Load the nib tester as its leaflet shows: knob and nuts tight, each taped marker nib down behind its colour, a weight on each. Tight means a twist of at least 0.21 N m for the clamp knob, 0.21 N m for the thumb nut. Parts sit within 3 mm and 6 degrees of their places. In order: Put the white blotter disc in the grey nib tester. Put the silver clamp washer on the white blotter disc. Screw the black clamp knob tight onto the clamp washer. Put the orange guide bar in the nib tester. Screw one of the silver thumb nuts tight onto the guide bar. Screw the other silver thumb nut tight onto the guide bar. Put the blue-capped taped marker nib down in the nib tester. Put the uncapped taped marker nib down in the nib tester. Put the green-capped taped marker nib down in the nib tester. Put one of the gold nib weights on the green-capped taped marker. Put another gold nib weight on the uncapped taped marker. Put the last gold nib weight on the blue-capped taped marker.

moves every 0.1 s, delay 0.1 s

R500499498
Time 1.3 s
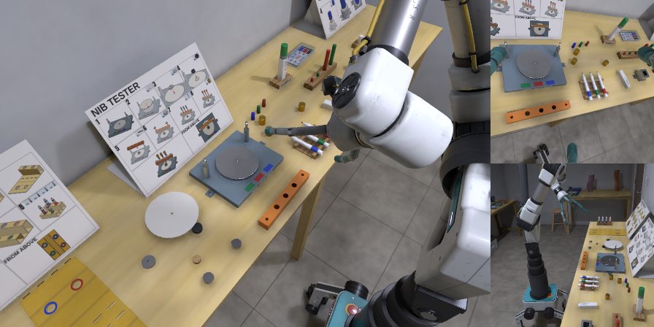C550 R535623377479565573597502526175t500404700i583548700m417548700e578539400

hold
hold
R501499499
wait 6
B502503499
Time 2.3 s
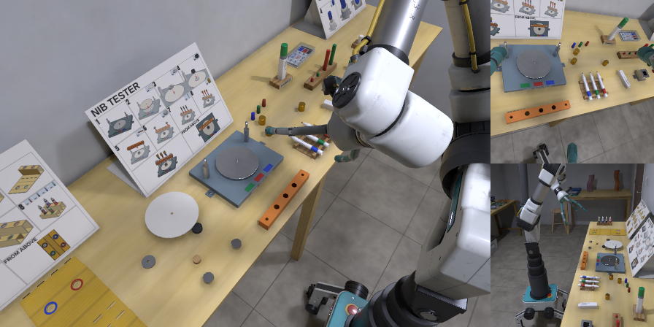C550 R536623377479565573597502526175t500404700i583548700m417548700e578539400

B506511495
B512523490
B518534486
B524544482
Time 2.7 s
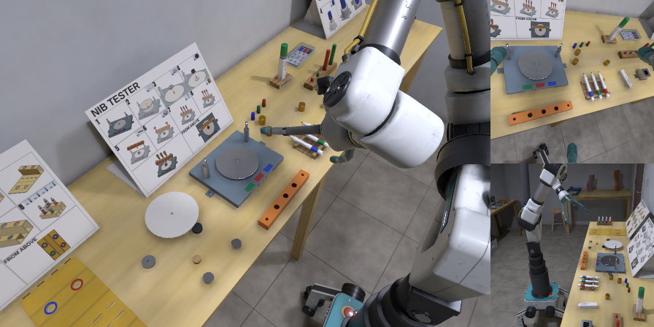C550 R532623376480565573597503524175t500404700i583548700m417548700e574539397

B528550479
B530554477
B531555476
B531554476
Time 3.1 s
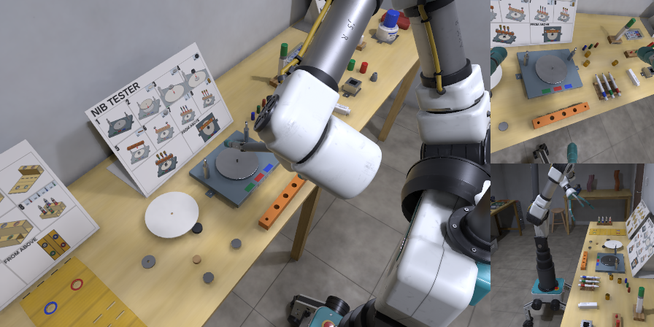C550 R513623366485565575598502518175t500404700i583548700m417548700e558539386

B530551478
B527546480
B522539483
B516530487
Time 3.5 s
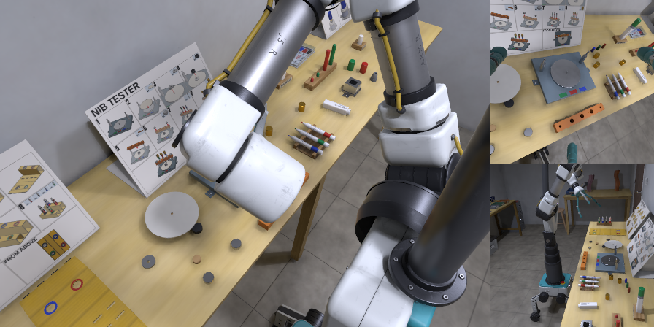C550 R495623359490565575599502511175t500404700i583548700m417548700e543539377

B510519492
B505508497
hold
hold
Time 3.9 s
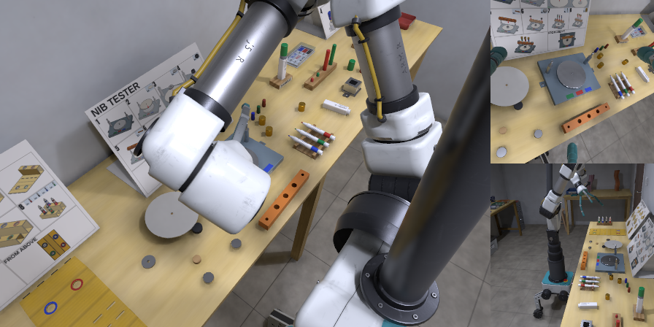C550 R489623357492565576600502509175t500404700i583548700m417548700e536539374

hold
hold
hold
hold
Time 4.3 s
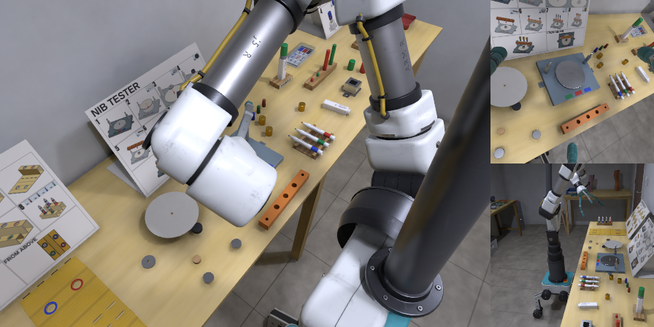C550 R490623358491565575600502510175t500404700i583548700m417548700e536539374

hold
hold
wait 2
R498501499499499500500
R492504501495498499500
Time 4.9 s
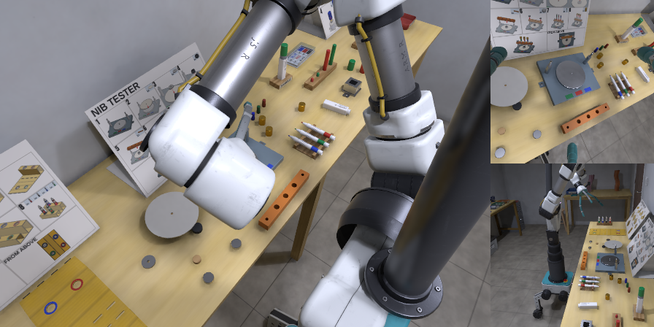C550 R490623358491565575600502510175t500404700i583548700m417548700e536539373

R483510506489496497500
R472517511483493496500e504524543
R462523518478490496500e507534555
R455528526475488497500e511544564
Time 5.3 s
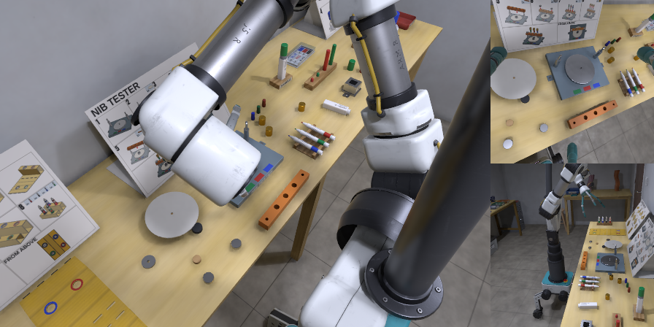C550 R484627360490574566599500514175t500404700i583548700m417548700e536543380

R450533535473486499500e517555571
R449539546473486501500e522564572
R452544557475486504500e530569569
R459548564479488505500
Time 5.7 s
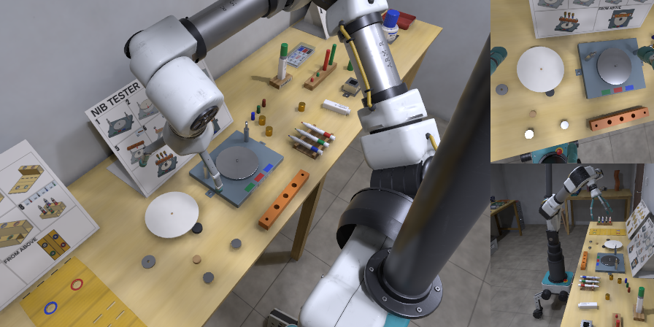C550 R468640369484590540596505528175t500404700i583548700m417548700e540558401

R468550568483490507500
R477549567488492506500
R486545561491494506500
R493537549495495505500
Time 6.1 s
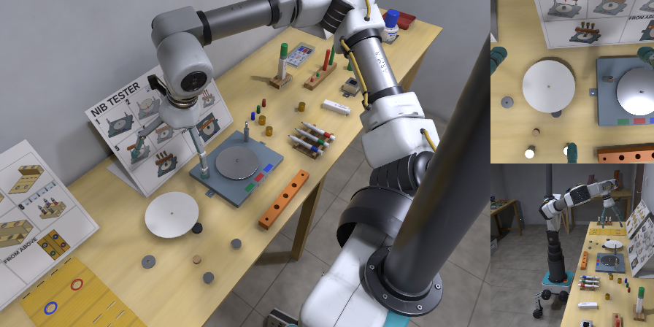C550 R457656390476595519592516536175t500404700i583548700m417548700e550579419

R498526533
R500514518
hold
hold
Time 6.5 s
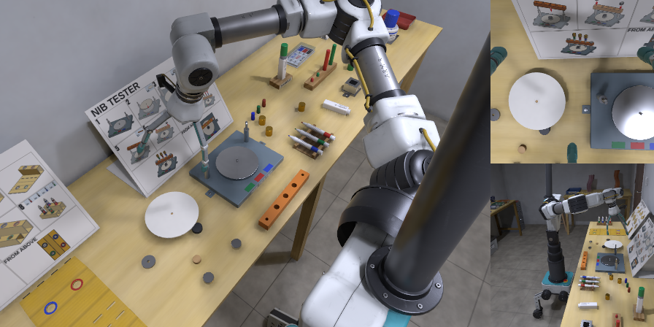C550 R456664400472595515590521538175t500404700i583548700m417548700e557589424

R500499499500500500500
hold
hold
R498505493500497498500t500502500i498499500m502499500
R496512486500494496500t500504501i495497502m505497502
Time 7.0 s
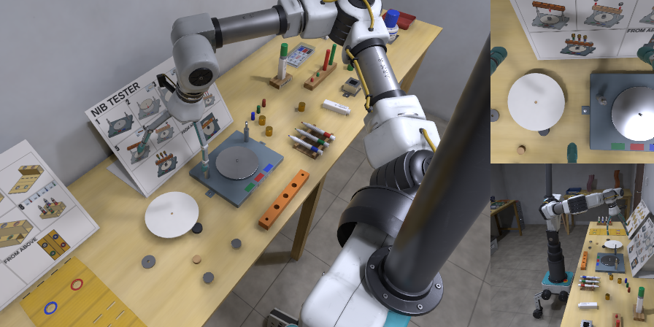C550 R456665401472595515590521539175t500404700i583548700m417548700e558589424

R493522478500489492500t500515504i482489506m518489506
R491528472499486490500t500501500i498499500m502499500
R490532468499483489500t500508501i489494502m511494502
R490535466498482488500t500494497i509505496m491505496
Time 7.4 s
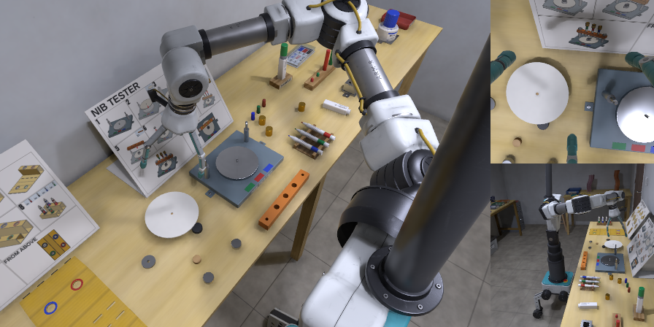C550 R454670395477597512587515547154t500414702i571541704m429541704e551591423

R490536466498481488500t500495498
R490537465497481488500
R489537465496481489500
R489538466496481490500
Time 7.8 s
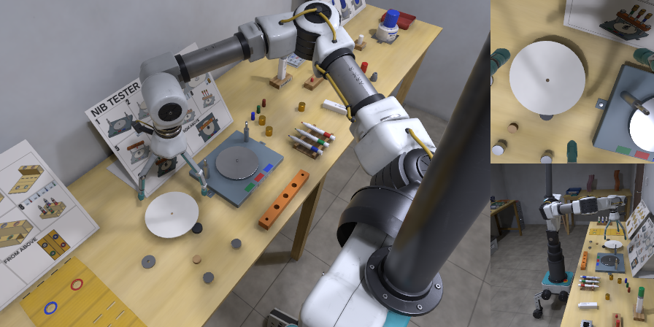C550 R452682385488599506577505564171t500408699i579546700m421545700e538596421

R491543471496484491500
R493547477497487493500e473527491
R496545485e483524495
R498537492
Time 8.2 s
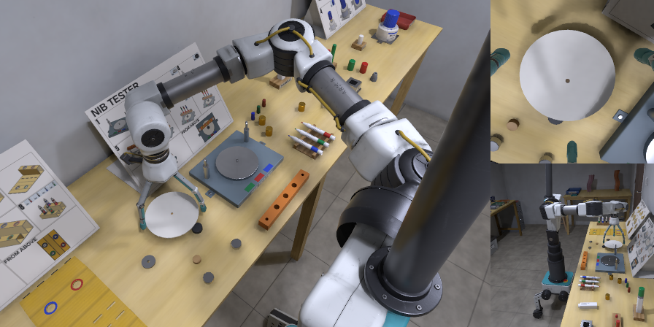C550 R449698374500600500563500578172t500408699i580546700m420546700e526604417

R500524496
hold
hold
hold
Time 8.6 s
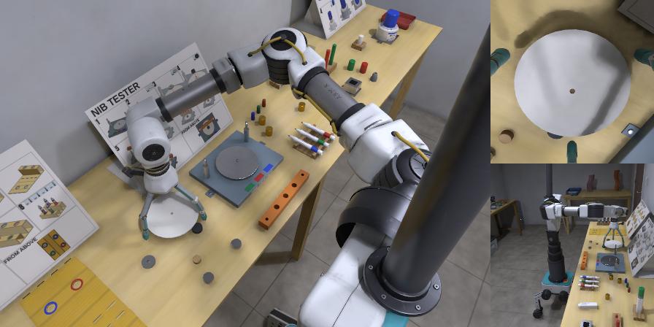C550 R449706373500600500562500579172t500408699i580546700m420546700e523608416

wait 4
R500498497
hold
hold
R500498498
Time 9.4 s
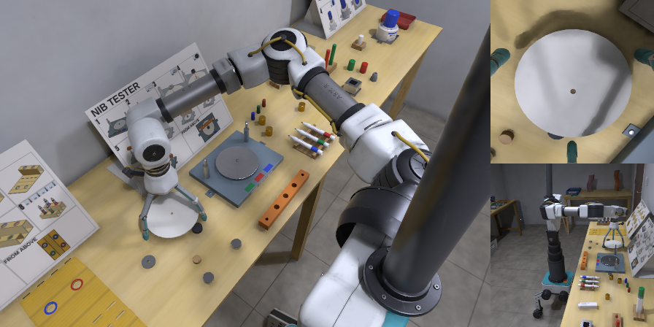C550 R449706373500600500562500579172t500408699i580546700m420546700e523609416

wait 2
Rt500505500i496498500m504498500
hold
Rt500505500i496498500m504498500
Rt500505500i496498500m504498500
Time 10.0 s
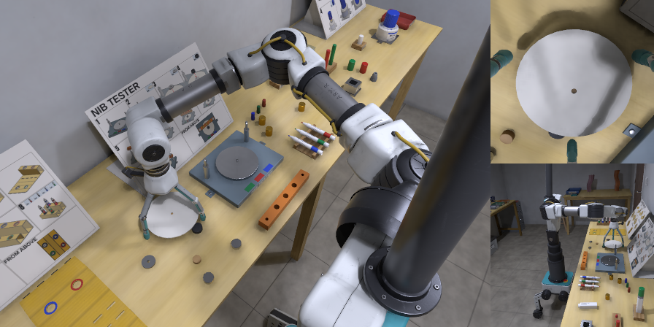C550 R449706373500600500562500579163t500412699i576544700m424544700e523608416

Rt500505500i496498500m504498500
Rt500505500i496498500m504498500
Rt500505500i496498500m503498500
Rt500505500m503498500
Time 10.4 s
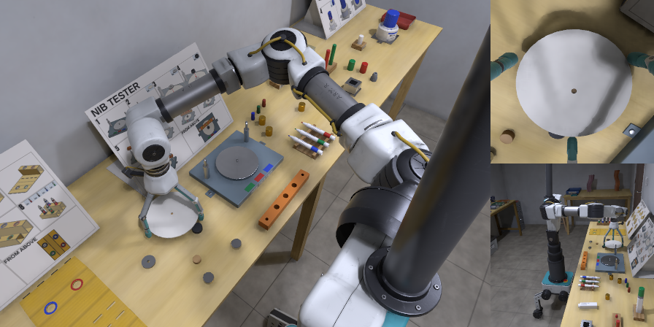C550 R449706373500600500562500579151t500419700i571541700m429541700e523608416

Rt500505500i501500500m504498500
Rt500503501i496498501m504498501
Rt500508501i487492502m511494502
Rt500513502i478488503m518489503
Rt500515502i479488503m520489503
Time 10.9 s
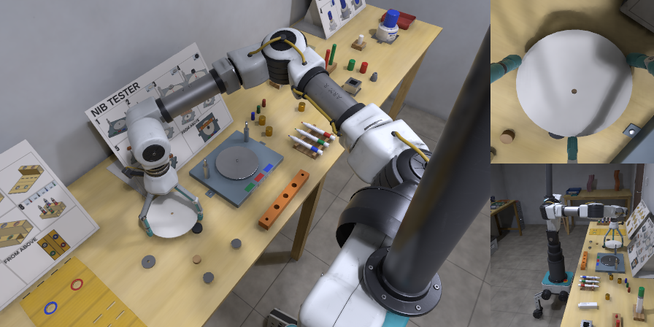C550 R449706373500600500562500579146t500423700i570540700m431540700e523609416

hold
Rt500513501i480490502
Ri479490502m521488502
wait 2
R501488499i479491503m521489503
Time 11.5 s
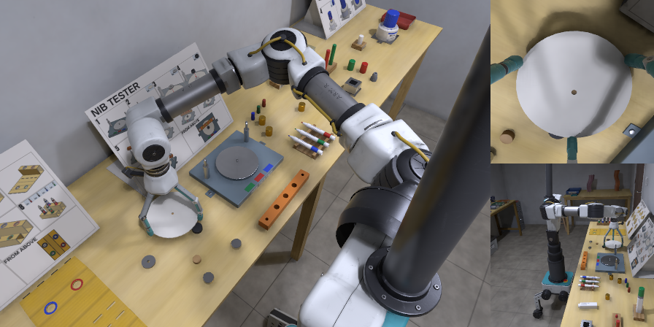C550 R449706373500600500562500579144t500425700i569539700m430540700e523608416

R503476501500500501500
R508460506502500505500
R516449512503500509500
R526443522505500513500
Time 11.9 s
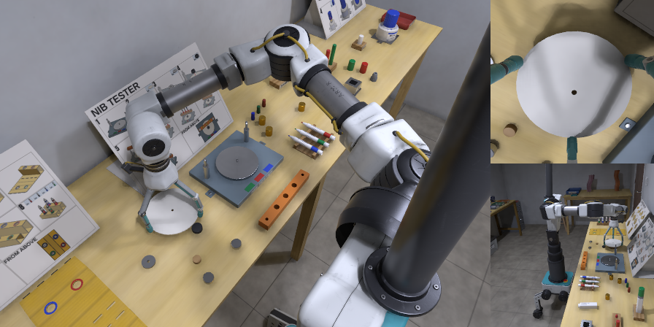C550 R449700373499600500562501579144t500425700i568540700m430540700e525606417

R535444530506500514500e568471521
R542450538506500510500e573477520
R545457543505500505500i479491502m522490503e572485516
R548466548504500501500e569493512
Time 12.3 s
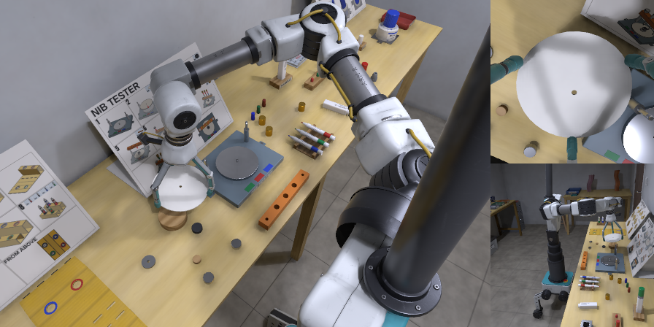C550 R458683383484599506561505579144t500425700i568540700m430540700e545596423

R550475551504500498500
R551486553
R552497553502501496500
R549514551500501494500
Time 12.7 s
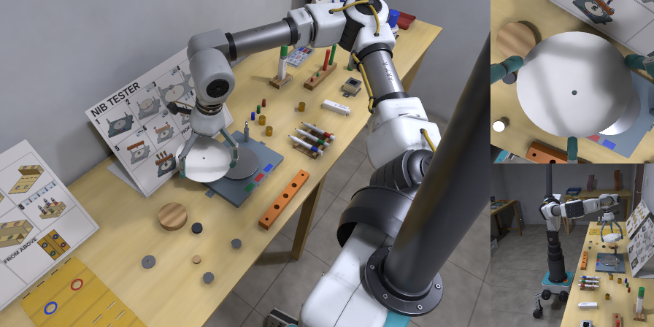C550 R473674399483598510561502579144t500425700i568540700m430541700e567595427

R544529548497500491500e541522502
R535544539493500489500e524521502
R525552529491500488500
R515552518492500491500
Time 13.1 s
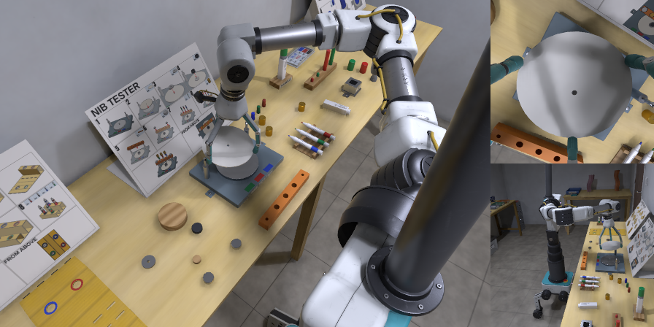C550 R488681415491599507561500579144t500425700i568540700m430541700e581602428

R508545509495500494500i479492502m522490503
R504529503
hold
hold
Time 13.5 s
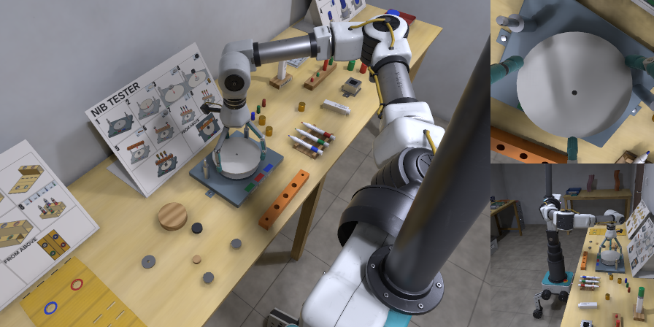C550 R493696419500600500561501579144t500426700i568541700m430541700e580607429

hold
hold
R500504499501500500500i479492502m523491503
R499508500
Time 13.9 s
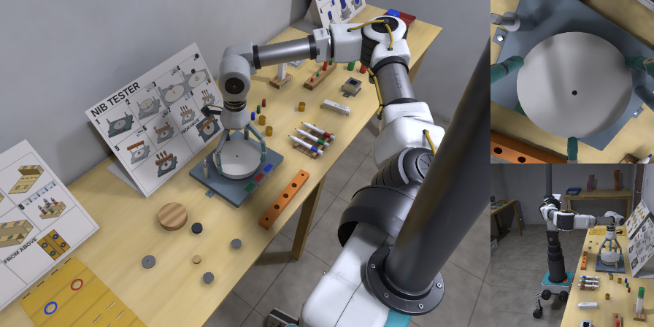C550 R493698419500600500562500579144t500426700i568541700m430541700e580608429

R499509500
R499507500
R500505499
R501504498
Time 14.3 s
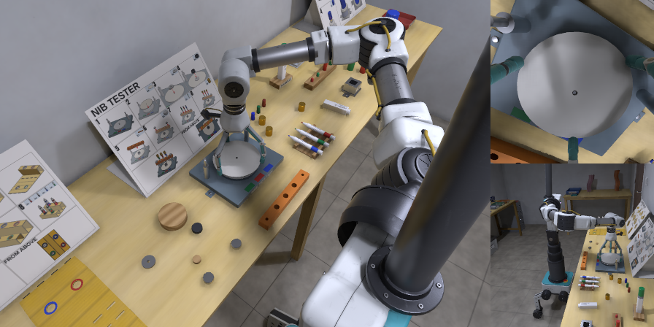C550 R493701420500600500561500579144t500426700i568541700m430542700e579608429

hold
hold
R500499499
Rt499510501i478492502
hold
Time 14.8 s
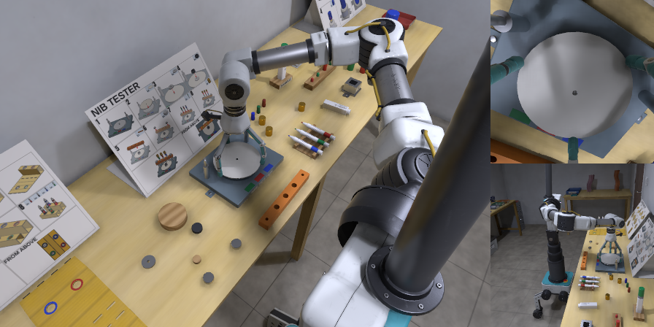C550 R493702420500600500562500579144t500426700i568541700m430542700e579609429

hold
R500501498
R500503498
R500505498
R500505499
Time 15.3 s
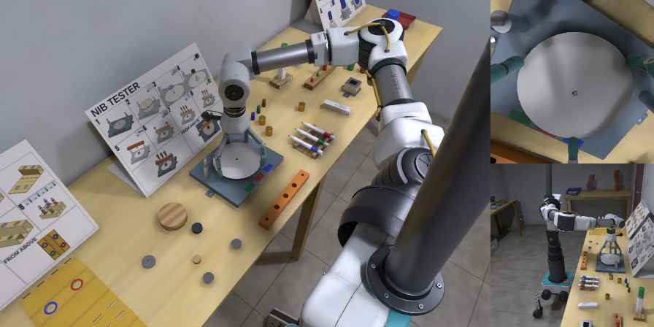C550 R493703420500600500562500579144t500426700i568542700m430542700e579609429

R500504499
R500503499
hold
hold
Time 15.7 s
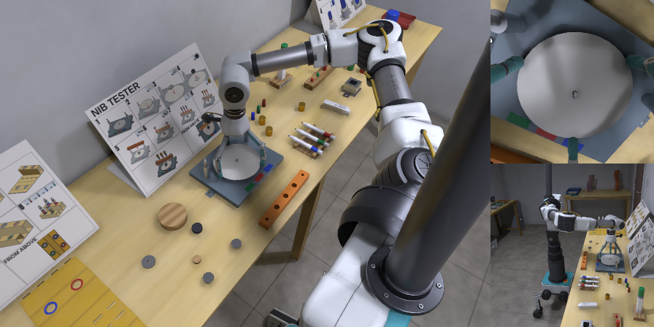C550 R493704420500600500562500579144t500426700i568542700m430542700e579610429

hold
Rt499507501i484494502m517493502
Rt500502500i495498501m506498501
Rt500499500i501500500m499500500
Rt500499500i501501500m499500500
Rt500498500i501501500m499501500
Rt500498500i502501500m498501500
Rt500493500i505502500m495503500
Rt500490500i506502500m494502500
Rt500492500m497501500
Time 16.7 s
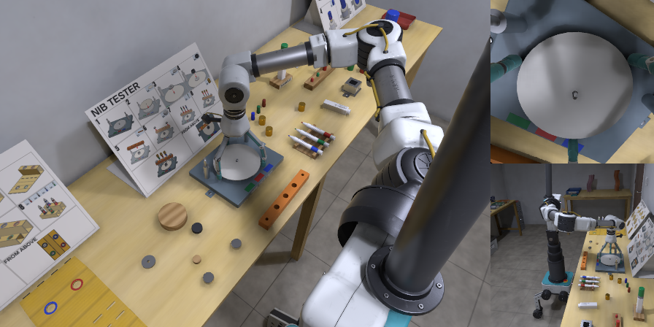C550 R493705420500600500562500579154t500421699i573544700m426544699e579610429

Ri500499500m501499500
Rm502498500
R500494499
R501488499
R500480499
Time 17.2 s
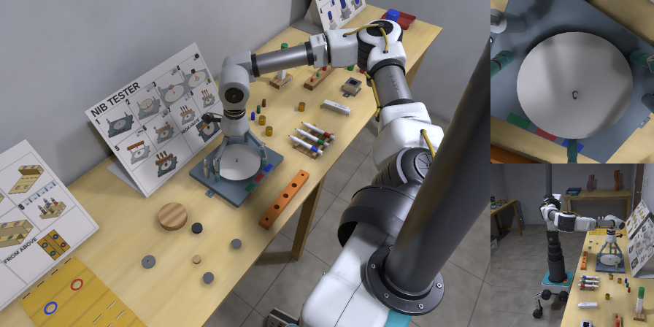C550 R493704420500600500562500579162t500413699i575544700m424544699e579610429

R500476498i501500500
R500479498
hold
hold
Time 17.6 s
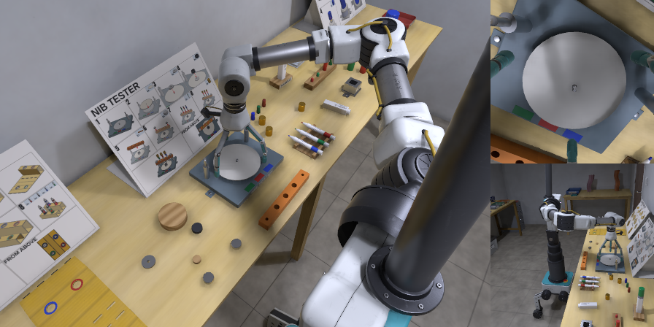C550 R493698420499600500562500579162t500413699i576544700m424544699e580608429

hold
hold
R499488497501500501500t500503500i498499500m503498500
R497477493502500502500t500509500i493496500m508496500e504492499
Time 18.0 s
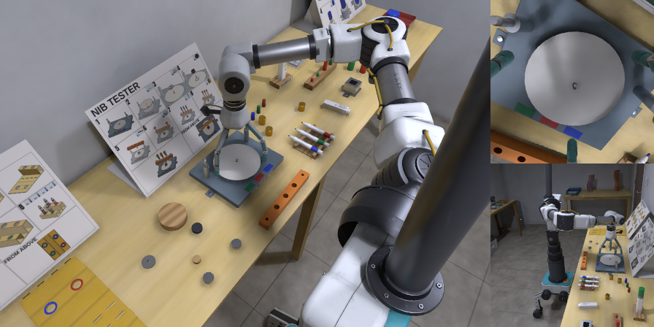C550 R493697420500600500562500579162t500413699i576544700m424543699e580608429

R489466481505500506500t500512500i490494500m511494500e503486498
R481462466509500511500t500512500i491494500m511494500e501483498
R472465451512500516500t500512500i491494500m511494500e493483498
R466472440512500519500t500512500i490495500m511494500e483483498
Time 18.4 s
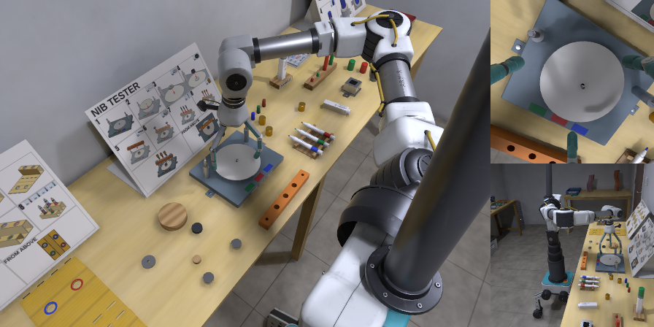C550 R488687414492599507562500579133t500428700i565537700m438536699e580604428

R462481435508500517500t500512500i490495500m511494500e469483498
R459487433503499513500t500512500i490495500m511494500
R457492433499499509500t500512500i490494500m511493500
R456497433497499506500t500512500i490494500m510494500
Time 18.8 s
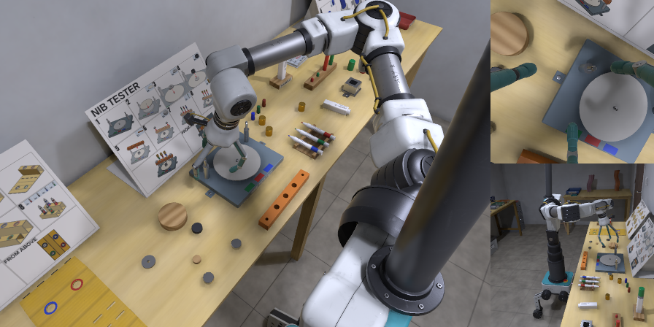C550 R475681395475596515561503579101t500445700i551530700m452528699e571598428

R456501434495499504500t500512497i490494500m510494497e435494489
R456504434495499503500t500512486i490494499m510494487e435494485
R456507434494499502500t500512475i490494488m510494477
R455510435494499501500t500510474i490494478m509495474
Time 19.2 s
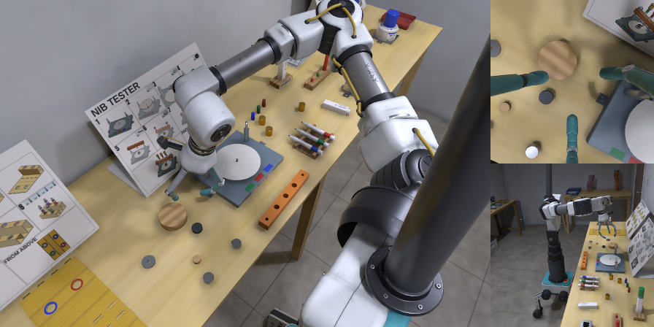C550 R461682374471595511560509579066t500462689i538522699m468519690e549595424

R455515435493499497500t500504487i490494472m503498487
R455519437493499492500t500502494i497498487m502499492e429516468
R457524440494499489500t500499500i499500495m499500500e430519463
R461529446495499489500t500503497i499500503m503498497e436523461
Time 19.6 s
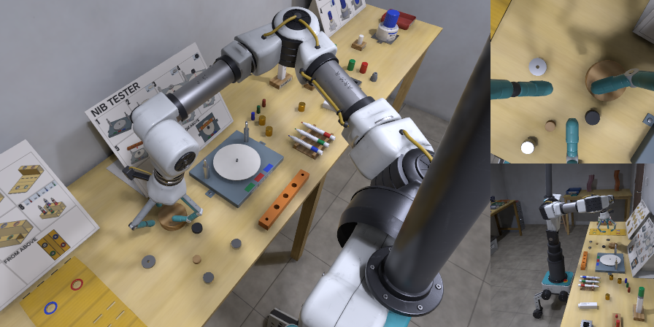C550 R446687354476597504560512579048t500470669i527515672m474515669e526597416

R471532458t500501499i499500495m500500499e453523469
R482532472498500496500t500502499i498499499m502499499
R491523485t500499500i500500495m499501499
R497513493i500500498
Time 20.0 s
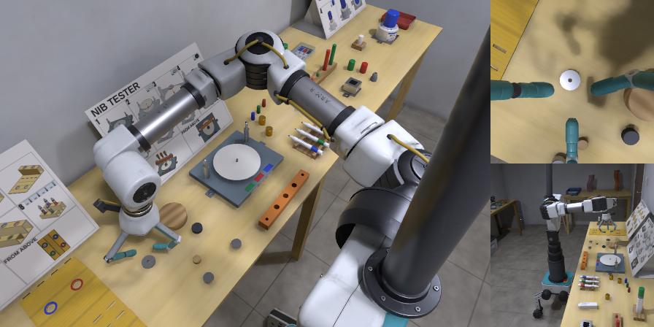C550 R438697341485599501561509579045t500471667i525515670m475514668e508603404

Rm499501500
hold
hold
hold
R499509499500500497500
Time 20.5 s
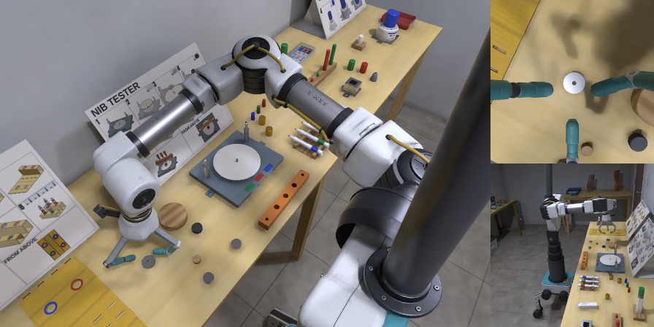C550 R437699340484599500561510579046t500470667i525515668m474515668e507605403

R498520499500500494500
R497535498500500489500
R497544498500500487500
R497543497500500489500
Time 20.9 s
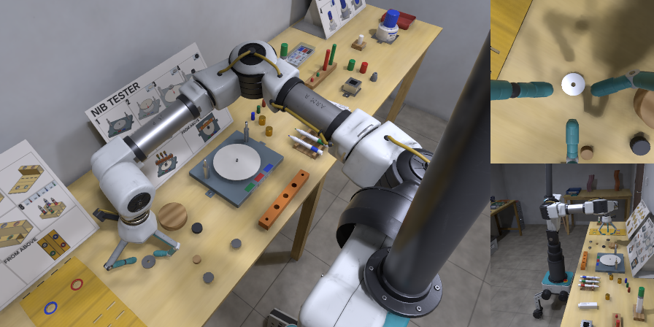C550 R437705340490599500561506579046t500470667i525515668m474515668e504609402

R499537498
R500523498
R500512499
R500504499500500500500
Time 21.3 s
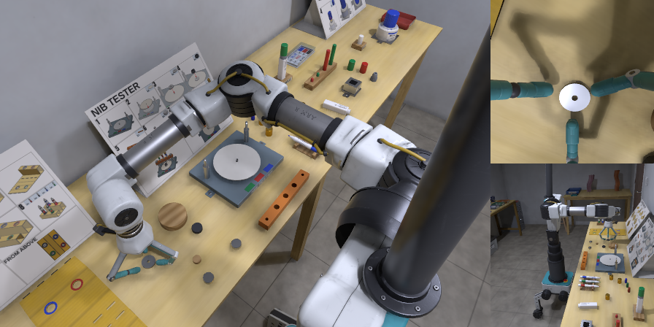C550 R437717340500600500562500579046t500470667i525515668m474515668e500618397

hold
hold
hold
Rt500503500i498498500m502498500
Rt500505500i496497500m504497500
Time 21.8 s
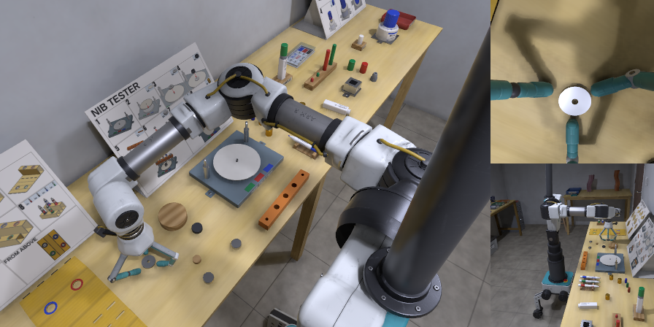C550 R437718340500600500562500579046t500470667i525515668m474515668e499619397

Rt500505500i496497500m504497500
Rt500505500i495498500m505498500
Rt500505500i495498500m505498500
Rt500505500i495498500m505498500
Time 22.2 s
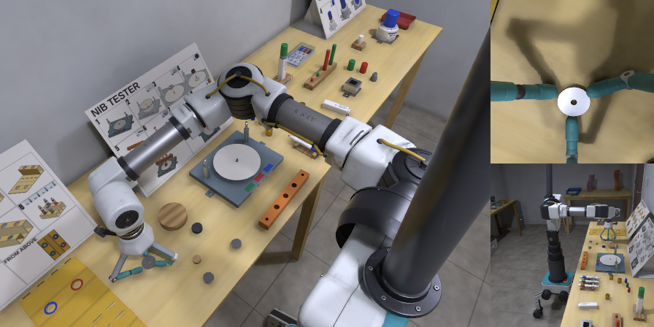C550 R437718340500600500562500579035t500477667i521512668m479512668e500619397

Rt500505500i501500500m500500499
Rt500501499i497498498m503498498
Rt500503498i494496497m506497497
Rt500502498i493496497
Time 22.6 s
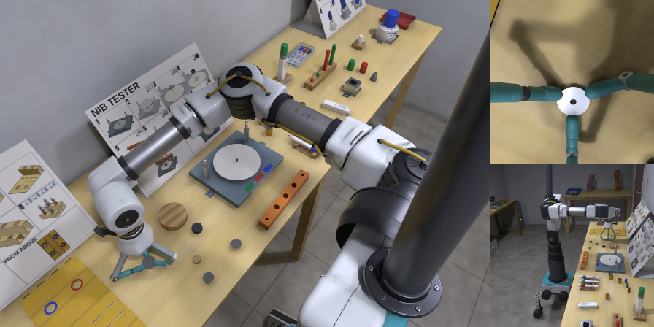C550 R437718339500600500562501579030t500481667i520511668m480511667e500618397

Ri495497498
Rt500502499i494498498
Rt500503499i493497497m507497497
Ri492497497m507496497
Rt500504498i492496496m508496496
Rt500505498i491496496m509495496
Rt500506497i490495495m510495495
R500498499
R501488500
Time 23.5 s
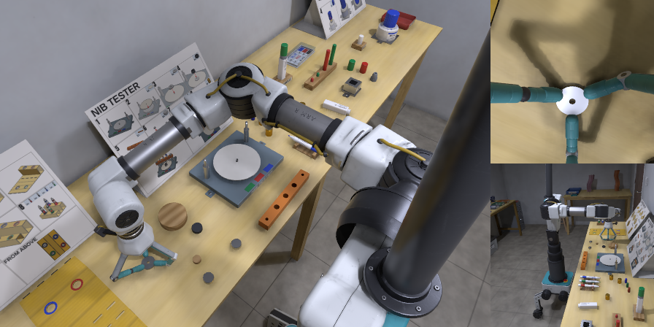C550 R437718340500600500562501579028t500482666i519510667m481511667e500618397

R503475502500500502500
R510459511501500508500
R520450521502500514500e540461535
R532449535504500521500
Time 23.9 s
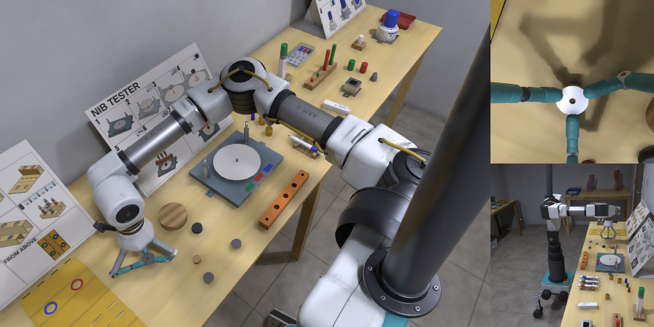C550 R438712341497600500562502579027t500482666i518509667m482511667e502615400

R541454547505500523500
R546463554506500519500
R547470559506500512500e580480540
R546478561506501505500e576485532
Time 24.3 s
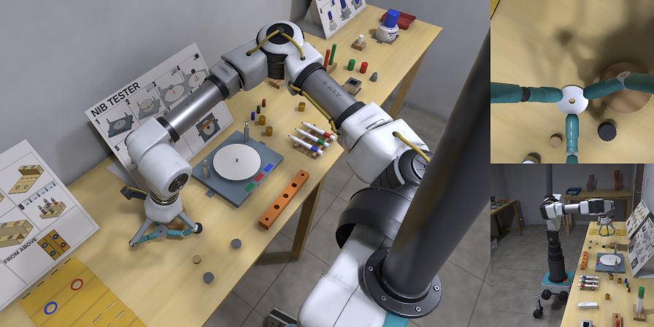C550 R447698355474597505560512579027t500482666i518510667m481511667e523602415

R546483563506501500500e573490525
R547488563506501497500e572497521
R547493564506501496500e572501517
R547497564505501495500e571506513
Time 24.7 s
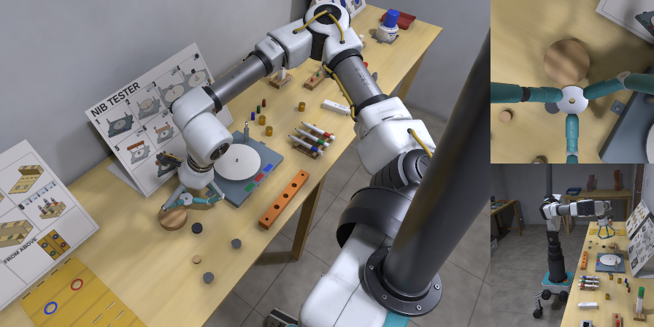C550 R462691376470595511560510579027t500482666i518510667m481511667e547598424

R547501565504501493500m509494496e570509510
R546505566499501488500e563513507
R544510566494501484500e549515503
R541517565490500481500
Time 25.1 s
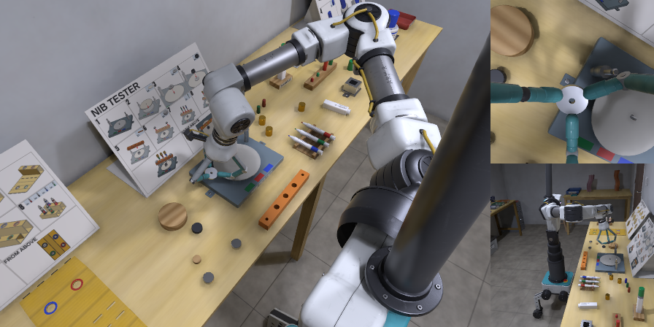C550 R477692397477596514561503579027t500482666i518510667m481511667e569600428

R537523559488500482500
R529528545490500487500
R520529530493500492500
R511522516
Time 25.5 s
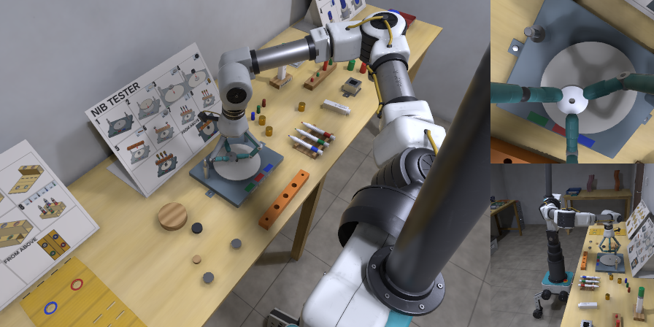C550 R490699416496600503562501579027t500482666i518510667m481511667e579606429

hold
R502504501
hold
hold
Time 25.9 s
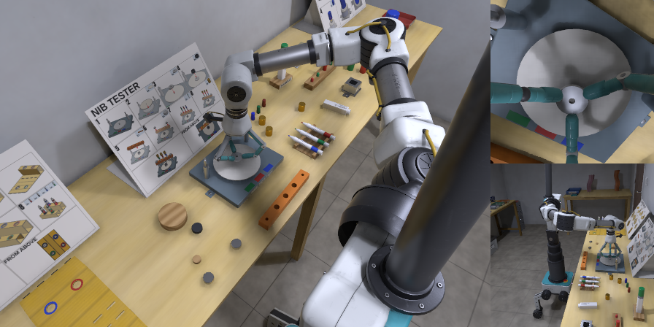C550 R494704420499600500562501579027t500482666i518510667m481511667e580608429

hold
R500502500500500499500
R500506501500500498500
R500507501
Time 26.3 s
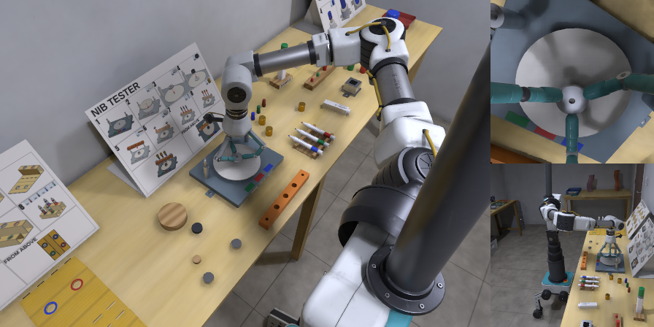C550 R494705420499600500562501579027t500482666i518510667m481511667e580609429

R500506500
R500503499
R500503499
hold
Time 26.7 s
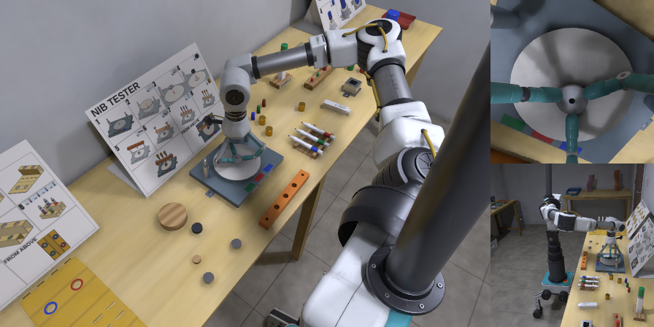C550 R494707421501600500562500579027t500482666i518510667m481511667e578609429

hold
Rm509493495
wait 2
R500501498
R500503498
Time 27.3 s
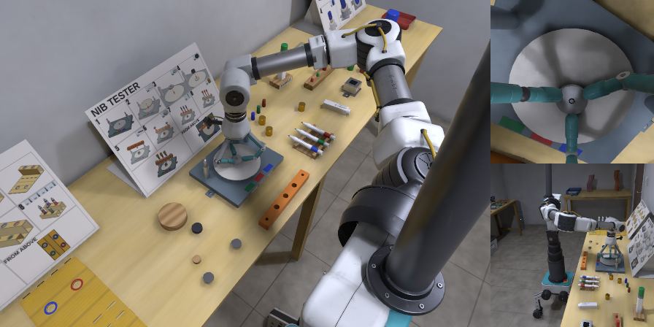C550 R494708421501600500562500579027t500482666i518509667m481510667e578610429

R500504498
R500504499
hold
hold
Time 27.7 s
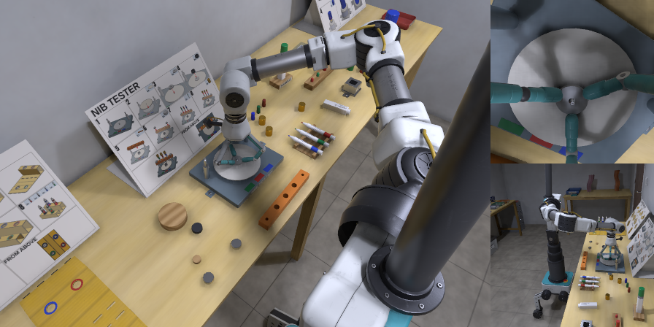C550 R494709420501600500562500579027t500482666i518509667m481510667e578610429

hold
Rt500505498i493497497m507495497
Rt500502499i497499499m502498499
Rt500499500i501500500m499500500
Rt500498500i501501500m499501500
Rt500497500i502501500m498501500
Rt500497500i503502500m497502500
Rt500494500i505503500m495503500
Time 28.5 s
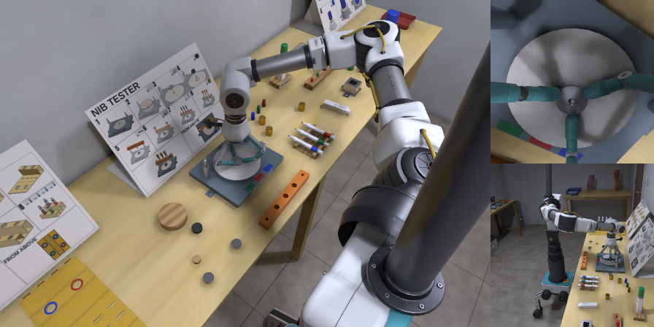C550 R494710421501600500562500579032t500479666i520510667m479511667e578610429

Rt500495501m497502500
Rt500496501i502502500
Rt500498501
R500497498
R500487498500498500500
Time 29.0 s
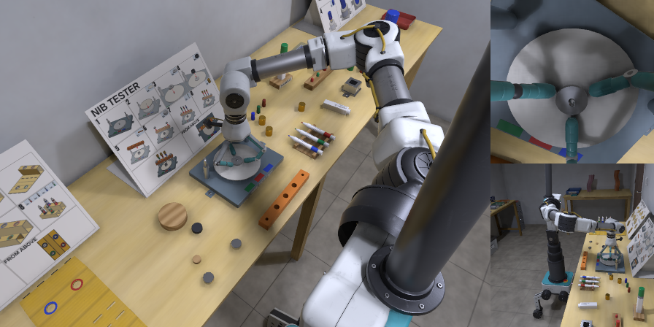C550 R494710421501600500562500579042t500473667i524513667m476513667e578610429

R500476496501495501500e506490499
R497465487506485505500
R493461475512474510500
R488464462518466514500
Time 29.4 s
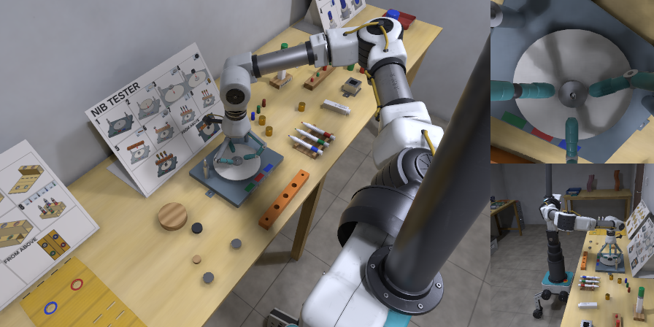C550 R493704420499600501557500582042t500472667i524514667m476513667e579608429

R484471451520461515500
R478480442518457511500
R472486436513453505500e467484499
R469493432510451499500
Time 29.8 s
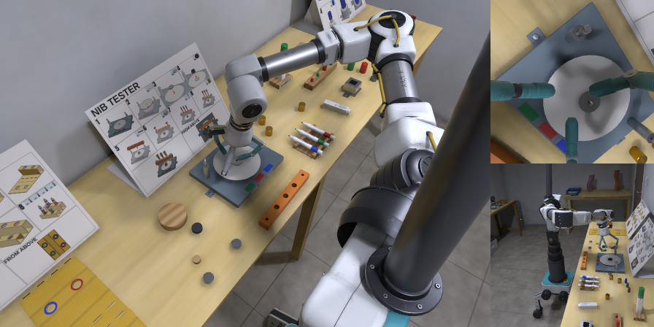C550 R487695408480597517521488597042t500472667i524514667m476513667e581604428

R468498430508450496500
R469504431506450493500
R468509433504451491500e433493490
R469515438502453488500
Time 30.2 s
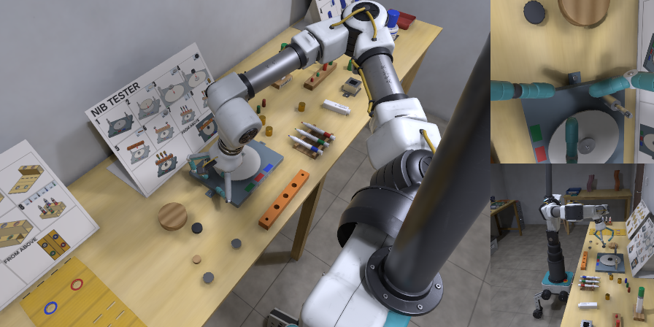C550 R477693386474596514468478592042t500472667i524514667m476513667e563598427

R471521444500456485500
R478526456500463487500
R485528470501470492500
R493520483501481496500
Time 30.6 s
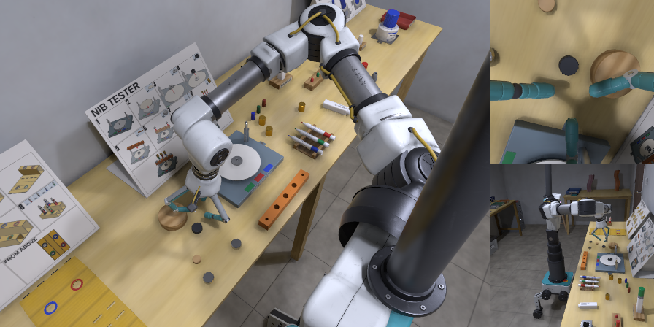C550 R468700368484599505425485565042t500472667i524514667m476513667e539599422

R498511492
R500503497500496500500
hold
hold
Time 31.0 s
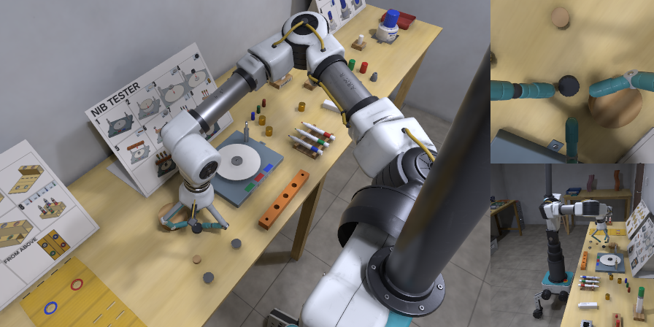C550 R466705364487599504415487551042t500472667i524514667m476513667e534602420

hold
R499505499499500497500
R499512499499500494500
R498521499498500491500
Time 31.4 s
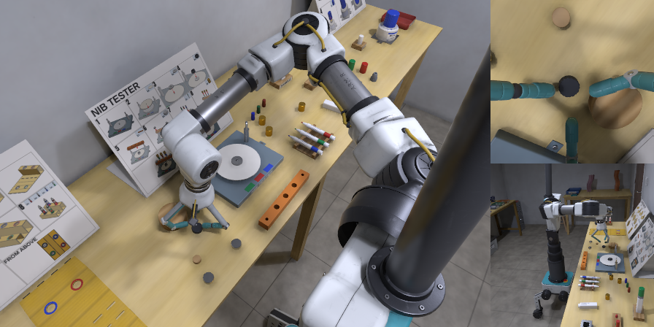C550 R466705364487599503415487551042t500472667i524514667m476513667e534602421

R498528499497500489500
R499529499497500491500
R500527499
R500517499
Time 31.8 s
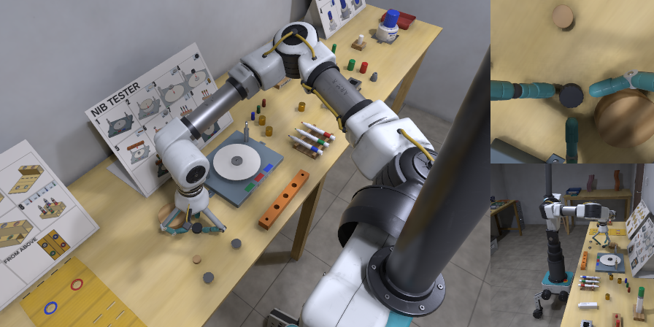C550 R467713363498600500414498551042t500472667i524514667m476513667e529608419

R500509499
hold
hold
hold
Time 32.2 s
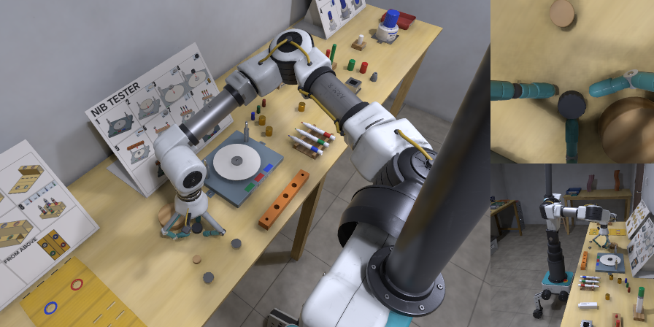C550 R467718363500600499414500551042t500472667i524514667m476513667e528611419

hold
Rt500505500i496498500m504498500
hold
Rt500505500i496498500m504498500
Rt500504500i496498500m504498500
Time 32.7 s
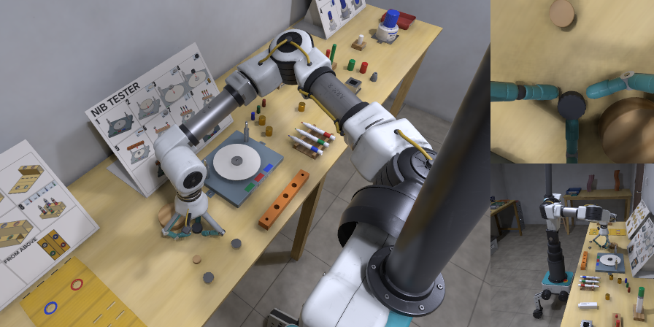C550 R467718363500600499414500551034t500477667i520512667m479512667e528611419

Rt500504500i496498500m504498500
Rt500504500i496498500m504498500
Rt500500501i500500501m501500500
Rt500503498i497498498m504498498
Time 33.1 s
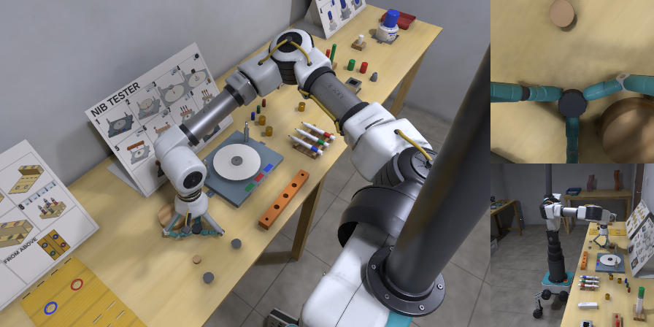C550 R467718363500600499414500551027t500481668i517510668m482510668e528611419

Rt500506496i493496496m507495496
Rt500508495i490494494m510494494
Ri491495495m509494495
Ri492495496
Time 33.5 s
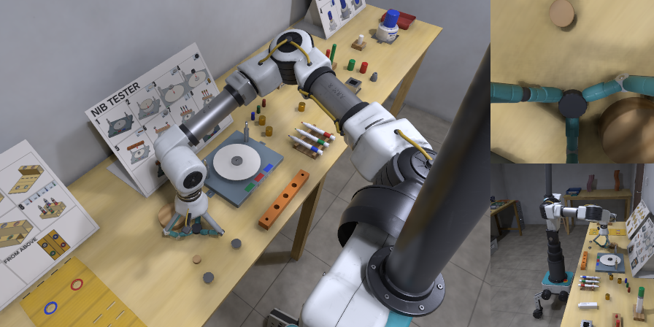C550 R467718363500600499414500551024t500482666i516510666m483510667e528611419

Rt500506497m509495496
hold
hold
R501487500501500501500
R503475503502500503500
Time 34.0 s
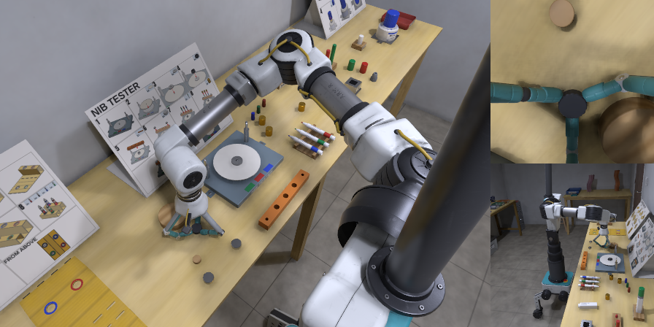C550 R467718363500600499414500551024t500482666i516510666m483510667e528611419

R510462514505500512500e534472512
R519455527508499520500
R528457542511498522500
R533463553511498518500
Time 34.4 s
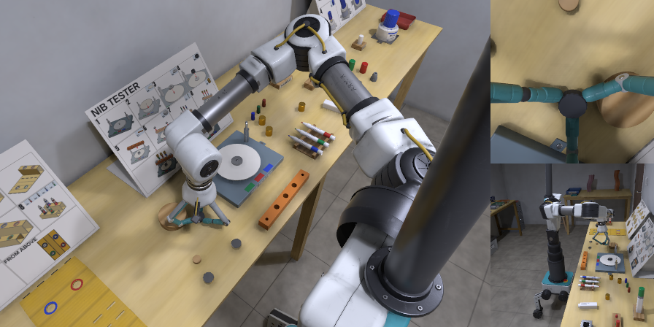C550 R469707369486599505415485550024t500482666i516510666m483510667e536604422

R534473561510499510500
R534482567508499503500e578496510
R534489569506499496500
R533495571502499491500
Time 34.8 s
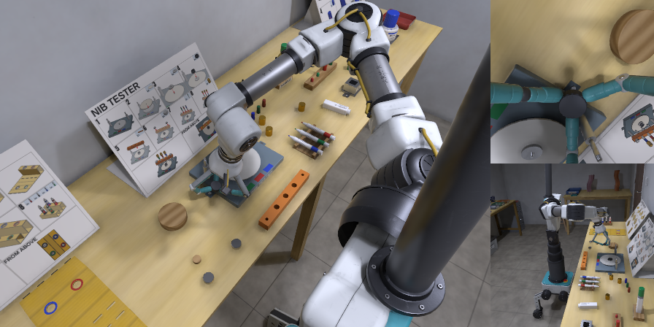C550 R479698390474595515416470546024t500482666i516510666m483510667e563599428

R531502571494499484500
R528508569487498478500
R521514555486498480500
R515518539488498486500
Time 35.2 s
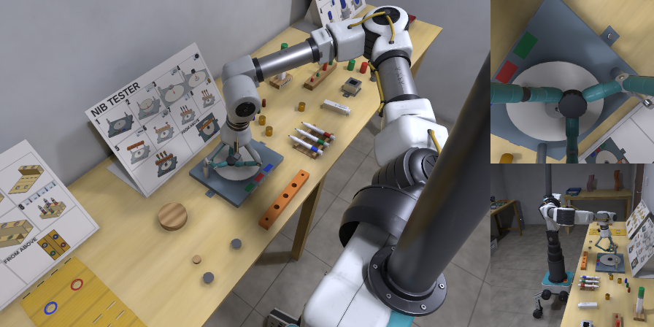C550 R490700412491599508412488546024t500482666i516510666m483510667e579602428

R509515521
hold
hold
hold
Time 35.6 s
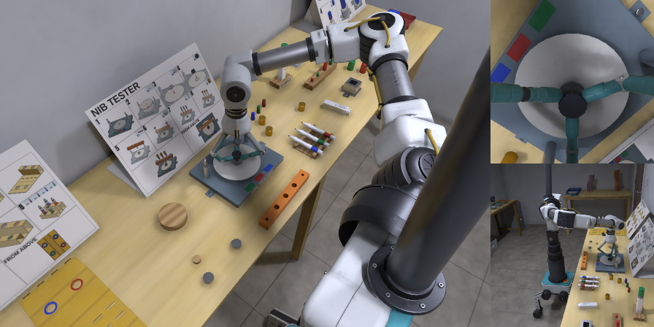C550 R494704419500600499411500545024t500482666i516510666m483510667e579605429

hold
R500499500501498500500e500499500
R500500500501494500500e501499500
R501501501501490500500
R501503501501488500500
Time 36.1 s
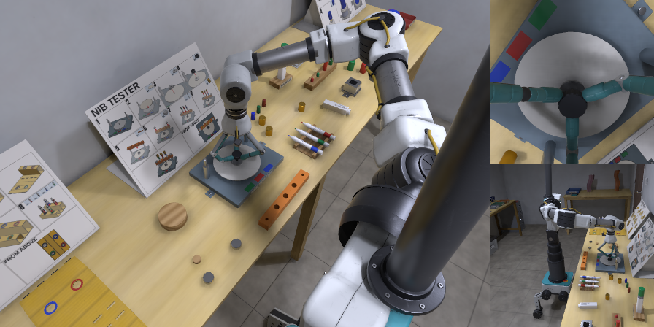C550 R494705420500600500410500544024t500482666i516510666m483510667e578605429

R501504501501489500500
R501505500500492500500
R500504499500495500500
R500504499
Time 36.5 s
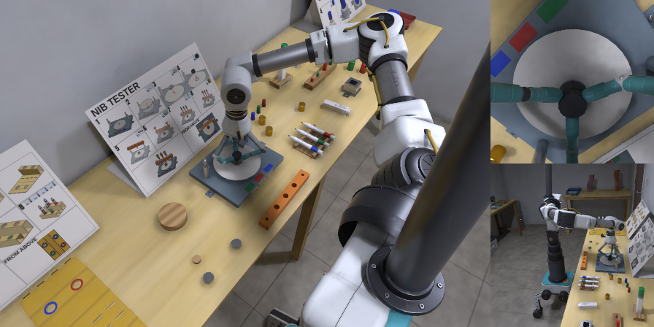C550 R494706421500600500406500533024t500482666i516510666m483510667e578605429

R500503499
R500504499
hold
hold
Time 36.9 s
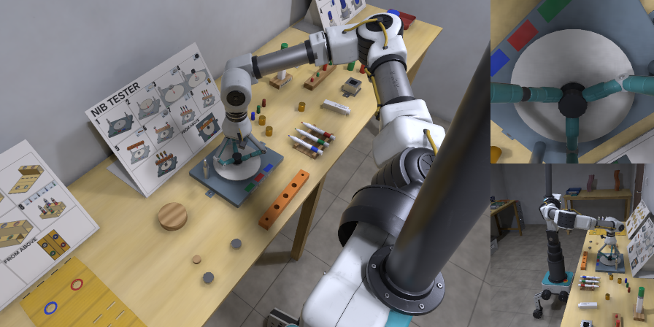C550 R494708421500600500405500531024t500482666i516510666m483510667e578606429

hold
R500499499500508500500
R500499499500518500500
R500499499500536500500e500499500
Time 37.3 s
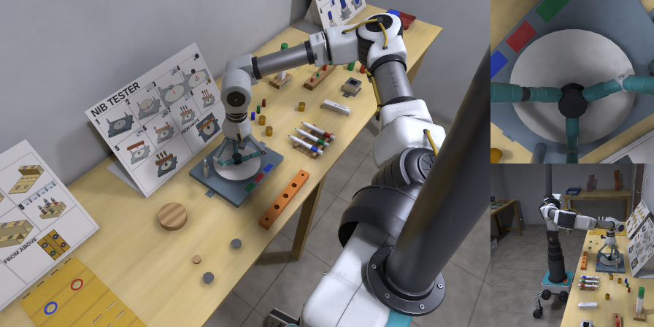C550 R494708421500600500406500534024t500482666i516509666m484510666e578606429

R500499499500551500500
R500499499500563500500e499498500
R500499499500568500500
R500499499499570500500t500505498m507496496e498497499
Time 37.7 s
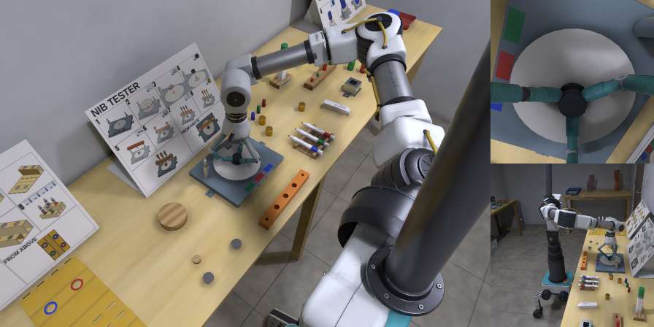C550 R494708421500600501438500578024t500482666i516509666m484510666e578606429

R500499499499571500500t500506498m508495496
R500499499499571500500
R500500498500572500500t500507497
R500500499500572500500e502508501
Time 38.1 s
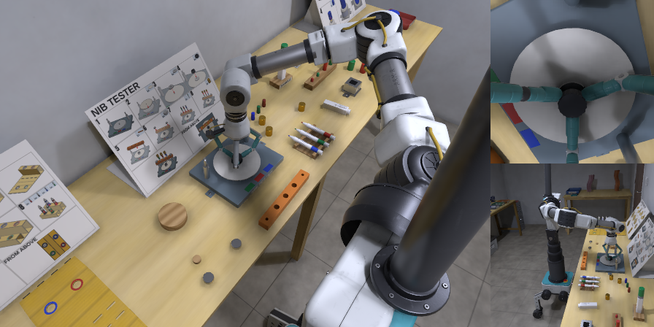C550 R494708421500600499510500599025t500481667i516509666m484510666e577605429

R500499499500571500500
R500499499500571500500
R500499499500571500500
R500499499500571500500
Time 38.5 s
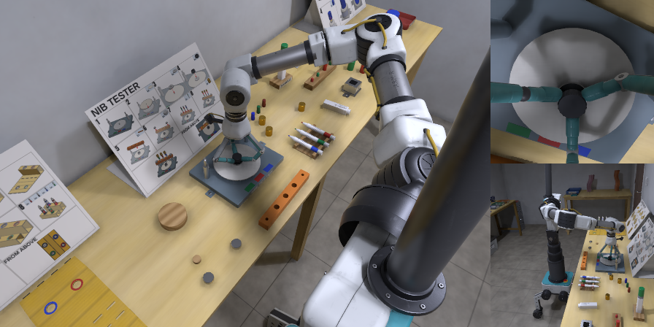C550 R494708421500600499578500563024t500481667i516509666m484510666e578606429

R500499499500571500500e501500500
R500499499499572500500
R500499499500572500500e501498500
R500499499500572500500
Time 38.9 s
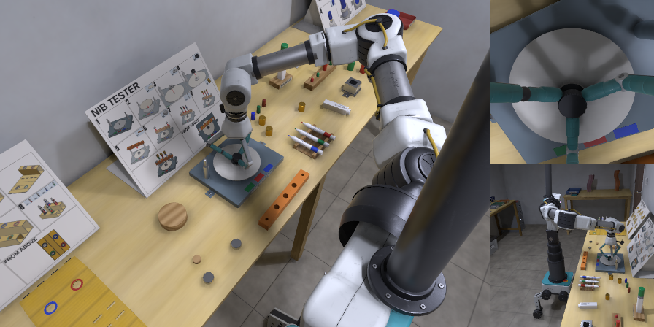C550 R494708421500600499599500490024t500482667i516509666m484510666e578606429

R500499499500571500500e501498500
R500499499499571500500
R500499499499571500500e500497499
R501499499499571500500
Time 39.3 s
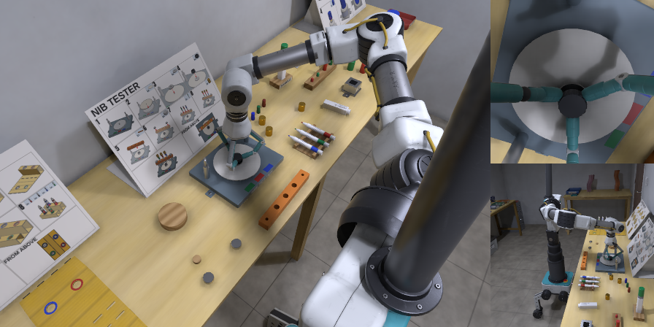C550 R494708421499600499563500422024t500482667i516509666m484510666e578606429

R500499499500571499500e500503500
R501500499500571499500i491496496m508493495
R500500499500572500500
R501499499500572500500
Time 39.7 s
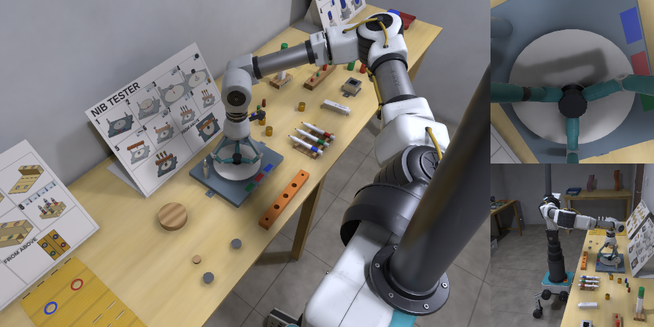C550 R494708421499600500490500400024t500482666i516509666m484510666e578606429

R500499499500571500500
R500499499499571500500
R500499499500568500500e498498500
R500499499500550500500
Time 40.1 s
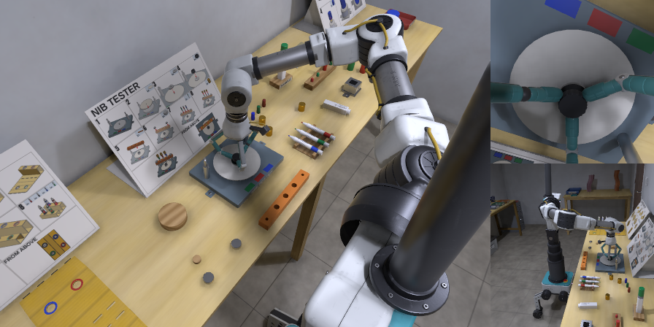C550 R494708421499600500423500436024t500482667i516510666m483509666e578607429

hold
hold
hold
hold
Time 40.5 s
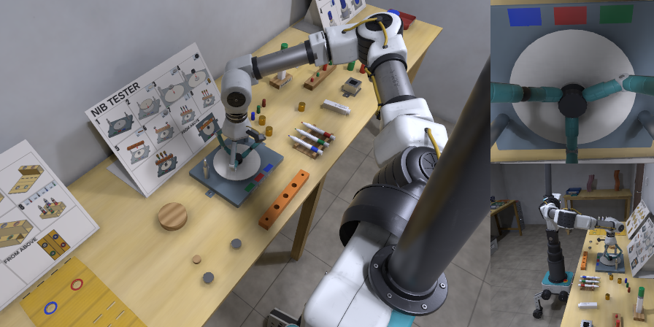C550 R494708421500600501406500465024t500482667i516510666m483509666e578606429

hold
R500499499500498500500t500505498i494496497m506496497
R500499499500492500500t500502499i498499499m502499499
R500499499500473500500t500499500i500501500m499500500
R500499499500453500500t500499500i501501500m499501500
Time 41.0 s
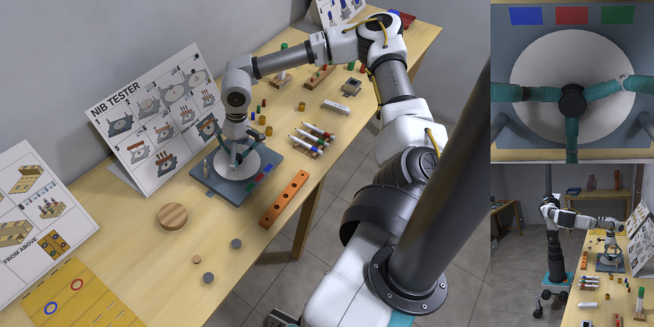C550 R494708421500600501408500461026t500481667i517510666m483509667e578606429

R500499499500438500500t500498500i502500500m499501500
R500499499500431500500t500497500i502500500m498502500e502502500
R500498498500429500500i502500500
R500498498500428500500
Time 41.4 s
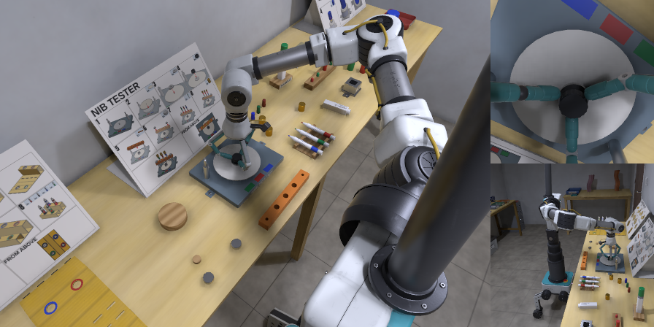C550 R494708421499600500450500413031t500478667i519511667m481511667e578607429

R500499498500428500500t500499500
R500499499501427500500e502504501
R500499499501427501500i501500501
R500498499501427501500m499501501e501501500
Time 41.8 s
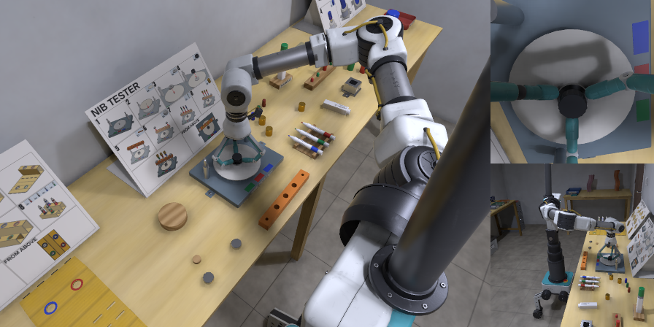C550 R494708421499600499527500404033t500477667i520511667m480511667e578607429

R500498499500428500500
R501498498500428500500t500499501
R501500498500428500500
R500499499500428500500e499502500
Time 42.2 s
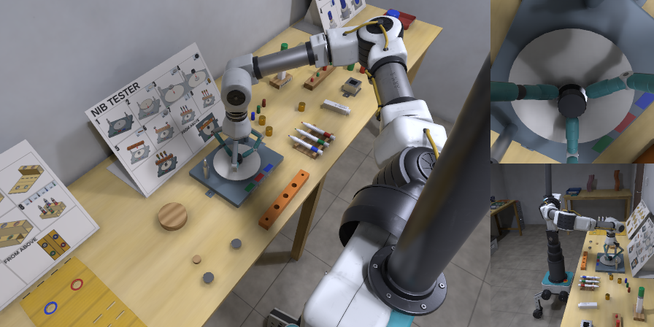C550 R494708420500600499588500452035t500476668i521511668m479512668e579608429

R500499499501428500500
R500498499501427501500
R500499499500427501500
R500499499500427500500e500501500
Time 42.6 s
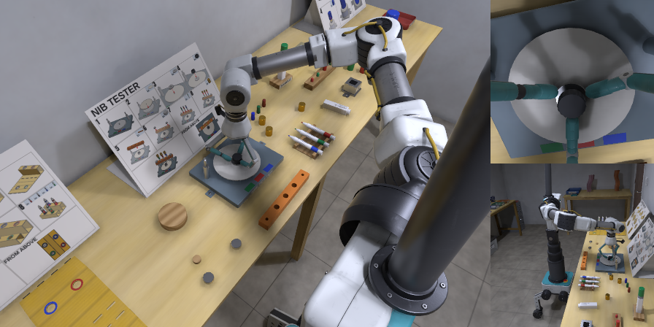C550 R494708421500600499596500529035t500476668i521511668m479512668e578608429

R500499499500428500500
R500498498501428500500
R500499498500428500500
R500499498500428500500
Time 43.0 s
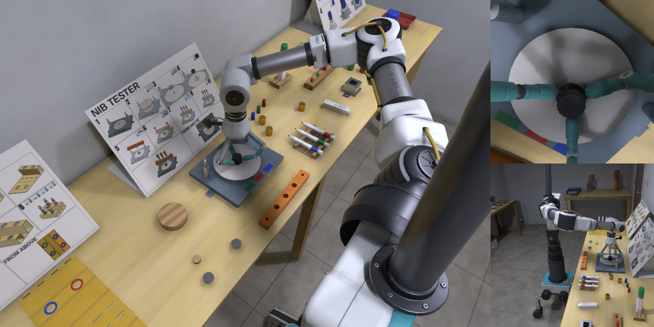C550 R494708421501600499546500589035t500476668i521511668m479512668e578609429

R500498499500428500500e500501500
R500498499501427500500
R501499499501427500500
R500499498500427500500
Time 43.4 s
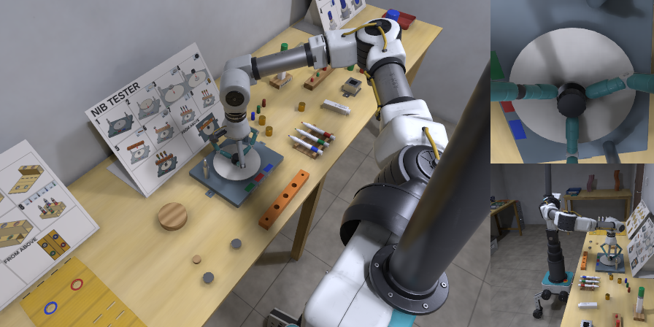C550 R494708421501600500468500595035t500476668i521511668m479512668e578609429

R501499498500428500500e502501500
R500499498500432500500
R500498499500450500500
R500498499500471500500
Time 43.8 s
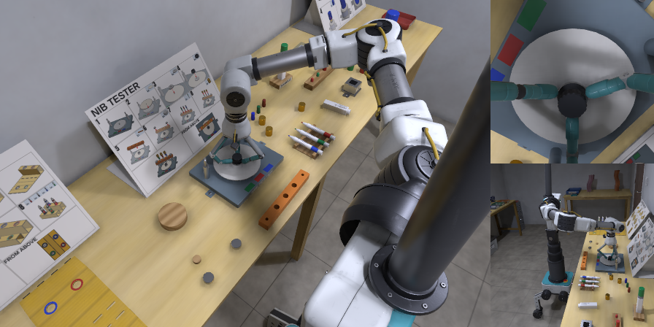C550 R494708421500600500411500546035t500476668i521511668m479512668e578609429

hold
hold
hold
hold
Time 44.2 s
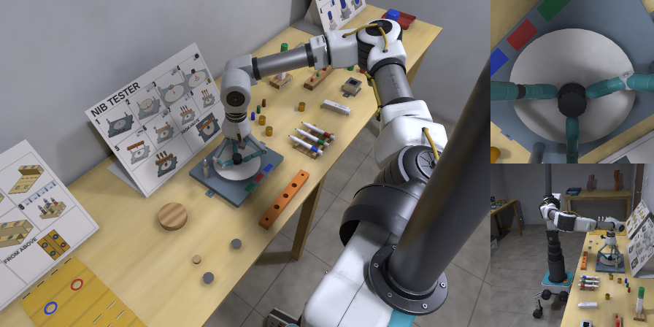C550 R494708421500600500405500530035t500476668i521511668m479512668e579610429

R500499499500501500500t500503500i497499500m503498500
R500499499500502500500t500505500i495498500m505497500
R500499498500503500500t500505500i495498500
R500499498500504500500t500502500i499500500m505497500
R501499498501507500500t500502498i498498498m502499498
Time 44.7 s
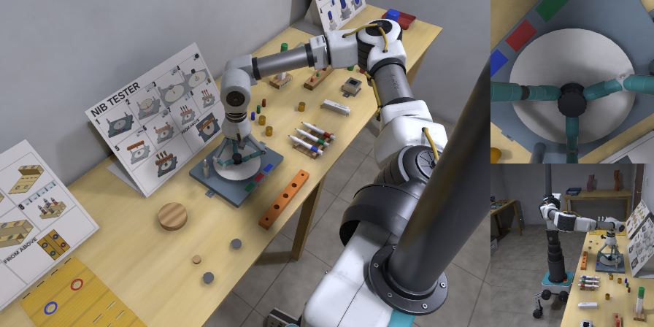C550 R494708421500600500405500532027t500480668i517510668m483510668e579610429

R500499499500513500500t500505496i494496496m506497496
R500499499500531500500t500507496i492495496m507496496
R500498499500549500500t500506498i493496497
R500498499500562500500t500505498i493497497e499498500
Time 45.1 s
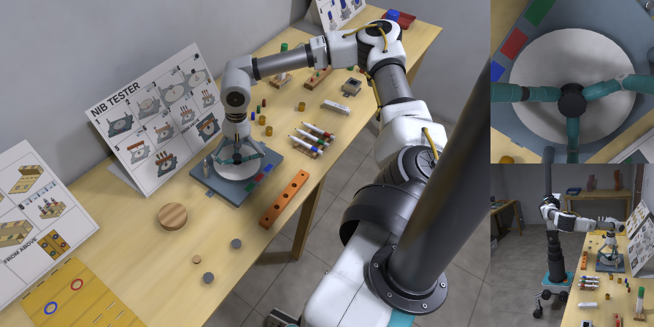C550 R494708421500600500414500551025t500481667i517509667m485510667e579610429

R500498498500568500500
R500498499500570500500t500506497i492497496m506495496
R500498499500571500500t500507497i491496496m507494496
R500498499500571500500t500508496i490496495m508494495e500499500
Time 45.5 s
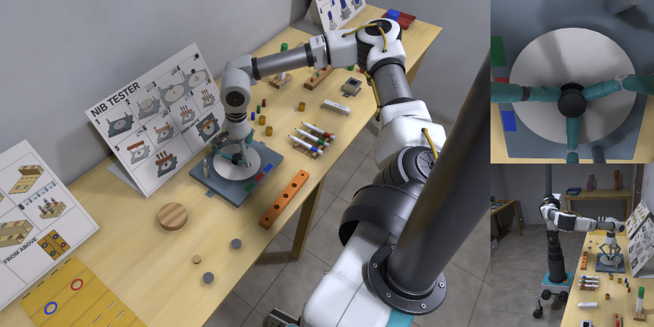C550 R494708421500600500470500595025t500481667i516509667m484509667e578609429

R500498499500572500500
R500498499500572500500
R500498499500572500500
R500498499500572500500e502500500
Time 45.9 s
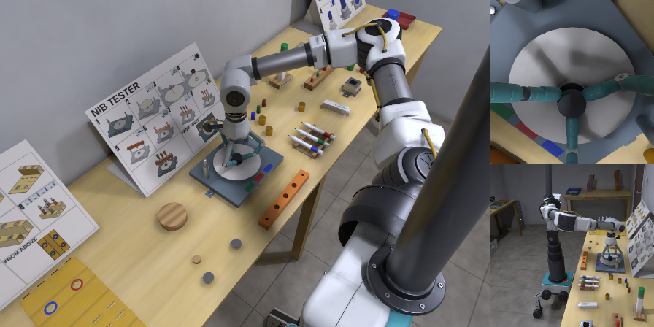C550 R494708421500600499546500589024t500481667i516509667m484509667e578609429

R500498499500572500500
R500498499500571500500e501498500
R500498499500571500500
R500498499500571500500
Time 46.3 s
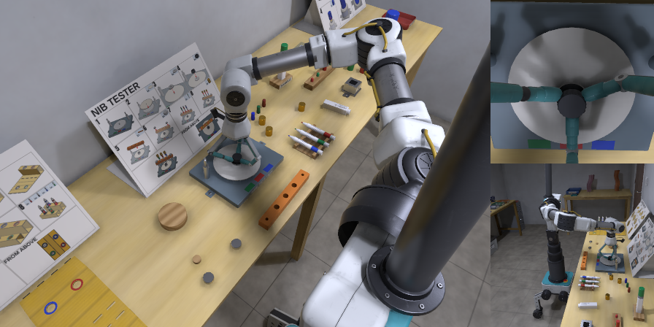C550 R494708421500600499595500530024t500481667i516509667m484509667e578609429

R500498499499572500500e502499500
R500498499499572500500
R500498499499572500500
R500498499500572500500e500497499
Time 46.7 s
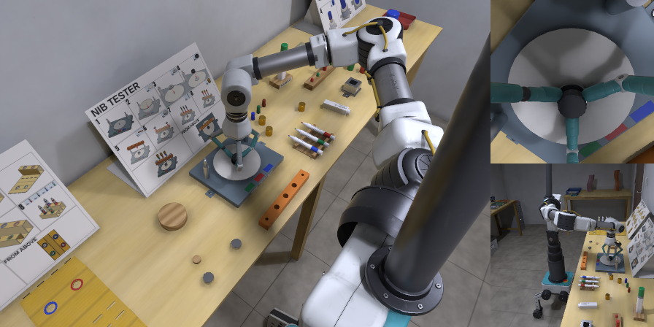C550 R494708421499600499588500453024t500482667i516510667m484509667e579608429

R501498499500572500500
R501498499500571500500
R500499499500571500500
R500498499499571500500e499499500
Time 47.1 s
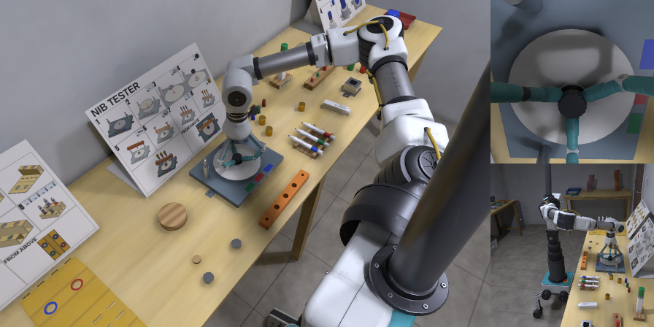C550 R494708421499600500529500404024t500482667i516510667m484510667e579607429

R500498499499572500500
R500498499499572500500
R500498499500572500500e499498500
R500498498500572500500
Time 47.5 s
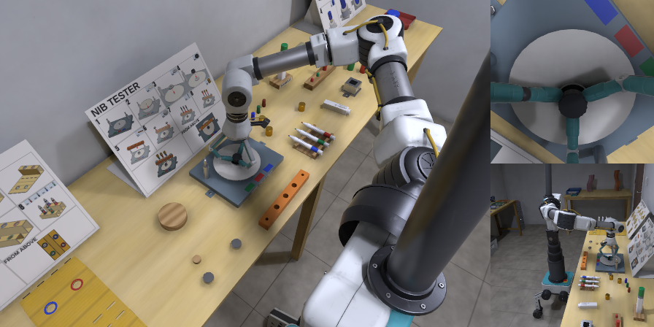C550 R494709421499600500453499412024t500482666i516510667m484510667e579607429

R500498498500568499500
R500498499499550500500
hold
R500498499500512500500
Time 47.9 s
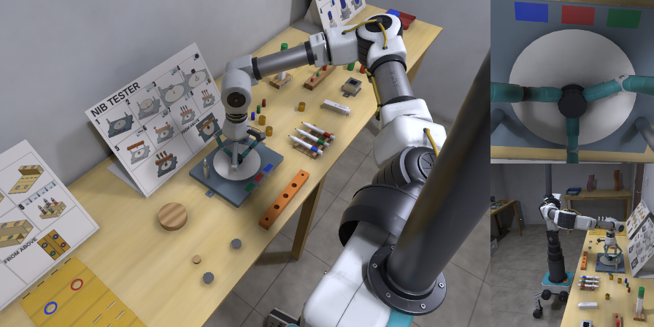C550 R494709421499600500408500461024t500482667i516510667m484510667e578606429

Rt500506497m509494494
hold
hold
R500498499500497500500t500505498i493496497m507495497
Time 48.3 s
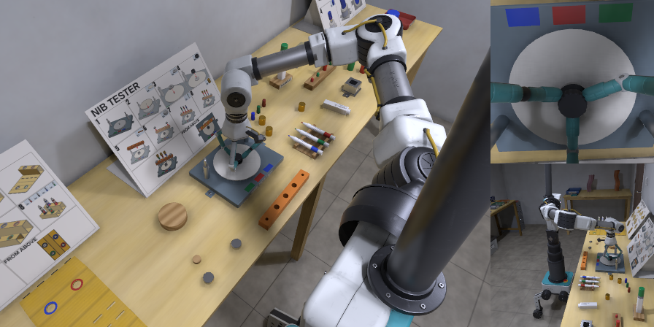C550 R494709421500600501406500466024t500482667i516510667m484510666e578607429

R500498499500491500500t500502499i497499499m502498499
R501498499500472500500t500499500i500501500m499500500e502500500
R501498499500453500500i501501500m499501500
R501498498500438500500t500498500i501500500m499501500
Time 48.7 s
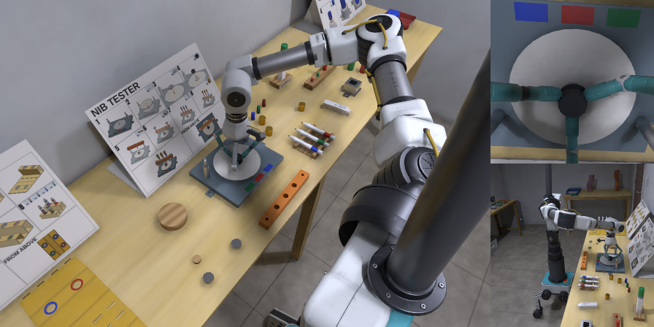C550 R494708421499600500413500452027t500480667i517511667m483510667e578607429

R500499498500431500500i502500499m499502499e502501500
R500499498500429500500t500497499i502500499m498501499
R500499499501428500500t500499500
R500499499501428500500t500499500
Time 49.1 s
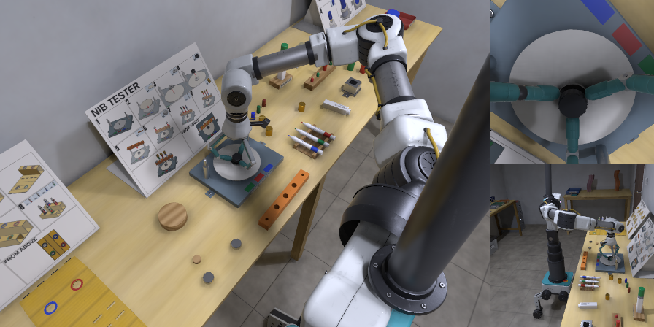C550 R494708421499600499468499405032t500478666i519512667m481511666e578607429

R501499499501427500500i501500501m499501501e501502500
R500499499500427500500t500499501
R500498498500427500500
R500499498500428500500
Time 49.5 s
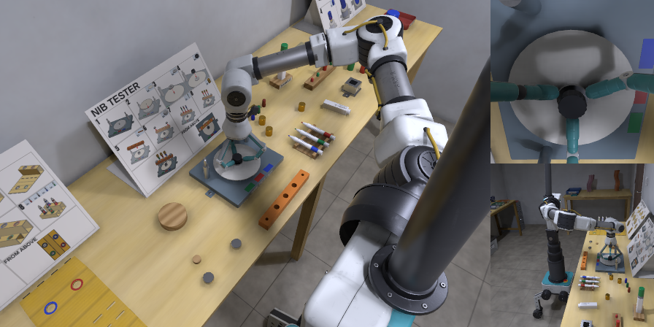C550 R494708421500600499546500411034t500477667i520512667m480512667e578607429

R500499499500428500500e502504501
R500499499500428501500
R500498499500427501500e501500500
R500498499500427500500
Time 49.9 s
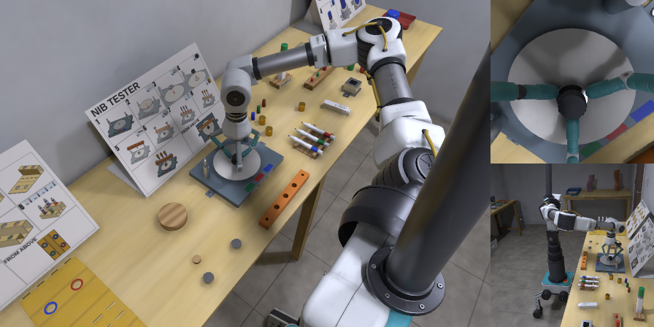C550 R494709421500600499596500471034t500476668i520512668m480512667e578608429

R501497498501427500500
R500499498501428500500
R500500499500428500500
R500499499500428500500e500501500
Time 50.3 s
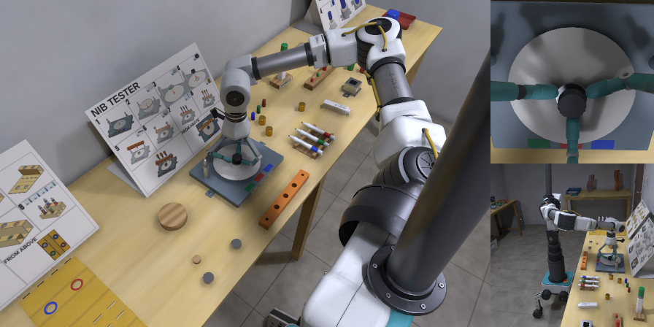C550 R494708421501600499588500548034t500476668i520512668m480512667e578608429

R500498499500427500500
R500498499500427500500
R500499499500427500500
R501499499500428500500e501501500
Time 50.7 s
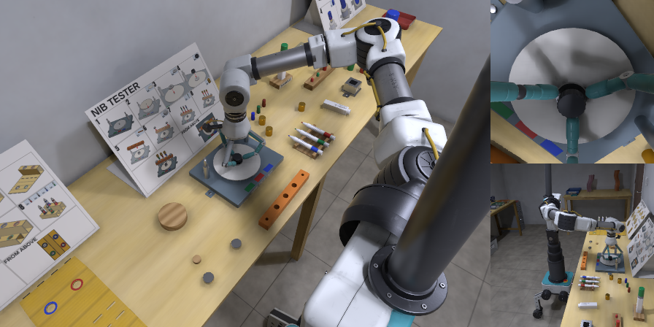C550 R494708421501600500527500596034t500476668i520512668m480512667e578609429

R501499498500428501500
R500498498500428501500
R500499498500427500500
R500499499501427500500e500501500
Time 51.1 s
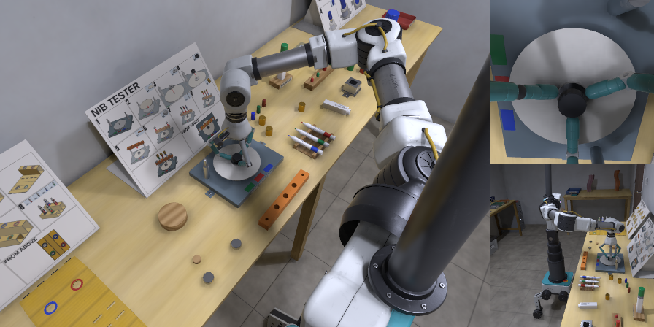C550 R494708421500600500450500587034t500476668i520512668m480512667e578609429

R500498499501431500500
R500498499501450500500
R500498498500471500500
hold
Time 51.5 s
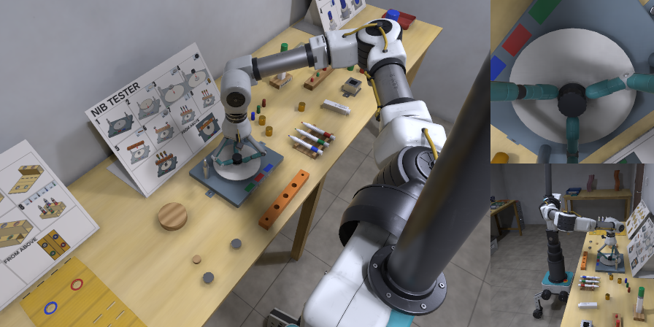C550 R494708421500600501406500535034t500476668i520512668m480512667e579609429

hold
hold
hold
R500499499500501500500t500503500i497499500m502498500
R500499499500502500500t500505500i496498500m504497500
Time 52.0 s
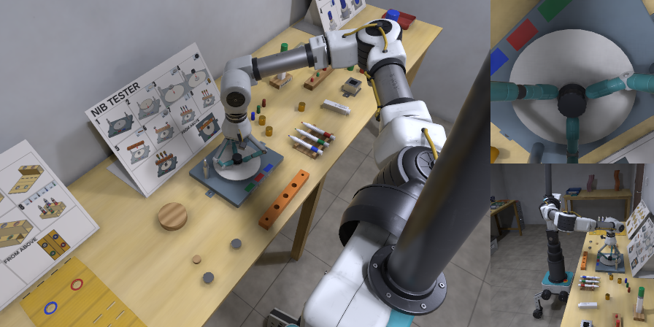C550 R494708421500600500404500529034t500476668i520512668m480512667e579610429

R500499499500503500500t500505500i496498500
R500499499500504500500t500505500i496497500m504498500
R500499499500507500500t500502499i498499499m502499499
R500499499500514500500t500505497i494497497m505497497
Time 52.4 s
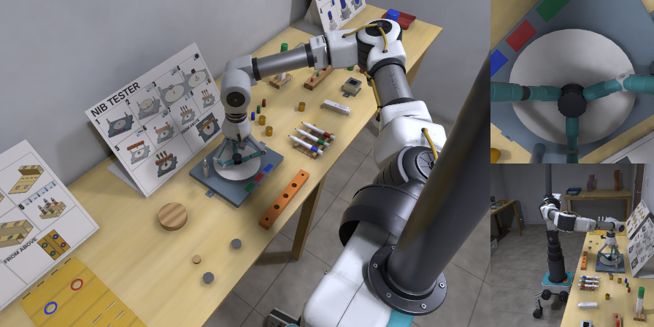C550 R494708421500600500405500531027t500481668i517510668m483510667e579610429

R500499499500531500500t500508495i491495495m508495495
R500498499500549500500t500508495i490495494m509494495
R500498499500562500500e500499500
R500498499500568500500i491495495
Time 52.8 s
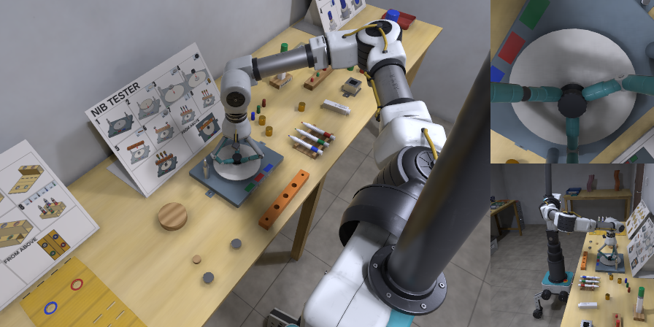C550 R494709421500600500418500557024t500482667i516509667m484510667e579610429

R500498499500570500500m508495496
R500498499500571500500e500500500
R500498499500572500500
R500498499500572499500
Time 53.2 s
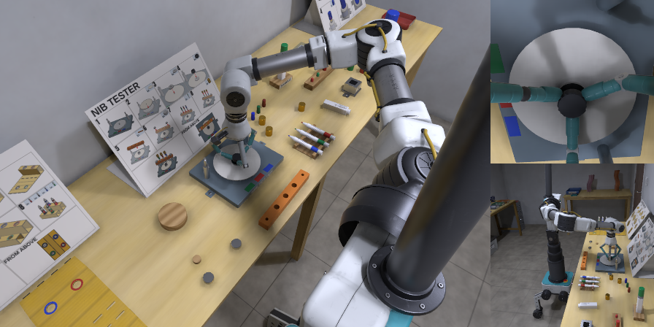C550 R494709421500600500479500598024t500482667i516509667m484509667e579610429

R500498499500572500500e501499500
R500498499500572500500
R500498499500572500500
R500498499499571500500e502499500
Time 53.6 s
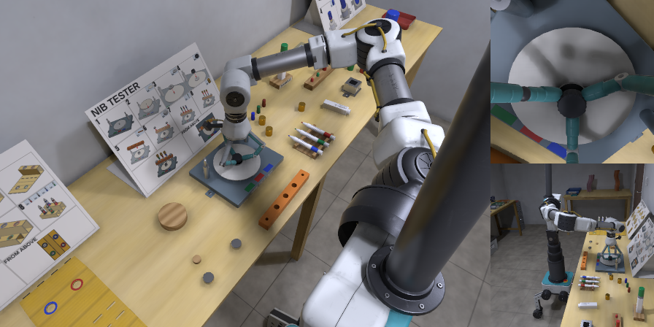C550 R494709421500600500554500584024t500481667i516509667m484509667e578609429

R500498499499571500500
R500498499500572500500
R500498499500572500500e500497499
R500498499500572500500
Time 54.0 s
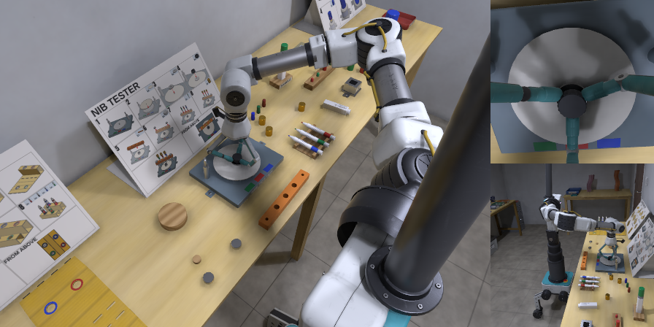C550 R494709420500600499598500521024t500482667i516509667m484510667e578609429

R501498499500572500500
R501499499500572500500i491496495m508493495
R500498499500572500500e500499500
R501498499500571500500
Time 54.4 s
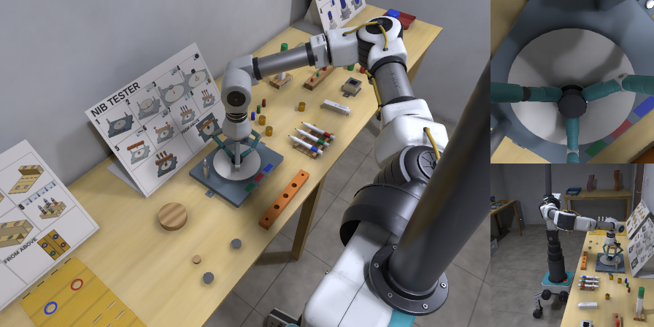C550 R494709421499600499584500445024t500482667i516509667m484509667e579608429

R500498499499571500500
R500498499499571500500
R500498499499572500500e500498500
R500498499500572500500
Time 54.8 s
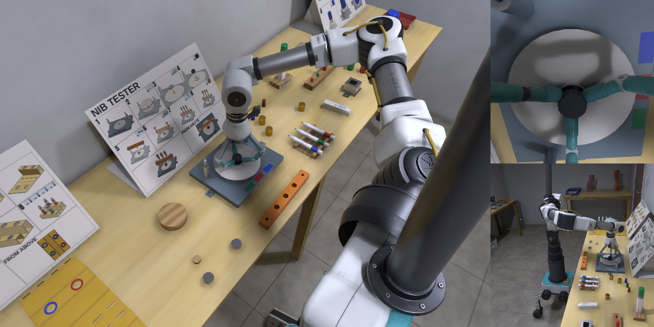C550 R494709421499600499520500402024t500482667i515510667m483509667e579608429

R500498499500572500500
R500498499500572500500
R500498499500572500500e499499500
R500498499499568500500
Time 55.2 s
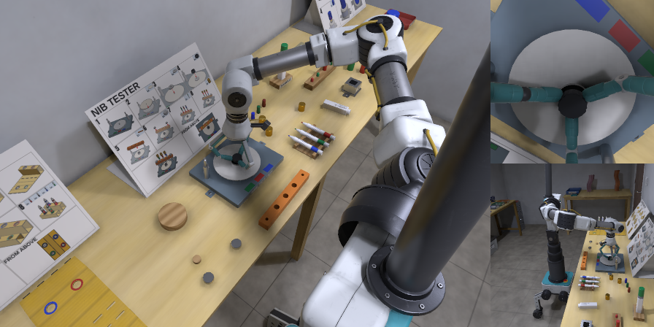C550 R494709421499600500445500417024t500482667i516510667m484509667e579607429

R500498499499550500500
Rt500507497i492494496m509495495
hold
hold
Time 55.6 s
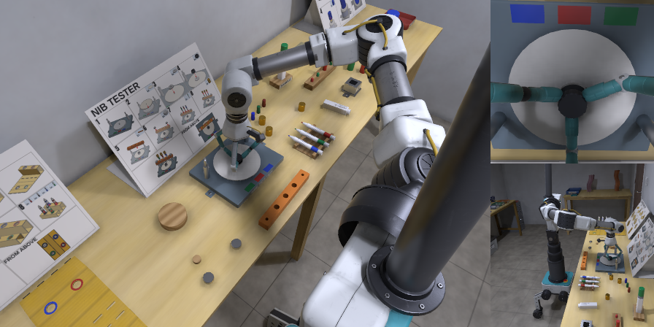C550 R494709421499600500407499463024t500482667i516510667m484509667e578607429

hold
hold
R500498498500497500500t500505498i493497497m506496497
R500498498500491500500t500502499i497499499m502498499
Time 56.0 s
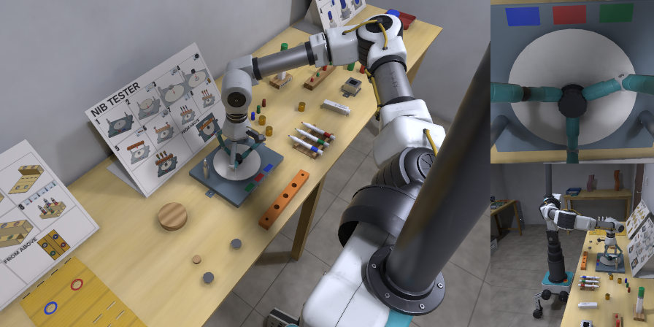C550 R494709421499600500406499466024t500482667i517509667m485510667e578607429

R501498499501473500500t500499500i501500500m499500500e501500500
R501498499501454500500t500499500i501500500m499501500
R501498499501439500500t500498500i502500500m499501500
R500499499500431500500t500498500i502501500m499502500e501502500
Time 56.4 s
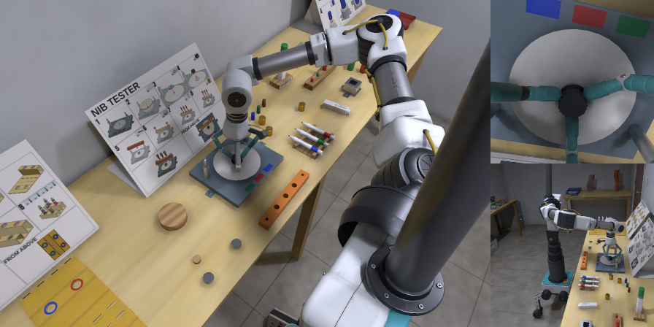C550 R494709421499600500422499438028t500480667i518510668m482510667e578607429

R500499499500429500500t500497499i503501499m498502499
R500499498500428500500
R500499498501428500500t500499500i501501500m499501500
R500499499501427500500m499500501e500501500
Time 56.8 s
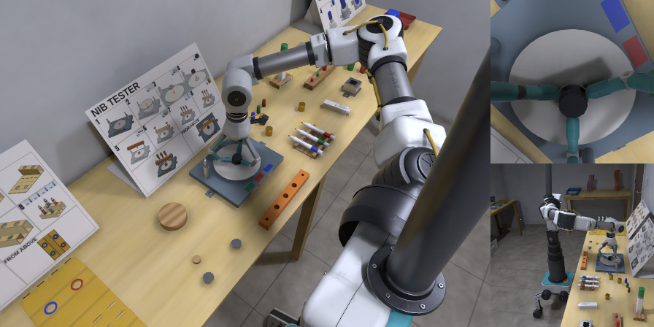C550 R494709421499600499487499401034t500477666i521511667m480512666e579607429

R500498499501427500500
R500498499501427500500t500499501
R500499498500428500500
R500499499500428500500
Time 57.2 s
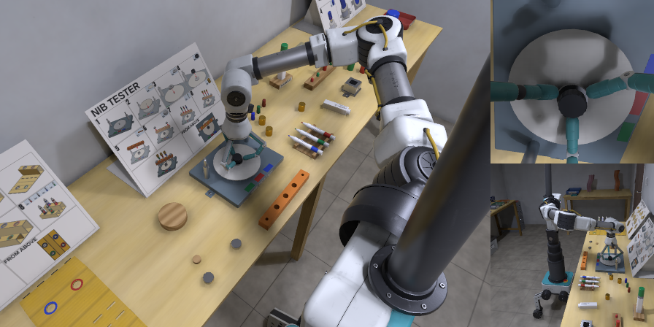C550 R494708421499600499563500422035t500476667i521512667m480512667e578607429

R501499499500428500500e500501500
R500498499500428501500
R500498499500427501500
R500499499500427500500
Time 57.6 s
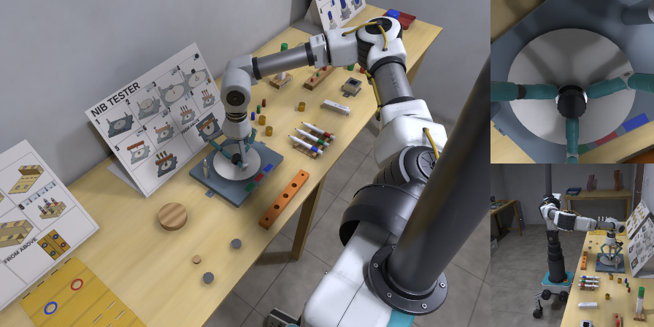C550 R494709421500600499599500490035t500476668i521512667m479512667e578608429

R500499499501427500500e499502500
R500499498501428500500
R500498498500428500500
R501499498500428500500
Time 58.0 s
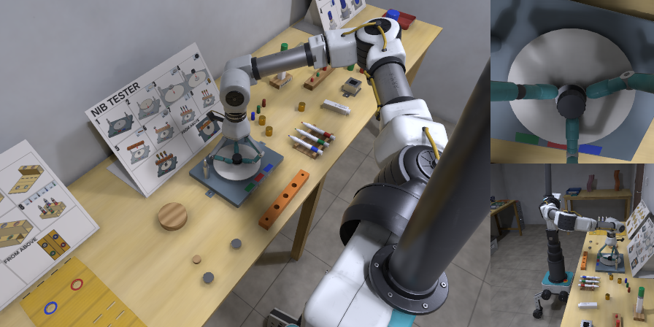C550 R494709421501600499577500564035t500476668i521512667m479512667e578609429

R500499499500428500500e503502501
R500499499500428501500
R500498499500427500500
R500498499500427500500e502501500
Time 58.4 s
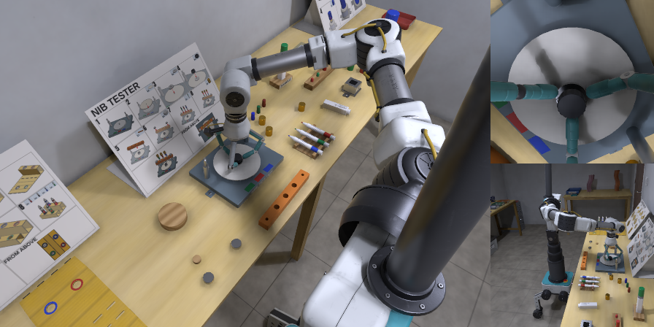C550 R494709421501600500508500600035t500476668i521512667m479512667e578609429

R501498498500427500500
R501499498500428500500
R500499498501428500500e502501500
R500499499501432500500
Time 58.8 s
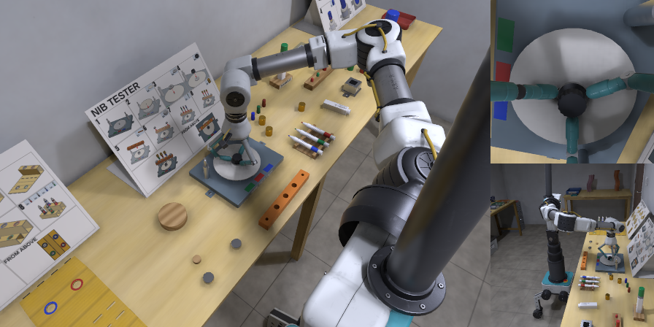C550 R494709421500600500434500575035t500476668i521512667m479512667e578610429

R500498499501450500500
R500499498500471500500
hold
hold
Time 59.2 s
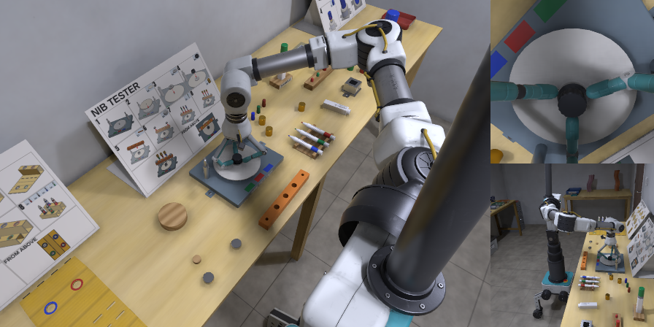C550 R494709421500600501405500532035t500476668i521512667m479512667e579610429

R500498499
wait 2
R500499499500501500500t500503500i498499500m502499500
R500499499500502500500t500505500i496498500m504498500
R500499499500503500500t500505500i496498500m504498500
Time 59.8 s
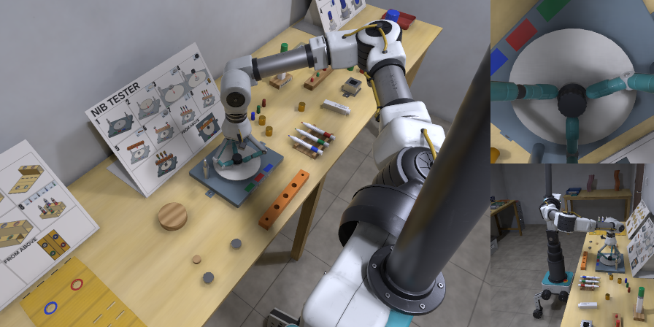C550 R494709421500600500405500530034t500477668i520512667m480512667e579610429

R500498498500504500500t500505500i496498500m504497500
R500498498500507500500t500501499i499500500m500499500
R500499499500513500500t500504497i496498498m504498498
R500499499500531500500t500507495i493495495m508496495e501500500
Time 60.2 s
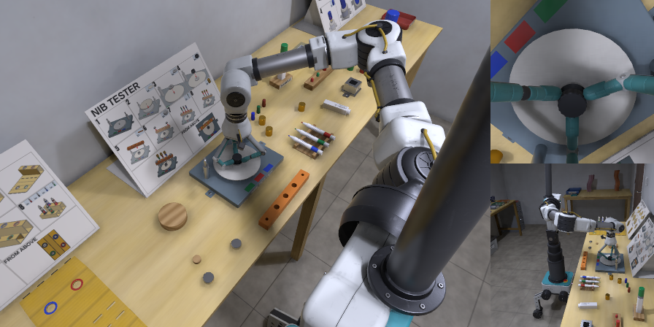C550 R494709421500600500406500534027t500480668i517510668m483510668e579610429

R500499499500549500500t500509495i491494494m510494494
R500498499500562500500i491495495m508494495
R500498499500568500500i491496496m507494496e500498500
R500498499500570500500
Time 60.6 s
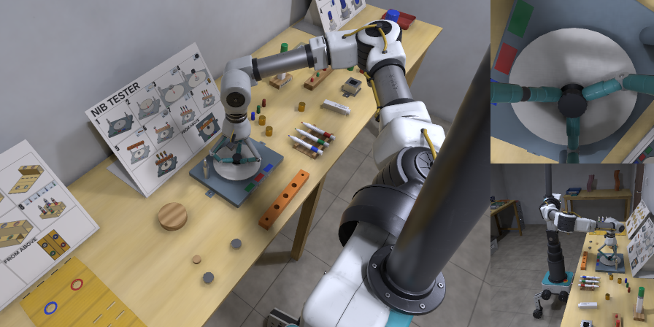C550 R494709421500600500429500571024t500482667i517509666m485510666e579610429

R500498499500571500500
R500498499500571500500
R500498499500572500500e500500500
R500498499500572499500
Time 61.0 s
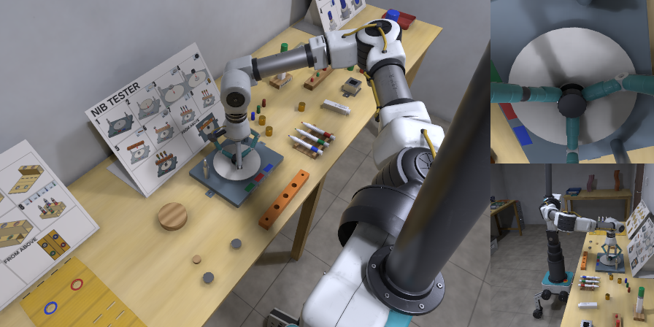C550 R494709421500600500499500600024t500481667i517509666m485509666e578610429

R500498499500572500500e498497499
R500498499500572500500
R500498499500572500500
R500499499499571500500
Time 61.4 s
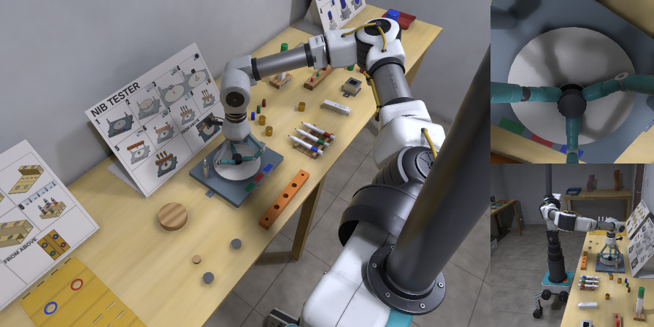C550 R494709421501600500570500571024t500481667i516509666m484509667e578609429

R500498500499571500500e501498500
R500498499500571500500
R500498499500572500500
R500498499500572500500
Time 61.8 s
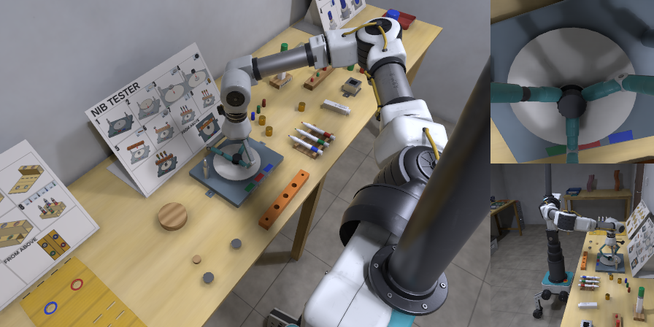C550 R494709420500600499600500501024t500482667i516509666m484510667e578608429

R501498499500572500500
R501498499500572500500e502499500
R501498499500571500500
R501498499500571500500t500507497i491496496m508493495
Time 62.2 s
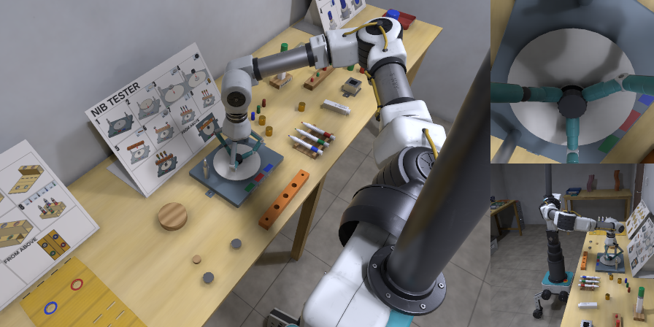C550 R494709421499600499571500430024t500482666i516509666m484510667e579608429

R501498499499571500500e501499500
R500498499499572500500
R500498499499572500500
R500498499500572500500e499497499
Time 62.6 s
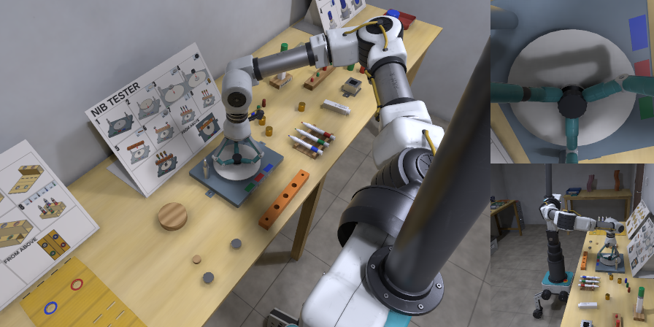C550 R494709421499600500501500400024t500482667i516510666m484509667e579608429

R500498499500572500500
R500498498500572500500
R500499498500568500500
R500498499500549500500e498498500
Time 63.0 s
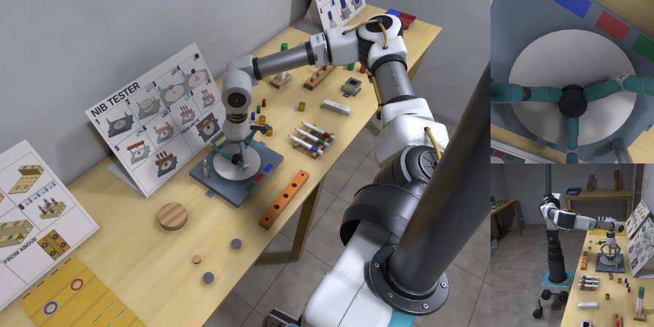C550 R494709421499600500437500423024t500482667i516510667m484509667e578607429

R500498499500528500500
Rt500506497m509495495
hold
hold
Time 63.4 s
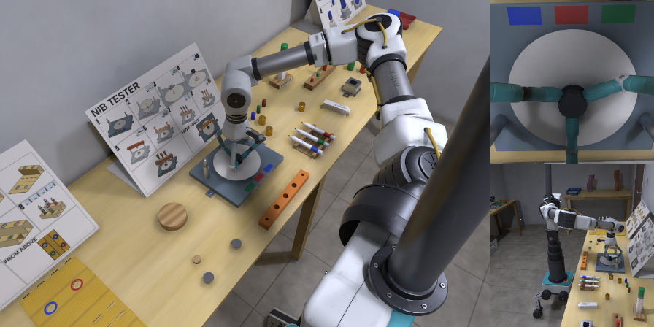C550 R494709421500600501406500465024t500482667i516510667m484509667e578606429

hold
R500498499500497500500t500505498i493496497m506495497
R500498499500491500500t500502499i498499499m502498499
R500498499500473500500t500499500i500501500m500501500
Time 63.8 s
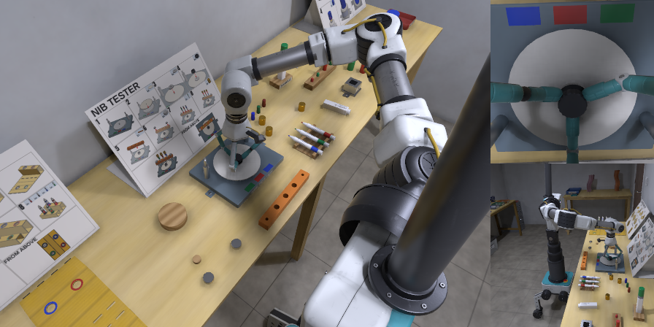C550 R494709421499600501407500464025t500481667i516510667m484509667e578606429

R501498499500454500500i501501500m499501500
R501499498500439500500t500498500i501500500m499501500
R500499498500431500500t500498500i502500500m498501500e501502500
R500499498500428500500t500497500i502501500m498502500
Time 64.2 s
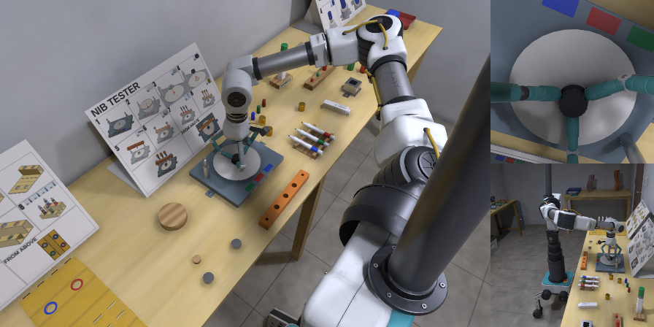C550 R494709421499600500434499425029t500479667i518511667m482511667e578607429

R500499498501428500500m498501499
R500499499501428500500m499501500
R500499499501428500500i501500500m499500500
R500498499500427500500e502503501
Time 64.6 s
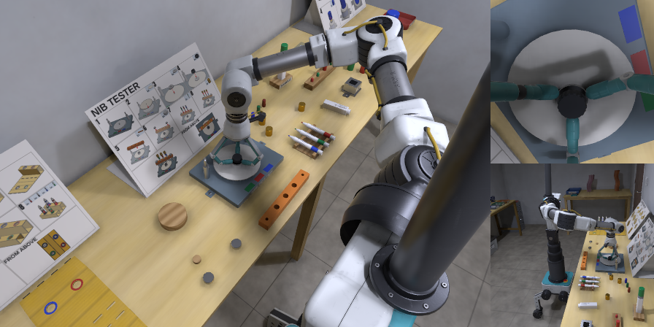C550 R494709421499600500508500400034t500477667i520512668m480512667e578607429

R500498499500427500500t500499500
R500498499500427500500e500500500
R500498499500428501500
R501498498500428501500
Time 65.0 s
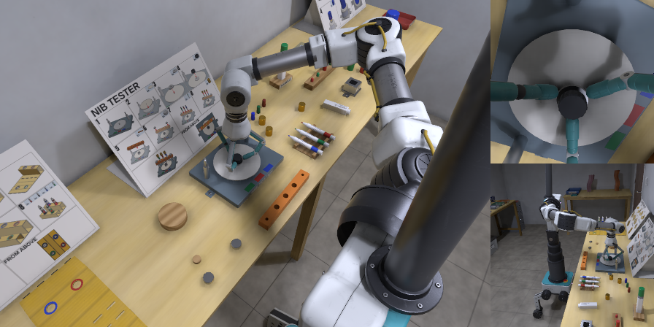C550 R494709421500600499577499436035t500476667i521512668m480512667e578608429

R501500498500428500500
R500500499501428500500e499502500
R500499499501427500500
R500498498500427501500
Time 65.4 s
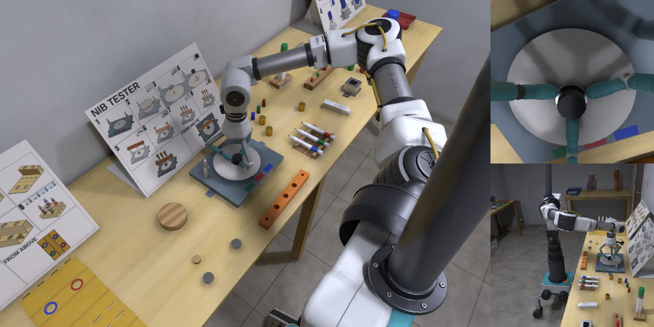C550 R494709421500600499600500510035t500476667i521512668m480512667e578609429

R500498498500427500500
R500499499500428500500e499501500
R500498499500428500500
R500498499500428500500
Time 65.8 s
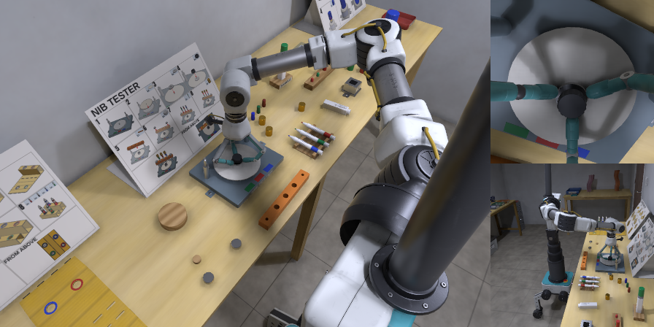C550 R494709421501600499562500578035t500476667i521512668m480512667e578609429

R500499499500428500500
R500499499500428501500e501501500
R500499499500427501500
R500498498501427500500
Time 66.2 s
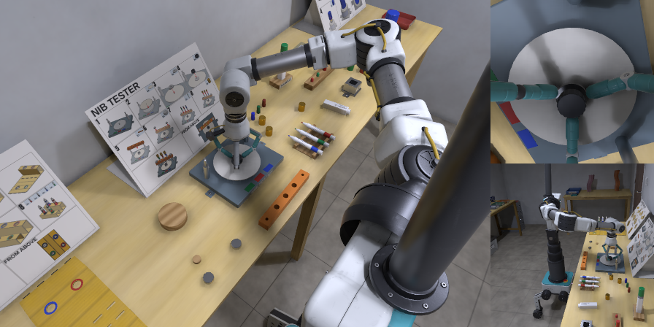C550 R494709421501600500488501599035t500476667i521512668m480512667e578609429

R500498499501427500500
R500499499501428500500
R501499499500431500500e502501500
R501499498500450500500
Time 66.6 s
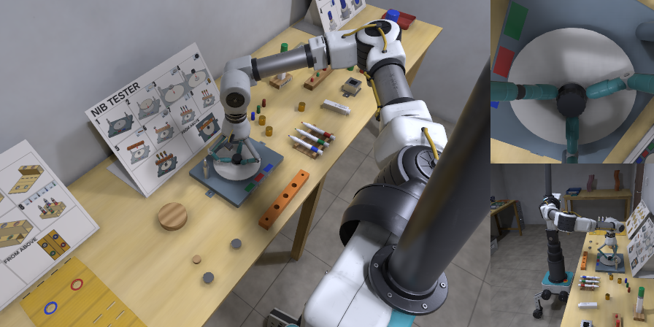C550 R494709421500600501427500568035t500476667i521512668m480512667e578610429

R500498498500471500500
R500498498
hold
hold
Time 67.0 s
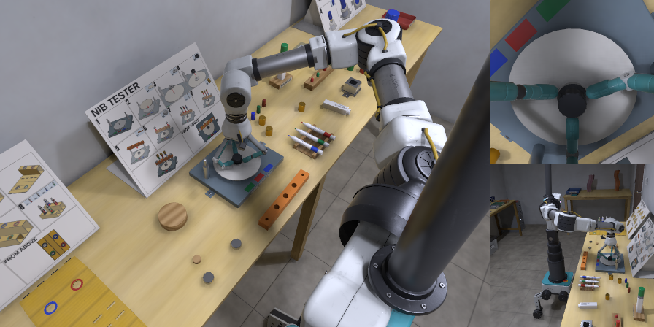C550 R494709421500600500405500530035t500476667i521512668m480512667e579609429

hold
Rt500503500i498498500m502499500
Rt500505500i496497500m504498500
Rt500505500i496497500
Rt500505500i496498500m504498500
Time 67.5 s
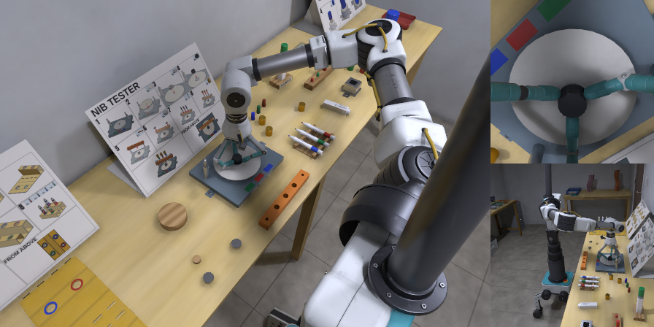C550 R494709421500600500404500530028t500480667i518510668m482510667e579609429

Rt500501500i499500499m500499500
R500499499t500507496i491495495m508495496
Rt500514491i483490489m516491490
Rt500518488i478488486m521488486
Rm520488487
Rt500516490m519488488
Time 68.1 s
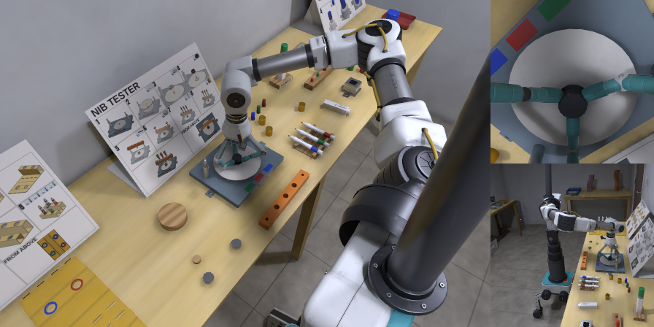C550 R494709421500600500404500530023t500483666i516509666m485510666e579610429

Ri479489488
hold
hold
R500498499500510500500
R500498499500521500500
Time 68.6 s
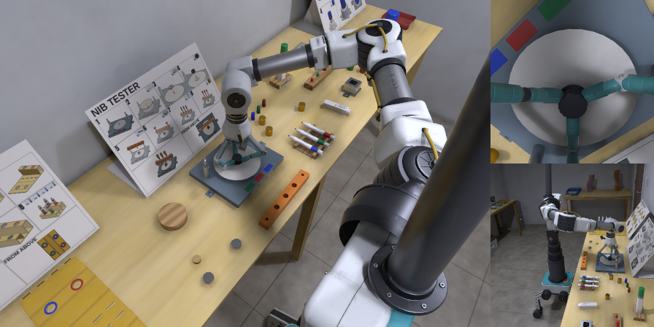C550 R494709421500600500405500530023t500483665i516509666m485510666e579610429

R500498499500539500500
R499498499500554500500
R499498499500564499500e497499500
R499498499500569499500
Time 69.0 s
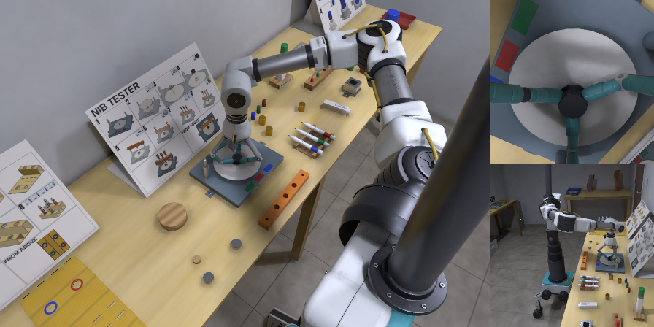C550 R494709421500600501426500567023t500483665i516509666m485509666e579610429

R500498499499570500500
R500498499500571500500e500498500
R500498500500571500500
R500498500500571500500
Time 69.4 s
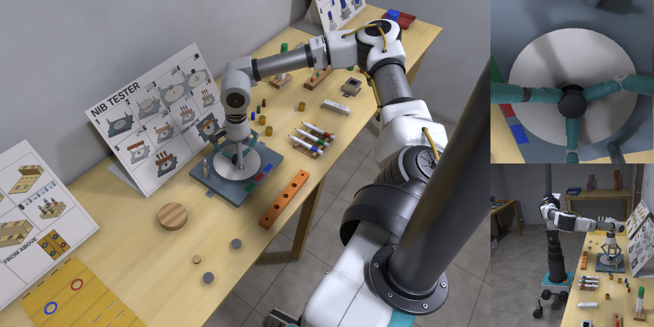C550 R494709420500600500493500600023t500483665i516509666m485509666e578610429

R500498500500571500500
R500498500499571500500e501499500
R500498500499571500500
R501498500500570500500
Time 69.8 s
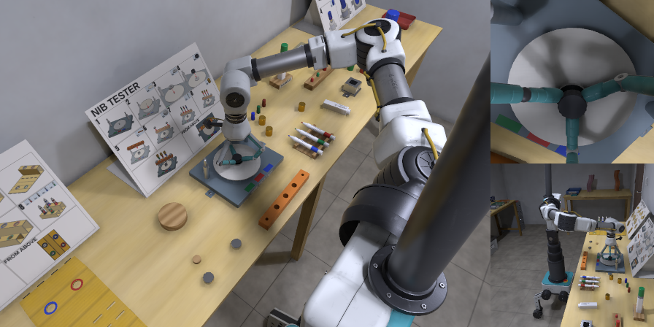C550 R494709420500600499565500576023t500483666i515509666m484509666e578609429

R501498499500570500500
R501498499500571500500e503500500
R501498499499571500500
R502498499499571500500
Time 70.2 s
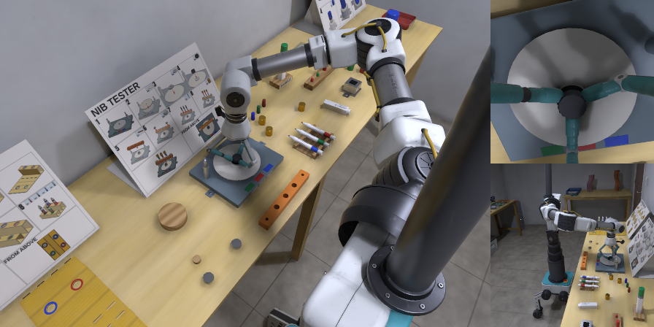C550 R494709421500600499600500509023t500483666i515509666m484509666e578609429

R502498498499571500500e504499500
R503498497500571500500
R503498496500571500500
R502497495500570500500e501497499
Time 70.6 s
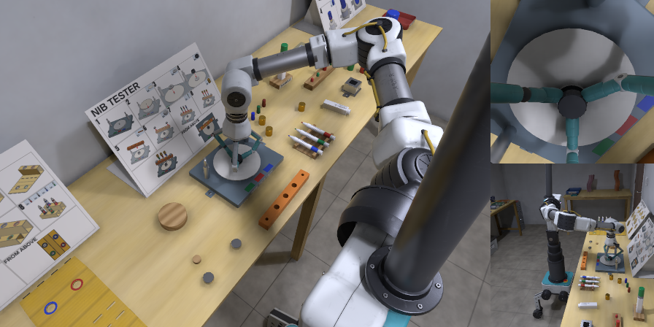C550 R494709421499600499577500436023t500482666i515509666m485509666e579608429

R501498495500570500500e499496499
R501498495500567500500
R500498495500549500500
R501498495500529500500
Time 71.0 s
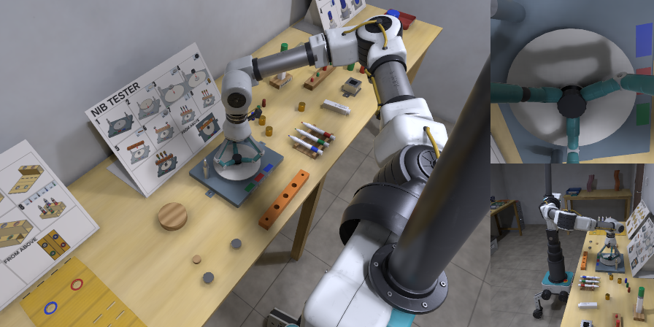C550 R494709420499600500513500401023t500482666i516507666m485510666e578607429

hold
hold
R501498495500501500500
hold
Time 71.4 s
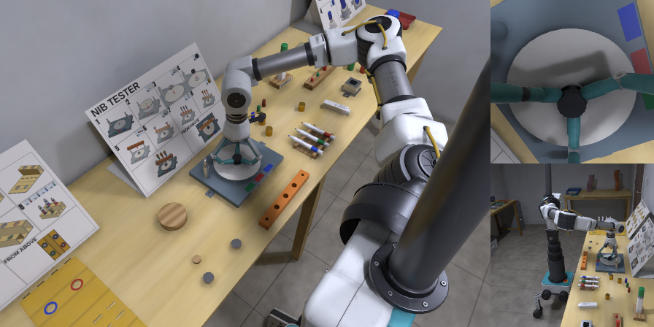C550 R494709420499600500496500400023t500482666i517507666m486510666e578607429

R501497495500501500500t500517491i478493488m517486488
R501497495500507500500
R501498495500515500500
R500498495500521500500
R500498495501523500500
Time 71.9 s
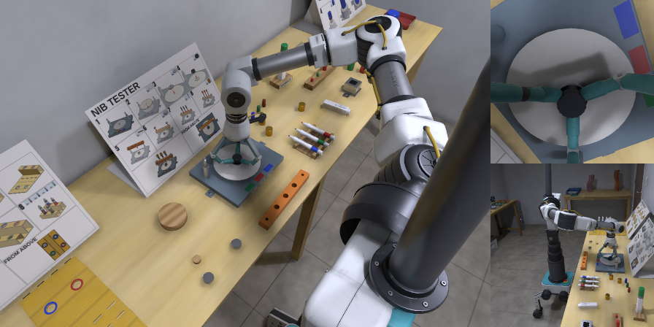C550 R494709420499600499490499401023t500481666i516507666m486509666e578607429

R500498495501517500500
hold
hold
R500498495500502500500
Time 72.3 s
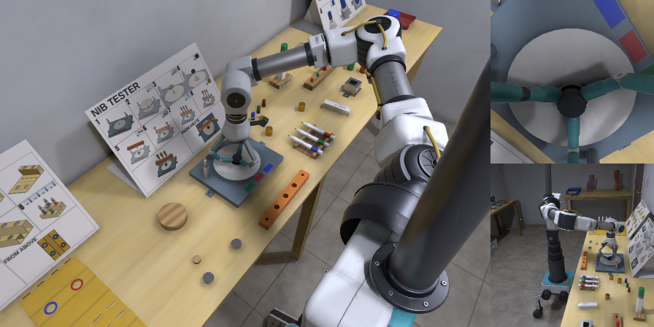C550 R494709420499600500470500405023t500481666i517507666m486510666e578607429

hold
Ri478494488m516486488
R500498495500501500500
R500498495500508500500
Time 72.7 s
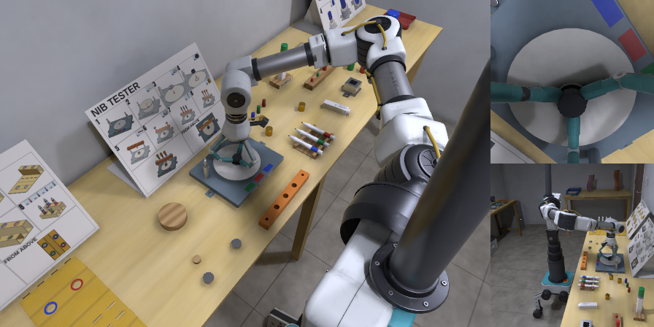C550 R494709420499600500469499405023t500481666i517507666m486510666e578607429

R500498495500515500500
R499498496501521500500
R499498496501523500500i477495488m516485488
R499497496501518500500
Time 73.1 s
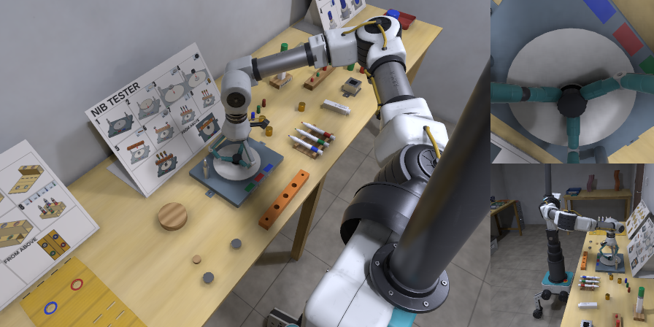C550 R494709420499600499457499410023t500481666i517507666m486510666e578608429

hold
Rm515482488
hold
Ri477498488
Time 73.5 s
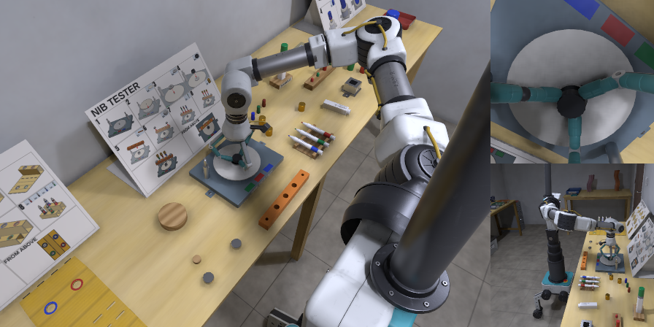C550 R494709420499600500444500417023t500482666i517505666m486511666e578608429

hold
R498498496500501500500m514481488
R498498496500506500500i476499489m514480488e500498500
R498498496500511500500e500498500
R498498497500510500500e499498500
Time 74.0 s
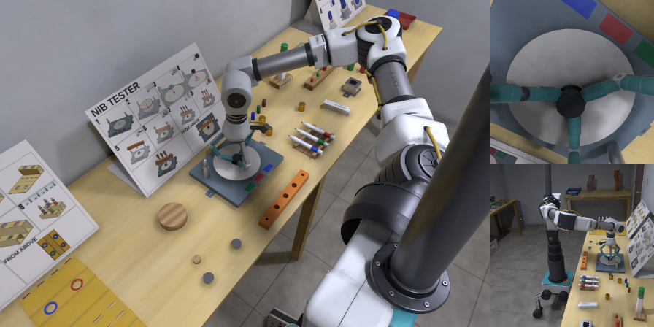C550 R493709420499600500442499419023t500481666i513510666m486510666e578608429

Rt500518490i481492489m515485488
hold
hold
hold
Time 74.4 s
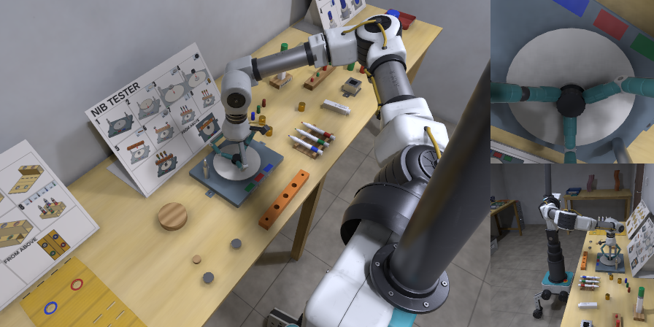C550 R493709420499600500436499423023t500481666i514510666m484506665e578607429

Rt500509495i490495495m509493495
Rt500499500i499500500m501500500
Ri500501500m499500500
R500498497t500499500i500502500m498500500
Ri500502500m498500500
Rt500499499i501501500m498501500
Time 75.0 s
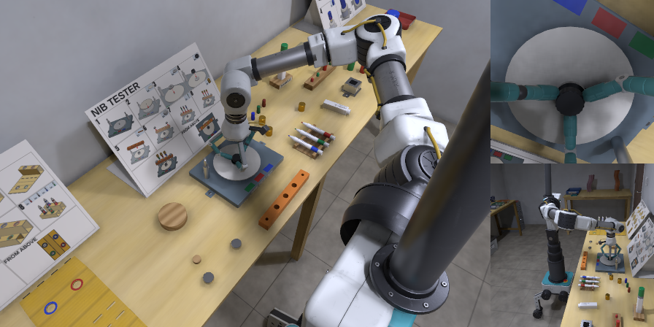C550 R493709420499600500436499423027t500477667i516511667m483507666e577607429

Rt500493499i508504500m493505500
Rt500492500i508503500m494506501
Rt500495500
Rt500501501m498503501
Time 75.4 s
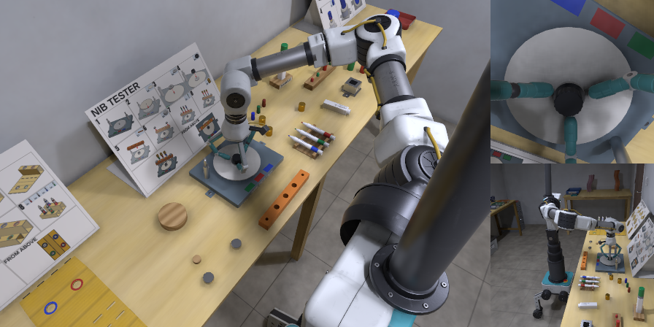C550 R493709420499600500436499423043t500470667i523514667m477512667e577607429

R500493499
R501483499501498500500i501500501
R504472495504491502500
R511465489509480506500
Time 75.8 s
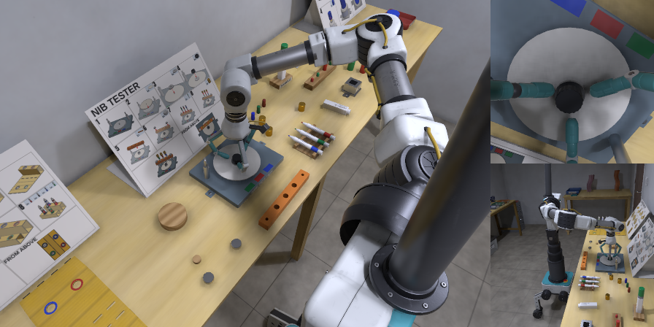C550 R493706420499600500437500423044t500472667i524515667m475514667e578606429

R520465481515470509500
R530470473521463511500
R537476467521459508500e557502487
R541482462517456502500
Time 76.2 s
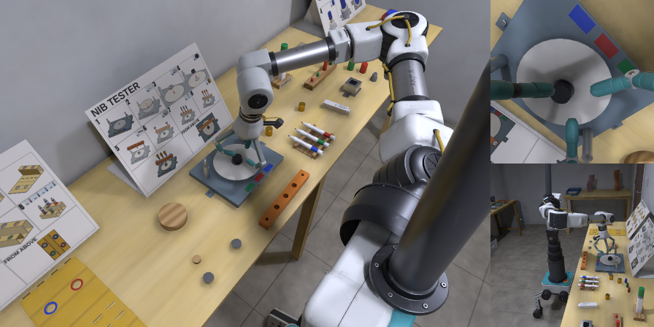C550 R499696415487598514464509407044t500472667i525515668m475514667e590604427

R543488461511454494500
R544494461505453488500
R542499462499454484500
R541502464493455482500
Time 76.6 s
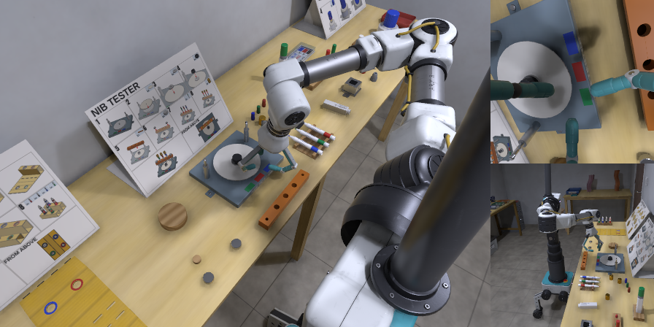C550 R513693404483597518514521403044t500472667i525515668m475514667e604606423

R539506466490455482500
R537511468489456484500e515509496
R533515471491459488500
R525519477495466493500
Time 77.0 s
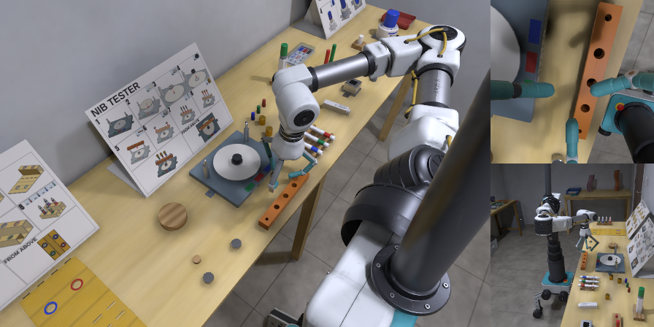C550 R526695392496600504561505421044t500472667i525515668m475514667e610609422

R517518484497476497500
R509512491499486499500
hold
hold
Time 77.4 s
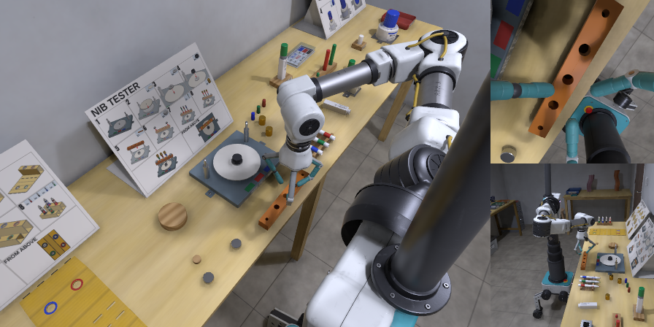C550 R532701387500600500580500440044t500472667i525515668m475514667e612611421

hold
hold
R500506499t500497502i502501502m498502503
R500515499t500494512i506503512m495503513
R500525499
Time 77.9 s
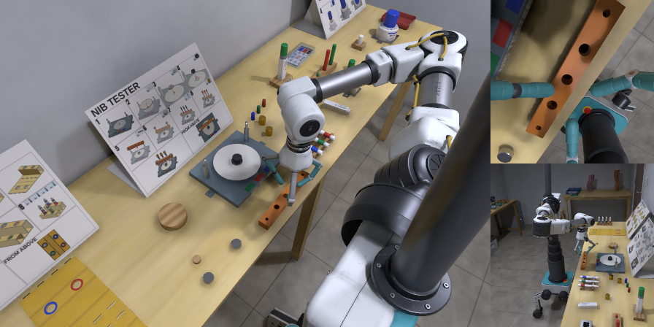C550 R532701387500600500580500440046t500471668i525515668m475515668e612611421

R500532499t500497507
R500531499m500500501e495512501
R500527498e497512501
R500517499e502509500
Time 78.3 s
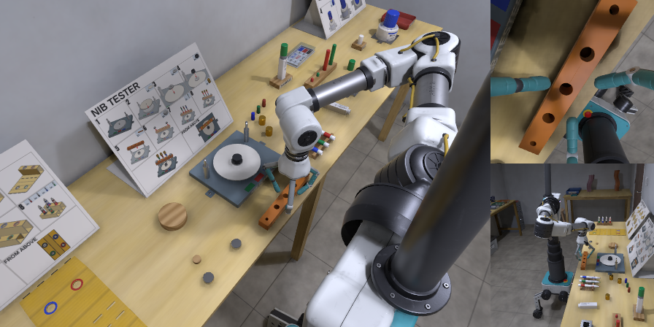C550 R532710387500600499580500440057t500465680i531518680m470517680e609613422

Re504505499
hold
hold
hold
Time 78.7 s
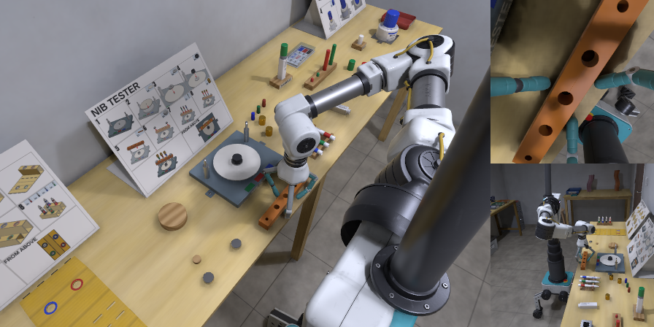C550 R532715387500600499580500440057t500465680i531518680m470517680e609615422

hold
R500502498t500506488i495497488m504498488
R500504498t500511488i490494488m509495488
R500505498t500511491i490494491m509495491
Rt500501503i498499503m502499503
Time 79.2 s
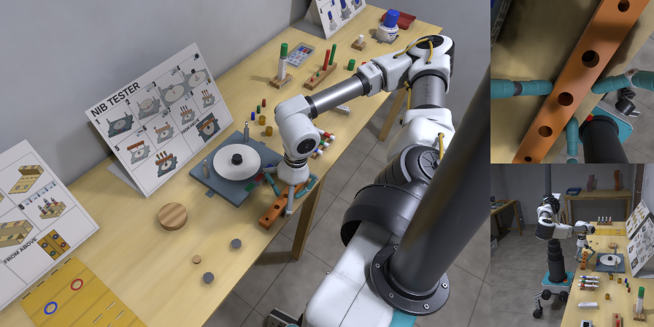C550 R532716387500600499580500440044t500471670i524514670m475514670e608615423

Rt500508500i492494500m509494500
R500501499t500516495i484489495m516488495
Rt500518492i483488492m517488492
Rt500524483i483486484m516485484
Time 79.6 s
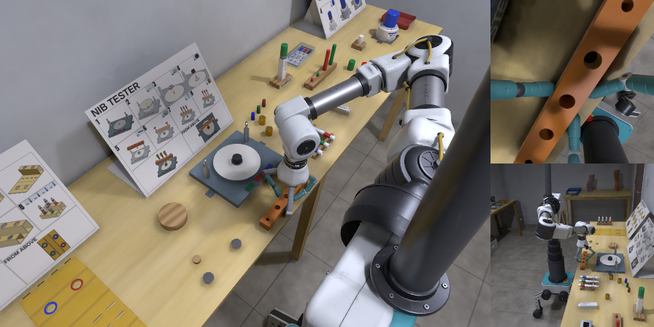C550 R532716387500600500580500440034t500473671i517513671m483513671e608615423

Rt500521486i491486488m509486488
Rt500517489i497486491m502487492
Rt500513494i503489497m495490499
Rt500511495i507491499m491492501
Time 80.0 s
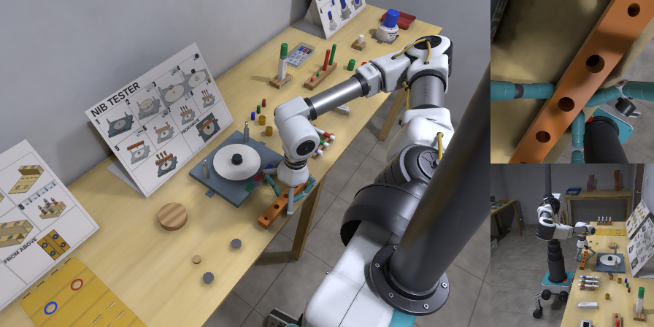C550 R532717387500600499580500440027t500473668i511514666m490513665e608615423

Rt500510496i508493500m491494502
Rt500509496i507494500m493495501
R500496498t500511495i503492498m497493499
R500487499t500515493i498490497m501490497
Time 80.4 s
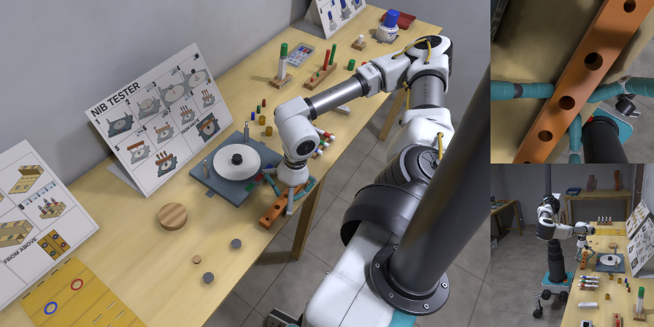C550 R532717387500600499580500440033t500473668i516513667m484513667e608615423

R498475500t500517492i496488496m504489496
R492459506501500501500t500516492i496488495m504488495
R484447512503500502500m504488496
R472443521507500505500i497488495m503488496
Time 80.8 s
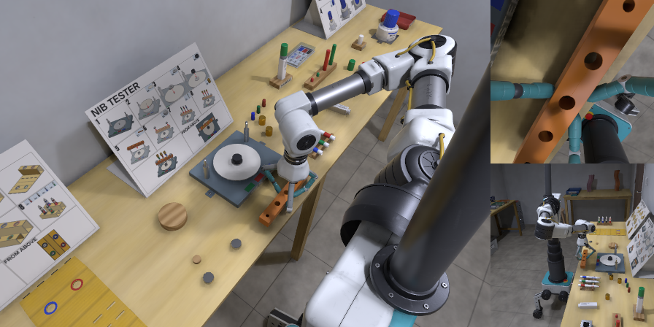C550 R531711388499600500580500440033t500473668i516513667m484513667e610615422

R462445529510501508500i497488496
R454453536512501510500i498488496m502489497
R448462541512501511500e481484506
R444470545e472482508
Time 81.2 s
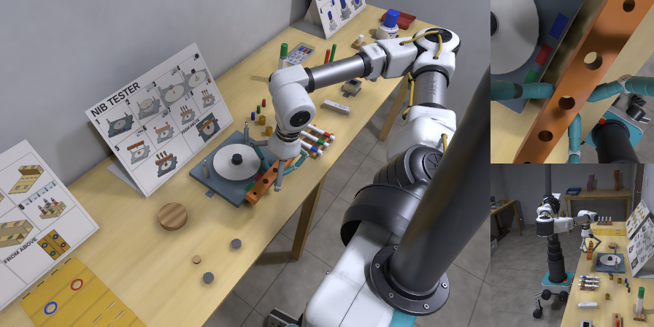C550 R520694397492599508579511440033t500473668i516512667m484512667e607610423

R440477548503501503500
R439484550494501495500
R440491549487501490500
R449498541486500490500
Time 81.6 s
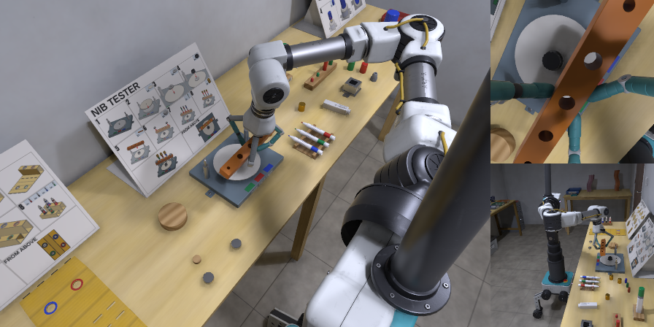C550 R501686413488598513578517440033t500473668i516512667m484513667e595604426

R461503530489500493500
R477504517
R489502508
hold
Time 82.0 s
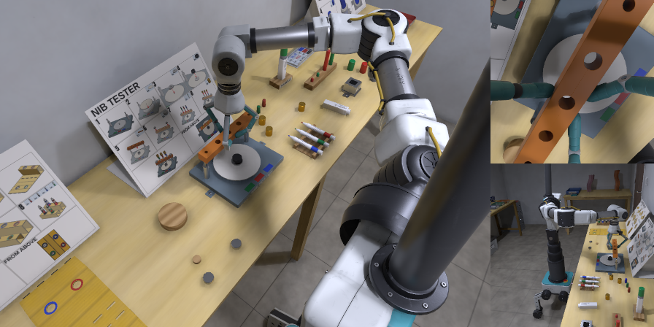C550 R488687423498600499579501439033t500473668i517512667m484512667e578603428

hold
hold
hold
R500499499499501498500
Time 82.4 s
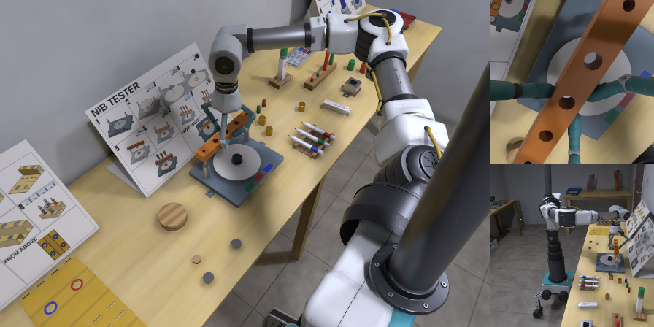C550 R487688424498600499579501439033t500473668i517512667m484512667e577604429

R500500500498501497500
R500503500498501496500
R500504500498501496500e493499500
R501504499
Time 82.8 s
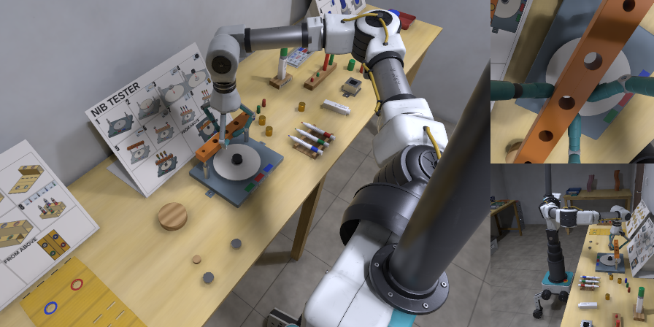C550 R487689425501600497578497438033t500473668i517512667m484512667e575604429

R501503499
R500503499
R500502499
R500501499
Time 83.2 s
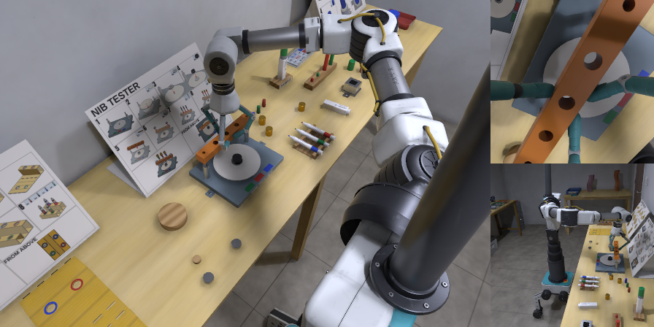C550 R487690425503600496578495438033t500473668i517512667m484512667e573604429

hold
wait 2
R499499498
R498501498
hold
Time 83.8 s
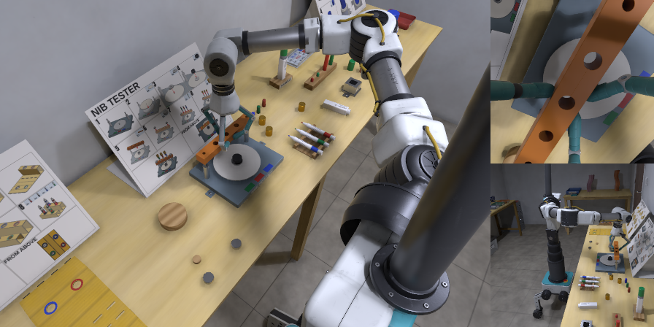C550 R487691425503600496578495438033t500473668i517512667m484513667e573604429

R500501499
R501500499
R502500499
R502500499
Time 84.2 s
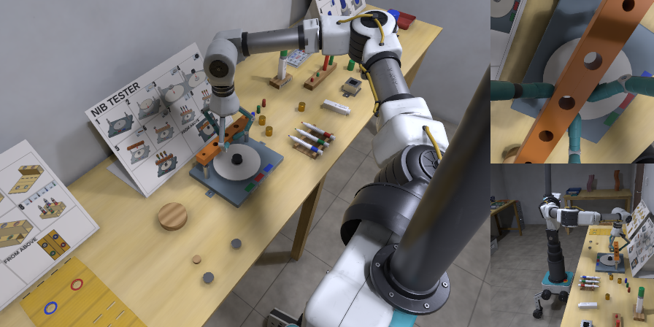C550 R487692425503600496578495438033t500473667i517512667m484513667e573604429

R503500499
R503500499
hold
R501500499
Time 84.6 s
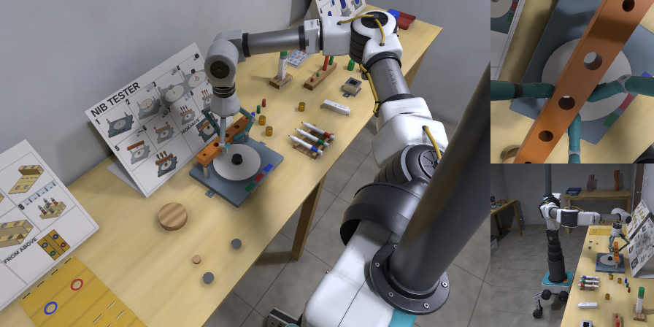C550 R488692425503600496578495438033t500472667i516512667m484512667e573604429

R500501499
R499502499
R499502499
hold
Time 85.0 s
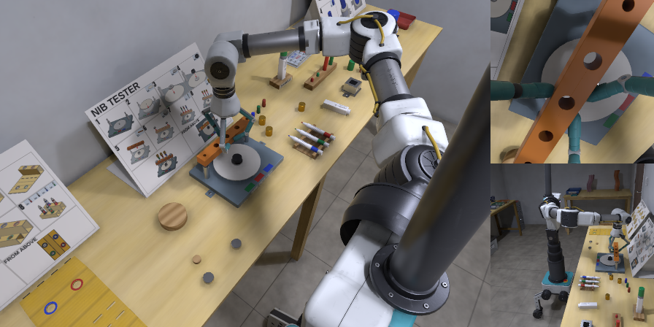C550 R488693425503600496578495438033t500472667i516512667m484512667e573605429

hold
hold
R500501498
R500504498
R500507498
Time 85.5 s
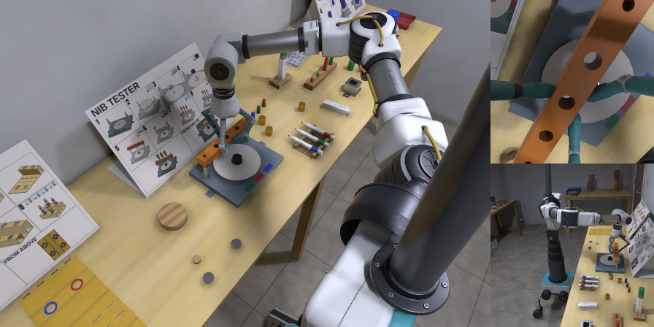C550 R487694425503600496578495438033t500472667i517512667m484512667e573605429

R500508498
R500507499
R500506499
hold
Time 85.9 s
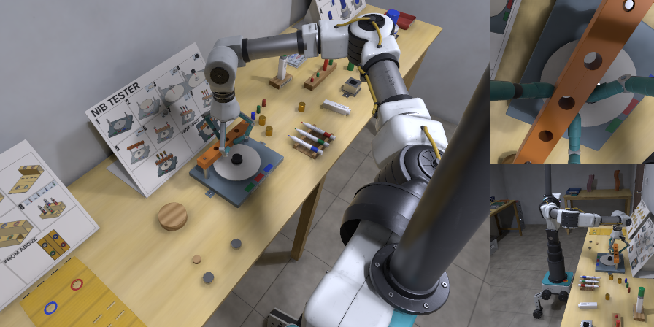C550 R487697425503600496578495438033t500472667i517512667m484512667e573606429

R500501498
hold
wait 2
R500499499t500513494i497494498m502494498
Rt500504498i499497499m500497499
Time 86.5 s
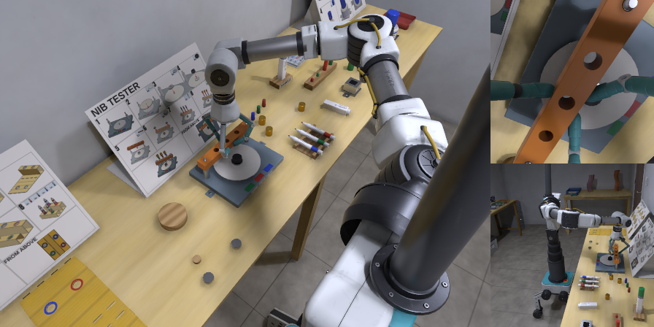C550 R487698425503600496578495438033t500472667i517512667m484512667e572607429

Rt500499500i501500500m499500500
Rt500498500i502500500
Rt500498500i503501500m498501500
Rt500498503i503501500m497501500
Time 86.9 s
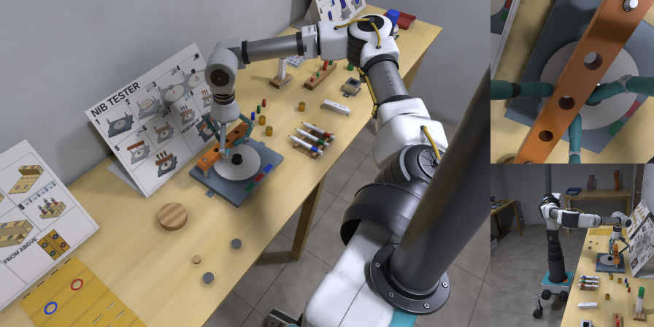C550 R487698425503600496578495438036t500470668i517513667m484513667e572607429

Rt500495513i507503500m492503500
Rt500497515i510504510m488504510
Rt500497508m491503510
Rt500501497i504501507
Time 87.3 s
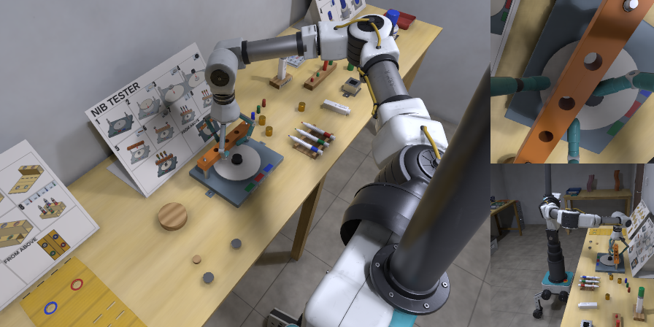C550 R487698425503600496578495438053t500465682i527517674m472517674e572607429

R500497498m500499501
R500487498m500499500
R500474496501499501500
R500462484503493504500
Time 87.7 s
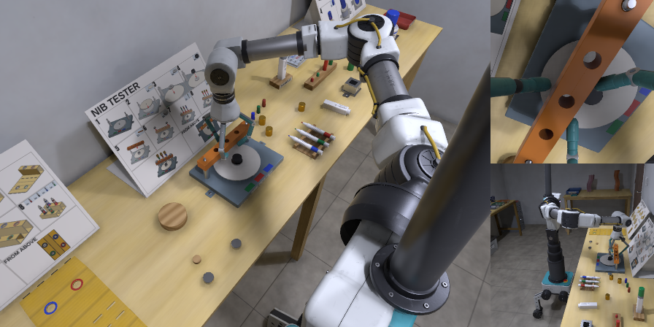C550 R487697425503600496578495438055t500466677i529517677m471517677e572607429

R499457468506487507500
R499463447513480513500e520484497
R498473431518476517500e518484496
R497484420518473518500e508486497
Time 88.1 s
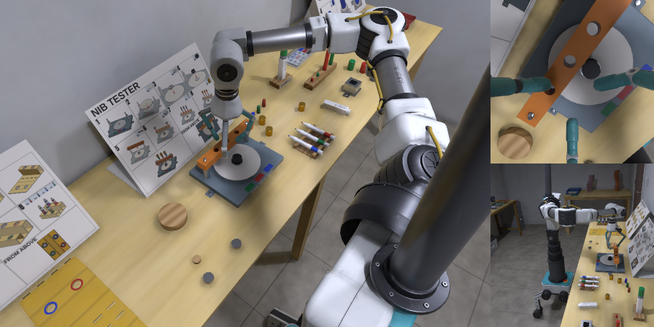C550 R486685415494600505586508450055t500466677i529517677m471517677e577602428

R496492416514472514500e491488498
R494497416508472508500
R493501417504472503500
R492504418502473500500
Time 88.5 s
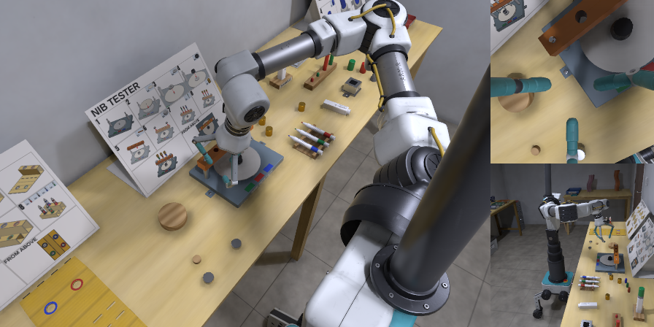C550 R483682390476596515594527480055t500466677i529517677m471517677e574597428

R492508419501472499500e444491493
R492510419500472498500
R493513419500472497500
R492517420499472494500
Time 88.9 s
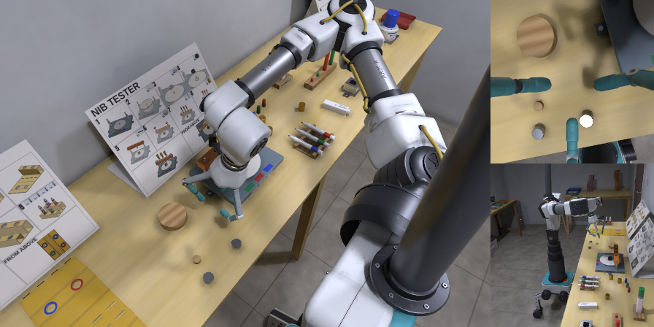C550 R480684364473596509596526510055t500466677i529517677m471517677e556594425

R491521422498472491500e424507473
R491528427498473488500
R491533434499474489500
R494536449500478492500
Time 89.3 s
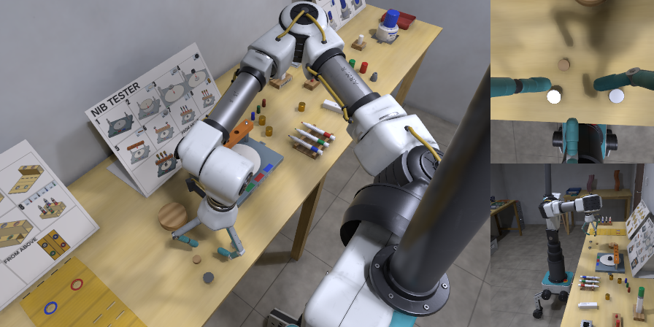C550 R478692340482598501591516539055t500466677i529517677m471517677e530595417

R496534466501483496500
R499524482501489498500
hold
hold
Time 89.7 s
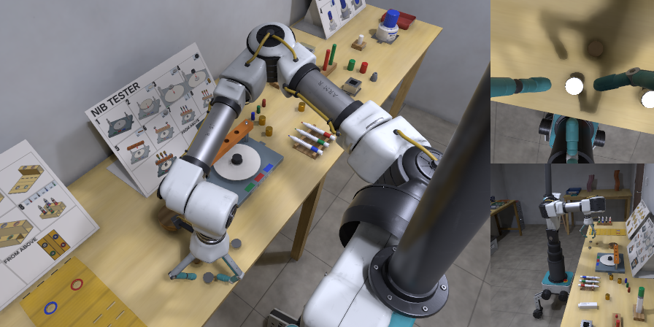C550 R477702329488599499583511555055t500466677i529517677m471517677e514601409

R500501498
hold
hold
hold
hold
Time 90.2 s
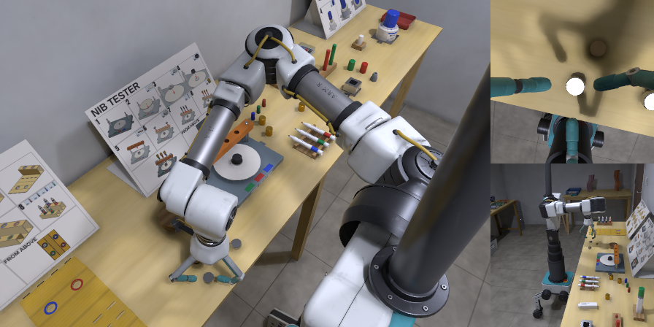C550 R477703328488599499582511556055t500466677i529517677m471517677e514602408

R500507499500500498500t500505490i496497490m504497490
R500515499500500494500
R499527498501500491500t500504493i497498493m504498493
R499534498501500489500t500501499i499499499m502499499e486523492
R499534498t500501500
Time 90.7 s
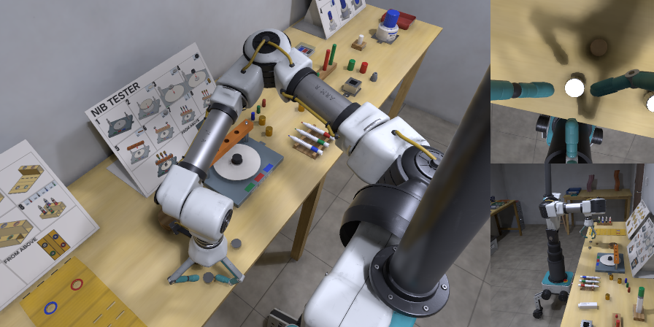C550 R477707328492600499583507556044t500472667i525514667m475514667e512606407

R500528498500500495500
R500518499
hold
hold
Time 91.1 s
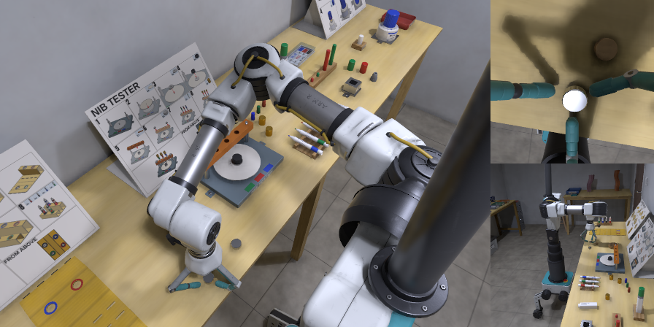C550 R477717328500600500583500556042t500472667i524514668m476513667e508612405

hold
hold
Rt500503500i497499500m502499500
Rt500505500i496498500m504498500
Rt500505500i496498500m504498500
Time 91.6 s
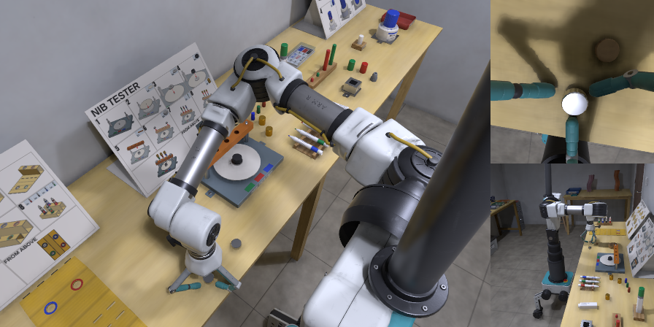C550 R477718328500600499583500556041t500473667i523513668m477513667e508612405

Rt500505500i496497500m504498500
Rt500505500i496497500m504498500
Rt500505500i496497500m504498500
Rt500505500i496498500m504498500
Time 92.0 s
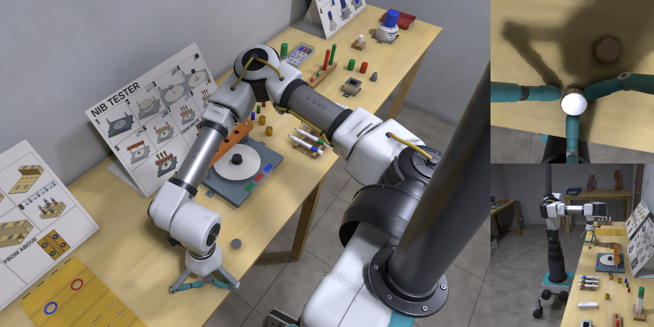C550 R477718328500600499583500556028t500481667i518510668m482510667e508612405

Rt500501500i499500500m500499500
Rt500503498i496498498m503498498
Rt500506496i492495495m507496496
Rt500508495i490494494m510495495
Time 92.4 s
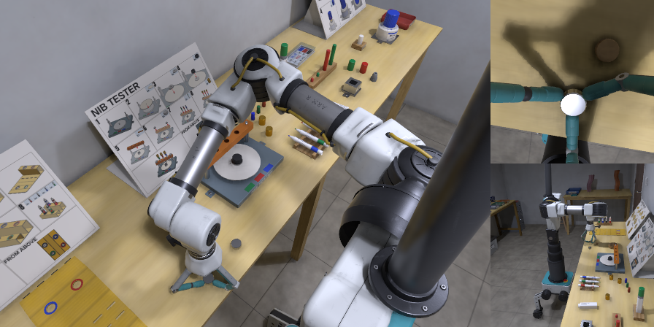C550 R477718328500600499583500556024t500483668i517510668m484509667e508612405

Rt500505497i494496496m506496497
Rt500504498i494496497
hold
Rm506497497
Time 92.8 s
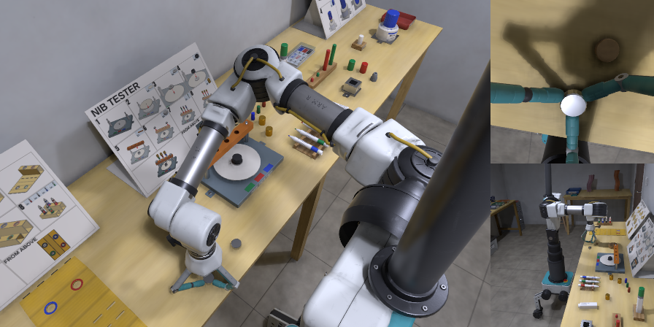C550 R477718328500600499583500556022t500484666i516509667m484509667e508612405

hold
hold
R500489499500496501500
R501477501501490502500
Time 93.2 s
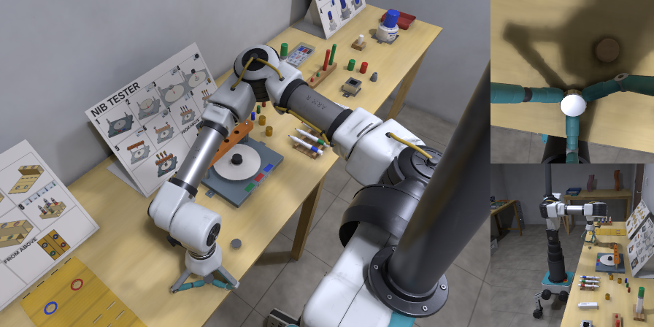C550 R477718328500600499583500556022t500483667i516509667m484509667e508612405

R501463507501480506500
R502455515503470511500
R502453527505463516500e543460525
R502455537508459519500e555458528
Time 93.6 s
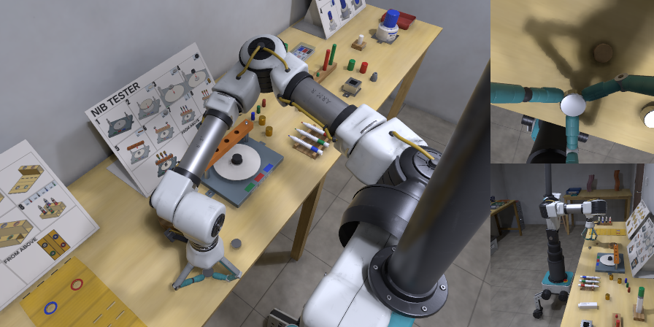C550 R477711329496600500575503566022t500483667i516509667m484509667e512606408

R500459546511457516500t500506497i492495496m508496496e562463529
R499463553514456512500m509495495e566468526
R497469558517455505500t500507497i491495495
R496474563518454501500
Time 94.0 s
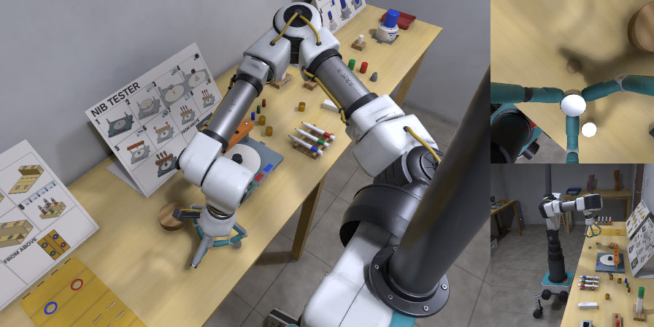C550 R476697342477597502537507592022t500484667i516509667m485509667e530593417

R494478565519454497500
R494482566519454496500
R494486567518454494500
R494489567516454491500e542500509
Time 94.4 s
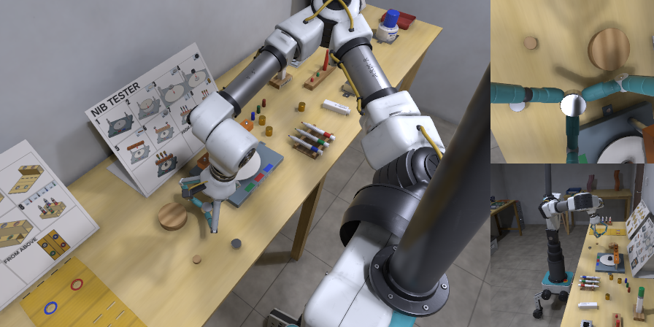C550 R474688365473596508482486597022t500484667i516509667m485509666e549589422

R493492567511454486500
R492494565505456481500
R491497563500457478500
R491501559496459479500
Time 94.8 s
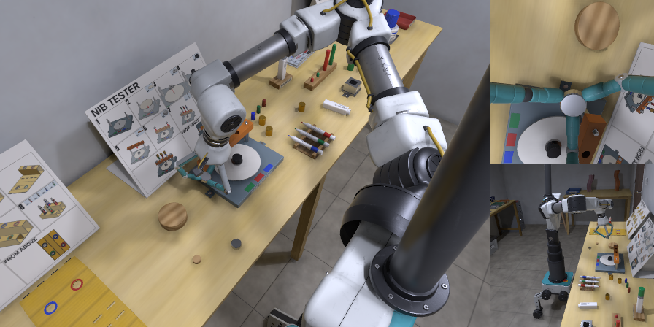C550 R473685387481598509436480574022t500484667i516509667m485509666e559589425

R493505549495465484500
R495508537496471490500
R498507522
R499503511500490499500
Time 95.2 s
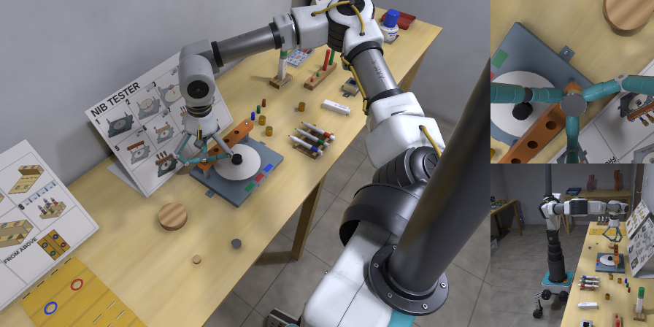C550 R471687404499600500410499543022t500484667i516509667m485509666e556594426

hold
Rt500505497i493495496m507496496
Rt500504498i494496497m506497497
R500499498
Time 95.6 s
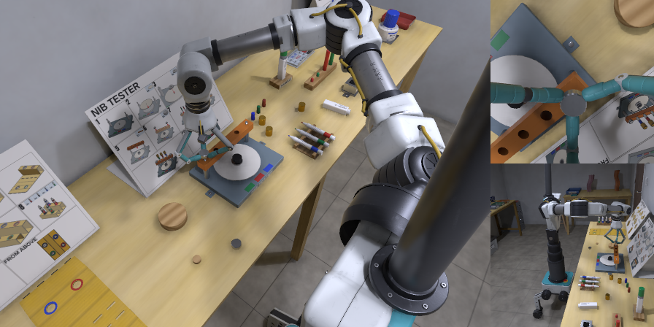C550 R471688407500600500406500535022t500484667i516509667m485509666e556596426

hold
hold
R500499499500497500500
R500500499500493500500
R500502500500489499500
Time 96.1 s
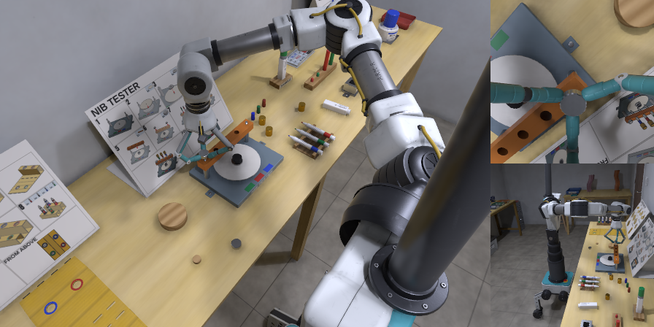C550 R471688407500600500406500534022t500483667i516509667m485509666e556596426

R500503500500487499500e498501500
R500504500500488499500
R500504499501491500500
R500504499
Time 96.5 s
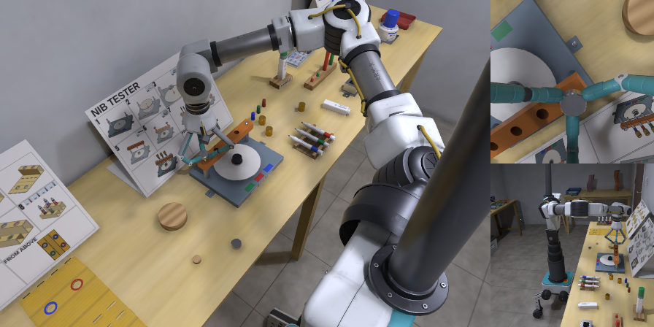C550 R471690407501600499403501522022t500483667i516509667m485509666e555596426

R500504499
R500504499500499500500
R500504499
hold
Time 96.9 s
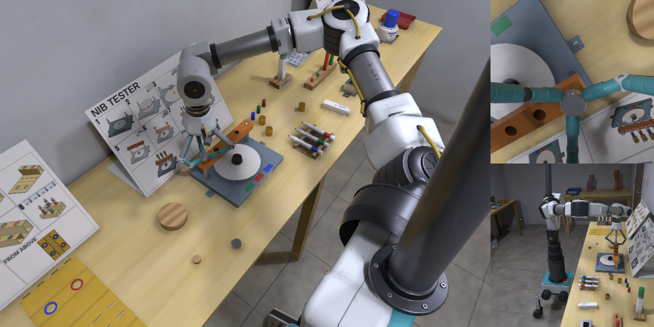C550 R471691407500600500402500518022t500483667i516509667m485509666e555597426

R500501498
hold
Rt500506497i492496496m507495496
Rt500507497m508495496
Ri491495496m509495495
R500499498500501500500
R500499498500508500500
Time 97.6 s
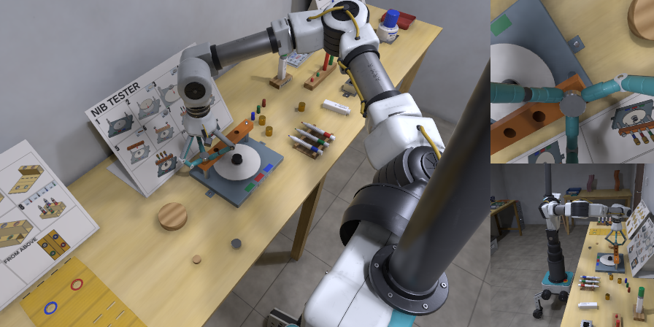C550 R471692407500600500402500518022t500483667i515509666m485509666e555597426

R500499498500518500500m509495496
R500499498500535500500
R500499498500552500500
R500499497500563500500e499494499
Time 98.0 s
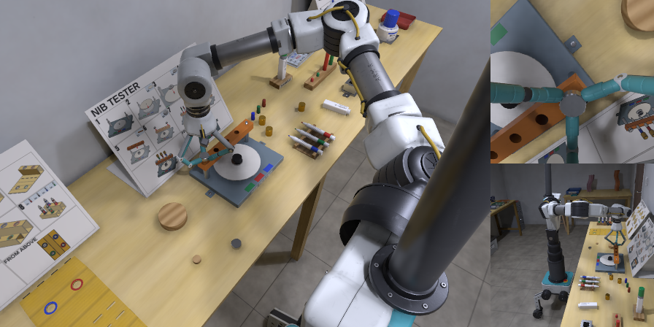C550 R471692407500600499406500534022t500483667i515508666m485509666e555597426

R500499497500569499500
R499499497500571499500
R499499498500571500500
R499499498500571500500e500493498
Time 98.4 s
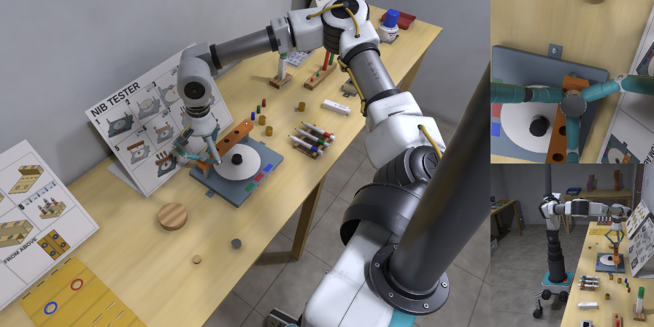C550 R471692407500600499451501587022t500484667i515509666m485510666e555595425

R499499498500571500500
R499499498500572500500
R499499498500572500500e498491497
R499499498500572500500e498499499
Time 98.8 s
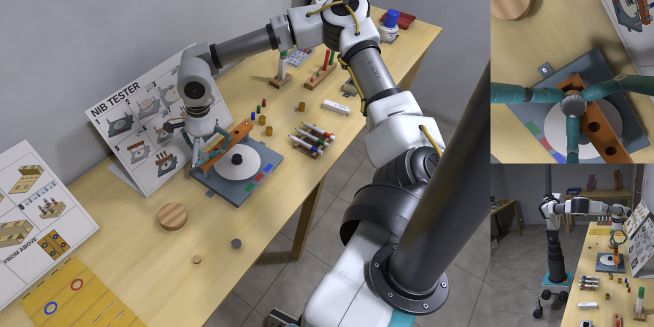C550 R471692407500600499527501596022t500484667i516509667m485510666e554593425

R499499499500571499500
R499499499500571499500
R499499499500572500500
R499499499500572500500
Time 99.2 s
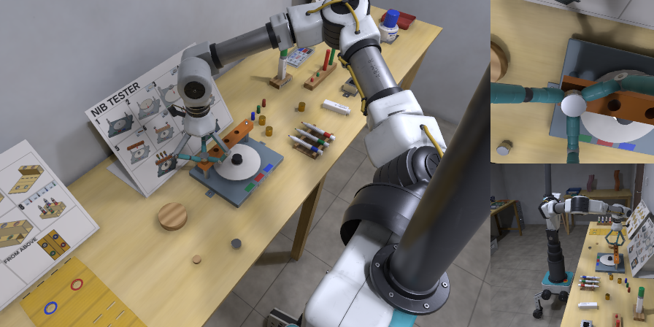C550 R470692407500600499587501549022t500484667i516509667m485510666e554591424

R500499499500572500500e502507502
R500499499500571499500
R500499499500571499500
R500499499500572499500i490496496m508493496
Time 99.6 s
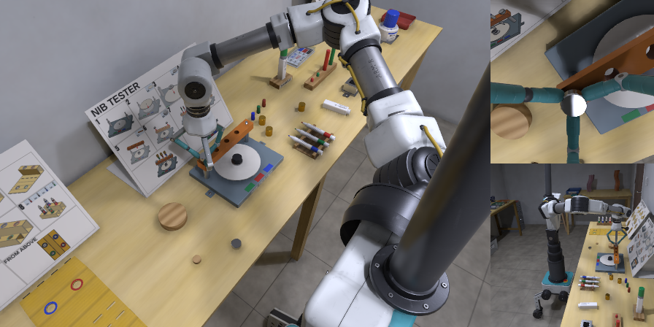C550 R470692407499600499596501473022t500484667i516509667m485510666e554592424

R500499499500572500500e501503501
R501499499500572500500
R501499499500572500500
R501499499500571499500
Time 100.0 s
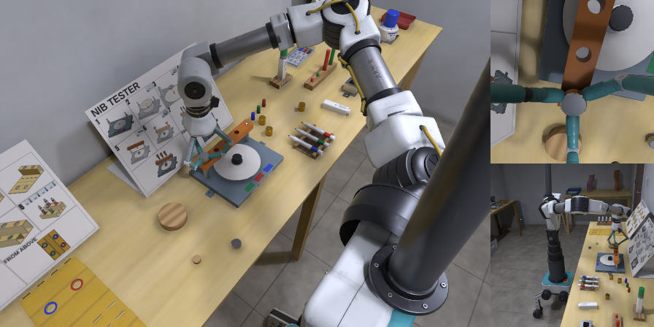C550 R470692408499600500548500412022t500484667i516509667m485509667e554592424

R501499498500571499500
R501499498500571500500e502506502
R501499498500572500500
R501499498500572500500
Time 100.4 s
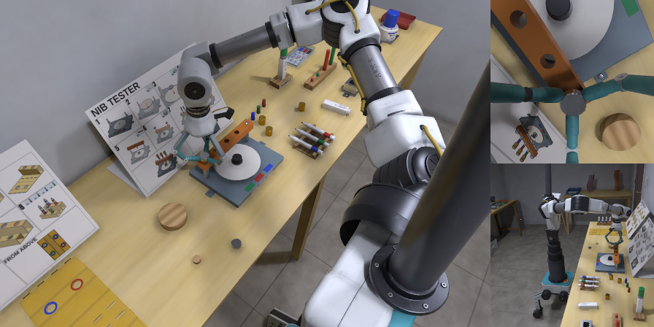C550 R471692408500600500473500404022t500483667i516509667m485509667e554591424

R500499498500568500500
R500499498500550500500
hold
R500499498500512500500t500506497i493497497m507496496
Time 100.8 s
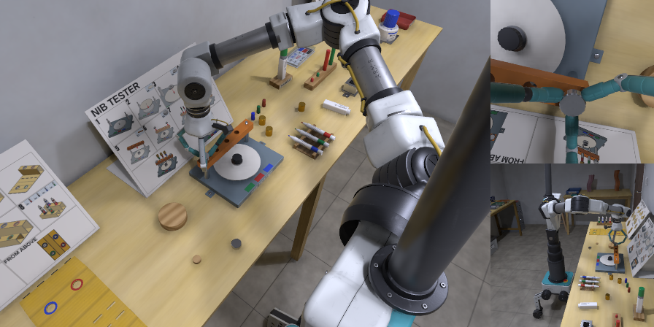C550 R471692408500600500415500447022t500483667i515509667m485508667e554591424

Rt500505498i494498498m506497497
hold
Rt500506497i493497497m507496496
Rt500505498i495497498m506496497
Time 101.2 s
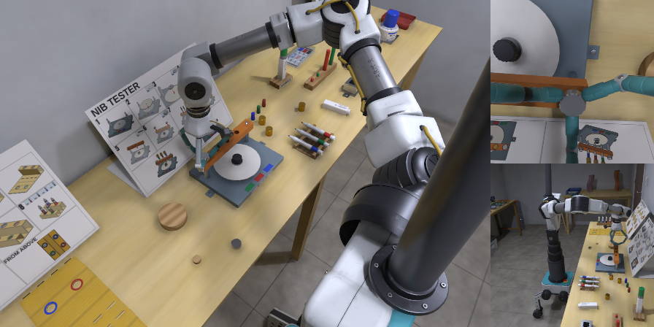C550 R471692407500600500410500456022t500483667i515509667m484509667e554591424

R500500498500497500500t500502499i498499499m502499499
R499500498500491500500t500499500i500501500m499500500
R499500498500473500500t500499500i501501500m499501500
R499500498501453500500t500498500i502501500m499501500e501506502
R500500499501438500500t500498500i503501500m498502500
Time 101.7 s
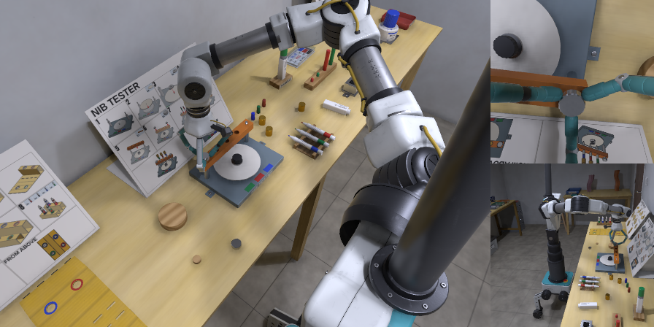C550 R471692407500600500415500447025t500481667i516510667m483509667e554591424

R500499499501431500500t500497500i503501500m497502500
R500499498501429500500i502501500m499501500
R500499499501428500500e503509503
R500498499501428500500
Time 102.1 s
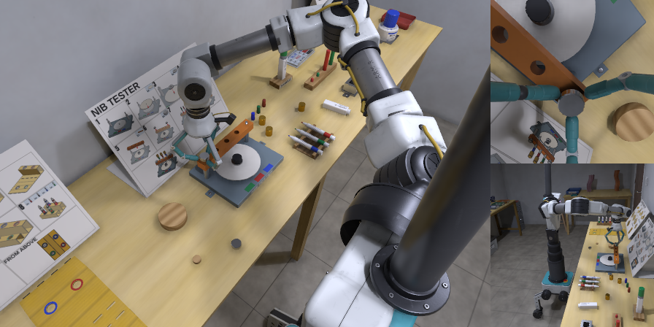C550 R471693407500600500469500405032t500478668i519511667m480511667e554594425

R501498499500428500500
R501498498500428500500m499500500e502507502
R501499499500428500500
R500499499501428500500
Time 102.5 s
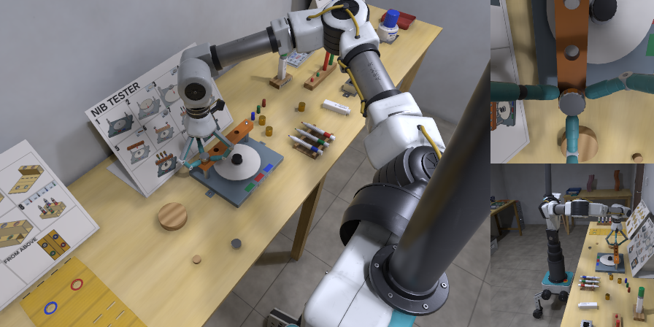C550 R471692407500600500546500411032t500478668i520511667m481511667e555596426

R500499499501428500500
R500499499500428500500
R500498499500428500500e503507502
R500499498500428500500
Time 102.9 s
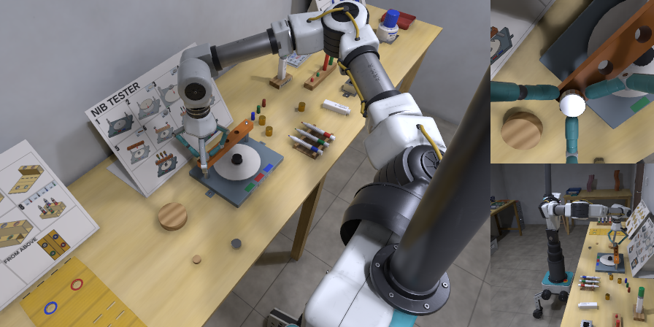C550 R471692407500600500596500471033t500478668i520511667m480511667e555598426

R500499499500428501500
R500499499500427501500e501505501
R501499499500427501500
R500498499501428500500
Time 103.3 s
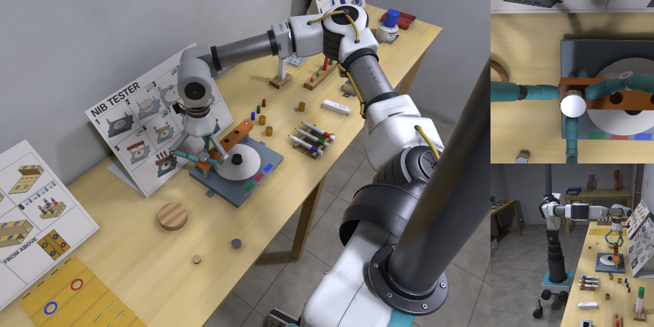C550 R471692407500600499588501548033t500478668i520511667m480511667e556600427

R500499498501428500500
R500499499500428500500
R500499498500428500500e501505501
R500498499500428500500
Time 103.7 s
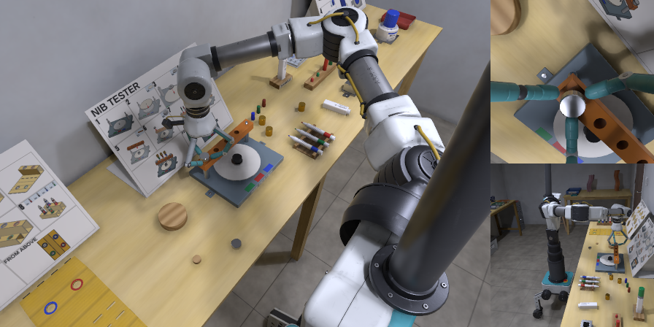C550 R471692407500600499527501596033t500478668i520511667m480511667e556602427

R500498499500428500500
R500499498500427500500
R501499499500428500500e501506501
R500499499501428500500
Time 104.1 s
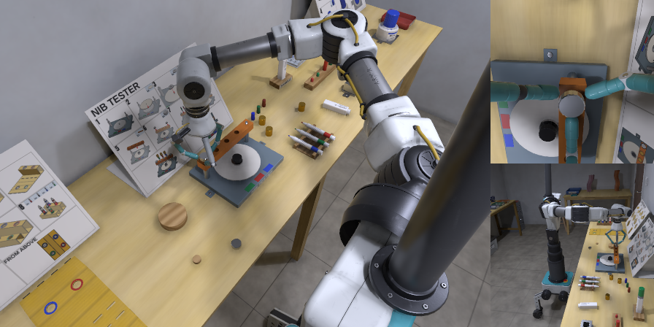C550 R471692407500600499450501587033t500478668i520511667m480511667e556603427

R500498499501431500500
R500499498500449500500
R500499498500471500500
hold
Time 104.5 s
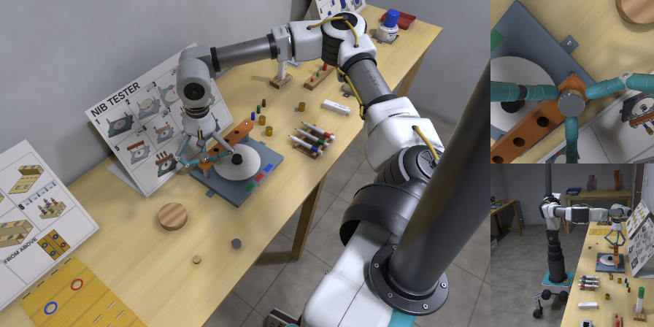C550 R471692407501600500405501530033t500478668i520511667m480511667e556605427

hold
hold
hold
R500499499500501500500t500503500i498499500m502499500
R500499499500502500500t500505500i496498500m504498500
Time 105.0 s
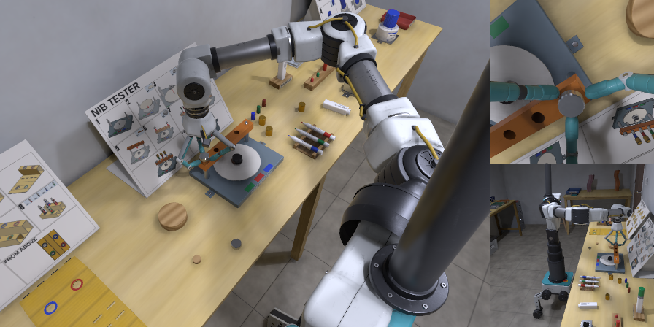C550 R471692407500600500402500520032t500478668i520511667m480511667e556605427

R500499499500503500500t500505500i496498500m504498500
R500499499500504500500t500500499i496498500m504498500e501498500
R500499498500507500500t500499499i496498500m500501500
R500499498500513500500t500504498i497498498m503498498
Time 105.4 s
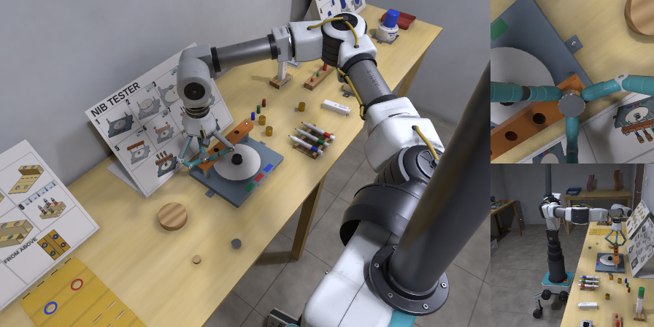C550 R471692407500600500403500524025t500480668i516509668m484509668e556605427

R501499498500530500500t500508497i494497496m506496497
R501499499500548500500t500508497m507495496
R500498499500562500500e502498500
R500498499500568500500t500505498
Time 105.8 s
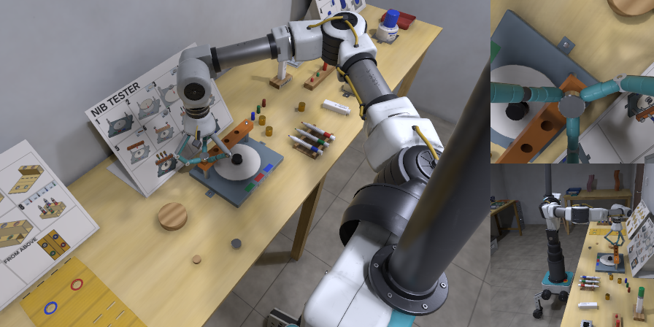C550 R471693407500600499417501555023t500482667i515508667m484510667e556604427

R500498499500570500500i494497497m506494497
R500499499500571500500t500507497i493497496m507493496e502497500
R501499499500571500500t500507496i492496495m508493495
R501498499500571500500t500508496i491496495m509492495
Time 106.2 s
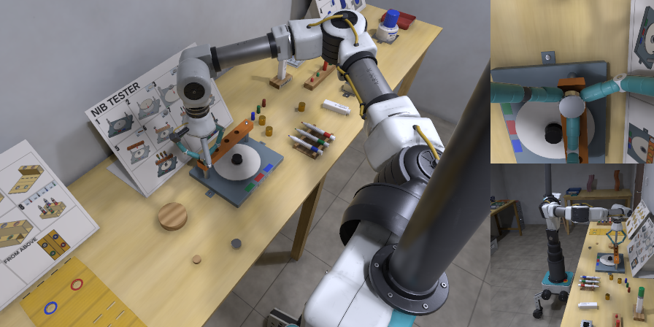C550 R470693407500600499479501598023t500482667i515508667m484510667e556603427

R501498498500571500500e500494499
R501498498500572500500
R501498498500572500500m508492495
R501499498500571500500
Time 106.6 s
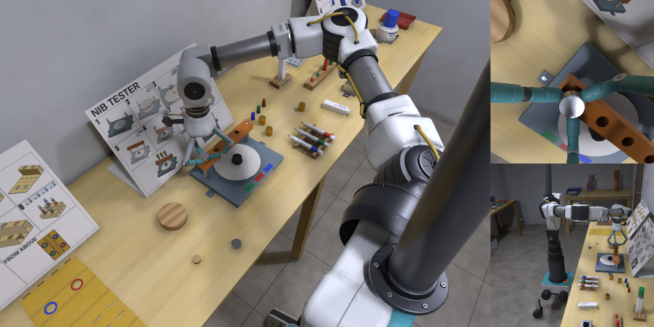C550 R471693407500600499554501584022t500483667i515508666m484510667e556601427

R501498498500571500500e500495499
R500498497500571500500
R500498497500571500500
R500498497500571500500
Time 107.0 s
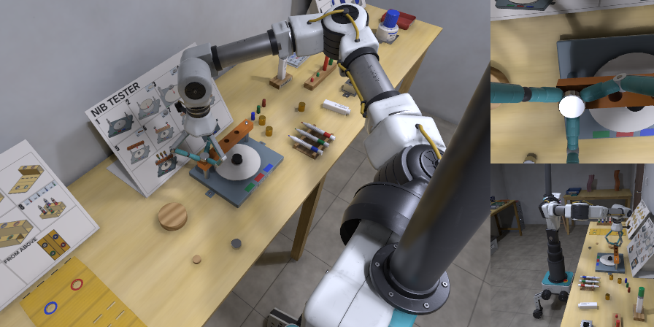C550 R471693408500600499598501522023t500483667i515508666m484510667e556600427

R500498497500571500500e499495499
R500498498500571500500
R500498498500571500500
R500498498500571500500
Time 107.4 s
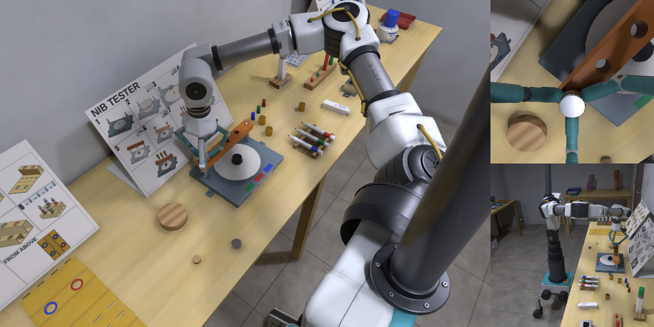C550 R471693407499600499585500447022t500483667i515508666m484509666e556598426

R500498498500571499500e497492498
R499498498500571499500
R499498498500572499500
R499499498500572500500
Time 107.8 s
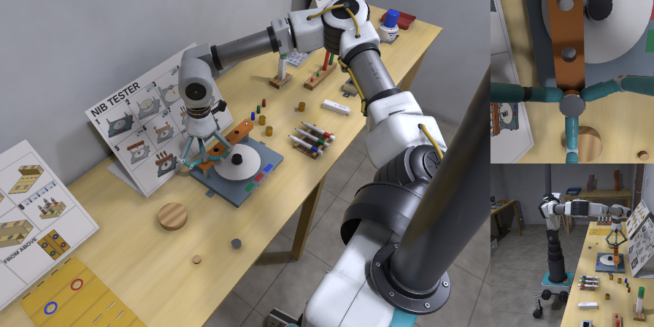C550 R471693407500600500523500403022t500483667i515508666m484508666e555596426

R499498498500572500500t500507497i490497496
R499498498500571500500e497493497
R499498498500571499500
R500499498500567499500
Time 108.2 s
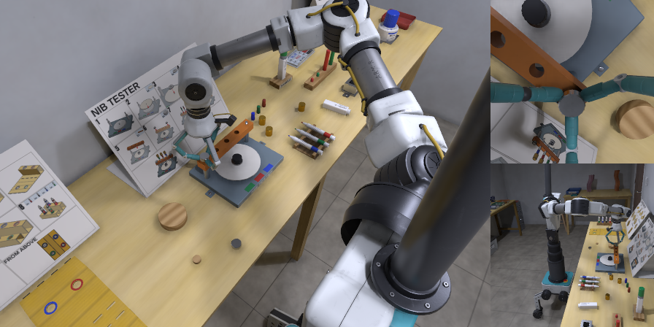C550 R471693407499600500447500415022t500482667i515509667m484508666e554594425

R500498498500550500500
hold
R500498499500512500500
hold
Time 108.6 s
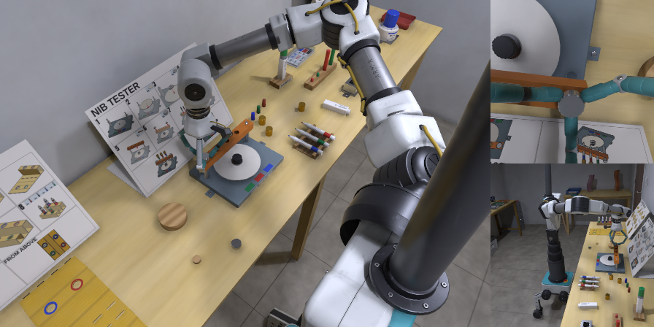C550 R471693407500600500412500453022t500482667i514509667m484508666e554592424

hold
hold
R500499498500497500500t500506497i494497496m507496496
R500499498500491500500t500502499i498499499m502499499
R500498499501473500500t500499500i501500500m499500500
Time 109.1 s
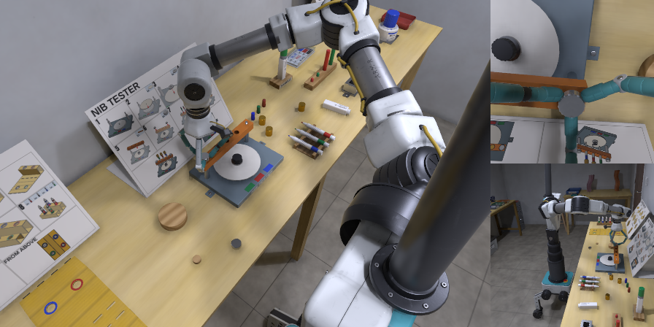C550 R471693407500600500411500454022t500482667i514509667m484508666e554592424

R500498499501453500500t500499500i501501500m499500500e502506502
R500499499501438500500t500498500i501501500m499501500
R500499498500432500500t500498500i502501500m498502500
R500499499500429500500t500497500e503508503
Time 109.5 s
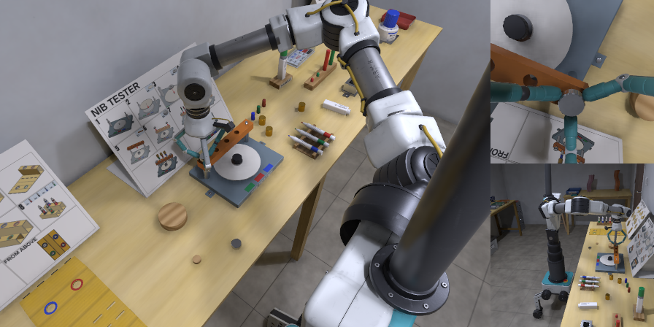C550 R471692407500600500437500422027t500480668i516510667m482508667e554593425

R500499499500429500500
R500499499501428500500t500499500i502501500
R501499498501428500500m500501500
R500499499501428500500e502507502
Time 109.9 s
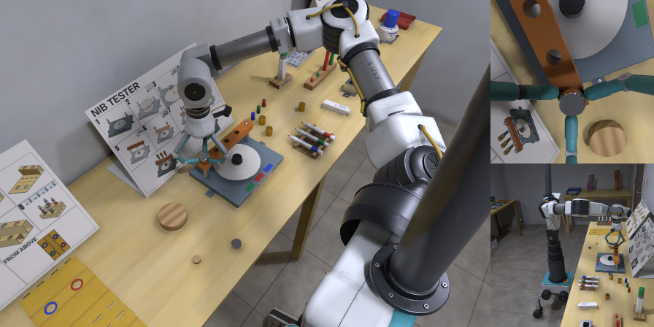C550 R471693407500600500510500400032t500477668i518511667m480510667e555595425

R501499499500428500500
R500499499500428500500
R500499499500428500500
R500499499500428501500e503507502
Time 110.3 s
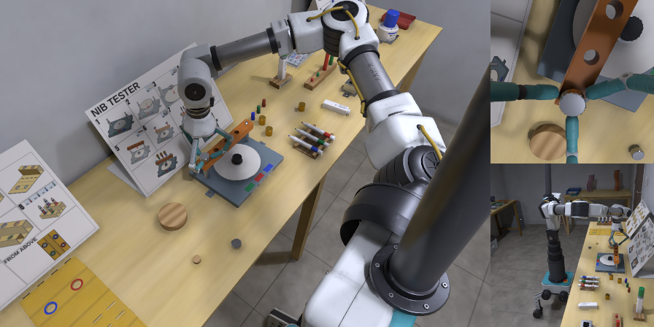C550 R471693407500600500578500437033t500477668i519512667m480511667e555598426

R500498498500428501500
R501498498500428500500
R500498498501428500500
R500499499501428500500e501505501
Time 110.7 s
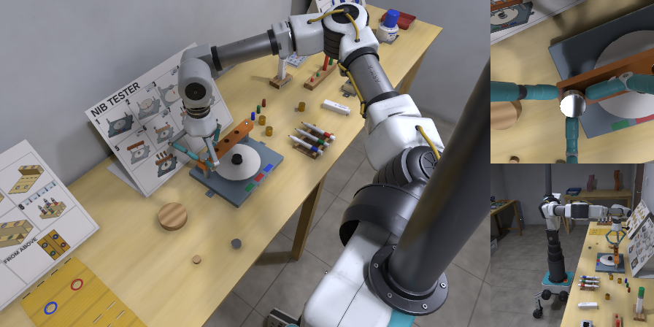C550 R471693407500600499599501511033t500477668i519512667m480511667e556600427

R500499499500428500500
R500499499500428500500
R500499499500428500500
R500499499500428501500e501506501
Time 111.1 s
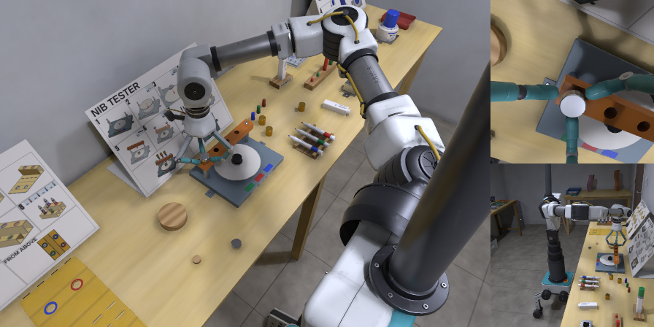C550 R471693407500600499562501579033t500477668i519512667m480511667e556601427

R500499499500428501500
R500498498500428500500
R501498498500428500500
R500499499501428500500e501505501
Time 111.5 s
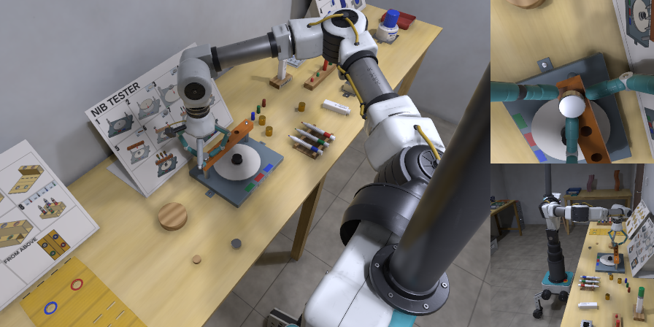C550 R471693407500600499487501599033t500477668i519512667m480511667e556603427

R501499499501428500500
R500498499501428500500
R500498498500431500500e502504501
R500499498500450500500
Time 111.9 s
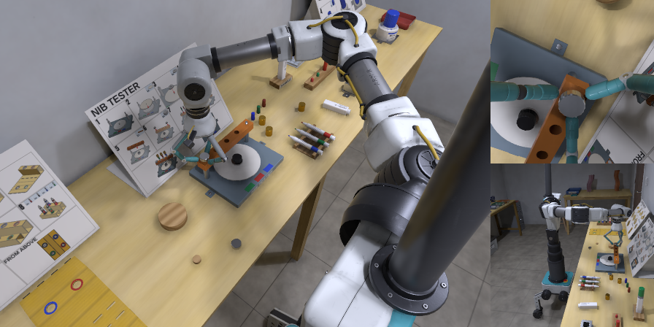C550 R471693407500600500420500560033t500477668i519512667m480511667e556604427

R500499499500471500500
hold
hold
hold
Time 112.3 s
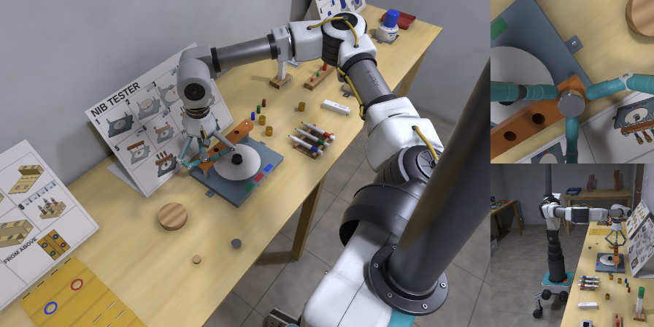C550 R471693407500600500402500521033t500477668i519512667m480511667e556605427

hold
R500499498500501500500t500503500i498498500m502499500
R500499498500502500500t500505500i496497500m504498500
R500499498500503500500t500505500
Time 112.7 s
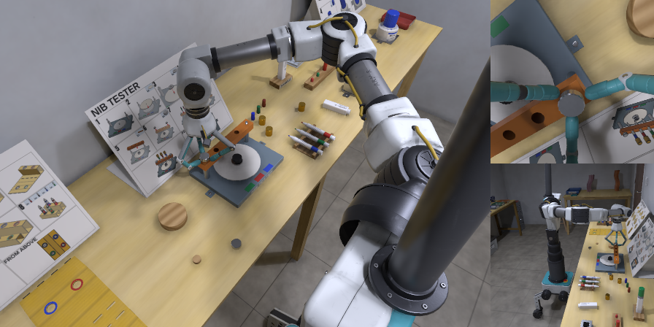C550 R471693407500600500402500520030t500479668i518511667m482510667e556605427

R500499498500504500500t500501500i496498501m504498501
R500499499500507500500i496498500m499500500
R500499499500514500500t500503499i499499499m502499499
R501499499500531500500t500506497i496497497m505497497
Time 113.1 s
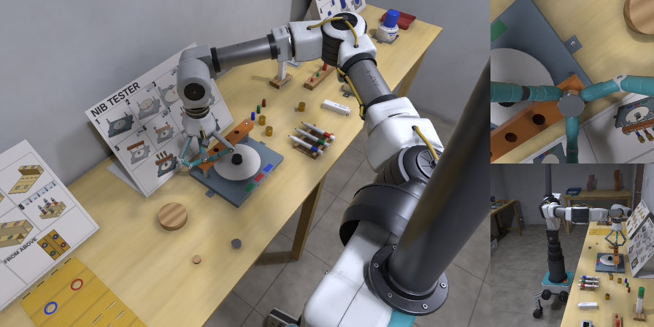C550 R471693407500600500403500526025t500480668i515509668m483510668e556605427

R501499499500548500500t500508496i494497496m507496496e502498500
R500499499500562500500
R500498498500568500500t500506497
R500498498500570500500i493497496m506495497e499495499
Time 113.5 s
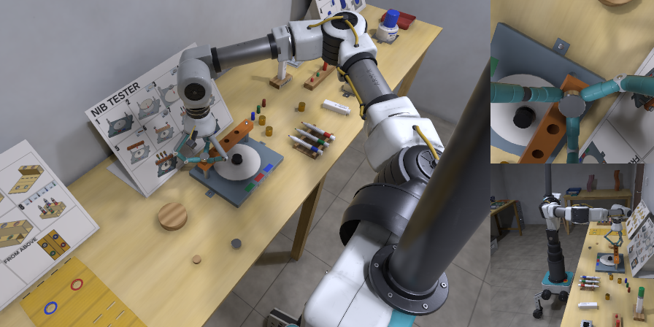C550 R471693407500600499428501570022t500482667i515508667m485510667e556604427

R500498499500571500500t500506497i492496496m507494497
R500498499500571500500t500507496i491495495m508494496
R500498498500571500500t500508496m509493495
R500498498500571500500e502497500
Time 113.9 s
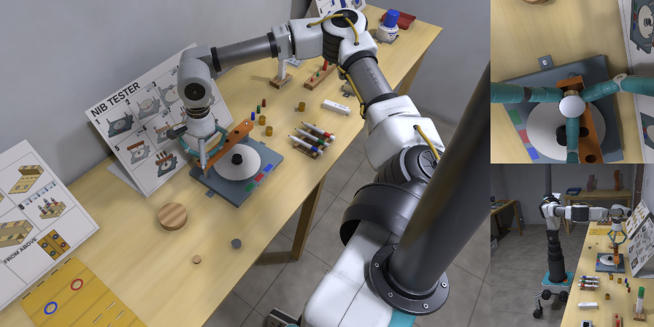C550 R471693407500600499498501600022t500483667i515508667m485509667e556603427

R500498498500571500500
R500498498500572500500
R500498498500572500500e500494499
R500498498500572500500
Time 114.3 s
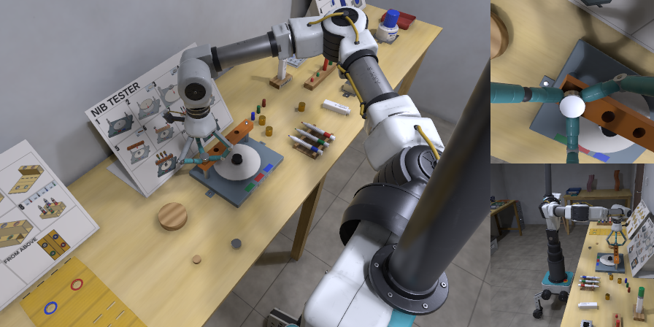C550 R471693407500600499562501579022t500483667i515509667m485509667e556601427

R500498498500571500500
R500498498500571500500
R500498498500571500500e500494499
R500498498500571500500
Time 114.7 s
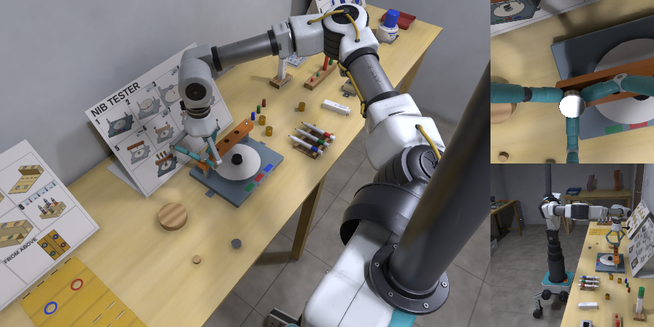C550 R471693407499600499600501502022t500483667i515508667m485509667e556600427

R500498498500571500500
R500498498500571500500
R500498498500571500500t500507497i490496495e499495499
R500498498500571500500
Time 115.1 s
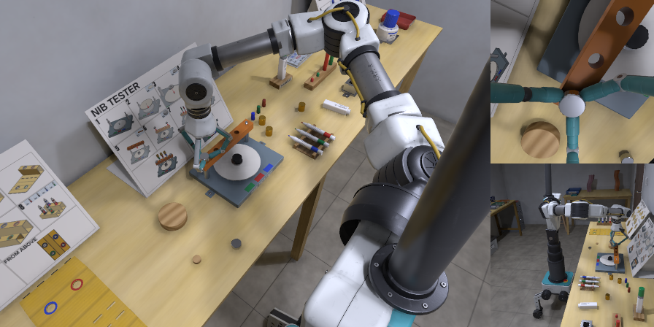C550 R471693407499600500572500431022t500483667i515508667m485509667e556598426

R500498498500572499500
R500498498500572499500e497493498
R499499498500572499500
R499498498500571500500
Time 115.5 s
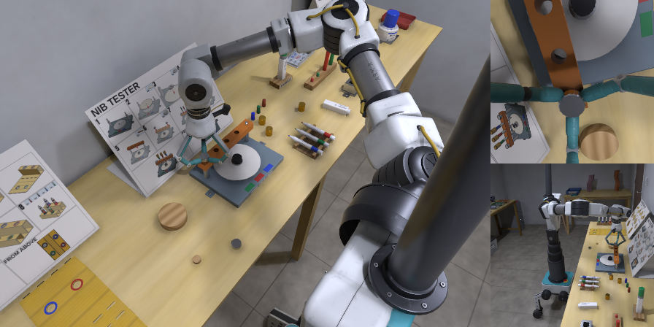C550 R471693407500600500502500400022t500482667i515509667m485509667e555596426

R499499498500571500500e498493498
R500498498500571500500
R500498498500568500500
R500498498500550500500
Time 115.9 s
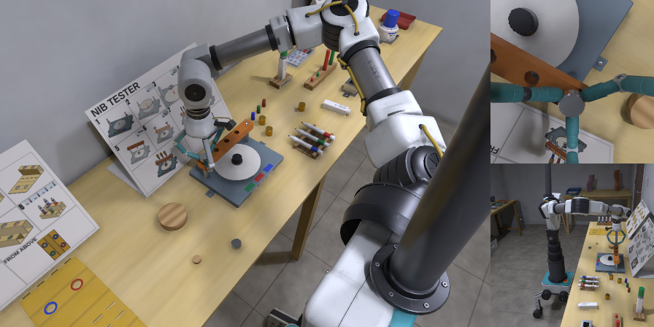C550 R471693407500600500431500427022t500482667i515509667m485509667e554593425

hold
hold
hold
hold
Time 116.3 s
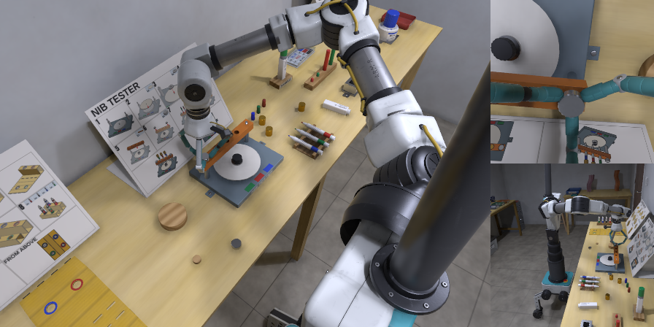C550 R471693407500600500411500454022t500482667i514509667m485509667e554592424

hold
R500498499500497500500t500506497i493497496m506496496
R500498499500491500500t500502499i498499499m502498499
R500498499500473500500t500499500i501500500m500500501
R500499499501454500500t500499500i501500500m499501500e501504501
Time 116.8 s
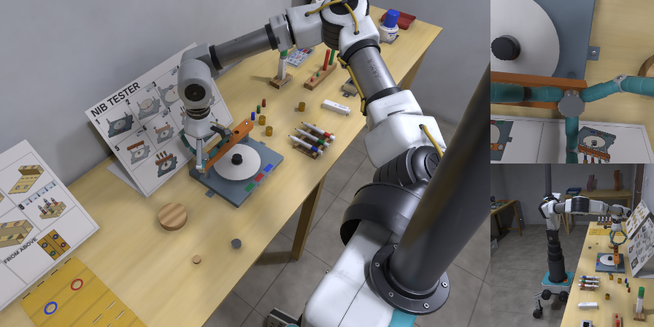C550 R471693407500600500412500452023t500482667i515509667m484509667e554592424

R500499499501439500500t500498500i501501500
R500499498501432500500t500498499i502501499m498502499
R500499498500429500500t500497500i503501500m497502500
R501499499500428500500t500498500m498501500
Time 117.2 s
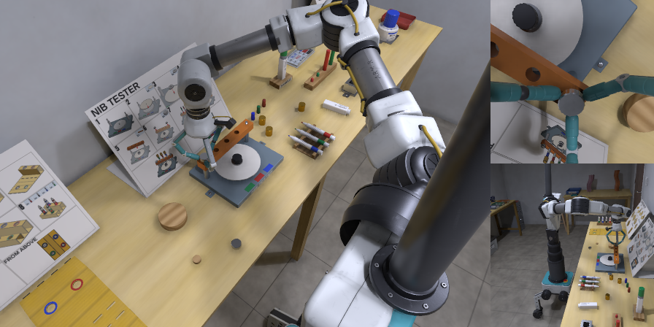C550 R470693407499600500452500412028t500479668i517510667m483510667e554593425

R500499499501428500500e503510503
R501499499501428500500
R500499499501428500500i501500500e503507502
R501498499500428500500m500501500
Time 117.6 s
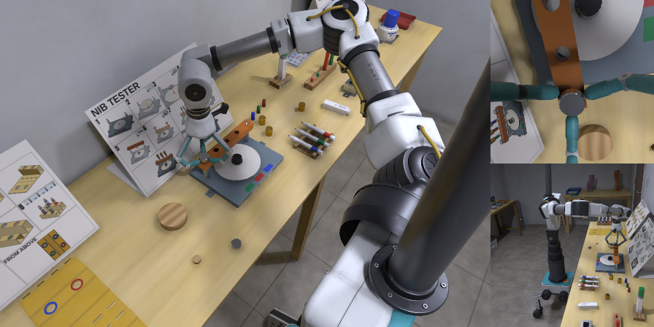C550 R471693407499600500529500404032t500477668i519511667m481511667e555596426

R500498499500428500500
R500499499500428500500e503507502
R500499499501427500500
R500499499501427501500
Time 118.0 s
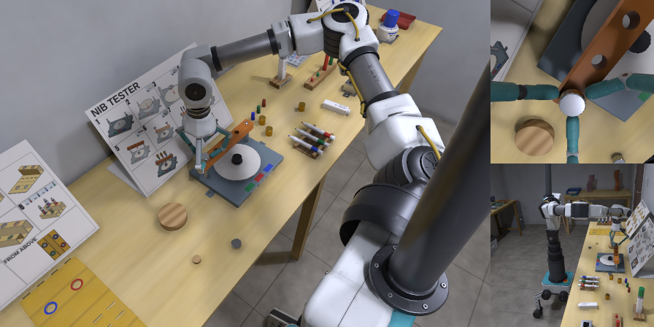C550 R471693407500600499588500453032t500477668i520511667m481512667e555599426

R500498498500428501500e501505501
R501499498500428500500
R500499499500428500500
R500499498500428500500
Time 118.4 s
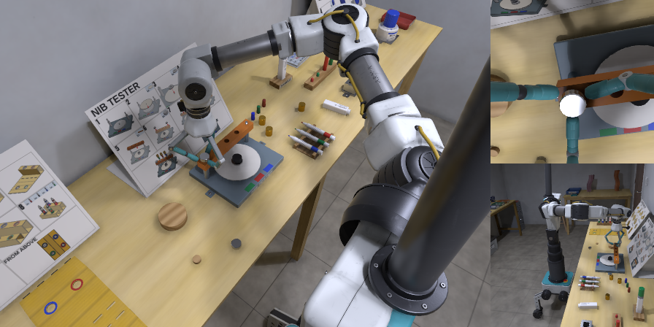C550 R471693407499600499598501521033t500477668i520511667m481512667e556600427

R500499499500428500500
R500499499500428500500e501505501
R500499499500428501500
R500498499500428501500
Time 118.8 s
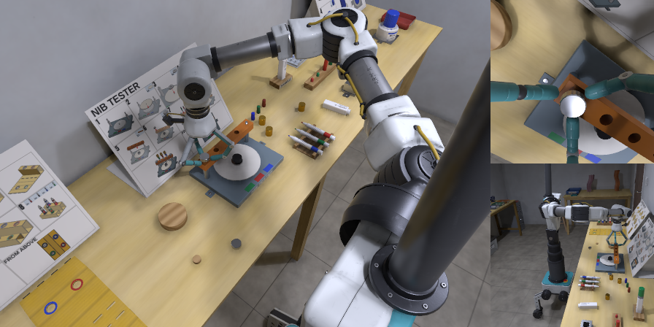C550 R471693407500600499545501589033t500477668i520511667m481512667e556602427

R500498499501428501500
R500499498501428500500e502504501
R501499498501428500500
R500499498500428500500
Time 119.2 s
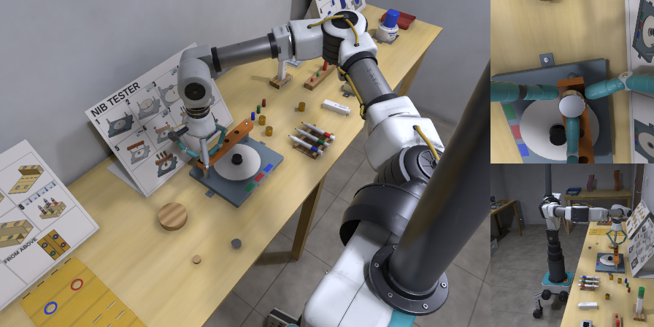C550 R471693407500600499468501595033t500477668i520511667m481512667e556604427

R500499499500428500500e502504501
R500499499500431500500
R500498499501450500500
R500498498501471500500
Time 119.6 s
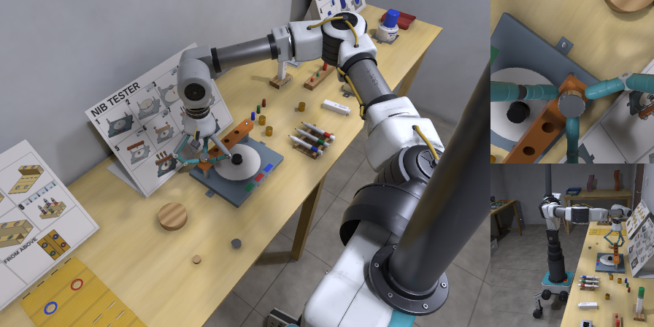C550 R471693407500600499410500544033t500477668i520511667m481512667e556604427

hold
hold
hold
hold
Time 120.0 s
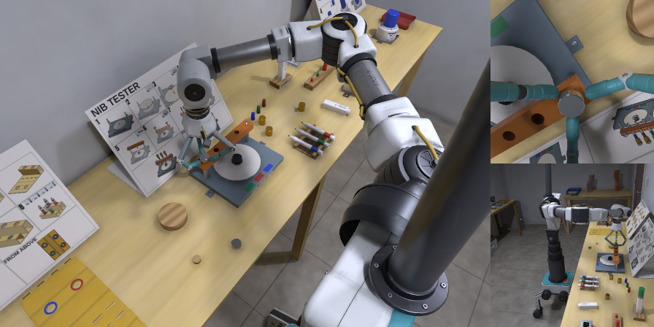C550 R471693407500600500402500520033t500477668i520511667m481512667e556605427

R500499499500501500500t500503500i498499500m502498500
R500499499500502500500t500505500i496498500m504497500
R500499499500503500500t500505500i496498500
R500499499500504500500t500500499i496498500m504498500
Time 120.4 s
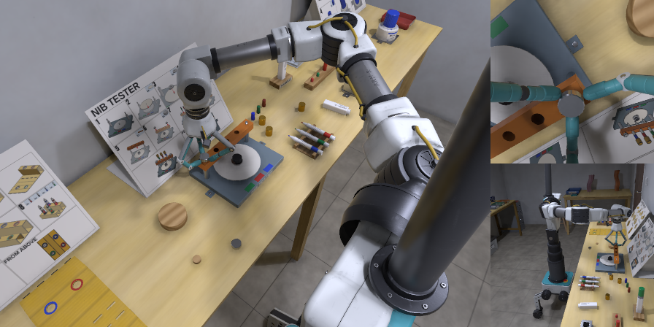C550 R471693407500600500402500521026t500480668i517510667m483510667e556605427

R500499499500507500500t500499499i496498500m499500500
R500499499500513500500t500504498i497498498m503498498
R501499498500530500500t500508497i494497496m506496496
R501499499500548500500m507495496e501499500
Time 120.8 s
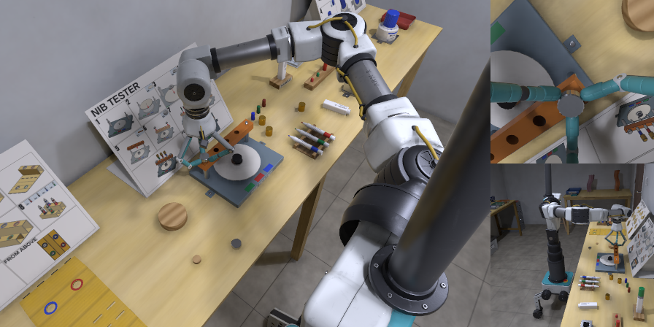C550 R470693407500600500405500530024t500481667i515508667m484510667e556605427

R500498499500562500500m506495497
R500498499500568500500i494497497
R500498498500570500500i493497497m506495497e502497500
R500498498500571500500t500507497i492496496m508494496
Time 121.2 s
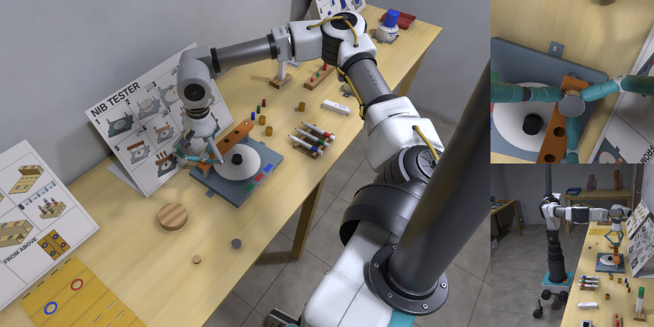C550 R471693407500600500443500582023t500482667i515508667m484510667e556604427

R500498498500571500500i491496495e500494499
R500499498500571500500m509493495
R500498498500571500500
R500499498500571500500
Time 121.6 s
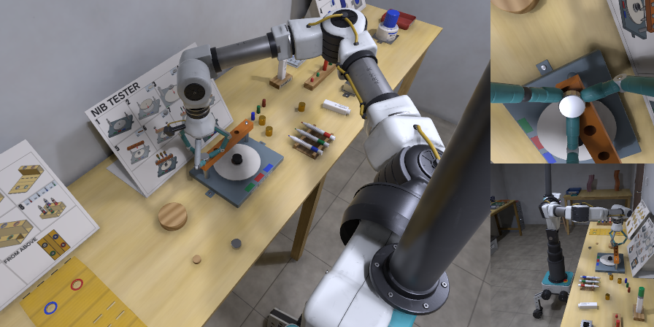C550 R471693407500600499517501599022t500483667i515509667m485510667e556602427

R500498498500572500500e502497500
R500498498500572500500
R500498498500571500500e500493499
R500498498500571500500
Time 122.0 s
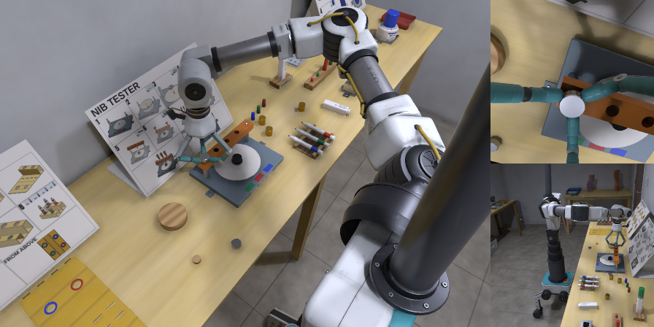C550 R471693407500600499582501557022t500483667i515509667m485510667e556601427

R500498498500571500500
R500498498500571500500
R500498498500571500500e499496499
R500498498500571499500
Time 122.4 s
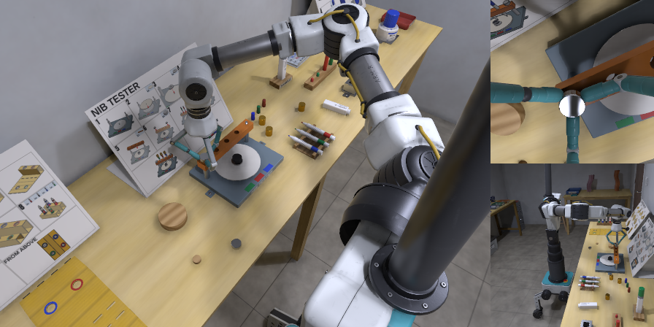C550 R471693407499600499599501483022t500483667i515509667m485509667e556600427

R500498498500571499500
R500499498500572499500
R500499498500572500500
R499498498500571500500e497491498
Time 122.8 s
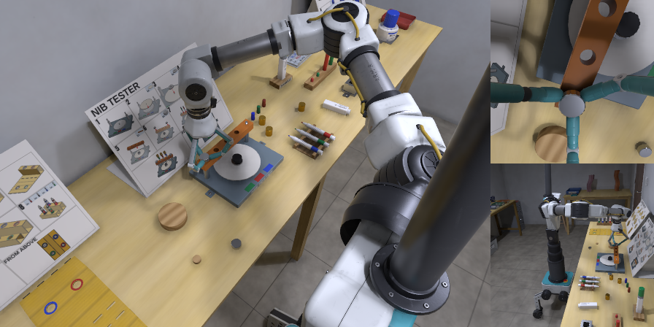C550 R471693407499600499558500418022t500483667i515508667m485509667e555598426

R499498498500571500500
R499498498500571499500
R500499498500571499500
R500498498500571500500e498492497
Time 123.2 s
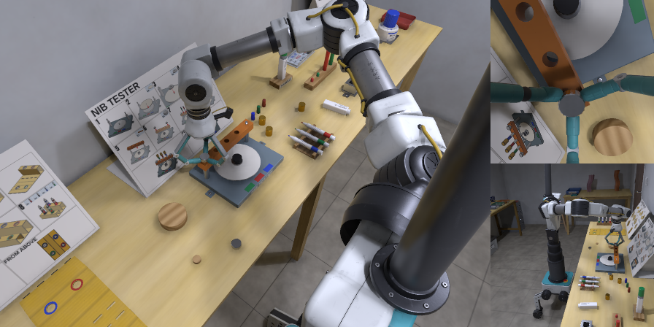C550 R471693407500600500484500401022t500482667i515508667m485509667e555595425

R500498498500571500500
R500498498500568500500
R500498498500550499500
R500498498500529500500
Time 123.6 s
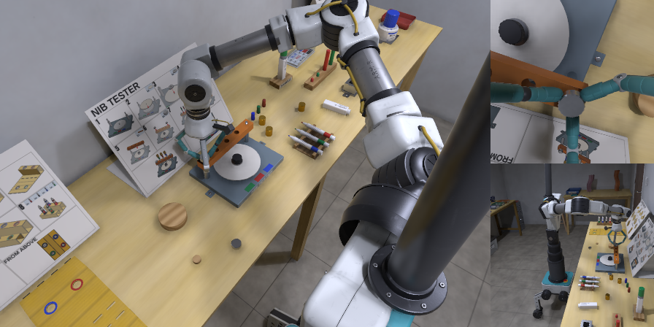C550 R471693407500600500420500440022t500482667i515508666m485509667e554593425

hold
hold
hold
Ri491497495m507493495
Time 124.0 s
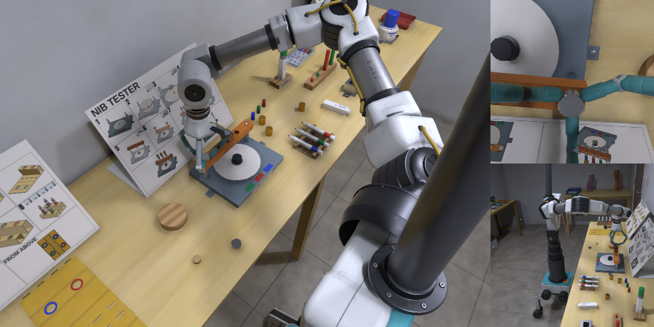C550 R471693407500600500411500454022t500482667i515508666m485509667e554592424

Rt500506498i493498497m506495497
R500498499500497500500t500502499i498499499m502498499
R500499499500491500500t500499500i501500500m500501500
R500499499500473500500t500499500i501500500m500501500
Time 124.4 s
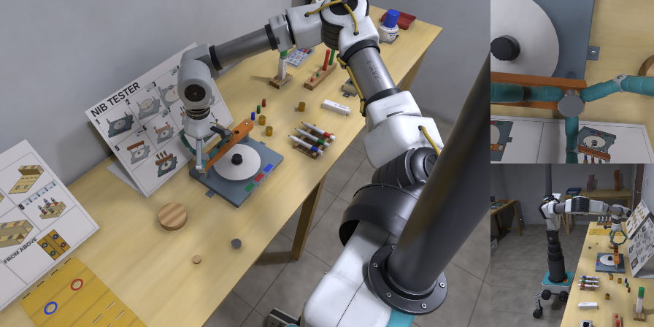C550 R471693407500600500412500453024t500481668i515508667m484509667e554592424

R500499499501453500500t500498500i501501500m499501500
R500499499501438500500i502501500m499501500e502506502
R500499499501431500500t500497499i503501499m498501499
R501499499501429500500t500498499
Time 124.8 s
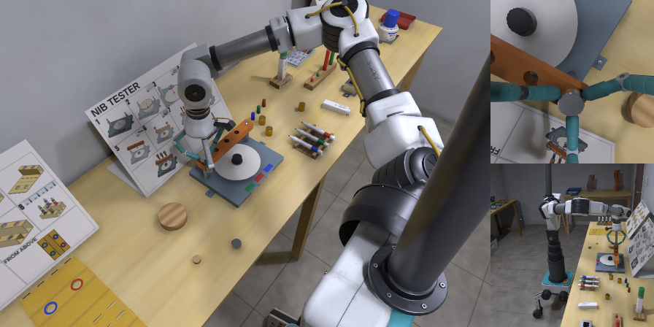C550 R471693407500600500445500417028t500479668i517510667m483510667e554594425

R501499499500429500500t500499500i502501500m498501500
R500499499500428500500i501501501
R500499498500428500500e502507502
R500498499501428500500
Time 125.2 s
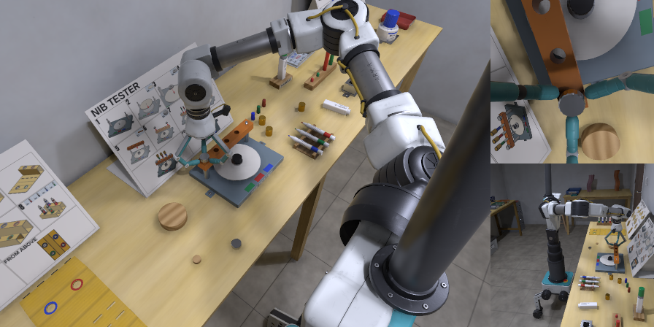C550 R471693407499600500520500402032t500477667i520511667m481511667e555596426

R501498499501428500500
R501499499501428500500
R500499499500428500500
R500499498500428500500e503508502
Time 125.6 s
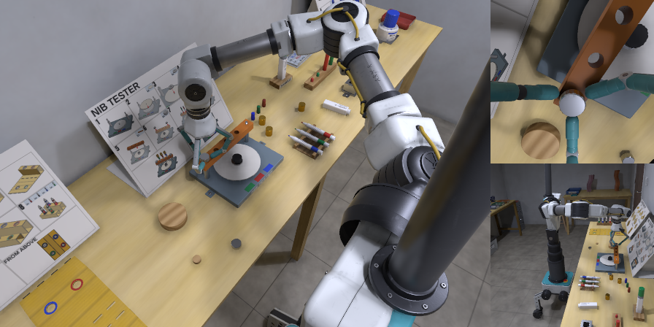C550 R471693407500600500584500446033t500477667i520511667m480511667e555598426

R500498498500428501500
R500499498500428501500
R500499499500428501500e501505501
R500499499501428500500
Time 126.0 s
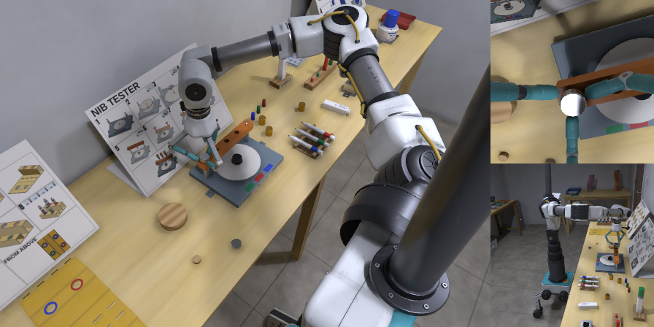C550 R471693407499600499598501522033t500477667i520511667m480511667e556600427

R500499499501428500500
R500498499501428500500
R500499499500428500500
R500499499500428500500e501505501
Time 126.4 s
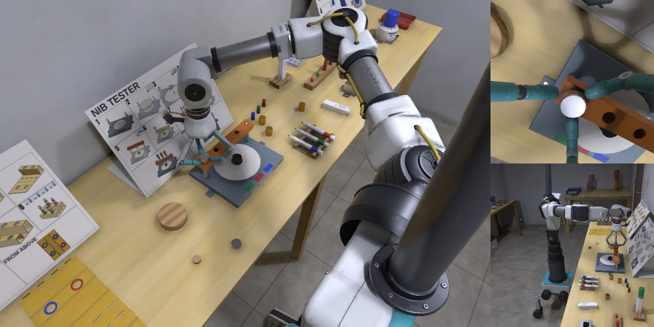C550 R471693407500600499553501585033t500477667i520511667m480511667e556602427

R500499499500428500500
R500498498500428500500
R500498498500428500500
R501499499500428500500e502505501
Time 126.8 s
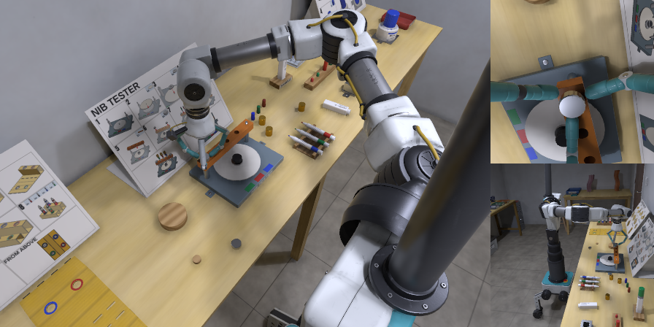C550 R471693407500600499487501599033t500477667i520511667m480511667e556603427

R501499499500428500500
R500498499500428500500
R500499498501431500500e502504501
R500499498500450500500
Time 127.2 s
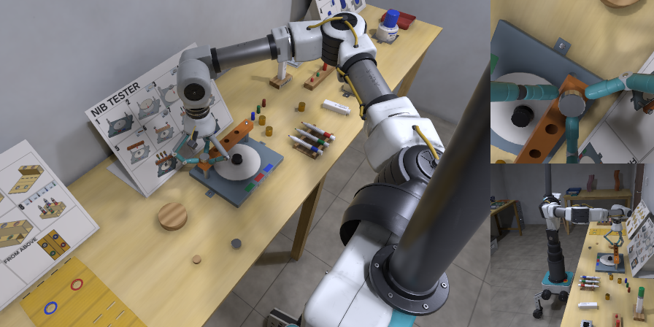C550 R471693407501600499414501552033t500477667i520511667m480511667e556605427

R500499498500471500500
hold
hold
hold
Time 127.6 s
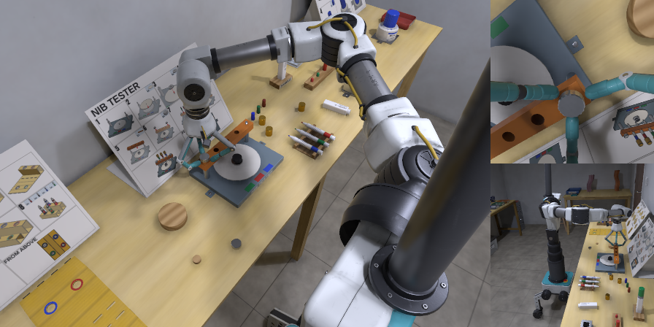C550 R471693407501600500402501520033t500477667i520511667m480511667e556605427

hold
Rt500503500i498499500m502499500
Rt500505500i496498500m504498500
Rt500505500i496498500
Rt500500501i496498500m504498500
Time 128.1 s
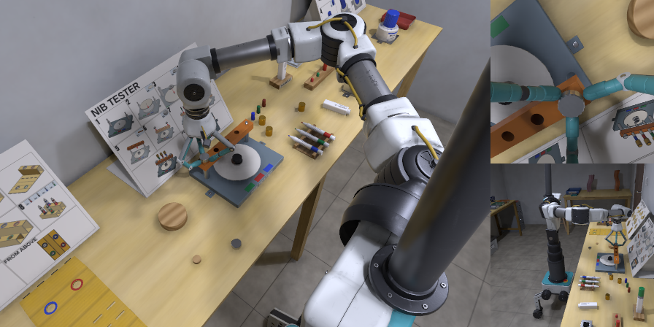C550 R471693407501600500402501520026t500480668i517510667m483510667e556605427

Rt500499499i496498500m499500500
Rt500504498i497498499m503498499
Rt500512494i490494494m511493494
Rt500515492i486492491m516491491
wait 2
R500498499500509500500t500512494
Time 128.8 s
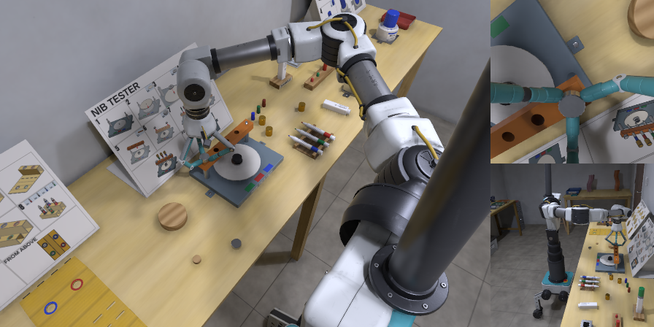C550 R471693407501600500402501520021t500483666i514508666m485509666e556605427

R500498499500521500500
R500498499500539500500e501499500
R500498499500553500500
R500498499500563500500
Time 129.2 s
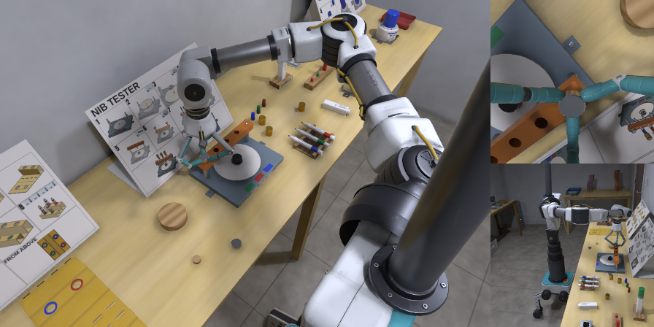C550 R471693407500600499407501537021t500483666i515508666m485510666e556605427

R500498498500568500500e499495499
R500498498500569500500t500513493i485492491m514490491
R500498498500570500500t500514492i483491489m516488489
R500498499500570500500t500516491i481490488m518487488
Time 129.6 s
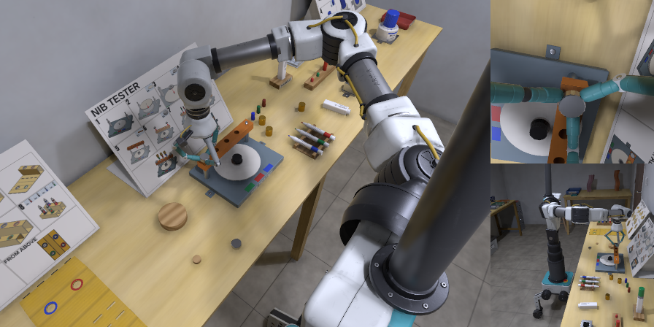C550 R471693407500600499454501589021t500483666i514508666m485510666e556604427

R500498499500570500500t500517490i480489487m519487487e502497500
R500498498500570500500
R500498498500570500500
R500498498500570500500e502496500
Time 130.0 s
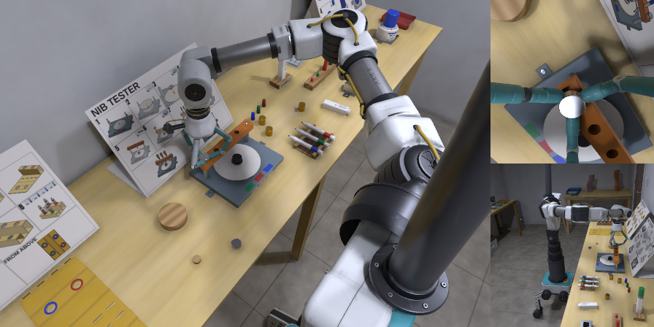C550 R471694407500600499529501596021t500484666i514508666m485509666e556602427

R501498498500570500500
R501498498500570500500
R501498498500570500500e500495499
R502498498500570500500
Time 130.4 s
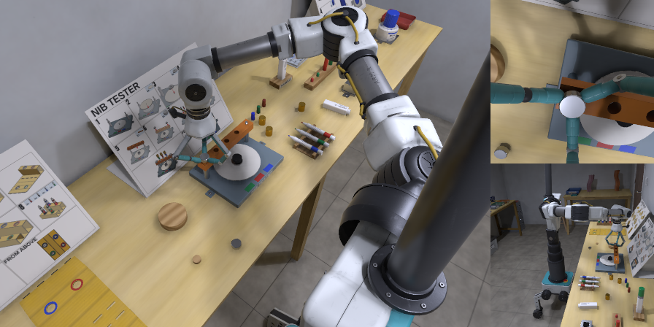C550 R471694407499600499587501549021t500484666i514508666m485509666e556601427

R503498497500570500500
R503498496500570500500e501494499
R503498495500570500500e500495499
R502498494500570500500e500494499
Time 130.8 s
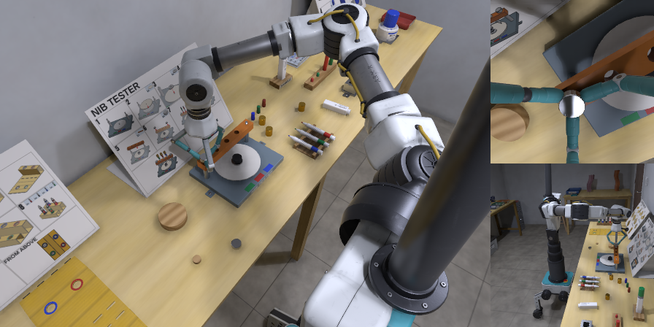C550 R471694407499600500597501474021t500483666i514508666m486509666e556599427

R502498494500566500500e500495499
R501498495500548500500
R501498495500528500500
hold
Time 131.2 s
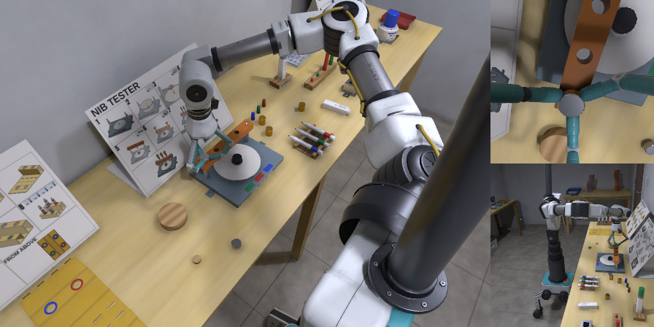C550 R471694407499600500556500417021t500482666i515507666m486509666e556597426

R502498495
Rt500517491i478492487m517487488
hold
R502498495500501500500
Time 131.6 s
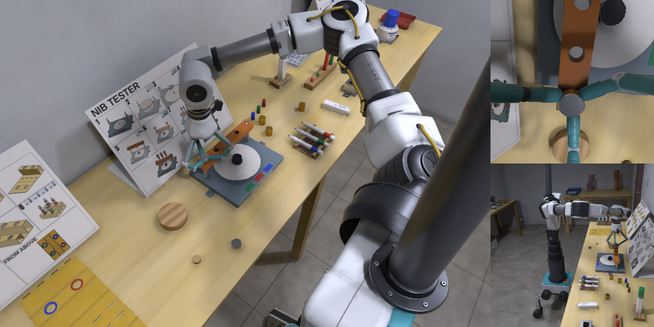C550 R471694407499600500547500412021t500482666i515506666m487509666e555597426

R501498495500507500500
R501498495500515500500
R501498495500521500500
R501498495500522500500
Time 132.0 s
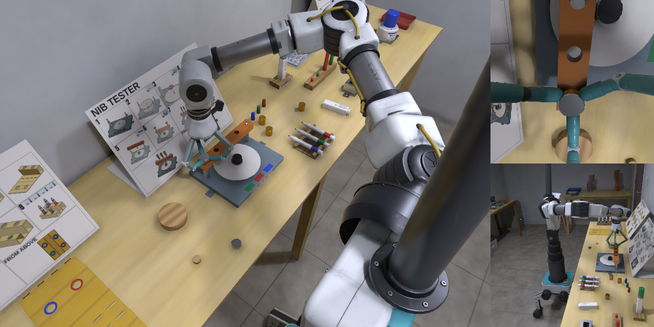C550 R471694407499600500541500409021t500482667i515506666m487509666e555597426

R501498495500517500500i478493487m516486488
hold
hold
hold
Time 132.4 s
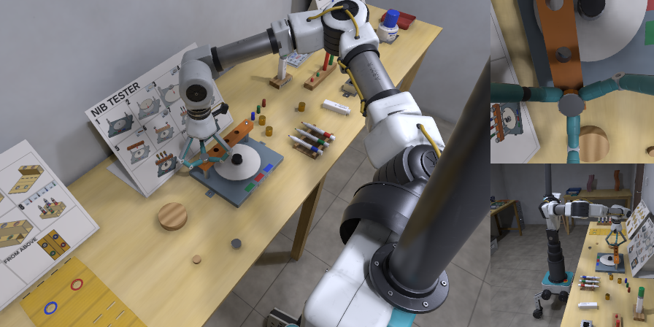C550 R471694407499600499522500403021t500482667i515506666m487509666e555597426

hold
hold
R501498495501506499500
R500498495501511499500
R500498495501511500500t500518490i477494487m515485488
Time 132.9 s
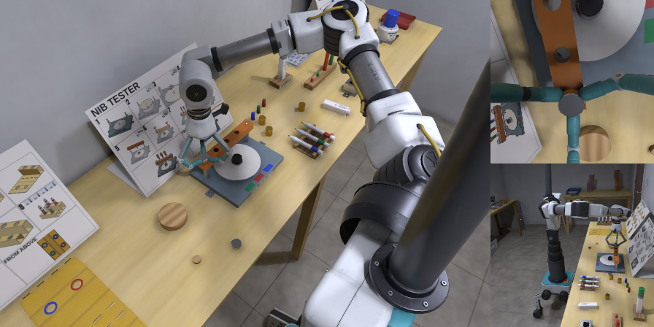C550 R471694407499600499520500402021t500482667i515506666m487509666e555597426

hold
hold
hold
hold
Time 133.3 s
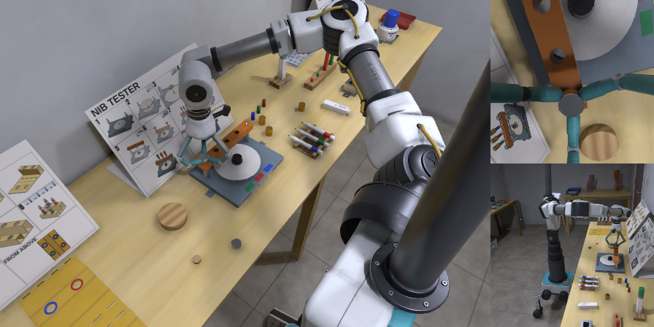C550 R471694407499600500511500401021t500482667i515506666m487509666e555596426

R500498495500507500500i477495487m515484488
R500498495500513500500
R499498495500513500500
Re497498498
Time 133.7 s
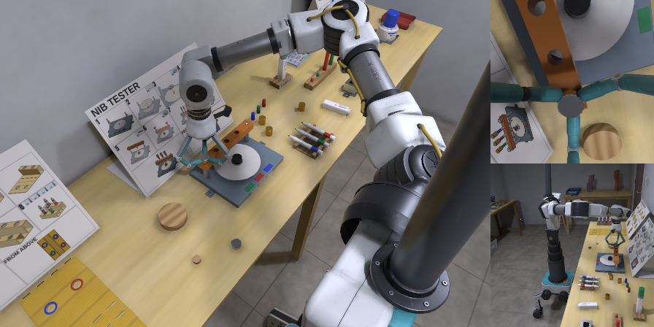C550 R471694407499600500505500400021t500482667i514505666m486510666e555597426

Ri478497488m515482488
hold
hold
R498498495501506499500i477498488m514481488
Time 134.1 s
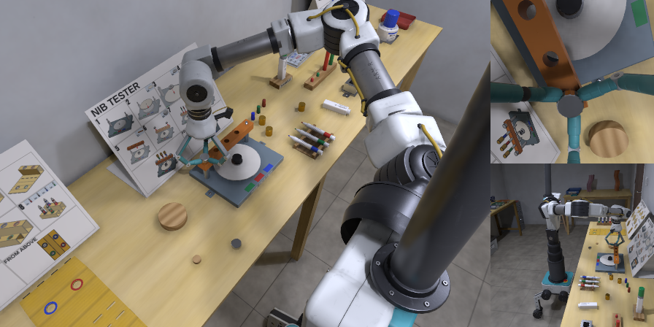C550 R471694407499600500498500400021t500482667i515505665m487510666e555596426

R499498496501511499500i482492489
R499498496500511500500
R499498496500507500500i484490490m512482488
Rt500521489i488487491m511482489
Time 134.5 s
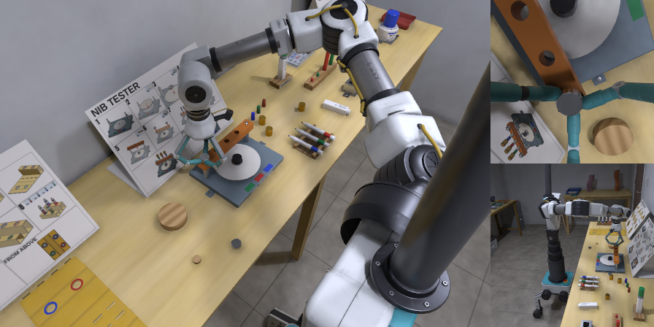C550 R471694407500600500490500400019t500480667i507512664m489508665e554596425

hold
Rt500521488i489487491m510482489
hold
R501498498500501500500i490486492
R501498498500504500500
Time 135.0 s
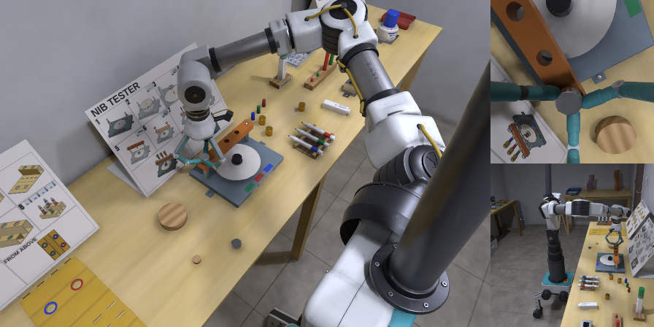C550 R470694406500600500487500401019t500479667i508511665m489508665e554596425

R500498498500508500500i490486492m509483490
R500498498500511500500
R500498498500513500500
R501498498500510500500t500522487i489485491
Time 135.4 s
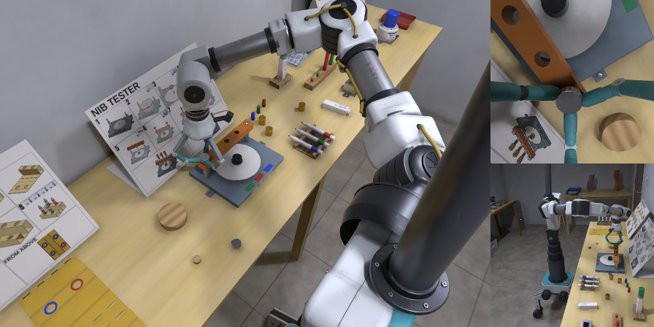C550 R470693406500600500479500402020t500479667i510510665m487504665e554596425

Rm511488491
hold
hold
Ri488484490m511489491
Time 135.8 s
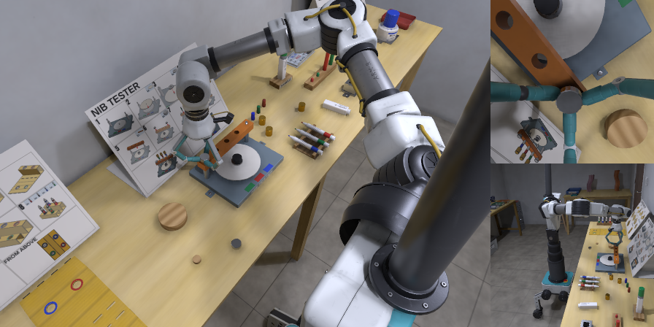C550 R470693406500600500473500404020t500479667i511509665m487504665e554595425

hold
R502498497500501500500
R502498497500507500500e501497500
R501498497500512500500i489483491m510490492
R501498497500512500500
hold
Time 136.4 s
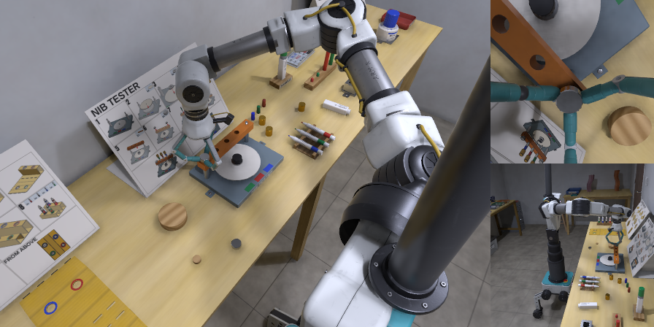C550 R470693406500600500468500405020t500479667i513508666m488504665e553595425

hold
hold
hold
R503498497501507501500
R502498497501512501500i486484490m508490493
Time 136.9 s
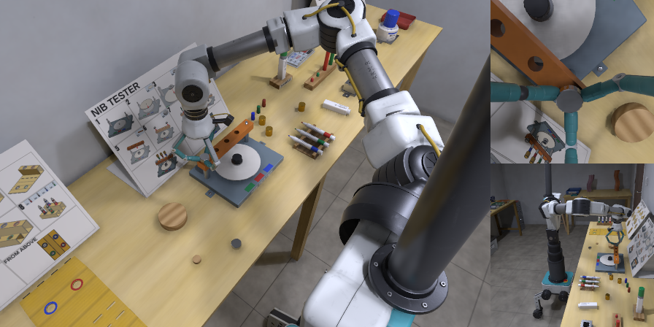C550 R470693407500600500462500408020t500479667i514507666m489505665e553594425

R502498497501511500500
R503499497500507500500
hold
Rt500523486m506488493
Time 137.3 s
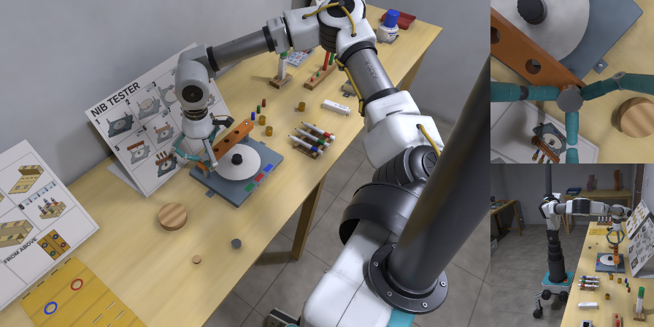C550 R469693407500600500453500412020t500479667i516506666m490506665e553594425

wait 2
Rt500512494i492492495m503494497
Rt500500501i499500500m501500500
Rt500499500i500500501m499500500
R502499497t500499499i501500500m499500499
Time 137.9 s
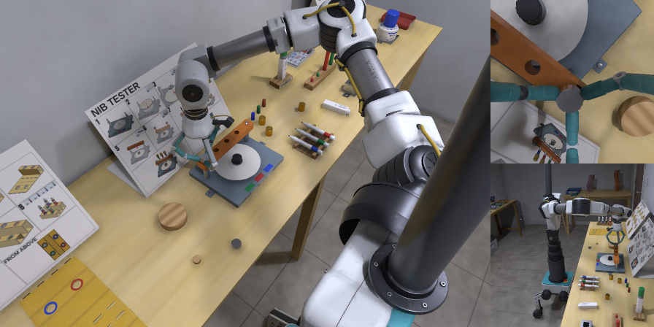C550 R470693407500600499452500412022t500478668i516507667m489507666e553594425

Rt500499499i502500500m499500499
Rt500499499i503501500m498500499
Rt500494499i507505500m489506500
Rt500493499i506506500m487507501
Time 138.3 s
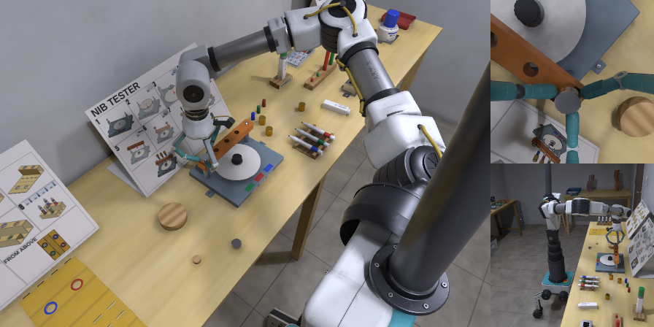C550 R470693406500600500452500413027t500475668i518507667m487508666e553594425

Rt500496500m492505501
Rt500501500m498501501
R501493498t500502501i500501501m501500501
R501484498501498500500
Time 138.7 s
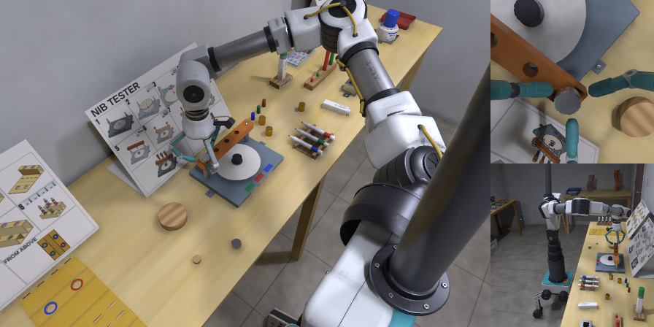C550 R470693406500600500452500413044t500470667i524513667m475514667e553594425

R503476493502490502500
R508474483505479505500t500501500
R513478473508468509500
R518484465512461512500
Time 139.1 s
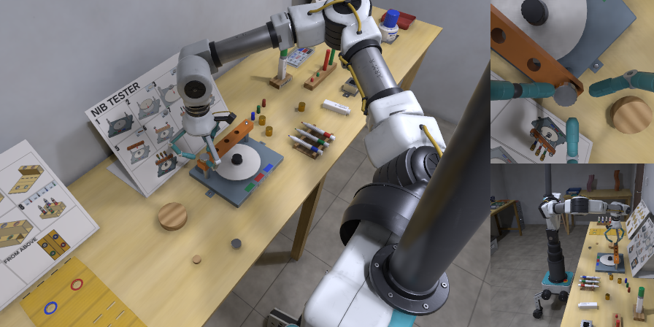C550 R471688405498600502459501409042t500472668i524514668m476514667e556592425

R520490460515458513500e531490501
R521495457516456512500e526491500
R521499455515455508500e517492499
R521501454513453502500e507495499
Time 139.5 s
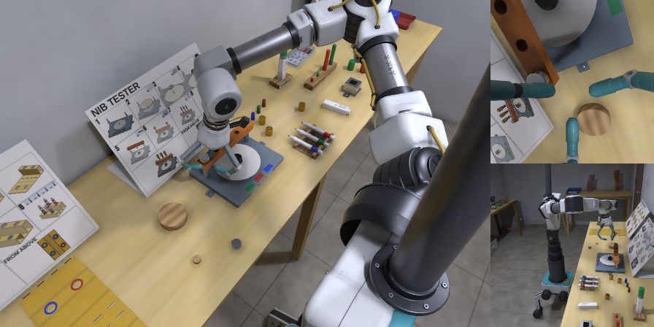C550 R476684394481598512502512401042t500473668i524514668m476514667e565588425

R520503455511453497500e498495498
R520505455510452494500e492497498
R519507456510452493500e486497497
R519509456509452493500e483496496
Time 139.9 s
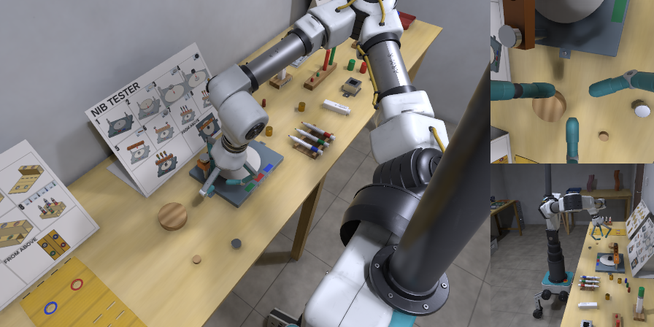C550 R481685380474596513550525417042t500473668i524514668m476514667e564586424

R518512457508452491500e479496497
R517514458506452489500e474500496
R516518460504453487500e470503496
R515521462502453486500e467508495
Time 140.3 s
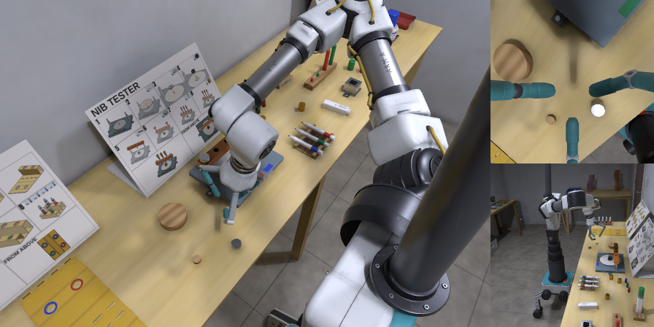C550 R487689367477597509587525457042t500473668i524514668m476514667e556584422

R513525466502453487500e466511495
R512529470502454490500e467514494
R509530477503458494500
R506529485503466497500
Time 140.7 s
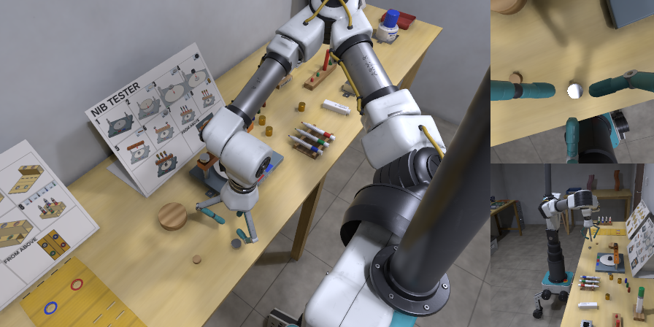C550 R493697355488599503599511507042t500473668i524514668m476514667e544586420

R504522492502476499500
R502513495501486499500
hold
hold
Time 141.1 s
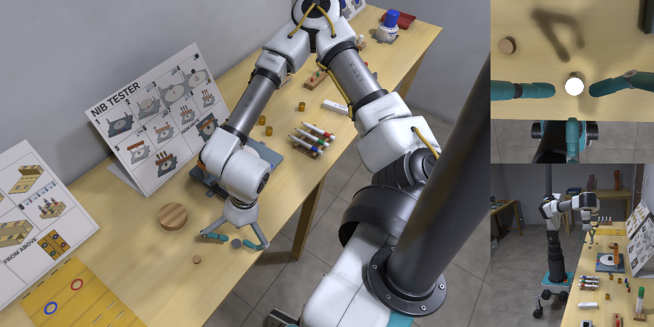C550 R494705352490600502592508538042t500473668i524514668m476514667e538590419

R500500499
hold
hold
R500506499500500498500
R499513499499500496500
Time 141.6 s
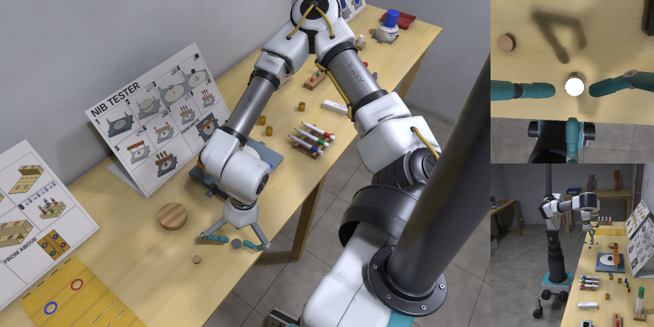C550 R494705352491600502591508540042t500473668i524514668m476514667e537591419

R499523499498500493500
R499529499498500492500
R499529499
R499525499e490517498
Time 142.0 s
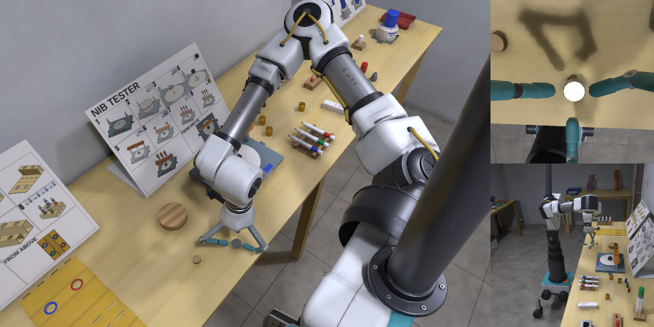C550 R494711352497600500592503540042t500473668i524514668m476514667e534595419

R500516499500500499500
hold
hold
hold
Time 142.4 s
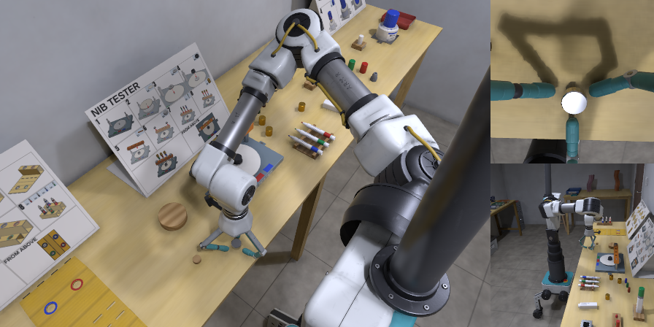C550 R495718352500600500592500540042t500473668i524514668m476514667e531599418

hold
hold
Rt500505500i495497500m504497500
hold
Rt500505500i495497500m504497500
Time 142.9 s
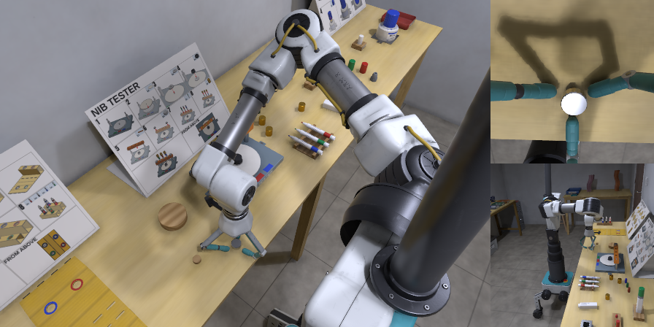C550 R495718352500600500592500540036t500476668i521512668m478512667e531600419

Rt500505500i495497500m504498500
Rt500505500i495497500m504498500
Rt500505500i495497500m504498500
Rt500501499i499499499m501500500
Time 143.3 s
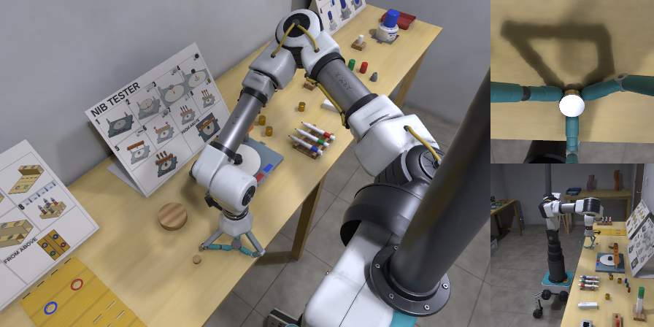C550 R495718352500600500592500540025t500481668i516509668m483510667e531600419

Rt500503498i496497497m504498498
Rt500507496i492495495m507496496
Rt500509495i490494494m510494494
Rt500507496i492495495m508496496
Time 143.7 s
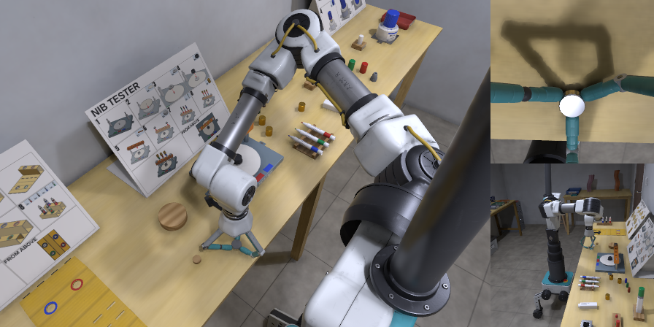C550 R495718352500600500592500540023t500483667i515509667m484509667e531600419

Rt500504498i493496497m506497498
Rm506497497
Rm506496497
hold
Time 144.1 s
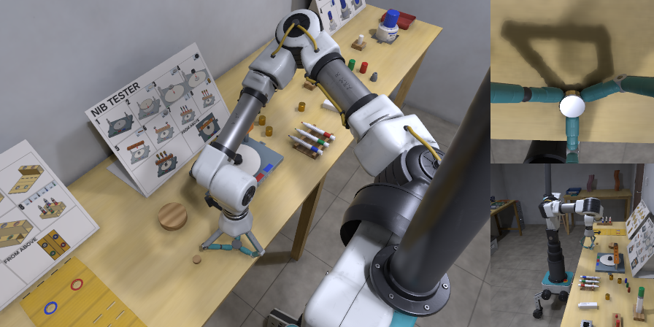C550 R495718352500600500592500540023t500483667i515509668m484510667e531600419

hold
R500486500500495500500
R501472503501490501500
R502455515503479505500
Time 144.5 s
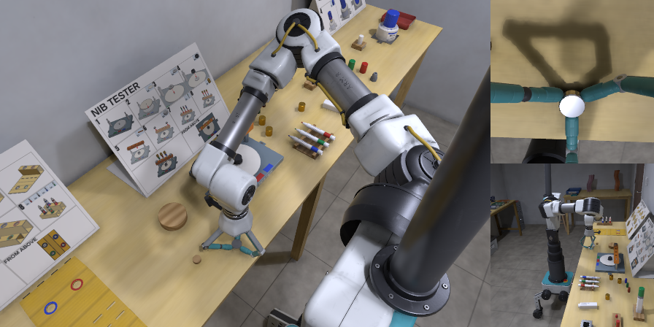C550 R494716352500600500591500542023t500483667i514509668m484509667e531599419

R505446529505469508500
R507446546509462511500e580465515
R508451559513458512500t500506497i493494495m508496496e594477515
R509459569516456510500t500507497i492494495m509496495e600498513
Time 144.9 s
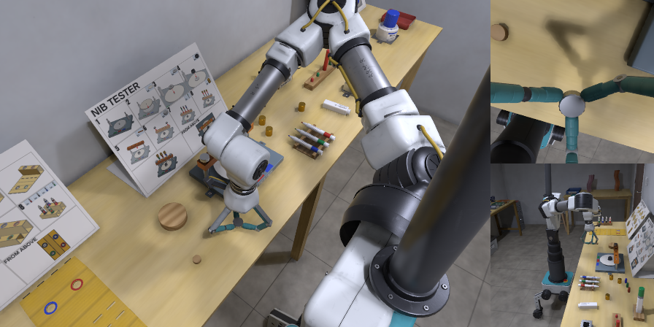C550 R495701362490599504572505569023t500483667i514509667m484509667e547589422

R508466575518456506500i491494495e598513510
R507473579519456500500m509495495e587527507
R506479581519456496500e574525501
R506484583518456492500e561527498
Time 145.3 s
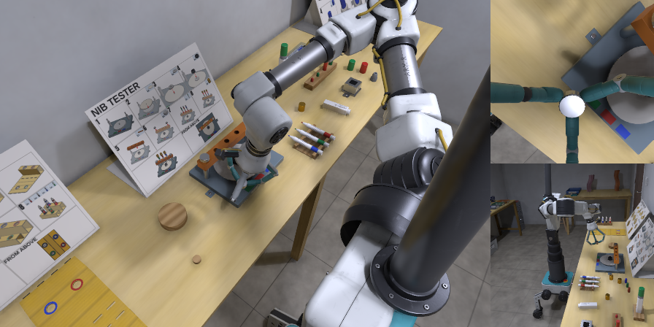C550 R496690387478597514531493595022t500483667i515509667m484509666e577590426

R506486584516456490500e551526496
R506489584510457486500
R505492584502457482500
R504496583494458480500
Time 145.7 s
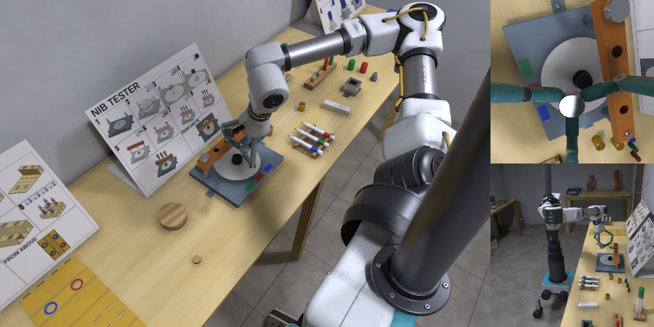C550 R498686415482597518483478596022t500483667i515509667m484509666e595598425

R502499581488458480500
R502504570489463485500
R502508554492470490500
R502507533496480495500
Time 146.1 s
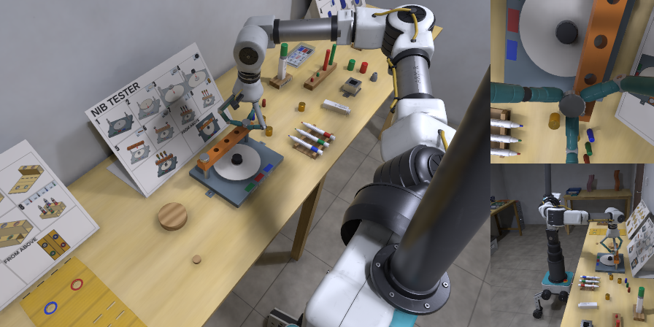C550 R500687439497600502441497581022t500483667i515509667m484509666e591600426

R501504516
Rt500506497i493495496m507496497
Rt500505498i494496497m506497498
hold
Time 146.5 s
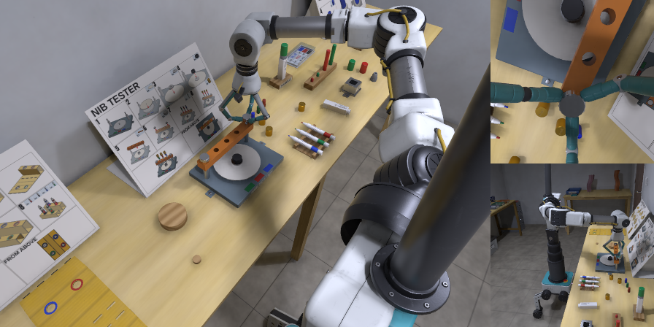C550 R501689445500600499431501572022t500483667i515509667m484509666e587601427

hold
R500499499501497500500
R500500500501493500500
R500501500500488501500
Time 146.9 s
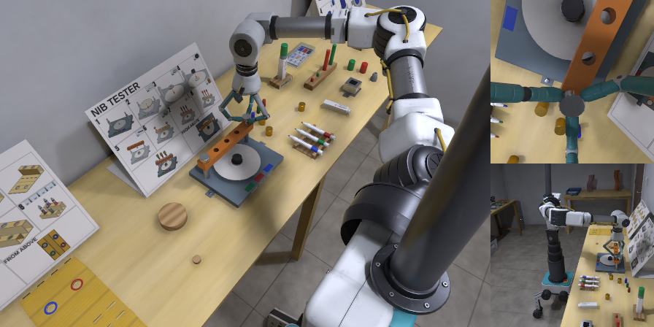C550 R501689445500600500430500571023t500482667i515509667m484509667e587601427

R501502501500486501500
R501503500500487500500e501501500
R501503500500490500500
R500503499
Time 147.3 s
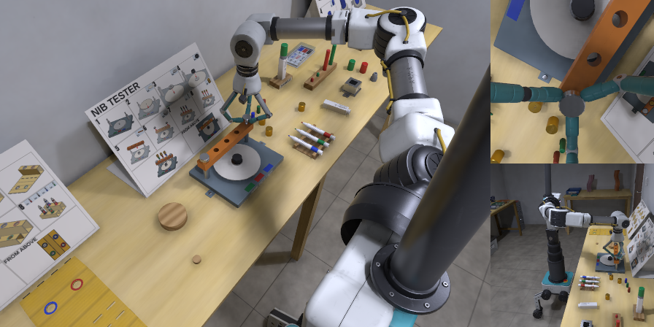C550 R501690446500600500420500560023t500482667i515509667m484509667e587602427

R500503499500497500500
R500504498
R500504498
hold
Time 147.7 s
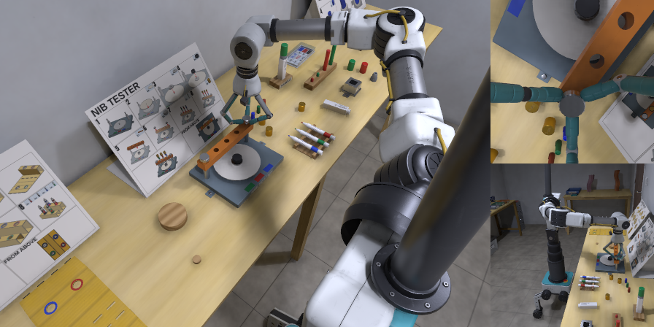C550 R501692446500600500418500557023t500482667i515509667m484509667e587602427

hold
hold
R500499499500507500500
R500499499500518500500
R500499499500536500500t500506497i493495496m508496496
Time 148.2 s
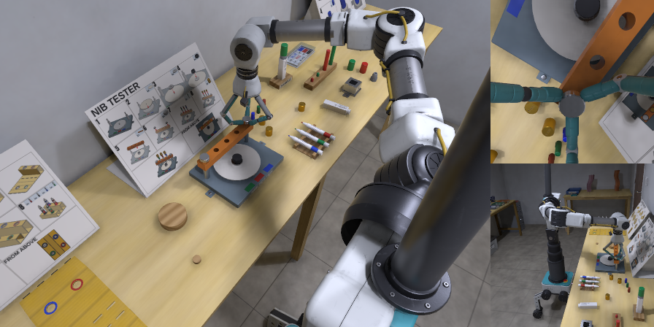C550 R501692446500600500419500558023t500482667i515509667m484509667e587602427

R500499499500552500500t500505498i494496497m506496497
R500499499500563500500
R499499499500568500500
R499499499500570500500t500506497i493496496m507496497
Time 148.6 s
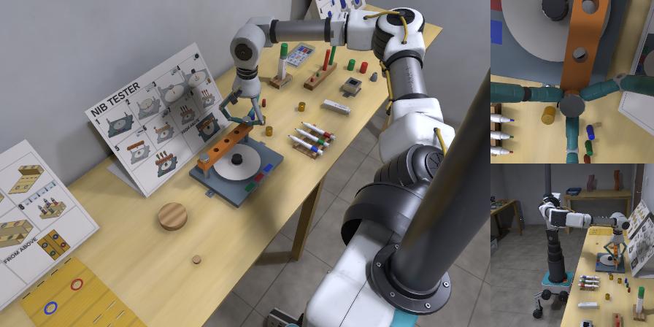C550 R501692446500600500455500589023t500482667i515508667m484509667e587602427

R500499499500571499500t500507496i492495496m508495496
R500499499500572499500t500508496i491495495m509495495
R500499499500572500500e499499501
R500499499500572500500
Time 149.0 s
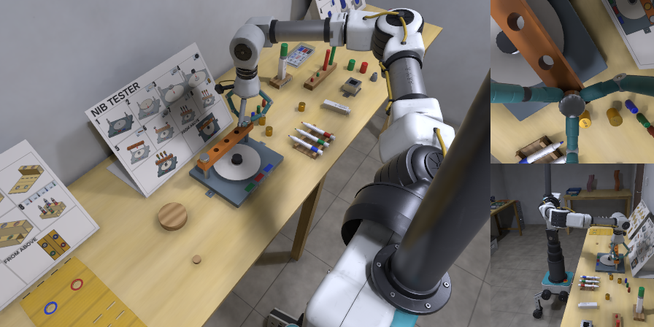C550 R501692446500600500530500595022t500483667i515508667m484509666e586603427

R500498499500571500500m508494496
R500499499500571500500
R500499499500571500500
R500499499500572500500
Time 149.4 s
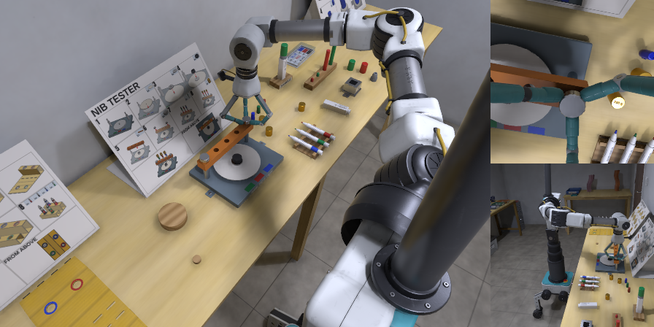C550 R501692446500600499589500546022t500483667i515508667m484509666e586602427

R500499499500572500500
R501499499500572499500
R501499499500571499500
R501499499500571500500
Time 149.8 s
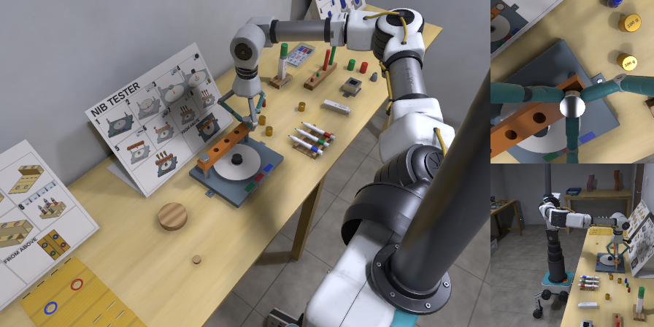C550 R501692446500600499595500469022t500483667i515508667m484509666e587603427

R501499499500571500500
R501498499500572500500
R501499499499572500500
R500499498499572500500
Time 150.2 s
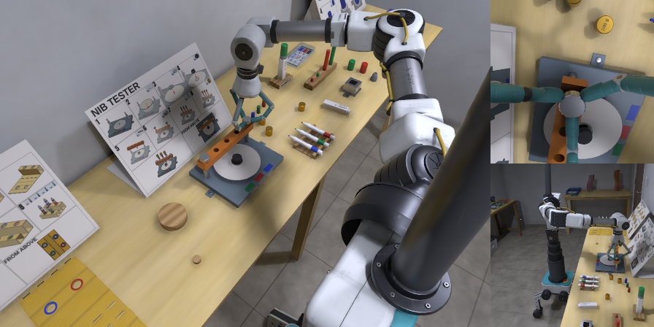C550 R501692446500600500555500416022t500483667i515508667m484509666e587603427

R500499498500572500500
R500499498500571500500
R500499498500571500500
R500499498499571500500
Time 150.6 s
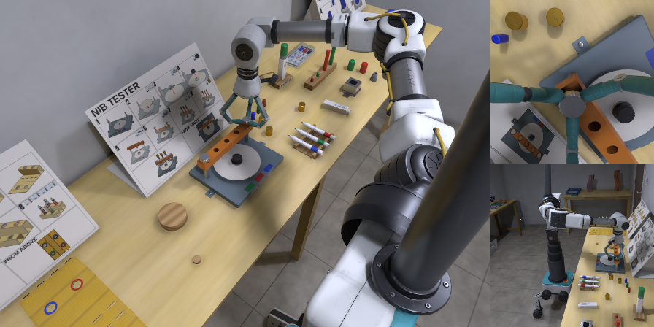C550 R501692446499600500469500405022t500483667i515508667m484509666e588603427

R500499498499572500500
R500499498499572500500
R500498498500568500500
R500498498500550500500
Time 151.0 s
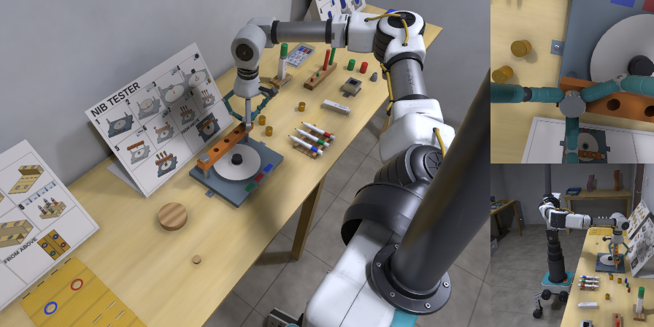C550 R501692446499600500416499446022t500483667i515508667m484509666e588604427

hold
Rt500505497i492496496m507495496
Rt500504498i494497497m506496497
R500499499
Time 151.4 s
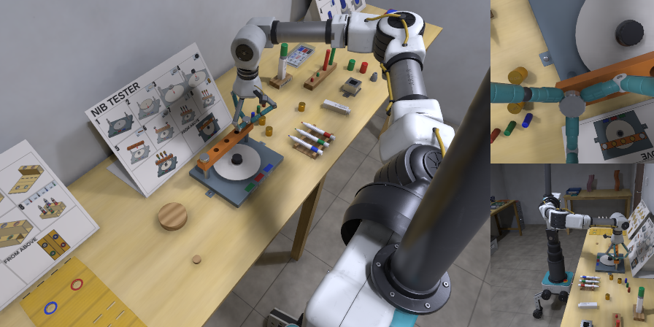C550 R501692446499600500400499496022t500483667i515509667m484509666e588604427

hold
Rt500504499i495497498m505497498
R500499499500497500500t500501499i498499499m502499499
R500499499500491500500t500499500i500501500m499500500
R500499499500473500500t500499500i501501500m499501500
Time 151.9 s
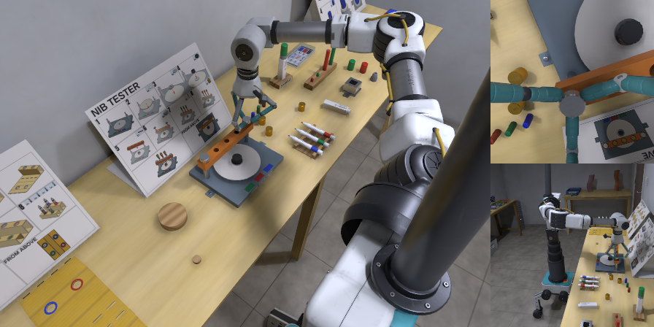C550 R501692446499600500400499496023t500482667i515509667m484509667e588604427

R500499499500453500500t500498500i501501500m498501500
R500499499500438500500t500498500i502501500
R500498499501431500500t500497500i502501500m498501500
R500498499501429500500e498493500
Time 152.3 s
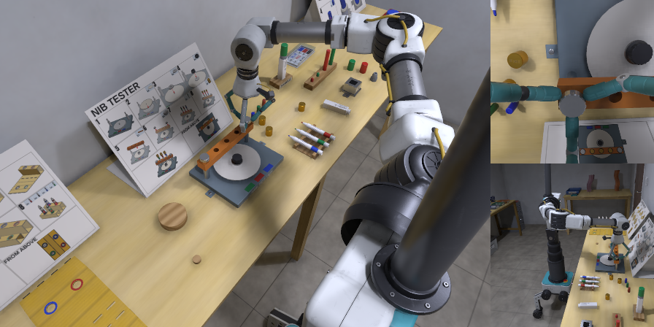C550 R501693446499600499410499456028t500480667i517511668m482510667e588605428

R500498498501428500500i502500500
R500498498500428500500
R500499499500428500500
R500499499500428500500m500500501e499503501
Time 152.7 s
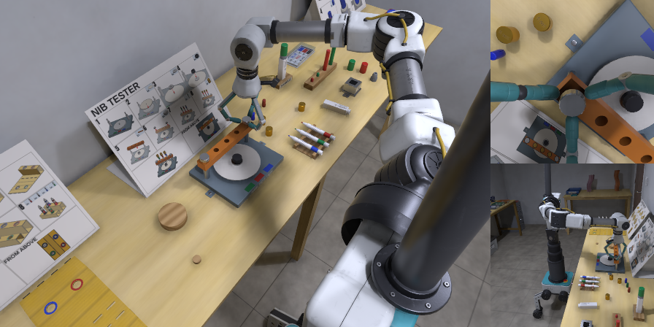C550 R501692446500600500467499406032t500478667i519511668m481511667e587604427

R500499499500427500500
R500498498501427500500
R500497499501427501500e502502500
R501498498500428501500
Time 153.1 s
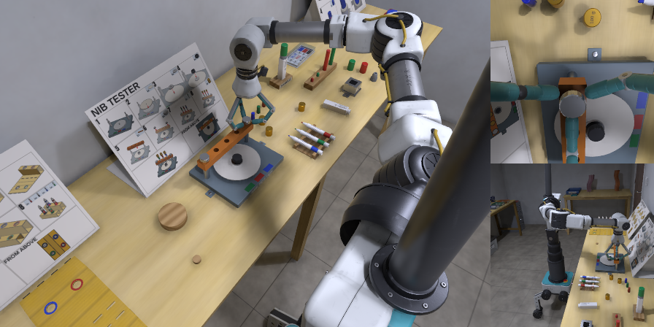C550 R501693446500600499545499411032t500478667i520511668m480511668e587605428

R501499499500428500500
R500499499500428500500
R500499499501427500500e498502501
R500498498501427500500
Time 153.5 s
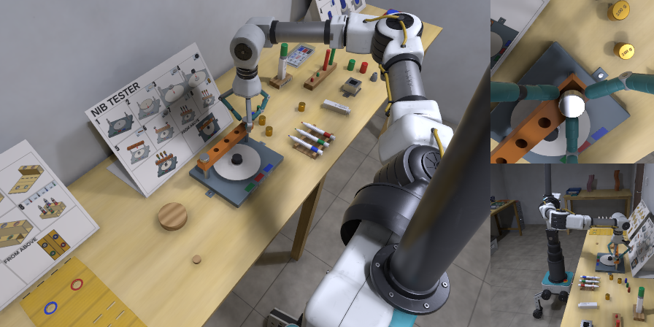C550 R501692446500600499595500469032t500478667i520511668m480511668e587605428

R500498498501427500500
R500498498500428500500
R501499499500428500500e501502500
R501499499500428500500
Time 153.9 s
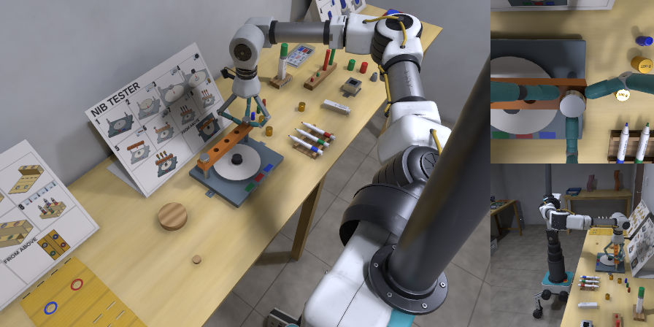C550 R501692446500600500588500547032t500478667i520511668m480511668e587606428

R500498499500428500500
R500498498500427500500
R500499498500427500500e502503500
R500499498500427500500
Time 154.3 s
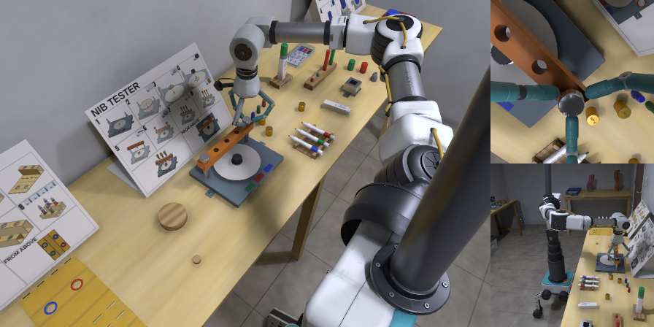C550 R501692446500600500528500596032t500478667i520511668m480511668e587606428

R500498498500428500500
R500498499500428500500e501502500
R500499499500431500500
R500499499500450500500
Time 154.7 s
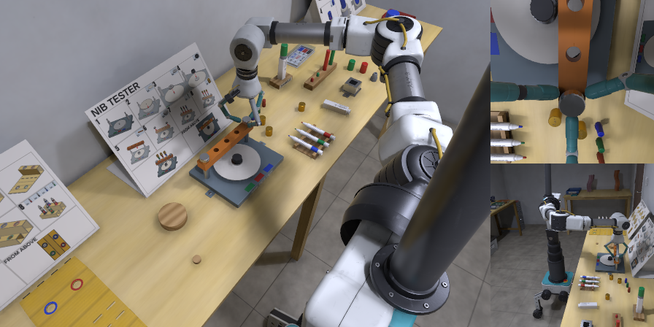C550 R501692446500600500451500587032t500478667i520511668m480511668e588607428

R500499498500471500500
hold
hold
hold
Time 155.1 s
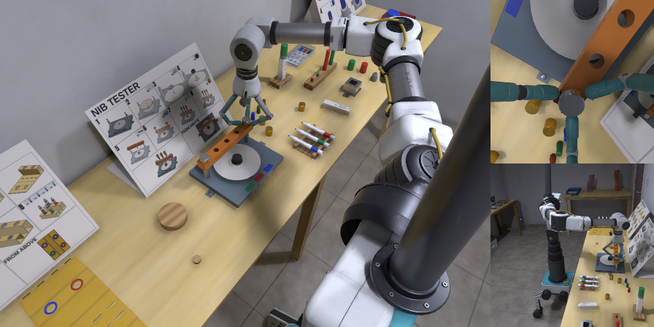C550 R501692446500600500419500558032t500478667i520511668m480511668e588607428

hold
R500498499500501500500t500502501i497499500m503499500
R500498499500502500500t500505501i495498500m505498500
R500498499500503500500t500505500i495497500m505497500
R500499499501504500500t500502500i496497500m505497500
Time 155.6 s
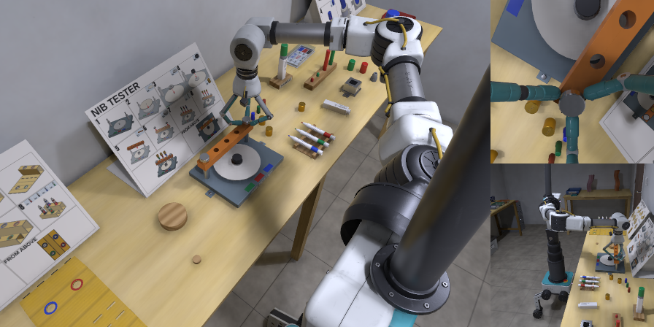C550 R501692446500600500419500558027t500480668i517510668m483510668e588607428

R500499499501507500500t500503498i497498498m503498498
R500499498500513500500t500507495i493496495m506496495
R500499498500531500500t500510494i490495493m509494493
R500498498500549500500t500509495e499497500
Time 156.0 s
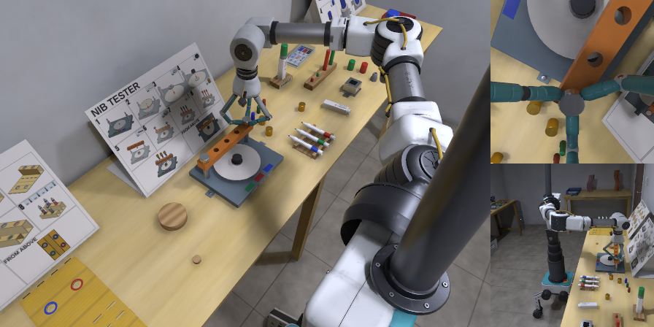C550 R501692446500600500423500564024t500481667i516509668m485509668e588607428

R500498499500562500500t500507496i491495495m509494495
R500498499500568500500
R500498499500570500500m508494496
R500498498500571500500e500500500
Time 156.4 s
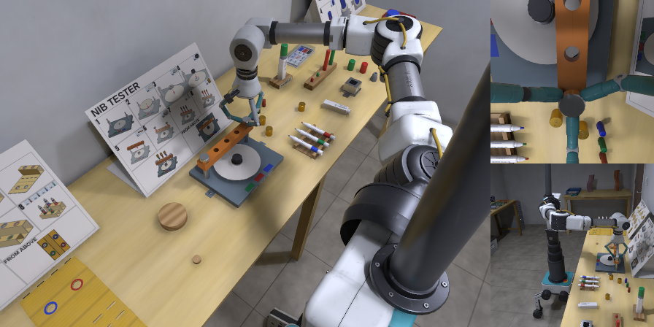C550 R501693446500600500471500596022t500482667i515508667m485509667e587606428

R500498498500571500500
R500497499500572500500
R500498499500572500500e499497500
R500498499500572500500
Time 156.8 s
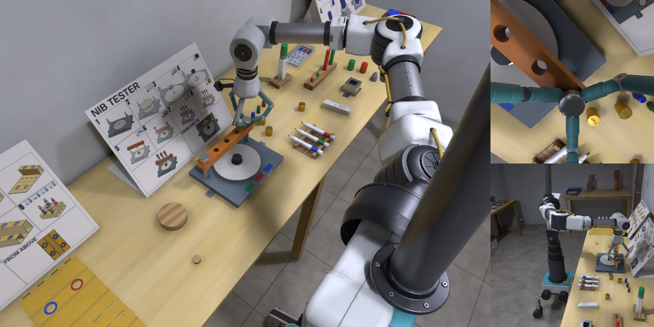C550 R501693446500600500547500588022t500482666i515508667m485509667e587606428

R500498499500572500500
R500498499500571500500t500507497i491497496
R500498499500571500500
R500498499500571499500e499498500
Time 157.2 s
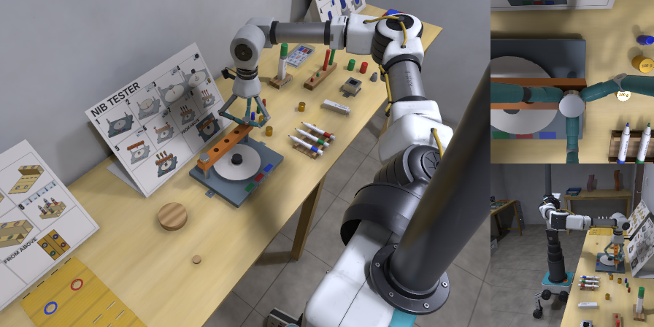C550 R501693446500600499596500529022t500482666i515509666m485509667e587606428

R500498499500572499500
R500498499500572500500
R500498499500572500500e500499500
R500498499500572500500
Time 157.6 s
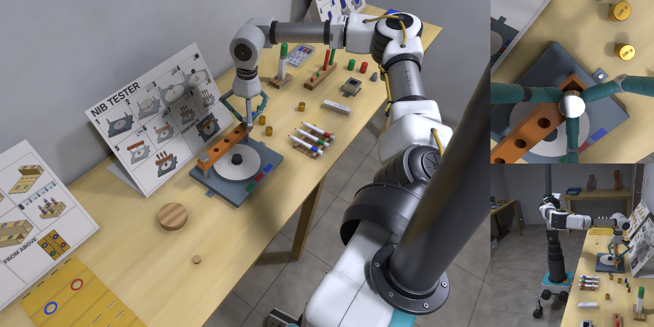C550 R501693446500600499588500452022t500483666i515509667m485509667e587605428

R500498499500572500500
R500498499500572500500m509494494e500498500
R500498499500571500500
R500498499499571500500
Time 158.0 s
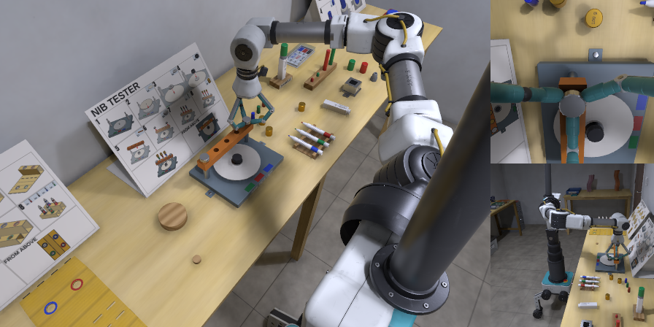C550 R501693446500600500528500404022t500483666i515509667m485509667e587605428

R500498498499571500500e500498500
R500498498499572500500
R500498498500572500500
R500498498500572500500e498497501
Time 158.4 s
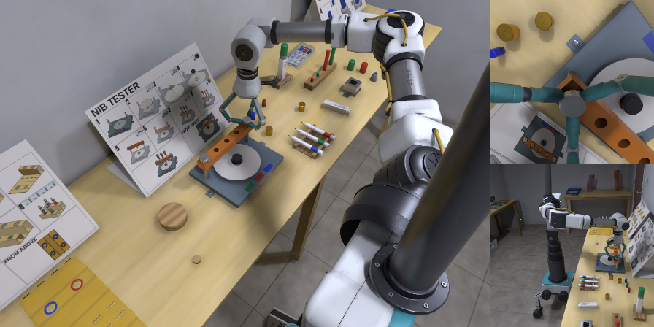C550 R501693446499600500452499412022t500483666i515509667m485509667e587604427

R500498499500572500500
R500498499499568500500
R500498499499550500500
hold
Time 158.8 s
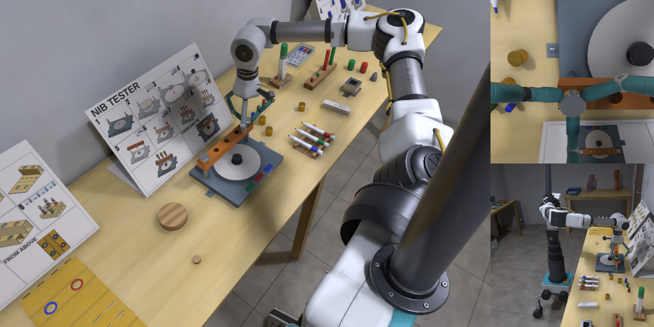C550 R501693446499600500404499472022t500483667i515509667m485509666e587603427

hold
hold
hold
hold
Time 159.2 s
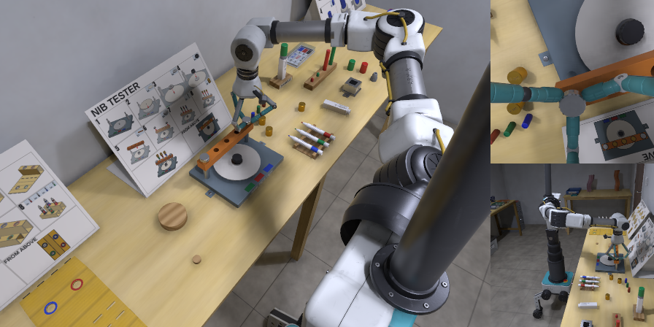C550 R501693446499600500400499496022t500483667i515509667m485509666e587603427

R500498498500497500500t500505498i492497496m506495497
R500498498500491500500t500502499i497499499m502498499
R500498499501473500500t500499500i501500500m500501500
R500498499501454500500i501501500m499501500e499500501
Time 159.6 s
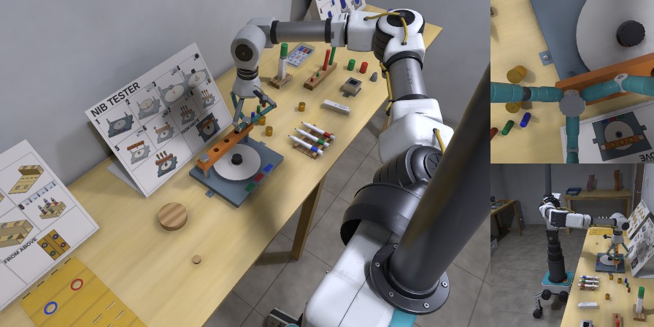C550 R501693446499600500400499490024t500482667i516509667m485509667e587603427

R500498499501439500500t500499500i501501500
R500498498500431500500t500498500i502500500m498501500
R501499498500429500500t500497499i502501499
R501499498500428500500e499503501
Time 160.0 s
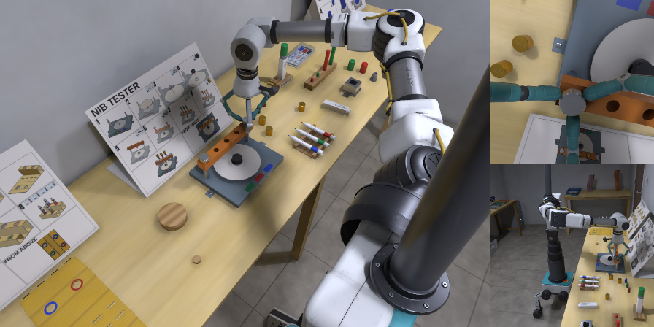C550 R501693446499600500426499432028t500479667i518511667m483511667e587603427

R501499499501428500500t500499500i501501500m498501500
R500499498501428500500
R500498499501428500500
R500499498500427500500e498504501
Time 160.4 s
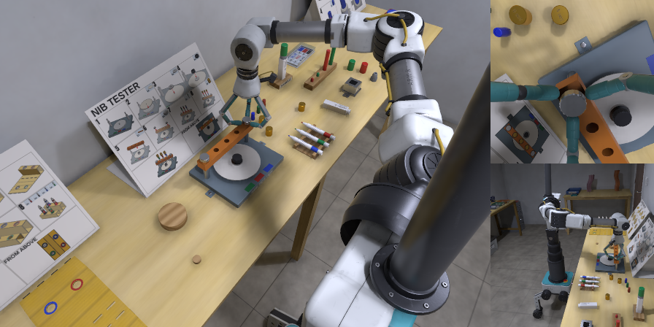C550 R501693446499600499496499400032t500478667i519512667m481512667e587604427

R500498499500427500500
R500498498500427500500
R500498499501428500500e501502500
R501499499501428500500
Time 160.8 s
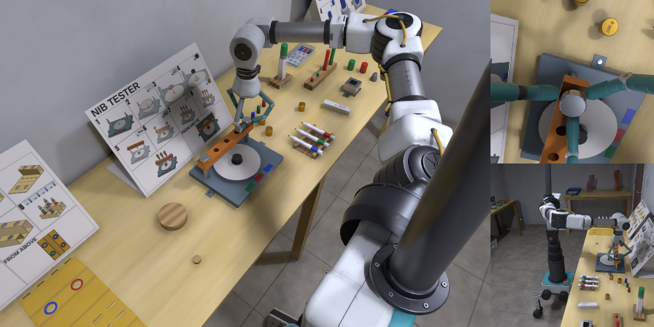C550 R501693446500600499569499428032t500478667i519512667m481512667e587605428

R500499499501428500500
R500499498500428500500e501502500
R500498498500428500500
R500498498500428500500
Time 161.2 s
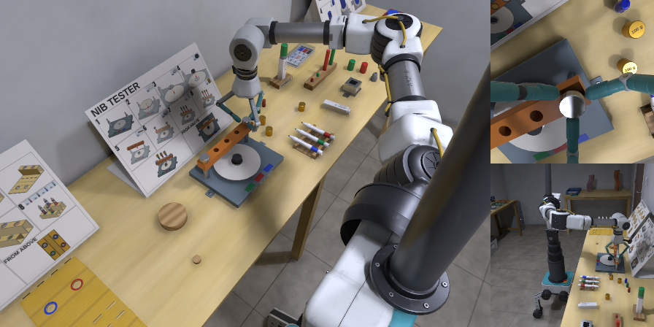C550 R501693446501600500600499499032t500478667i519512667m481512667e587605428

R500498498500428500500
R501499499500427500500e502503500
R500499499500427500500
R500499499500427500500
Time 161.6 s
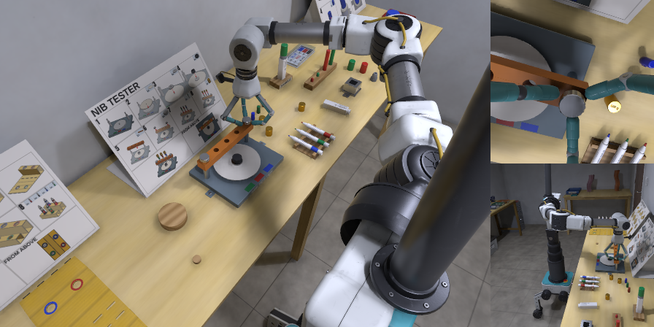C550 R501693446501600500571500571032t500478667i519512667m481512667e587606428

R500498498500428500500e501501500
R500498498500428500500
R500498498500428501500
R500499498500428500500
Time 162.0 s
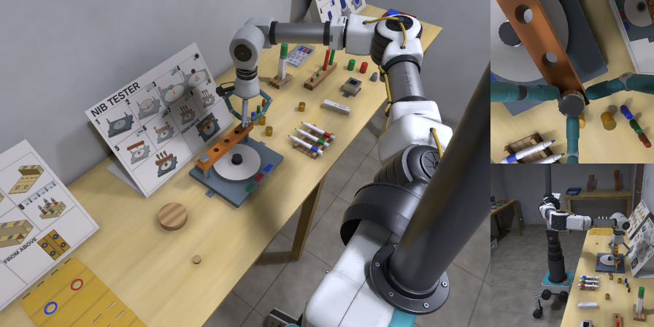C550 R501693446500600500499500600032t500478667i519512667m481512667e587606428

R501499499500428500500e501501500
R500498499500431500500
R500498499500450500500
R500498499500471500500
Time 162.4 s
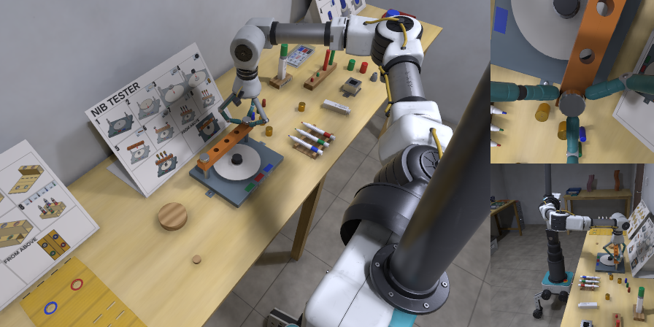C550 R501693446500600500429500571032t500478667i519512667m481512667e588607428

hold
hold
hold
hold
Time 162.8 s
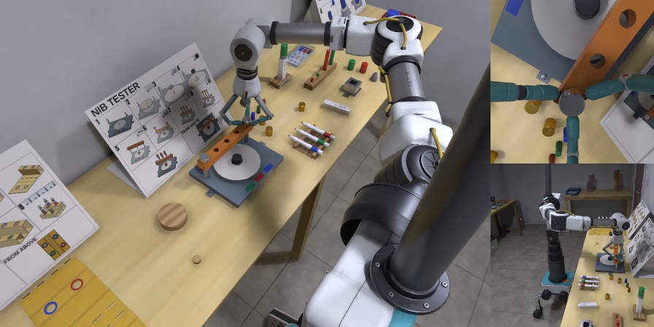C550 R501693446500600500419500558032t500478667i519512667m481512667e588607428

R500499498500501500500t500502500i498498500m502498500
R500499498500502500500t500504500i496497500m504497500
R500499498500503500500t500504500
R500498498501504500500t500504500i496498500m504498500
R500498499501507500500t500501500i499500500m501499500
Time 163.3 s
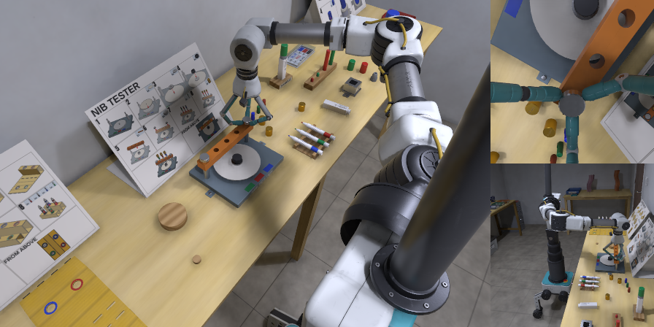C550 R501693446500600500420500560025t500481667i516509667m484510667e588607428

R500498499500513500500t500503498i496498497m504497497
R500499499500530500500t500506496i492495495m508495495
R500499499500549500500t500508496i490494495m509494495
R500498498500562500500t500507496e500499500
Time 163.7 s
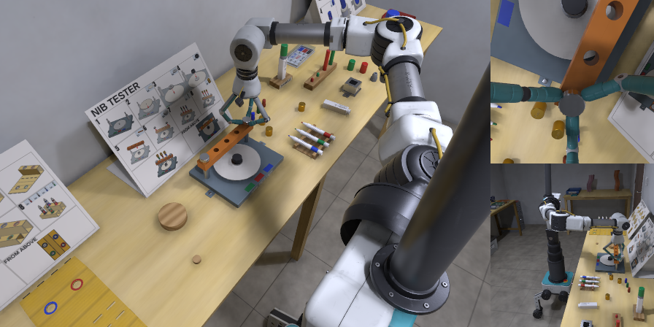C550 R501693446500600500433500574023t500482666i516508667m485509667e588607428

R500498498500568500500i491496496m508495496
R500498498500570500500
R500498499500571500500
R500498499500572500500e499498500
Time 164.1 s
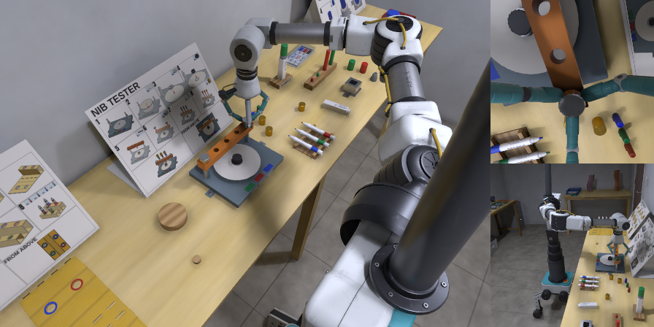C550 R501693446500600500501500600022t500482666i515509667m485509667e587607428

R500498499500572500500
R500498499500572500500
R500498499500572500500
R500498499500572500500e499497500
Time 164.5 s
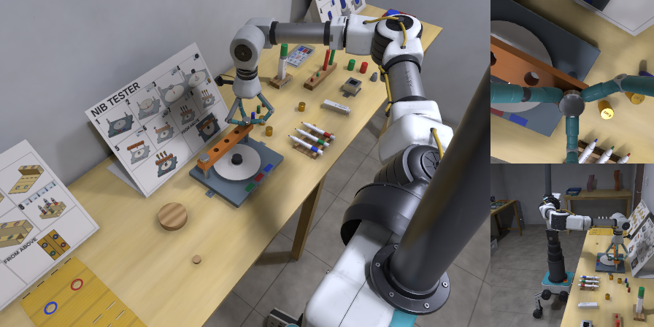C550 R501693446500600500571500570022t500482666i515509667m485509667e587606428

R500498499500571500500
R500498499500571500500
R500498499500571500500
R500498499500572500500
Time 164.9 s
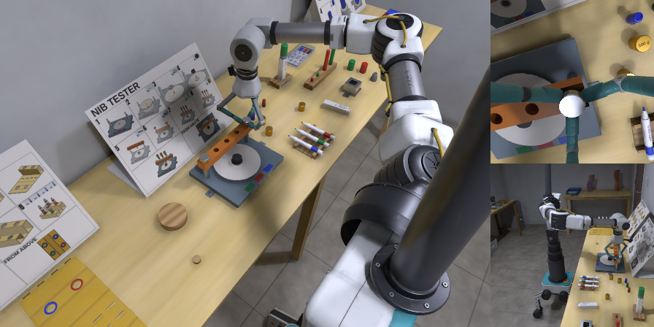C550 R501693446500600500600500499022t500482666i515509667m485509667e587605428

R500498499500572500500e500498500
R500498499500572500500
R500498499499571500500
R500498499499571500500
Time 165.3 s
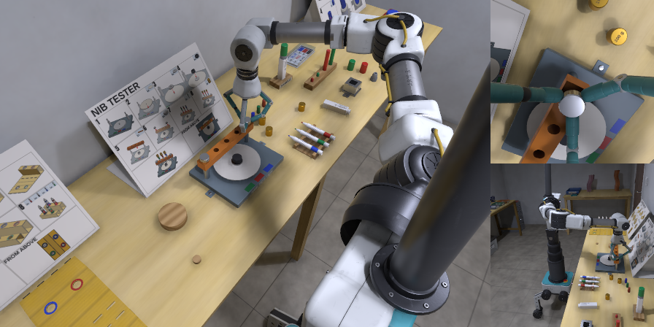C550 R501693446500600500570500428022t500483666i515509667m485509667e587605428

R500498499499572500500e500499500
R500498499500572499500
R500498499500572499500
R500498499500571500500e499496500
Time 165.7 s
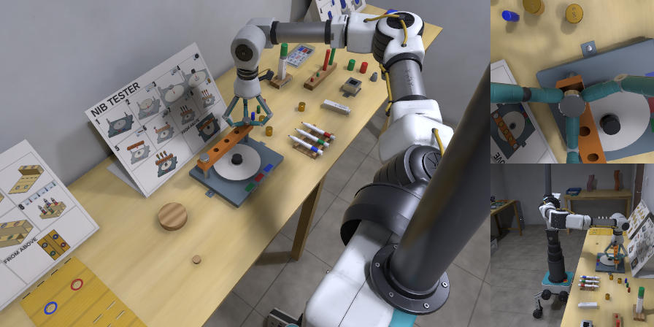C550 R501693446499600499498499400022t500483666i515509667m485509667e587604428

R500498499500571500500
R500498499500571500500
R500498499499572500500
R500498499499572500500
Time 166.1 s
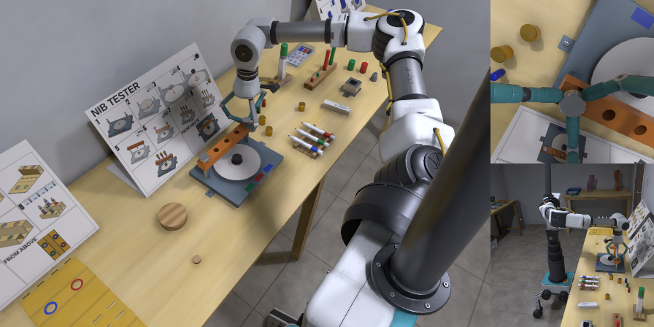C550 R501693446499600500428500430022t500483666i515509667m485509667e587603427

R500498499500568500500e499498500
R500498498500550500500
hold
R500498498500512500500
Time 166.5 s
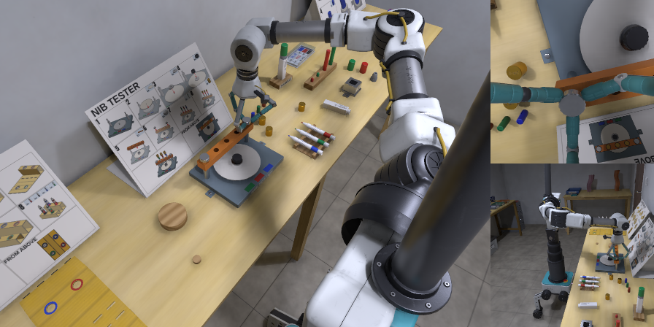C550 R501693446499600500400499490022t500482666i515509667m485509667e587603427

hold
hold
hold
R500498499500497500500t500504498i493496496m506495496
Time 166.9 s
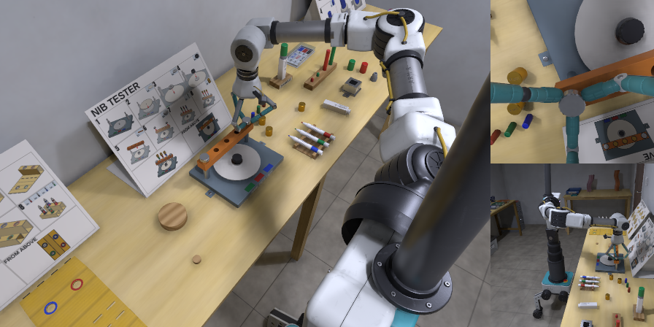C550 R501693446499600500400499497022t500482666i515509667m485509667e587602427

R500498499500491500500t500501500i497499499m502498499
R501498499500473500500t500499500i501500500m500501500
R501498499500453500500i501501500m499501500
R501499499500438500500t500499499i502501500m499502500e500502501
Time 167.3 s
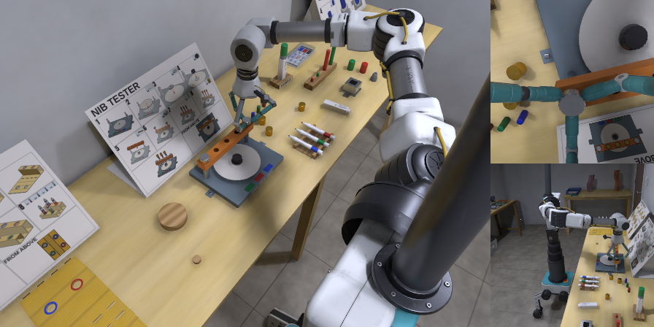C550 R501693446499600500402499481025t500481667i516510667m484509667e587603427

R500499498500431500500t500498500i502501500m498502500
R500499498501429500500t500498500
R500498498501428500500i502501500m498501500
R501498499501428500500t500499501m498501500
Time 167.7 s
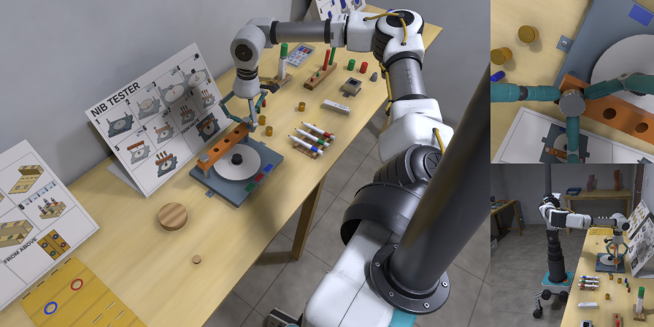C550 R501693446499600499441499419030t500479666i519511667m482511667e587603427

R501498499500428500500t500499501e498502501
R500499499500428500500m499500500
R500498498500427500500
R500498498501427500500
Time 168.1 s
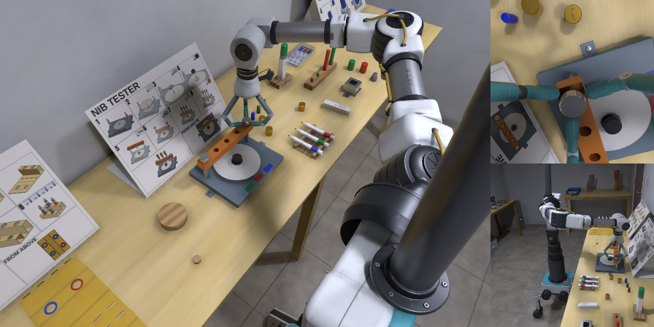C550 R501693446500600499516499401033t500478667i520512668m480512668e587604428

R500499499501427500500e501502500
R500499499501428501500
R500499499500428500500
R500499498500428500500
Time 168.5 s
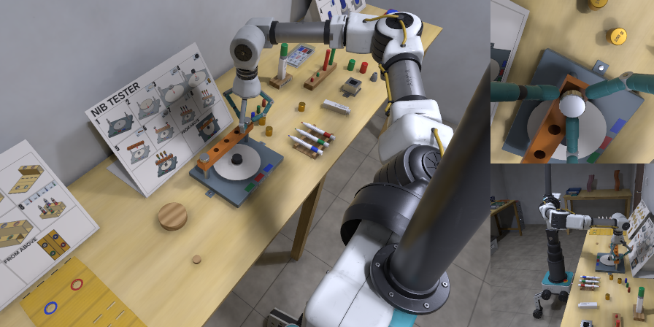C550 R501693446500600499582500443033t500478667i520512668m480511668e587605428

R500499498500428500500e501501500
R500498498500427500500
R500498499500427500500
R500498499500427500500
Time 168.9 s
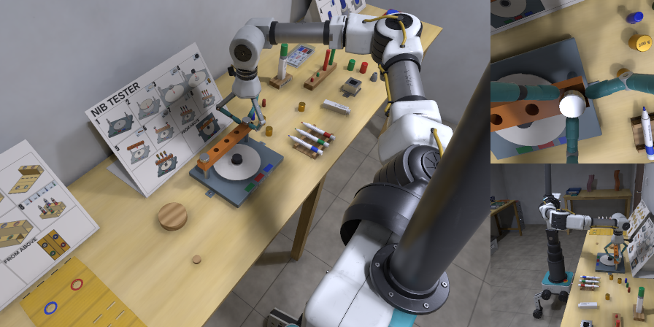C550 R501693446500600499598500519033t500478667i520512668m480511668e587605428

R501499499500428500500
R501498498500428501500e502502500
R500498498500428501500
R500498498500428501500
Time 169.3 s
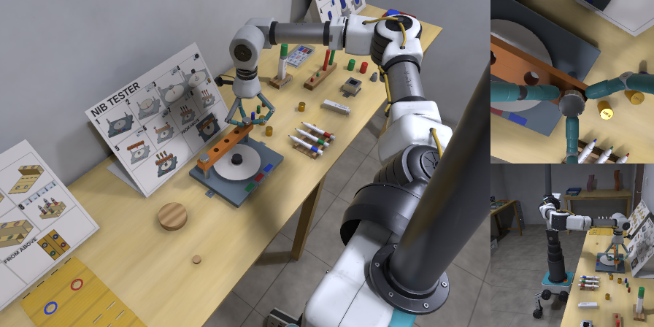C550 R501693446500600500555500583033t500478667i520512668m480511668e587606428

R500499498501427500500
R501499499501427500500
R500499499501427500500e501501500
R500498499500428500500
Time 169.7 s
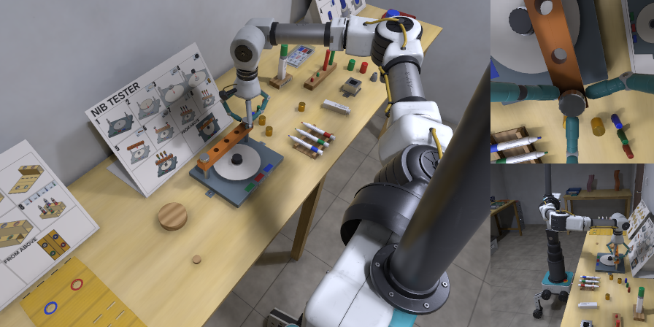C550 R501693446500600500479500598033t500478667i520512668m480511668e588607428

R500499498500432500500
R500498499500450500500
R500498499500471500500
hold
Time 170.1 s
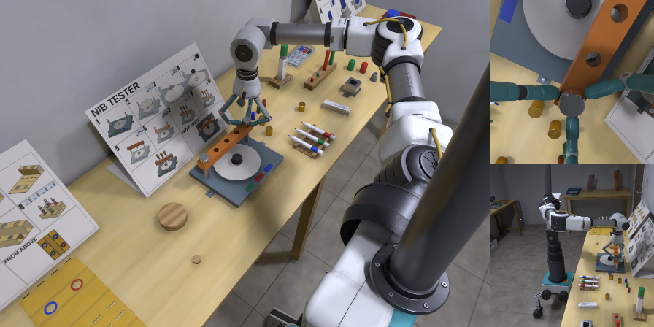C550 R501693446500600500422500563033t500478667i520512668m480511668e588607428

hold
R500499498
hold
Rt500502500i498498500m502499500
R500499498500501500500t500505500i496497500m504497500
R500499499500502500500i496498500m504497500
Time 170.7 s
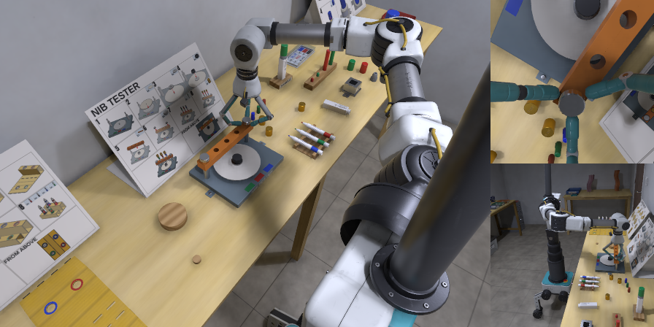C550 R501693446500600500418500558032t500478667i519511668m481511667e588607428

R500498499500503500500t500500501i495498500m504498500
R500498499501504500500t500501499i498499499m502499499
R500499499501507500500t500505497i495497497m505497497
R501499498500513500500t500509495i492495495m508495495
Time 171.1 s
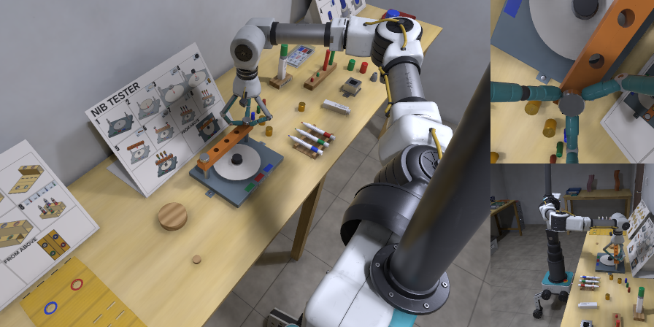C550 R501693446500600500420500560025t500480668i516509668m484509668e588607428

R501499498500531500500i491495495m509495495
R500498499500549500500t500508496e499498500
R500498499500562500500
R500498499500568500500m507494496
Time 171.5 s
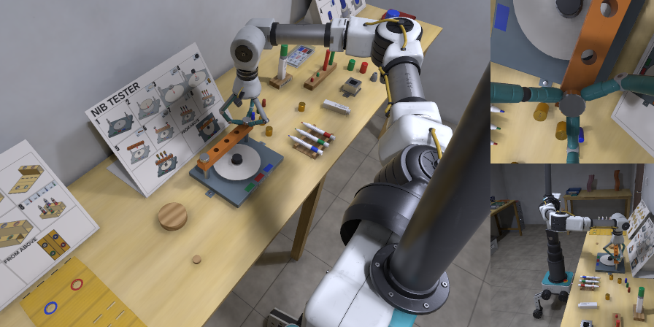C550 R501693446500600500439500579022t500482666i516508667m485510667e588607428

R500498499500570500500e499498500
R500498499500571500500
R500498499500571500500
R500498499500572500500
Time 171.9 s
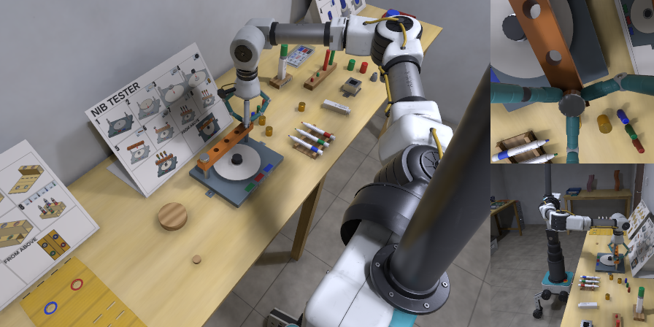C550 R501693446500600500510500599022t500482666i516508667m485509667e587606428

R500498499500572500500e499498500
R500498499500572500500
R500498499500572500500
R500498499500572500500
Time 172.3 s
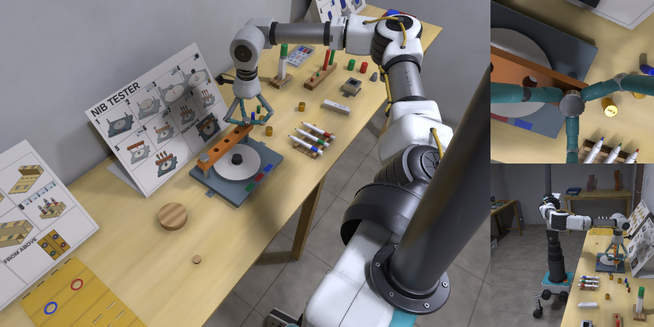C550 R501693446500600500578500563022t500482666i515508667m485509667e587606428

R500498499500571500500e499497500
R500498499500571500500
R500498499500571500500
R500498499500572500500
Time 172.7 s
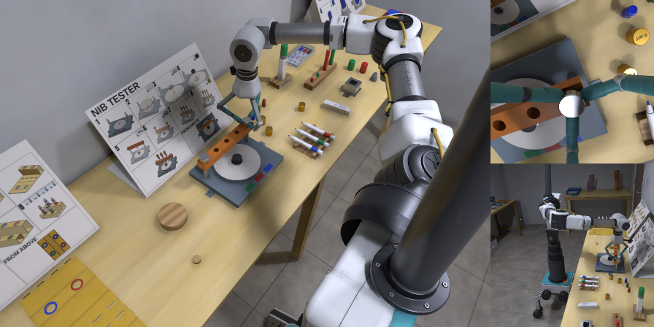C550 R501693446500600500599500490022t500483666i515508667m485509667e587605428

R500498499500572500500t500506497i491496495m508493495
R500498499500572500500e500498500
R500498499500572500500
R500498499500571500500
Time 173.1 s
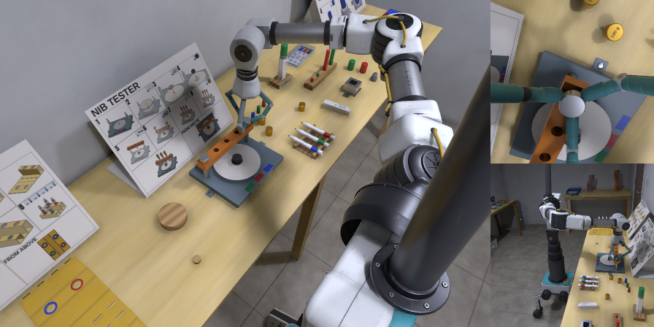C550 R501693446500600500563500422022t500483666i515509667m485509667e587605428

R500498499500571500500
R500498499500571500500e499497500
R500498499500572500500
R500498499499572500500
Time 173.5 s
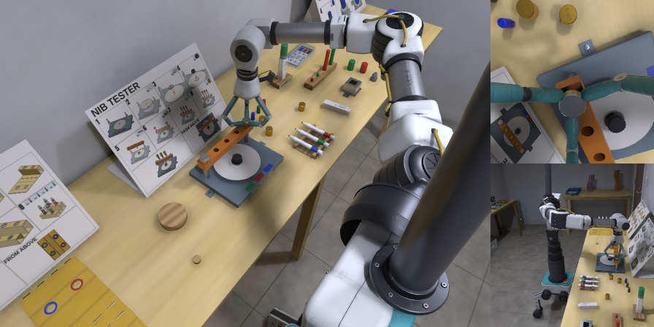C550 R501693446500600500489500401022t500483666i515509667m485509667e587604428

R500498499499572500500
R500498499499572500500e500497500
R500498499500572500500
R500498498500568500500
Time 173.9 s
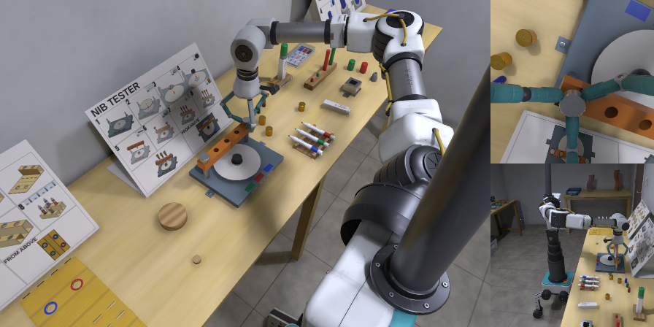C550 R501693446499600500422499438022t500483666i516509667m485509667e587604427

R500498499500550500500
hold
hold
hold
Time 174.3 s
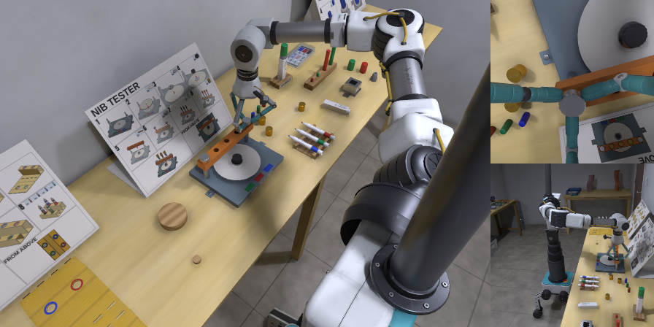C550 R501693446499600500400499493022t500482666i516508667m485508667e587603427

hold
hold
R500498498500497500500t500505498i493497496m505495497
R500498498500491500500t500502499i497499499m502498499
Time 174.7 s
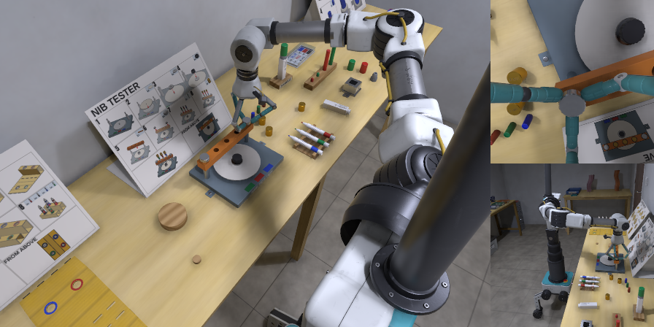C550 R501693446499600500400499496022t500482666i516508667m485508667e587603427

R500498499500473500500t500499500i501500500m500501500
R501498499500454500500i501501500m499501500e499501501
R501499499500439500500t500499500i501501500m499501500
R501499498500431500500t500498500i502501500m498501500
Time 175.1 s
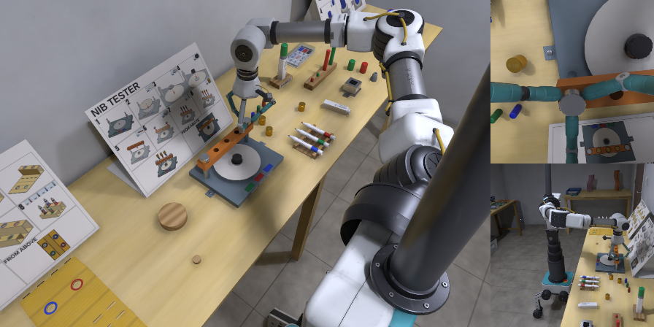C550 R501693446499600500406499465026t500481667i517510667m483509667e587603427

R500499498500429500500t500497500
R500499498501428500500t500499500e499503501
R500498498501428500500t500499500m499501500
R500498498501427500500m499501500
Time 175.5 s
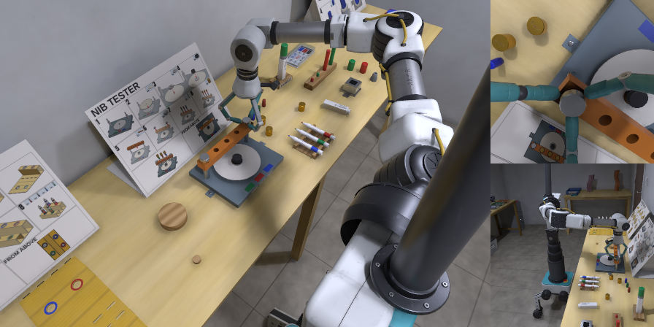C550 R501693446500600499458499409030t500478667i519511668m482510667e587604428

R500498499500427500500i501501500m499501500
R501499499500427500500e501502500
R500499499500428500500
R500498498500428500500
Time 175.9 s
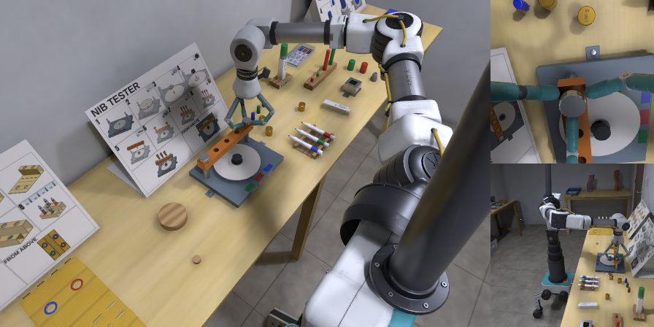C550 R501693446500600499536499407032t500478667i520511668m481511668e587605428

R500498498501428500500
R500499499500428500500
R500499499500428501500e502502500
R500498499500427501500
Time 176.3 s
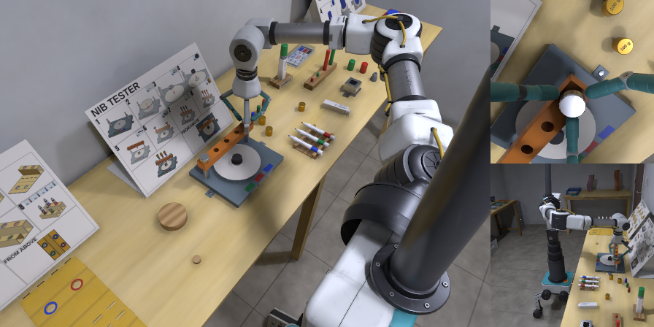C550 R501693446500600499592499460033t500478667i520512668m481511668e587605428

R500498498500427501500
R500498499501427500500
R501499498501428500500e501501500
R501499498501428500500
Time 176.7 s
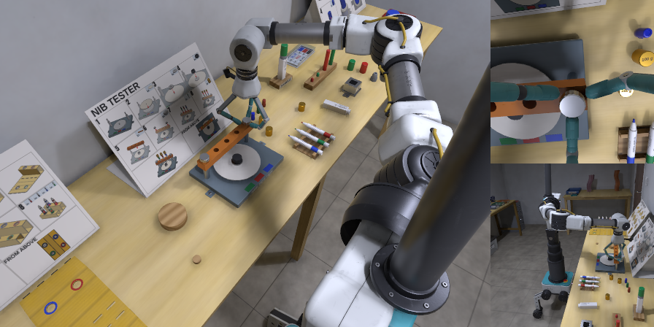C550 R501693446500600500593500538033t500478667i520512668m481511668e587606428

R500498498500428500500
R500498499500428500500
R500499499500428500500
R500499499500428500500e501501500
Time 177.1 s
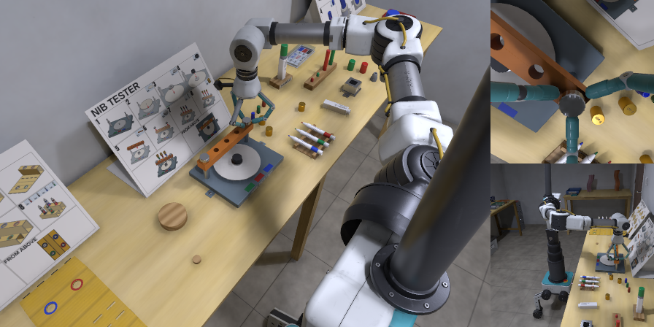C550 R501693446500600500538500592033t500478667i520512668m481511668e587606428

R500499498500427500500
R500498498500427500500
R500498498500427500500
R501499499500431500500
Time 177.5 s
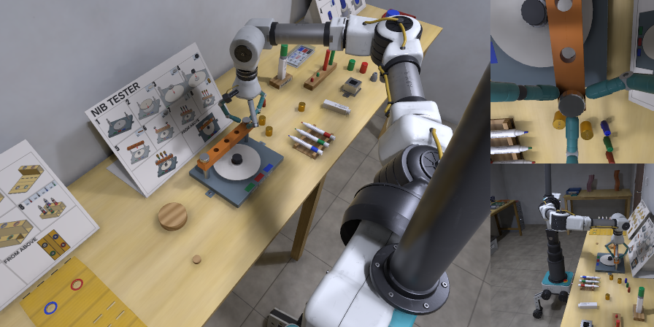C550 R501693446500600500460500592033t500478667i520512668m481511668e587607428

R500498499500450500500
R500499499501471500500
hold
hold
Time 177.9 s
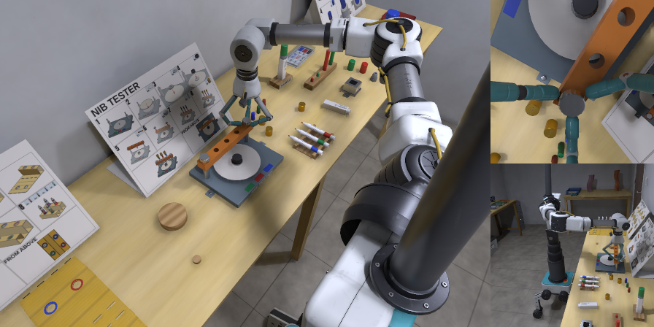C550 R501693446500600500419500559033t500478667i520512668m481511668e588608428

hold
hold
Rt500502501i497499500m502499500
Rt500504501i496498500m504497500
Rt500505500i496497500m504497500
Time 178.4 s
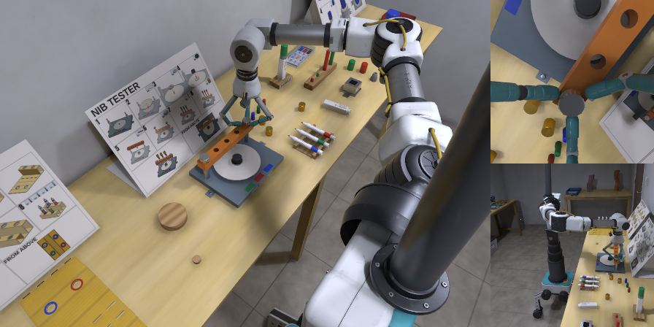C550 R501693446500600500418500558032t500478667i520511668m481511667e588608428

Rt500505500i496497500m504498500
Rt500501500i499500500m501500500
Rt500507495i492496495m508495495
Rt500514491i484491490m516491490
Rt500519488i479487486m521488486
Ri480488487
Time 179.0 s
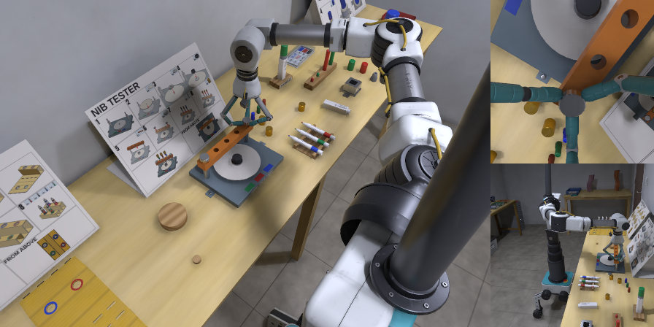C550 R501693446500600500418500558022t500483667i515509667m485508667e588608428

hold
Rt500517490
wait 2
R500497498500510500500e499497500
R500497498500522500500
R500497498499539500500
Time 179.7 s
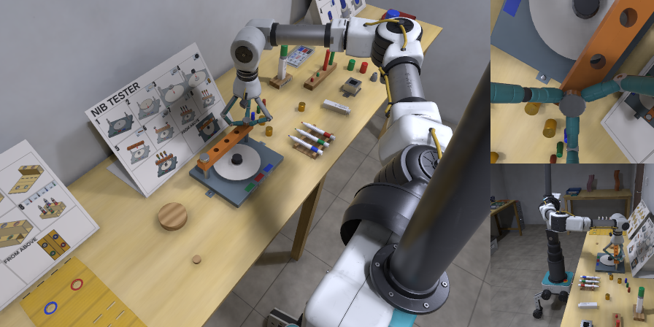C550 R501693446500600501421499562021t500483666i515508666m486509666e588608428

R500497499499552500500
R500497499500562500500
R500498499500566500500e499498500
R500498499500568500500
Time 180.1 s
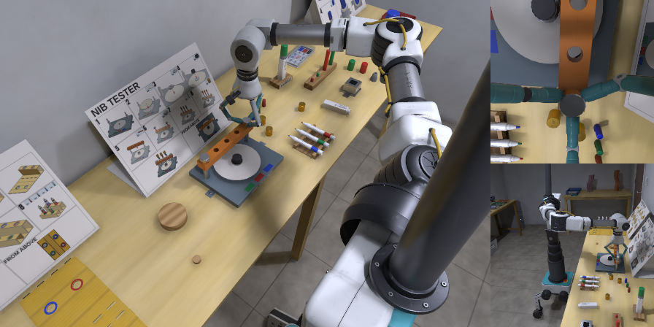C550 R501693446500600500466500594021t500483666i515508666m486509666e588607428

R500497499500569500500
R500498499500569500500i480489487m519487487
R500498499500569499500e499499500
R500497499500569500500
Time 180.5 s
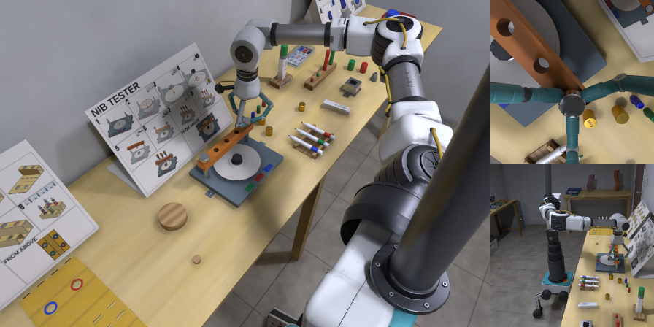C550 R501694446500600500540500592021t500483666i515509666m486508666e588607428

R500497499500569500500
R500497499500568500500e499498500
R500498499499568500500
R500497499499569500500
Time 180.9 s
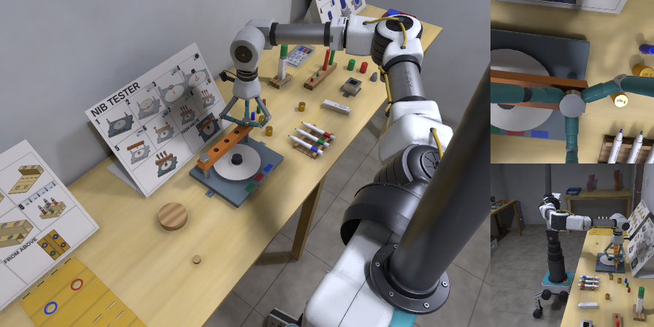C550 R501694446500600500592500540021t500483666i514509666m485508666e587606428

R501497499500569500500e500498500
R502497498500569500500
R502497497500569500500
R502497496500569500500
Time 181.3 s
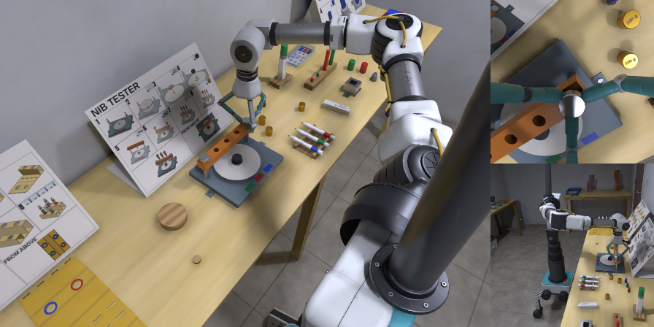C550 R501694446500600500594500466021t500483666i514509666m486508666e587605428

R502497496499569500500e500498500
R501498495499569500500e499498500
R501497495500565500500e499497500
R501497495500548500500
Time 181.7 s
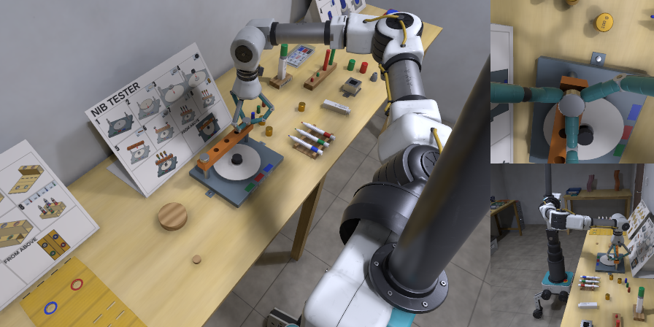C550 R501694446500600499545499411021t500483666i515508666m486508666e588605428

hold
hold
Ri478492487m517487487
hold
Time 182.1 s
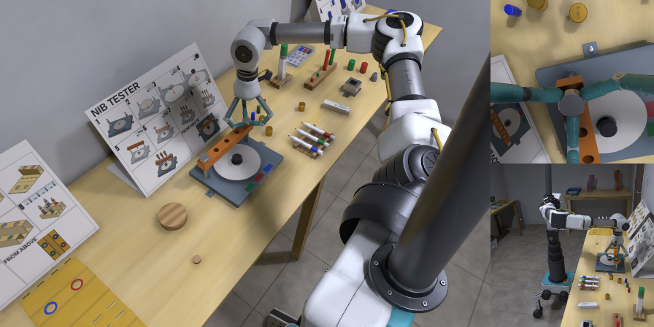C550 R501694446499600499514499401021t500482666i516507666m487509666e588604428

hold
R501497496500508500500
R501497496500516500500
R501497496500522500500
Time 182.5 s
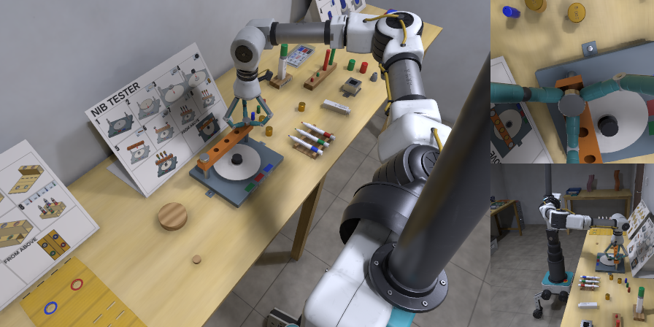C550 R501694446499600499510499401021t500483666i515507666m487509666e587604428

R500497496500523500500t500517490m517486487
R500497495500517500500
hold
hold
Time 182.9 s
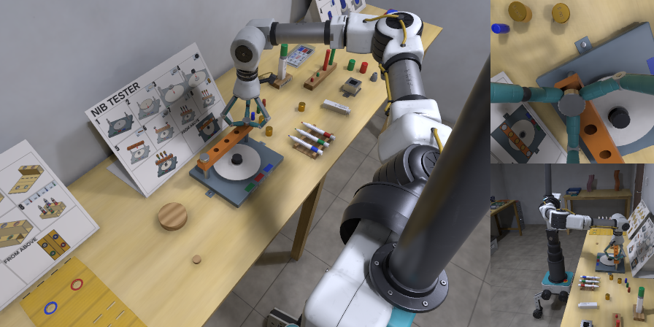C550 R501694446499600499488499401021t500482666i516506666m487509666e587604428

R501497496i477494487m516485488
hold
hold
R500497496501508499500
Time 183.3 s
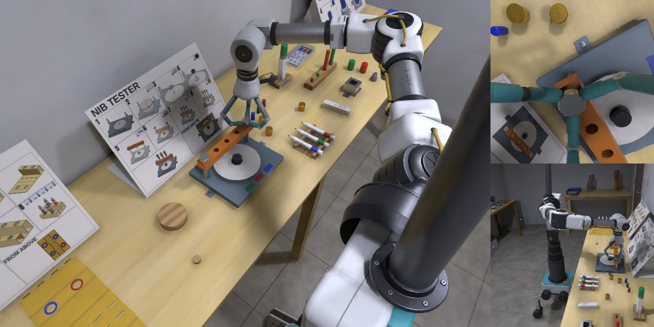C550 R501694446499600499487499401021t500482666i516507666m487509666e587604428

R500497496501516499500
R500497496500522500500
R500497496500523500500i477494487m515484488
R500497496500518500500e500499500
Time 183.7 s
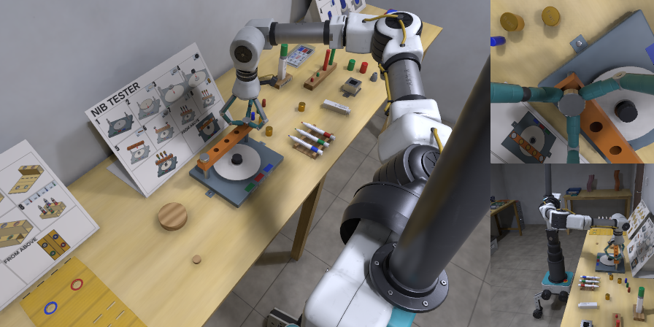C550 R501694446500600499471499404021t500482666i516506666m487509666e587604428

Re498496500
hold
Ri477496487m515482487
hold
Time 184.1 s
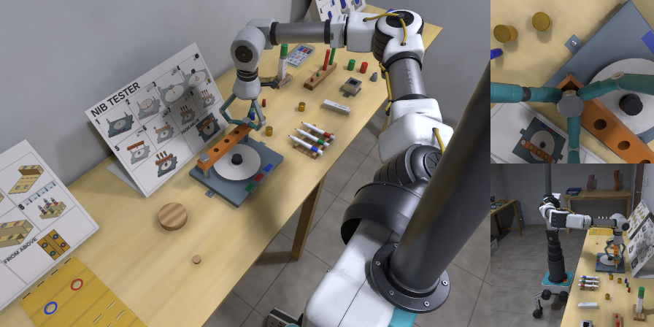C550 R501694446500600499460499408021t500482666i515505666m487510666e587603427

Ri478497488m516481487
R498497496500501500500
R498497496500505500500
R499497497500510500500i481493489m515481487
R499497497500514500500
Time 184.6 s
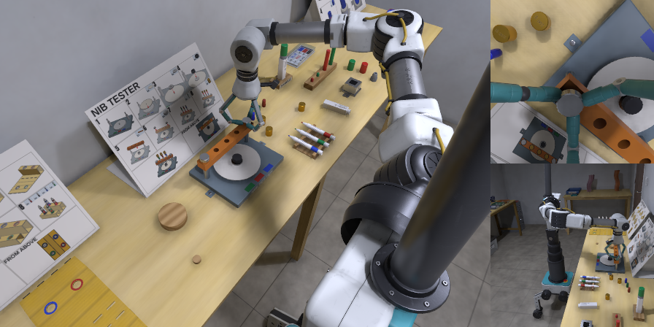C550 R501694445500600499458499409020t500481667i511511665m487509666e587603427

R499497498500515500500i483491490m514481487
R499498498501511500500
R499498498501507500500
hold
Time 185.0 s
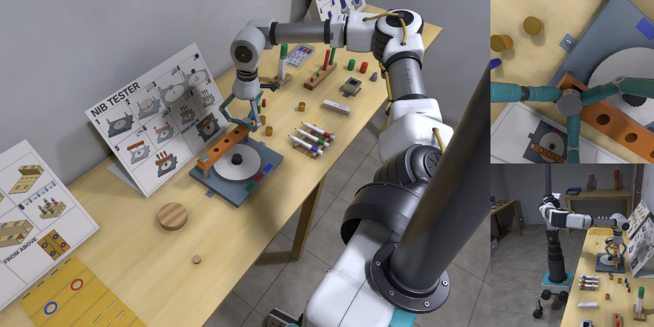C550 R501694445499600499446499416021t500481667i513509665m486507666e587603427

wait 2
Rt500519489i481491489m516487488
Rt500515493i486493493m513490492
Rt500505498i495498498m505496498
Rt500499500i499500500m500500501
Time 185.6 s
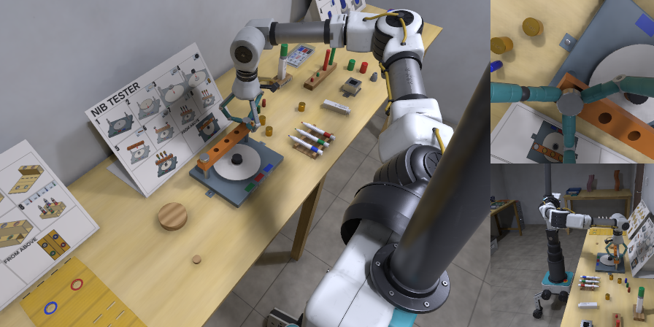C550 R500693446499600500444499417021t500481667i514508666m485504666e587603427

R500498497i500501500m499500500
Rt500499499i500501500m498500499
Rt500499499i501502500m498500499
Rt500496499i506504500m494504500
Rt500492500i509505500m492507501
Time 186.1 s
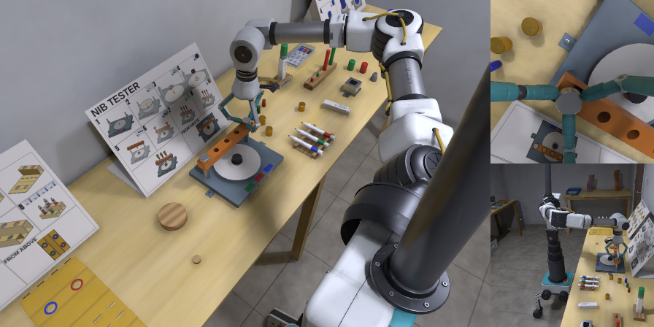C550 R500693445499600500444499417026t500477667i515510667m483505666e587603427

Rm494507501
Rt500498501i504501501
R501497499t500502501m499502501
R501490499t500502500
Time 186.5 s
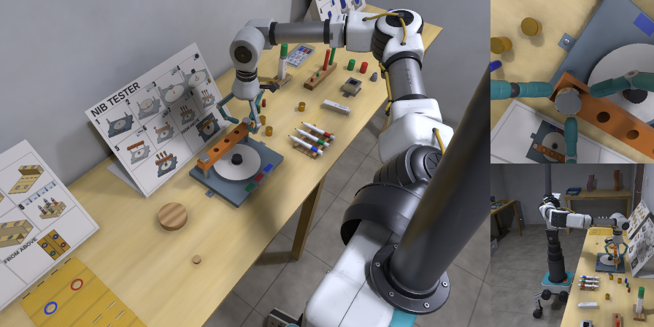C550 R500693445499600500444500417044t500470667i524514667m476513667e587603427

R500480499m500501500
R500468498
R500461498
R500461498
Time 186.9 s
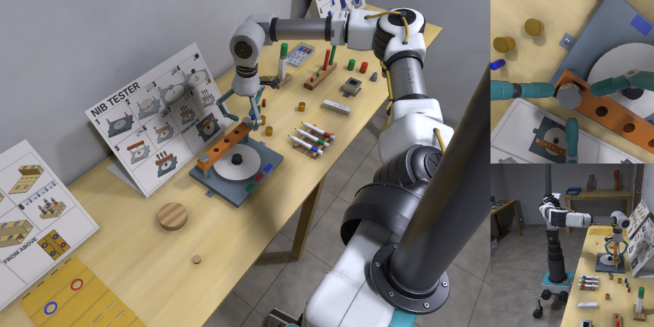C550 R500689445499600500444500417044t500472667i525514667m475514667e587602427

R500465499
R500476499
hold
hold
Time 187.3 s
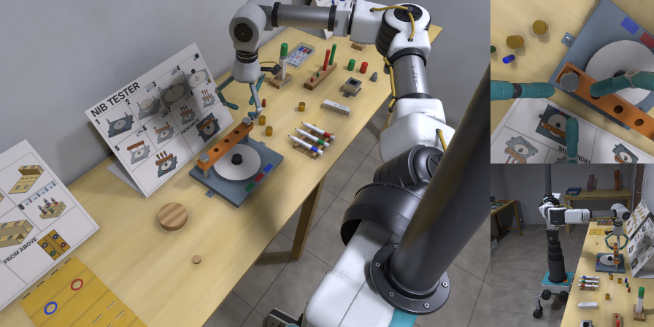C550 R500678445499600500444500417044t500472667i525514667m476514667e588599427

hold
hold
Rt500499501m500500501
Rt500491510i507504510m493504510
Rt500470525i524514525m476514525
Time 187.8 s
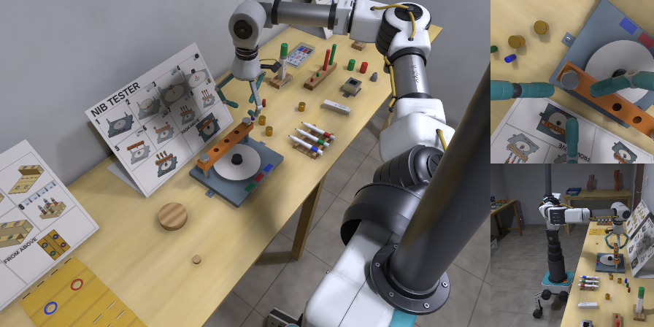C550 R500677445499600500444500417045t500471669i525514668m475514668e588599427

Rt500449528i544526529m456526529
Rt500452518i547527518m453527518
Rt500473506
Rt500486500i512507500m488507500
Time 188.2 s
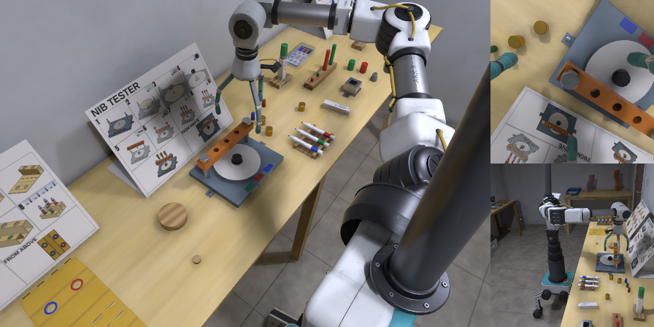C550 R500677445499600500444500417165t500413700i578545700m422545700e588599427

hold
hold
R508491497503500502500t500504500i497498500m503498500
R519483495507501505500t500510500i492495500m508496500
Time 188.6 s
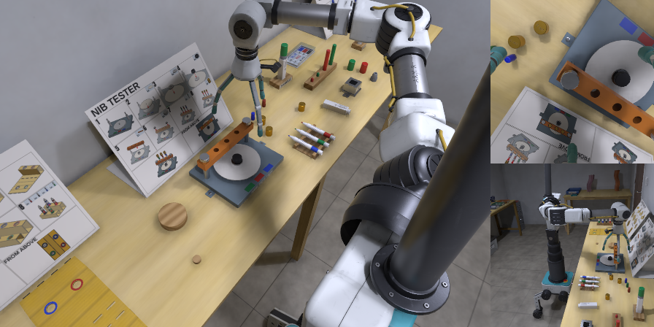C550 R500677445499600500444500417175t500404699i584548699m416548700e588599427

R539481490517501510500t500512500i490494500m510494500
R557485486525502513500t500512500i490494500m510494500
R571493484524503510500t500512500i490494500m510494500
R577500484516503504500t500512500i490494500m510495500
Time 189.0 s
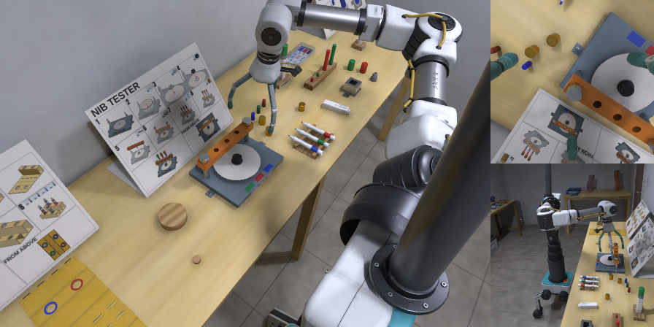C550 R512672444489598518442509419149t500420699i570540700m430541700e605602423

R579508486508503499500t500512500i490494500m510495500
R578516487502503497500t500512500i490494500m510494500e563555455
R575527488497502504500t500512500i490494500m509494500e569562438
R569536490493501512500t500512500i490494500m510494500e570568421
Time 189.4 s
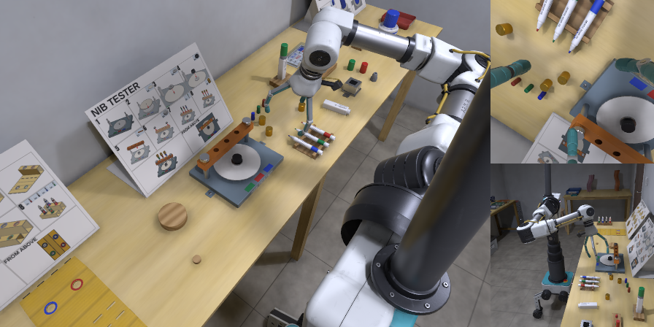C550 R537675441488595529440516422117t500437699i557532700m443533700e630618410

R553541493494500516500t500512500i490494500m510494500e559562419
R535539495497500515500t500512500i490494500m510494500e541550431
R517528496499500510500t500512500i489494500m510494500e523531455
Rt500512500i489494500m510494500e512515476
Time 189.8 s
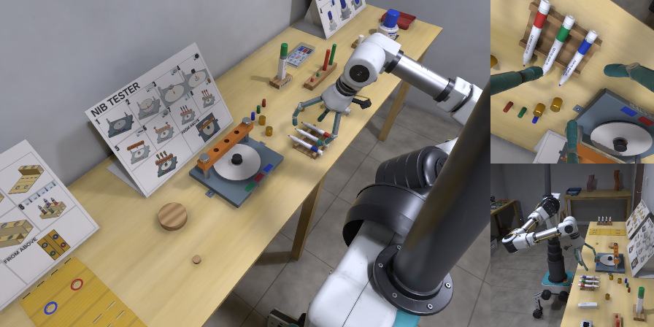C550 R553687438473594523438501421086t500453699i544525700m456525700e649638387

R502505498t500512500i489494500m510494500
Rt500512500i489494500m511494500
Rt500512500i489494500m511494500
Rt500511500i489494500m511494500
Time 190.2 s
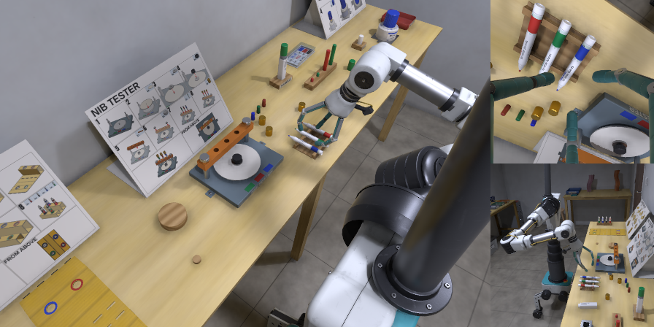C550 R553690438471593523438500421054t500470700i530517700m469518700e652642382

Rt500505500i491495500m511494500
Rt500503500i495497500m505497500
Rm502499499
Rt500501500m501500500
Rt500499500
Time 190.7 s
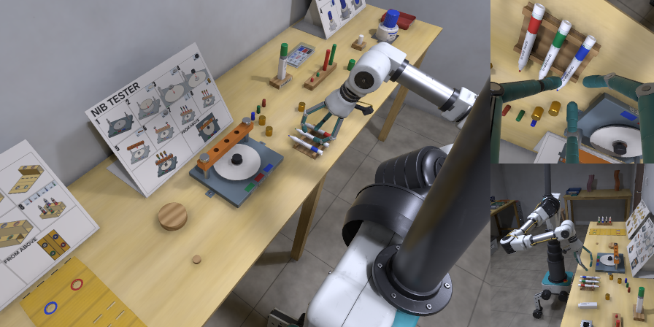C550 R553690438471593523438500422032t500478699i519511700m481512700e652642382

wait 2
R499508499t500501499i498499499m502498499
R499518499t500506499i493496498m507495498
R499530498t500502500i499499500m501499500e503504493
R498537498t500503499i495497499m505497499e503507492
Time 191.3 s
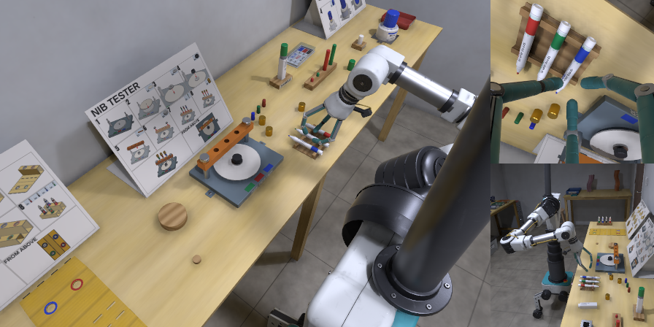C550 R553693438471593523438500422023t500481699i515509698m485508698e652641381

R499537498t500498501i503502501m497502501e503507492
R499531498e502506494
R500520498i503502501
R500510498
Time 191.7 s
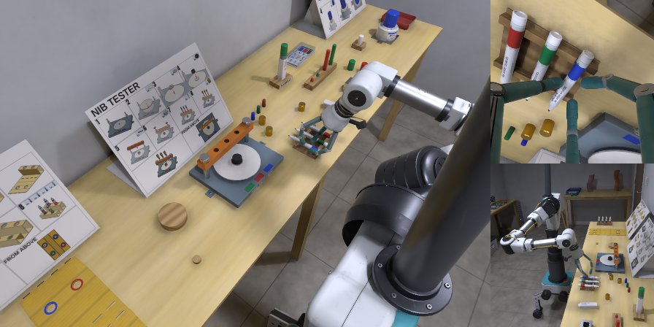C550 R553705438471593523438499422027t500480700i517510699m483510699e652643380

hold
Ri503501501
hold
Ri504501501
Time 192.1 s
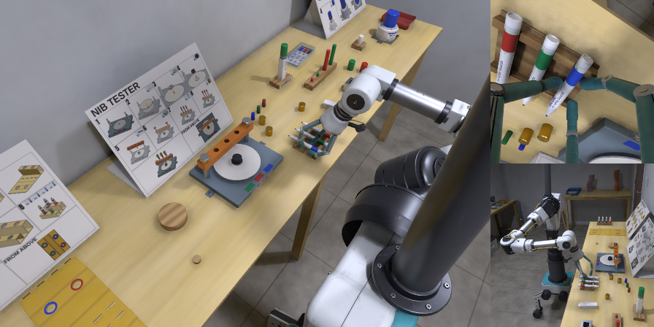C550 R553707438471593523438500422026t500479700i515510699m482510699e653643379

Rt500503500i501499501m502499500
R500500499t500506500i498498501m504498500
R500502499m504498500
Rt500500499i496497500m504498500
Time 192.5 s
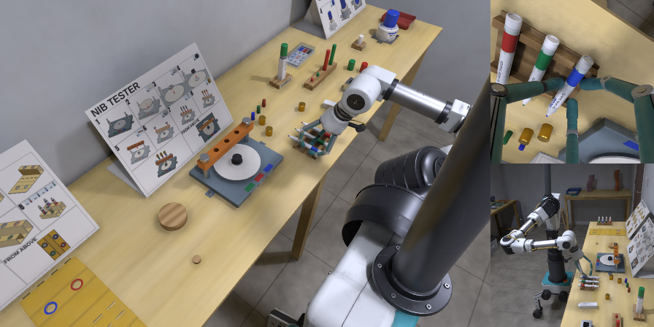C550 R553707438471593523438500422021t500482700i514509700m485509699e653643379

Rt500499499i496497500m504498500
Ri496497500m504497500
R500499499i496497500m504497500
Ri501500500m504497500
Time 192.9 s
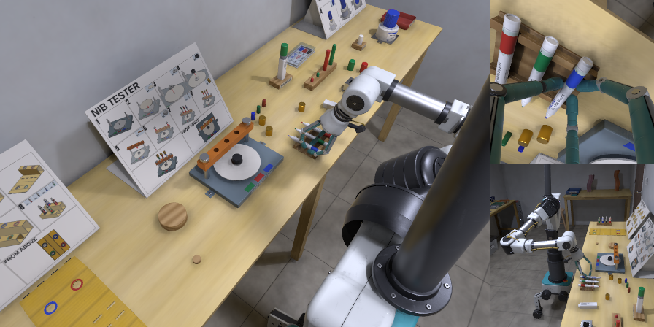C550 R553707438471593523438500422015t500481699i509506700m490506700e653643379

Rt500503500i497498499m503498499
Rt500508498i491494496m508495496
Rt500513496i484490493m514491493
Rt500515495i485489493m514491494
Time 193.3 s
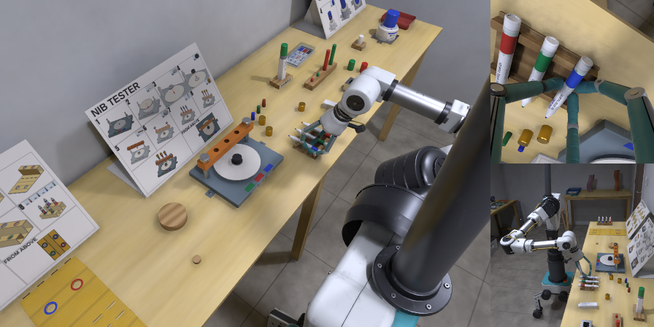C550 R553707438471593523438500422010t500481700i505505699m494505698e653643379

Rt500516495i488489494m512490495
Rt500515495m511490495
Rt500514495i489488494
hold
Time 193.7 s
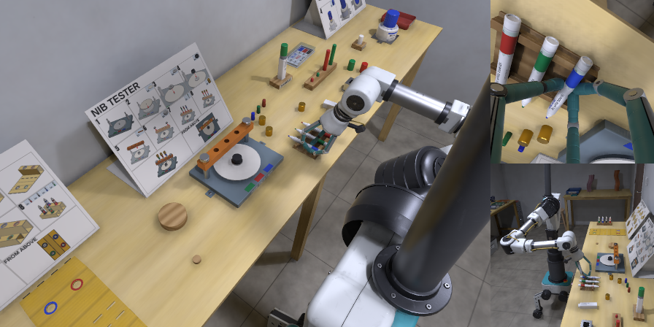C550 R553707438471593523438500422008t500482699i504505698m495504698e653643379

hold
R498489500502495499500m510489495
R496478501505489497500
R490465503509478494500i490487495m509489495e495488514
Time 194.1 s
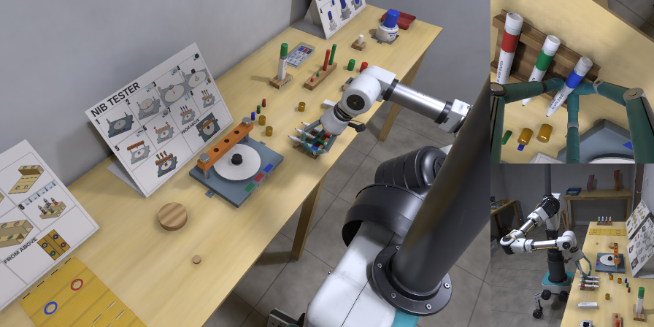C550 R553706438471593523440501420008t500482699i504504698m495504698e653643379

R484456504514469490500e490485522
R476451504518462486500e487480530
R471449502521458484500e481476535
R466451500523458481500
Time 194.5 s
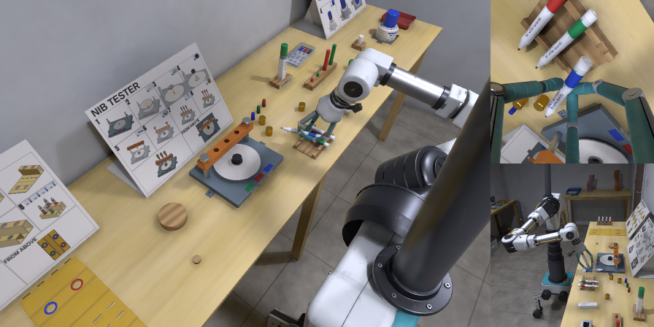C550 R547693440472592527470519406008t500481699i504504699m495503698e650639386

R463454498524458480500i491487494m509489495
R459458497524459478500
R456461495524460476500
R453465493525462474500t500516495i492487494m508489495
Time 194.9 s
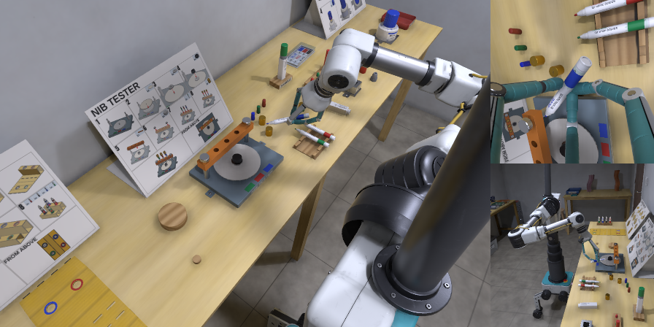C550 R536679441477589539521544413008t500481699i504503698m495503698e641628400

R451469491525463473500
R450472490525464471500
R449476490524466469500i493487495m507490496e425449538
R448480490524468467500e413447533
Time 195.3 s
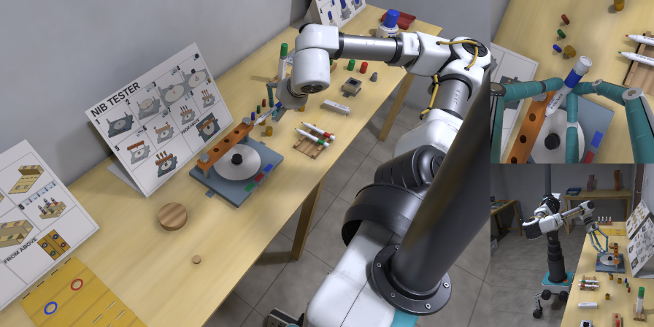C550 R521669440484582555567550444008t500481699i504503698m495503698e622613415

R447484491524469466500
R448489492524472465500
R450494493523474465500
R458500496519479469500i494487495m506489496
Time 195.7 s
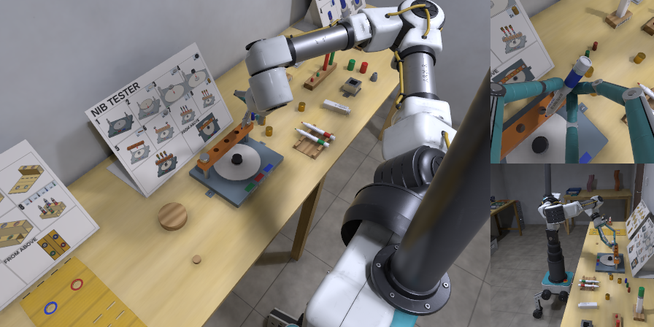C550 R505664439492570571594528483008t500481699i504503698m495503698e593596425

R467503499515484475500
R481504500509491485500
R491502500505495492500
hold
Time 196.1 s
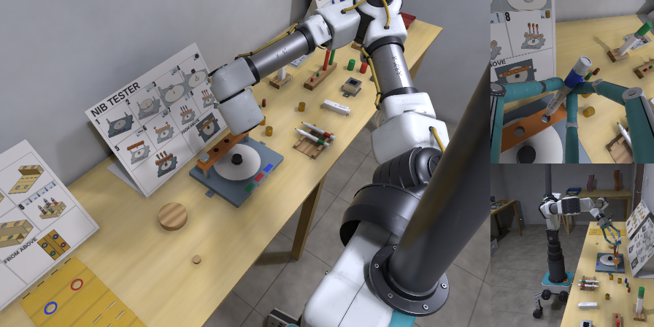C550 R495664440497560580600503502008t500481699i505503698m494503698e569590426

hold
hold
R501506498499500500500
R503513497498500500500
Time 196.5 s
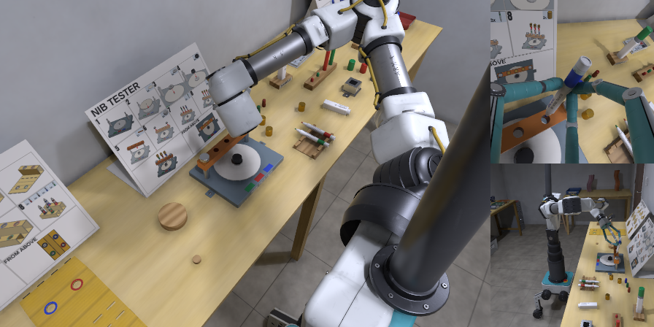C550 R495664440497559581600502503008t500481699i505503698m494503698e567589426

R503518496498500499500e499508502
R502519495e497507502
R501516495e495505501
R500513495
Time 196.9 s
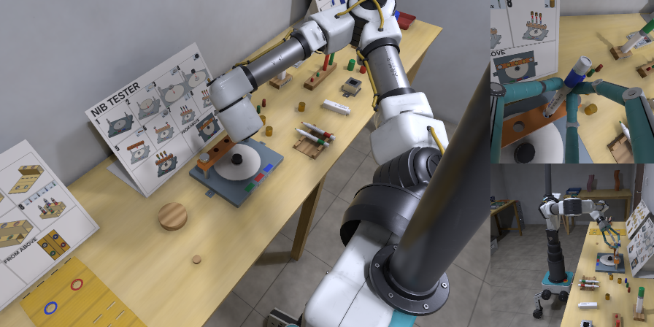C550 R495670439497560580600501503008t500481699i505503698m494503698e567591426

R500508497
R500504499
R500501501
R501501502
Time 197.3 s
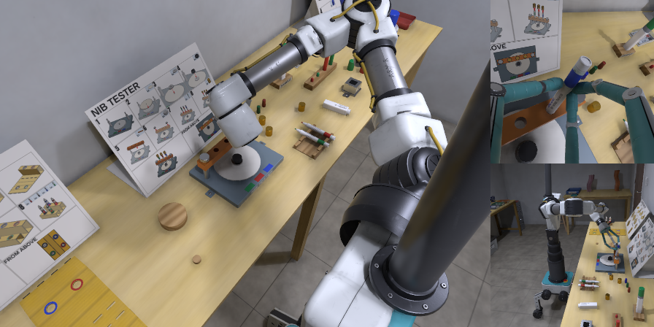C550 R495673439497560580600501503008t500481699i505503698m494503698e565592426

R501502499504500500500
R500504495507500501500
R500503493507500501500
hold
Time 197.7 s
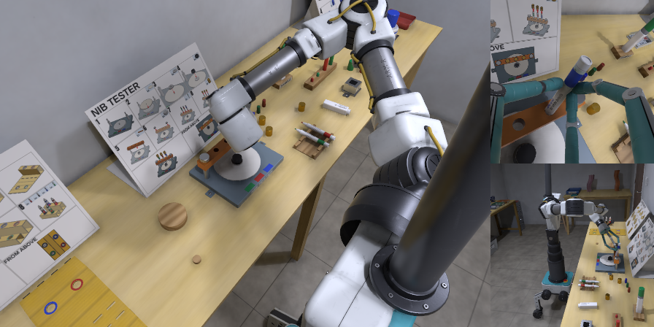C550 R496674439497557582600501503008t500481699i505503698m494503698e563593426

R500499497502500500500
Rt500517495i494488496m505489497
hold
hold
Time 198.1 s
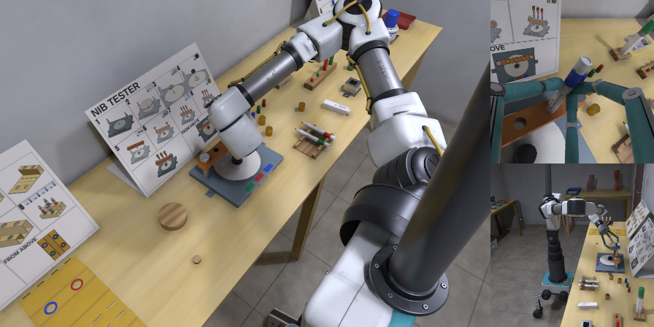C550 R495674438497555583600501503008t500481699i505503698m494503698e561593426

R500501495505500500500
R500505492510500500500
R500510490513500500500
R500513490512500500500
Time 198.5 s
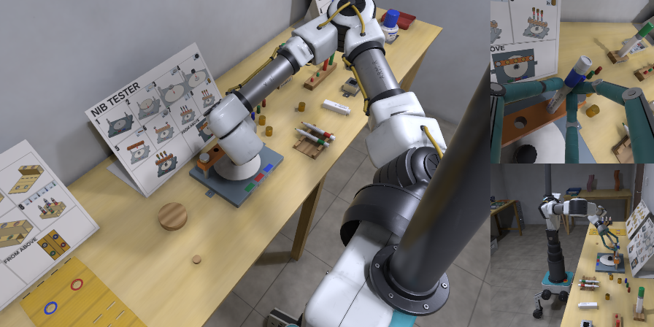C550 R495675437497550586600501503008t500481699i505503699m494503698e557594426

R500515491510500501500e469512495
R501516493508500501500e472510494
R501516495e476506493
R500515496503500500500e482505495
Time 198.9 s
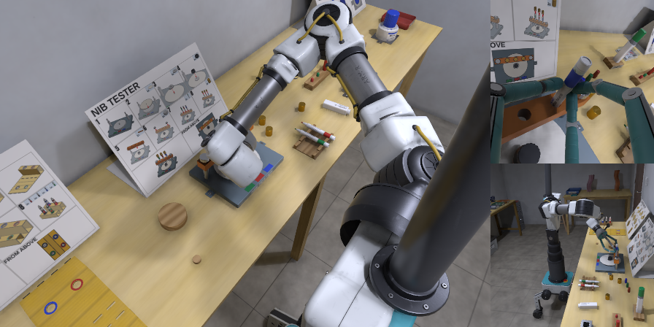C550 R495679435496540591600501503008t500481699i505503699m494503698e547598424

R500512497e489504497
R500508498
R500504499
Rt500518494
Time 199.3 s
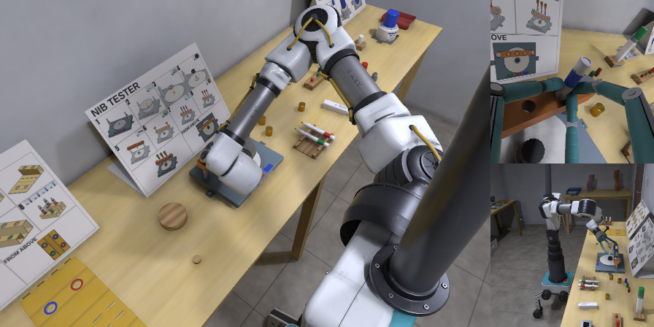C550 R496683435497539592600501503008t500481699i505503699m494503698e541599423

R500500499
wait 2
Rt500512496i496492497m503493497
Rt500503499i499498499m501498499
Rt500499500i501500500m499500500
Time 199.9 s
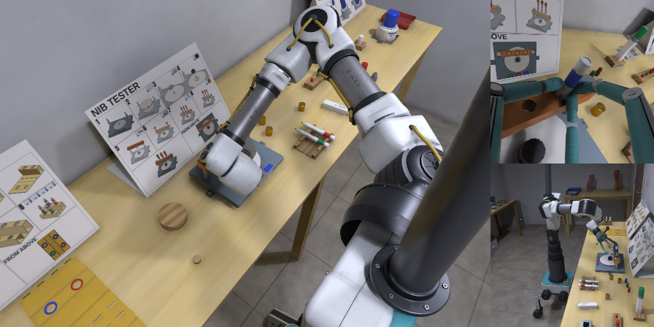C550 R495684435496539592600501503008t500480699i505503699m494503698e541599423

Rt500499500i501501500m498501500
Rt500499500i502501500
Rt500498500i502501500m497501500
Rt500495500i508503500m492504501
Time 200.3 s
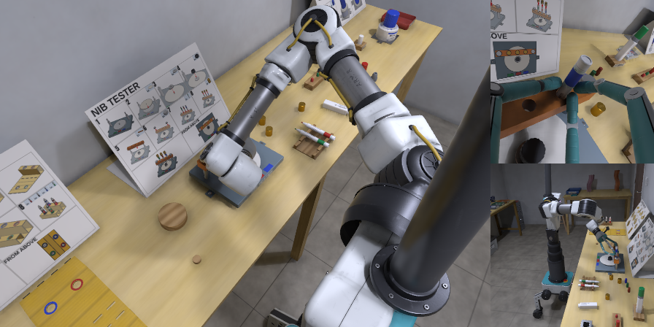C550 R495684435496539592600501503013t500478699i507505699m493504698e541599423

Rt500495500i511505500m489506501
Rt500498500m488507501
Rt500502501i505503501m488505502
R500497497t500504500m489504502
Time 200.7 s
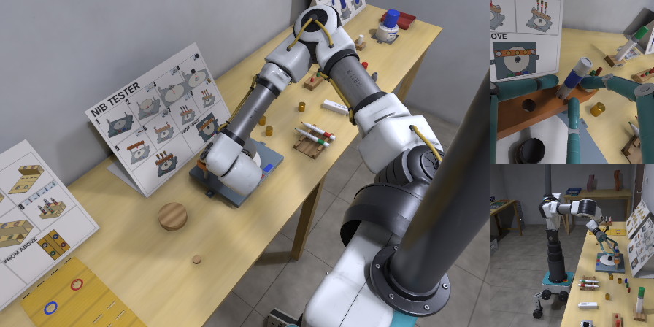C550 R496684435497539592600501503029t500474699i518510699m487510698e541599423

R501488490t500504500m489503503
R504478486498501504500t500503500m489502503e503480496
R513470488492504513500m496500501e530471502
R525467494485508524500m504498499e571478512
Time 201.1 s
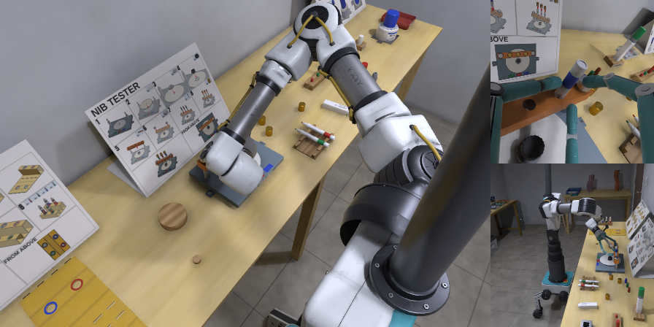C550 R496680433496540592600503503035t500478700i519511700m475513701e541597422

R537472505479512531500m506498499
R544478513475516535500
R547485519474518536500
R547489521474520536500
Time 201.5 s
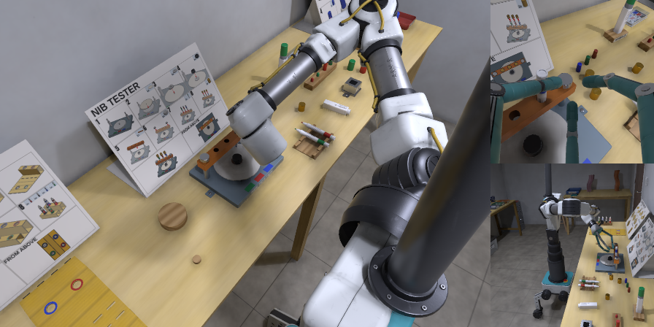C550 R507673434492558581593534485031t500479700i519511700m481511700e569592426

R548493523474523535500
R549496524474525534500
R550500525473528533500
R551503526473530531500
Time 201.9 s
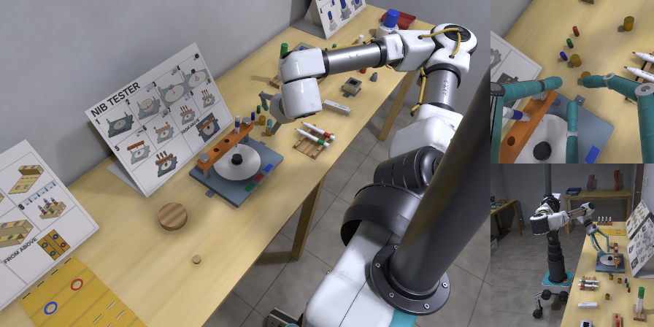C550 R522673441485575564567555451030t500479700i519511700m481511700e614607420

R552506526473532529500e569564443
R553509526473533527500e554558445
R553512525473535525500e539553451
R553516523473537524500
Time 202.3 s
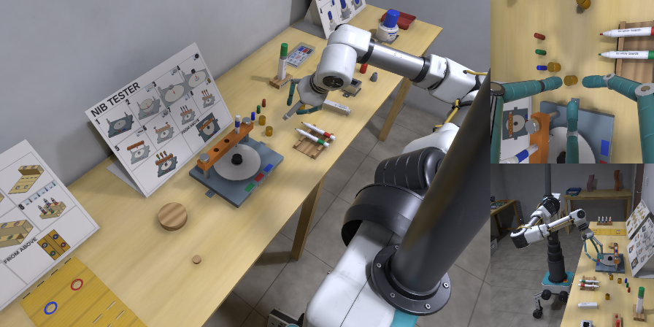C550 R538676448478586546526550417030t500479700i519511700m481511700e638627403

R552521521474538522500
R551526518475540520500e519533463
R549532513477540517500e514529467
R545536508479539515500e510529469
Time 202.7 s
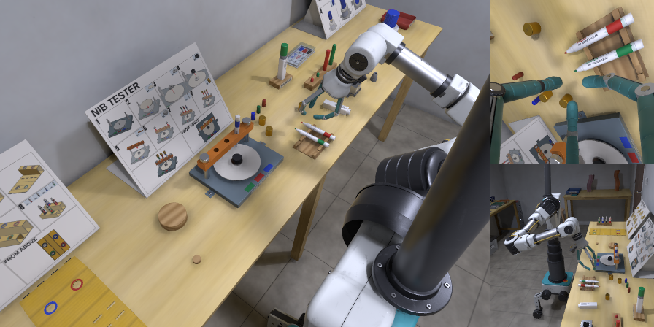C550 R554683454472591530477524406030t500479700i519511700m481511700e647641389

R535535502483534511500e509523473
R525531498487528508500e506519478
R514520496492518505500
hold
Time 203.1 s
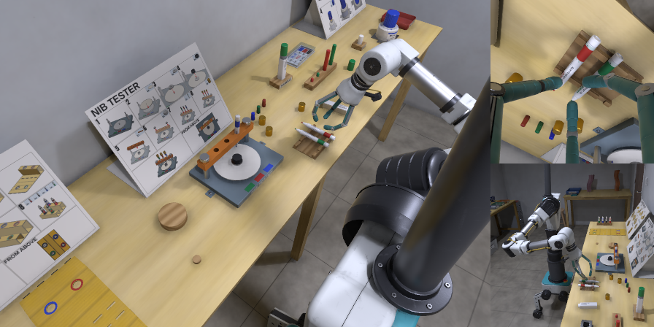C550 R565694455470593523443502418030t500479700i519511700m481511700e650648380

R502503498
hold
hold
hold
R499509499t500501500i498499500m501499500
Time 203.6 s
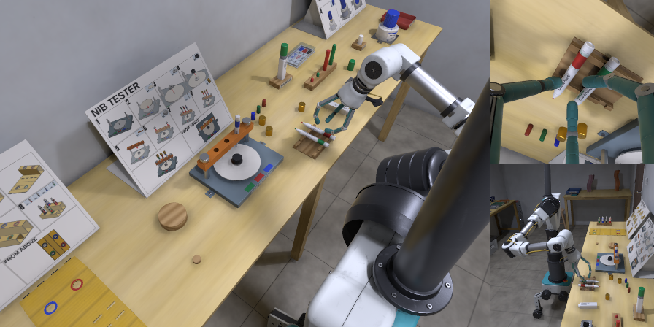C550 R566696454470593522439499421030t500479700i519511700m481511700e651650378

R499519499i499500500
R499527498i499500500e500508494
R499527498
R499520498
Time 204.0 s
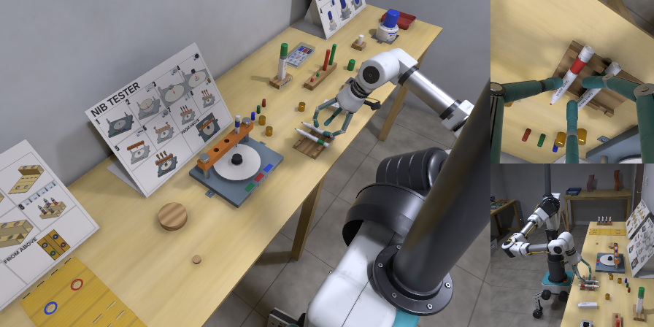C550 R566701455470593522439499421028t500480700i518510700m482510700e651651377

hold
hold
Ri503500501
hold
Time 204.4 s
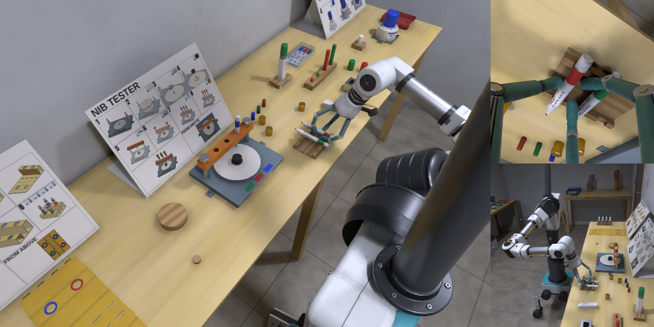C550 R565706454470593522439499421027t500480700i515510699m482510700e651652377

Ri504500501
Rt500503500i500498501m503499500
R501501499t500506500i497497501m505498500
R501502499t500501500i497497500m505497500
R500502499i495497500m504497500
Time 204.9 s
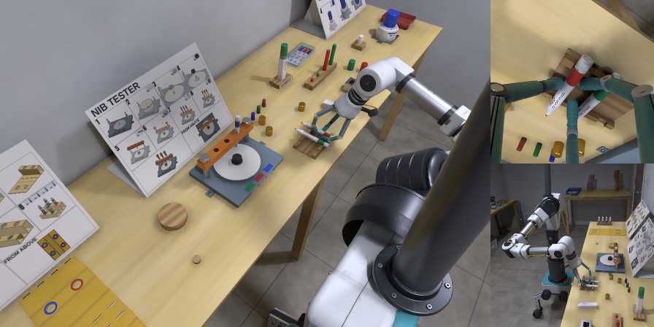C550 R566707455470593522439499421022t500481700i514509700m485509700e651652376

Ri495497500m504497500
Ri496497500m504497500
Ri500499500m505497500
Rt500502499i499498499m501500499
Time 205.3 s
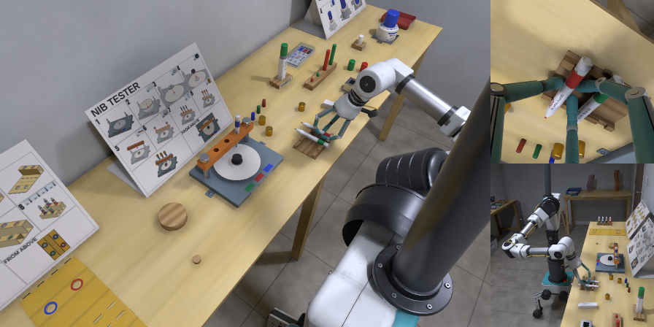C550 R566707455470593522439499421015t500480700i508506700m490506700e651652376

Rt500507498i492495497m506496497
R500499499t500513496i486491494m511492495
Rt500516495i483489492m515490493
Ri487489493m512490494
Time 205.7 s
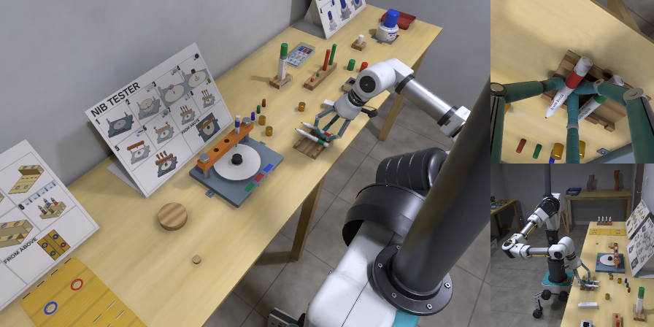C550 R566708455470593522439499421009t500481699i505505699m494505698e651652376

Ri488489494
hold
Ri489488494
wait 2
R497486500502496499500i489488494m510489495
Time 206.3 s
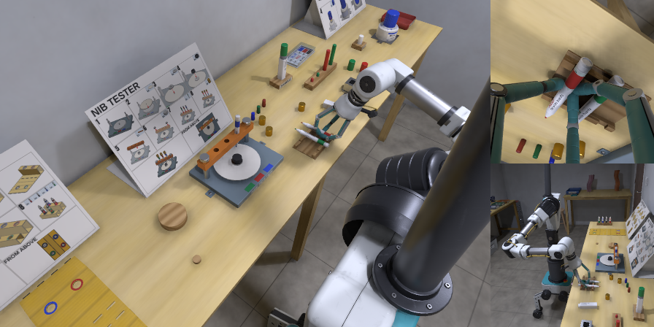C550 R566708455470593522439499421008t500482699i504504698m494504698e651652376

R494472501504490497500e497492511
R485453501509480494500e495484520
R476441500513470490500i490487494e493476528
R465432496518463487500e487470536
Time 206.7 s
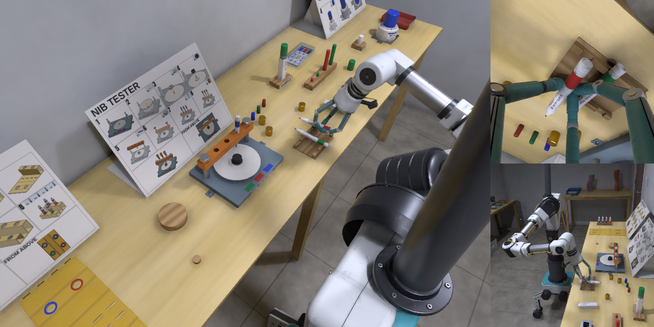C550 R564701455470593523446504416008t500482699i504504698m494504698e650650379

R456430491520459484500e484465541
R449431484522458482500e479461544
R444435479523458480500e474454547
R440440475524459478500i490487494m509489495e465449550
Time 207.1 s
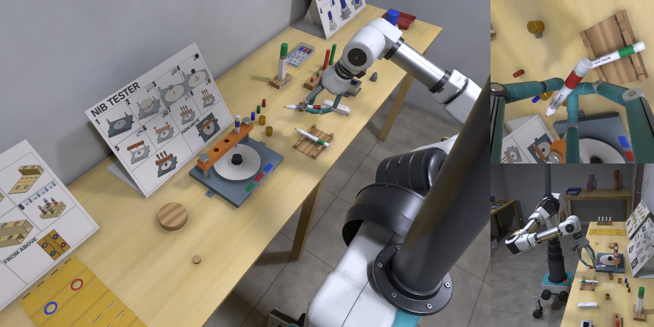C550 R550677453475591532494531405008t500482699i504504698m494504698e646639391

R437445472524459476500
R434450469524460474500
R432456467524461473500
R430463465524463471500i491487495m508489496
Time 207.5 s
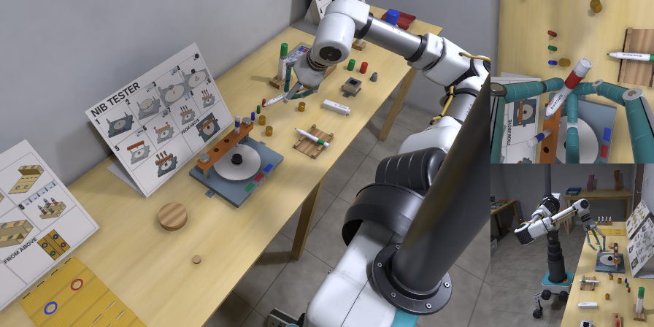C550 R530660446481587546545549425008t500482699i504504698m494504698e632620409

R428471464524465469500e407421536
R426482463524466467500
R425493464524468466500
R431512469524470465500i492486494
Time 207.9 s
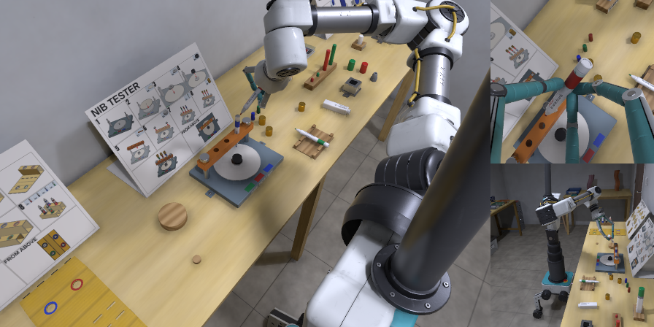C550 R508651437489578562584541463008t500481699i504504699m494504698e603595422

R439530475522473465500
R455539484519478469500e401485492
R472540491515483475500
R487527496509489484500i493487495m507489496
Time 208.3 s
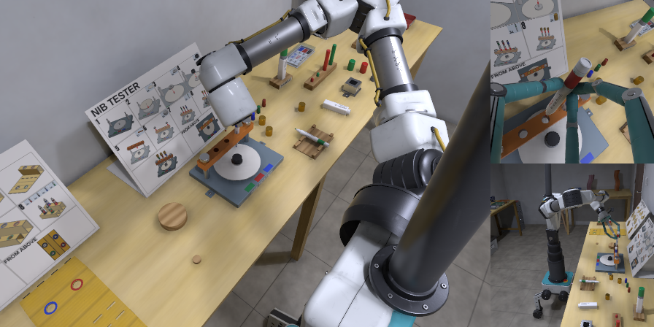C550 R489659431496564577599510496008t500481699i504503699m494503698e564581422

R496515498
hold
hold
R500499498
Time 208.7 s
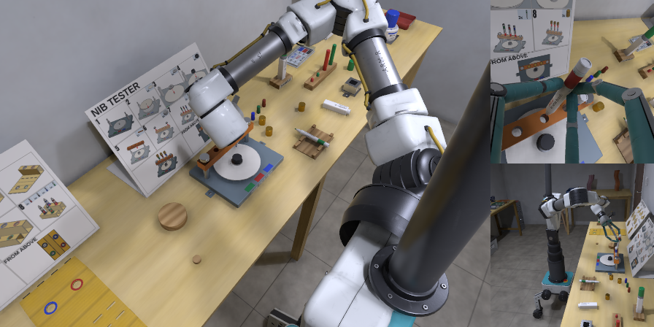C550 R487664431497560580600500504008t500481699i504503699m494503698e554581421

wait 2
R500498498501500500500m506489496
R500502498500500500500
R501509498498501500500
R502515497497501500500
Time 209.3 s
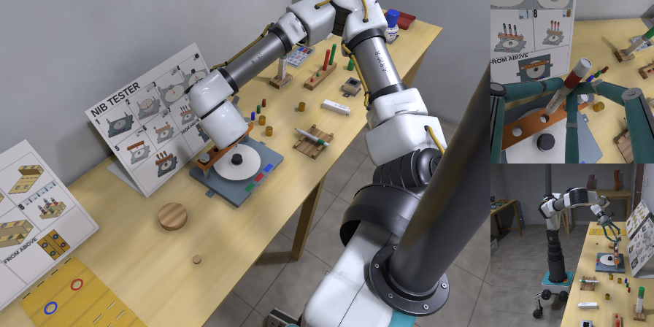C550 R487665431497560580600500504008t500481699i504503699m494503698e553582421

R502518496
R501518495498500500500
R500514495
R500510496
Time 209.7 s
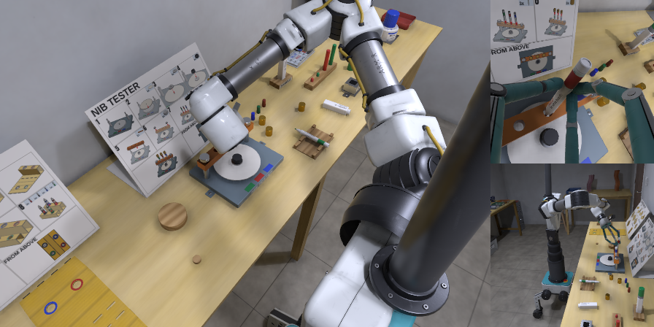C550 R488670430498562578600500503008t500481699i504503699m494503698e552584422

R501506498
R500503500
R500501502
R500502501502500500500t500517494
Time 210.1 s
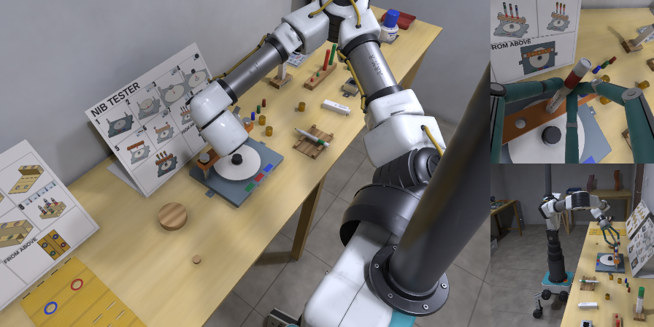C550 R488673429497563578600500503008t500481699i504503699m494503698e551586422

R501503497506500500500
R501503494508500500500
R500502494
hold
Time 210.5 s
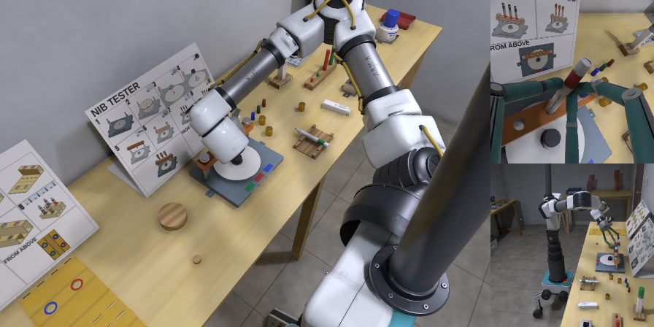C550 R488674429498558581600500503008t500481699i504503699m494503698e548587422

hold
hold
R500501494505500500500
R500505491510500501500
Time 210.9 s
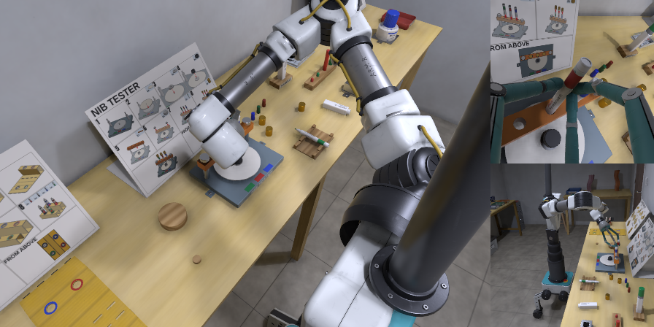C550 R488674429497557582600500503008t500481699i504503699m494503698e546587421

R500509489513500500500
R500513490513500500500
R500515491510500500500
R501517492508500501500
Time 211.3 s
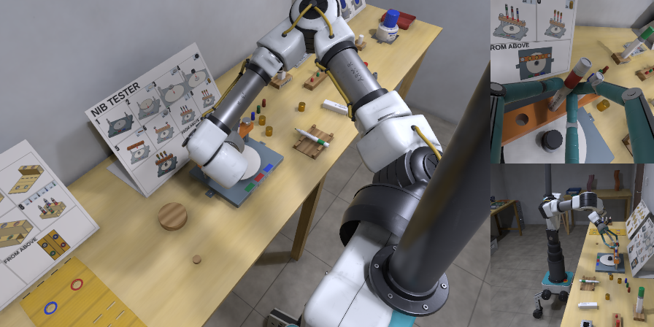C550 R488677427497546589600500503008t500481699i504503699m494503698e537590419

R501516495
R501515497503500500500
R500511498
R500508498e495506498
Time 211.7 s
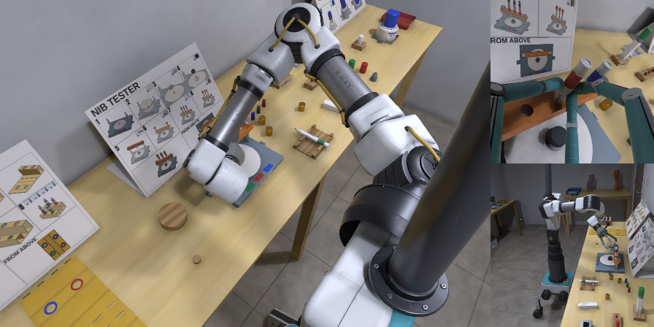C550 R488682426497541591600500503008t500481699i504503699m494503698e530596417

R500505498e497502499
hold
hold
hold
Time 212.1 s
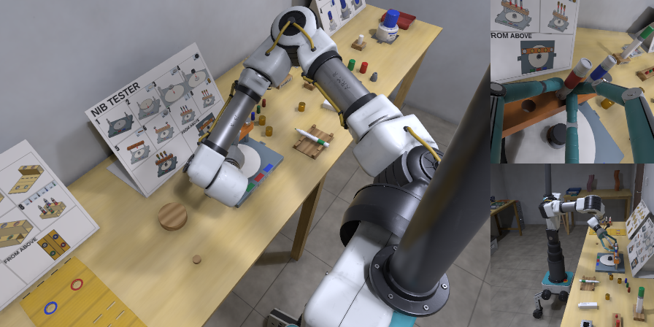C550 R488684426497541591600500503008t500481699i504503699m494503698e528597417

hold
Rt500513496i495491496m504492497
Rt500504499i498497499m502497499
Rt500499500i501500500m499500500
Rt500499500i501500500m499501500
Rt500499500i502501500m498501500
Rt500498500i502501500m497501500
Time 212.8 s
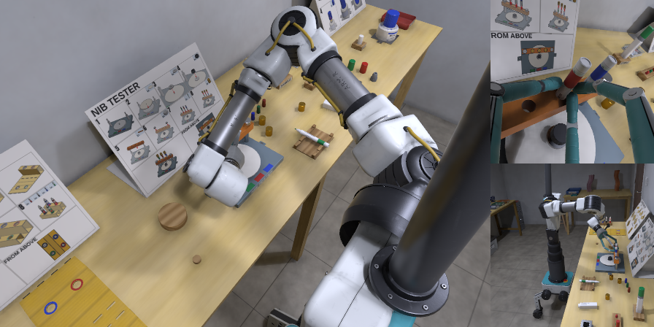C550 R488684426497541591600500503011t500479699i505504699m493504698e528597417

Rt500495500i507503500m493503500
Rt500495500i511506501m491505501
Rt500498500m492505501
Rt500502500i506503500m492504501
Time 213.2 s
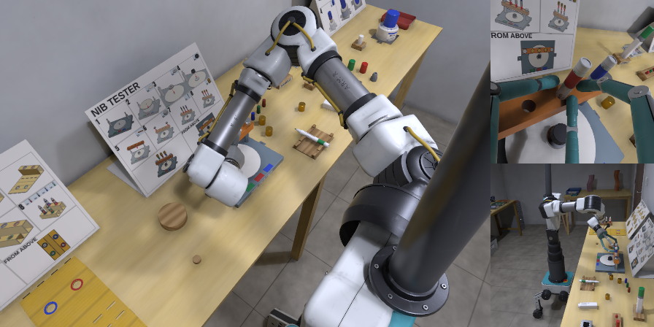C550 R488684426497541591600500503024t500474699i513508699m488507698e528597417

R500498498t500504500m492503501
R500490492t500504500i501500500m492503502e496488495
R502480487499501502500t500503500m492502502e497477493
R512471487493504511500m494501502e523471503
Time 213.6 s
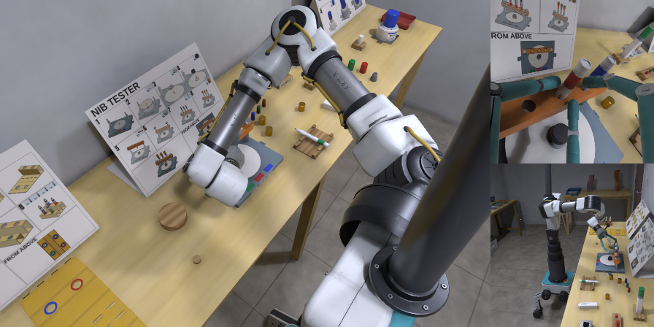C550 R488683425497541591600500503030t500477699i518511699m483511699e528596416

R524467493486508522500m501499500e558473517
R537471504480512531500m503499499
R545477514476516536500m504499499
R546484518476518535500
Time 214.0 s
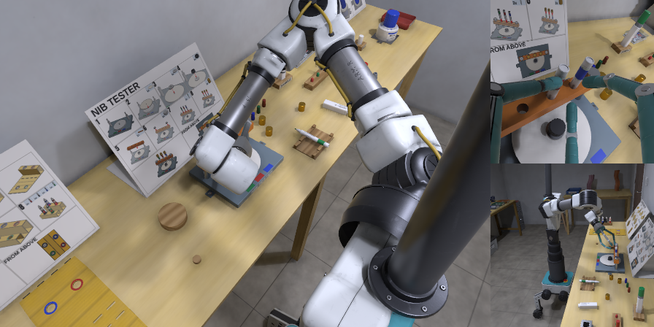C550 R493675423495551586598518496031t500479699i518511700m479511700e541587419

R544489519477519533500
R543493520477520531500
R546496523476523531500
R549499525475526532500
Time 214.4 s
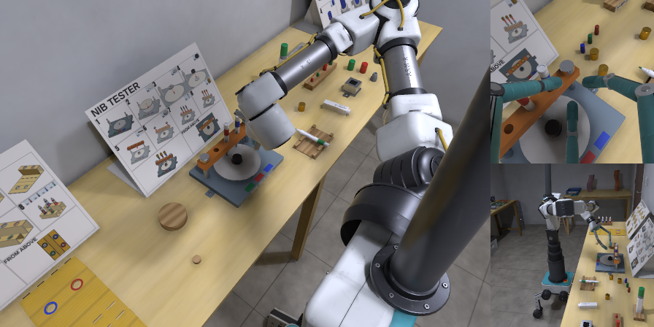C550 R508672428488569572582547468030t500479699i518511700m481511699e583592426

R552501526474529531500
R553505527473531530500
R553507527473533528500
R554511526474535526500e570566441
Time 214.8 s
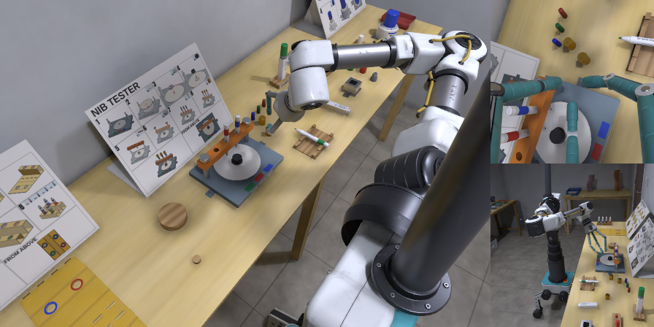C550 R523674436482582554548555432030t500479699i518511700m481511699e623613415

R554514525474536524500e555558443
R554519523474538522500e542552447
R554524521475539521500e532545450
R551529517476540519500e526539454
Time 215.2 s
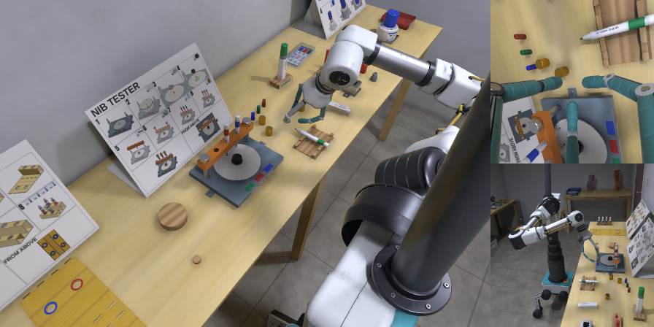C550 R540678443475590537502538408030t500479699i518511700m481511699e642632397

R548535511478540516500e521535457
R541536505481537513500e516530462
R531534500485532510500
R519526497490523507500
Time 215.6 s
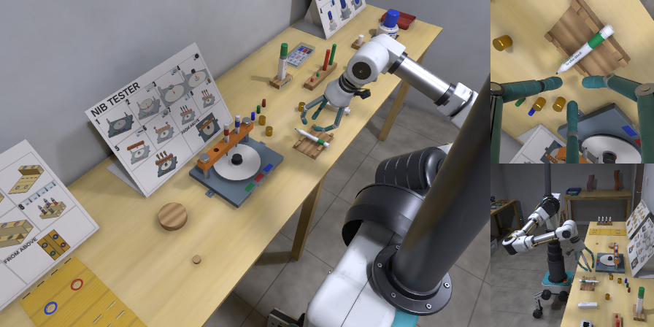C550 R555689447471592525456510411030t500479699i518511700m481511699e650644384

R510516497
hold
hold
hold
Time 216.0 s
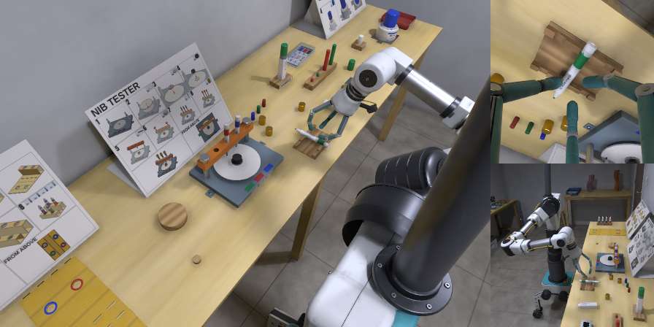C550 R560696447470593523439500421030t500479699i518511700m481511699e652647378

hold
R498509498
R497519497500501500500t500505499i494497498m506496498e500506496
R497527497t500501500i499500500m501499500
R498528497
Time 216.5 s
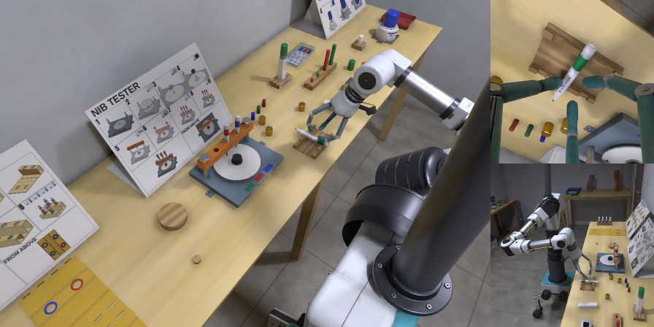C550 R560699447470593523439500421027t500480699i517510699m483510699e652648378

R499520498
hold
Ri501500500
hold
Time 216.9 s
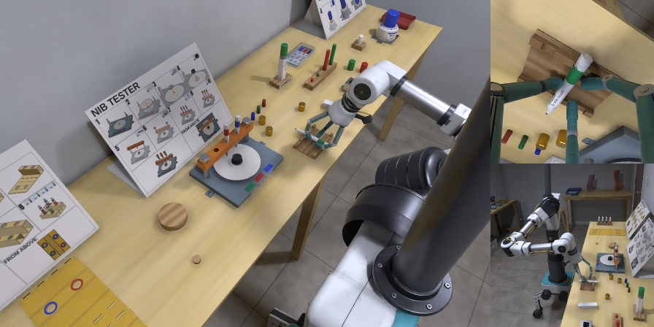C550 R559706446470593523438499421026t500480699i515510699m483510699e652649377

Ri504500501
Ri505501502
Rt500502500i501499501m502499500
R501501499t500505500i498498501m504498500
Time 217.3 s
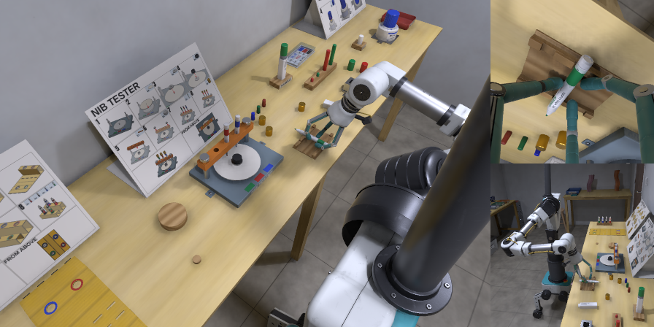C550 R559706446470593523438499421026t500480699i515510699m483510699e652649377

R501503500i497497500m504498500
Rt500499500i496497500m504498500
R500502499i496497500m504498500
Ri501500500m504498500
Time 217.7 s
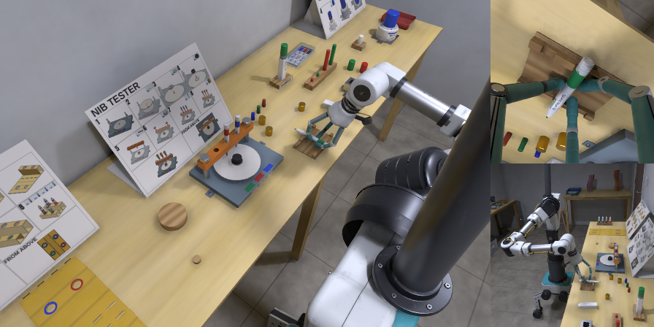C550 R559707446470593523438499421018t500481700i510507699m488507699e652649377

Rm504498500
Rm504497500
Rt500501500i501499501m501499500
Rt500507498i495496498m506496497
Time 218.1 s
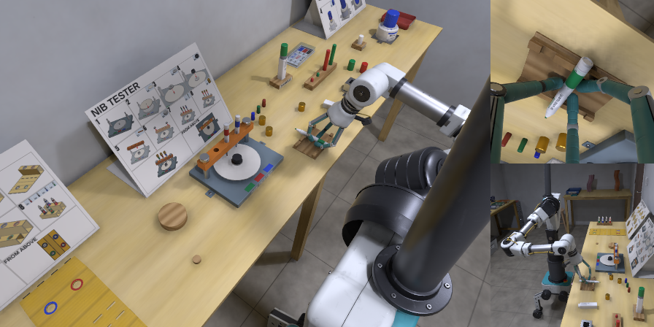C550 R559708447470593523438499421015t500480700i510507698m492506700e652649377

Rt500512496i488492495m512492494
Rt500512496i487492495m513491494
Rt500510497i494494497m506493497
Ri495494498m505493498
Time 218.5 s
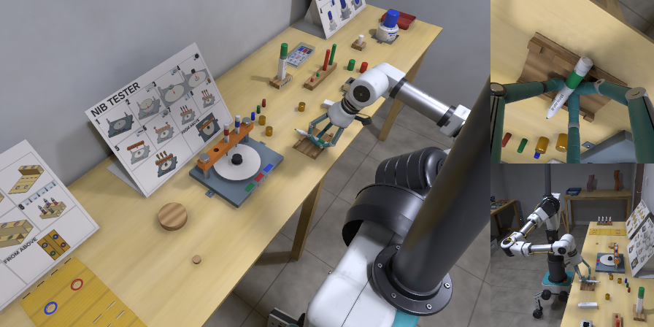C550 R559708447470593523438499421009t500482699i505505697m496505698e652649377

hold
Rm505492497
hold
hold
R497486500502496499500e498499504
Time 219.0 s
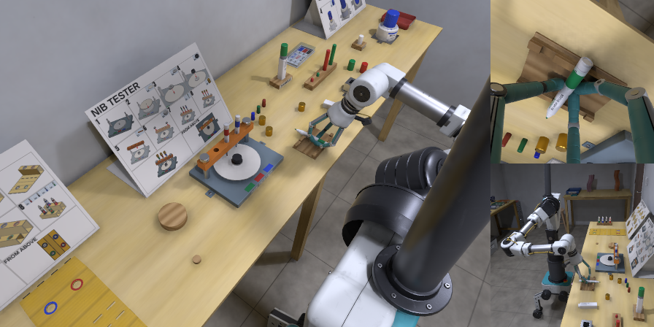C550 R559708447470593523438499421009t500482699i506505698m495505698e652649377

R494472501504490497500i495493497m504491497e497494510
R485453501509480494500e493484521
R475441500513471490500e490476531
R464433495517463487500e484469540
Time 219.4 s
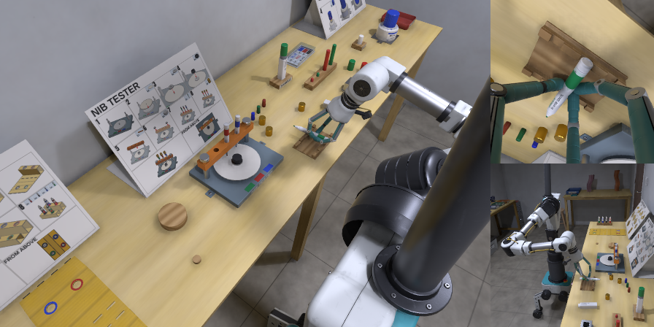C550 R558701447471593524446504416009t500482699i505505698m495505698e651647379

R456430490520460484500e477464547
R449432484521459482500e470458552
R444435479523459481500t500511497i496493498m503491498
R440440474523459479500
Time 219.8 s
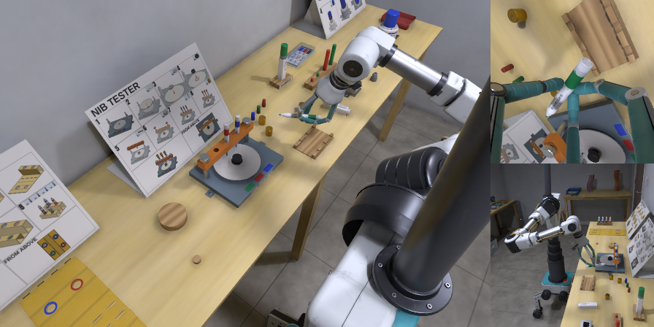C550 R545680446474592531486528405009t500482699i505505698m495505698e645636394

R437445471524459477500
R433451468524460474500
R430456466525462473500
R428463463525463471500e401420539
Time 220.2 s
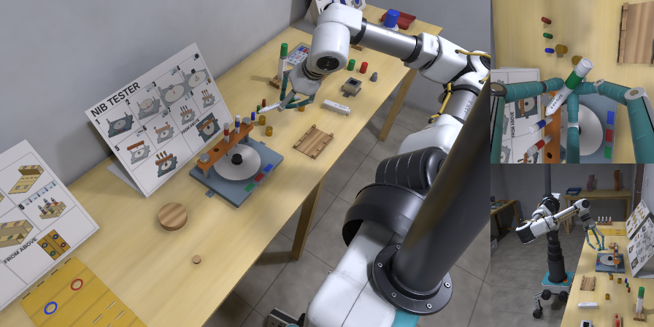C550 R526662439480588544537548421009t500482699i505505698m495504699e627615412

R427470462525464469500e389420526
R425481462525466467500t500513496i496492497m504489497e376424512
R425493463524468466500m504490497e370436498
R429513467524470465500i495491496m505489496
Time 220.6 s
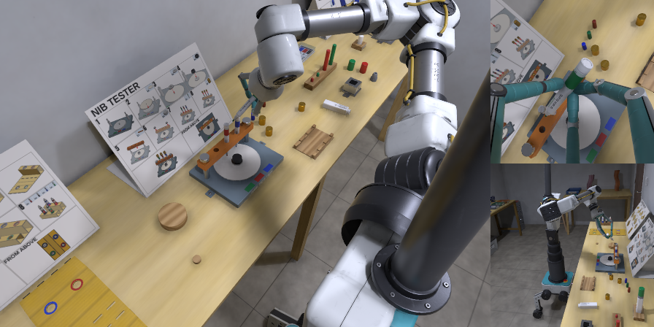C550 R504651429487579560579545458009t500482699i505505698m495504698e592588423

R438530473522473465500i493490496m507488495
R455540482519478469500t500514496m507487495
R471540490515483475500t500514495
R487528496510489484500
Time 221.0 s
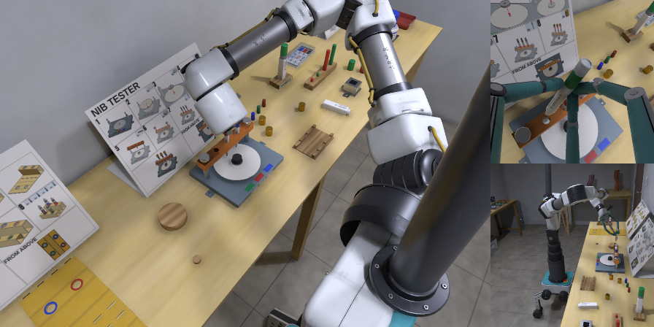C550 R483657422495565575599516493008t500481699i505504697m495503698e551577419

Rt500510497i499493498m502492498
hold
Rt500511497
Rt500513496
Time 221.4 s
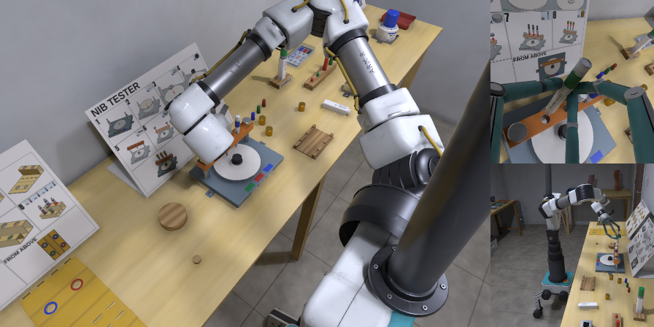C550 R480664421496559580600502503009t500480699i506503697m495503698e541579416

hold
R499500498
R500505498498500499500
R501512498496500498500
R501517497
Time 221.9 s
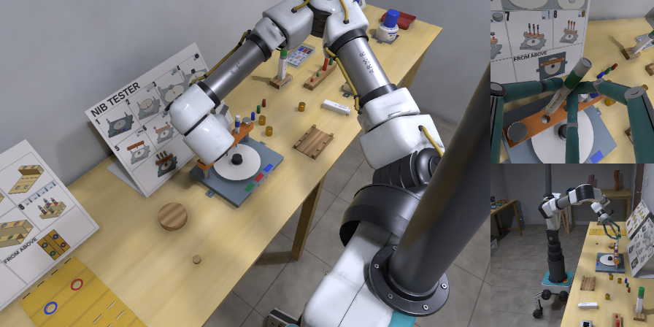C550 R480665421496560580600502503009t500481699i506504697m495503698e540580416

R501518495
R501516494
R501513495
R501508497
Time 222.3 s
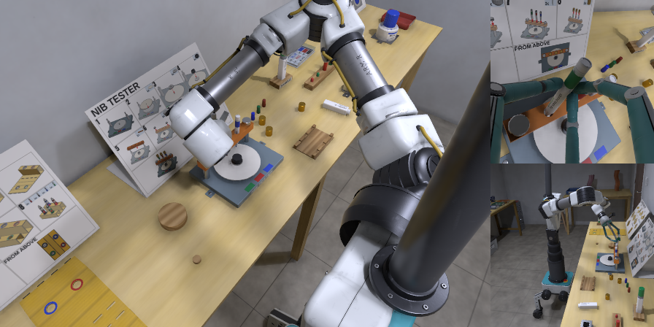C550 R480671420497562578600500503009t500481699i506504697m495503698e539583417

R500505500
R500502501e501500500
R500501502
R500502498503500500500
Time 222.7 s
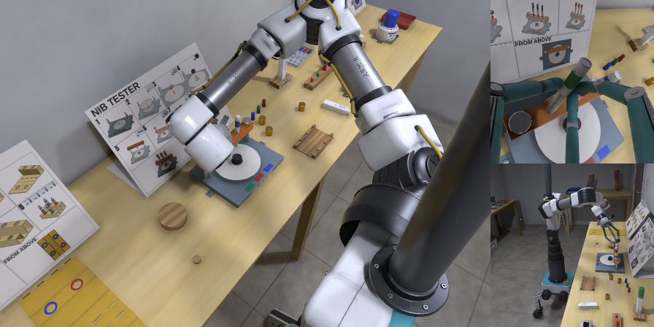C550 R480673420497562578600500503009t500481699i506504697m495503698e538584417

R500503495507500500500
R500503494
R500501495
hold
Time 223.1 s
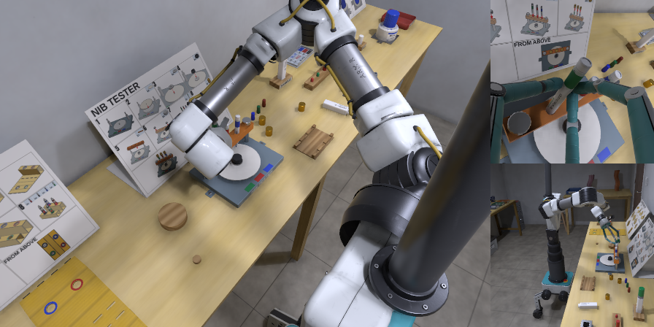C550 R480674420497558581600500503009t500481699i506504697m495503698e534584416

hold
hold
R500499498501500500500
R500501495505500501500
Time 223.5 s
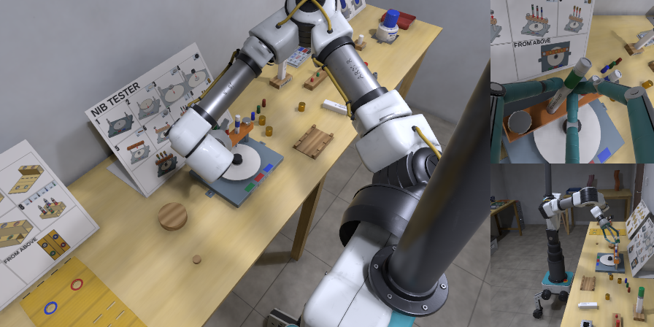C550 R480674420497557582600500503009t500481699i506504697m495503698e533584415

R500505491510500501500
R500509489512500501500e465510484
R500513489512500500500e462510481
R501515491510500500500e465509481
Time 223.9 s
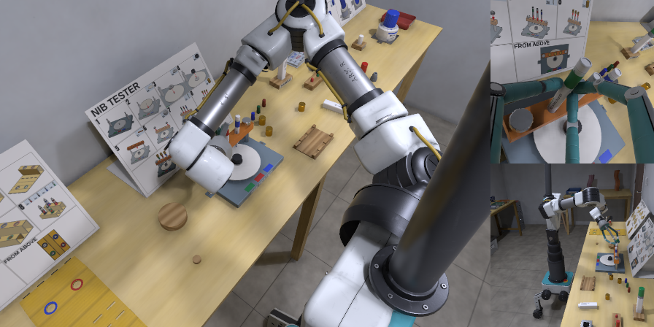C550 R480675418497551586600500503009t500481699i506504697m495503698e527586413

R501517493508500500500e470509483
R500516495
R500514497503500500500
R501511498
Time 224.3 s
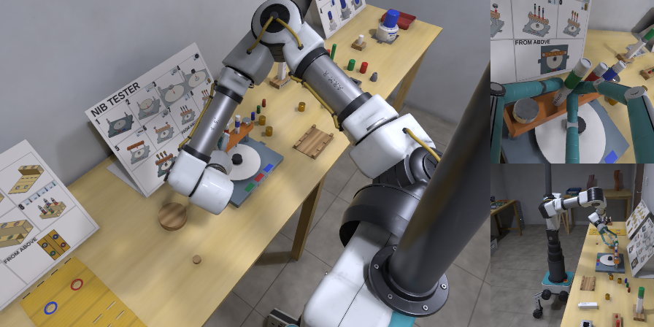C550 R480680416497542591600500503009t500481699i506504697m495503698e517589407

R501509499
hold
hold
hold
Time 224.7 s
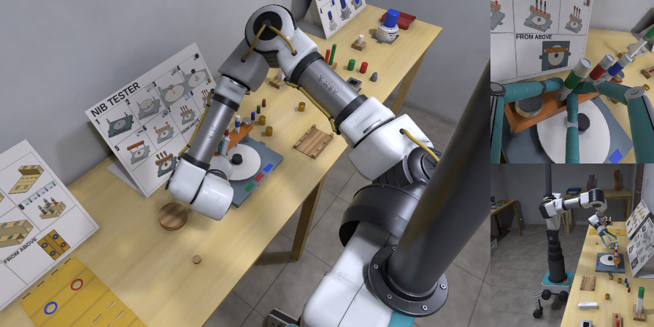C550 R481684416497541591600500503009t500481699i506504697m495503698e514592406

hold
Rt500509498i499495499m501495499
Rt500503499i500498499m500498499
Rt500499500i501500500m499500500
Rt500499500i501500500m499500500
Rt500499500i502501500m498501500
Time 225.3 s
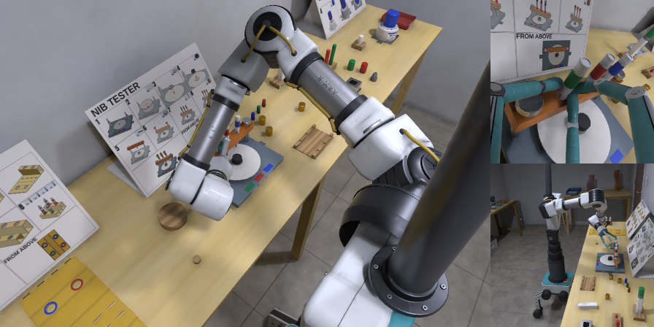C550 R481684416497541591600500503011t500479699i506504697m494504698e514592406

Rt500498500i503501500m497501500
Rt500495500i507504501m493503501
Rt500495500i509505501m489506501
Rt500498500i508505501m490505501
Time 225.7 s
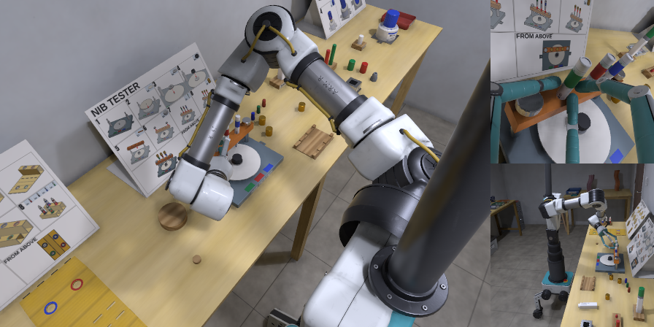C550 R480684416497541591600500503018t500476699i510506698m491506698e514592406

Rt500502500i505503501m490505501
R500498497t500504500i503501501m490503502
R500489491m490503502e498492494
R501478485499501502500m489502502e498476489
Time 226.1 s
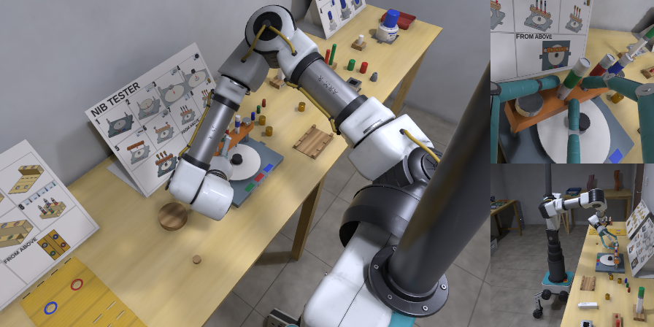C550 R481683416497541591600500503030t500476699i518511699m485511698e514592406

R505463487494506512500m492501502e519463500
R511453495487511524500m502499500e551458518
R519448509481517533500m505498499
R524449522477522538500
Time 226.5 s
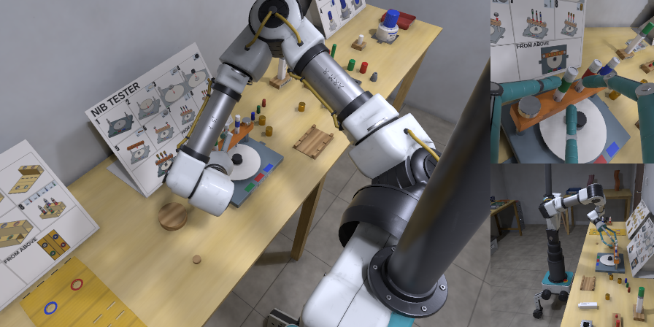C550 R482675413497546589599510498035t500477699i519511699m476513700e519582406

R528455533476525539500
R530462540476528538500m501500500
R532471546477530537500
R532479550478532535500
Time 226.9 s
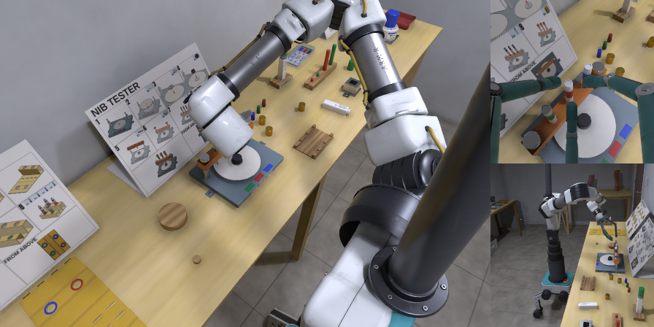C550 R490662421495566575583545467032t500477699i519511699m480511699e555577419

R533488553478535533500
R534497554479537532500
R535507553479539530500
R535517551480540528500
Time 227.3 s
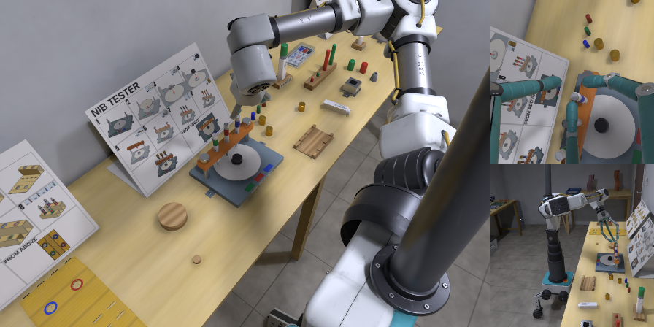C550 R500658437492580559543556429032t500477699i519511699m480511699e588589424

R534527546481541526500
R533536541482543524500
R530544533482544523500
R528551526483545522500
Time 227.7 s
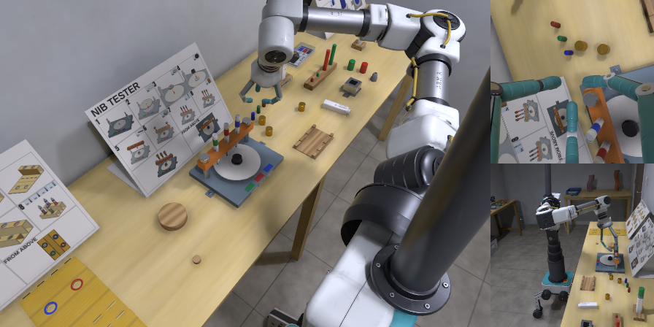C550 R510666451490589544490543410032t500477699i519511699m480511699e607602422

R524556517485546520500
R521557508487545518500
R516551502490539514500
R512542498493531511500
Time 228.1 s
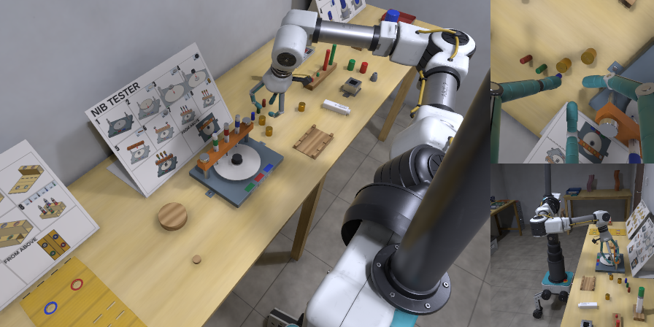C550 R518684458488594533440519423032t500477699i519511699m480511699e615611419

R507527497496520507500
hold
hold
hold
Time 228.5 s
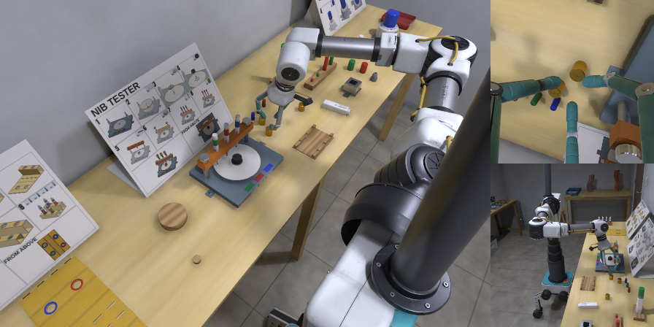C550 R521695458488595530419508442032t500477699i519511699m480511699e617613419

hold
hold
R500506499t500496500i504503500m497502500
R499513499e497499502
R499523499i503502500e495500503
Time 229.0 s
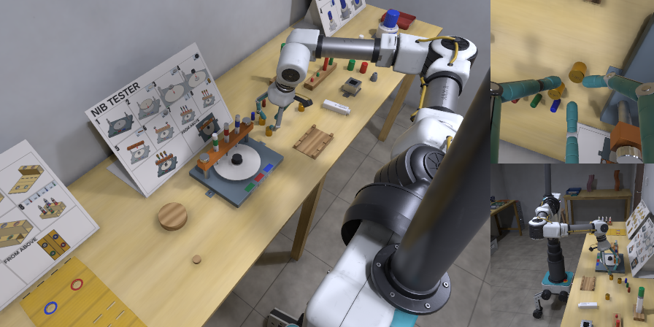C550 R521696458488595530419508442034t500476699i520511700m480512699e617614419

R498528499500500501500e494500503
R499528499
R500523499
R500515499
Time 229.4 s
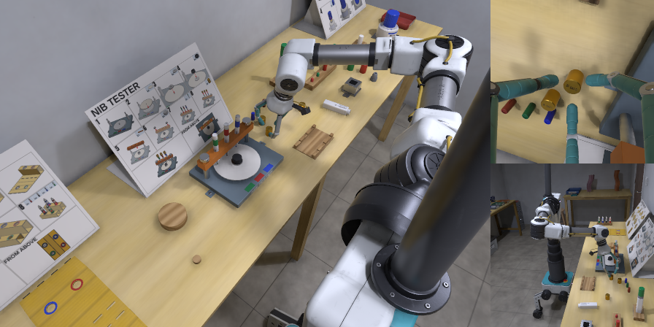C550 R521704458487595530419507442040t500473699i523513700m477513699e615613419

R500507498500500500500
R500502498
hold
hold
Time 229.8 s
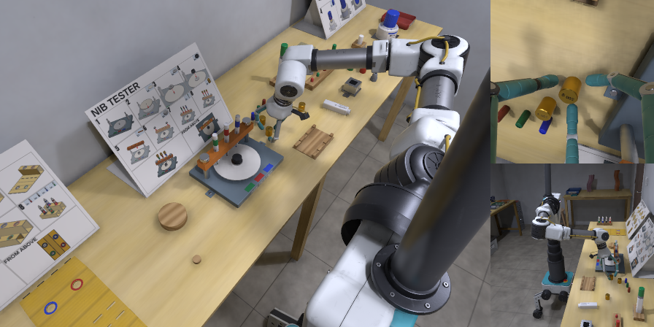C550 R521708458487595530419507442040t500473699i523513700m477513699e614614420

hold
Rt500505500i496497500m504498500
hold
Rt500505500i496498500m504498500
Rt500505500i495498500m504498500
Ri495498500m504498500
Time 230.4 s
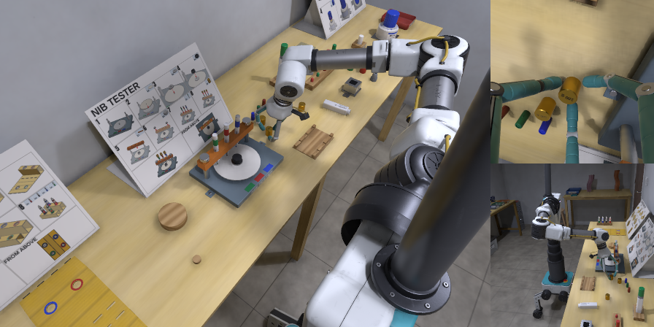C550 R521708458487595530419507442031t500478699i519511700m481511699e614614420

Rt500501500i496497500m504498500
Rt500499500i496497500m499500500
Ri496497500m499500500
Ri499500500
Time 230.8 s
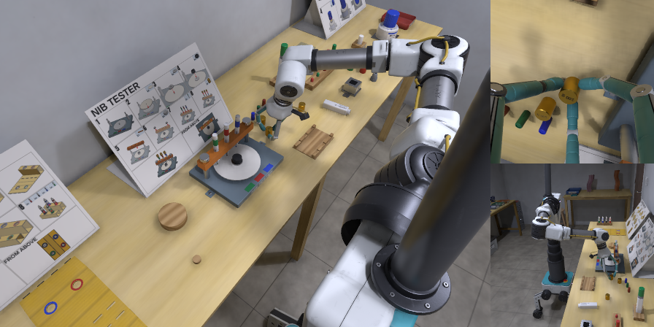C550 R521708458487595530419507442024t500480700i514508700m483510700e614614420

Rt500506499i494497498m507496498
Rt500509497i491495496m512493496
Rt500507498m510494497
Rt500508497i491495496m511493496
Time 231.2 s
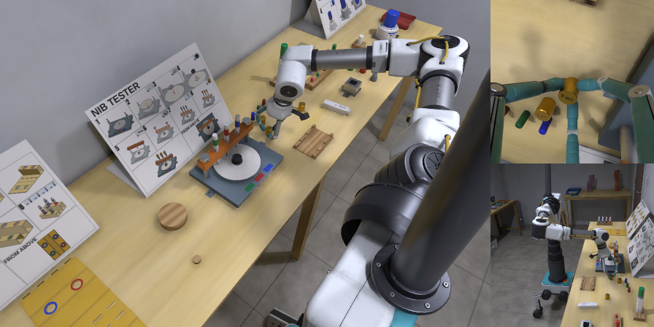C550 R521708458487595530419507442021t500482699i512507699m484510699e614614420

R500498499t500509498i489494496m512492496
hold
Rt500509497m513491495
Ri489494496
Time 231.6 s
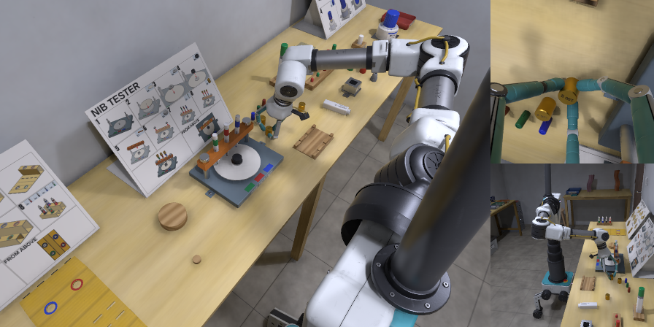C550 R521708458487595530419507442020t500482699i511506699m484510699e614614420

Rt500510497i488493495
Rm514490495
R500492498500499500500i487493495
R500480498500497500500m515490494
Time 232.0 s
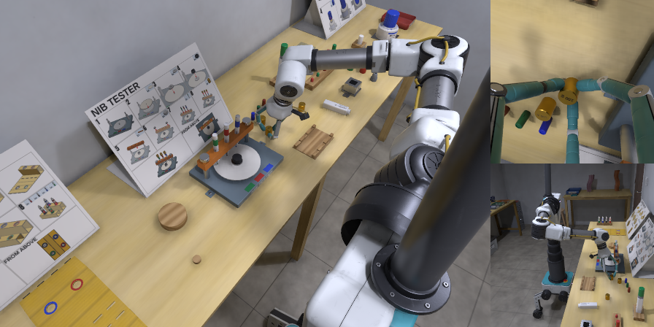C550 R521708458487595530419507442020t500482699i511506699m484510699e614614420

R498462496500493499500t500511497
R496445493501488498500i486493495m515489494
R489433487502484496500t500512496i485493494m516489494
R483426481504481495500t500513496i485492494m517488493
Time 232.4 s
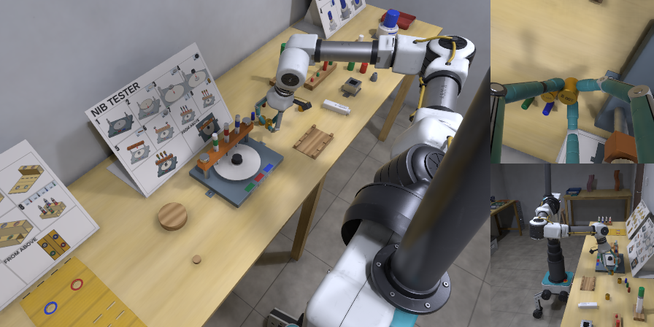C550 R520697457486595529424508436019t500482699i511506699m484510699e616613419

R475426473504480495500e487481505
R468430466503479496500e479476507
R462436460502479496500e473471509
R458444454501479497500
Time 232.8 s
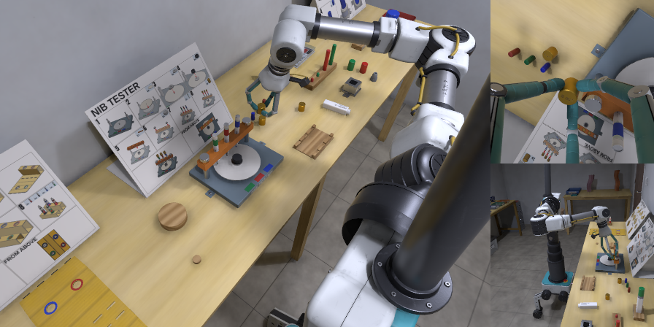C550 R512674449484594529440514421019t500482699i511506699m485510699e613608420

R453451450500478497500
R449459447498478499500
R448469446496478500500
R447481446493478501500
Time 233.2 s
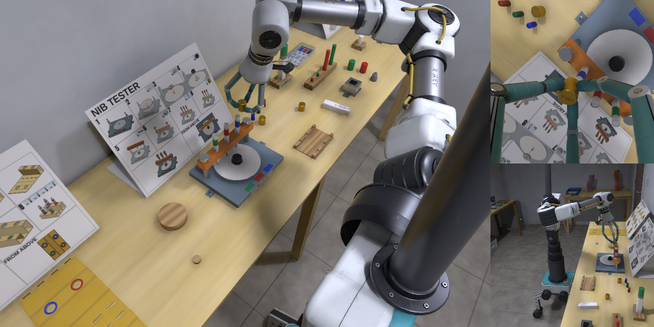C550 R496659433480595524461515409019t500482699i511506699m485510699e601598423

R453494452492480501500e463487505
R463507462494483501500
R476513475496488501500
R488511485
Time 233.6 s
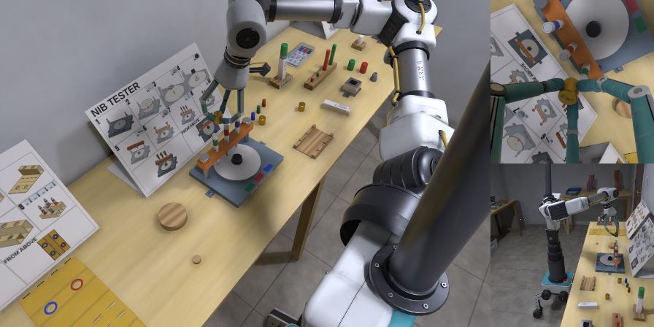C550 R482658418476596513481508402019t500482699i511506699m485510699e587592425

hold
hold
hold
hold
R500505499499500502500
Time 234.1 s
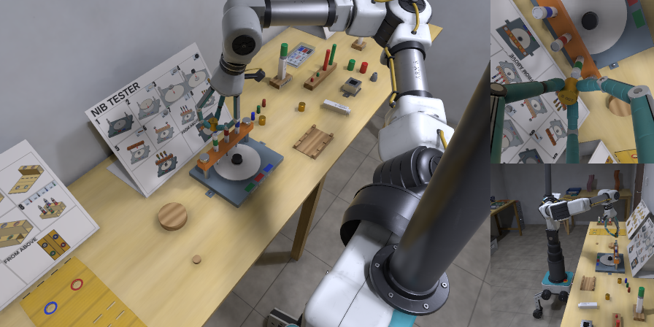C550 R479660416474596511485507401019t500482699i511506699m485510699e585593426

R501512500498500503500
R501516500497500503500
R502516500
R500511500498500502500
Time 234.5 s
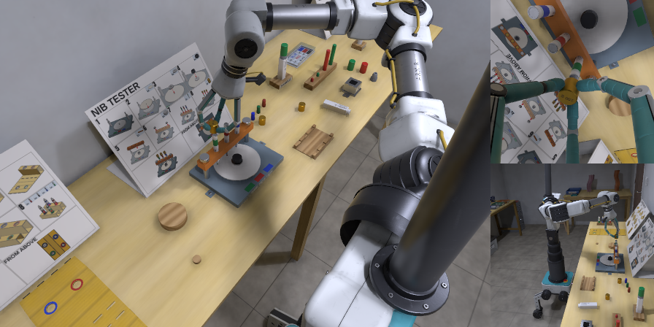C550 R479664416472596509485505401019t500482699i511506699m485510699e587595426

R500507499
R500504499i485493494m517487493
R500503498
hold
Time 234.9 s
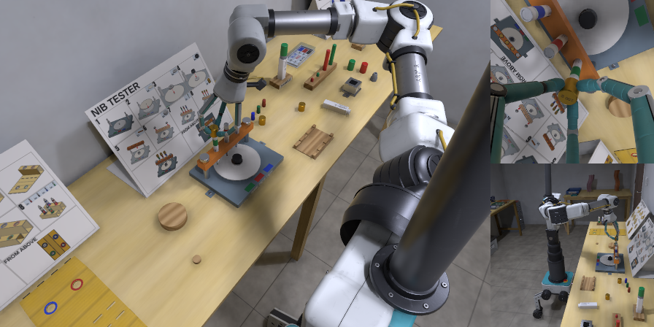C550 R479667416471595507485503401019t500482699i511506699m485510699e588597426

hold
hold
hold
R500503499
R500507499
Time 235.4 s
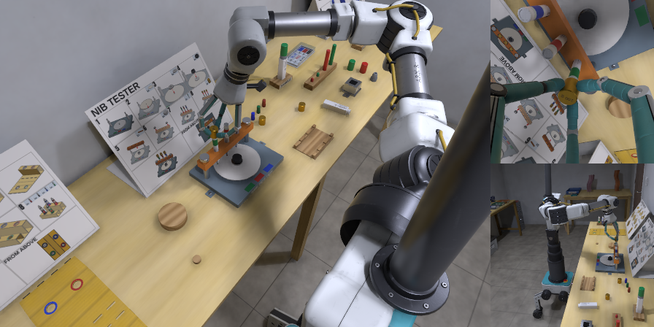C550 R479668416471595507485503401019t500482699i510506699m484509699e588598426

R500507500
R500504501
R500501501
hold
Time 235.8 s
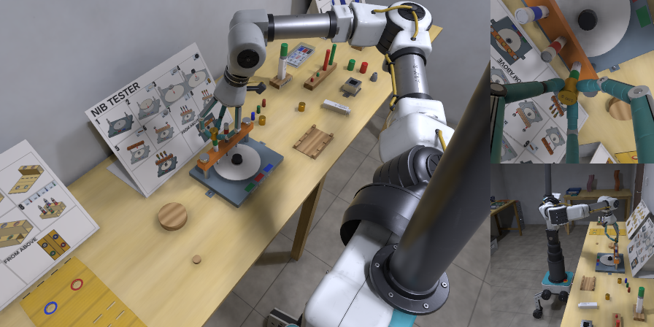C550 R479670416471595507485503401019t500482699i510506699m484509699e588598426

R500500500
hold
hold
R502500499
R503500498
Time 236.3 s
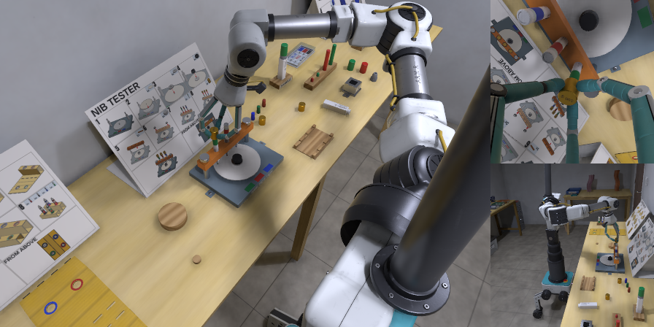C550 R479670417471595507485503401019t500482699i510506699m484509699e588599427

hold
hold
hold
hold
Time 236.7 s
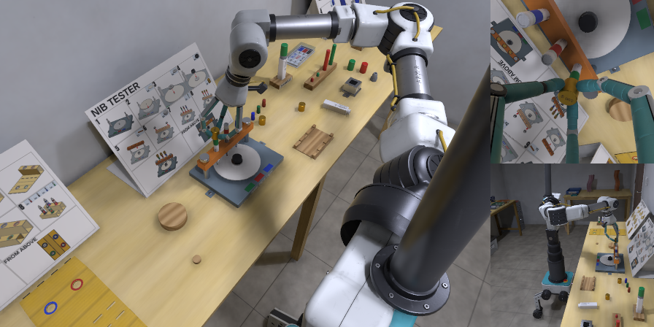C550 R480670417471595507485503401019t500482699i510506699m484509699e589599426

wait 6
Rt500506499i493497498m509493497
Rt500501500i500500501m500500501
Rt500499500i501500500m499500500
Rt500499500i501501500m499501500
Rt500498499i502501499m499500499
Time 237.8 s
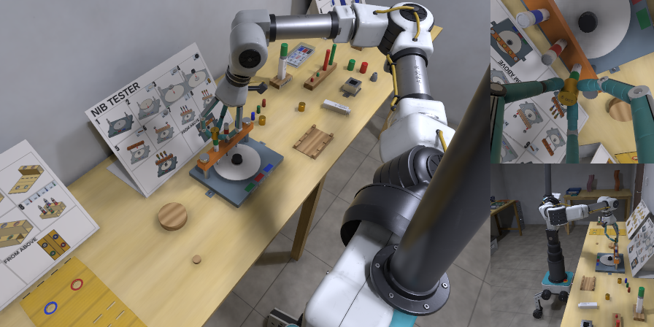C550 R480670417471595507485503401023t500481699i511507699m482511700e589599426

Rt500497500i502502500m498501500
Rt500493500i509505500m495503499
Ri509505501m496502500
Rt500497500
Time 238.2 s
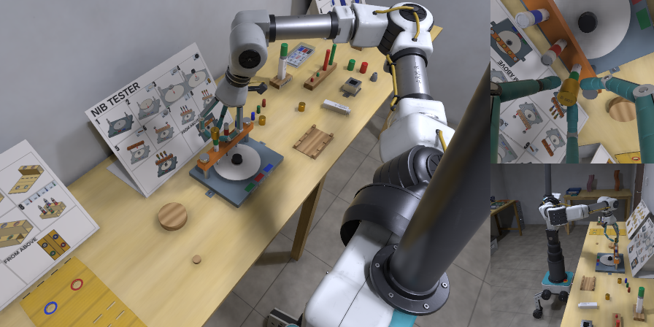C550 R480670417471595507485503401034t500475699i518511699m479513699e589599426

Ri503501500
R500492498t500500501
R500481498
R505471507503502499500
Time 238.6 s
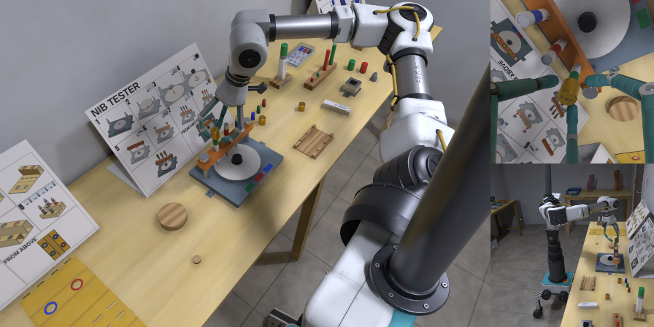C550 R480669417471595507485503401039t500473700i522513699m477513699e589599426

R515468521507504497500
R526475537511506495500e517493495
R535488550514507494500e523497494
R540501558514507494500
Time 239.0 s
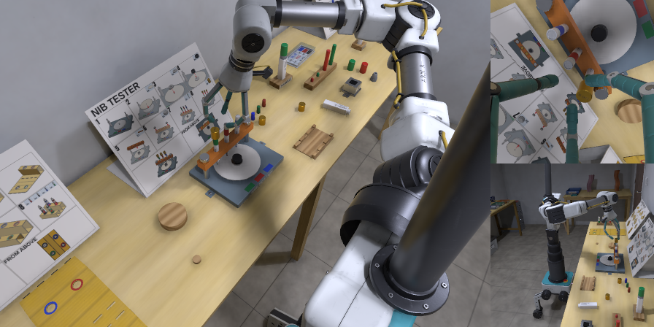C550 R485661425474595515481511402039t500473700i522513699m477513699e591596426

R542512562511507495500
R542520563508506496500
R542527562505506497500
R540534560504506497500
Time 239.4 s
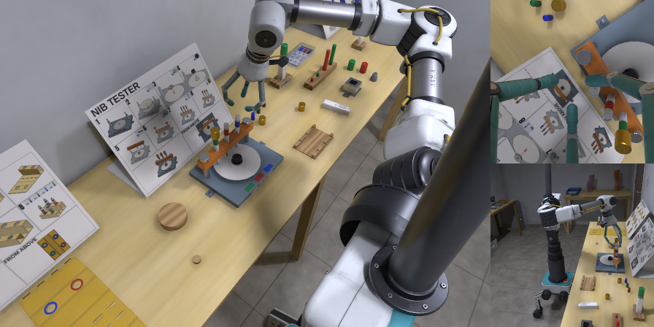C550 R498665446480594527475522406039t500473700i522513699m477513699e600599424

R538540557502506498500e524520494
R534548551500505498500e518517495
R529554543499505498500e511515497
R522555532499504498500e504512500
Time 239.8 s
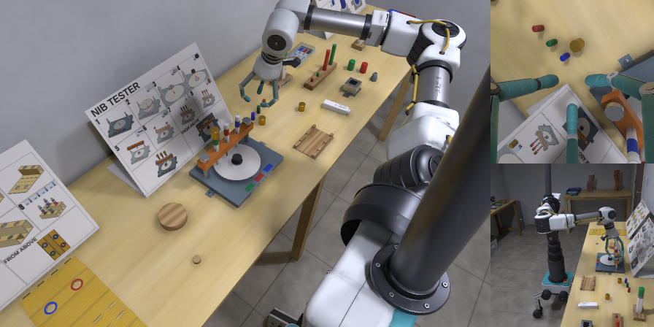C550 R510678464484594529470524408039t500473700i522513699m477513699e608606422

R514551520500504499500
R507537510501503499500
R503522503
R501509500
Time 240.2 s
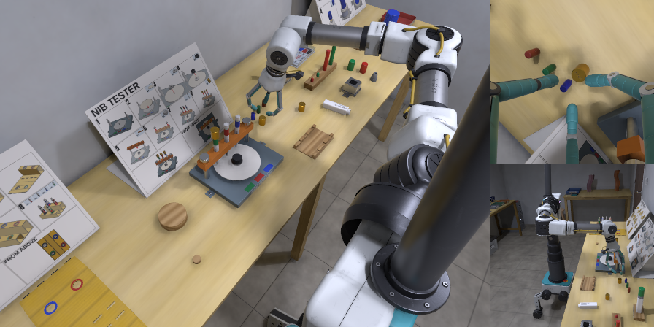C550 R515694471487595529467524409039t500473700i522513699m477513699e609609422

hold
hold
hold
R500505499
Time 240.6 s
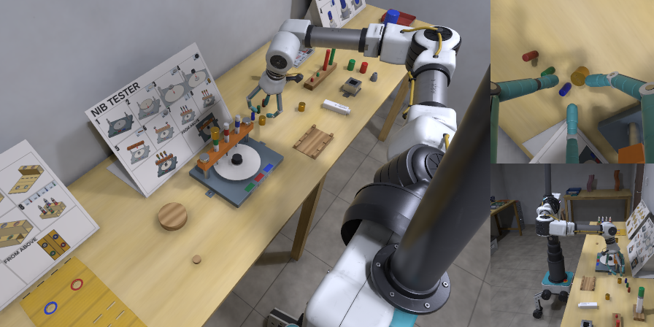C550 R515696471488595530466524409039t500473700i522513699m477513699e608610422

R500513499
R500523499
R500528499
R500528499
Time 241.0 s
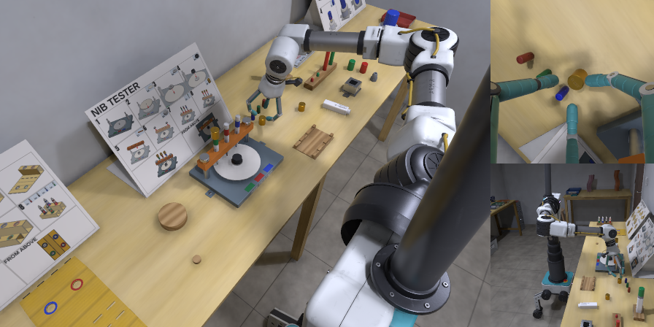C550 R515701472488595530466524409039t500473700i522513699m477513699e607610423

R500523499
R500515499
hold
hold
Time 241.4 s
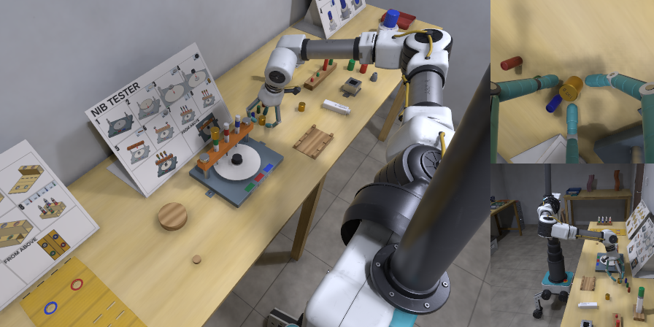C550 R515708472488595530466524409039t500473700i522513699m477513699e606612423

hold
hold
Rt500504500i498499500m502499500
Rt500506500i496498500m504498500
Rt500506500m504498500
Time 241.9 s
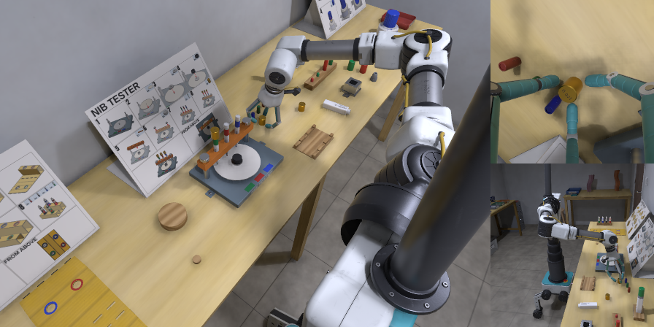C550 R515708472488595530466524409036t500476700i521512699m478512699e605612424

Rt500506500i496498500m504498500
Rt500506499i496498500m504497500
Rt500500499m504497500
Rt500498500i497498500m504497500
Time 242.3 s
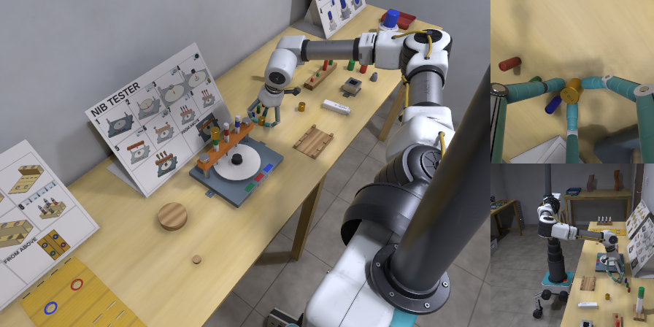C550 R515708472488595530466524409024t500483700i516509699m483510700e605612424

Ri501500500m500500499
Rt500506499i495497498m506497498
Rt500511497i489494496m512494496
Rt500513496i485492495m515492495
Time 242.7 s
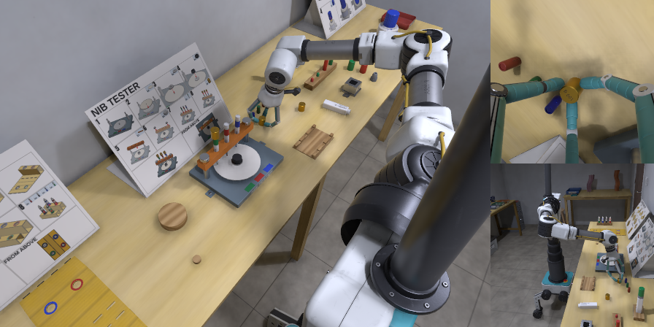C550 R515708472488595530466524409023t500482699i516509699m484509699e605612424

Rt500511496m515491494
hold
Ri485492495m515490494
Rt500511497m516490494
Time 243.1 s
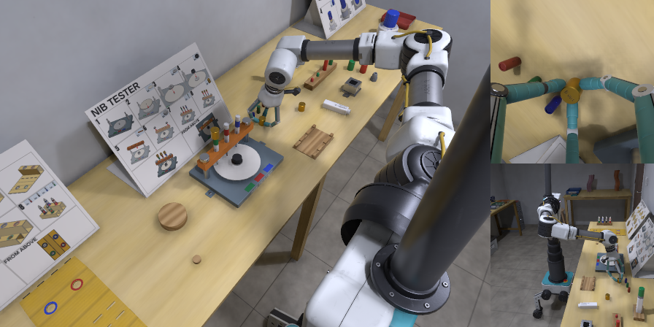C550 R515708472488595530466524409020t500484699i515508699m485509699e605612424

hold
Ri484491494
R500496498t500512496m517490493
R500487498
R499475497
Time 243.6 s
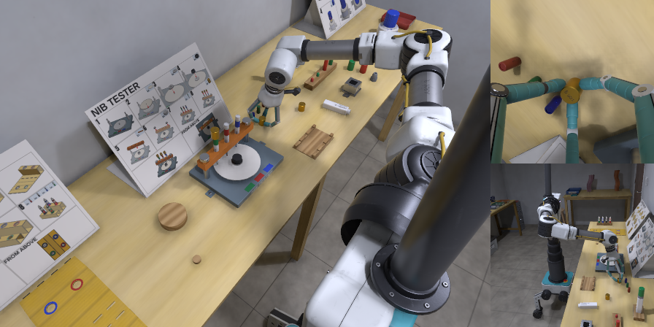C550 R515708472488595530466524409020t500484699i515508699m485508699e605612424

R497458494501502501500
R494444488501503502500
R489434481502504503500
R485431473501504504500
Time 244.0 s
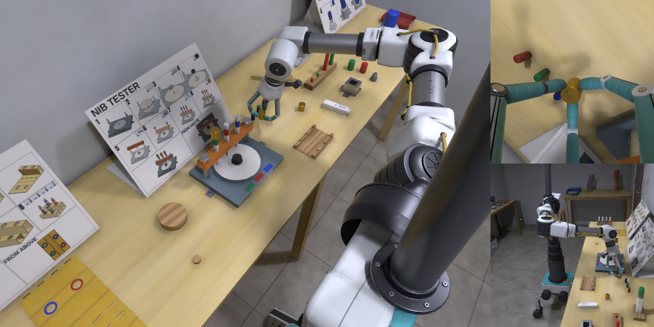C550 R514698471487594531465525410020t500484699i515508699m486509699e608611423

R480433465500504504500
R476436459498504504500
R472442453497503504500e485476502
R468447449496503504500
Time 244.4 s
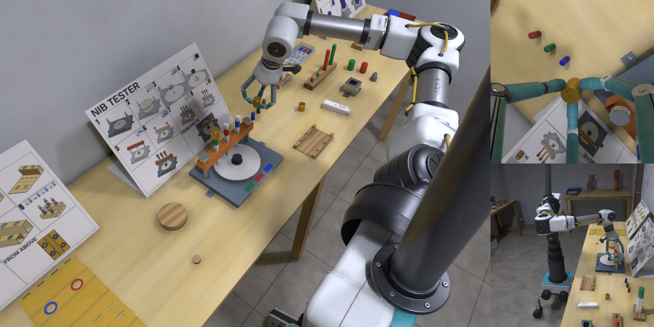C550 R509677461484594532460523411020t500484699i515508699m486509699e608607422

R466453445496504502500i483492493m517489493
R464459442496504499500
R461469440496505494500
R461479441497505491500e435465504
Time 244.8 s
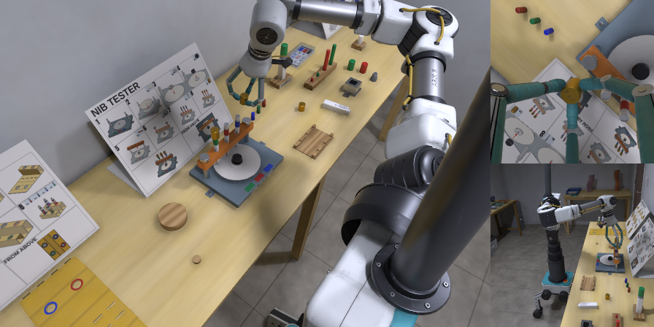C550 R498662445483594528456518412020t500484699i514509699m485509699e599598424

R467494451498505491500
R477506464499504493500
R488509478
hold
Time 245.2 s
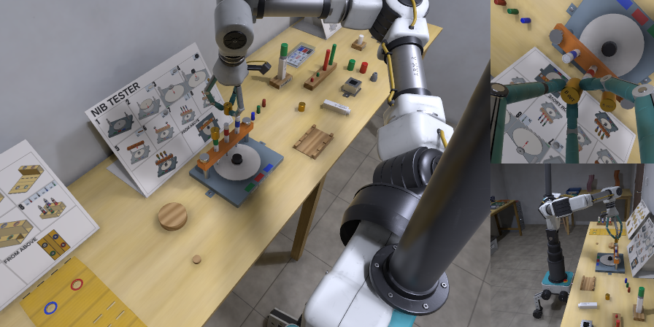C550 R487658428493596527453520414020t500484699i514509698m485508699e580588425

hold
hold
hold
R500505500
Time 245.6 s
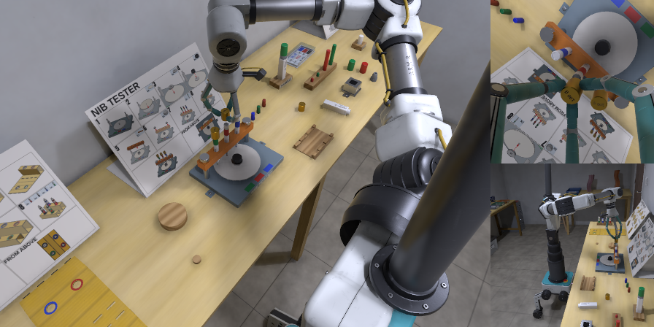C550 R486660426494596527452521415020t500484699i514509698m485508699e577588425

R500512502499499500500
R500516503
R500516503
R501511501499500500500
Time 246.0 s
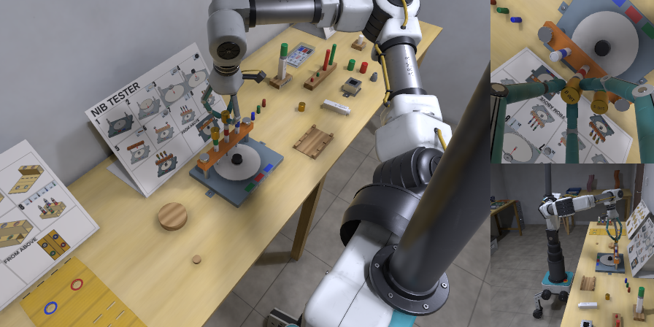C550 R486663427494597526453520414020t500484699i514509698m485508699e577590426

R501507500
R501504499
R500503499
hold
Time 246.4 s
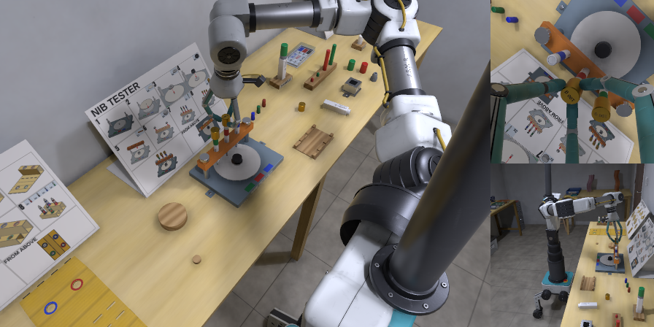C550 R486667428494597525453519414020t500484699i514509698m485508699e578591426

R500500498
hold
hold
R500503498
R500507497t500511497i484491494m518490493
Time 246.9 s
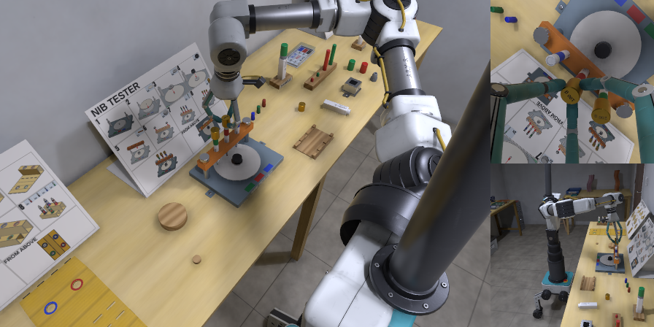C550 R486668427494597525453519414020t500484699i514509698m485508699e578592426

R500507495
R500504494
R500501494
hold
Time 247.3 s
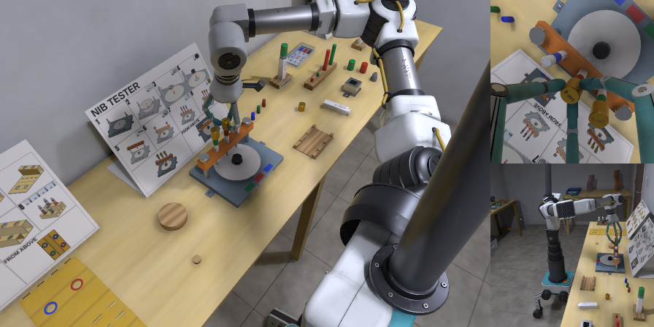C550 R486670427494597525453519414020t500484699i514508699m486509699e577592426

hold
hold
hold
R500499499
hold
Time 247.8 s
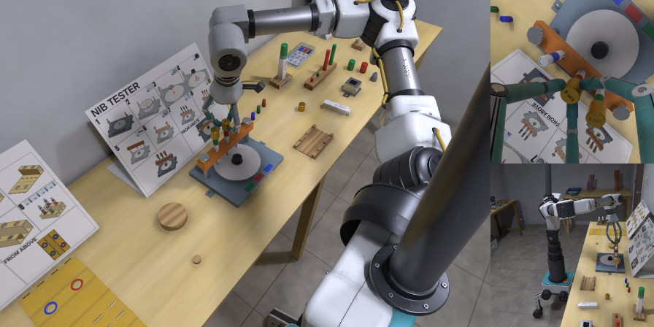C550 R486670426494597525453519414020t500484699i514508699m486508699e577592426

hold
R500499499
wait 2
R500500499t500506499i492496498m509495497
Rt500501500i500500501m500500501
Rt500499500i501500500m499500500
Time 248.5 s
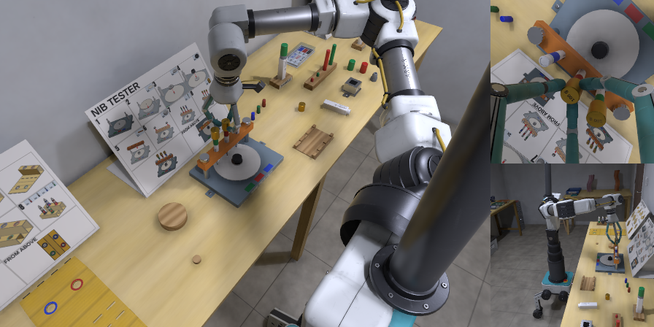C550 R486670426494597525453519414020t500484699i514508699m485509699e577592426

Rt500498500i501501500m499501500
R500499499t500498499i501501499m499501499
Rt500498500i502501500m498501500
Rt500493500i506503500m494503500
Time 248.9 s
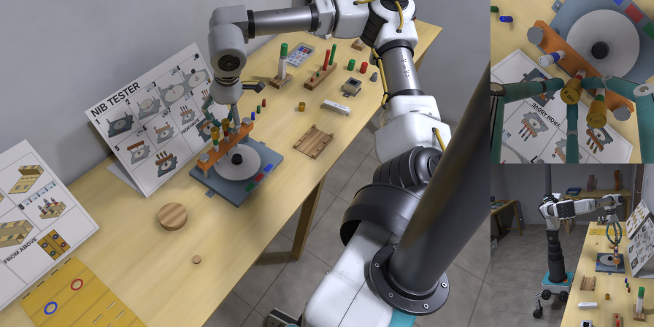C550 R486670426494597525453519414025t500481699i517509699m483510699e577592426

hold
Ri504503500
Rt500498500
R500493498
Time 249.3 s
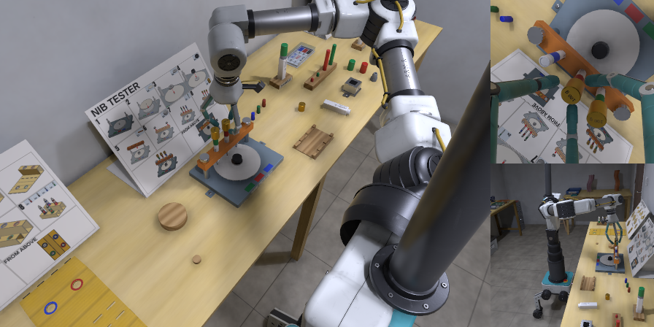C550 R486670426494597525453519414038t500474699i522513699m478513699e577592426

R500482498
R508475506500501502500
R523476520501504504500e535502497
R539483534501507508500
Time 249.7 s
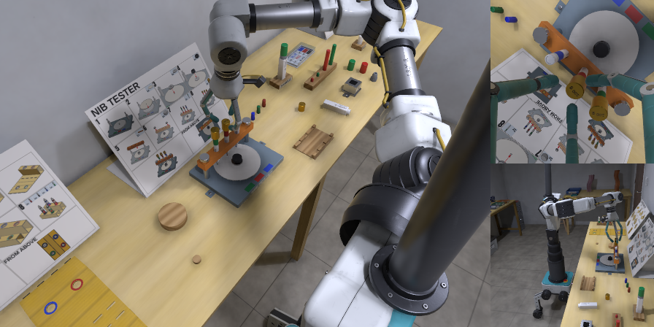C550 R487665427494597525452519414039t500473699i523513699m478513699e578591426

R552492545502509510500
R557499550502510511500
R558504552502511509500
R557507552503511506500
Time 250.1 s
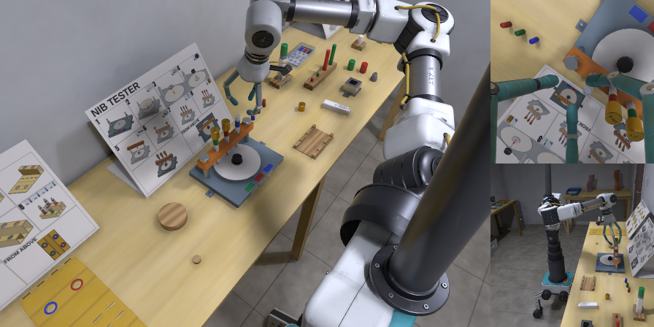C550 R502663442486595527442514419040t500473699i523513699m478513699e598598424

R557509551503512502500
R557512551503512500500
R556515551502512499500
R555519551502512499500
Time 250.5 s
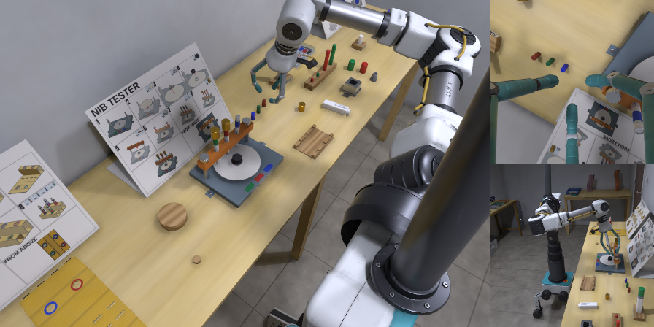C550 R520666459486594531432514428040t500473699i523513699m478513699e615608419

R555522551502512499500
R554526550502512499500
R552531548500512499500
R548538544499512499500
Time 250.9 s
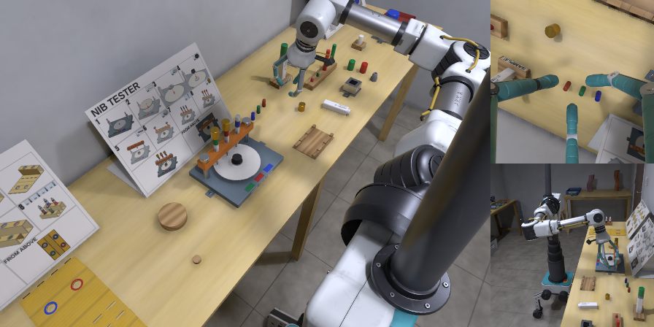C550 R538674476491594534424515437040t500473699i523513699m478513699e624614414

R542545539498512500500
R533548529498510500500
R522545519499508501500
R512534509500506501500
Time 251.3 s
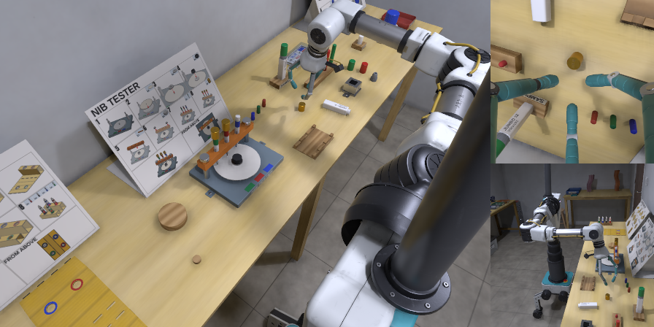C550 R551688488495595532417514447040t500473699i523513699m478513699e627617413

R505520503
hold
hold
hold
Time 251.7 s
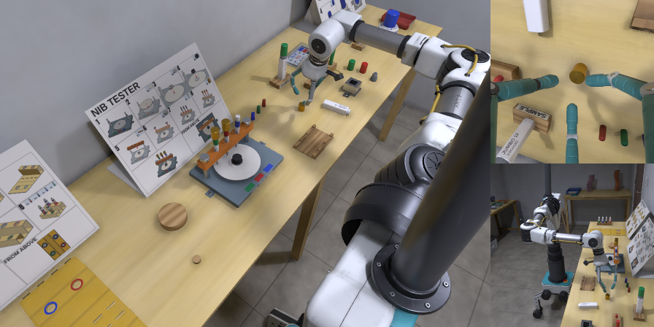C550 R553696490496595532414513450040t500473699i523513699m478513699e627618413

hold
R500505499
R500513499
R500522499
R500528499
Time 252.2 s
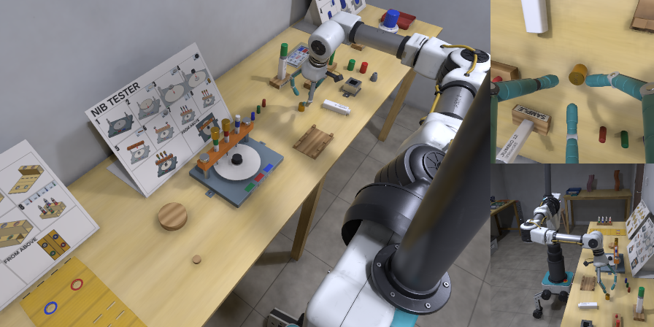C550 R553697490496595532414513450040t500473699i523513699m478513699e627618413

R500528499
R500524498
R499514498
hold
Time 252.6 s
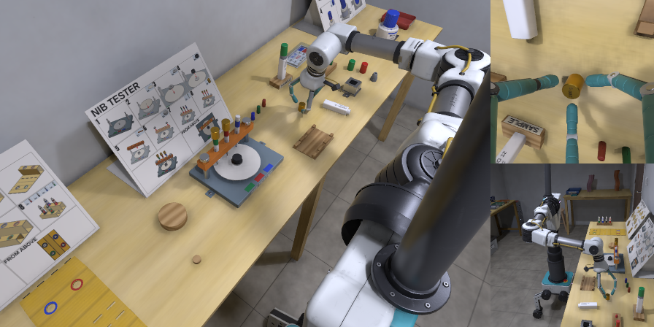C550 R553705490496595532414513450040t500473699i523513699m478513699e625618414

R500501498
hold
hold
hold
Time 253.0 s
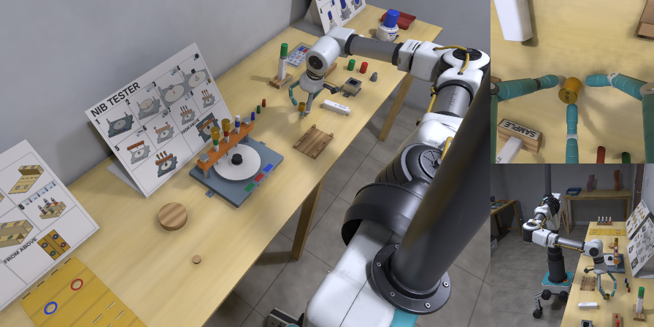C550 R553708490496595532414513450040t500473699i523513699m478513699e625618414

Rt500502500i499499500m502499500
Rt500504500i497498500m504498500
hold
Rt500504500i497498500m504498500
Rt500504500i497498500m504498500
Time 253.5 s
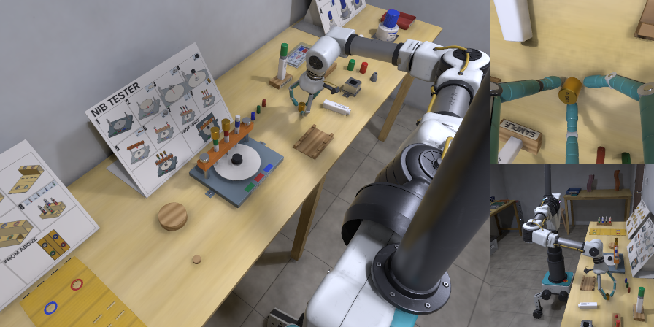C550 R553708490496595532414513450032t500477699i520512699m481511699e625618414

Ri497498500m504498500
Rt500504500i497498500m504498500
Rt500499500i497498500m499500500
Ri497498501m499500500
Ri497498500
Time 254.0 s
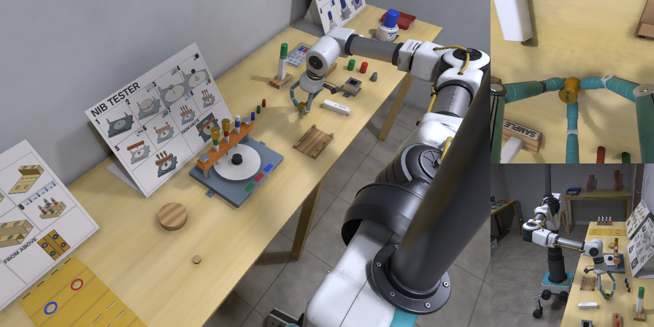C550 R553708490496595532414513450025t500481699i515509699m484510700e625618414

Ri496498500
Ri495498500
Rt500501500i498499499m503498499
Rt500506499i493496497m509495497
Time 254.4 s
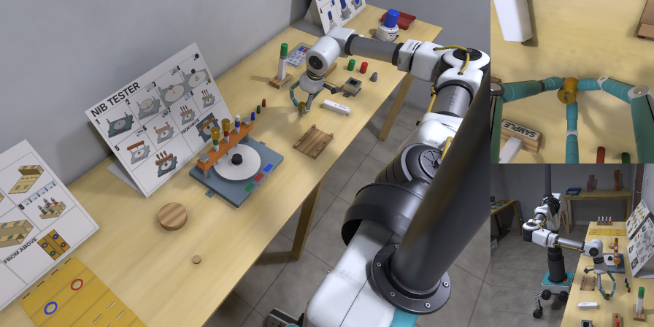C550 R553708490496595532414513450023t500479699i512507700m483510700e625618414

hold
Rt500506498i492495497m510495497
Rt500507497i490495496m511493496
Rt500508498i489494496m512492496
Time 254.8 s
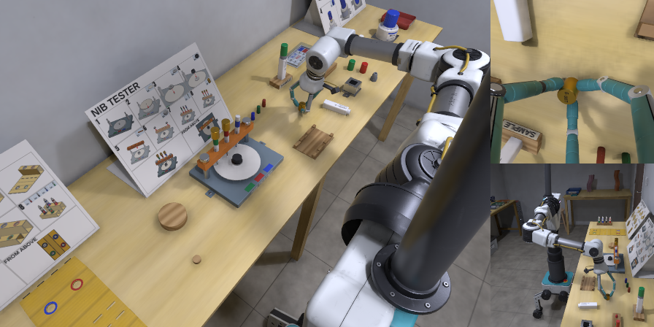C550 R553708490496595532414513450021t500481699i511506699m485509699e625618414

Rt500508498
Ri489494496
hold
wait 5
R499485498500499500500
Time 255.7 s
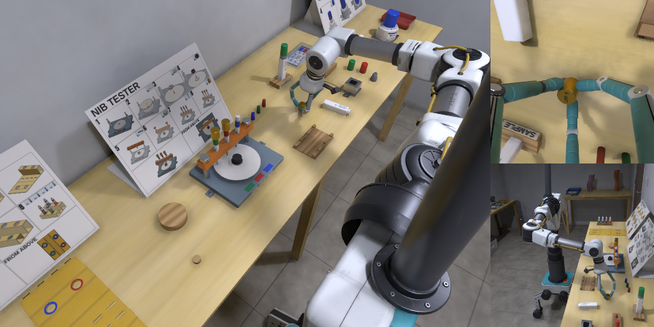C550 R553709490496595532414513450020t500481699i511506699m485509699e625618414

R498471497500498500500
R493452492502496500500
R488439485503494500500
R478433476504493500500t500510497i487494495m513490495
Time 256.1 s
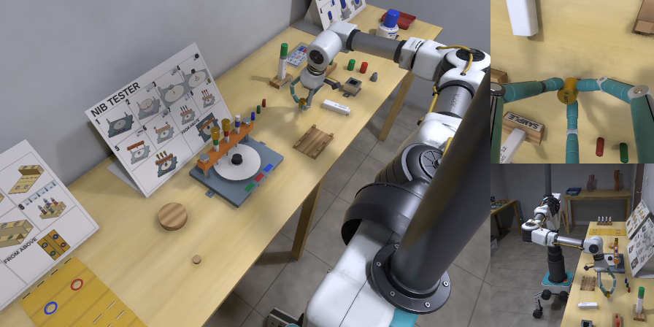C550 R552702490495595532415513449020t500481699i511506699m485509699e626618413

R470433468503492500500t500512496i485493494m515489494
R461438460502492500500m516489493
R455444455500492500500
R450451451499492500500
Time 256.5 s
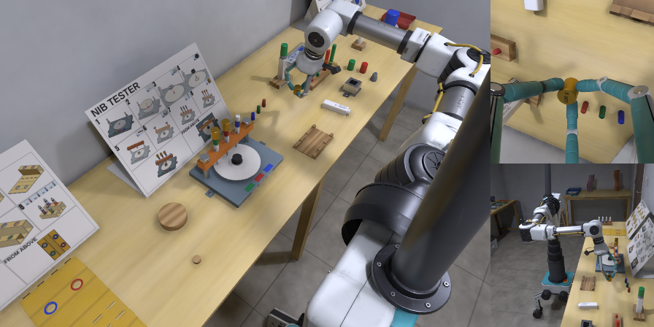C550 R543681481492593535420515442019t500481698i510506699m484509699e627616412

R448457448498492501500
R445463446498491501500
R444468444497491501500
R442473443497491501500
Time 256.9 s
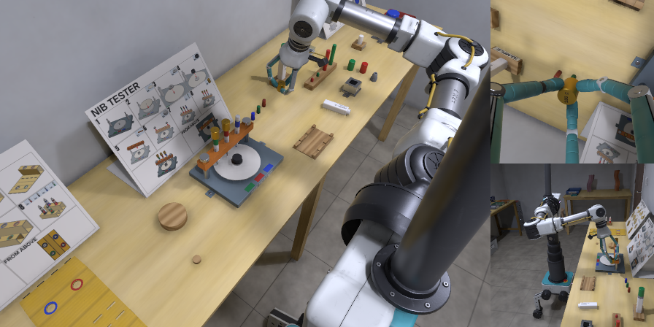C550 R527667466488594533425514435019t500481698i510506699m485509699e620612417

R442478443497491501500
R442483443498491501500
R445488445498492500500
R453495453499493500500
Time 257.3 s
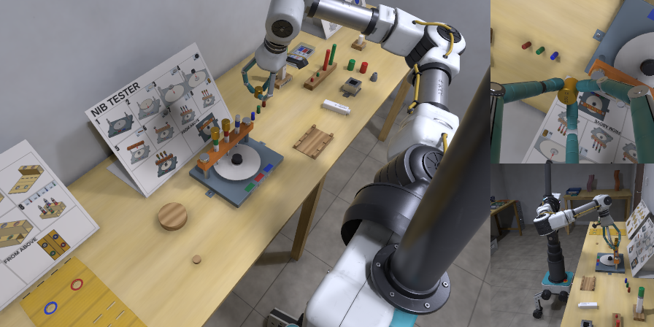C550 R508660448484594529432511428019t500481698i510506699m485509699e606607423

R464502463499495500500
R478504476
R489502487
R496500495500499500500
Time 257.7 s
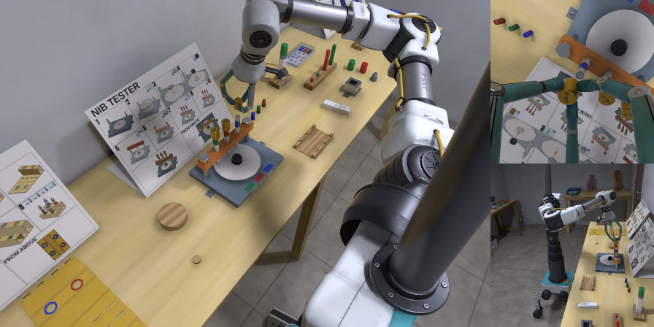C550 R495660435483595527436511424019t500481698i510506699m485509699e594605426

hold
hold
Re507481495
hold
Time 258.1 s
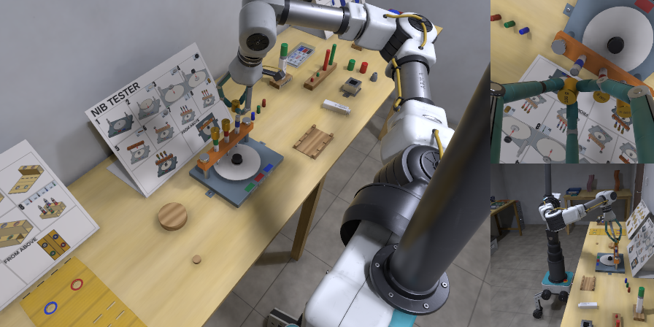C550 R493660434483595527437511423019t500481698i510506699m485509699e593605427

hold
R502505499498500498500
R503511501497500496500
R503515501497500495500
R502515501497500495500
R501511500
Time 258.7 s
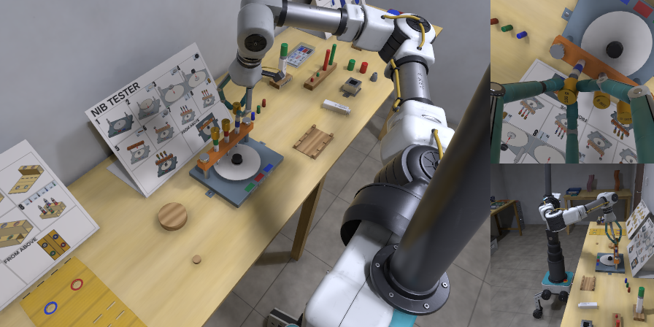C550 R494663435486596525438511423019t500481698i510506699m485509699e592605427

R501507499
R501505498
R500503498
hold
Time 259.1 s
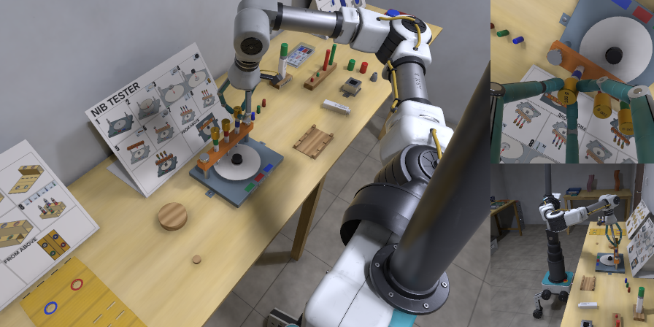C550 R495667435489597523438511422019t500481698i510506699m485509699e591606427

R500500499
hold
hold
hold
hold
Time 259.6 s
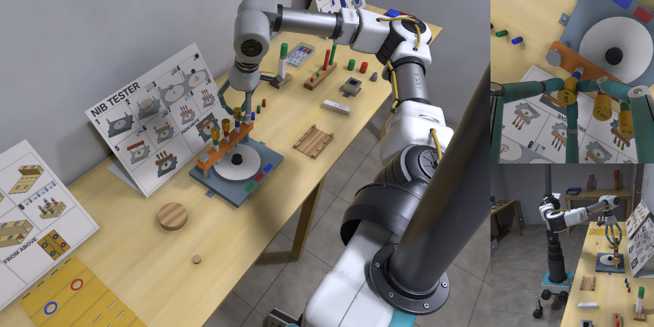C550 R495668435489597523438511422019t500481698i510506699m485509699e591606427

R500503498
R499507498
R497507498
R495504498
R495500497
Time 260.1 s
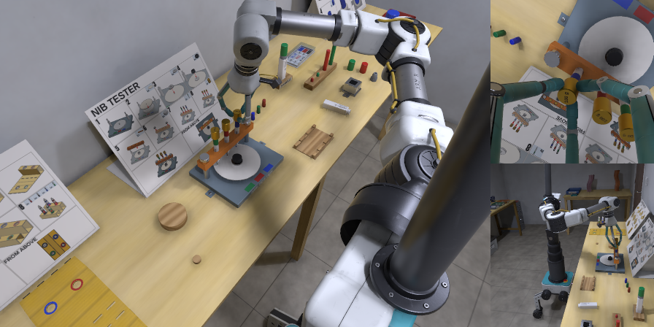C550 R494670435489597523438511422019t500481698i510506699m485509699e591607427

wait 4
R500499499
hold
hold
hold
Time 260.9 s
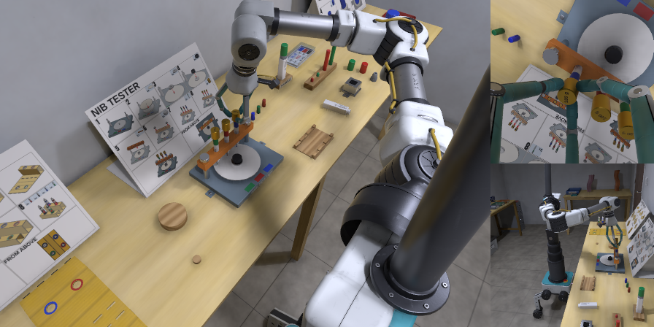C550 R493670435489597523438511422019t500481698i510506699m485509699e589607427

R500499499
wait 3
R499499499
hold
Ri487492495
R500499499
hold
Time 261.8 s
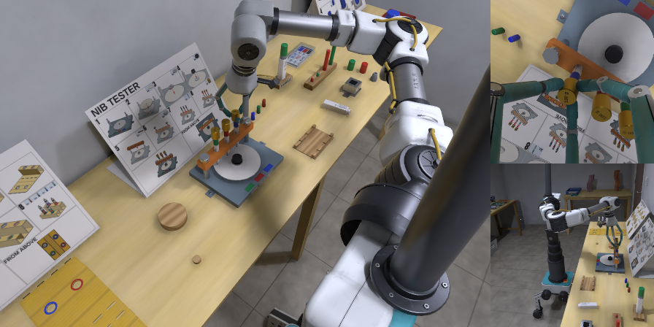C550 R493670435489597523438511422019t500481698i510506699m485509699e589607428

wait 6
Rt500506498i493496497m508494497
Rt500499500i500500501m500500501
Ri501501500m499500500
Rt500499500i501501500m499501500
Rt500498500i502501499m499501499
R501499498t500497500i502501500m498501500
Rt500491500i511506500m493504500
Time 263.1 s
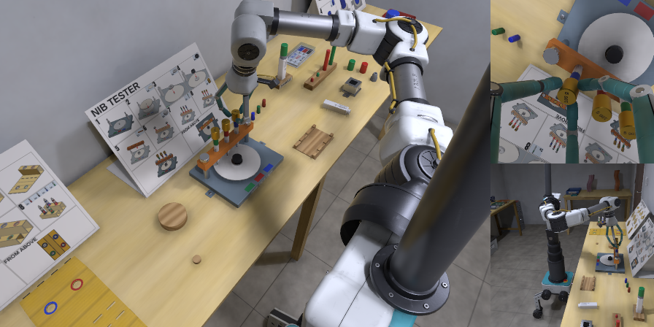C550 R493670435489597523438511422025t500478698i513507699m483510699e589607427

Rt500486501i516509501m488507501
Rt500483501i519511501m485509501
Ri513508500m488507500
Rt500496500
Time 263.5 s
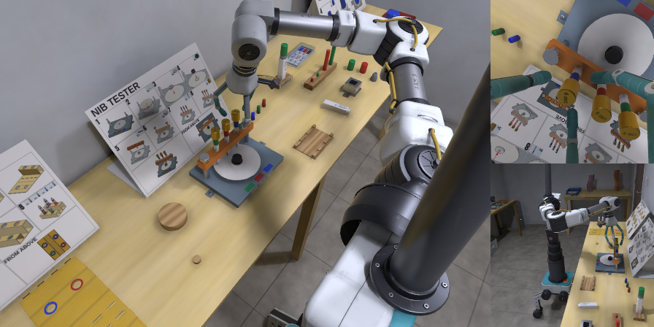C550 R493670435489597523438511423062t500460700i531518700m468518700e590607427

hold
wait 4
R500493499
R500485499
R501472497
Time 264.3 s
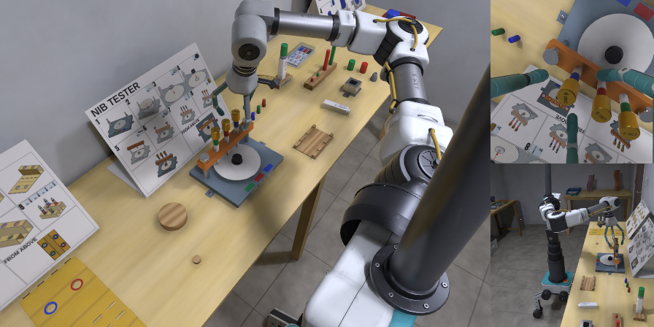C550 R493670435489597523438511422070t500459699i536521699m464521700e590607427

R503461494
R509455486500500501500
R518458475500500503500e517490494
R526465465500500504500e526493493
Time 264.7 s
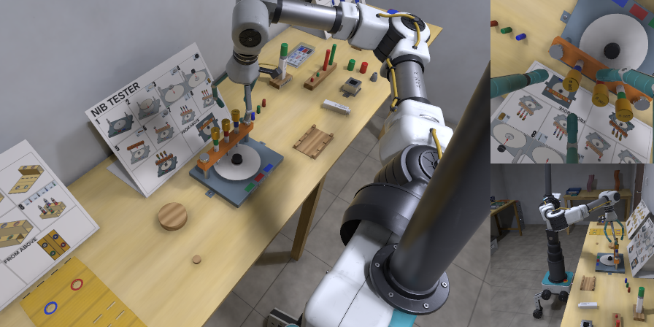C550 R494660434488597523438511422070t500459699i535521699m464521700e590604427

R530470459500499504500
R529476460500499504500
R524481466
R517487475499500502500
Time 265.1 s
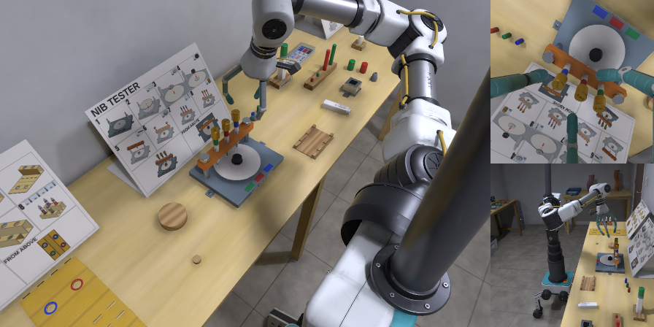C550 R502650423483596523438508422070t500459699i536521699m464521700e597602425

R510492485
hold
R501498497500500500500
hold
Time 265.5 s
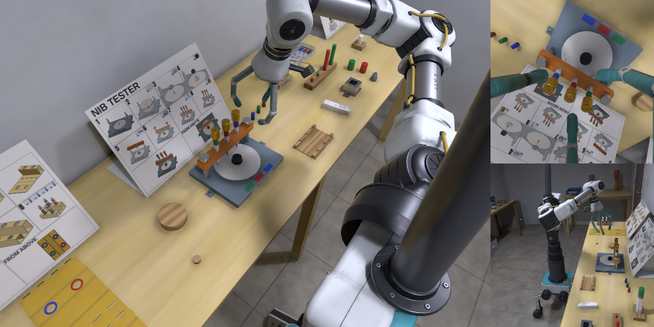C550 R506646417481596523438506422070t500459699i536521699m464521700e601602424

hold
hold
hold
hold
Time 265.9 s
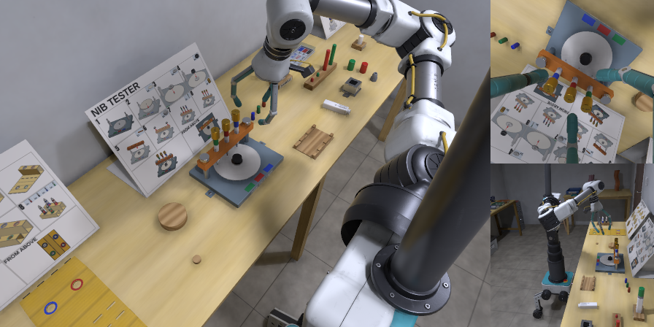C550 R506646417482596523438507422070t500459699i536521699m464521700e601602424

hold
hold
hold
hold
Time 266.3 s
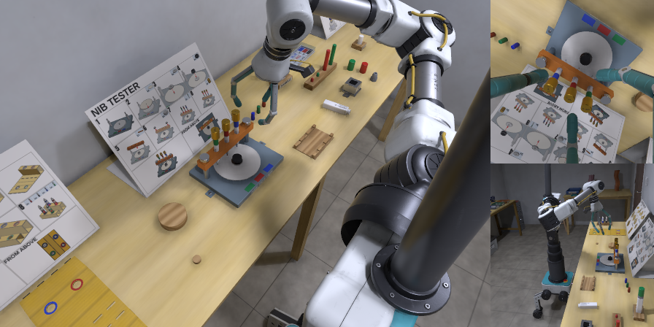C550 R506646417482596523438507422070t500459699i536521699m464521700e601602424

done
